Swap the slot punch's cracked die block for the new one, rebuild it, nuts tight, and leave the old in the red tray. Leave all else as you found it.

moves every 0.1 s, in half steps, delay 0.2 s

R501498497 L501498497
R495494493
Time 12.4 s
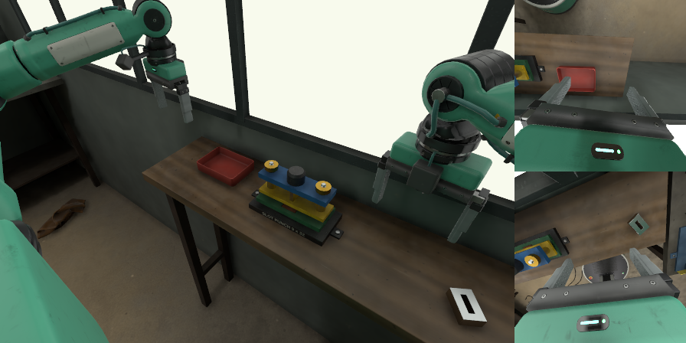C538 R559588330500600500571500430110e596544244 L445580415501600500430500571110e364545372

R489490488
R479480476
R468470464
R461464457
R457462454
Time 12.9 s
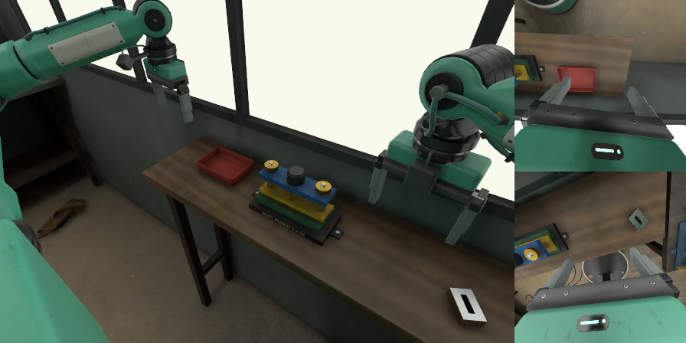C538 R556585327500600500571500430110e597542244 L445580415501600500430501571110e364545372

R465468463
R476478475
R488490486
R495496493
R499498496
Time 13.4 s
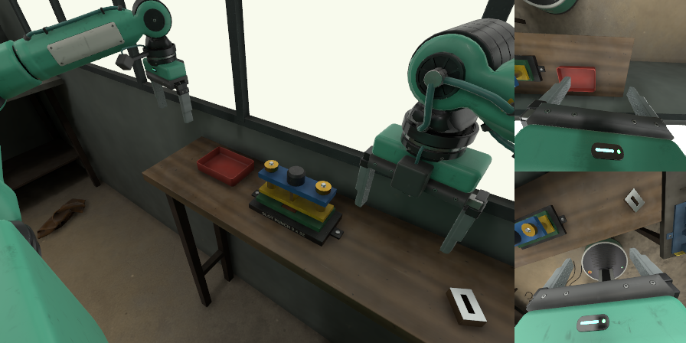C538 R547577318500600500571500430110e597538240 L445580415501600500430501571110e364545372

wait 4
R501498494
hold
hold
hold
B501505502
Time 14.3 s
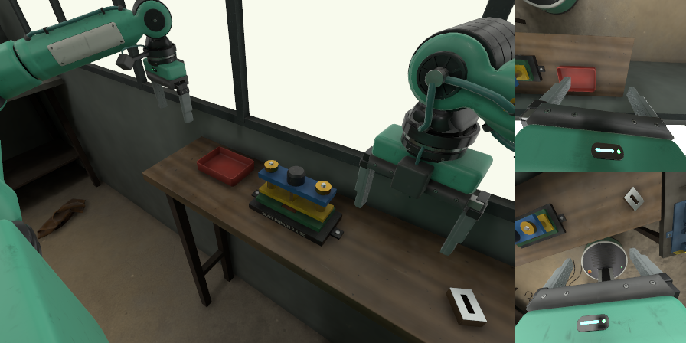C538 R547577317500600500571500430110e597538240 L445580415501600500430501571110e364544372

B503516508
B506531515
R492498506 B509544522
L492504505 B511552526
B511554527
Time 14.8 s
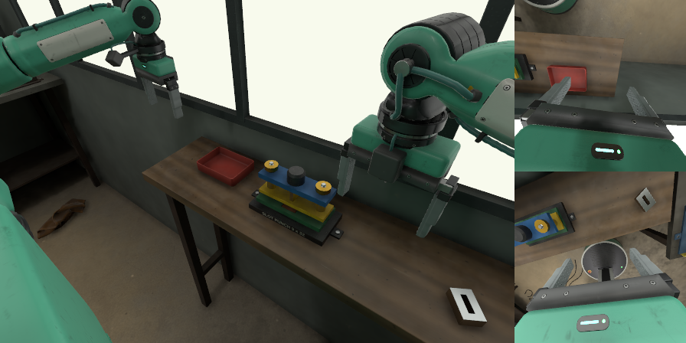C538 R540577327500600500573500432110e593538249 L435579421500600501427500569110e357544376

B510551525
B508544522
B506532516
B503516509
hold
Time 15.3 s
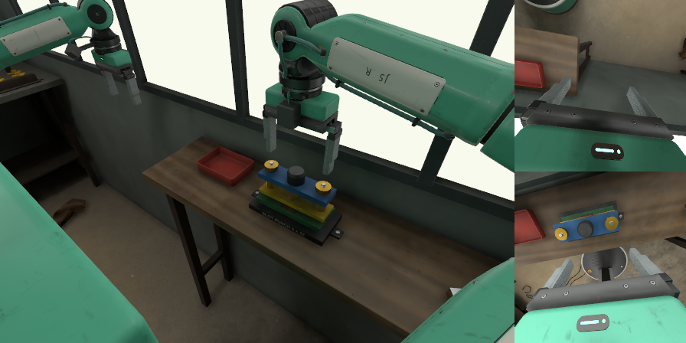C538 R513577358501600499579499439110e575538285 L400580443501600500421501562110e328545389

hold
hold
hold
hold
hold
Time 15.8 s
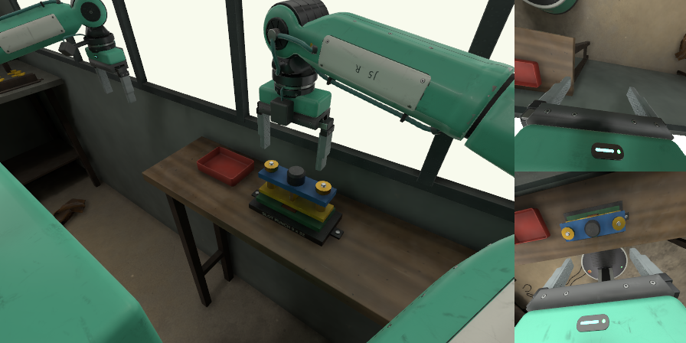C538 R512577360500600500580500440110e572538290 L398579443501600501421500561110e323544391

hold
hold
hold
R499498498500502500460 L501498497500500500460
R501500497500510500460 L511500490500500500460
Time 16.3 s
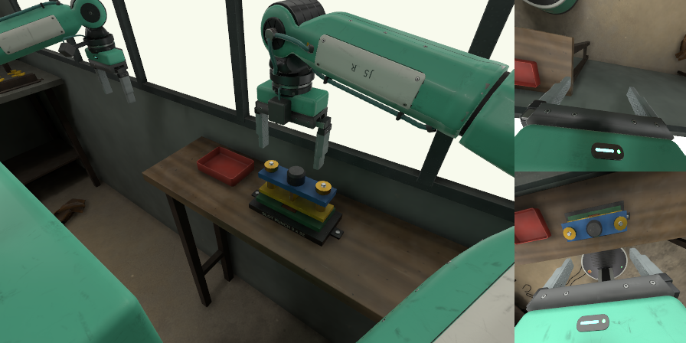C538 R512577360500600500580500440110e572538291 L398579444501600500421500561110e323545391

R503500496500522500460 L525500478500500500460
R506502495500536500460 L546500461500500500472
R509504496500552500477 L563502448
R511506495502572499500 L576504437e533464517
R511506495502586499500 L581504434e539460519
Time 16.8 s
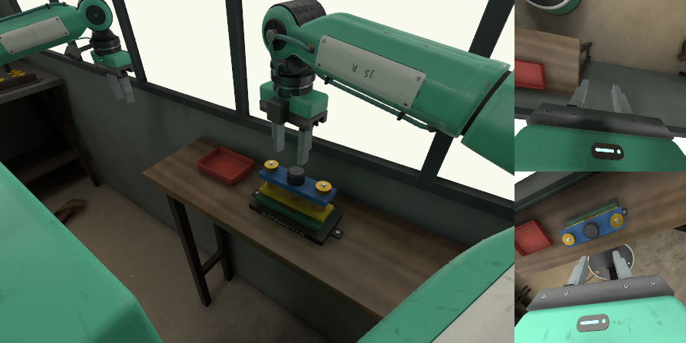C538 R512578360500600499565499424046e572537290 L405580438501600500421501561046e325543392

R513506494500596500500 L581502434500500500500e546468524
R513506495500600500500 L581504434e552474528
R513508495501602502500 L581506434
R513508495500602500500e502482486 L581506434
R513508495502602499500e500480487 L582504432
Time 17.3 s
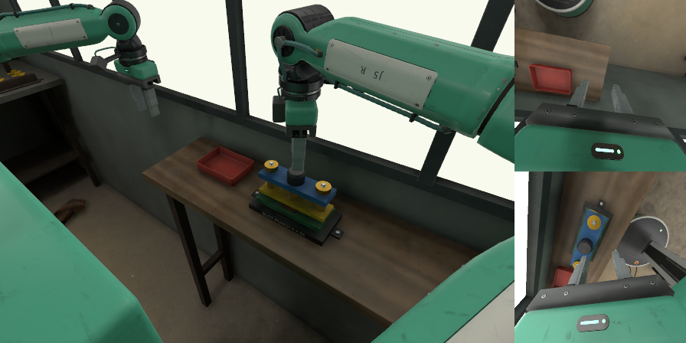C538 R516580360500600500485500401046e573534287 L427582421500600500421500561046e336534397

R513506494502602499500e500482487 L581502435500500500500
R513508494500604500500e500484487 L579504438
R513508495500604500500e499484489 L571504444
R513508495500602500500e499484489 L550502457
R513506494500602500500e500484487 L530500471
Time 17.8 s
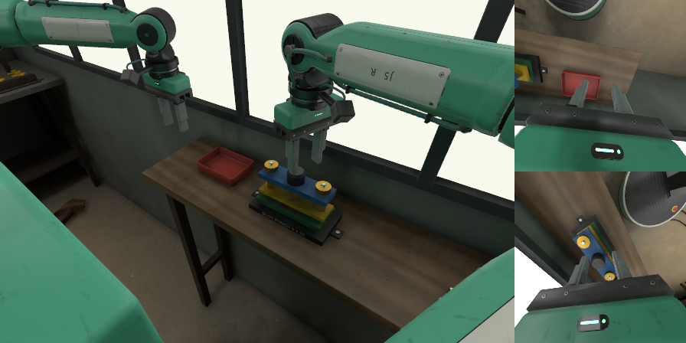C538 R519583359500600500410500457046e573529283 L449584404499600500421499561046e355523403

R511506495500602500500e497484490 L513500487
R512506496500602500500e496482491 L504498496
R512508496500602500500
R513508495500602500500
R513508494500602500500
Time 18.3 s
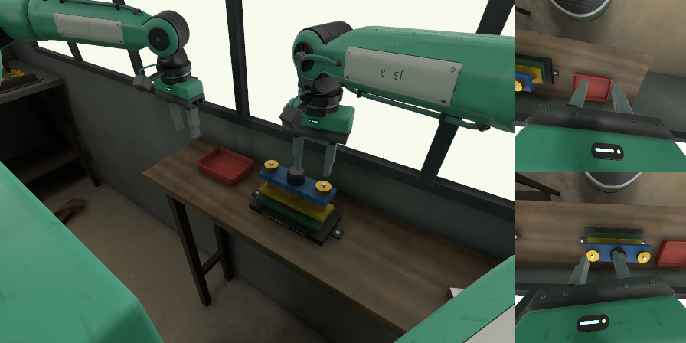C538 R523585358500600500413500550046e572524279 L455584399500600500421500561046e363520404

R513508494500602500500
R513506495499600498500e490476494
R512506496500594500500e488474495
R507504496500578500500
R507504496500562500500
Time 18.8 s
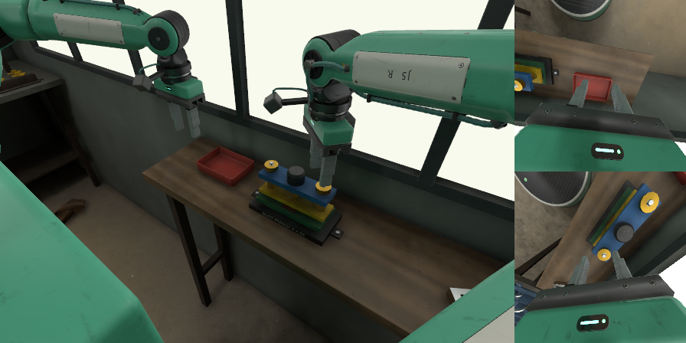C538 R527587358500600500491500600046e571518276 L456584400500600500421500561046e363520404

R505504497500544500500
R503502496500528500500
R501500497500514500500
hold
hold
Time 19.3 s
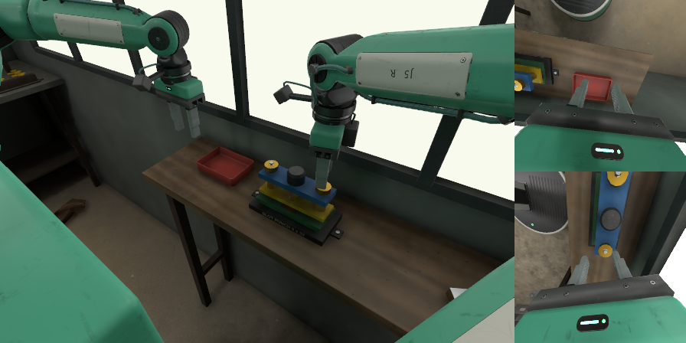C538 R528589357500600500535500593046e569515275 L455584400500600500421500561046e363520404

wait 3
L500496496
hold
R498498496
hold
hold
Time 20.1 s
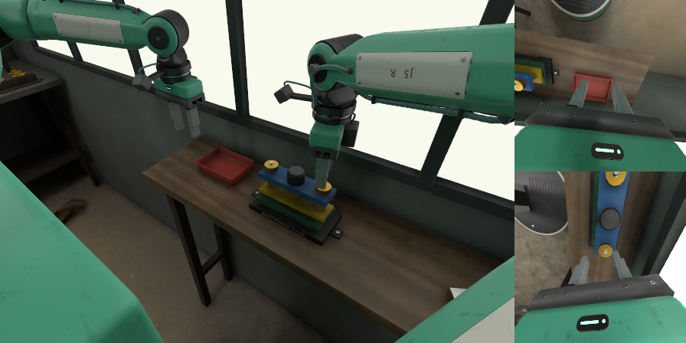C538 R528589357500600500536500593046e569515275 L455584399500600500421500561046e363520404

R502510504
R504522509
R507532510
R506538508
R504536504
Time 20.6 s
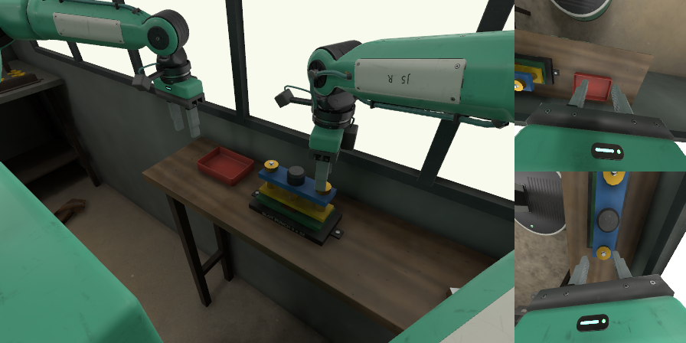C538 R529592359500600500536500593046e569516277 L455584399500600500421500561046e363520404

R500526500
R499514498
hold
hold
hold
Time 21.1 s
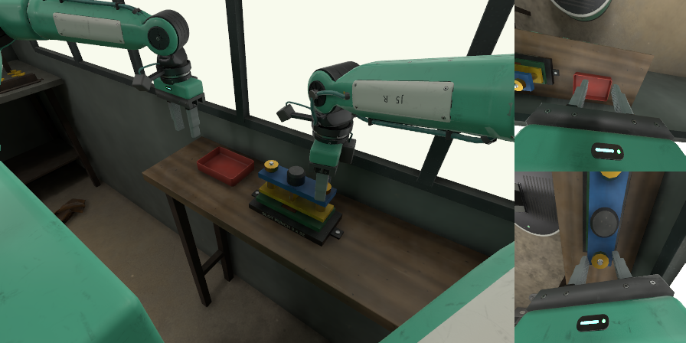C538 R530599360500600500536500593046e570520279 L455584399500600500421500561046e363520404

R499498498500500500460
R501498497500500500460
R500498496500500500460
R501498497500500500490
R501498497500494500490 L499498498500508500500
R501498497500480500490 L499498498500520500500
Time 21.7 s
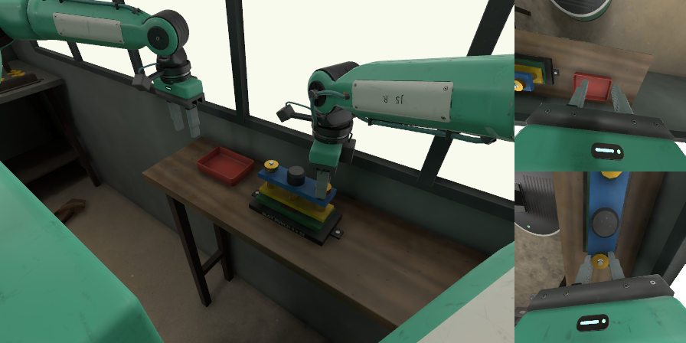C538 R530599360500600500536500593030e570520279 L455584399500600500421500561046e363520404

R499498498502454499500 L499498498500546500500
R499498498502420499500 L499498498500582500500e503518510
R499498498502396499500 L498498496500604500500
R499498498502390499500e511524504 L500498496499608498500e502520508
R499498498502390499500 L501498497500610500500
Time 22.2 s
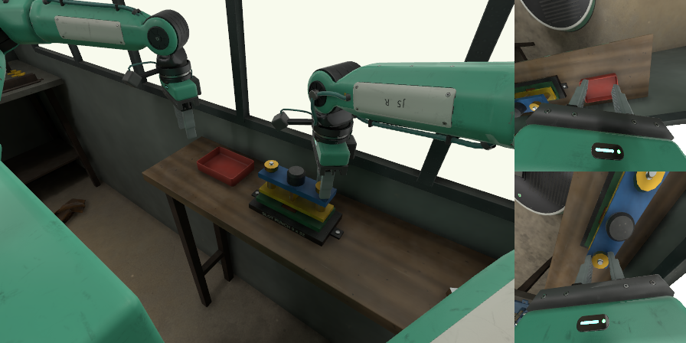C538 R530599360500600500491500600029e572522279 L455584399500600500457500590046e363522405

R499498498502390499500 L499498498500610500500e504518509
R499498498501388502500 L499500498500610500500
R499498498501388502500 L499498498500612500500e502518508
R499498498501390502500 L499498498498612501500
R499500498501390502500e505520502 L499498498500610500500e504516507
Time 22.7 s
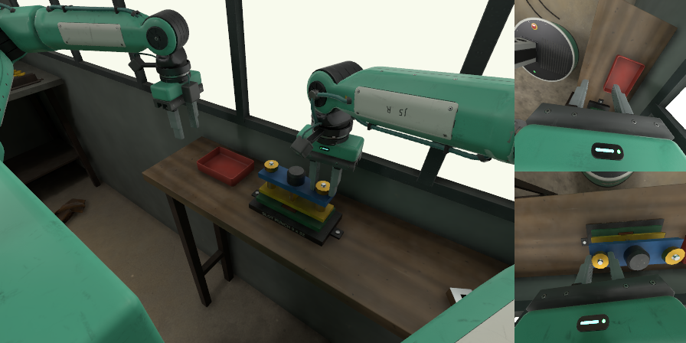C538 R530599360500600499409501542029e575529279 L455584399500600500556500583046e362528408

R499500498501390502500 L499498498499610498500
R499500498501390502500 L501498497499610498500e504516507
R499500498501388502500 L501498497500610500500
R499500498501388502500 L499498498500610500500
R499500498501390502500e504520503 L499500498500612500500e503514505
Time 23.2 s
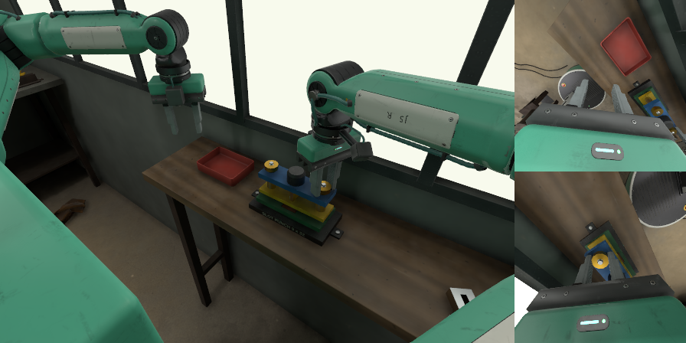C538 R530599360501600500418500443029e576535280 L455584399500600500600500494046e363533409

R499500498501390502500 L499498498500612500500
R499500498501390502500 L501496497500608500500
R499500498501390502500 L499498498500604500500e504512504
R499500498500388500500 L499500498499578498500
R499500498500388500500e502514504 L498498496500536500500
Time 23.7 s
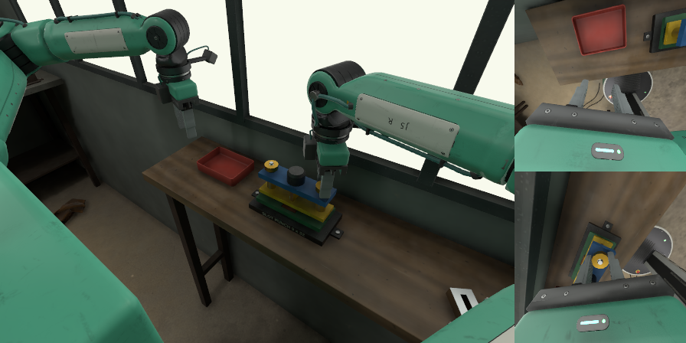C538 R530599360500600500509500400029e578540280 L456584399500600500545500411046e363537411

R499500498500390500500 L499498498500510500500
R499500498500390500500
R499500498500388500500
R499500498500388500500e500510504
R499500498500414500500
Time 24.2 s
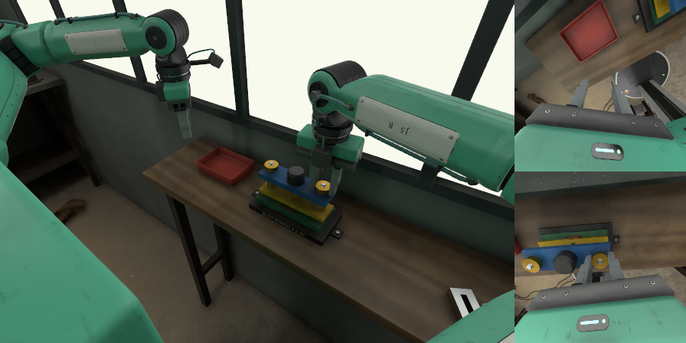C538 R530599360500600500591500458029e579544280 L455584399500600500520500402046e363538411

R499500498500460500500
R499500498500490500500
hold
hold
R499500498500514500511
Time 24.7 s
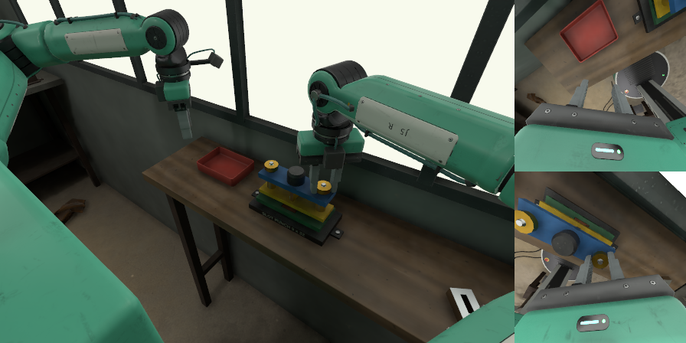C538 R530599360500600500600500506029e579546280 L455584399500600500520500402046e363538411

R499500498500532500500
R499500498500564500500
R501498497500594500500
R501498497500608500500e497484499
R499498498500612500500
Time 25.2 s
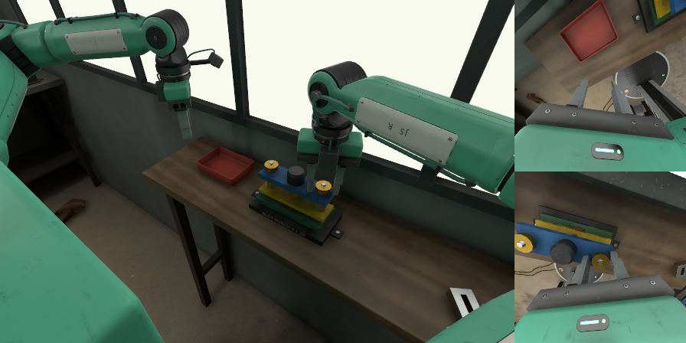C538 R530599360500600500596500471040e579546280 L455584399500600500520500402046e363538411

R498498496500612500500
R499498498500610500500
R501498497500610500500e496482500
R501498497500610500500
R499498498500610500500
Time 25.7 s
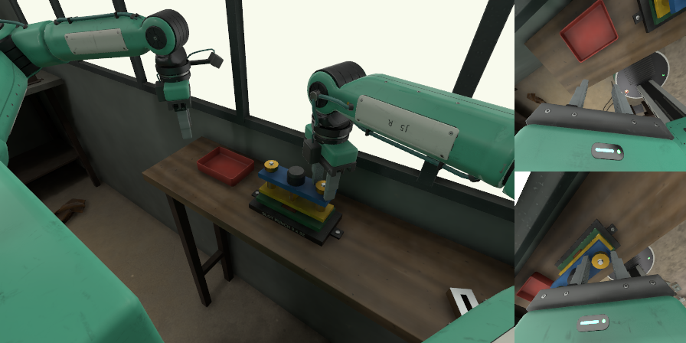C538 R530599360500600500523500403040e578542280 L455584399500600500520500402046e363538411

R499498498500612500500
R499498498500612500500e496482500
R499498498500610500500
R499498498500610500500
R500500496500610500500e492480502
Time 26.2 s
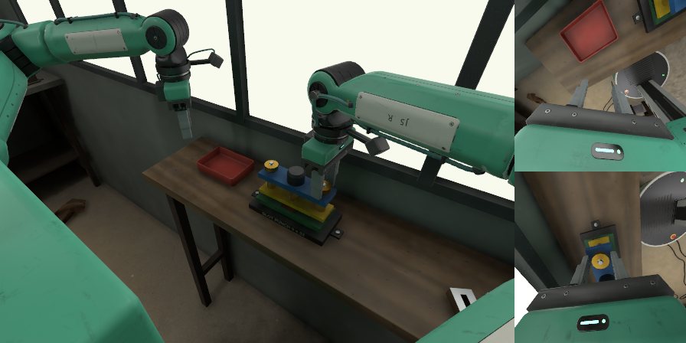C538 R530599360500600500427500432040e577537280 L455584399500600500520500402046e363538411

R501498497500610500500
R499498498500610500500
R499498498500610500500
R499498498500612500500e490476503
R499498498500612500500
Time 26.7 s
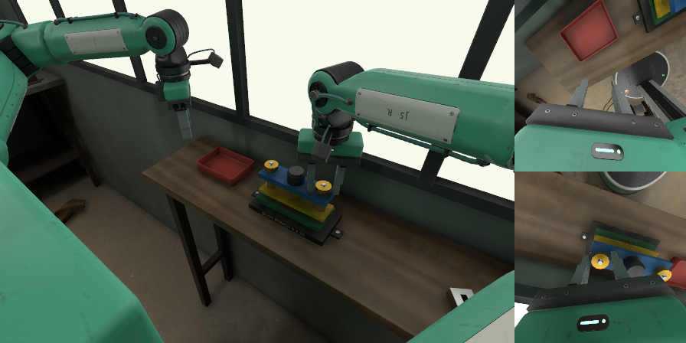C538 R530599360500600500404500529040e576532279 L455584399500600500520500402046e363538411

R499498498500610500500
R501498497500610500500
R499498498500610500500e486472503
R498498496500610500500
R498498496500602500500
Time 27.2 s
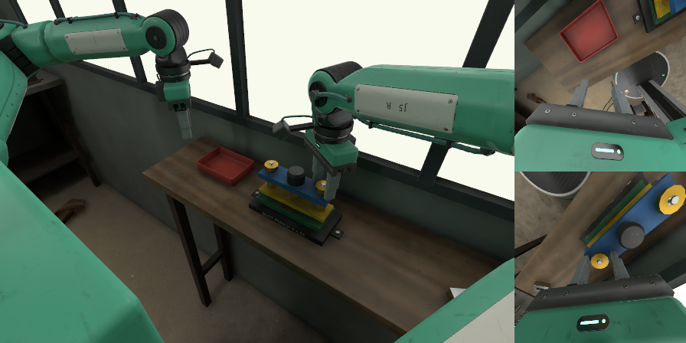C538 R530599360500600500477500597040e573525279 L455584399500600500520500402046e363538411

R499498498500564500500
hold
R501498497500504500500
hold
hold
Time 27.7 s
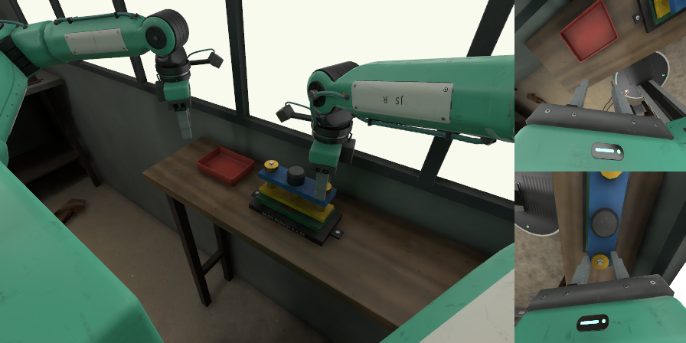C538 R530599360500600500536500593040e571520279 L455584399500600500520500402046e363538411

R499498498500486500460
R499498498500468500500
R501500497500436500500
R501500497500404500500
R501500497500392500500e511524504
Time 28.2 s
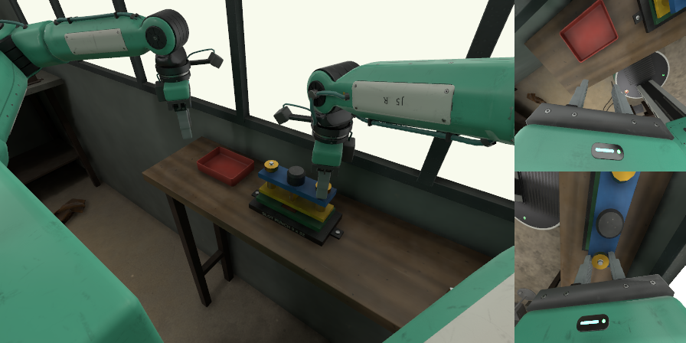C538 R529599360500600500519500598031e571521279 L455584399500600500520500402046e363538411

R502500499500390500500
R502500499502388499500
R502500499502388499500
R500500500502390499500e506524504
R500500500502390499500
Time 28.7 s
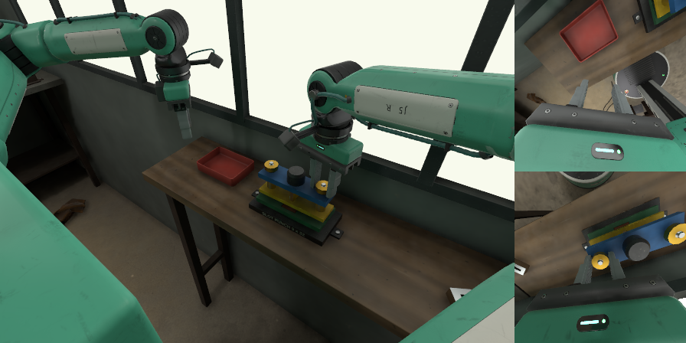C538 R529599360500600500426500568031e574528279 L455584399500600500520500402046e363538411

R500500500500390500500
R500500500500390500500e506520504
R500500500503388501500
R498500501501388502500
R498500501501390502500
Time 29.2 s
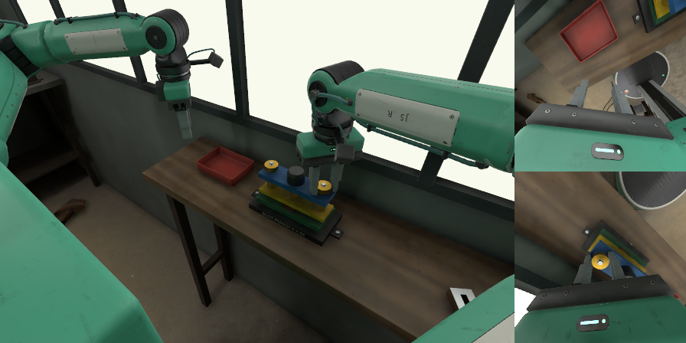C538 R530599360500600499404500471031e576533279 L455584399500600500520500402046e363538411

R498500501501390502500e503518505
R497502499501388502500
R497502499500388500500
R497502499500390500500
R497502499501390502500e504518503
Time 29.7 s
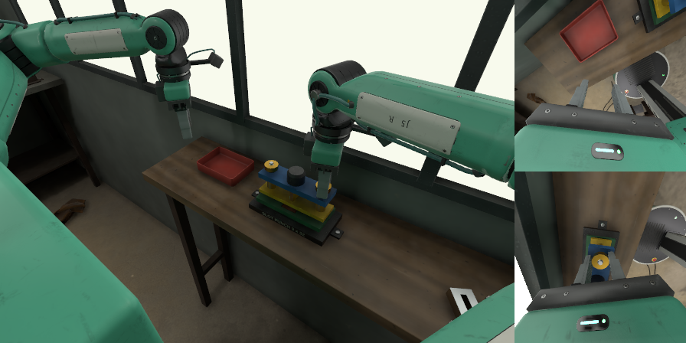C538 R530599360500600500478500402031e578538280 L455584399500600500520500402046e363538411

R497502499501388502500
R496502497500388500500
R498502496500390500500
R498502496500390500500e503514501
R498502496500388500500
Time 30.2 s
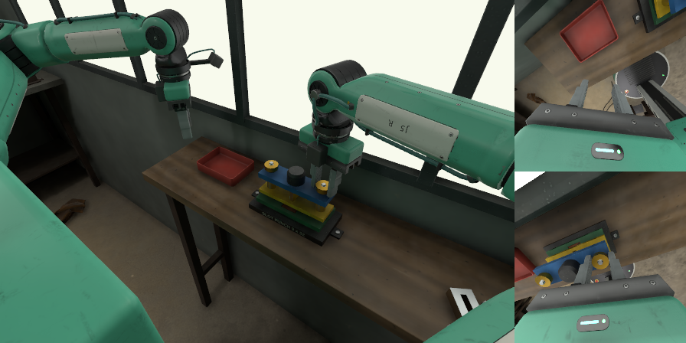C538 R530599360500600500573500432031e579543280 L455584399500600500520500402046e363538411

R498502496500396500500
R498502496500436500500
R500502496500478500500
hold
hold
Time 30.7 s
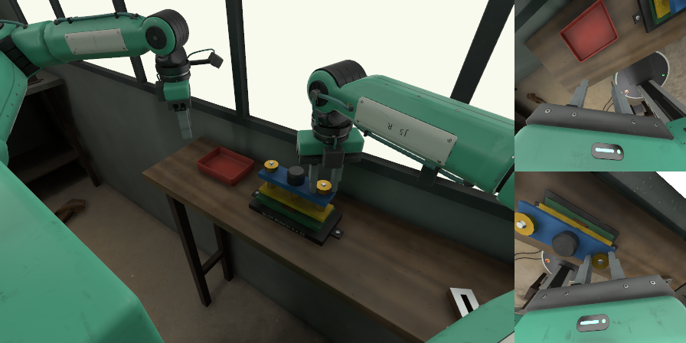C538 R530599360500600500600500506031e579547281 L455584399500600500520500402046e363538411

R500502496500514500510
R500502496500532500509
R499500498500564500500e498490501
R499498498500594500500
R499498498500608500500
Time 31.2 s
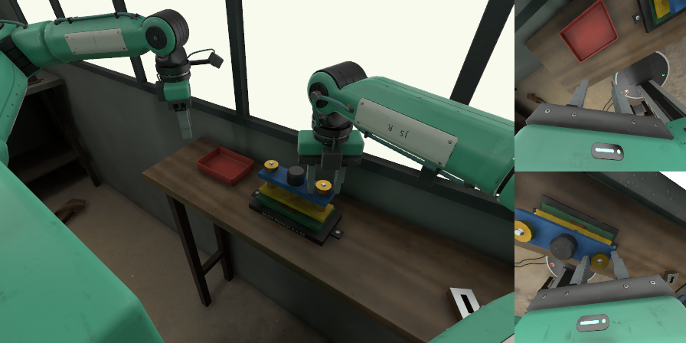C538 R530599360500600500599500489040e579547280 L455584399500600500520500402046e363538411

R499498498500612500500e497486499
R499498498500612500500
R499498498501610502500
R499498498501610502500e497486499
R501498497500612500500
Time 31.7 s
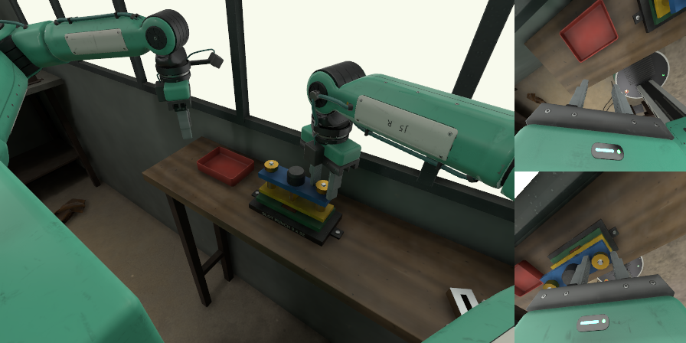C538 R530599360500600500542500409040e578543280 L455584399500600500520500402046e363538411

R499498498500610500500
R499498498500610500500e496482500
R499498498500610500500
R498498496500610500500
R498498496500610500500e494482501
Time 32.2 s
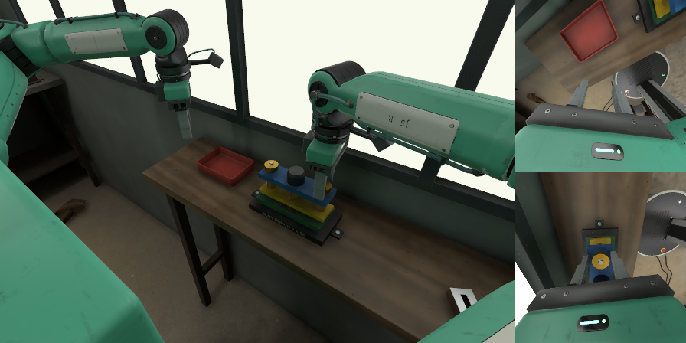C538 R530599360500600500443500418040e577538280 L455584399500600500520500402046e363538411

R501498497500612500500
R499498498500612500500
R499500498500610500500e492480502
R499498498500610500500
R499498498500610500500
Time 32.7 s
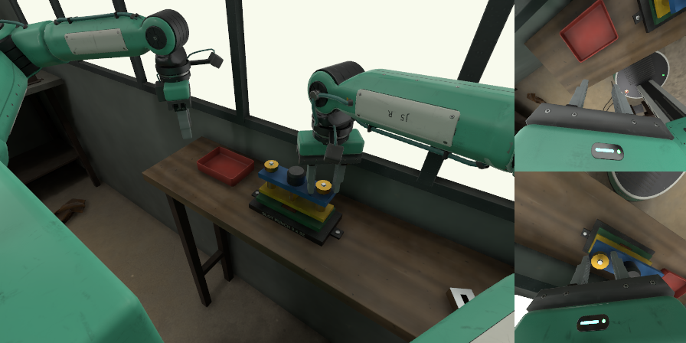C538 R530599360500600500400500509040e576533279 L455584399500600500520500402046e363538411

R501498497500610500500
R501498497500610500500e488474504
R501498497500610500500
R499498498500610500500
R498498496498612501500
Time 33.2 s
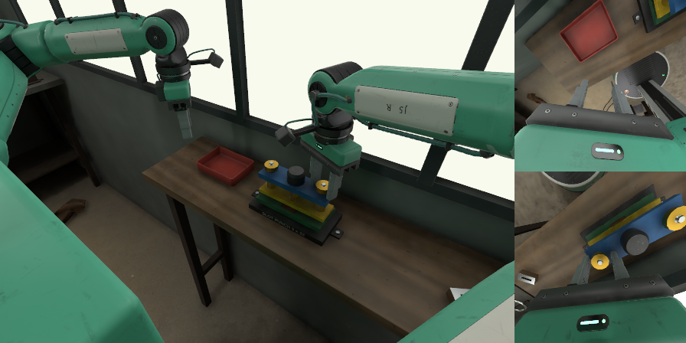C538 R530599360500600500457500590040e574527279 L455584399500600500520500402046e363538411

R499498498500604500500e485474505
R499498498500564500500
R499498498500522500500
hold
hold
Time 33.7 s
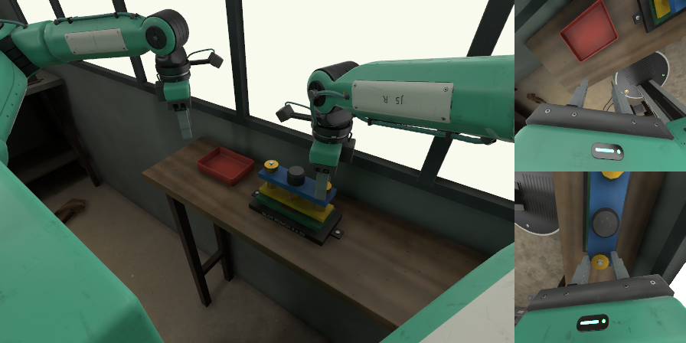C538 R529599360500600500536500593040e571520279 L455584399500600500520500402046e363538411

R501498497500486500460
R499498498500468500500
R499498498500436500500
R499498498500404500500
R499498498502390499500
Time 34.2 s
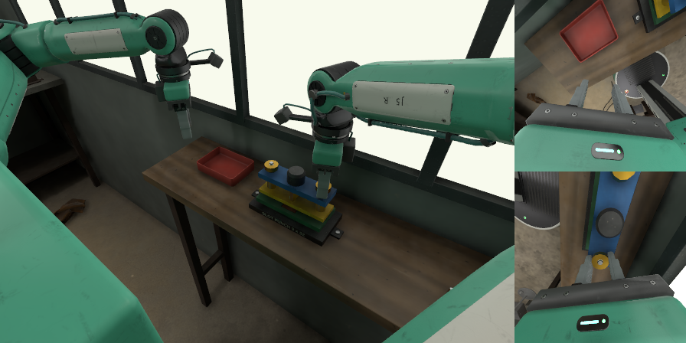C538 R530599360500600500519500598029e571521279 L455584399500600500520500402046e363538411

R499500498503388501500e510526502
R499500498500390500500
R499500498500390500500
R499500498501390502500
R499500498501388502500e508524503
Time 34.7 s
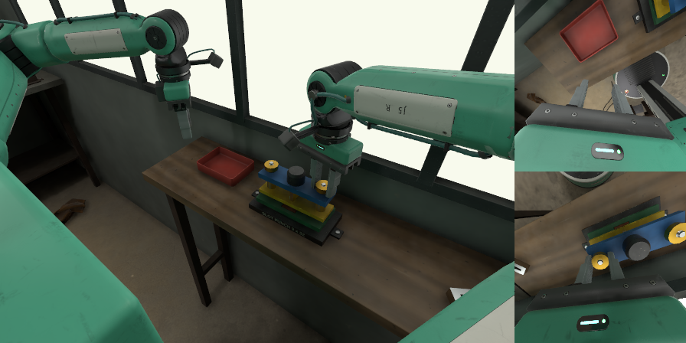C538 R530599360500600500427501568029e574528279 L455584399500600500520500402046e363538411

R499500498500388500500
R499500498501390502500
R499500498501390502500
R499500498500388500500e504520504
R499500498500388500500
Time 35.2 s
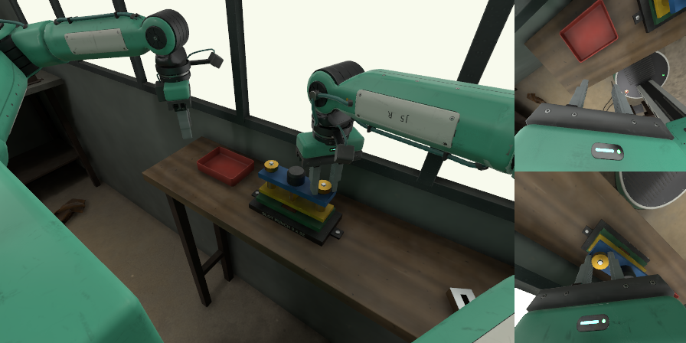C538 R530599360500600500404500471029e576534279 L455584399500600500520500402046e363538411

R499500498501390502500
R499500498500390500500e504520503
R499500498500388500500
R499500498500388500500
R499500498500390500500e504516503
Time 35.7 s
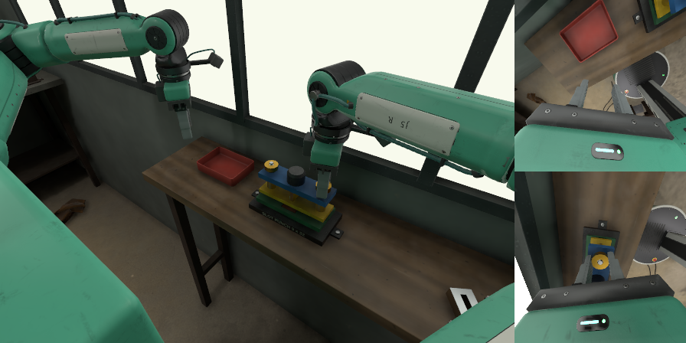C538 R530599360500600500478500402029e578539280 L455584399500600500520500402046e363538411

R499500498500390500500
R499500498500390500500
R499502498500390500500e502516504
R499502498500388500500
R499502498500388500500
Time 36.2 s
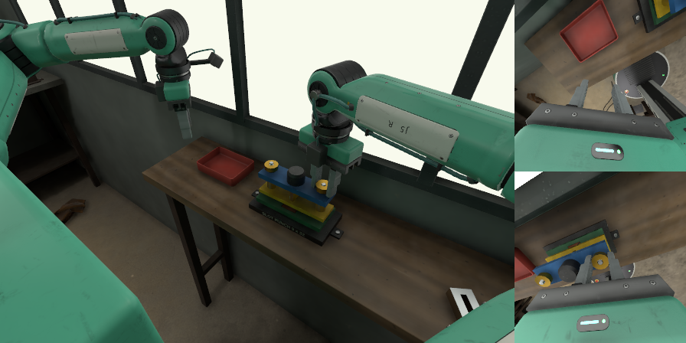C538 R530599360500600500573500432029e579544280 L455584399500600500520500402046e363538411

R499502498500398500500
R499502498500436500500e501508502
hold
hold
R501502497500500500500
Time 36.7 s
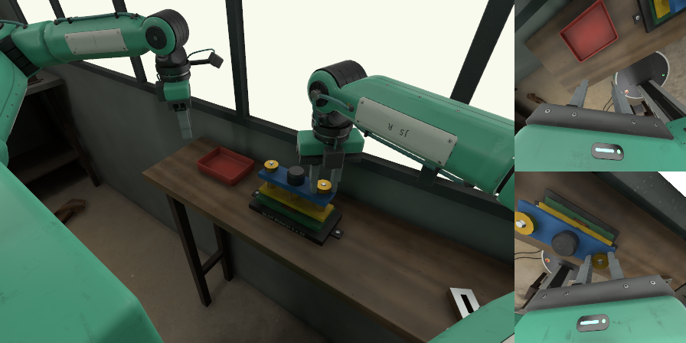C538 R530599360500600500600500506029e579547281 L455584399500600500520500402046e363538411

hold
hold
R499502498500514500511
R499502498500534500500
R501502497500566500500
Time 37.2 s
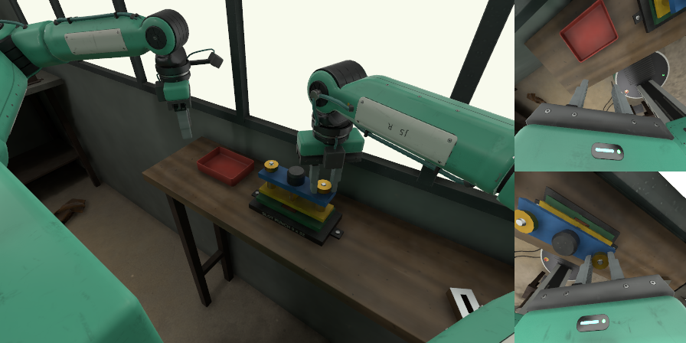C538 R530599360500600500600500506029e579547281 L455584399500600500520500402046e363538411

R501498497500596500500e496486502
R498496496500608500500
R499496498500610500500
R499500498500612500500e499490498
R499498498500612500500
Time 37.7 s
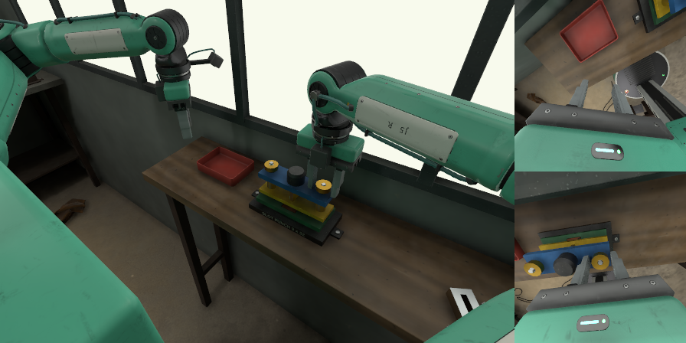C538 R530599360500600500576500435040e579544280 L455584399500600500520500402046e363538411

R499498498500610500500e497484499
R501498497500610500500
R499498498500610500500
R499498498500610500500e496484500
R499498498502610499500
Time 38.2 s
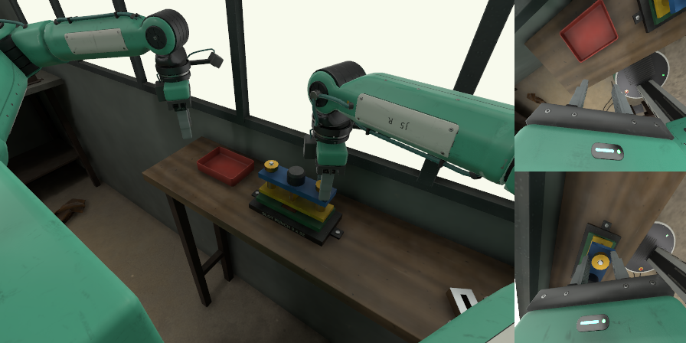C538 R530599360500600499481499402040e578540280 L455584399500600500520500402046e363538411

R501498497502612499500
R499498498500612500500e494482501
R499498498500610500500
R499498498500610500500
R498498496500610500500e494480501
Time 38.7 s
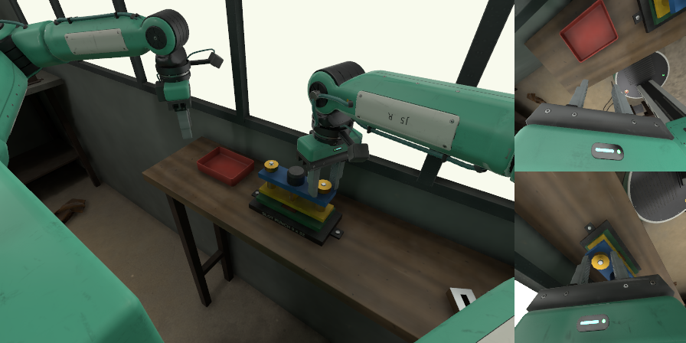C538 R530599360500600500405500467040e577535280 L455584399500600500520500402046e363538411

R498498496500610500500
R499498498500610500500
R501500497500612500500e490478503
R501498497500612500500
R499496498500610500500
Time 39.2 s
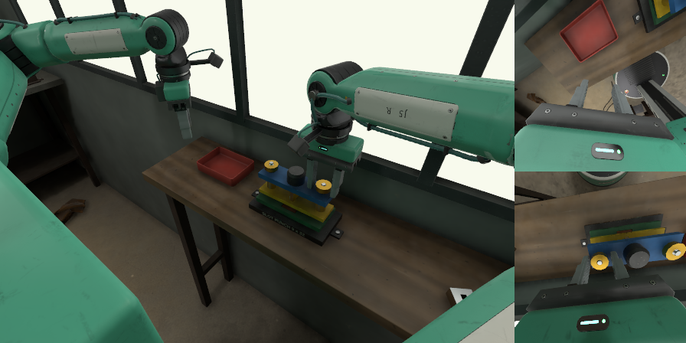C538 R530600360500600500424500565040e575530279 L455584399500600500520500402046e363538411

R499498498500610500500
R499500498500608500500e486472503
R499498498500598500500
R499496498500562500500
R501498497
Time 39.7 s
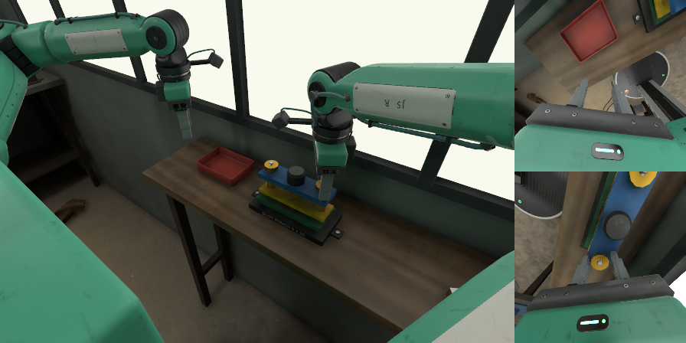C538 R530600360500600500517500599040e572523279 L455584399500600500520500402046e363538411

hold
hold
R499498498500486500460
R499498498500468500500
R499498498500436500500
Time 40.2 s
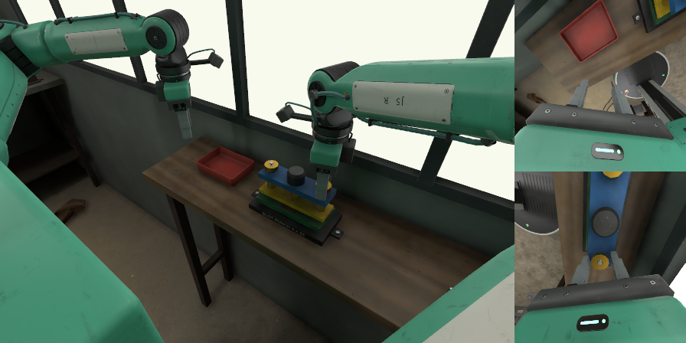C538 R530599360500600500533500594039e571521279 L455584399500600500520500402046e363538411

R499498498500406500500
R499498498500392500500
R499498498500388500500e512526501
R500500500501388502500
R500500500501390502500
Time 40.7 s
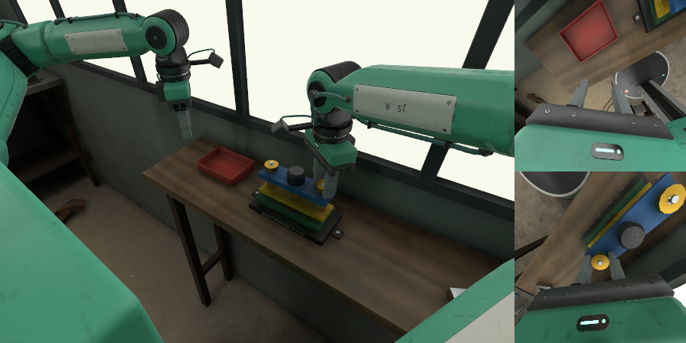C538 R530599360500600500459500591031e573526279 L455584399500600500520500402046e363538411

R500500500500390500500e508522503
R500500500502390499500
R500500500501390502500
R500500500501388502500e505522502
R500500500503388501500
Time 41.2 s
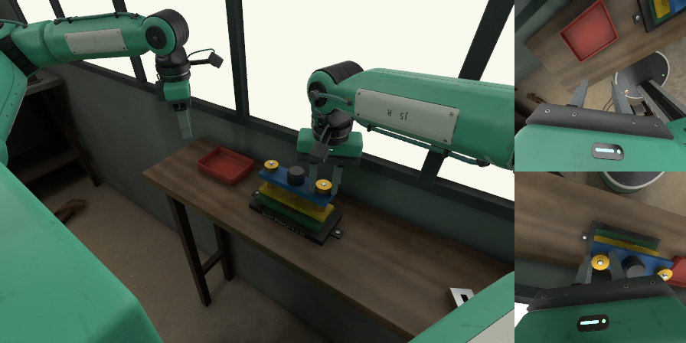C538 R530599360500600500401500510031e576532279 L455584399500600500520500402046e363538411

R500500500501390502500
R499500498500390500500
R499500498501388502500e503518505
R497500499501388502500
R499500498500390500500
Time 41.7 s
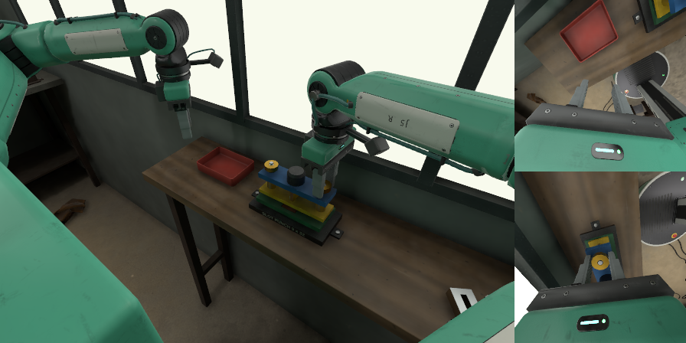C538 R530599360500600500441500419031e577538280 L455584399500600500520500402046e363538411

R499500498500390500500
R499500498501390502500e502516504
R499500498500388500500
R499500498500388500500
R499500498500390500500
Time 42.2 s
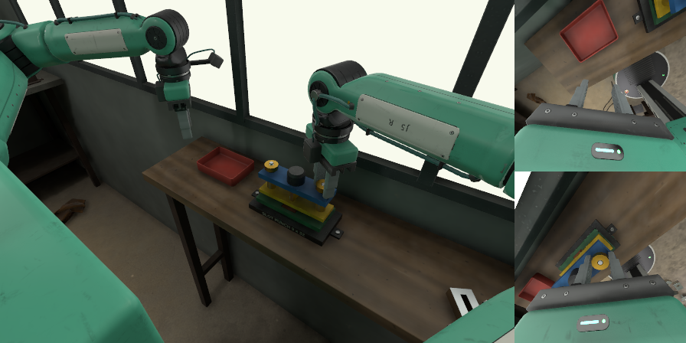C538 R530599360500600500541500409031e578542280 L455584399500600500520500402046e363538411

R499500498500390500500e502512504
R499500498500392500500
R499500498500400500500
R499496498500438500500
R501490497
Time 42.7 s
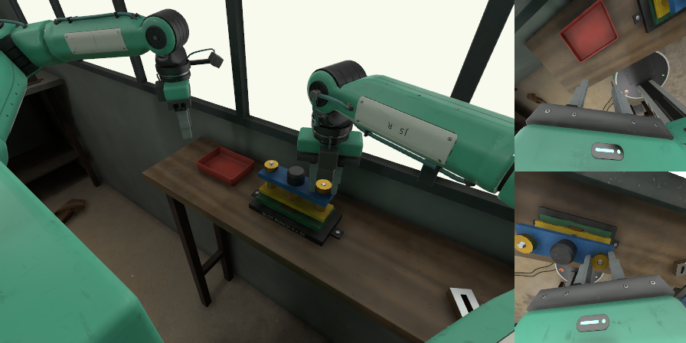C538 R530599360500600500599500488031e579546281 L455584399500600500520500402046e363538411

hold
hold
R499496498
hold
hold
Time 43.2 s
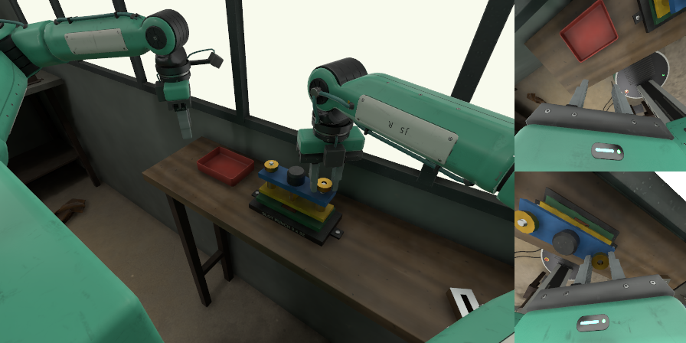C538 R530598360500600500600500506031e579547281 L455584399500600500520500402046e363538411

hold
R498484496 L513500491
R500468496 L529502483
R504456496501510502500 L554504470500502500500
R512454489501522502500e500474487 L576504460e588484510
R530468476500530500500 L590506452500502500500e602480507
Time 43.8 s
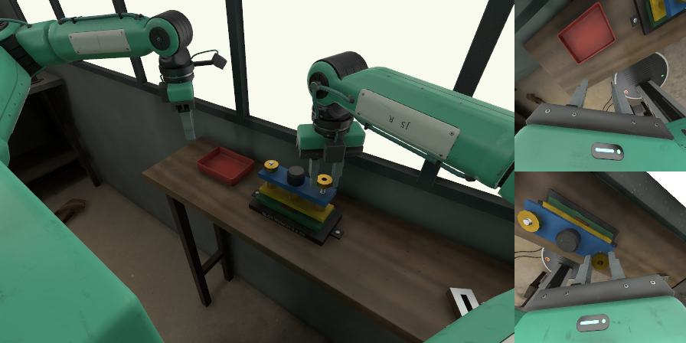C538 R530595360500600500600500506031e579545281 L458584398500600500520500402046e367537412

R546486461500534500500 L595506448500504500500e609486503
R555498454500536500500 L597508449e611490498
R559500452500536500500 L594508451500502500500e608494493
R561498452500536500500 L588508453499504498500e601496487
R559498452499536498500 L581506457
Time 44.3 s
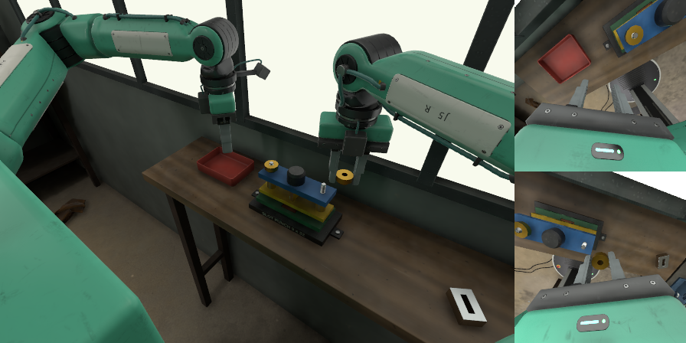C538 R539588353500600500598500478031e582542270 L482587386499600500518500402046e394533413

R552504456499536498500 L560504468
R546512461500538500500 L537502479502502499500
R538524470500538500500 L515500490
R529534477499536498500
R515548486499536498500
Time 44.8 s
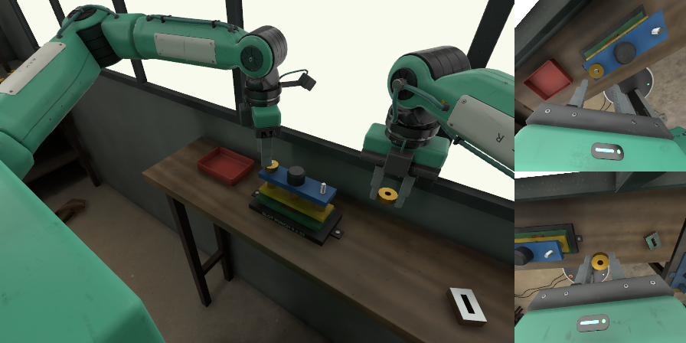C538 R555590341500600500584500446031e586544253 L502588376499600500516500401046e415532409

R507560492500536500500
R503568496500536500500e504522498
R499572498500538500500e503520501
R497572499500538500500
R497572499500536500500
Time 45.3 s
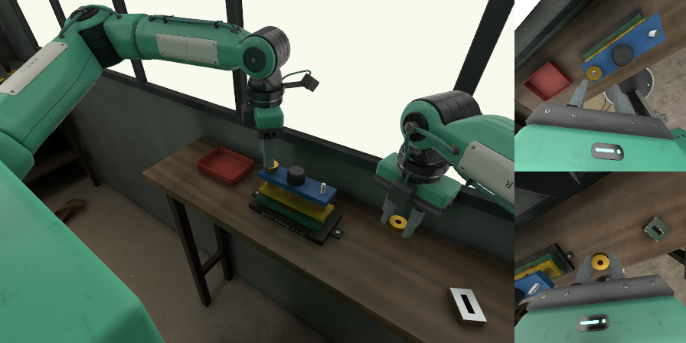C538 R560605337500600500560500420031e587550248 L502588376500600500515500401046e415532409

R497560499502530499500
R497550499502522499500
R497534499500512500500
R497524499
hold
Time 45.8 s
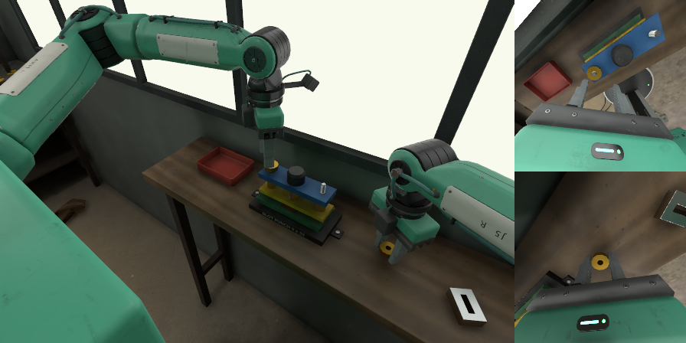C538 R560623337500600500534500406031e588557249 L502588376500600500515500401046e415533409

R497502499
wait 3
L498498501
L496498502
hold
hold
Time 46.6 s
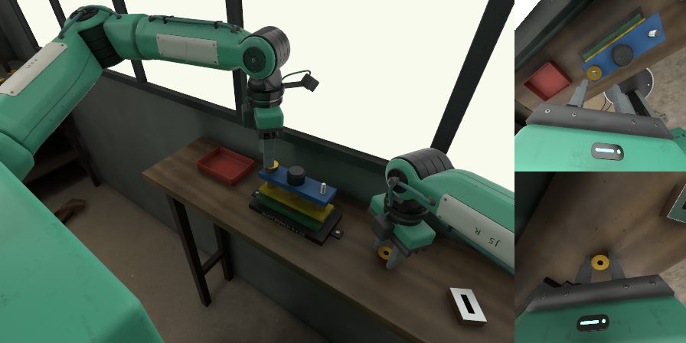C538 R560626337500600500532500405031e588558249 L502588376500600500515500401046e415533409

hold
R497502499500500500513
hold
hold
hold
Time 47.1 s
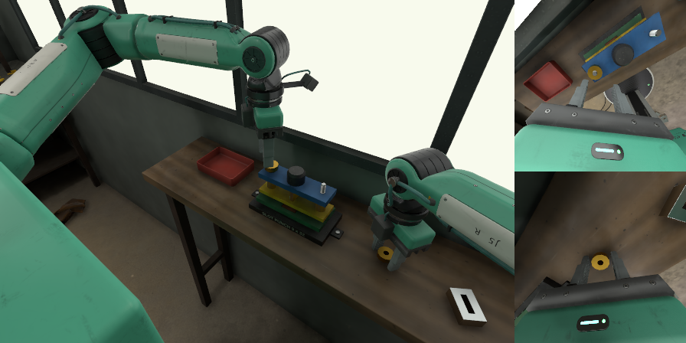C538 R560626338500600500532500405044e588558249 L502588376500600500515500401046e415533409

L500506504
L507516514
L510524520e508512503
L509530518e508514503
L506532513e506518504
L503532505
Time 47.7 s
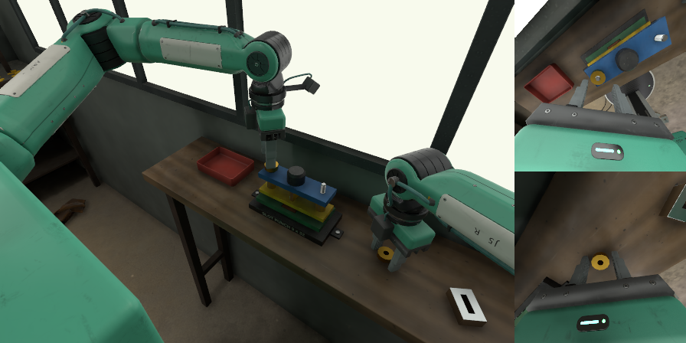C538 R560626337500600500532500405044e588558249 L504592379500600500515500401046e416534410

L500522500
hold
hold
hold
L497498499500500500460
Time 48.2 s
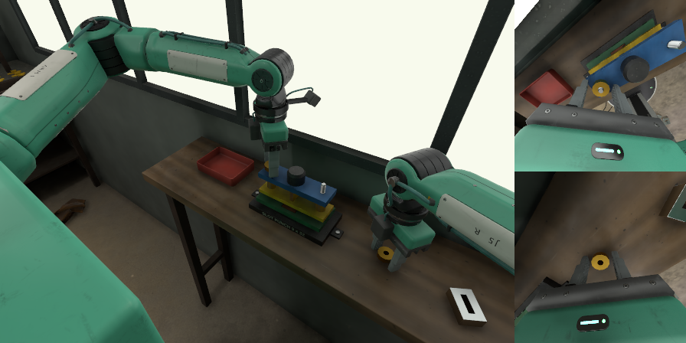C538 R560626337500600500532500405044e588558249 L505599381500600500515500401046e417538410

L497498499500500500460
L497498499500500500462
hold
R499494498 L496498502500492500500
R499480498 L498498501500480500500
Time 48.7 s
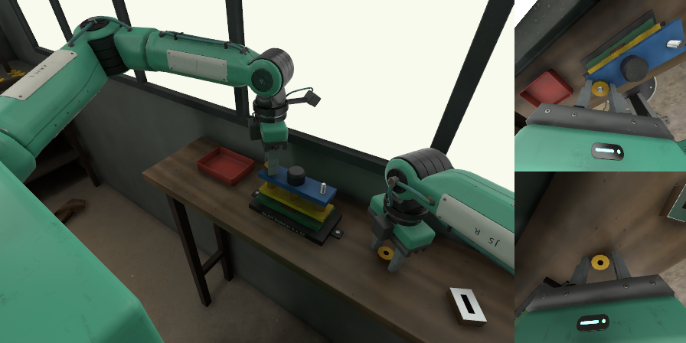C538 R560626337500600500532500405044e588558249 L505598380500600500515500401031e417538410

R497456499500502500500 L498498501500452500500
R496434500500508500500 L498498501500418500500e500484496
R497430499500516500500 L496498502500396500500
R501440493500528500500 L496498502500390500500e501478493
R502450486500536500500 L496498502501388502500
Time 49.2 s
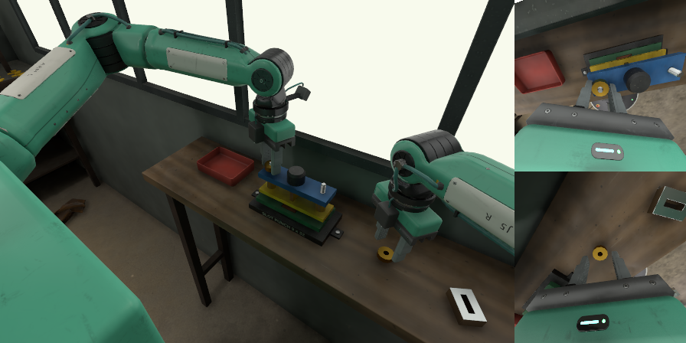C538 R560616337500600500528500404044e588555248 L505598380500600500557500418031e417536410

R502454477500538500500e498478479 L496500502501386502500e504478491
R502456472500538500500 L496500502501388502500
R502458472500538500500 L496500502501388502500e505474488
R502458472499536498500 L495500503502388504500
R504456471499536498500 L495500503502388504500e507474487
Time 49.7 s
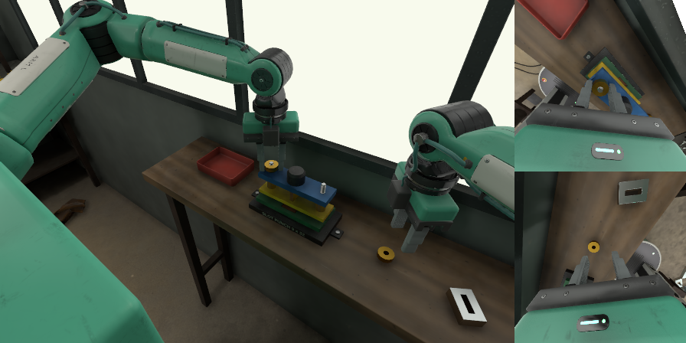C538 R561603332500600501494500400044e587549243 L505598380501600499600499509031e416530408

R504458471500538500500 L495500503502388504500
R502458472500538500500 L495500503500388504500e510472484
R502458472498536501500 L494500501499388503500
R502456472498536501500 L494502501501388502500e509470482
R504462476500532500500 L494502501502390504500
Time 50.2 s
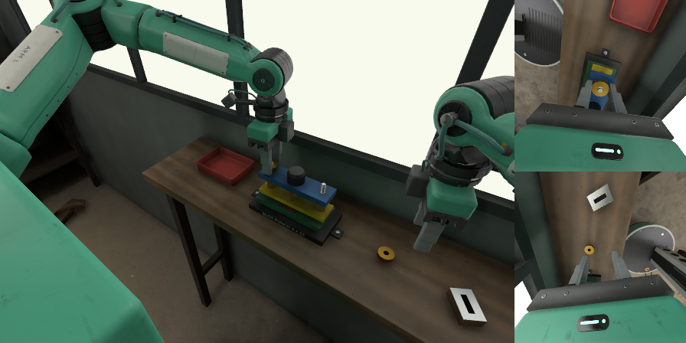C538 R562592324500600500460500409044e587546235 L505598380501600500542500591031e417522405

R500472482500524500500 L494502501500390504500e512468479
R499484489500514500500 L493502499499388503500
R498492496 L493502499501388502500e512466476
L493502499502388504500
L493502499502388504500e518464469
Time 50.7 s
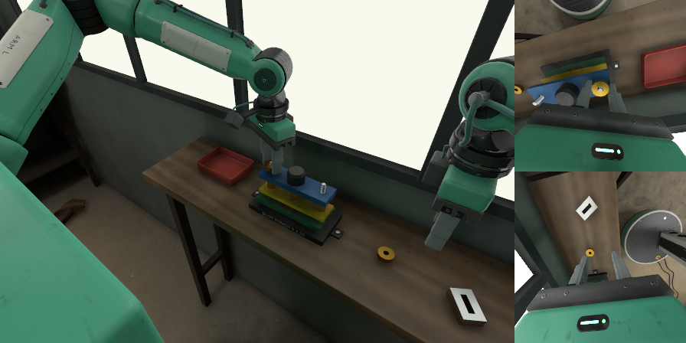C538 R563585319500600500440500420044e586544230 L505598381501600500443501582031e418513400

L495502498502388504500e512480480
L495504498502388504500
L495502498501390502500e507500496
L495504498501390502500e505504502
L495504498499414503500e504510504
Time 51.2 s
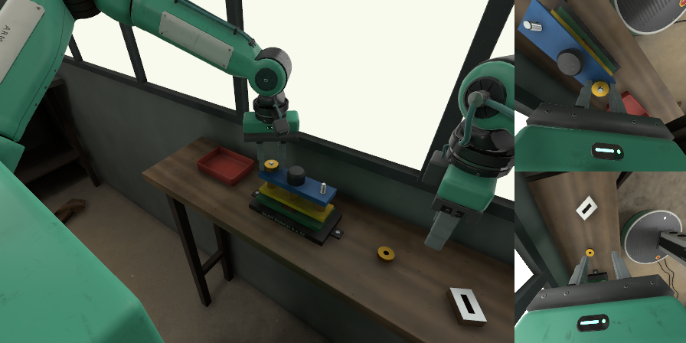C538 R563585319500600500440500420044e586544229 L505598381501600500400501491031e420505393

L495504498499458503500
hold
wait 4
R496498502
hold
R496496500
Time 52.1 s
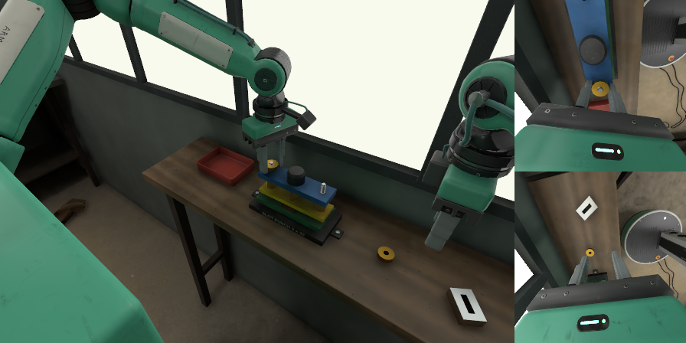C538 R563585319500600500440500420044e586544229 L505598381501600500417501445031e420506394

hold
hold
L495504498499514503510
L495504498499532503509
L496502497498564501500
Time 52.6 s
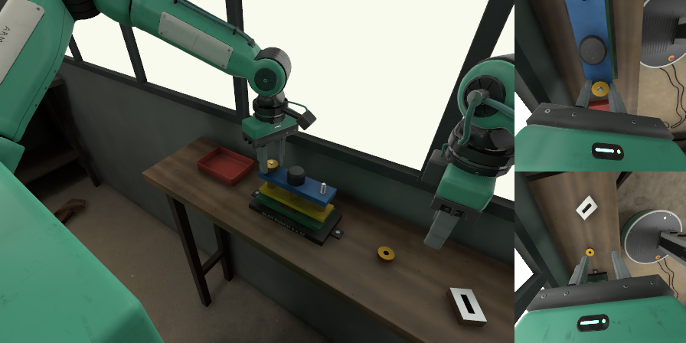C538 R563584319500600500440500420044e586544230 L505598381501600500417501445031e420506394

L497498499499594498500e496536527
L498498501499608498500
L497498499500612500500e497538526
L498498501500610500500
L497498499499610498500e496536520
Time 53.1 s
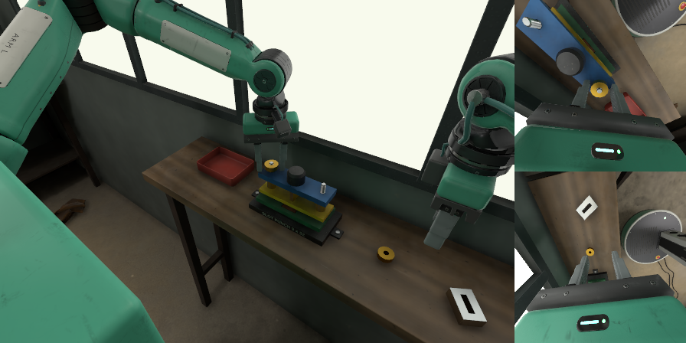C538 R563584319500600500440500420044e586544230 L505598381500600500400500508040e418513399

L497498499499610498500
L497498499499610498500e499532516
L498498501499610498500
L498498501500612500500e500530513
L497500499500612500500
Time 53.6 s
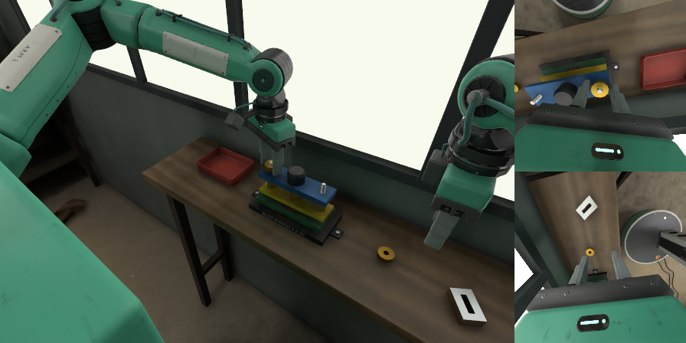C538 R563584319500600500440500420044e586544230 L505598380500600500457500590040e417522405

L497498499499610498500e501528511
L496500500499610498500
L497498499500610500500e504528509
L498498501500610500500e504524507
L498498501499610498500
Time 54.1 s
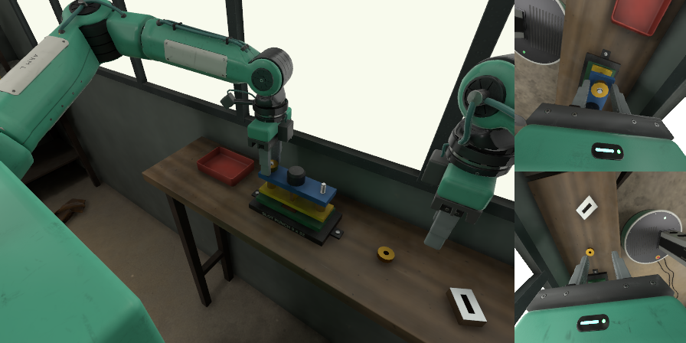C538 R563584319500600500440500420044e586544230 L505598381500600500557500582040e416530408

L497500499499612498500e504526507
L497498499499612498500
L497498499500610500500e503520505
L497498499500610500500
L497498499499610498500e500518504
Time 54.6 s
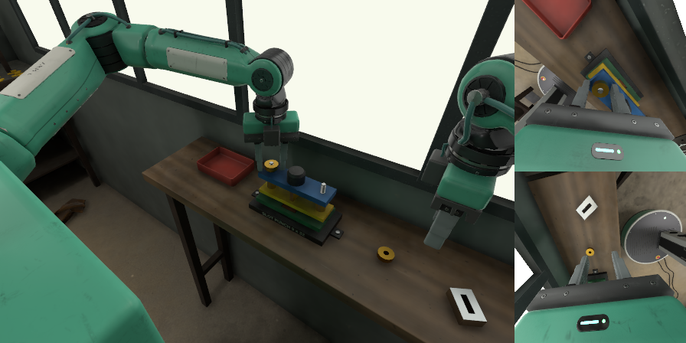C538 R563584319500600500440500420044e586543230 L505598381500600500600500491040e416537410

L498498501499610498500
L497500499499610498500e502518504
L497500499499604498500
L497498499500564500500
L497498499500522500500
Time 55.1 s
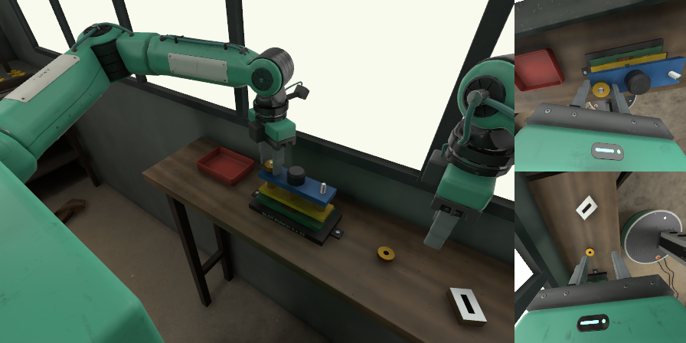C538 R563584319500600500440500420044e586544230 L505598381500600500543500410040e417541411

hold
hold
L497498499500486500460
L497498499500468500500
L497498499500436500500e501488497
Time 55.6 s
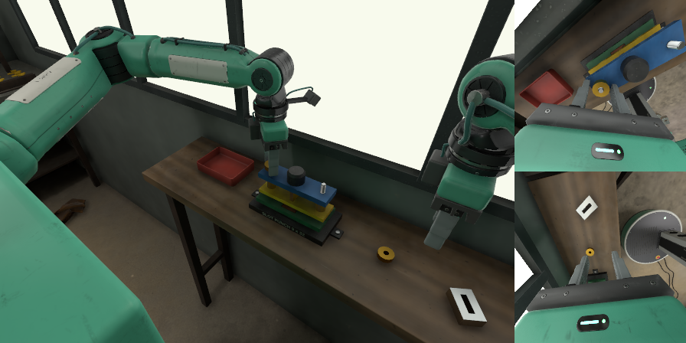C538 R563584319500600500440500420044e586544230 L505598380500600500515500401040e417543412

L496498502502404499500
L496500502503390501500e500482496
L496500502501390502500
L496500502501390502500e502482495
L496500502501388502500
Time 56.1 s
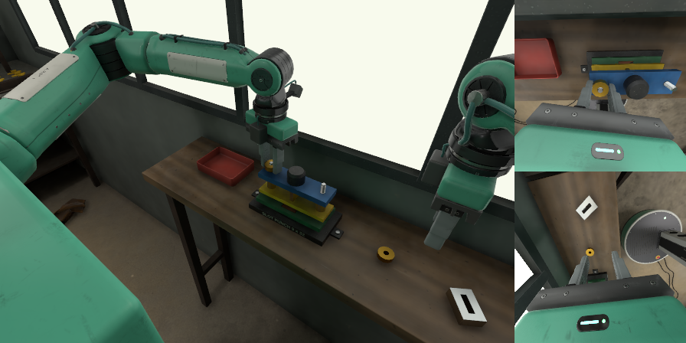C538 R563584319500600500440500420044e586544230 L505598380500600500574500432029e417540411

L496500502501388502500e505480493
L496500502501390502500
L496500502502390504500e504476491
L496500502500388504500
L496500502499388503500e506476490
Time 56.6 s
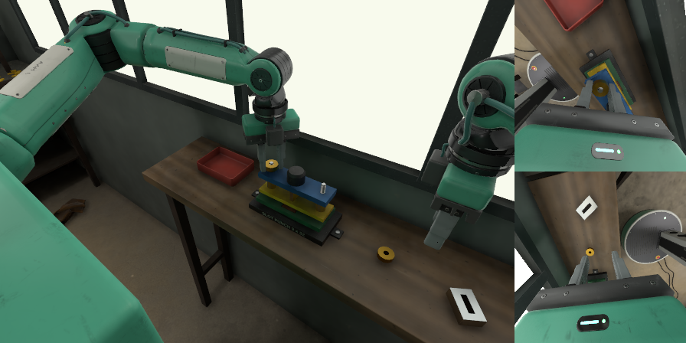C538 R563584319500600500440500420044e586543230 L505598380501600500596499529029e416534410

R498498501 L495500503499390503500
L494500501499390503500e505476488
L496502500499388503500
L496502500500388504500e509474487
L496502500499390503500
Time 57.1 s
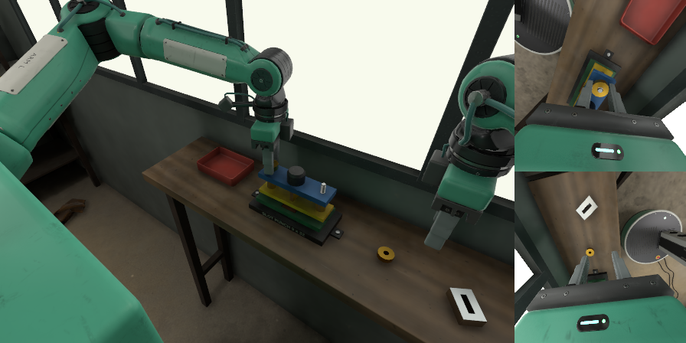C538 R563585319500600500440500420044e586544230 L505598380501600500523499597029e416527407

L496502500499390503500e508472485
L496502500499388503500
L496502500499388503500e509472482
L496502500499390503500
L496504500499390503500e512468479
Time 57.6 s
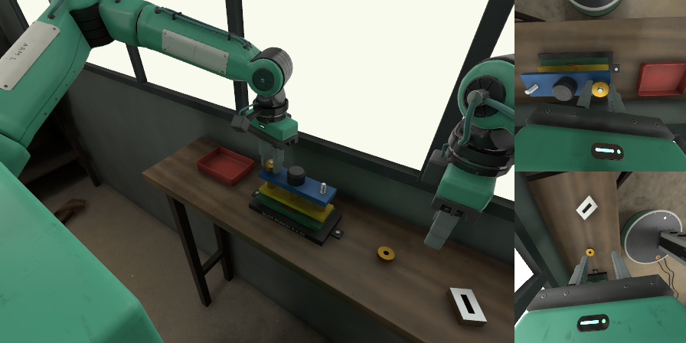C538 R563584319500600500440500420044e586544230 L505598380501600500427500568029e417519403

L495504498500388504500
L495504498500388504500
L495504498500398504500e515470472
L495504498502436504500
hold
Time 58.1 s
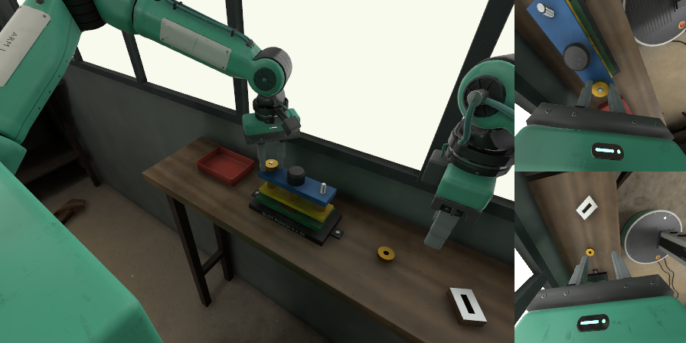C538 R563584320500600500440500420044e586543230 L505598381501600500405501470029e419510398

hold
hold
L495504498498514501511
L495504498498532501500
L496500500500566500500
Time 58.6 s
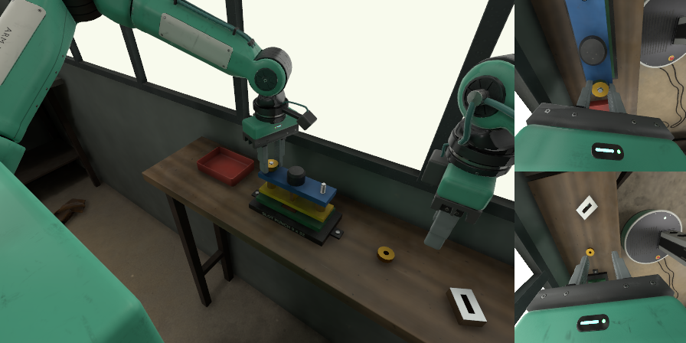C538 R563584320500600500440500420044e586544230 L505598381501600500417501445029e420507394

L498498501500596500500e498532523
L498498501500608500500
L498498501499610498500e498536523
L497498499499610498500
L497498499499610498500e498536519
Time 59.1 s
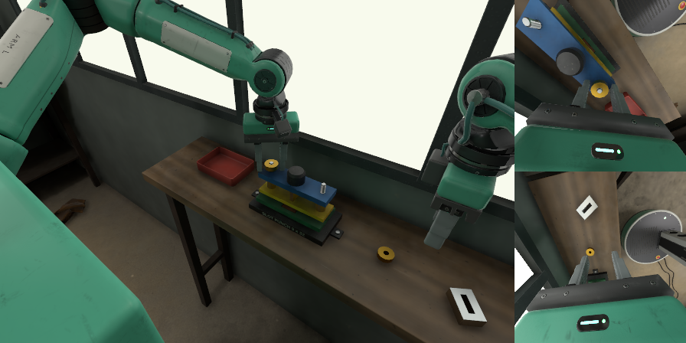C538 R563584320500600500440500420044e586543230 L505598381500600500400500509040e418514400

L497498499500610500500
L497498499500610500500e501534515
L498498501499610498500
L498498501499612498500e500530513
L496500500500612500500
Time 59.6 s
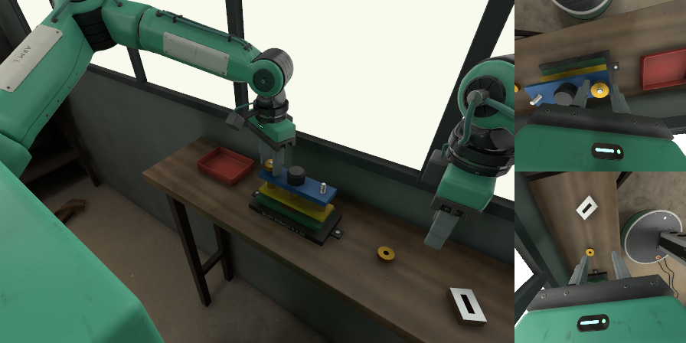C538 R563584320500600500440500420044e586544230 L505598380500600500457500590040e417523405

L497498499500610500500e503526510
L497498499499610498500
L497498499499610498500e500526509
L497500499500610500500
L498498501500610500500e504524507
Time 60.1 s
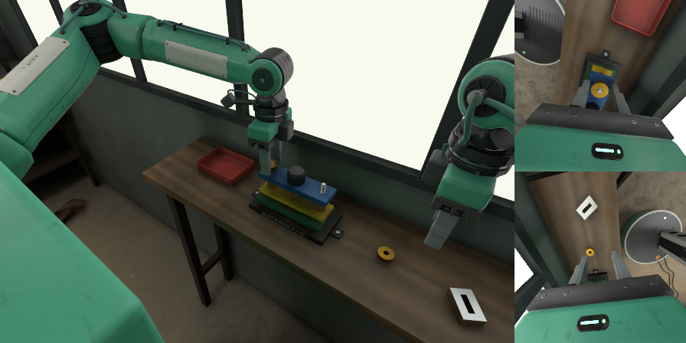C538 R563584320500600500440500420044e586544230 L505598381500600500557500582040e416530408

L498498501499610498500
L497498499499610498500e501522506
L496500500499612498500
L497498499500612500500e503522505
L497498499500610500500
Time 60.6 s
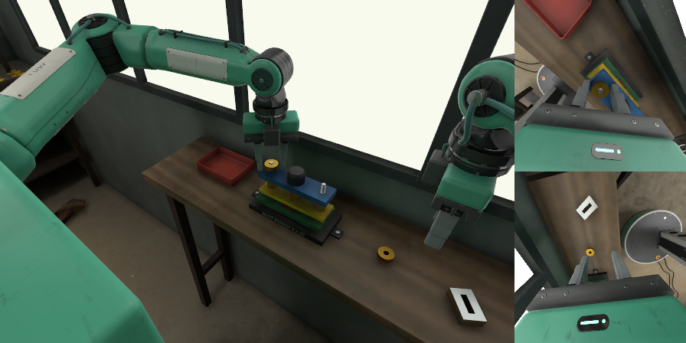C538 R563585320500600500440500420044e586544230 L505598381500600500600500492040e416537410

L499498498499610498500e504516503
L497500499499610498500
L497498499499602498500
L497498499500564500500e501508502
hold
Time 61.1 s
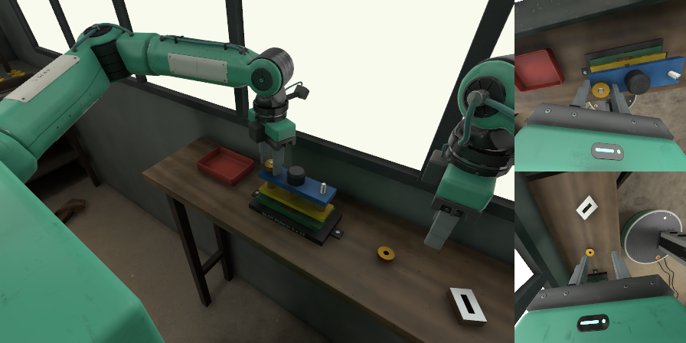C538 R563585320500600500440500420044e586544230 L505598380500600500543500410040e417542412

L498498501500504500500
hold
hold
L497498499500486500460
L496498497500466500500
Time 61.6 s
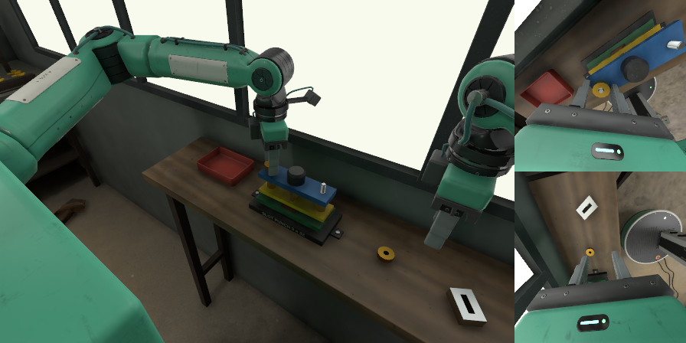C538 R563584320500600500440500420044e586544230 L505598381500600500515500401040e417543412

L496498500502434499500
L496498502502406499500e498482496
L496498502501392502500
L496498502501388502500
L496500502503388501500e502480495
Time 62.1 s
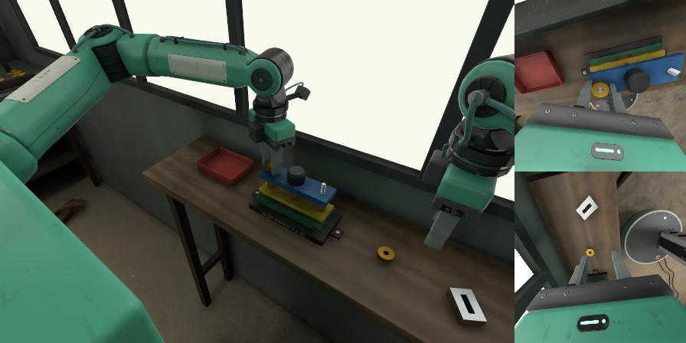C538 R563585319500600500440500420044e586544230 L505598380500600499558499418031e416541411

L496500502503388501500
L496500502501388502500e505480493
L496500502501390502500
L496500502502390504500e504476491
L496500502500388504500
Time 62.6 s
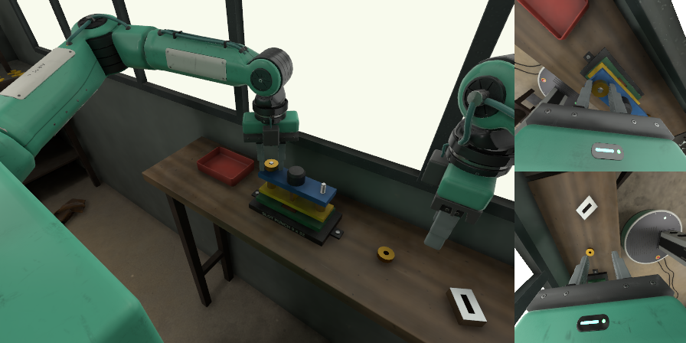C538 R563584319500600500440500420044e586543230 L505598380501600500600499509031e416536410

L496500502499388503500e504476491
L496500502501388502500
L496500500501388502500e505476488
L496500500501388502500
L496500500501390502500e505474488
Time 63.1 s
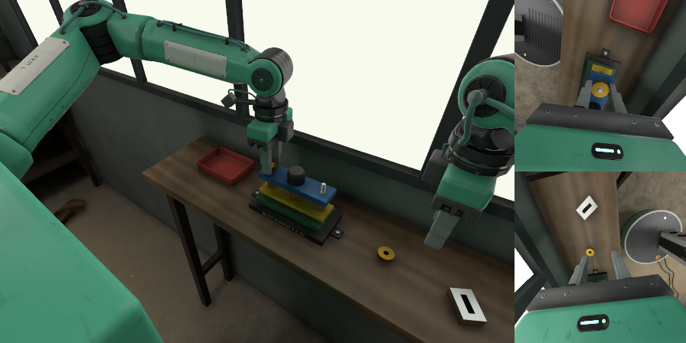C538 R563584319500600500440500420044e586543230 L505598380501600500542500591031e417529408

L496502500501390502500
L496502500501388502500e508472485
L496502500499388503500
L496502500501390502500e509470482
L496502500501390502500
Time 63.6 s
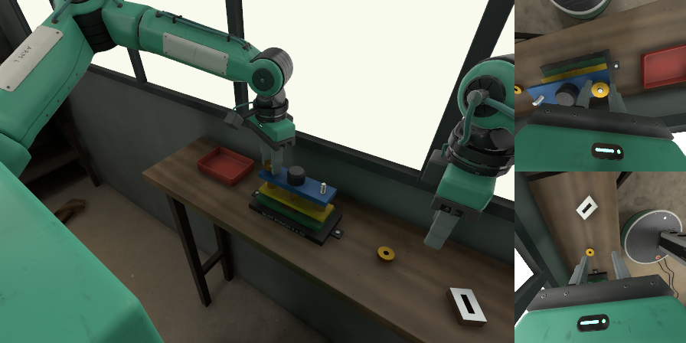C538 R563585320500600500440500420044e586543230 L505598380501600500442500582031e417522405

L496502500501390502500e511466477
L496502500502390504500
L496504500502390504500e514468475
L495504498501396502500
L495504498501434502500
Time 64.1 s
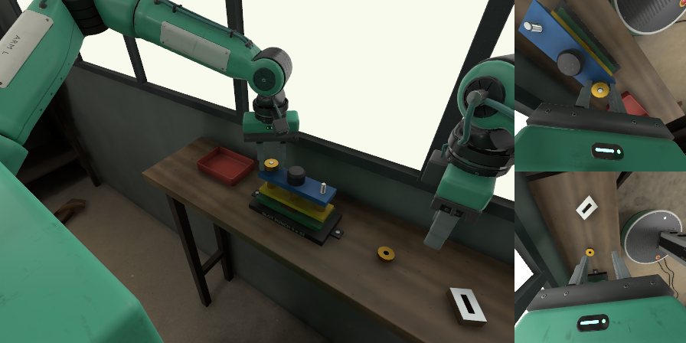C538 R563585319500600500440500420044e586544230 L505598381501600500400501491031e418513399

hold
hold
hold
L496504500499514503510e507504501
L496504500498532501509
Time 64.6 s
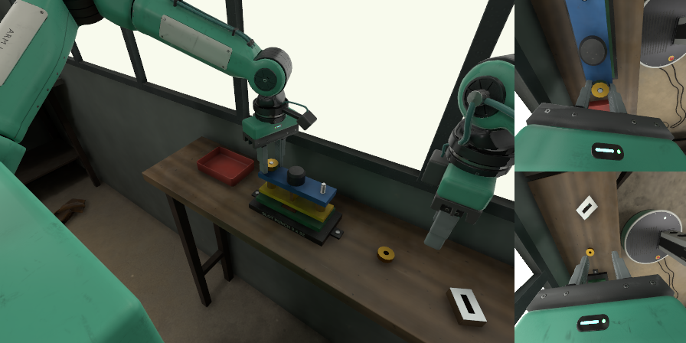C538 R563585320500600500440500420044e586544230 L505598381501600500417501445031e419508396

L497500499500566500500
L497498499500596500500e496534522
L497498499499608498500
L497496499499610498500e496536522
L496498500499612498500
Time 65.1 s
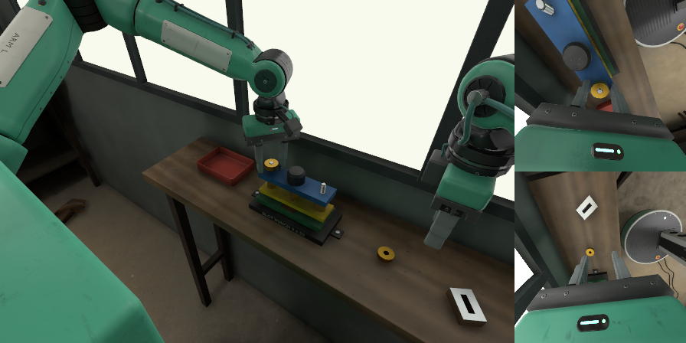C538 R563585320500600500440500420044e586544230 L505599381500600500401500488040e419513399

L497498499500610500500e498534519
L498500501500610500500
L498498501499610498500e501532515
L497498499497610499500
L497498499499610498500e501528511
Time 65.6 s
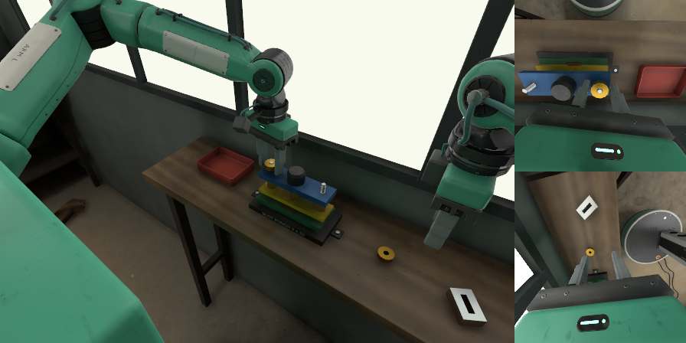C538 R563584320500600500440500420044e586544230 L505598381500600500440500580040e417522405

L498500501499610498500
L497498499500612500500e503528510
L497498499500612500500
L497498499499610498500e502524508
L498498501499610498500
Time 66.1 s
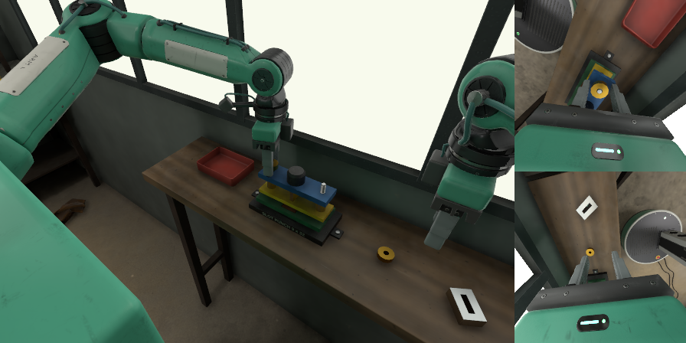C538 R563584320500600500440500420044e586544230 L505598381500600500539500592040e417530408

L496498500499610498500e502526508
L497500499499610498500
L497500499499610498500e503520505
L498498501501610497500
L497498499502612499500
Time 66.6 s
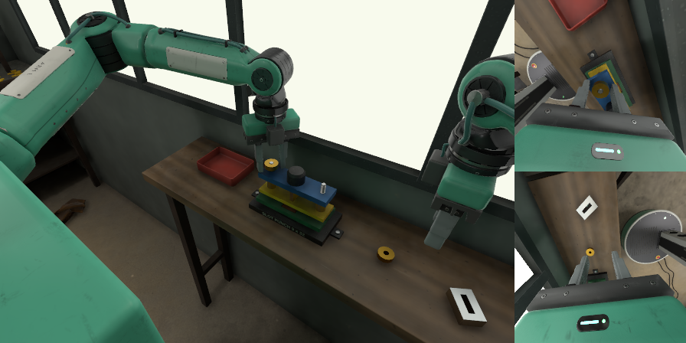C538 R563584320500600500440500420044e586543230 L505598380500600499599500513040e416536410

L497498499500612500500e502518504
L498498501499610498500
L497498499499608498500e502518504
L497500499500600500500
L497498499500562500500
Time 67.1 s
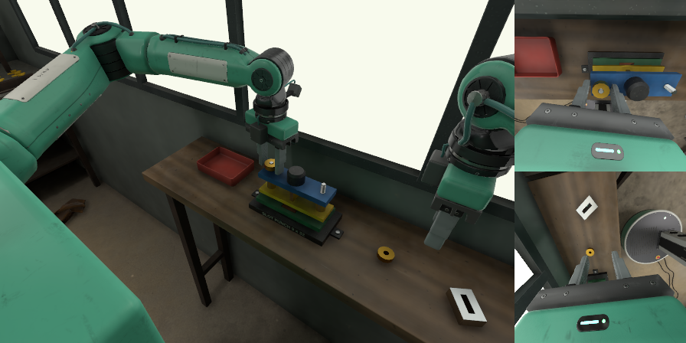C538 R563585319500600500440500420044e586544230 L505598381500600500561500420040e416541411

hold
hold
hold
L497498499500486500460
L497498499500468500500
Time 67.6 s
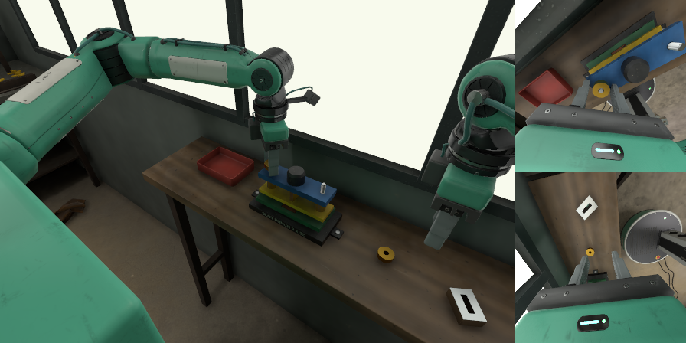C538 R563584320500600500440500420044e586544230 L505598381500600500517500401040e417544412

L496498502500436500500e501488497
L496498502500406500500
L496500502503390501500e502480495
L496500502501388502500
L496500502501388502500e502482495
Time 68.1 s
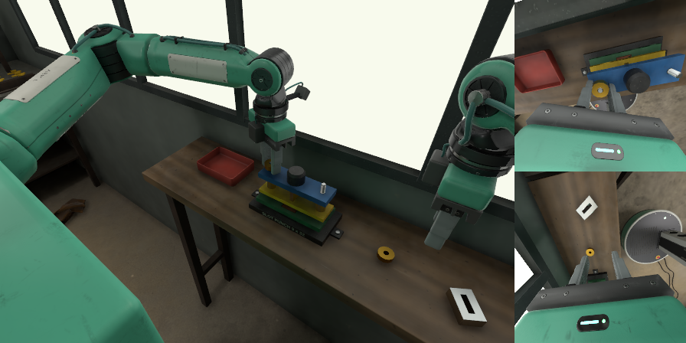C538 R563584319500600500440500420044e586543230 L505598380500600499559499419029e417542412

L496500502501388502500
L496500502501388502500e504480494
L496500502502388504500
L495500503502388504500e503476492
L495500503499388503500
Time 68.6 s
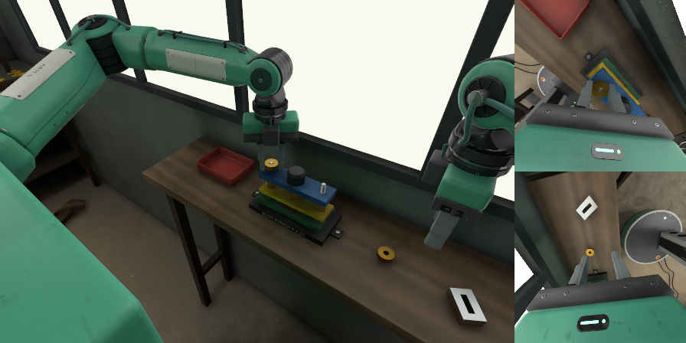C538 R563584319500600500440500420044e586544230 L505598380501600500599499510029e416536410

L495500503499388503500e504478491
L495500503499388503500
L494502501499388503500e506478490
L494502501499388503500
L494502501499390503500e507476487
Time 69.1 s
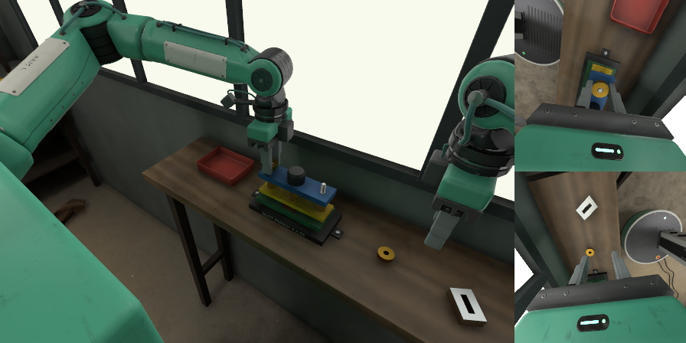C538 R563584319500600500440500420044e586544230 L505598380501600500541499591029e416530408

L494502501499390503500
L494502501499388503500e508472485
L494502501499388503500
L496502500499388503500e510472484
L496502500501388502500
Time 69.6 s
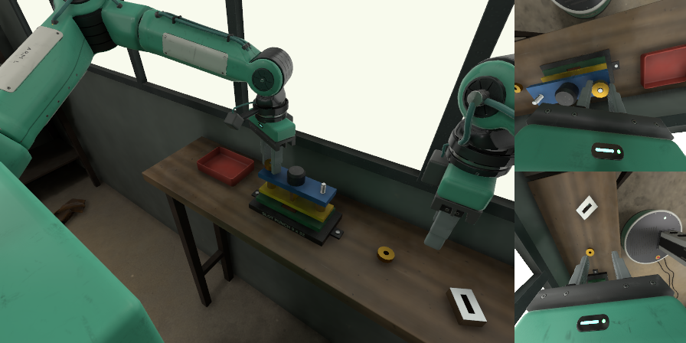C538 R563584320500600500440500420044e586544230 L505598381501600500441500581029e417522405

L495504498501390502500e510470479
L495504498501390502500
L496504500501392502500e512470476
L496502500499400503500
L496498500499438503500
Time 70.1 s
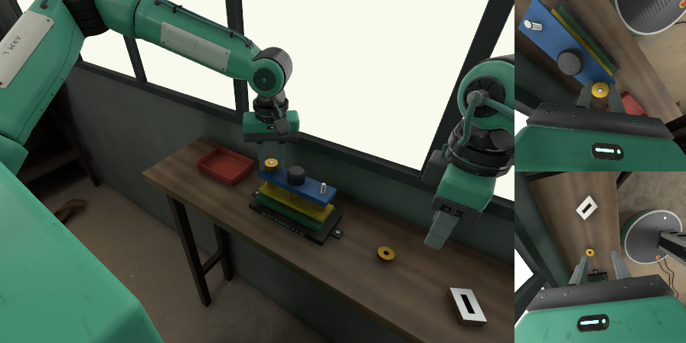C538 R563585319500600500440500420044e586544230 L505598381500600500401500490029e418513399

L495494498500478500500
L495492498
hold
hold
hold
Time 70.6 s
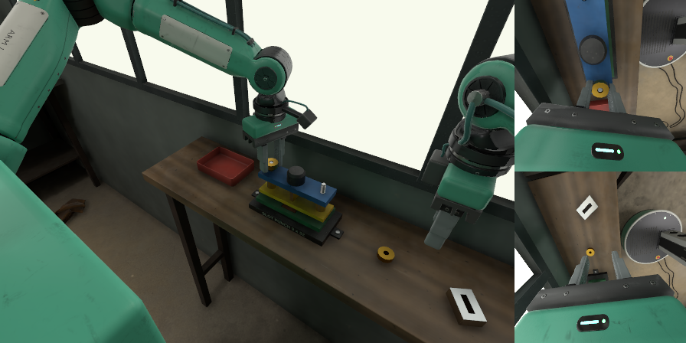C538 R563585320500600500440500420044e586544230 L505597381500600500417500445029e419509396

R488500508500500500522 L497482499
R477500521 L496466500
R459502539e502482553 L492452502500512500500e488484495
R446504556e498478572 L484452504500522500500
R436504568e497482587 L462466508500528500500
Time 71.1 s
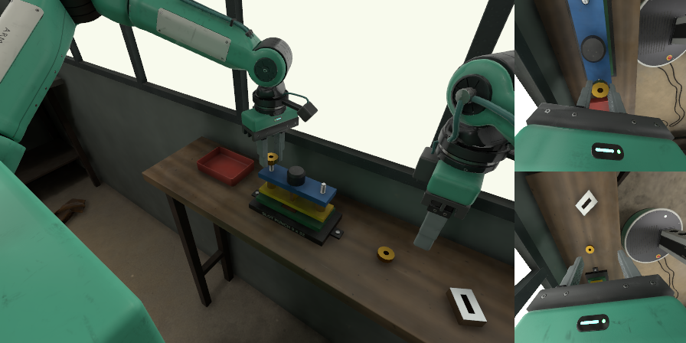C538 R560585323499600500440500420066e586543232 L505593381500600500416500446029e418508396

R432506570e491484594 L439486513500532500500
R429506572 L428496516500536500500
R430506574 L420498515500538500500
R431506573 L419498516500538500500
R431506573 L419498516500536500500e421516517
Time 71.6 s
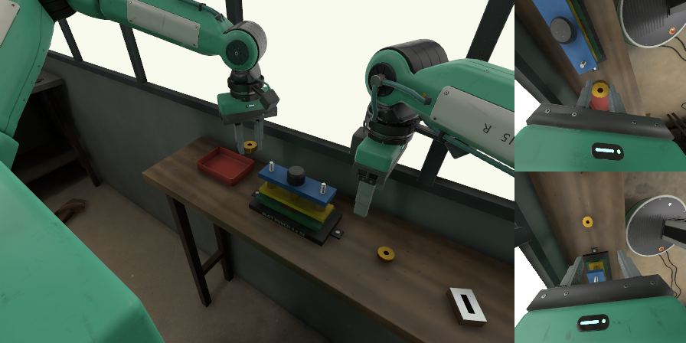C538 R543587341500600500440500420066e584538255 L491587384500600500404500473029e405506399

R432506570 L423500516498536501500e426518513
R432506570 L428506514498538501500e433524514
R435506566 L440518510500538500500e446528514
R443504560 L453532508500538500500
R459504543 L469546505500536500500
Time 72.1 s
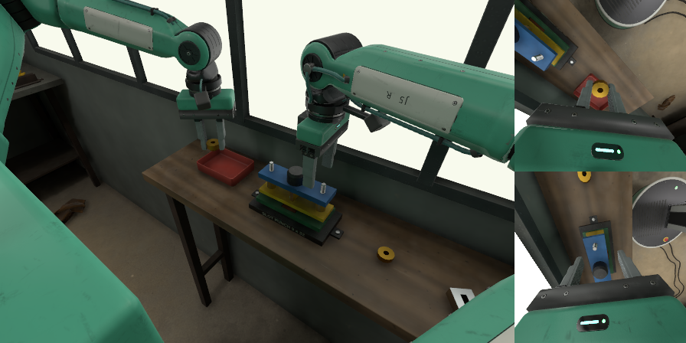C538 R524589361500600500440500420066e576535281 L471588388500600500400500508029e383511403

R475502526 L483558502500536500500
L492568497501538502500
R497498499 L498574496500538500500e518536518
L500578496500538500500e522536518
L500576496500536500500e521536519
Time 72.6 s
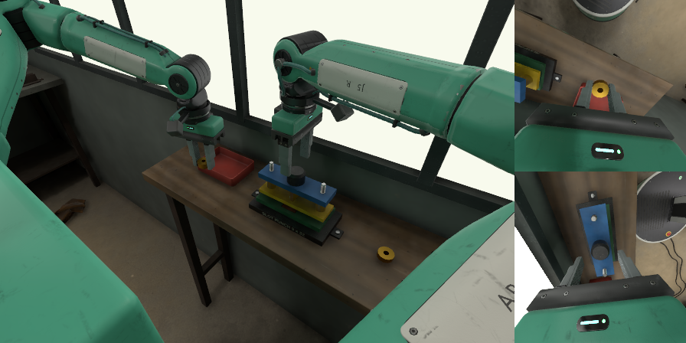C538 R516590370500600500440500420066e570535293 L464604390499600500410499543029e377521408

L501564497499530498500e519534515
R501498497 L501550497499522498500
L499536498502512499500
L499524498
L499510498500500500500
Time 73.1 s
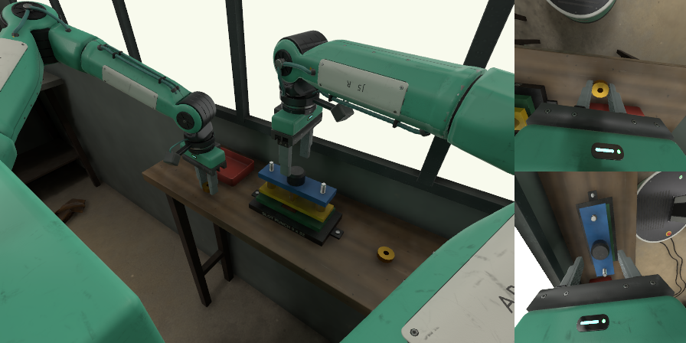C538 R516590370500600500440500420066e570535293 L464623390500600500425500566029e382530412

L499502498
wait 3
L501498497
R503498496 L503498496
hold
hold
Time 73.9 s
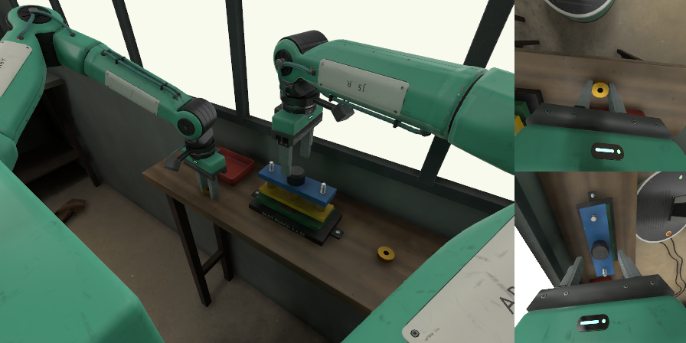C538 R516590370500600500440500420066e570535293 L464625390500600500425500567029e383532413

hold
L499498498500500500515
hold
hold
hold
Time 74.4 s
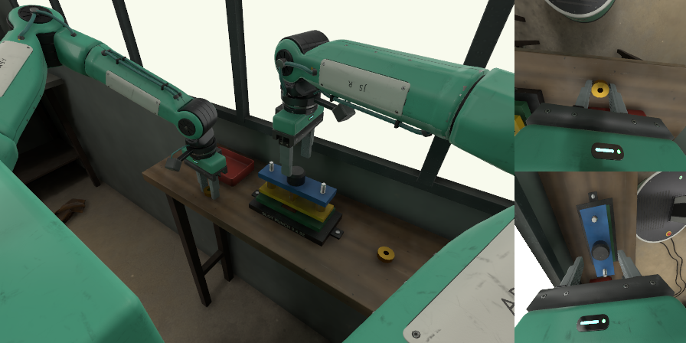C538 R517590370500600500440500420066e570535293 L465625389500600500425500567043e383532413

R498502496
R500512496e499502503 L499488498
R500526496 L499474498
R500542496 L501454497
R502552495 L501442497
R502546495 L499450498e493478490
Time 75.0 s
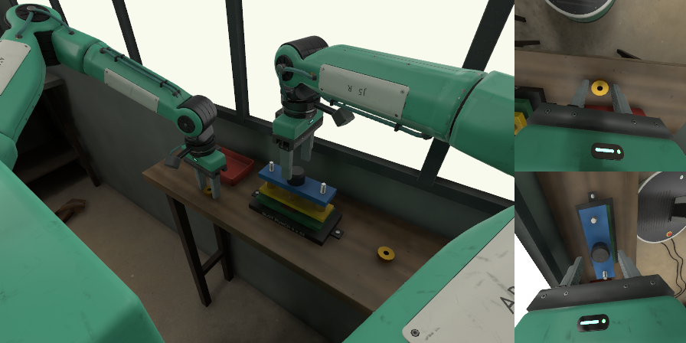C538 R516593370500600500440500420066e570536293 L465623390500600500425500567044e382531412

R500532496 L499466498
R499516498 L499484498
R499502498499500498500 L499494498
R499498498
hold
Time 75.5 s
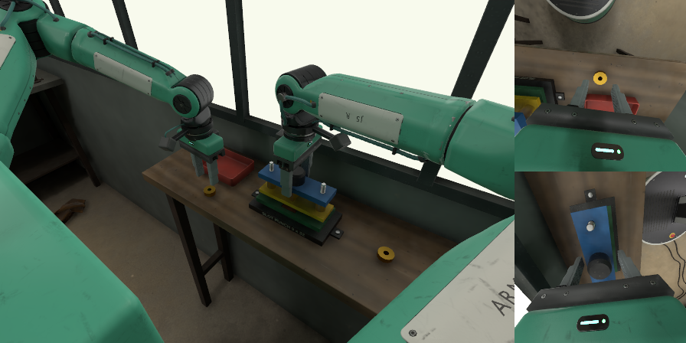C538 R517603369500600500440500420066e571541293 L465612389500600500425500567044e379526410

R499498498501500502460
R499498498501500502460
R501498497500500500460
R500498496500500500490
R501498497500500500490
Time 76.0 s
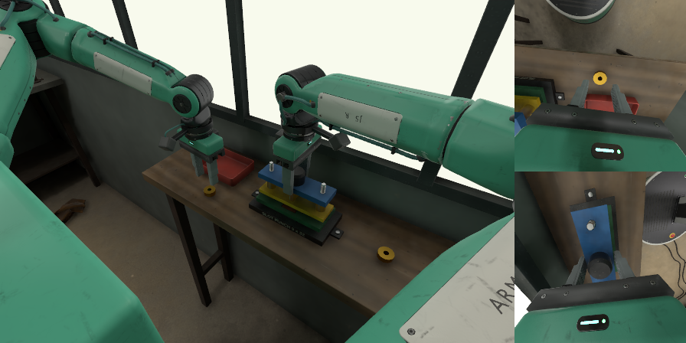C538 R517603369500600500440500420050e571541293 L465612389500600500425500567044e379526410

R501498497500500500490
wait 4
R501482497 L501486497500504500540
R502466499 L501472497500510500540
R499436498 L499454498502520499536
R498416496 L499440498502530499500
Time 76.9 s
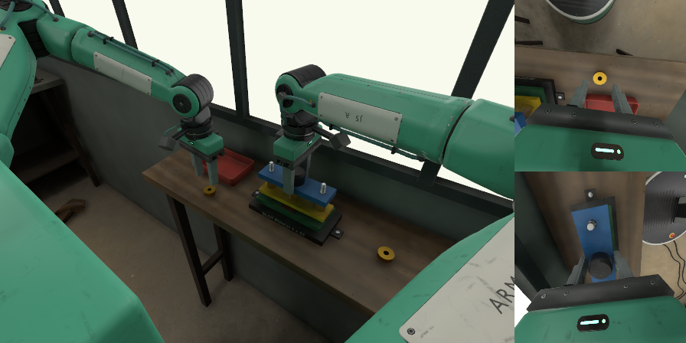C538 R517603369500600500440499420050e571541293 L465611389500600500426500567056e379526410

R500408496502498499500 L500434496500536500500e493480490
R504408491502496499500e493460490 L506438495500538500500e500480491
R516432470500494500500e509472469 L514446493500538500500
R530462444500494500500e525488447 L524456490500536500500
R545484421500492500500e540504424 L537468484500536500500
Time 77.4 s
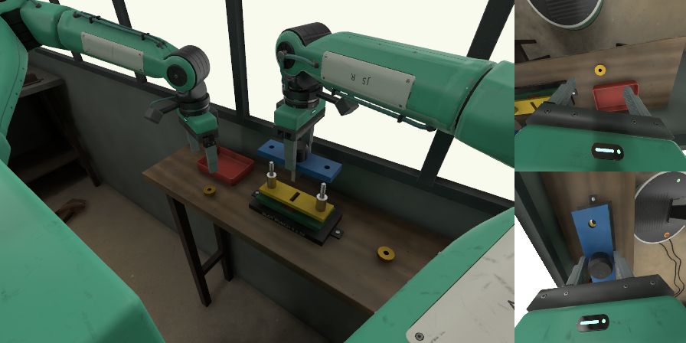C538 R517585369500600500441500419050e570532291 L465596389500600500448500585092e376521408

R555488410500492500500e544508409 L546478479500538500500
R556490402500492500500e540510402 L554488477500538500500
R554492403500490500500e536516399 L560496477500536500500
R554494403500490500500e531522397 L562500476502536499500
R552504407500492500500e525526398 L562500476502536499500
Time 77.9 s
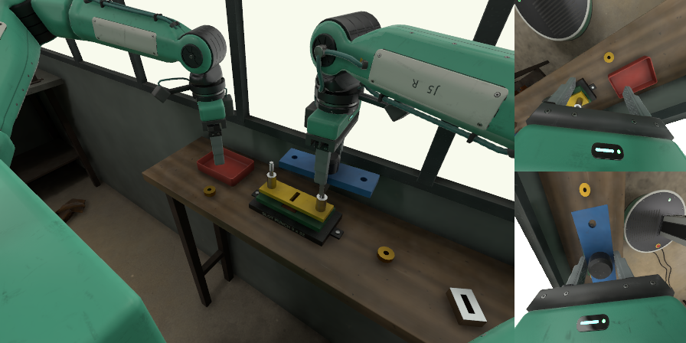C538 R530581349500600500447500415050e579533270 L476589385500600500481500598092e386519407

R543532420500490500500e519536412 L562498476499536498500
R533562441500488500500e515544432 L562498476499536498500
R515586468497490499500e512548467 L560500477500536500500
R504594489497492499500e509546496 L560500477500538500500
R497592499500492500500e506540504 L561498478499538498500
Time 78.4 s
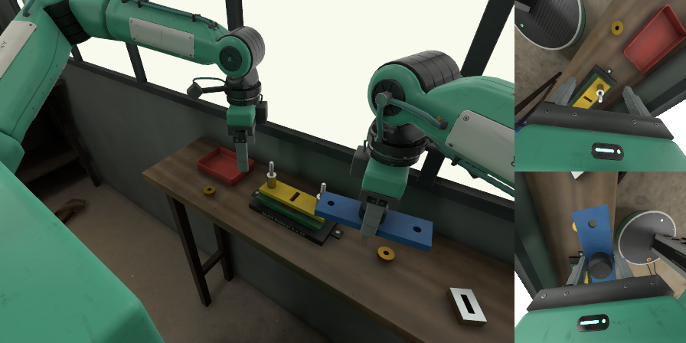C538 R543589327500600501456500410050e586542244 L494589379500600500515500599092e405519406

R496580500500492500500e506536504 L560498477499536498500
R495560498e504526507 L557498476499536498500
R495544498e502518508 L554498478501534497500
R496534500e503518505 L541498484501524497500
R496534500e500518509 L525498487500516500500
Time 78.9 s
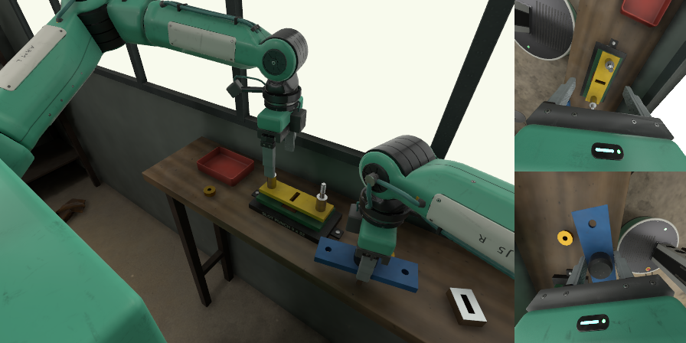C538 R544614325500600500462500407050e588552244 L511589373499600500549500587092e423522403

R497532499e502516504 L511498495500508500500
R497524499e499512507
R497510499e501504502
Re499500503 L495500498
R497496499
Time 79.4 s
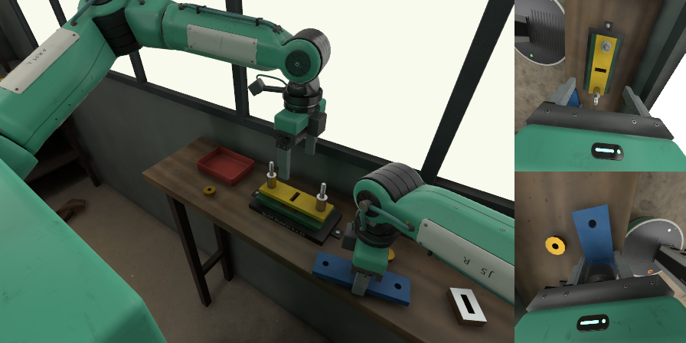C538 R544625325500600500463500407050e588557245 L518589370500600500560500580092e430524400

hold
hold
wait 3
L496498500
L494498501
hold
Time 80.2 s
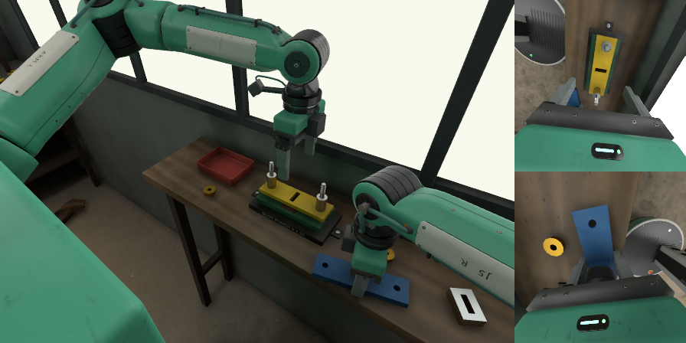C538 R544626325500600499463499407050e588557245 L518589370500600500560500580092e430524400

hold
hold
R497500499502500499518
hold
hold
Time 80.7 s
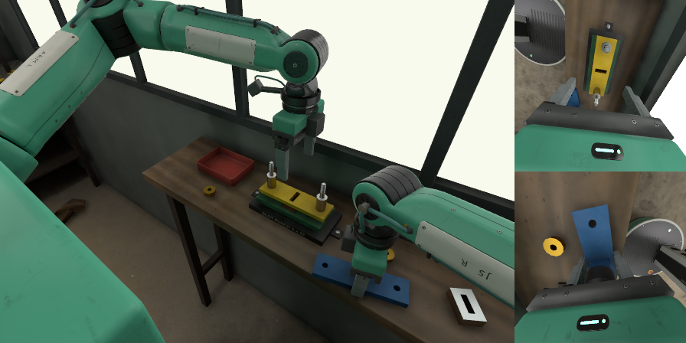C538 R544626325500600500463500407051e588557245 L518589370500600500560500580092e430524400

hold
R497492499
R497478499
R498452501 L497504499
R498424501 L496514500
R496408502 L496536500
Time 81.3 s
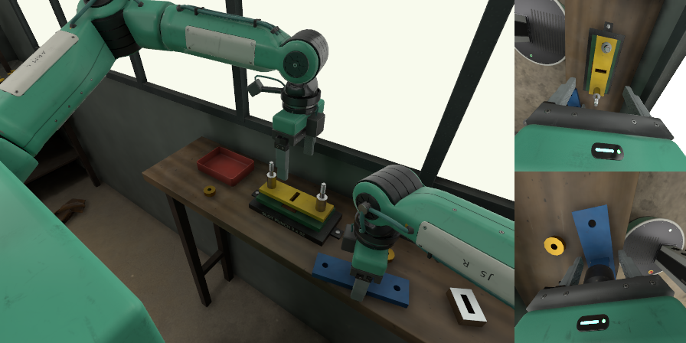C538 R544624325500600500462500407068e588556244 L518589370500600500560500580092e430524400

R496404500e496458500 L498560501e512528510
R497418499e496462500 L498578501e514536511
R499444498 L497588499e514544511
R497470499 L499584498e513548509
R498486501 L500566500e512536505
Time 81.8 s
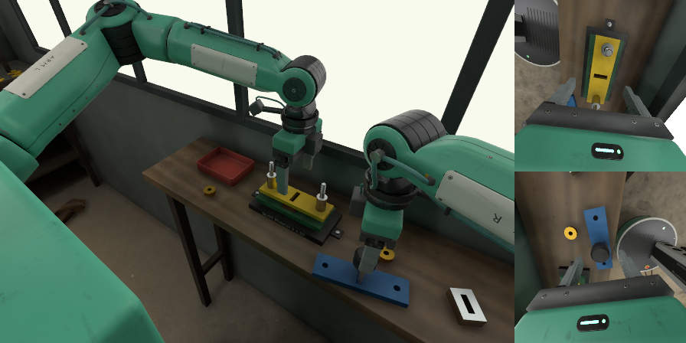C538 R543602325500600500463501407068e587547243 L518602371500600500560500580092e432530402

L497548499e508524503
L496532500
L497518499499500498500
hold
hold
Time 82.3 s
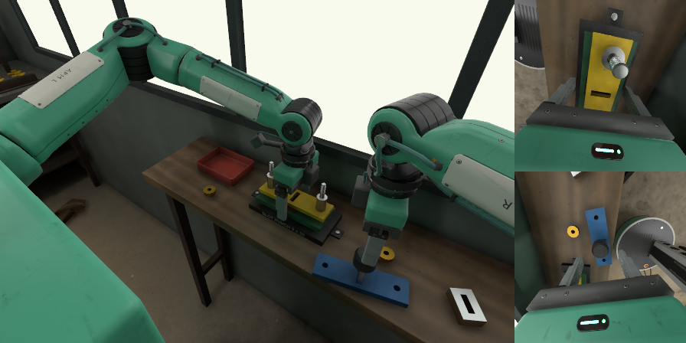C538 R544598325500600500462500407068e587545243 L518619371500600500560500580092e434538403

hold
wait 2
R496498500
R494498501
hold
hold
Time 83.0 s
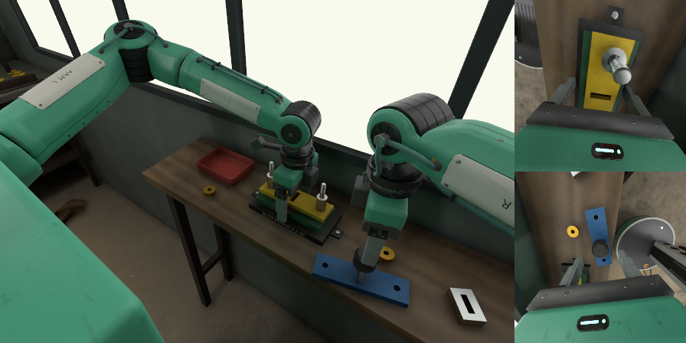C538 R543598325500600500462500407068e587545243 L518620371500600500560500580092e434539404

hold
L497500499500500500460
L497500499500500500460
L498498501500500500460
L497498499500500500490
L497498499500500500490
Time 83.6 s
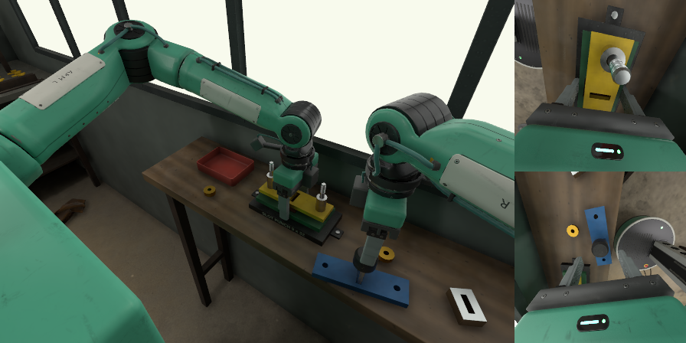C538 R543598325500600500462500407068e587545243 L518620371500600500560500580075e434539404

L497498499500500500490
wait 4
R497498499500500500508 L497482499
L497464499
R497496499 L497434499
L497410499e489456492
L497406499
L498398501
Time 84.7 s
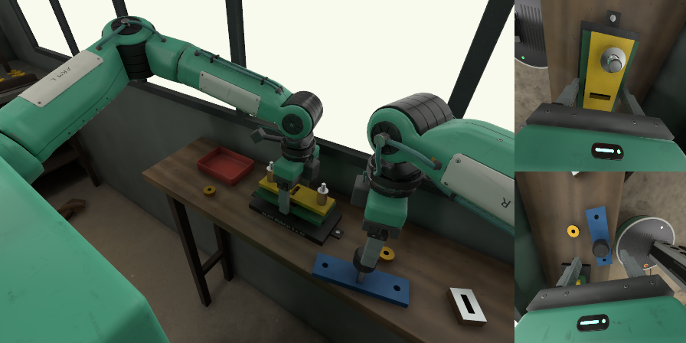C538 R544598326500600500462500407076e587545243 L518613371500600500560500580076e433537404

L498400501
R496496500 L496406502e493466490
R496484500 L489422505e487470493
R495472503500504500500 L478436513e476476501
R485460519500508500500 L453460531e454488514
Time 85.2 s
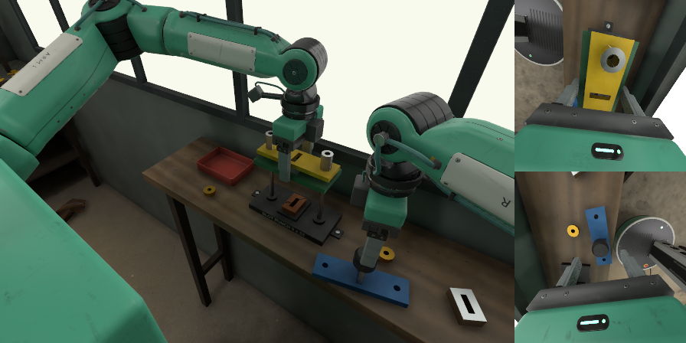C538 R543597326500600500462500407076e587545243 L518590371500600500560500580076e430526401

R472456539500510500500 L429480547e432496525
R457470562500512500500 L413490559e415504532
R449488577499514498500 L408488562e409506528
R446498583499514498500 L407488560e406508523
R447500585500512500500 L409488559e406510518
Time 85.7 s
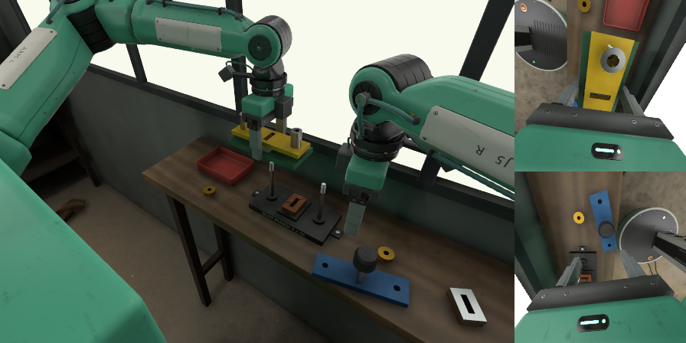C538 R537589336500600500455500411076e585540253 L501585382500600500560500580076e414524406

R447498585503512501500 L409486559e404514515
R446500583502512499500 L409486559e406518509
R448500580502512499500 L407486560e405518503
R455506570502510499500 L408486562e407518498
R468526547503508501500 L410486561e410520494
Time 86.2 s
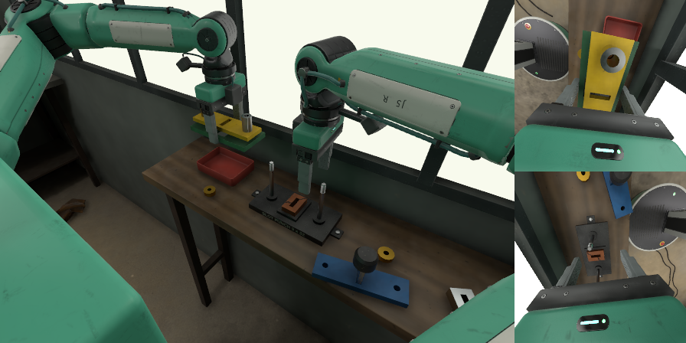C538 R523590360500600499444499417076e576535280 L477585399500600499560500580076e386527411

R483550524 L411486558e417522490
R496574509 L413486557503500501500e419524487
R499590498500500500500 L413486557e425524484
R500588496 L412486560e427522481
R500574496 L412486560e434524480
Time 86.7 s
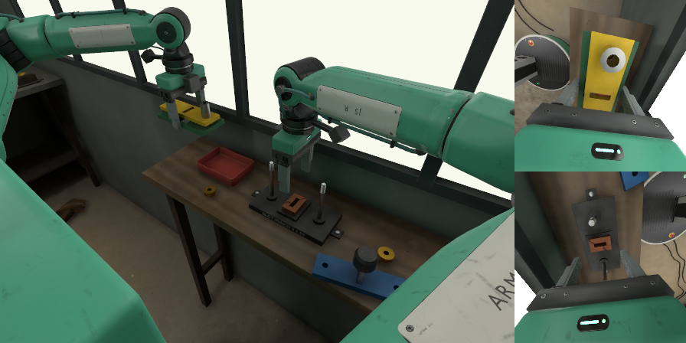C538 R516603370500600500440500420076e571540293 L451585417501600500561500580076e360534409

R500552496 L412486560e440526479
R502532495 L412486560e446522478
R502514495 L414484557e451522478
L422484550e461520481
L444484540e476514488
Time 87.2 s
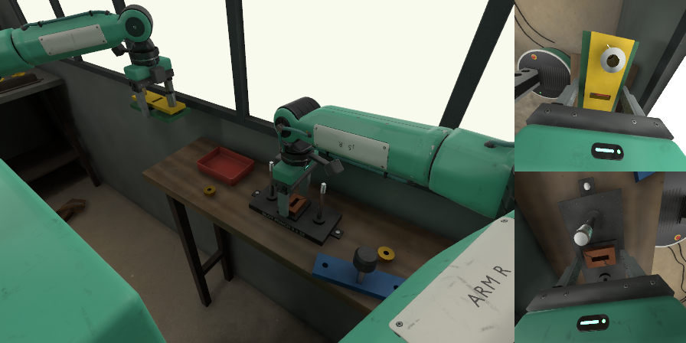C538 R516619370500600500440500420076e572549295 L426586434501600500561500580076e341542403

L465486524e491506496
L485484510e500498500
Le506496504
hold
hold
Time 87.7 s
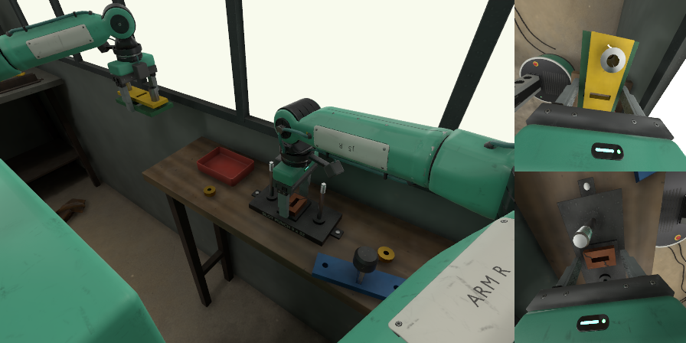C538 R516619370500600500440500420076e572549295 L415586442500600500560500580076e333546399

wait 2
L504484494
R502496495 L505484493
hold
R502498495 L502484495
hold
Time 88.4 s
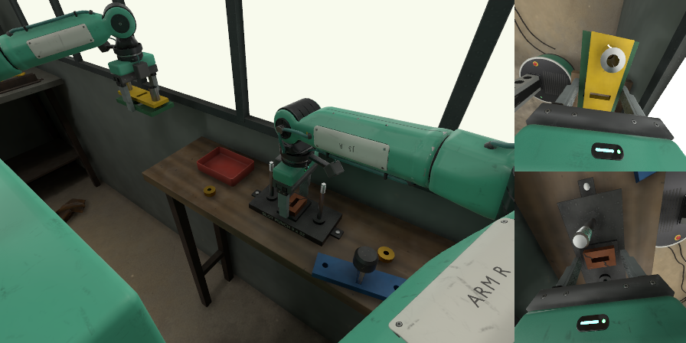C538 R517619370500600500440500420076e572549295 L415585442500600500560500580076e333546399

hold
R500498496500500500460
R500498496500500500460
R500498496502500499460
R500496496502500499490
R500496496500500500490
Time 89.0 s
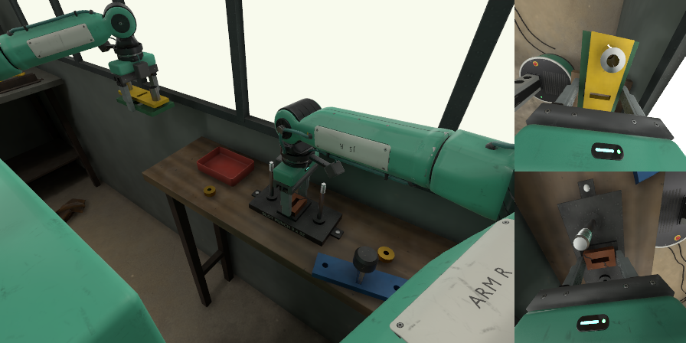C538 R517619370500600499440500420056e572549295 L415585442500600500560500580076e333546399

R501486497500500500490
R501472497
R500446496
R500420496
R501402497
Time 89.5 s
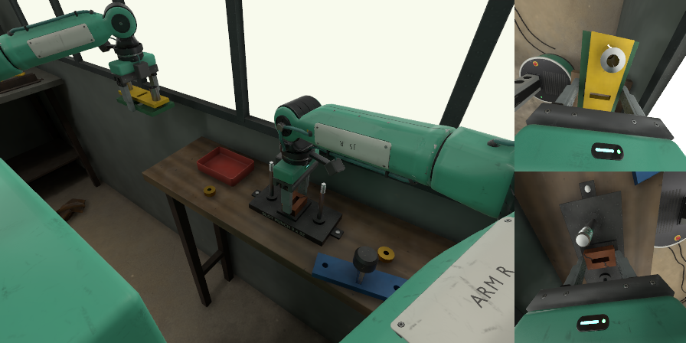C538 R517617370501600500440500420056e572548295 L416585442500600500560500580076e333546399

R498398496
R498406496501496502500e489456496
R497422499501490502500e487464502
R484450513500484500500e479480522
R467474528500480500500e470492542
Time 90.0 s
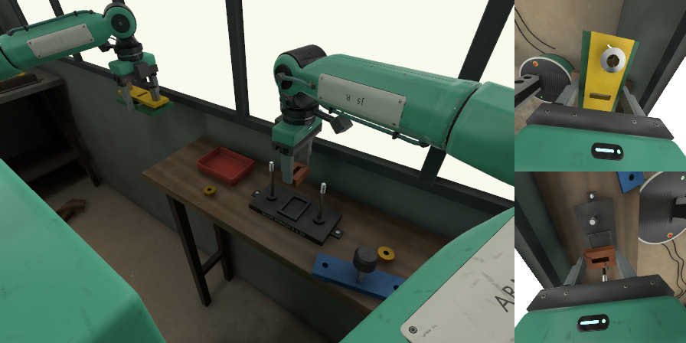C538 R517593370500600500441500419056e571537292 L415585442500600500560500580076e333546399

R450490548500476500500
R437496561502470499500
R428496565502468499500
R426494566502468499500
R426496566503466501500
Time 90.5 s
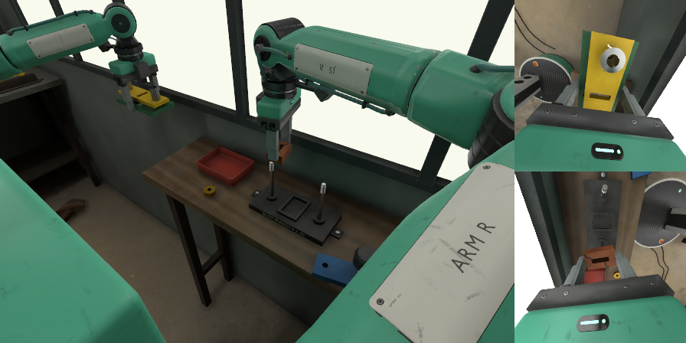C538 R506587380500600499459499409056e561534304 L415585442500600500560500580076e333546399

R427498568501466502500
R427498568500466500500
R427498568502466499500
R434510560503466501500 L500486496500500500500
R445526550503464501500
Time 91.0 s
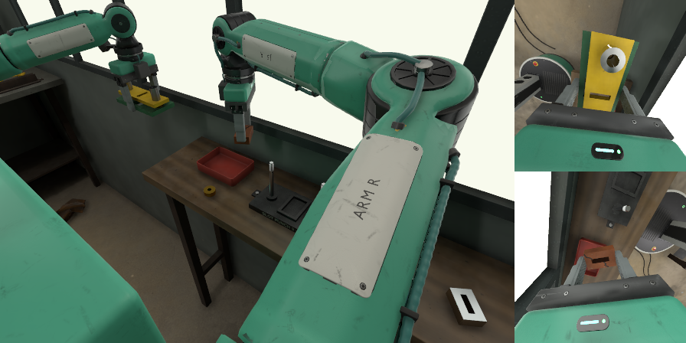C538 R486587400500600499490499401056e540537323 L416585442500600500560500580076e334546399

R461548538503464501500
R474566524502466499500
R488576511502468499500
R497576499502472499500
R500558496501480502500
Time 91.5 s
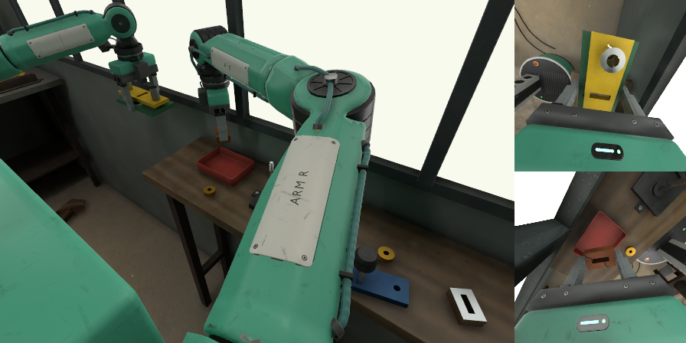C538 R472597413500600499523499403056e523545334 L415585442500600500560500580076e334546399

R502534495501488502500
R502512495500494500500
hold
hold
hold
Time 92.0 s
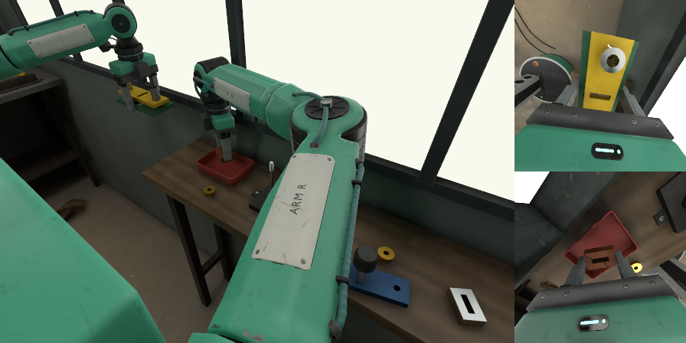C538 R471612414500600500539500408056e523553335 L416585442500600500560500580076e334546399

R500496496
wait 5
R501494493
hold
hold
hold
R500506496
R497520495
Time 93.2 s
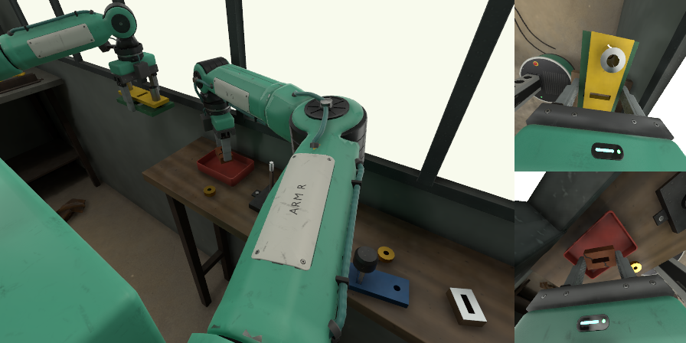C538 R471612414500600500539500408056e523553335 L415585442500600500560500580076e334546399

R497530495
R498534496
R500530496
R499520494
R499508494
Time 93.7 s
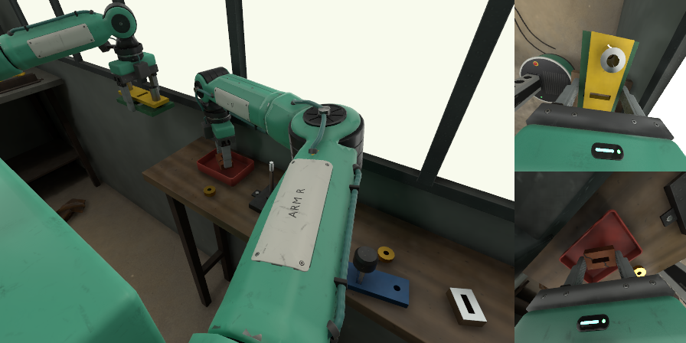C538 R471618414500600500539500408056e523556335 L415585442500600500560500580076e334546399

hold
hold
R501496497502500499516
hold
hold
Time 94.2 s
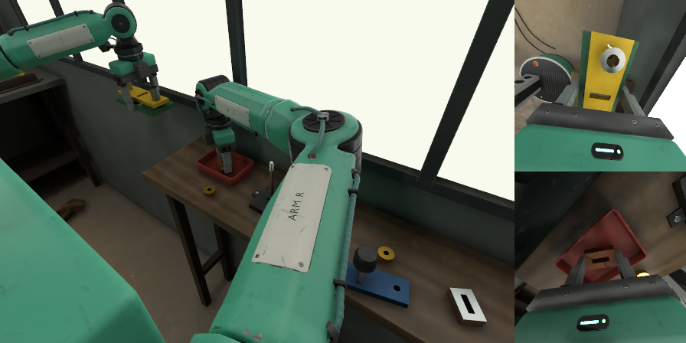C538 R471622414500600500539500408056e523558335 L415585442500600500560500580076e334546399

hold
R502494495
R502482495
R500464496
R500434496500502500500
R500408496500504500500
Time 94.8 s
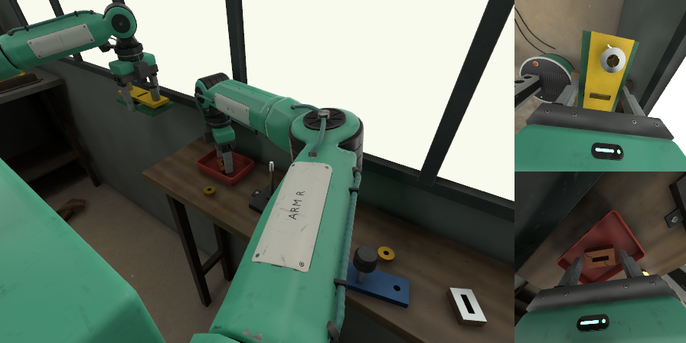C538 R471620414500600500539500408072e523557335 L415585442500600500560500580076e334546399

R504394491500506500500
R513394482500508500500
R538416461501510502500e538450477
R562444442501510502500
R578470427500510500500
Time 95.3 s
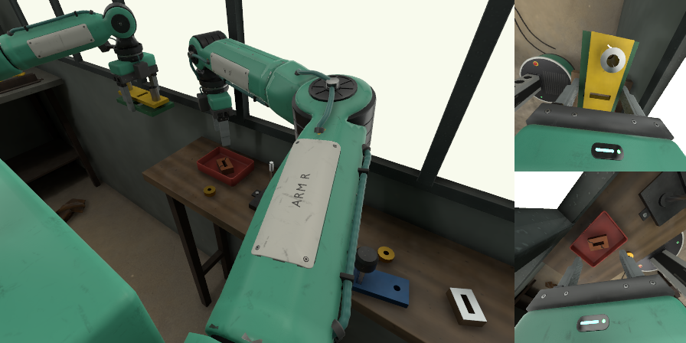C538 R473595412500600500534500406072e524545334 L415585442500600500560500580076e334546399

R581488421500508500500 L502484495
R583498420498508501500
R583500420498508501500
R583500420500508500500
R583500420499508498500
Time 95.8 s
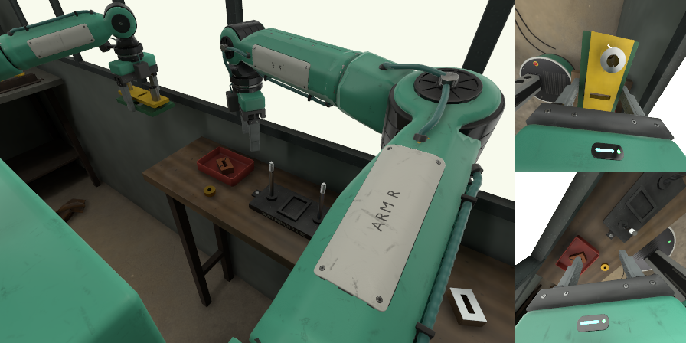C538 R494590393500600500526500403072e548539319 L416585442500600500560500580076e334546399

R583500420497508499500
R583500420498508501500
R581498421500508500500e559504417
R581498421500508500500e552502416
R581498421500508500500e546506414
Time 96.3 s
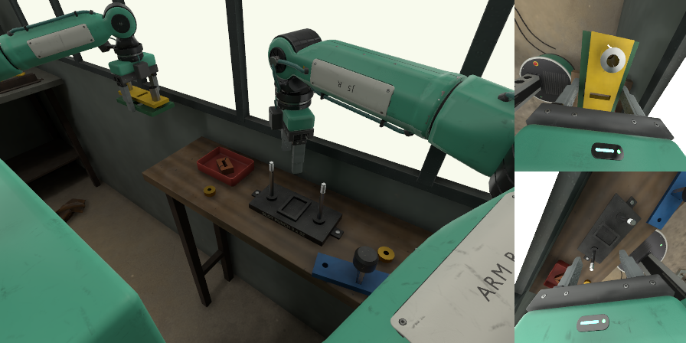C538 R516590372500600500518500402072e568540297 L415585442500600500560500580076e334546399

R581500421498508501500e543512411
R582498423498508501500e537512410
R582498423499508498500e532512408
R581498421499508498500e526514409
R581498421500508500500e520514407
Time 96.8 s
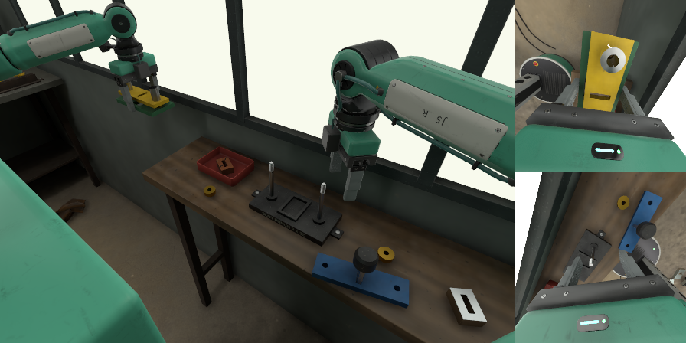C538 R539590352500600500511500401072e581541271 L415585442500600500560500580076e333546399

R581498421500508500500
R581498421500508500500
R581498421500508500500
R582498423499508498500
R582502423499508498500e495512420
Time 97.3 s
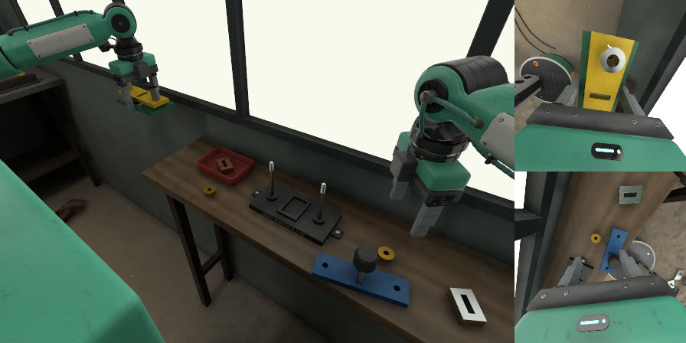C538 R561590332500600500503500400072e587546244 L415585442500600500560500580076e333546399

R579510425500508500500
R568536435500508500500
R555564445498510501500
R534584465500510500500
R514590484499508498500
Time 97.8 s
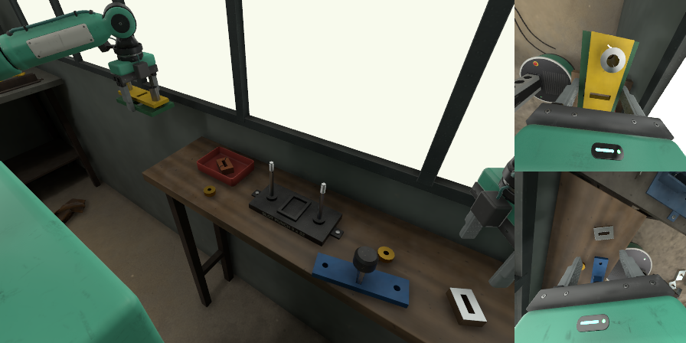C538 R582596313500600500496500400072e586551221 L415585442500600500560500580076e333546399

R502570495499506498500
R499544498
R498518496
R500504496
hold
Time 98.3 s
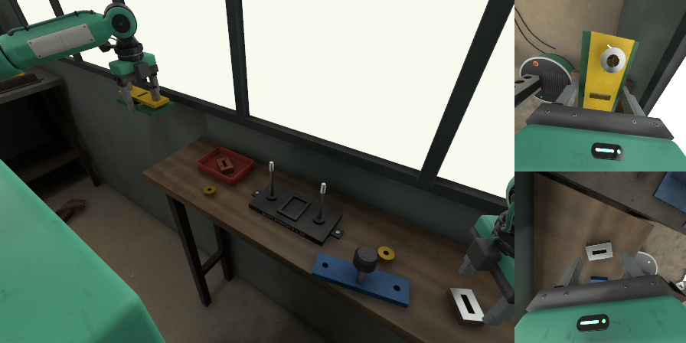C538 R585614310500600499490499401072e585558216 L416585442500600500560500580076e334546399

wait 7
R499500498
hold
hold
hold
R501508497500500500503
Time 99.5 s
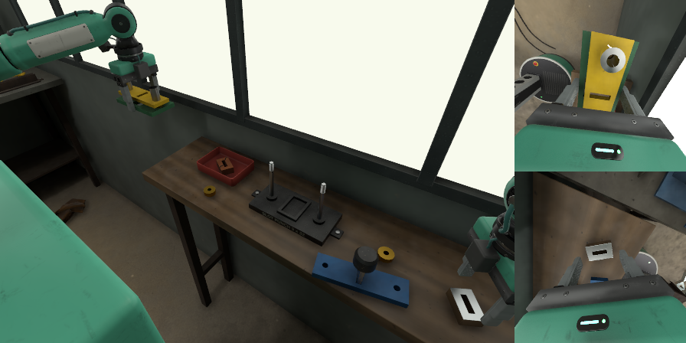C538 R585615311500600500490500401072e585558217 L415585442500600500560500580076e334546399

R501518497
R499528498503502501500e501500506
R499532498
R500528496
R500524496
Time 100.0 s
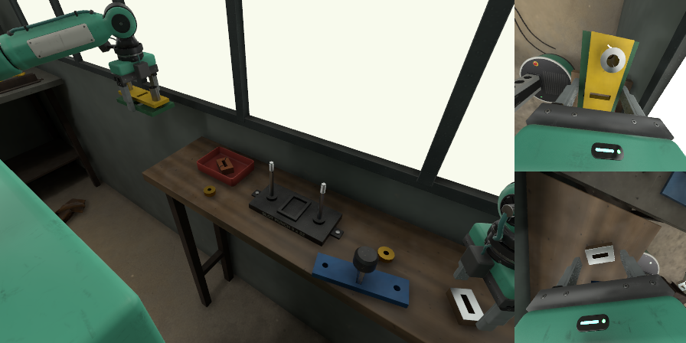C538 R585619311500600500489500401075e585559217 L416585442500600500560500580076e334546399

R501512497500500500500
hold
hold
hold
R500498496500500500460
R500498496500500500460
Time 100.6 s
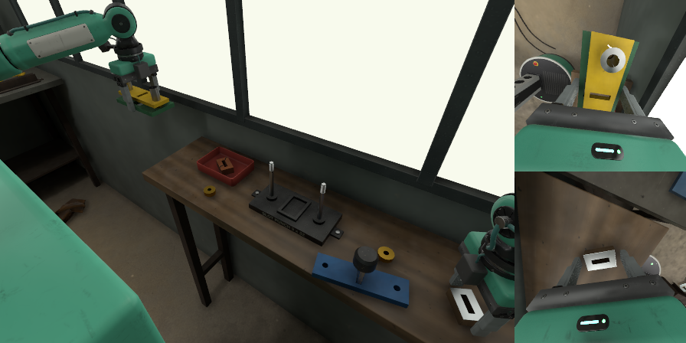C538 R585624311500600500489500401075e585560217 L415585442500600500560500580076e334546399

R498498496500500500460
R498498496500500500490
R501490497502500499490
R501476497502500499490
R501448497
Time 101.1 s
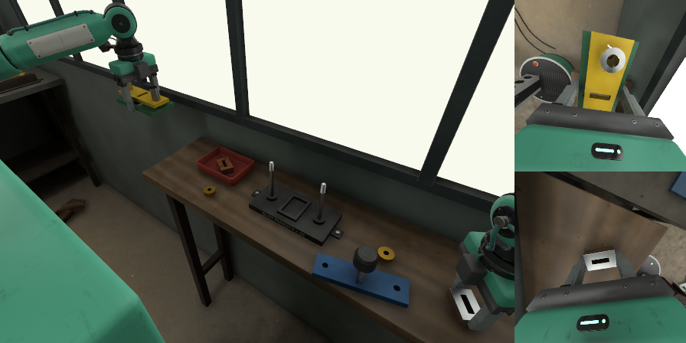C538 R585623311500600500489500401056e585560217 L416585442500600500560500580076e334546399

R498420496
R498398496500502500500
R501390497500506500500
R495392503499510498500e502464521
R482402513501514497500e503462528
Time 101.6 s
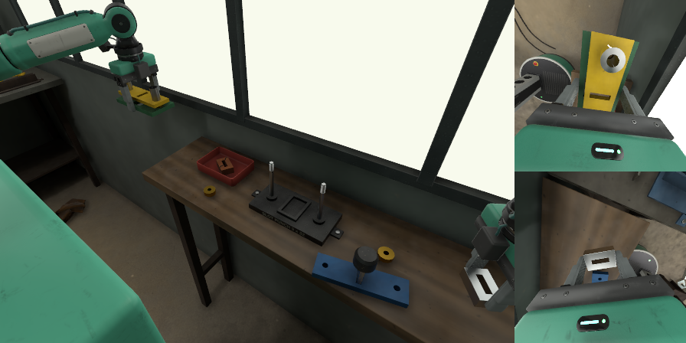C538 R585605311500600500488500401056e585556216 L416585442500600500560500580076e333546399

R462426531501516497500e505466546
R439460548501518497500e507470568
R424486563501516497500
R418496568501516497500
R418498568501516497500
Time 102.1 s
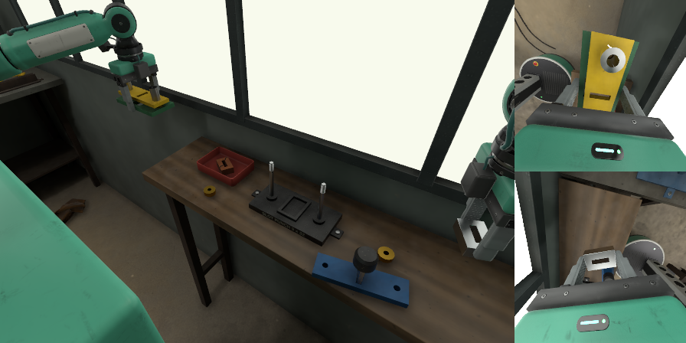C538 R575586320503600500474501404056e586547226 L416585442500600500560500580076e334546399

R418496568501516497500
R417496566501514497500e490474599
R417496566501514497500e483472600
R419496566504516498500e478476598
R420498567504516498500e473482601
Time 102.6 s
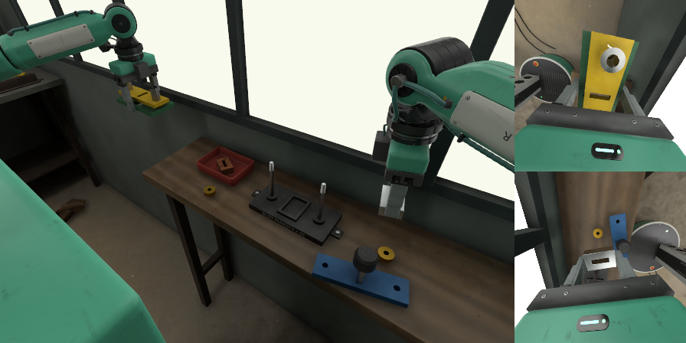C538 R552586340506600499460501408056e586541251 L416585442500600500560500580076e333546399

R420496567503516496500e466482602
R417496566501514497500e459482601
R421496565502514499500
R425496560504514498500
R439510548503512496500
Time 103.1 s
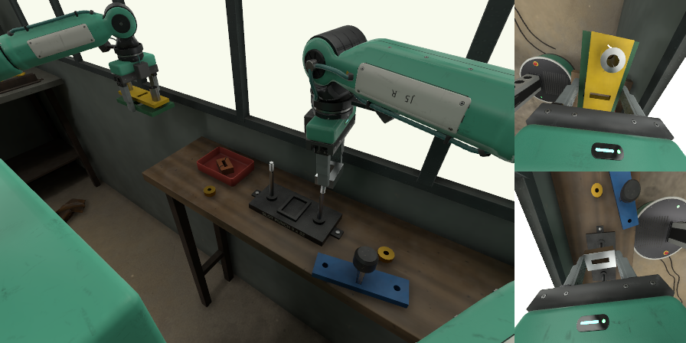C538 R529586359508600499447503415056e577535278 L415585442500600500560500580076e333546399

R460534531501508497500
R480564514
R495588503503502501500
R500592496e503544514
R501580493
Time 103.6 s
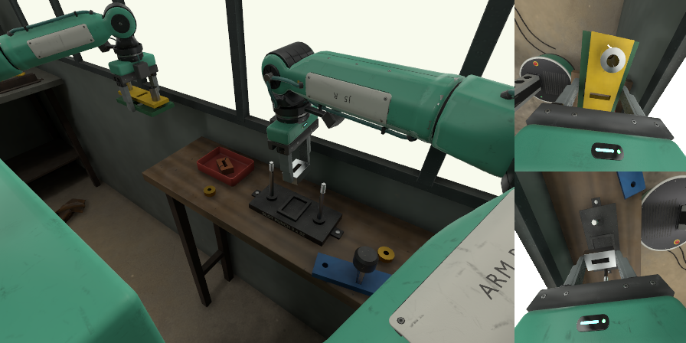C538 R517597370510599499440505420056e569537295 L415585442500600500560500580076e334546399

R497558495
R500538496
R500518496
R500504496500500500500
hold
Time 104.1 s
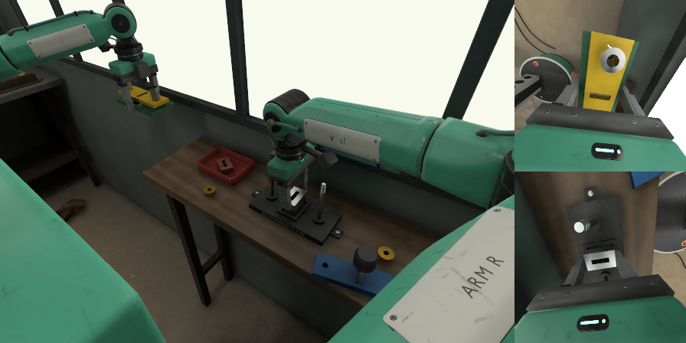C538 R517615370510600499440506420056e570547297 L415585442500600500560500580076e333546399

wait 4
R503498496
R504502496
R503506496
R500506496
R496502496
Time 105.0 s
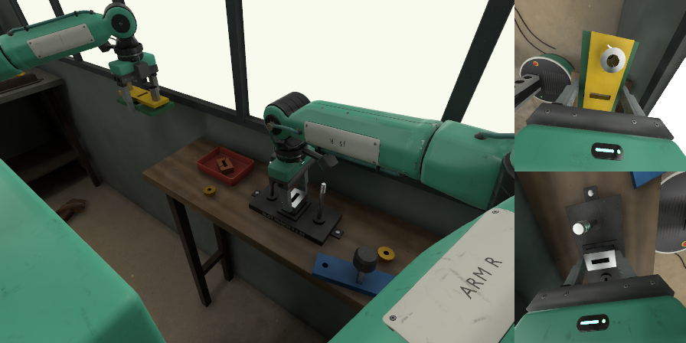C538 R517616370510599499440505420056e570548297 L415585442500600500560500580076e334546399

R495498494501500502500
R497500495501500511500
R502504495501500520500
R504508496501500515500
R503508496
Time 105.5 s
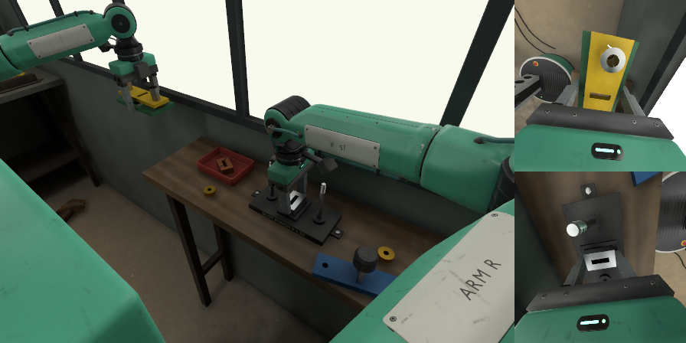C538 R516618369507600499440504420056e571549297 L415585442500600500560500580076e334546399

hold
R500498496
hold
hold
R502500495500500500516
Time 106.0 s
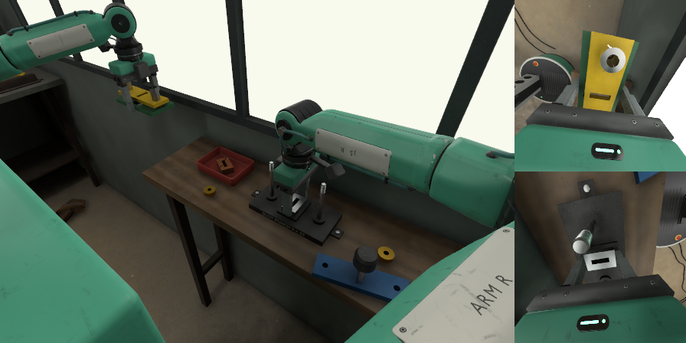C538 R517620369500600500440500420056e573552295 L415585442500600500560500580076e333546399

hold
hold
hold
R499490498 L506484490
R501476497 L518484482
R500450496 L538486469
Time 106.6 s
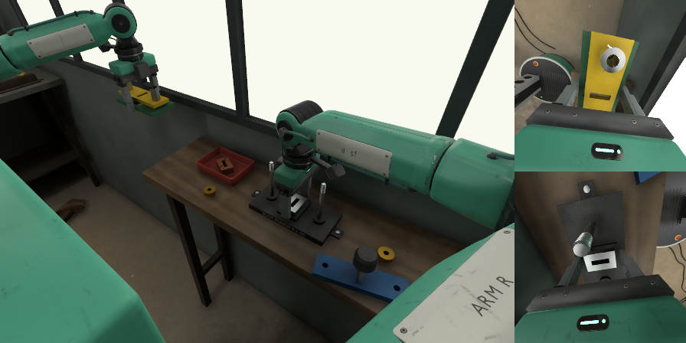C538 R517620369500600499440499420072e573553294 L416585442500600500560500580076e334546399

R500424496 L560486454e536476518
R500406496 L576484442e549470522
R500398496 L584484435e557470525
R503410492500498500500 L588486435e564470526
R506432486502496499500 L587486436e571468525
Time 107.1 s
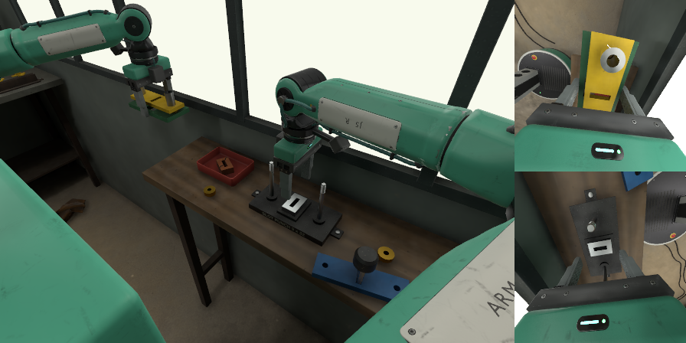C538 R517602369500600500440500420072e572545293 L430585432500600500560500580076e340542403

R518460469500494500500 L587486436e576468522
R530482444500492500500 L587484434e580470520
R544496422500490500500 L587484434e585472518
R552498411500488500500 L588484435e588472514
R553498406500488500500 L587486436e592472510
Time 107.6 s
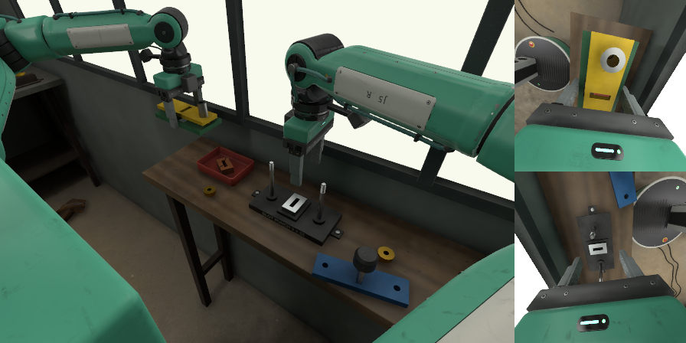C538 R522590361500600500444500417072e575538286 L454585415500600500560500580076e359534409

R553498404500488500500 L587486436e595474506
R553500404500488500500 L587486436e597478502
R553504406500488500500 L587484436e599478497
R546522418500488500500 L587486438e601480492
R532552439498488501500 L587486438e601486487
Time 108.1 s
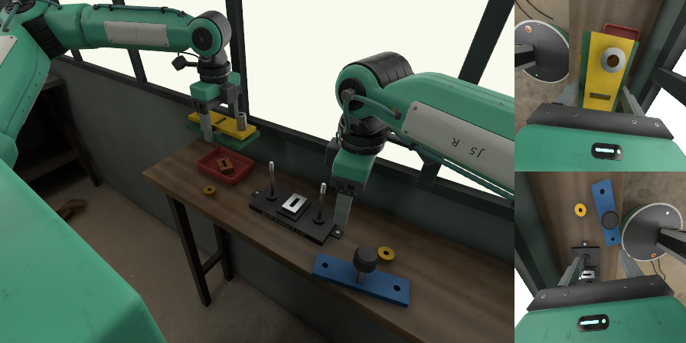C538 R537590336500600501454501411072e585541259 L478585398500600500560500580076e383528411

R518562464497490499500 L586486439e600486481
R506548486499494498500 L586486439e599486475
R498524496500496500500 L584486440e597490471
R497508499 L582486441e594494468
L571490449e581500470
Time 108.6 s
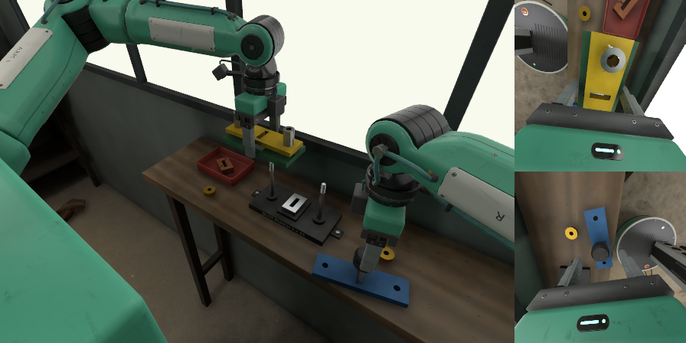C538 R544603325500600500462500407072e587549243 L503585381499600500560500580076e410523407

L554502461e564508477
L533512477499500498500e542512486
L513516491e522512495
L500510500e509510500
Le504504500
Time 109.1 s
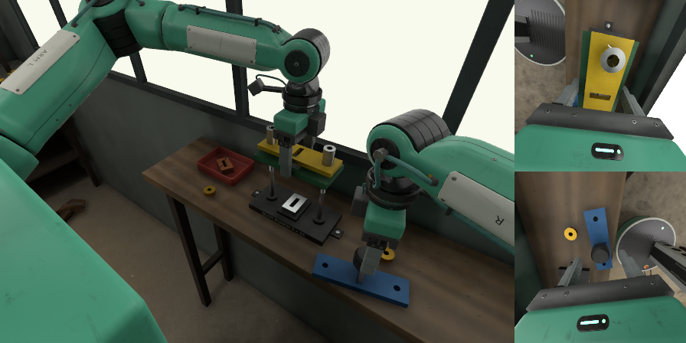C538 R544603325500600500463500407072e588550243 L518589370500600500561500580076e430524400

hold
L497484499
R496498497
hold
hold
hold
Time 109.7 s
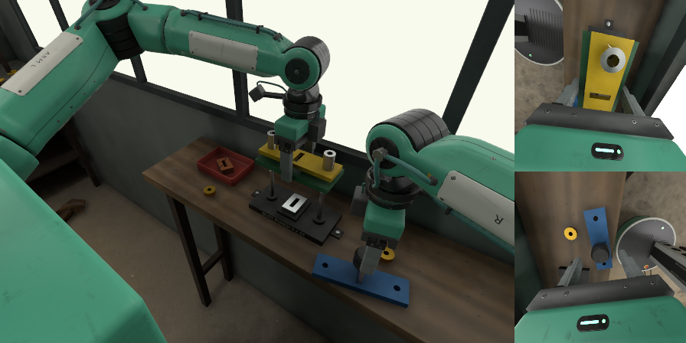C538 R544603325500600500463500407072e588550243 L519592370500600500560500580076e431526401

hold
R494496501 L494486501
L492488502
hold
L496486500
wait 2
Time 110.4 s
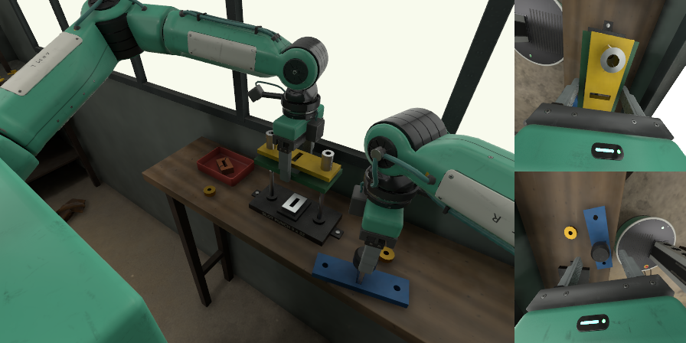C538 R543603325500600500463500407072e588550243 L518592371500600500560500580076e430526401

R496498500500500500494
L496492500
L495506498
R496496497 L496522497e508514503
L496528497e510516502
L496526497e508518503
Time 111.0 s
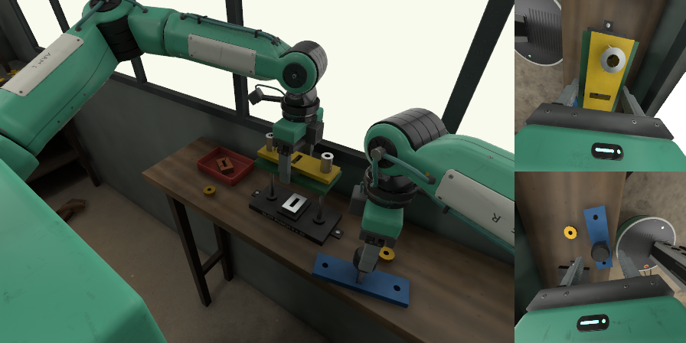C538 R543603326499600500463500407066e588550243 L518594371500600500560500580076e430527401

L496510497e505512502
Le504504500
Le504498498
hold
hold
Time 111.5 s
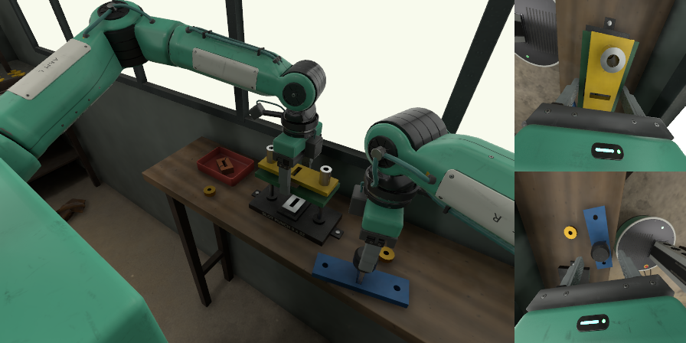C538 R543603325499600500463500407066e588550243 L518601371500600500560500580076e431530402

L497488499
L497492499
L496504500e504508500
L496518500e507514501
L497526499e508518503
L496522497e510516502
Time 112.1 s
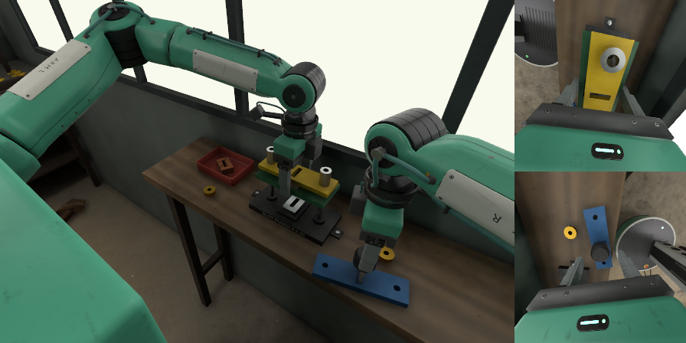C538 R543603325499600500463500407066e588550243 L518603371500600500560500580076e432531402

L496508497e507512501
Le504502498
L497486499
hold
R497500499
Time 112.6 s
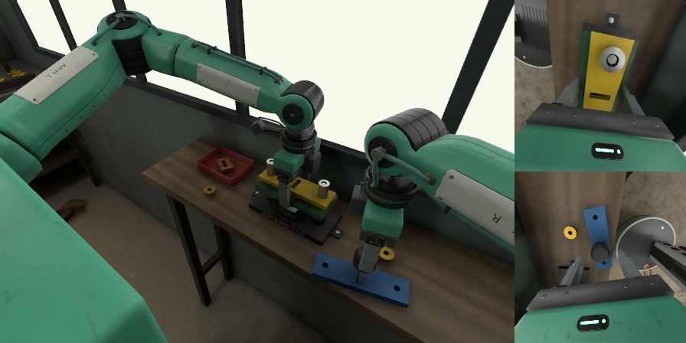C538 R543603325499600500463500407066e588550243 L518610371500600500560500580076e433534403

R497512499
R496528497 L497492499
R496554497e502518504 L497510499e507510501
R496572497501500497500 L497528499e510520502
R496570497 L496532497e512522501
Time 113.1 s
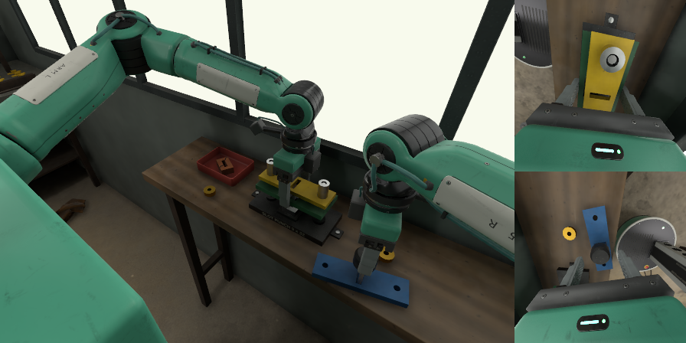C538 R543606325499600500463500407066e588551243 L518610371500600500561500580076e433535403

R496556497 L496526497e509518500
R497538499 L496506497e506510499
R496528497 L496492497e504506500
R496514497500502500500 Le504502498
Le502500499
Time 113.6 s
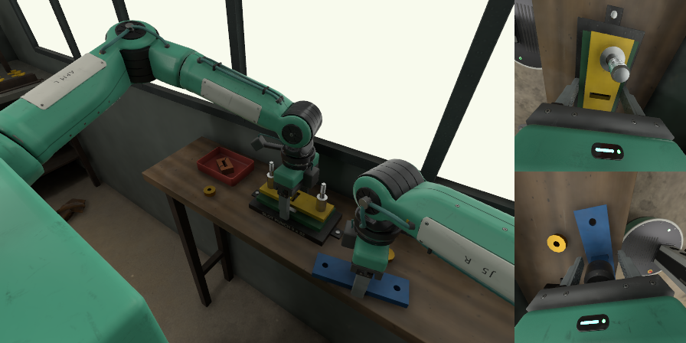C538 R543623325500600500463500407066e588558244 L518620371500600500560500580076e435539404

Le503496496
hold
hold
R497496499500500500460 L497498499500500500514
R497498499500500500460
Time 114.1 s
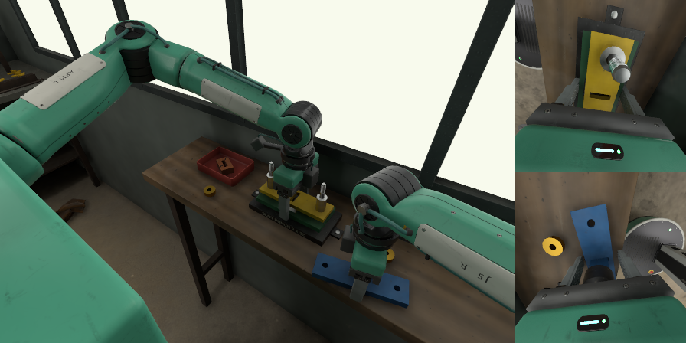C538 R543625325500600500462500408066e588559244 L518620371500600500560500580076e435539403

R497498499500500500460
R497500499500500500490
R497498499500500500490 L496500500
R497486499500500500490 L497486499
R497472499 L497468499
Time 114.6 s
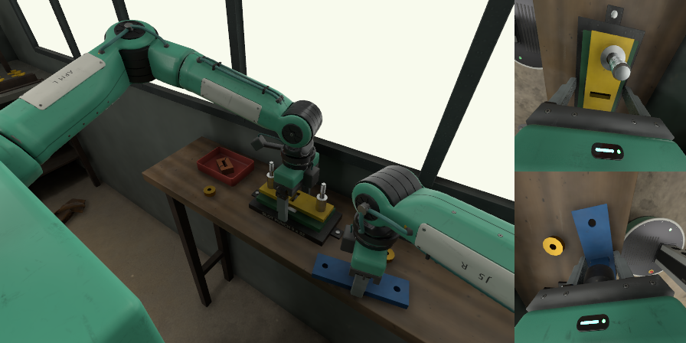C538 R543625325500600500462500408050e588559244 L518620371500600500560500580090e435539403

R496454502 L497440499e491470496
R496442500 L496414500e487456493
R497432499 L496400502e487454491
R498428501500502500500 L496400502e488458490
R498418501500504500500 L494416501500494500500e488464490
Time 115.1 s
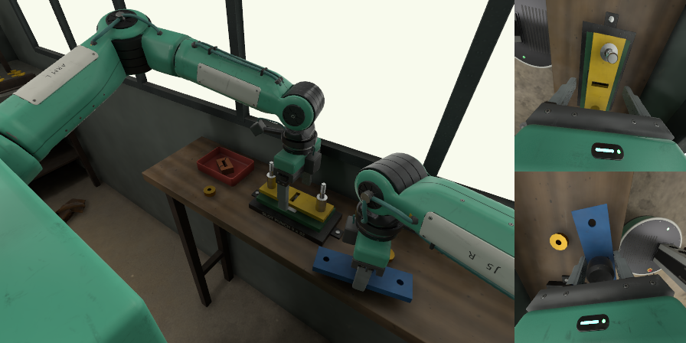C538 R543618325500600500462500408050e588556243 L518608371500600500560500580090e433533403

R496402502502508499500 L486438503500486500500
R495388503502510499500 L462464510500482500500
R491388509500510500500 L438486520500480500500
R480400530499510498500e489452541 L418496528500474500500e427488523
R466418553501510497500e484450566 L405498534500470500500e412488524
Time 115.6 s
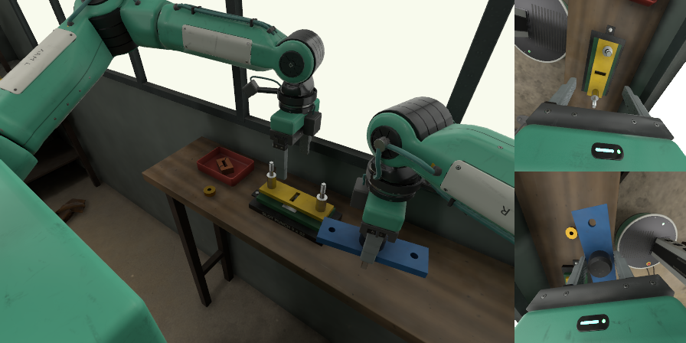C538 R543596325500600500457500410050e587547243 L515589372500600500553500585090e426523402

R454446573502510499500e481460586 L399498535500470500500e404494523
R447470582500510500500e477472597 L398500533500470500500e403500520
R447486587500510500500e473480601 L398500533501470502500e400502515
R446490588500510500500e467484599 L400500532501468502500e400506510
R445492586502508499500e462486598 L405510530500466500500e407512507
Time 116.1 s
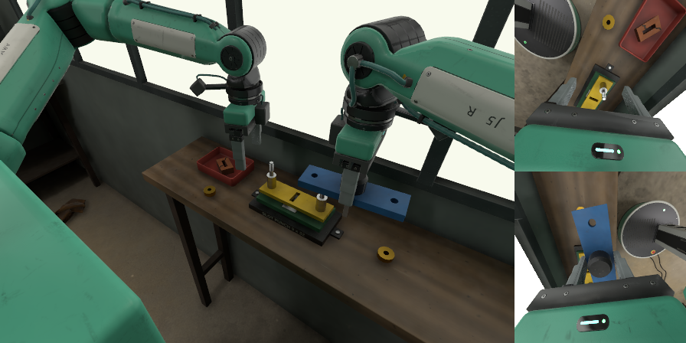C538 R534580340500600500449500414050e583536261 L490589381501600500529500596090e401521408

R447492585502508499500e459488592 L417528526500466500500e420520505
R452500578502508499500e458494582 L438554520501466502500e448528508
R461510565500506500500e464502567 L461574511501466502500e476532510
R476526541500504500500e478514545 L481584503500468500500e500536513
R489538519e494522523 L495580498500474500500e513532513
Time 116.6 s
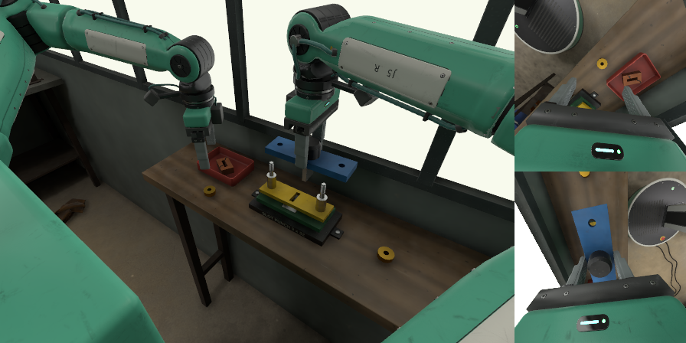C538 R520580363500600500442500419050e573533286 L467596389501600500497500600090e378525410

R497538504e501522511 L500558496500482500500
R501526497e504516503 L502532495500488500500
R500508496e503508501 L500514496
Re502502499
hold
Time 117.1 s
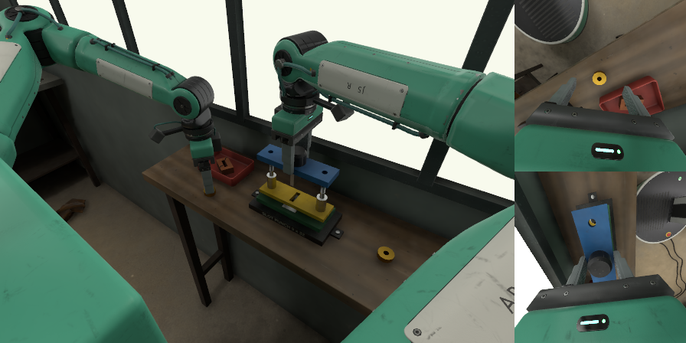C538 R516591370500600500440500420050e570537293 L465614390500600500475500597090e378532412

hold
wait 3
R502490495 L502498495
hold
hold
hold
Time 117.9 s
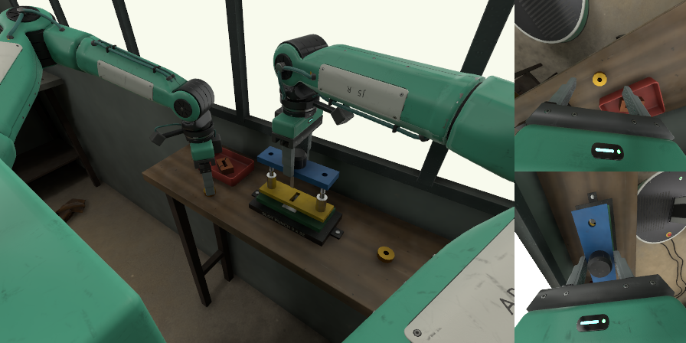C538 R517591370500600500440500420050e570537293 L465615390500600500475500597090e379532412

L499498498500466500460
R499494498 L499498498501434502460
R499508498 L498496496501424502462e509488496
R499524498 L500496496502430499500
R498530496 L501498497502456499500
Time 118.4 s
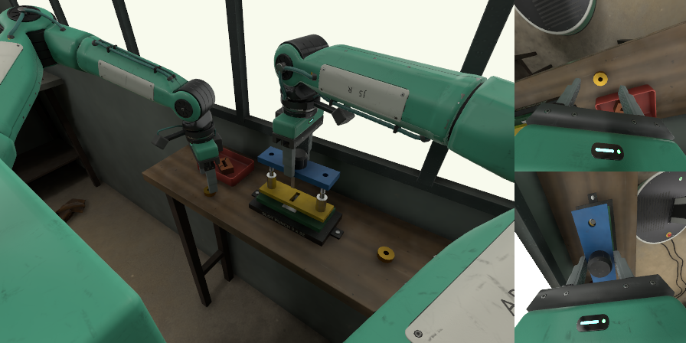C538 R517592370500600500440500420050e570538293 L465615390500600500452500588062e379531412

R498528496 L499498498500484500500
R498514496
hold
hold
hold
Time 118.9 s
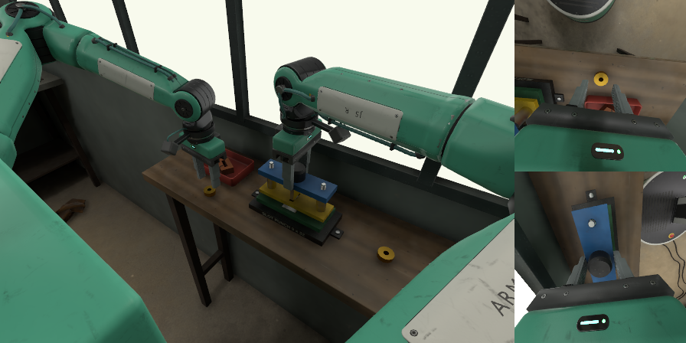C538 R517601370500600500440500420050e571542294 L465615389500600500425500567046e380530411

hold
R499490498501500502500 L498508496500494500500
R499490498500500504500 L496518497500488500500
R501496497 L496528496500484500500
R501502497 L497536495500486500500
R498504496501500497500e497500504 L498534496500492500500e516512505
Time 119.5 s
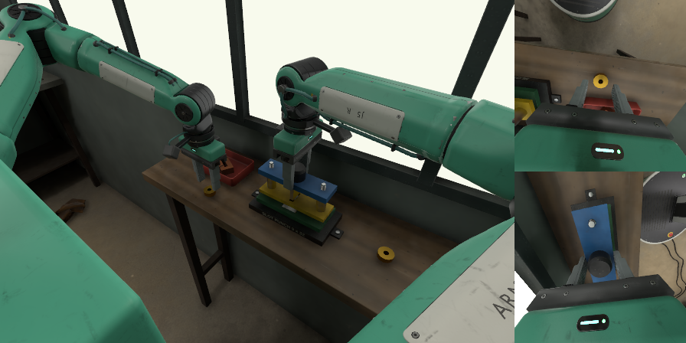C538 R517600370498600500440499420050e571543293 L465617389500600500422500562046e380531412

R498500496e497496504 L499528498
R499494498501500497500e497496504 L499514498
R499492498e497498504
Re500500500
hold
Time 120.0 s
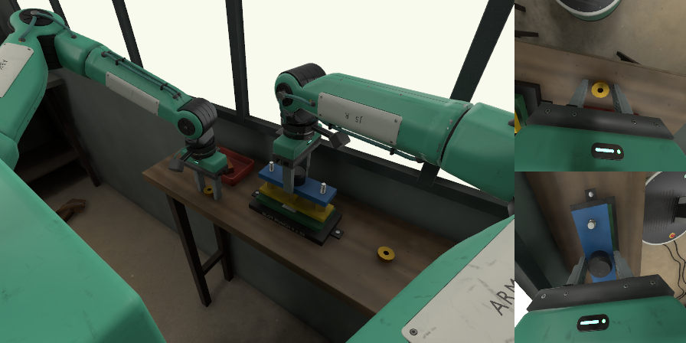C538 R517603370500600500440500420050e571543294 L465625389500600500419500558046e382533413

R501498497500500500514 L498498496500500500460
L498498496500500500460
L499498498500500500466
hold
R498500496 L501496497
R498488496 L501482497
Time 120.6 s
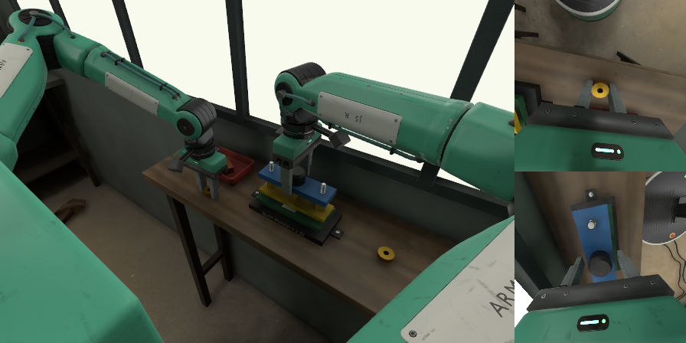C538 R517602370500600500440500420064e571543294 L464625389500600500419500558030e382533413

R499470498 L499464498502498499500
R499446498 L499442498503488501500
R500432496502496499500 L499426498501478502500
R508438489502490499500 L500418500500470500500e487464484
R521458483500486500500 L502416499500464500500e487458482
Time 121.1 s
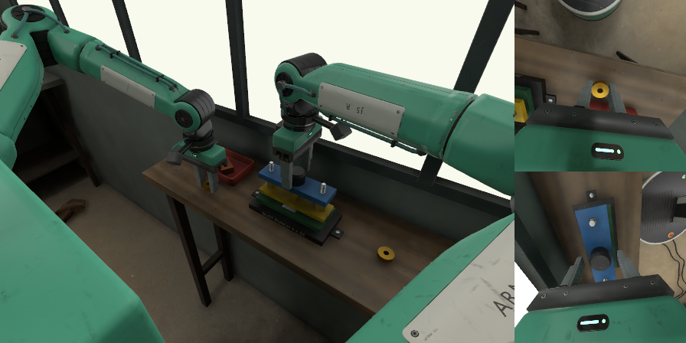C538 R517597370500600500440500420064e571540293 L464618389500600500416500555030e380530412

R538478469500480500500 L505420497500462500500e491460482
R558492455500476500500 L509428496501462502500
R571498444500474500500e536510430 L519438493501462502500
R579500438500472500500e536512421 L529448492500462500500
R579498435500470500500e535516418 L541460488500462500500
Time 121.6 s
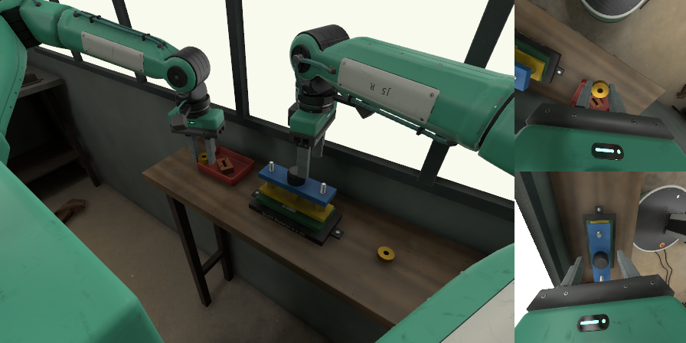C538 R525587364500600501453501412064e575538285 L465597389500600500403500525030e377520407

R580500437500470500500 L552472487500462500500
R580502437499470498500 L562484485501462502500
R579508438497470499500 L570494483500462500500
R567522446500468500500 L576498482502462499500e584482485
R554542457500466500500 L576500482502462499500e584484480
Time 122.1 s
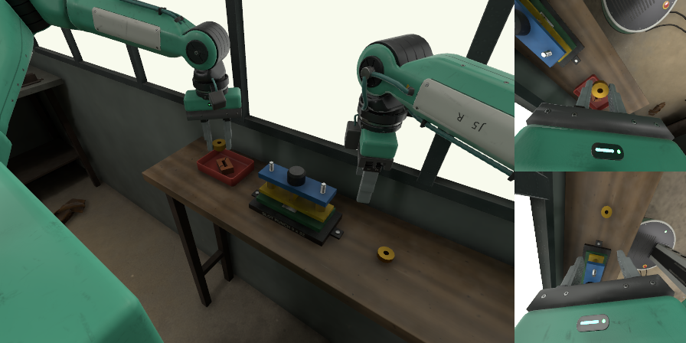C538 R547587347500600501479501402064e584542262 L478587386499600500401499488030e389512404

R537566470499466498500 L576500482502464499500e583488478
R519582484499466498500 L574500483499464498500e579494478
R504586494500470500500 L558506486499470498500
R499578498500476500500 L539514489500480500500
R496556500500484500500 L520520495502490499500
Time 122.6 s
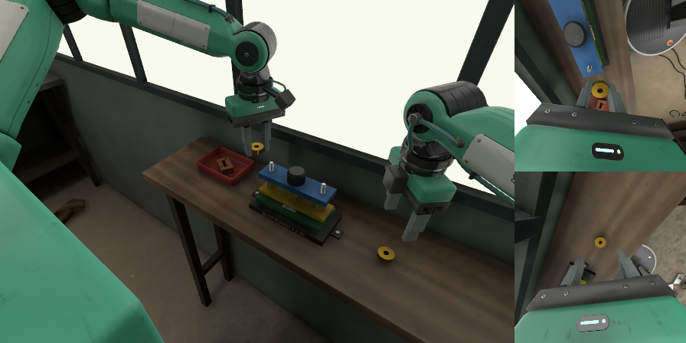C538 R560602337500600500511500401064e588551248 L499587381499600500411499454030e411508398

R496534500500490500500e501508502 L505522497
R496512500e500502504 L497512499499498498500
R497500499e499500507 L496502500
L496498500500500500500
L497500499
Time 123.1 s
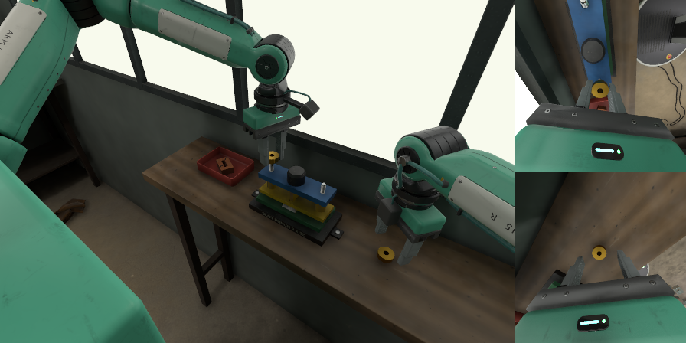C538 R560616337499600500525500403064e588557247 L505592380500600500416500445030e418509397

hold
hold
hold
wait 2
R495498503 L495498503
hold
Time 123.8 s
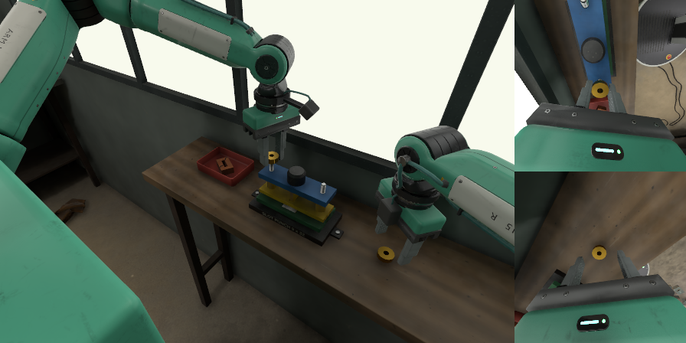C538 R560616337499600500525500403064e588556247 L505592380500600500416500445030e418509397

hold
hold
hold
R497498499499492498482
R497498499499486498500 L497502499
R497498499500490500500 L498508501
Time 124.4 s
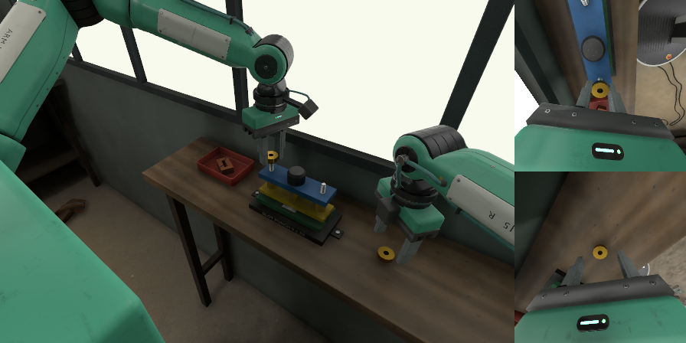C538 R560616337499600500525500403064e588556248 L505592380500600500416500445030e418509397

L497514499
L497524499
L497532499
L497520499
L497510499
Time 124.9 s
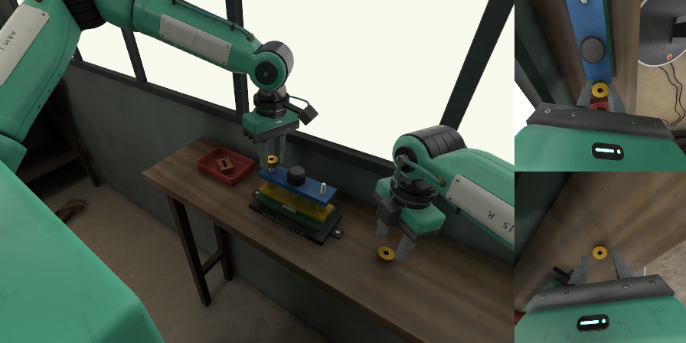C538 R560616337500600500531500405046e588557248 L505596381500600500416500445029e419511398

hold
hold
L497510499500514500500
L497510499500532500500e503514505
L497510499499564498500e500526513
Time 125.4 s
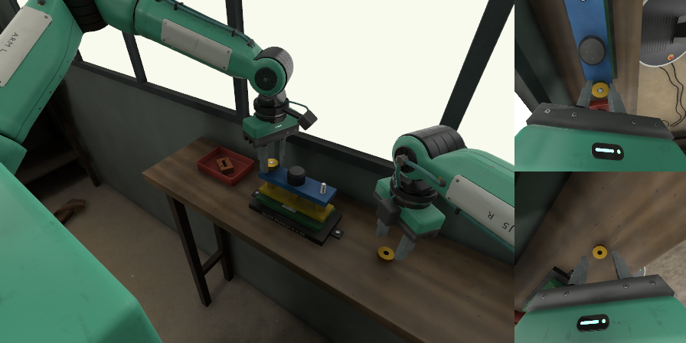C538 R560616337500600500531500405046e588557248 L505598381500600500416500446029e419512399

L498510501497596499500e497536521
L498508501497610499500e498540523
L498508501499612498500e498542523
L498508501499612498500e499542521
L498508501497612499500e498540519
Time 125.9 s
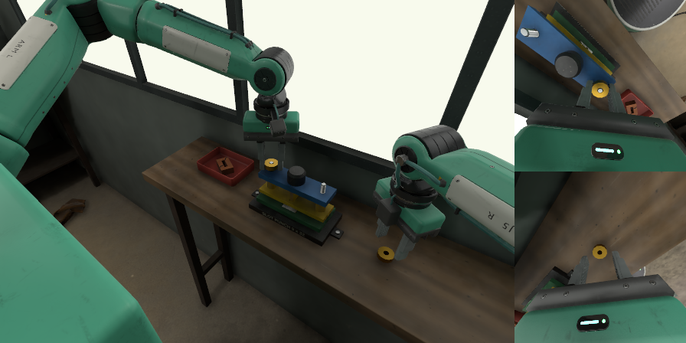C538 R560616337500600500531500405046e588557248 L505598380500600500402500519029e418517402

L498508501497612499500e500538518
L498508501497612499500e499536516
L498508501497612499500e499538516
L498506501497612499500e500536513
L498506501497612499500
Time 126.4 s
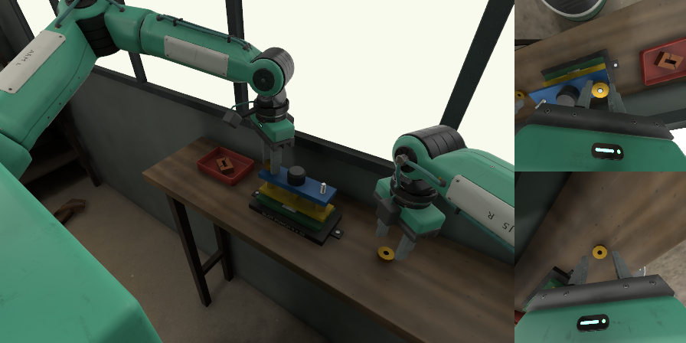C538 R560616337500600500531500405046e588557248 L505598380500600501467499594029e417525406

L498506501497612499500e501530511
L498506501497612499500
L498506501497612499500
L498506501497612499500e502528508
L498506501497612499500
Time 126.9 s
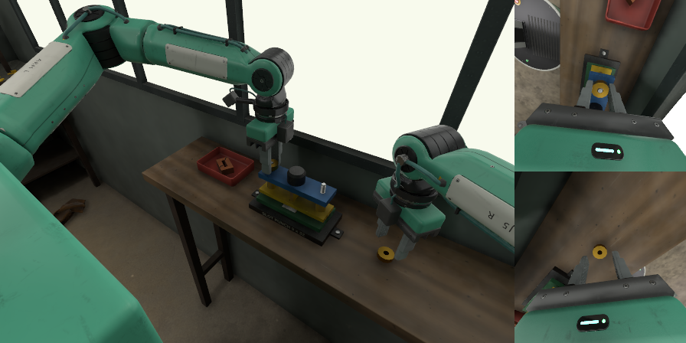C538 R560616337500600500531500405046e588557248 L505598380500600501565499576029e417533409

L498506501499612498500e505528506
L498506501499612498500
L498504501497612499500e503524505
L498504501497612499500
L498504501499612498500e502520504
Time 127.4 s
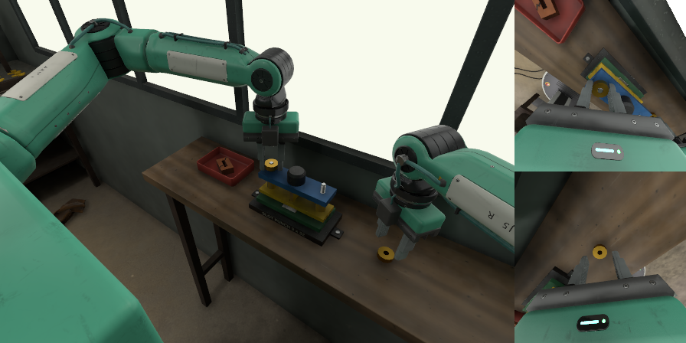C538 R560616337500600500531500405046e588557248 L505598380500600500598500481029e417539411

L499504503499612498500
L499504503499612498500
L499504503497604499500e502520504
L499504503497566499500
hold
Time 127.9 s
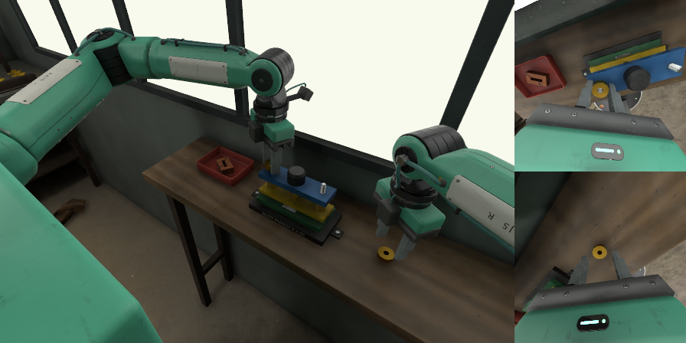C538 R560616337500600500531500405046e588557248 L505598380500600500534500406029e417544412

hold
R498498501
L499504503500500500511
L499504503500488500500
L498504501499470498500
L496498497499436498500
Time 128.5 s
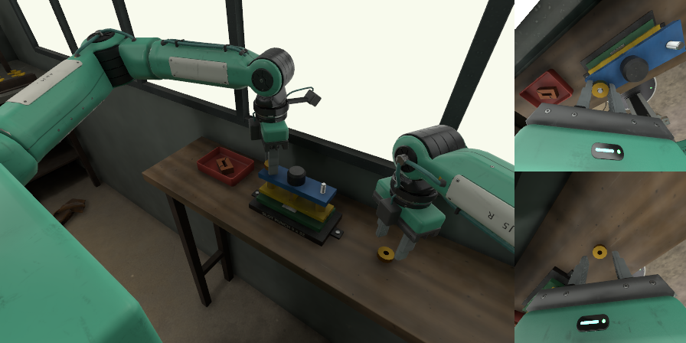C538 R560616337500600500531500405046e588557248 L505598380500600501515501401032e417544412

L496496497500406500500e501486497
L497498499500392500500
L497498499500390500500e503486496
L497498499500390500500
L497498499501388502500e504480494
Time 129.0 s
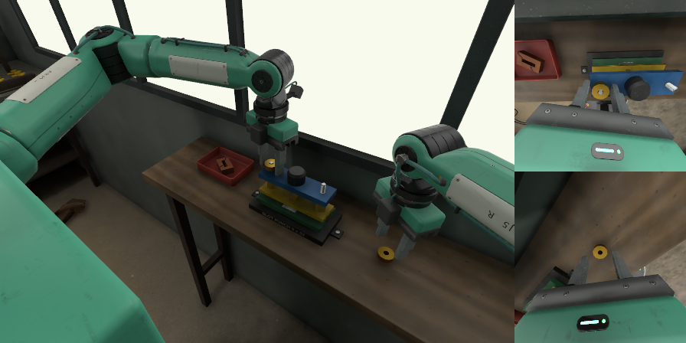C538 R560615337500600500531500405046e588557248 L505599381500600500573500432040e417542412

L497498499501388502500
L497498499500390500500e502482495
L497498499500390500500
L497498499501390502500e504480494
L497500499501390502500
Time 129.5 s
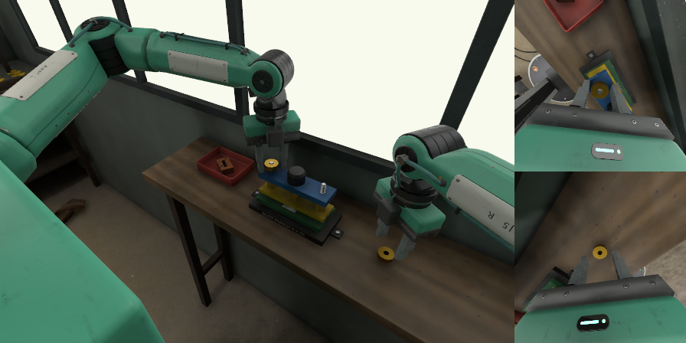C538 R560616337500600500531500405046e588557248 L505599380500600500596500529040e417537410

L498498501500388500500e503478492
L497500499500390500500
L497498499501390502500
L497498499501390502500e508478489
L497498499503390501500
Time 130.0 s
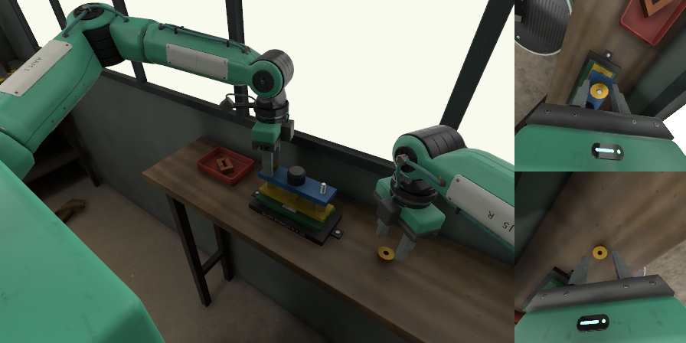C538 R560616337500600500531500405046e588557248 L505599381500600500523500597040e417531408

L496498497502390499500e505476488
L496498497500388500500e504474487
L498498501500388500500
L498498501500390500500e506474486
L497500499500390500500
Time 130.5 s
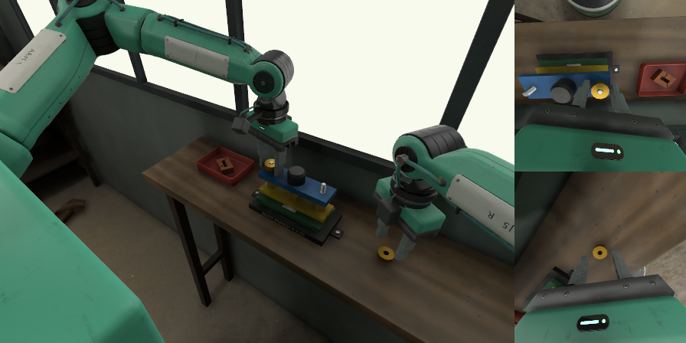C538 R560616337500600500531500405046e588557248 L505599380500600500427500568040e418524405

L496498497501390502500e509470482
L496498497501390502500
L497498499503398501500e510470479
L497500499500436500500
hold
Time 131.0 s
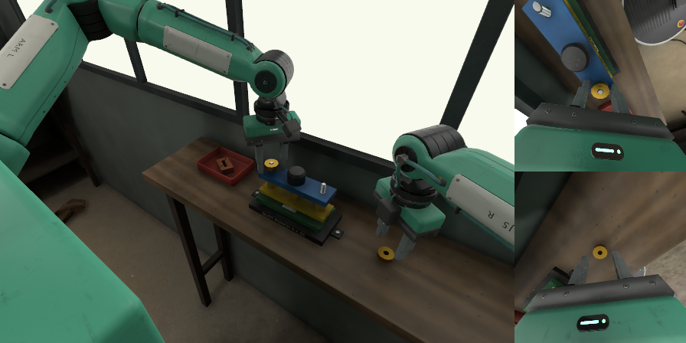C538 R560616337500600500531500405046e588557248 L505599380500600500404499471040e419515401

L498498501500496500500
hold
L497498499
L497500499500504500460
L497498499500514500500
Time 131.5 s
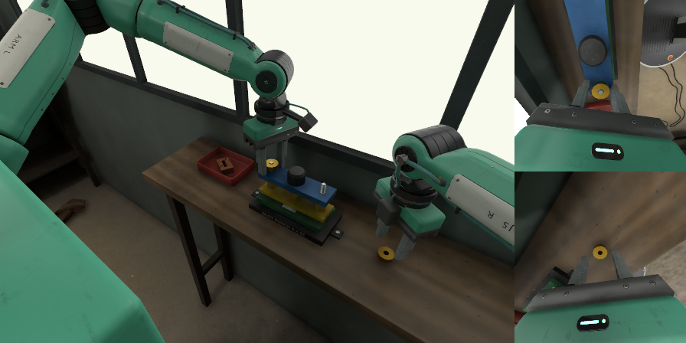C538 R560616337500600500531500405046e588557248 L505599381499600500417499445040e419513399

L497498499499530498500
L498498501499564498500e497520513
L498498501499596498500
L498498501499608498500
L498498501499610498500e496534520
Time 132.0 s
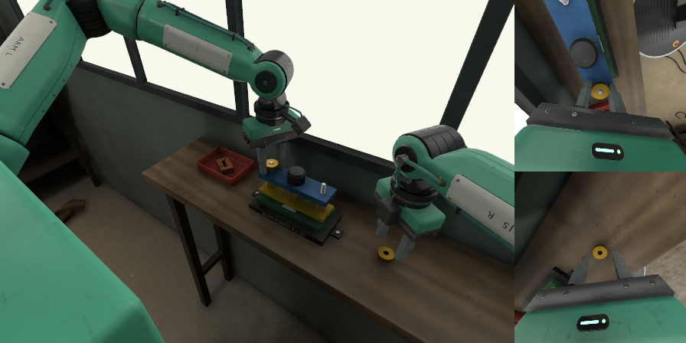C538 R560616337500600500531500405046e588557248 L505599380499600500405499469031e419515400

L498496501498610496500
L498496501498612496500e496532515
L498496501499612498500
L498496501499610498500e500530513
L498496501499610498500
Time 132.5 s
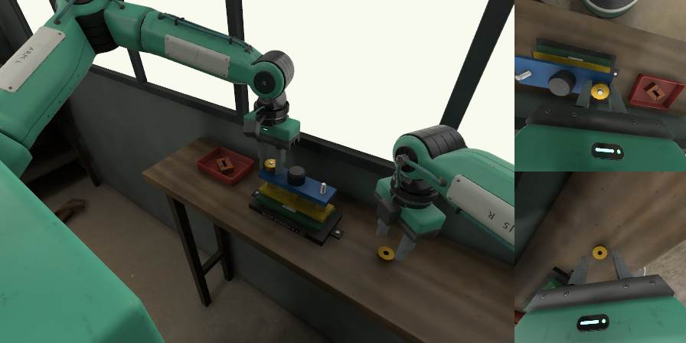C538 R560616337500600500531500405046e588557248 L505599380499600500425499566031e418524405

L498496501499610498500e499530512
L498496501497610499500e500526509
L498496501497612499500
L498496501497612499500e500526509
L498496501497610499500
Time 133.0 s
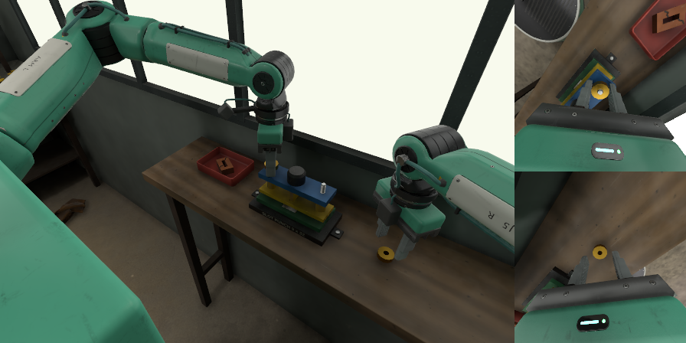C538 R560616337500600500531500405046e588557248 L505599380499600501519499598031e417531408

L498496501497610499500e501522506
L498496501499610498500
L498494501499610498500e503524505
L498494501499612498500e500518504
L498494501499612498500
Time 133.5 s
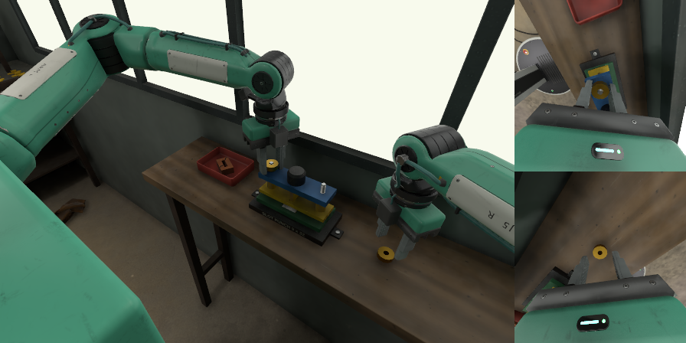C538 R560616337500600500531500405046e588557248 L505600380500600500595500532031e417537410

L498494501499610498500e502518504
L498494501499610498500
L498494501499610498500e502518504
L498494501499610498500
L499494503499604498500e499512503
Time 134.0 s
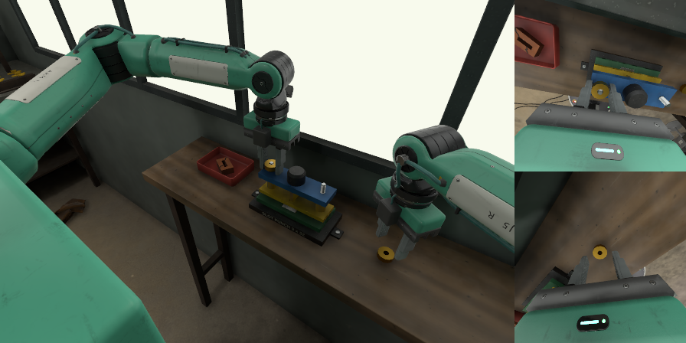C538 R560616337500600500531500405046e588557248 L505600380500600500575500434031e417543412

L499494503499564498500
L499494503499522498500
hold
hold
L499494503499486498510
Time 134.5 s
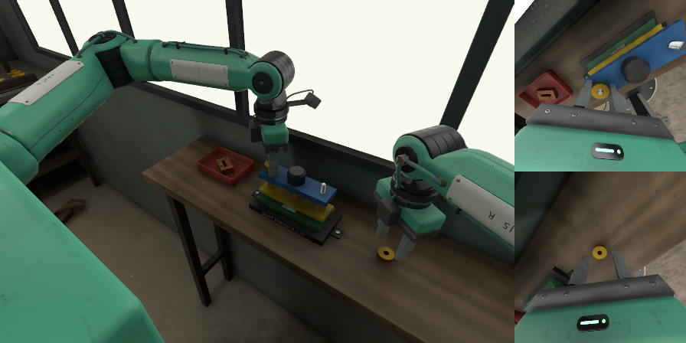C538 R560616337500600500531500405046e588557248 L505600380500600500515500401031e417545412

L499494503499468498509
L498494501500434500500
L496498497500404500500e501488497
L496500497500392500500
L496500497500390500500e498482496
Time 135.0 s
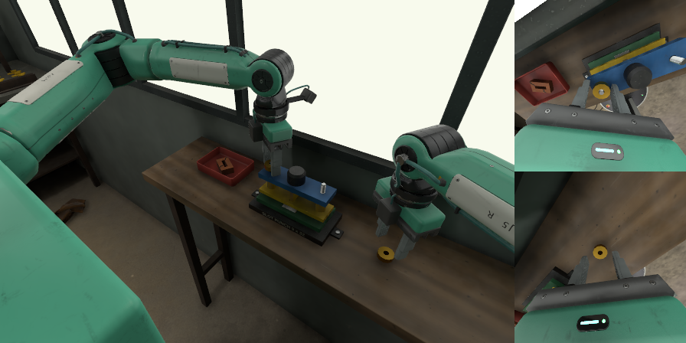C538 R560616337500600500531500405046e588557248 L505599381500600500540500408040e417545412

L499498498500390500500
L497498499501390502500
L497498499501390502500e502480495
L497498499500390500500
L497498499500388500500
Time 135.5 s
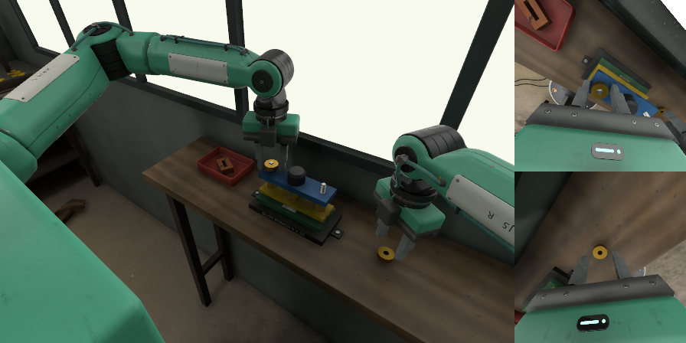C538 R560616337500600500531500405046e588557248 L505599381500600500599500487040e417540411

L497500499501388502500e504482494
L497500499501390502500
L497496499500390500500e503478492
L497498499500390500500
L497498499501390502500e504478491
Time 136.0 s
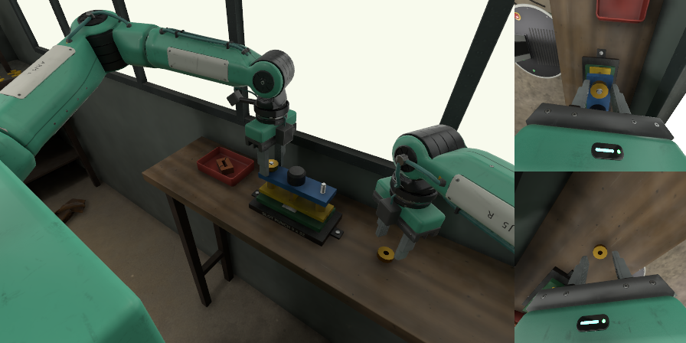C538 R560616337500600500531500405046e588557248 L505599381500600500560500580040e417534409

L497498499501388502500
L497498499502388499500e504474489
L497498499502390499500
L496498497500390500500e505476488
L497500499500390500500
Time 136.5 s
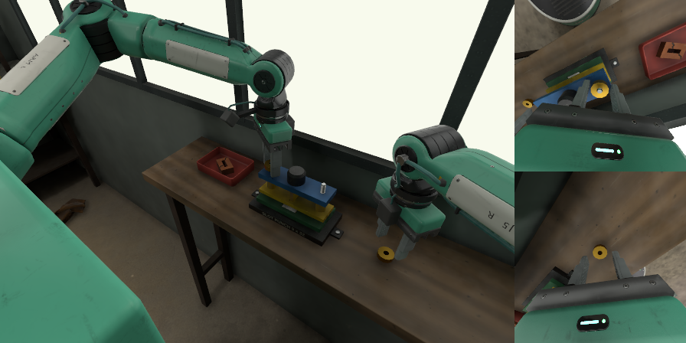C538 R560616337500600500531500405046e588557248 L505599381500600500461500592040e417527407

L497498499501390502500e508472485
L497498499501390502500
L497498499500390500500e507470483
L497500499500390500500
L497498499501396502500
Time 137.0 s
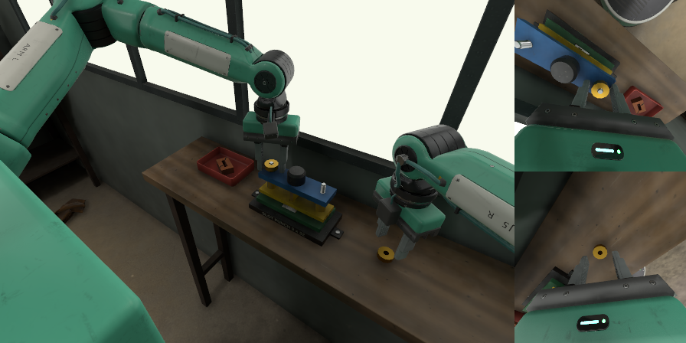C538 R560616337500600500531500405046e588557248 L505599381499600500401499513040e418520403

L497498499500436500500
L497498499502478499500
hold
L497498499500500500500
L497498499500502500460
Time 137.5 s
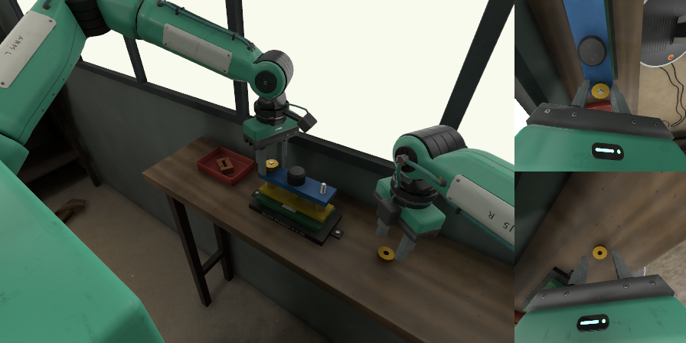C538 R560616337500600500531500405046e588557248 L505599381500600500416500445040e419514400

L497498499500514500500e503504501
L497498499499532498500
L497498499499564498500e499522512
L497498499499594498500
L497498499499608498500e498534519
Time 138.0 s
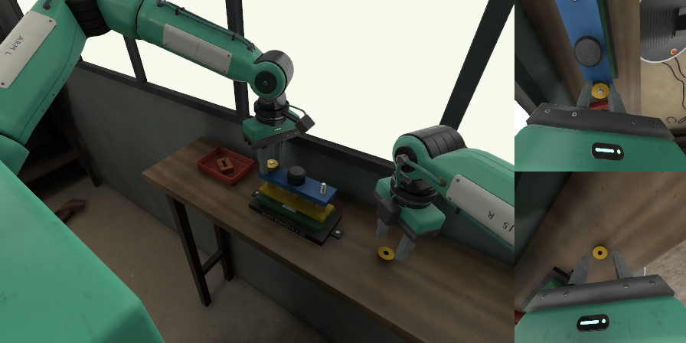C538 R560616337500600500531500405046e588557248 L505599381500600500411500455029e419515400

L498498501497610499500
L498496501497610499500e498536519
L498496501497610499500
L498496501499612498500e498532514
L498496501497612499500
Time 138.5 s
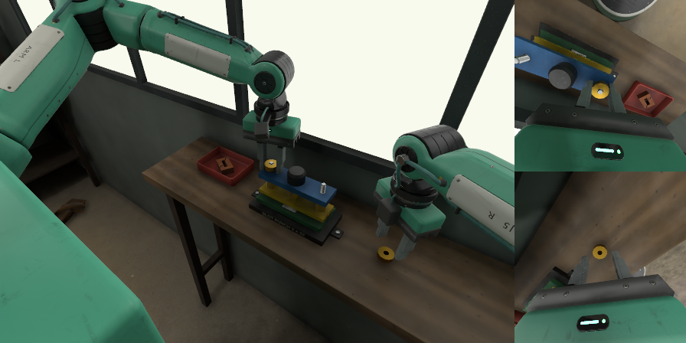C538 R560616337500600500531500405046e588557248 L505599380499600501413499549029e418523405

L498496501497610499500e499528512
L498496501496610497500
L498496501496610497500e498526510
L498496501497610499500
L498496501497610499500
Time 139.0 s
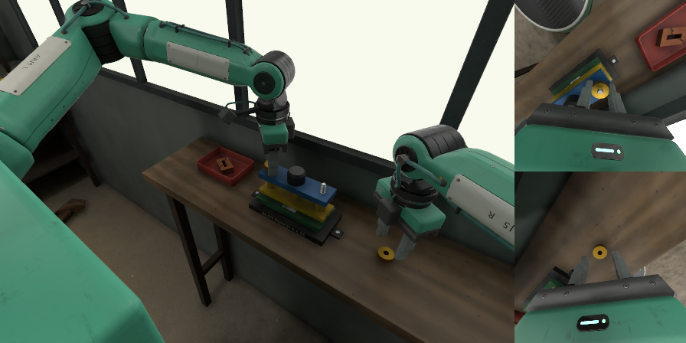C538 R560616337500600500531500405046e588557248 L505599380499600501499499600029e417530408

L498496501497610499500e499524507
L498494501497612499500
L499494503497612499500e499522507
L499494503497610499500
L499494503497610499500e498518505
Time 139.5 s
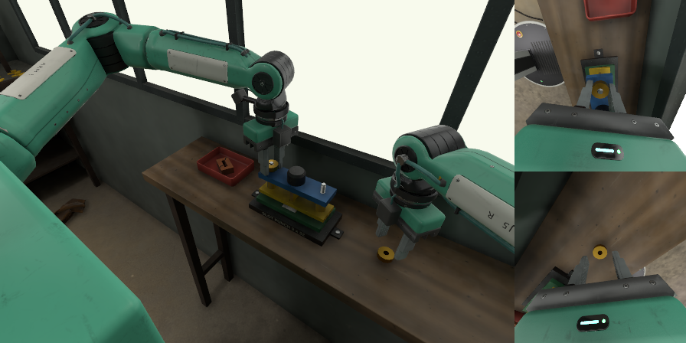C538 R560616337500600500531500405046e588557248 L505600380500600501586500551029e417537410

L499494503497610499500
L499494503499610498500
L499494503499612498500e502518504
L499494503499610498500
L499494503499610498500e499512503
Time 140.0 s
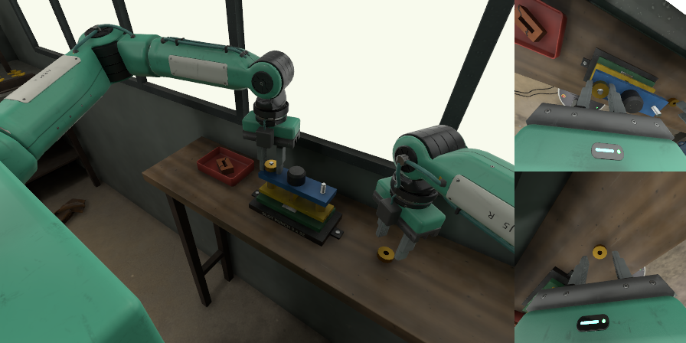C538 R560616337500600500531500405046e588557248 L505600380500600500587500451029e417542412

L499494503499604498500
L499494503497564499500
L499494503497522499500
hold
hold
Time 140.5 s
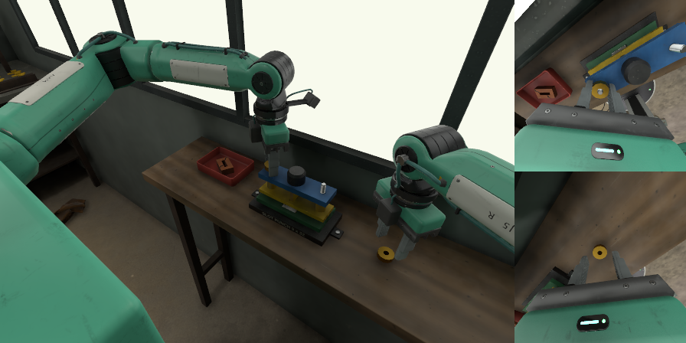C538 R560616337500600500531500405046e588557248 L505600380500600500516500401029e417546412

L499494503499486498511
L499494503499466498500
L499494503499434498500e499490498
L496498497500406500500
L498498496500392500500e503486496
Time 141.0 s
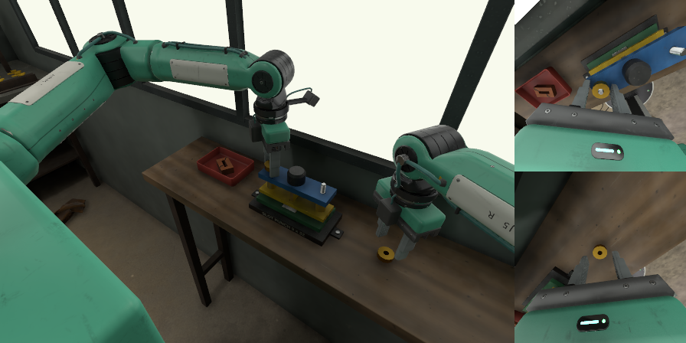C538 R560616337500600500531500405046e588557248 L505599381500600500526500403040e417545412

L498498496500390500500
L497498499500388500500e500480496
L497500499501388502500
L497498499501390502500
L497498499500390500500e502484495
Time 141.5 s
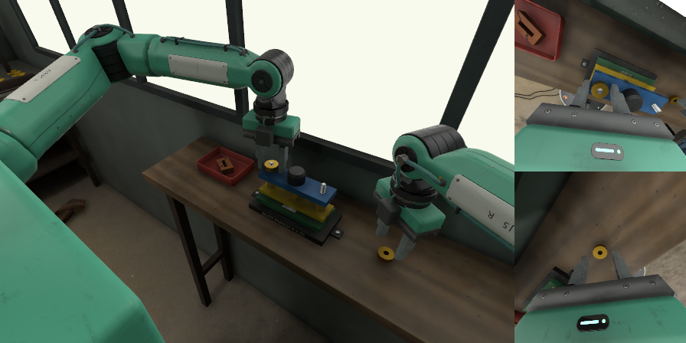C538 R560616337500600500531500405046e588557248 L505599381500600500595499467040e417541411

L497500499500390500500
L497498499500390500500e504480494
L497498499501390502500
L497498499501388502500
L497498499500388500500e503480492
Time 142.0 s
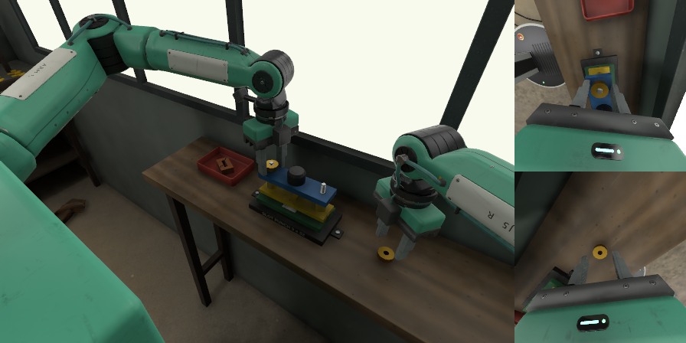C538 R560616337500600500531500405046e588557248 L505599380500600500576500565040e417536410

L497498499500390500500
L497498499501390502500e502474490
L497500499501390502500
L497498499503390501500
L497498499502390499500e504476489
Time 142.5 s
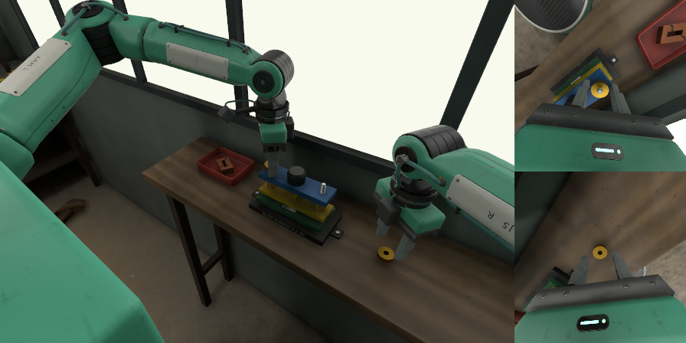C538 R560616337500600500531500405046e588557248 L505599381500600500481500598040e417529408

L497496499500390500500
L497498499500388500500e506472486
L497500499501388502500
L496498497501390502500e507472483
L497498499500392500500
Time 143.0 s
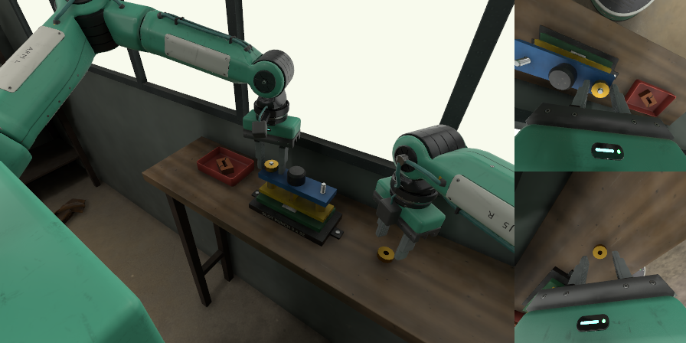C538 R560616337500600500531500405046e588557248 L505599381500600500406500533040e418522404

L497498499502402499500e506472481
L497498499502440499500
L497498499500478500500
hold
hold
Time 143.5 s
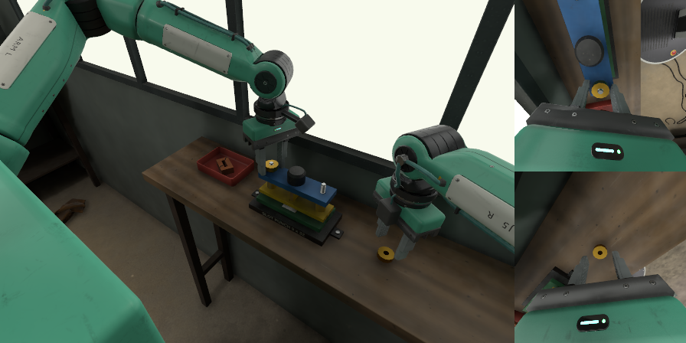C538 R560616337500600500531500405046e588557248 L505599381500600500414500448040e419514400

R497508499500504500500 L497498499500514500460
R497520499502506499500 L497498499500532500500
R496530500502506499500 L497498499499566498500
R496534500500506500500 L497498499499596498500e497528517
R496532500 L498498501499608498500
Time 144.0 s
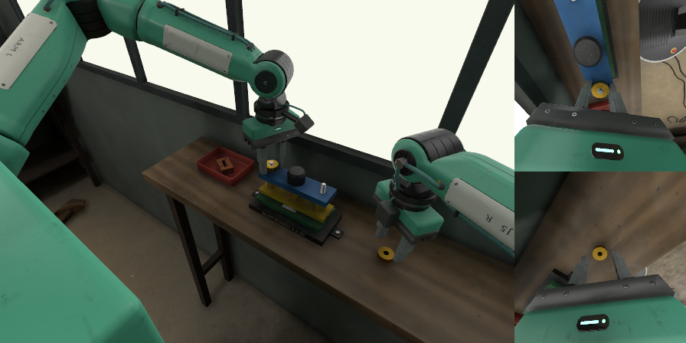C538 R560618337500600500529500404046e588558248 L505599381499600500410499456031e419516401

R497524499 L498498501499610498500
R497512499 L498498501499610498500e499532516
L498496501499610498500
L498496501499610498500e497528513
L498496501498610496500
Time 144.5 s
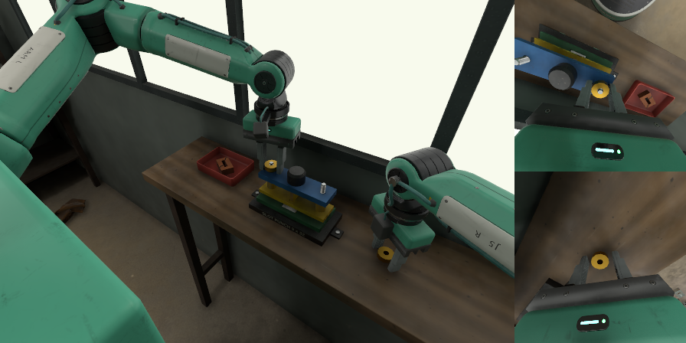C538 R560626337500600500526500404046e588561248 L505599380499600500414499550031e418524405

L498496501497612499500e497530513
L498496501497612499500
L498496501499610498500e500526509
L498496501499610498500
L498496501499610498500e499522507
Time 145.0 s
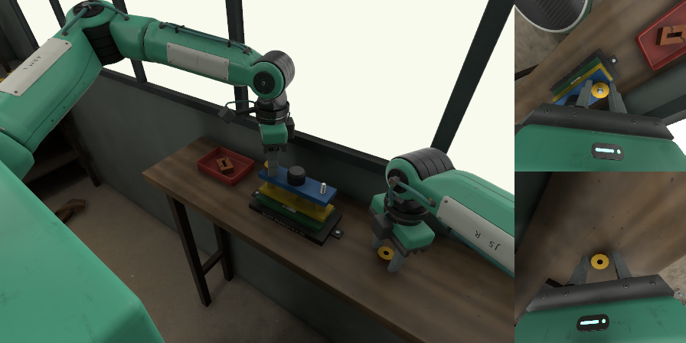C538 R559626337500600500526500404046e588561248 L505599380499600501501499600031e417531408

L498496501497610499500
L498496501497610499500e501522506
L499496503497612499500
L499496503499612498500e504522504
L499496503499610498500
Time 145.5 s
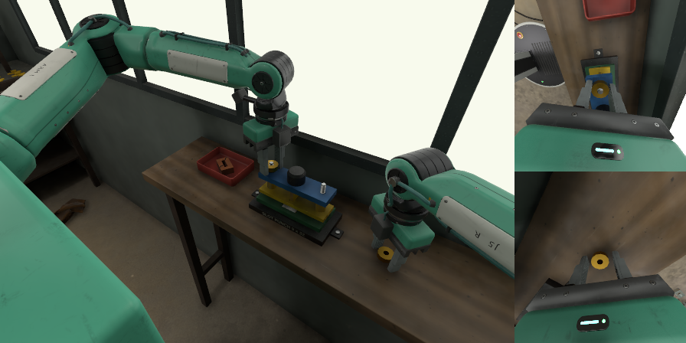C538 R559626337500600500526500404046e588561248 L505599380500600500587500550031e417537410

L499494503499610498500e502518504
L498494501499612498500
L497496499500612500500e505516502
L497496499500610500500
L497496499499610498500e505516502
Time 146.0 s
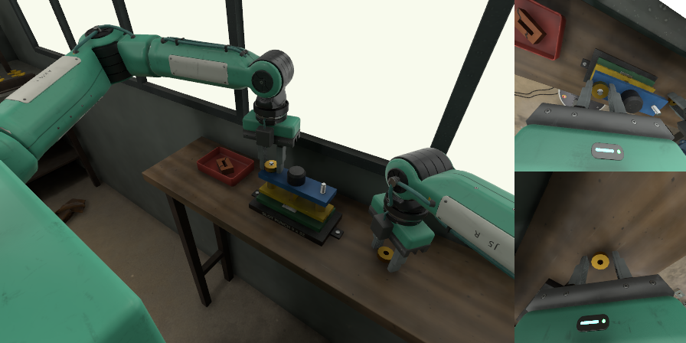C538 R560626337500600500526500404046e588561248 L505599381500600500587500450029e417543412

R497498499 L496496500499602498500
L494496501499566498500
hold
L496498502
hold
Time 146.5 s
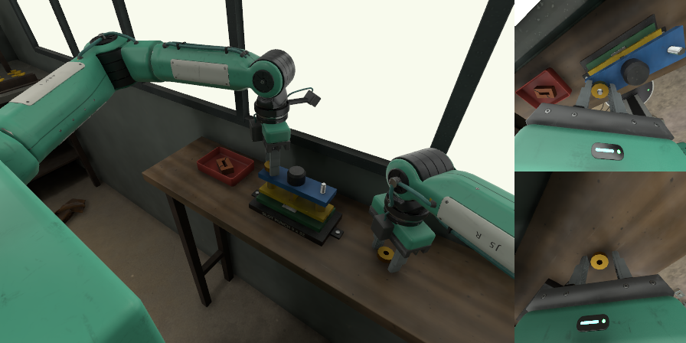C538 R560626337500600500526500404046e588561248 L505599380500600500517500401031e417546412

R497498499500500500460 L496498502500500500516
R497498499500500500460
R498498501499500498466
hold
R497496499 L497496499
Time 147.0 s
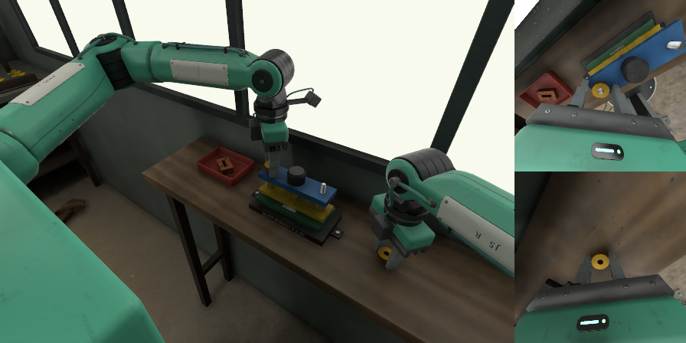C538 R559626337500600500526500404031e588561248 L505599381500600499514499401046e417546412

R497482499 L497484499
R497464499 L497468499
R497444499500488500500 L497450499e504474494
R497432499500476500500 L493438499500498500500e496464493
R499428498500468500500 L476450505502496499500
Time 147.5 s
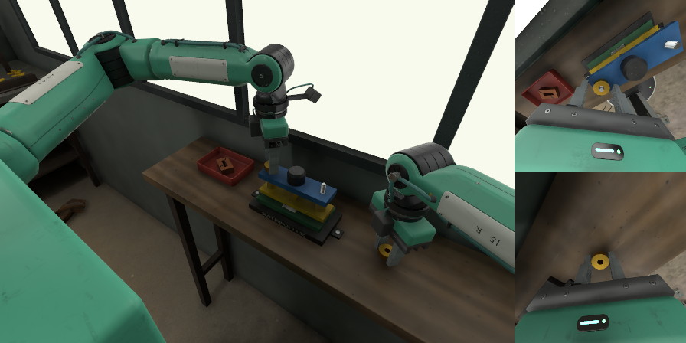C538 R559622337500600500526500404031e588560249 L505596381500600499515499401046e417545412

R498428501500464500500e498470501 L454470514500496500500
R496430502500462500500e496468506 L428484525500494500500
R493434504500462500500 L409488532500494500500
R489440505500462500500 L398488533500494500500
R487446509500462500500 L398488533500494500500e399506508
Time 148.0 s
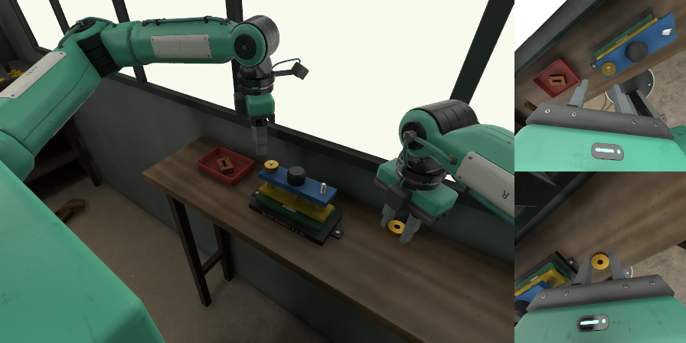C538 R560604337500600500554500416031e588552248 L496585384500600500518500402046e407539413

R479456513500462500500 L398490533501494502500e398504502
R473464518500462500500 L398490533501494502500e395508497
R467474523500462500500 L402490532501492502500
R461480529500462500500 L412490529500494500500
R454488534500462500500 L434492520498496501500
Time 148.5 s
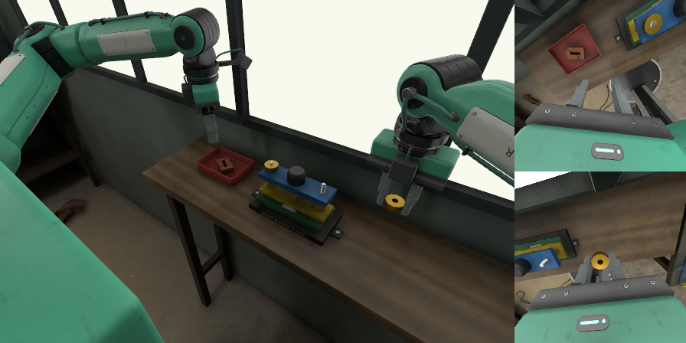C538 R555591340500600500580500440031e587547253 L469583393500600500524500403046e378541415

R451496536500462500500 L459494512
R449500537500464500500 L482496505
R447500538502464499500e484496557
R446498539502462499500e480492559 L499498498
R447500538500462500500e480496557
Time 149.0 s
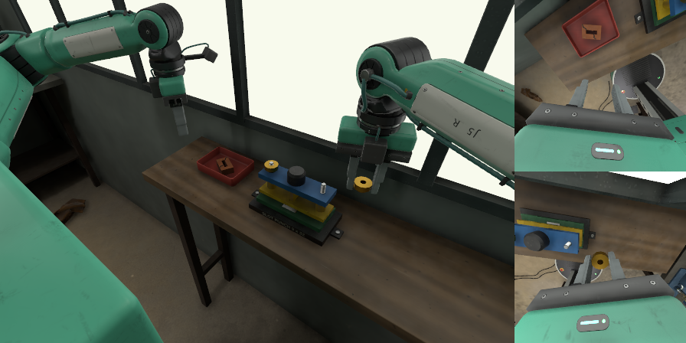C538 R543588350500600500596500473031e584546267 L453581398500600499527499404046e363544412

R455506531500468500500
R467514523501476502500
R482520513503488501500
R493522504502496499500
R498514496
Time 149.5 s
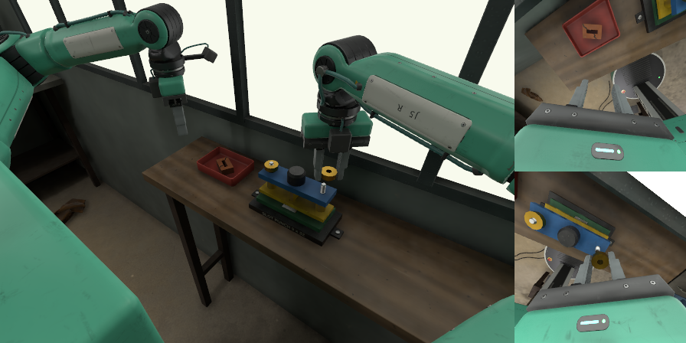C538 R530590360500600500600500504031e579545280 L453581399500600499527499404046e363544412

hold
hold
hold
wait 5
R503498496 L502498495
hold
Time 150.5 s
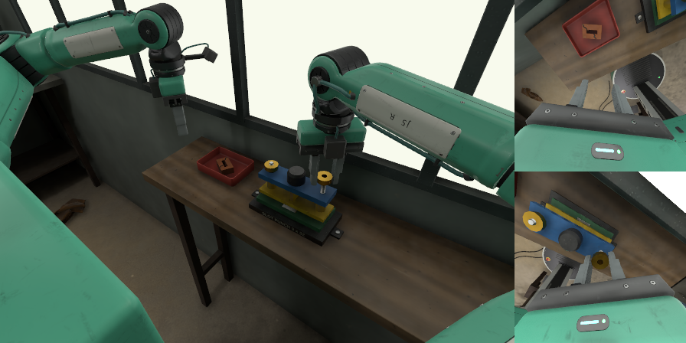C538 R529594360500600500600500506031e579547281 L453581398500600499527499404046e363544412

hold
hold
R498500496
R498502496
R499508498
R499514498
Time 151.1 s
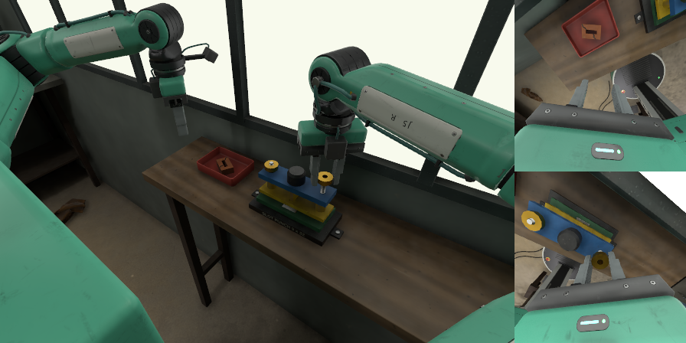C538 R530594360500600500600500506031e579547281 L453581398500600499527499404046e363544412

R499526498
R501532497
R500522496
R501510497
hold
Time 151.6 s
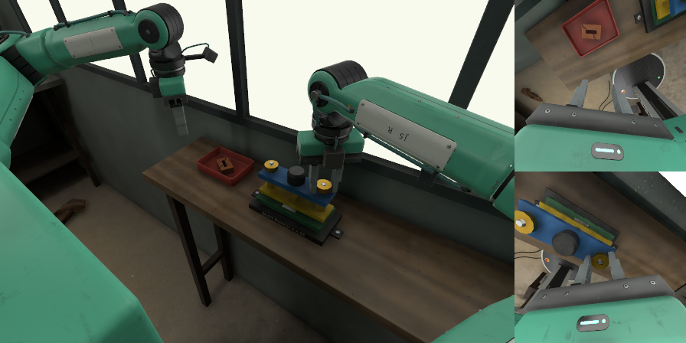C538 R530599360500600501600500506031e579550281 L453581398500600499527499404046e363544412

L502498499
R501510497498502501500
R501510497498512501500
R501510497500530500500
R501510497500564500500
R501510497498596501500e498490501
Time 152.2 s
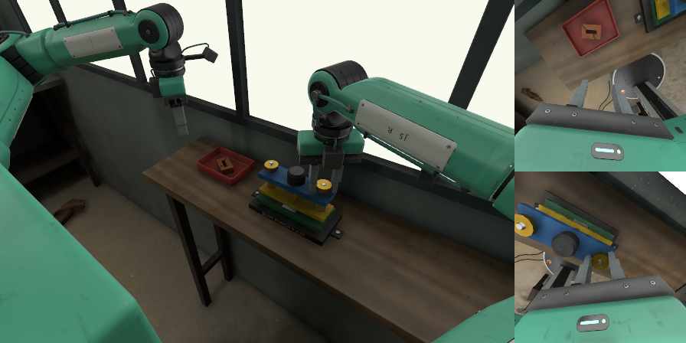C538 R530599360500600500600500499031e580550281 L453581398500600499527499404046e363544412

R501510497498610501500
R501510497500612500500
R501510497500612500500
R501510497500612500500
R501508497500612500500e498492501
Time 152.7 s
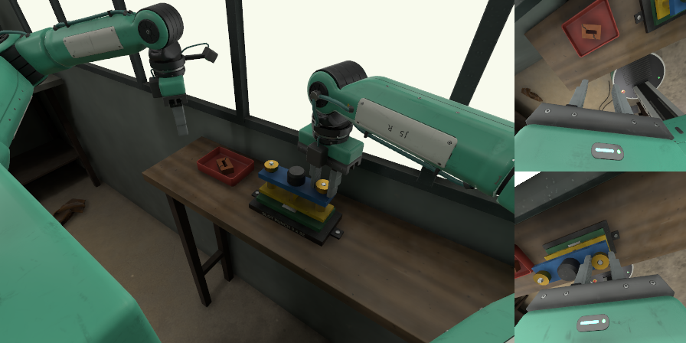C538 R530599360500600501561500420031e579547280 L453581398500600499527499404046e363544412

R501508497500612500500e496486502
R501508497500612500500e496486502
R501508497500612500500e498492501
R501508497500612500500e498492501
R501508497500612500500e496490502
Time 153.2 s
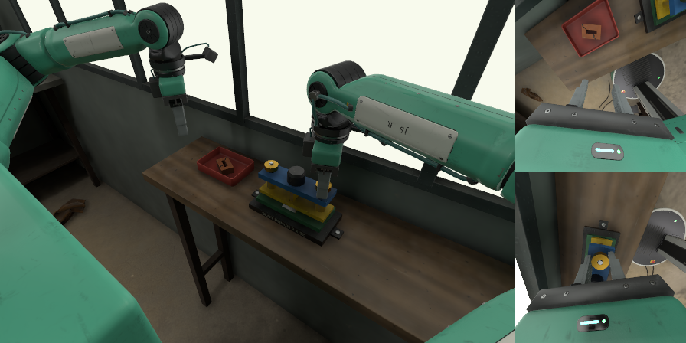C538 R530599360501600500462500408031e579544280 L453581398500600499527499404046e363544412

R501508497500612500500e496490502
R501508497500612500500e496490502
R499508498500612500500e496488502
R499508498500612500500e496490502
R499508498500612500500e496490502
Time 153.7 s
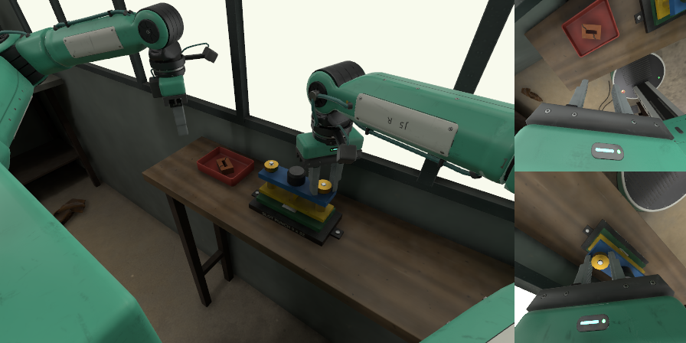C538 R530599360501600500401501487031e578540280 L453581398500600499527499404046e363544412

R501508497500614500500e497488499
R501508497500614500500e496484500
R499508498500612500500
R499508498500612500500
R499508498500612500500
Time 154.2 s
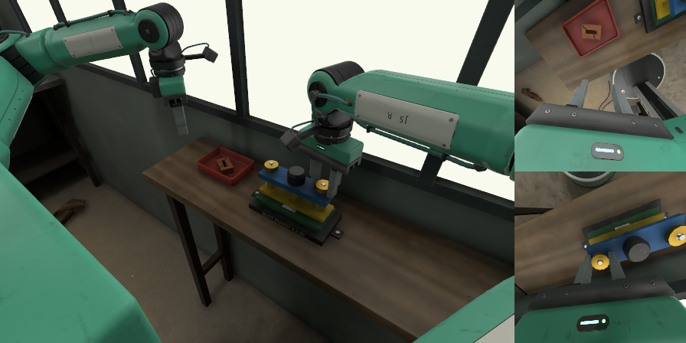C538 R530599360500600500439500579031e577535280 L453581398500600499527499404046e363544412

R499508498500612500500
R499506498500604500500e492480502
R499506498500566500500
hold
hold
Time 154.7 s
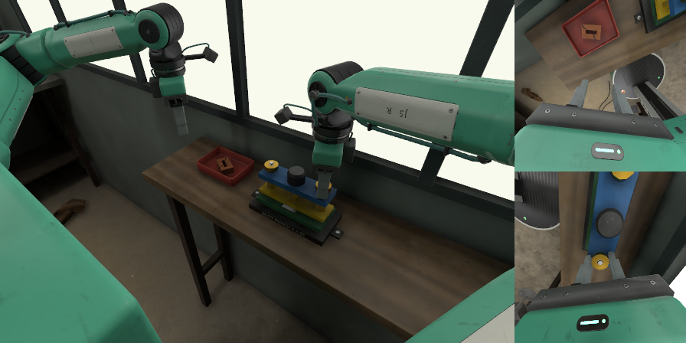C538 R530599360500600500532500595031e575530279 L453581398500600499527499404046e363544412

hold
R499508498500488500510
R499508498500468500509
R499504498500436500500
R498500496501406502500
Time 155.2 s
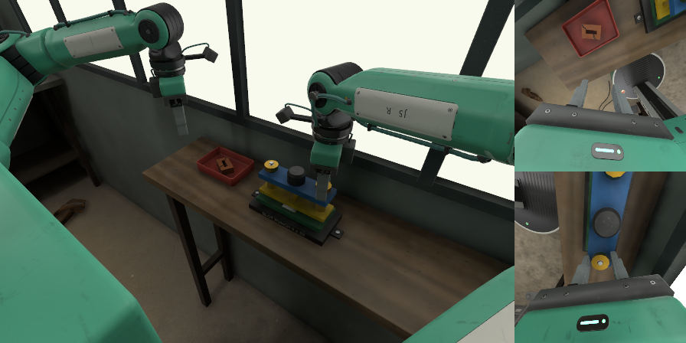C538 R530600360500600500529500596041e575529279 L453581398500600499527499404046e363544412

R498500496500392500500
R499500498500388500500e504518504
R499500498500388500500
R498500496500388500500
R498500496500390500500
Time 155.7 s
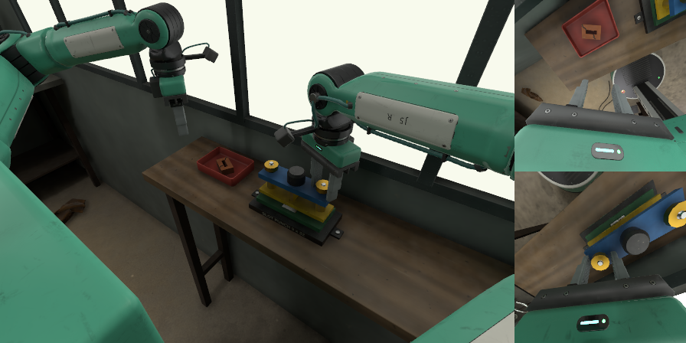C538 R530600360500600500443501582040e576534280 L454581398500600499527499404046e363544412

R498500496500390500500
R499500498500388500500e504516503
R501500497500388500500
R501500497500390500500
R501500497500390500500
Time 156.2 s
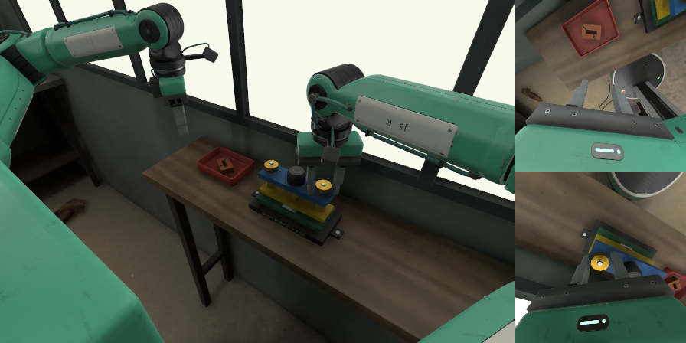C538 R530600360500600500400500491040e578540280 L453581398500600499527499404046e363544412

R501500497500390500500e502516504
R501500497500388500500
R501500497500388500500
R501500497500390500500e503514501
R499500498500390500500
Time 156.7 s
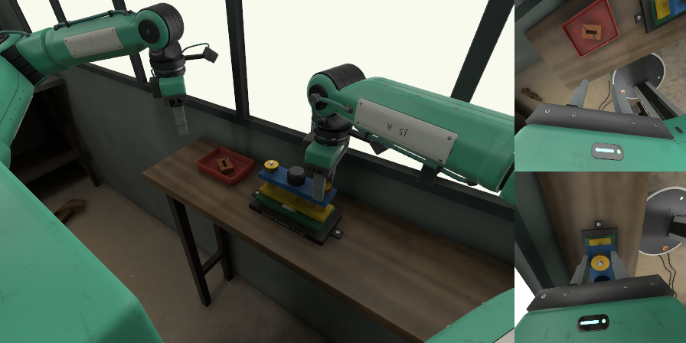C538 R530600360500600500458500409040e579544280 L453581398500600499527499404046e363544412

R499500498500388500500
R501500497500388500500e500512504
R499500498501390502500
R499500498501388502500
R501500497502388499500
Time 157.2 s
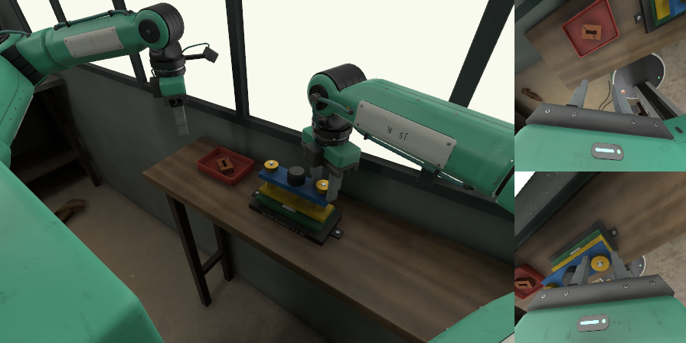C538 R530600360500600500557500418040e579547281 L454581398500600499527499404046e363544412

R501500497502390499500e498508505
R500500500500398500500
R498500501500436500500
R498500501500476500500
hold
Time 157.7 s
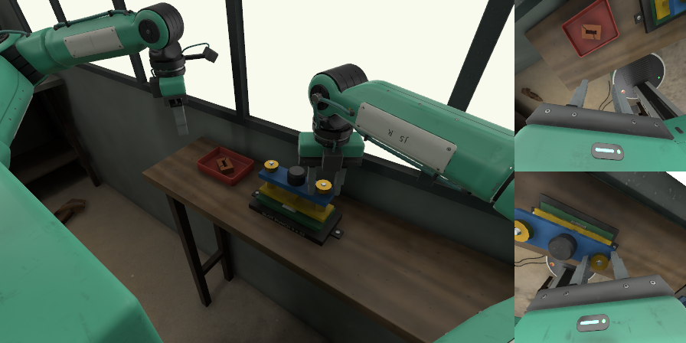C538 R530600360500600500600500501040e580550281 L454581398500600499527499404046e363544412

R499500498
R499500498503504501460
R499500498501514502500
R499500498500530500500
R501500497500564500500
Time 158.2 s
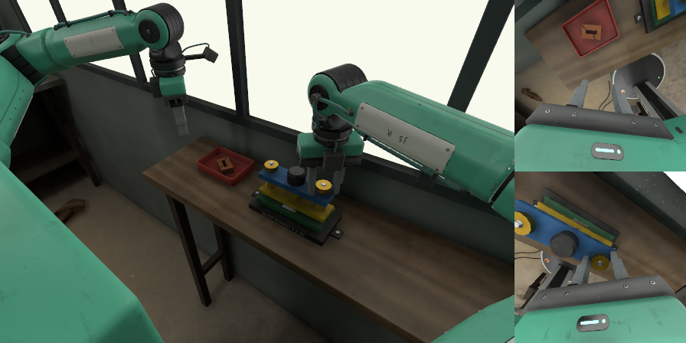C538 R530600360500600500600500504030e580551281 L453581398500600499527499404046e363544412

R501500497500596500500e498490501
R501500497500610500500
R501500497500612500500
R501500497500610500500e496486502
R499500498501610502500
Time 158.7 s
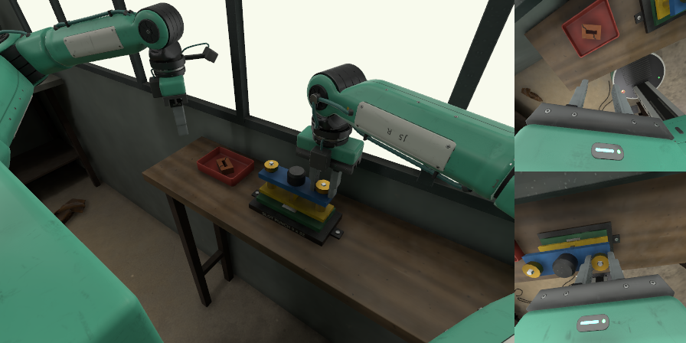C538 R530600360500600500575500434029e579549281 L453581398500600499527499404046e363544412

R499500498501612502500
R499500498500612500500
R499500498500610500500e496486502
R501500497500610500500
R501500497500612500500
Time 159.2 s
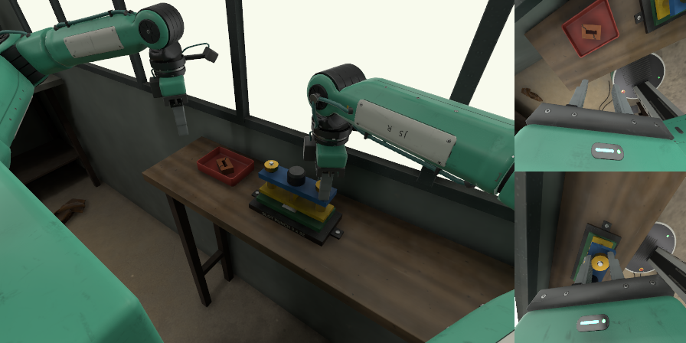C538 R530600360500600500481500402029e579546280 L454581398500600499527499404046e363544412

R501500497500612500500
R501500497500612500500e495484503
R501500497500612500500
R499500498500612500500
R499500498500610500500
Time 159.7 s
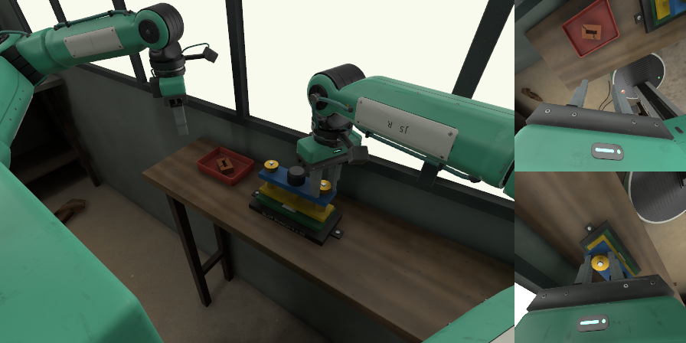C538 R530600360500600500406500467029e578541280 L453581398500600499527499404046e363544412

R499500498500610500500e495482503
R499500498500612500500
R499500498500612500500
R501500497500610500500
R501500497500610500500e492480502
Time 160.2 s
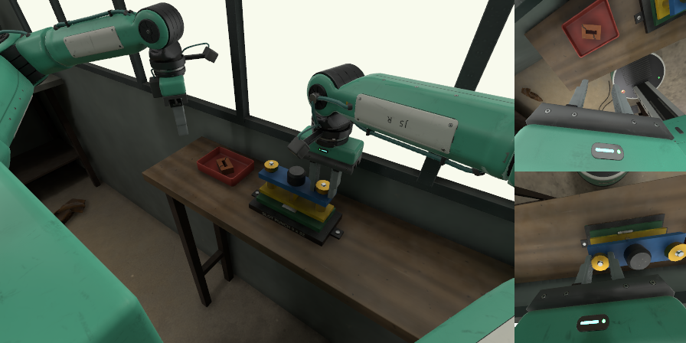C538 R530600360500600500424500565029e577537280 L453581398500600499527499404046e363544412

R501500497500612500500
R499500498500612500500
R499500498498604501500
R499500498500564500500
R499500498500522500500
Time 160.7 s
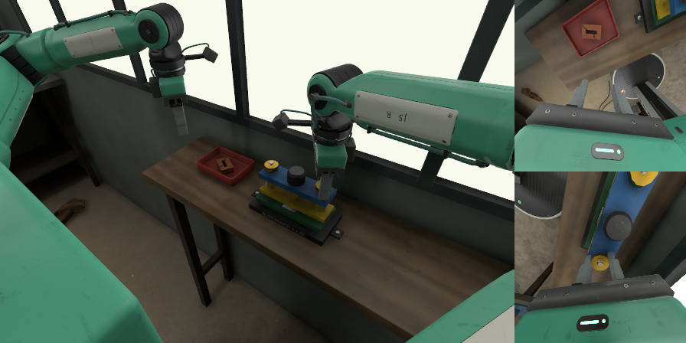C538 R530600360500600500518500598029e576532279 L453581398500600499527499404046e363544412

hold
hold
R499500498501486502511
R499500498501468502500
R501500497500436500500e502510504
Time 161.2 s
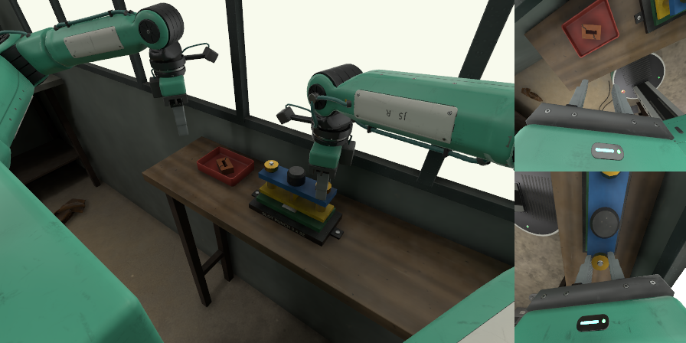C538 R530600360500600500535500594031e575530279 L453581398500600499527499404046e363544412

R501500497500404500500
R501500497500390500500
R499500498500388500500
R498500496500388500500
R498500496500388500500e505518502
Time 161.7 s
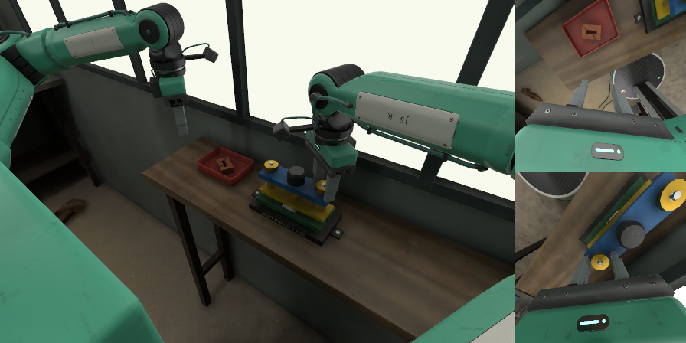C538 R530600360500600500461500592040e576534279 L454581398500600499527499404046e363544412

R498500496500390500500
R498500496500390500500
R499500498500388500500
R499500498500388500500e504518503
R500500496500390500500
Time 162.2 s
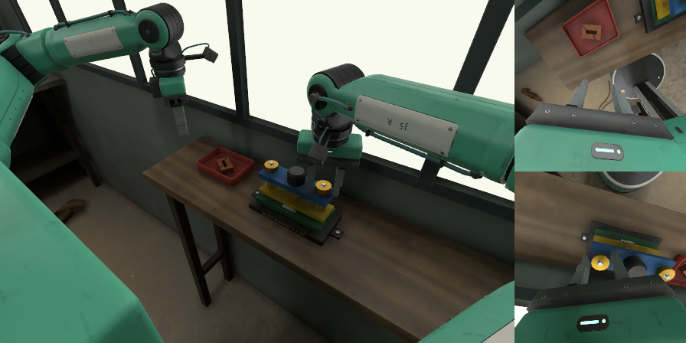C538 R530600360500600500401500512040e578539280 L453581398500600499527499404046e363544412

R500500496500390500500
R501500497500388500500e502514504
R500500500500388500500
R500500500500390500500
R501500497501390502500
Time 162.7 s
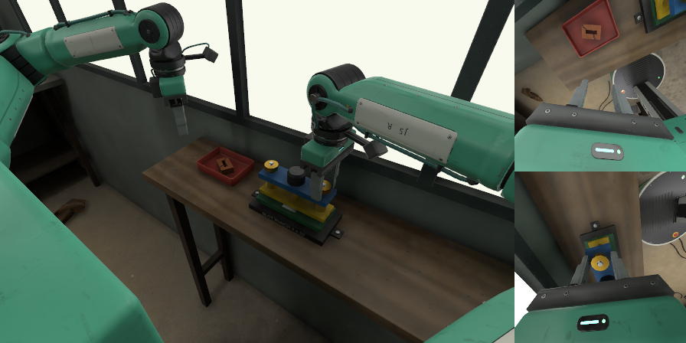C538 R530600360501600500440500420040e579543280 L453581398500600499527499404046e363544412

R500500496501388502500e501512502
R501500497500388500500
R502500499502390499500
R502500499502390499500
R501500497500388500500e500512504
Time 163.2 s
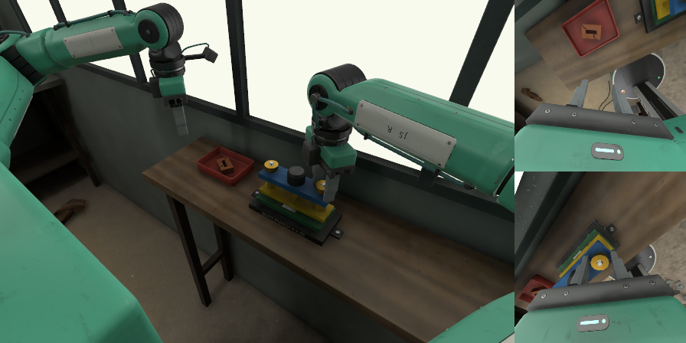C538 R530600360500600500539500408040e579547280 L453581398500600499527499404046e363544412

R499500498500388500500
R500500500502390499500
R497500499503396501500
R494500501500434500500e498504505
hold
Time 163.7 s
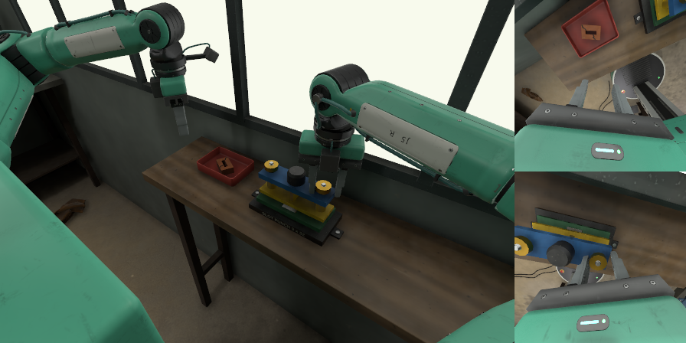C538 R530600360500600500599500486040e580550280 L454581398500600499527499404046e363544412

hold
hold
R499500498501512502460
R499500498501532502500
R499500498500566500500
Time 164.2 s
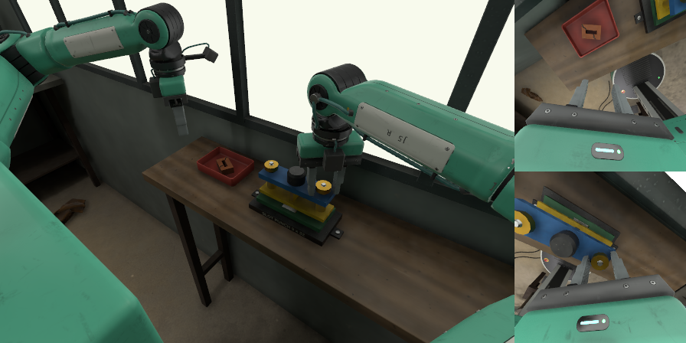C538 R530600360500600500600500505040e579550281 L453581398500600499527499404046e363544412

R501500497500596500500
R501500497500610500500e499488498
R501500497500612500500
R501500497500612500500
R499500498500612500500
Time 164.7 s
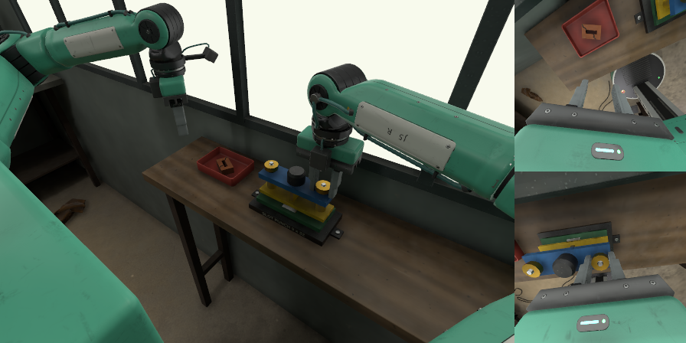C538 R530600360500600500576500435031e579549281 L453581398500600499527499404046e363544412

R499500498500612500500e499486498
R499500498500610500500
R499500498500610500500
R499500498500612500500
R499500498500612500500e496488502
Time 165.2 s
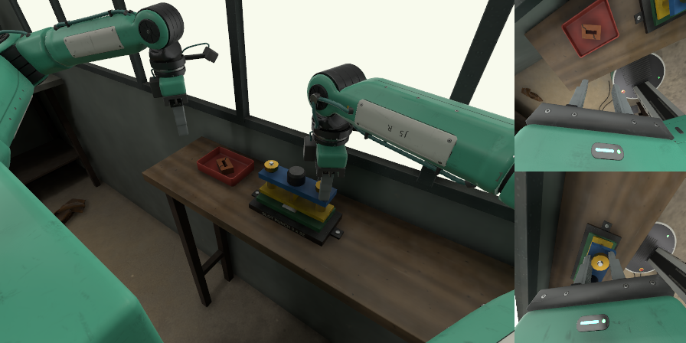C538 R530600360500600500481500402031e579545280 L454581398500600499527499404046e363544412

R499500498500610500500
R499500498500610500500e497486499
R499500498500610500500
R499500498500612500500
R499500498500612500500e495482503
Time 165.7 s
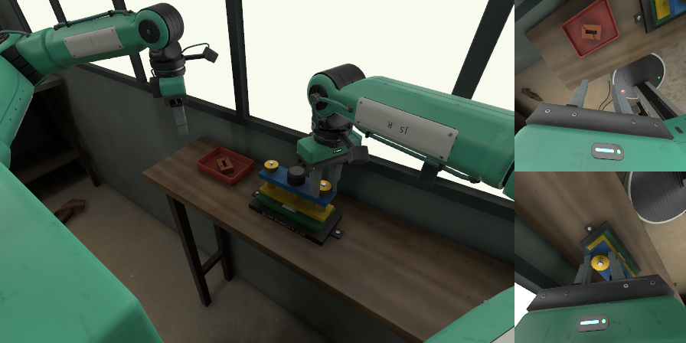C538 R530600360500600500406500467031e578542280 L453581398500600499527499404046e363544412

R499500498500612500500
R499500498500612500500
R499500498500610500500
R499500498500610500500e494482501
R499500498500610500500
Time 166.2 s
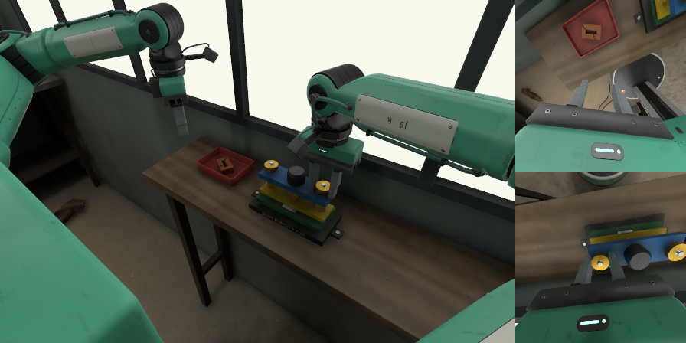C538 R530600360500600500424500565031e577537280 L453581398500600499527499404046e363544412

R499500498498612501500
R499500498500612500500e494482501
R501500497500602500500
R501500497500564500500
hold
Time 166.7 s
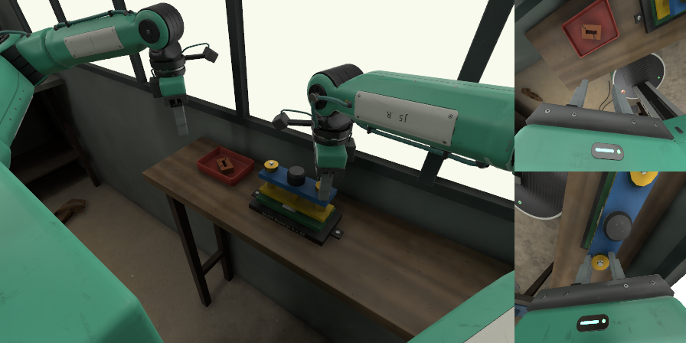C538 R530600360500600500518500598031e576532279 L453581398500600499527499404046e363544412

R501500497500504500500
hold
R499500498500498500510
R499500498500486500509
R502500499500468500500
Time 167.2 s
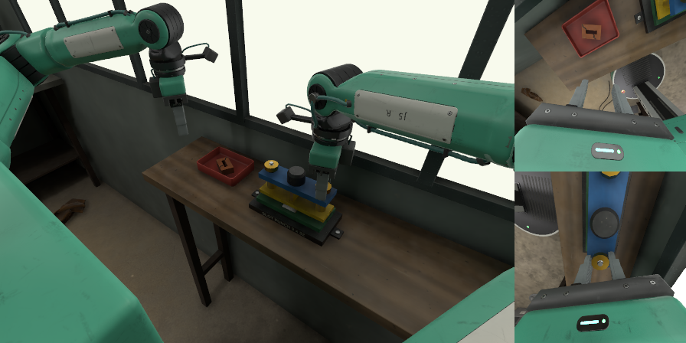C538 R530600360500600500536500593032e575531279 L453581398500600499527499404046e363544412

R501500497501436502500
R499500498501404502500e505518502
R497500499500390500500
R499500498500388500500
R498500496500388500500
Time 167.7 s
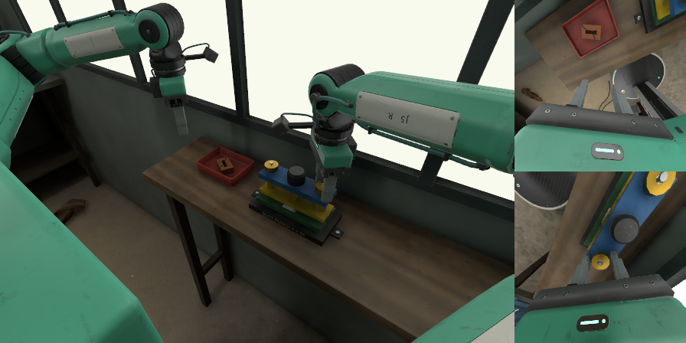C538 R530600360500600500481500598040e576533279 L454581398500600499527499404046e363544412

R499500498500388500500
R498500496500390500500e504516503
R498500496500390500500
R498500496500388500500
R501500497500388500500
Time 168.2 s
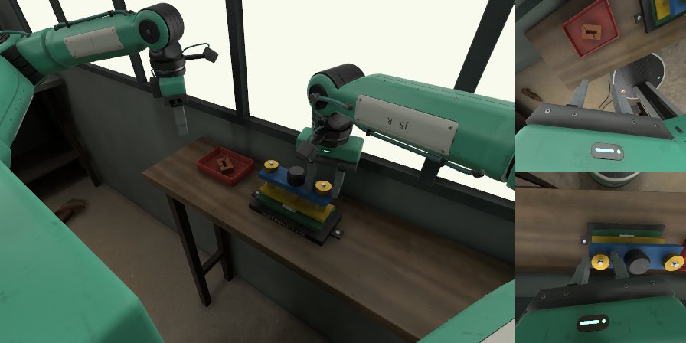C538 R530600360501600500405501533040e577538280 L454581398500600499527499404046e363544412

R501500497500390500500e504518503
R501500497500390500500
R501500497500388500500
R501500497500388500500e500510504
R501500497500390500500
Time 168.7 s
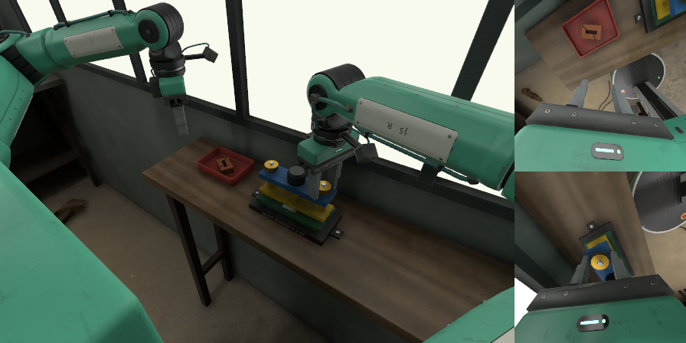C538 R529600360500600500425500434040e579543280 L453581398500600499527499404046e363544412

R499500498500390500500
R501500497500388500500
R499500498500388500500
R497500499500390500500e500512504
R499500498500390500500
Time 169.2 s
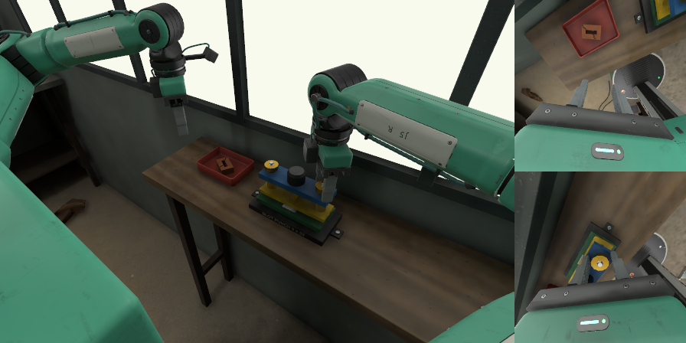C538 R530600360500600500519500402040e579546280 L454581398500600499527499404046e363544412

R502500499501388502500
R501500497501388502500
R501500497502392499500e501510502
R500500500502400499500
R500500500500438500500
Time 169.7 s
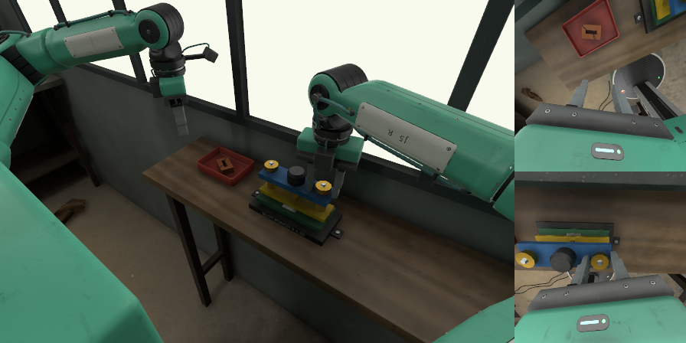C538 R530600360499600500594500467040e580550281 L454581398500600499527499404046e363544412

R499500498500478500500
hold
hold
R499500498500514500460
R499500498500532500500
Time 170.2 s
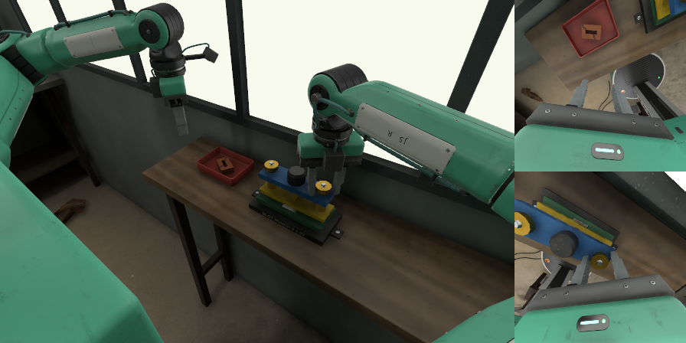C538 R530600360500600500600500504040e580551281 L454581398500600499527499404046e363544412

R499500498500566500500e498492501
R501500497500596500500
R501500497500608500500
R501500497500610500500
R501500497500612500500e498488501
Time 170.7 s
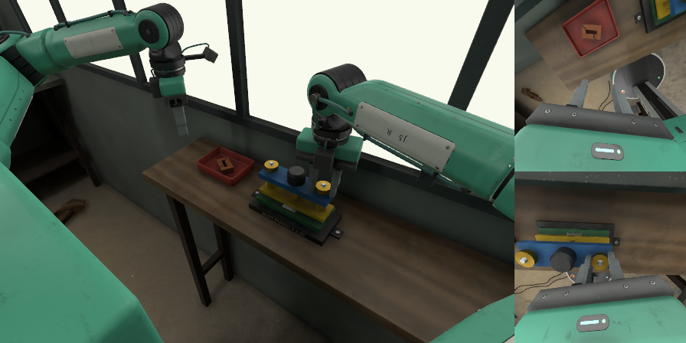C538 R530600360500600500587500450029e579549281 L453581398500600499527499404046e363544412

R501500497500612500500
R501500497500610500500
R499500498500610500500e499490498
R499500498500612500500
R499500498500612500500
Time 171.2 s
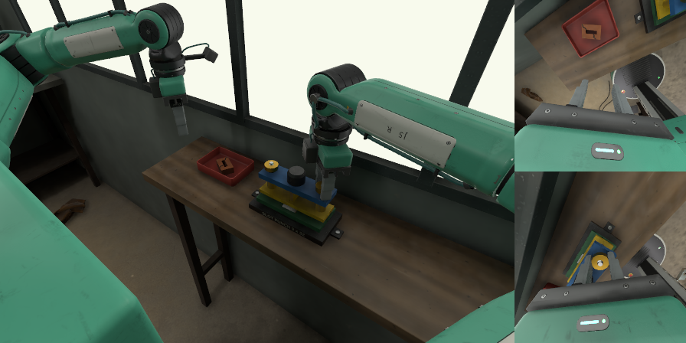C538 R530600360500600500501500400029e579547281 L453581398500600499527499404046e363544412

R501500497500612500500e497484499
R501500497500612500500
R501500497500610500500
R501500497500610500500
R501500497500612500500e495484503
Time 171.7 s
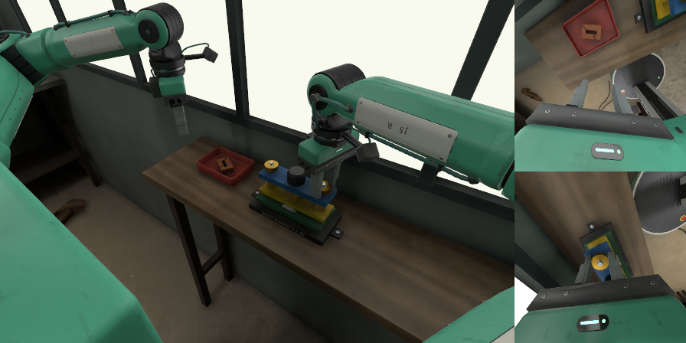C538 R530600360500600500413500450029e578543280 L453581398500600499527499404046e363544412

R501500497500612500500
R501500497500610500500
R501500497498610501500
R499500498498612501500e493480504
R499500498500612500500
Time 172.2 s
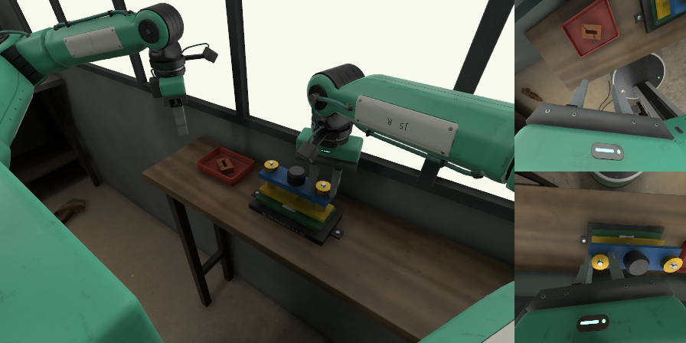C538 R530600360500600500413500549029e578539280 L453581398500600499527499404046e363544412

R499500498500614500500
R499500498500616500500
R501500497500612500500e492480502
R501500497500602500500
R499500498500564500500
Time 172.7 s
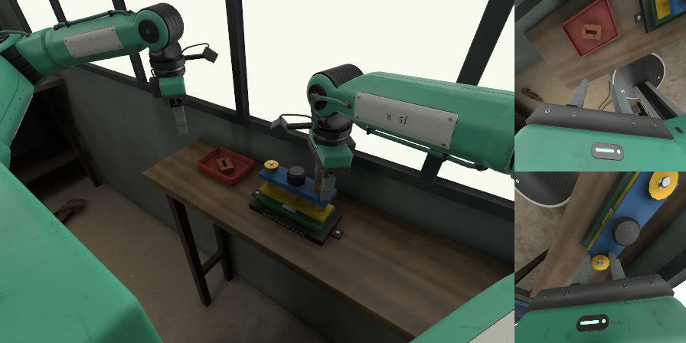C538 R529600360500600500498500600032e576534280 L453581398500600499527499404046e363544412

R499500498500524500500
hold
R501500497
R501500497500504500516
hold
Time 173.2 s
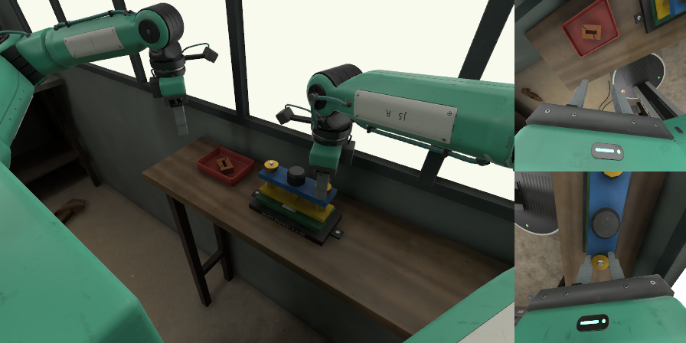C538 R530600360500600500535500594030e575531279 L453581398500600499527499404046e363544412

hold
hold
R499496498
R499486498
R499472498
R501452497501498502500
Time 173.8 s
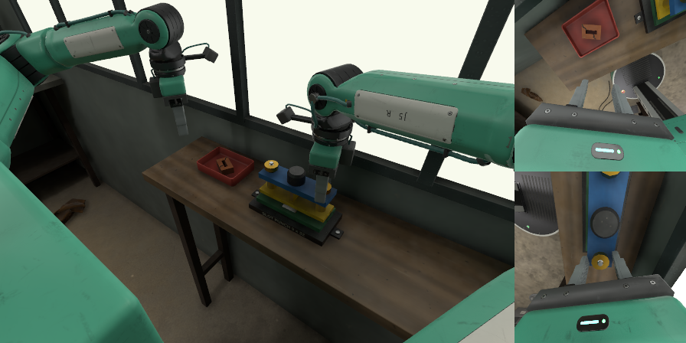C538 R530600360500600500536500593046e575530279 L453581398500600499527499404046e363544412

R500438496
R498446483500496500500
R495464464
R494478438500494500500
R492484417500492500500
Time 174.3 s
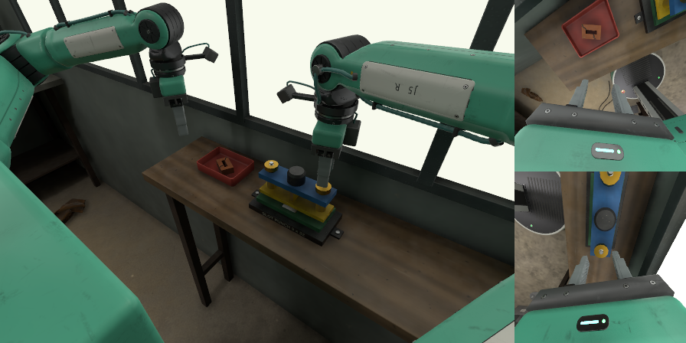C538 R530589359500600500535500594046e574526276 L453581398500600499527499404046e363544412

R490486404500492500500e518494428
R488486401500492500500e516494425
R488486405498492501500
R491488415498492501500
R495492437
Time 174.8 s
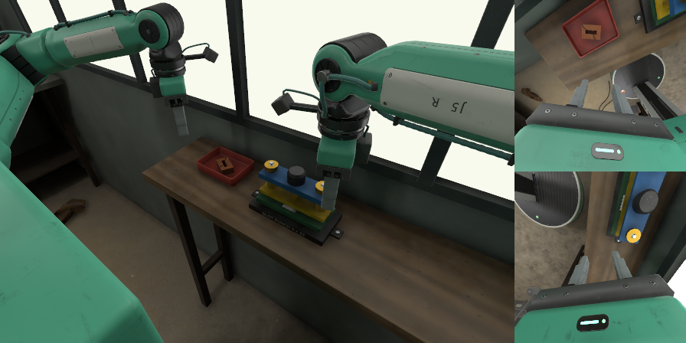C538 R527584337500600501528499596046e579524259 L454581398500600499527499404046e363544412

R495494460500496500500
R495496482
R497498495
hold
hold
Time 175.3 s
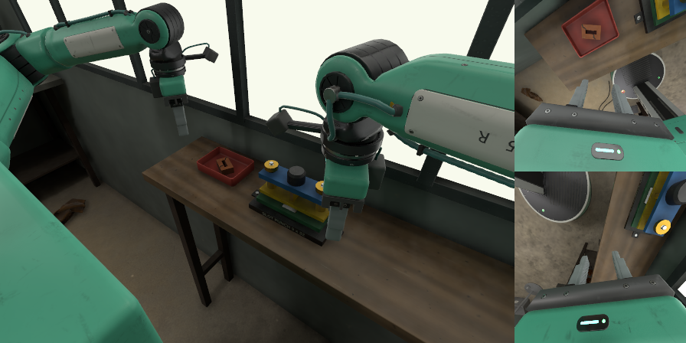C538 R526582323500600500524500597046e581525247 L454581398500600499527499404046e363544412

hold
hold
hold
hold
hold
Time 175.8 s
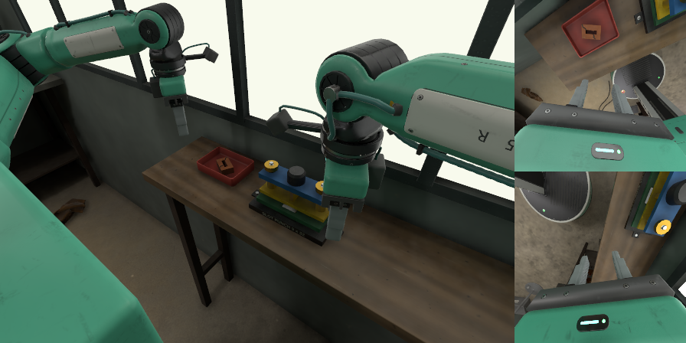C538 R526582323500600500524500597046e581525247 L454581398500600499527499404046e363544412

hold
hold
hold
hold
hold
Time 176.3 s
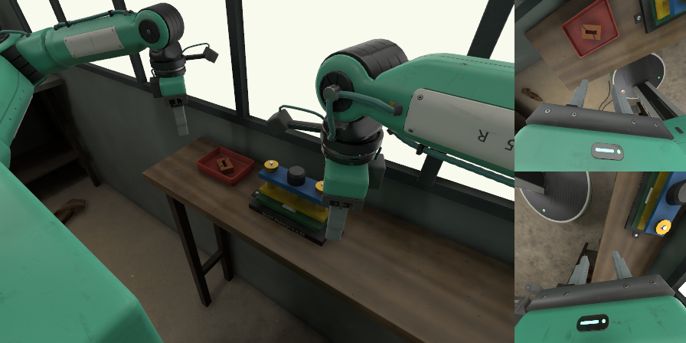C538 R526582323500600500524500597046e581525247 L454581398500600499527499404046e363544412

done
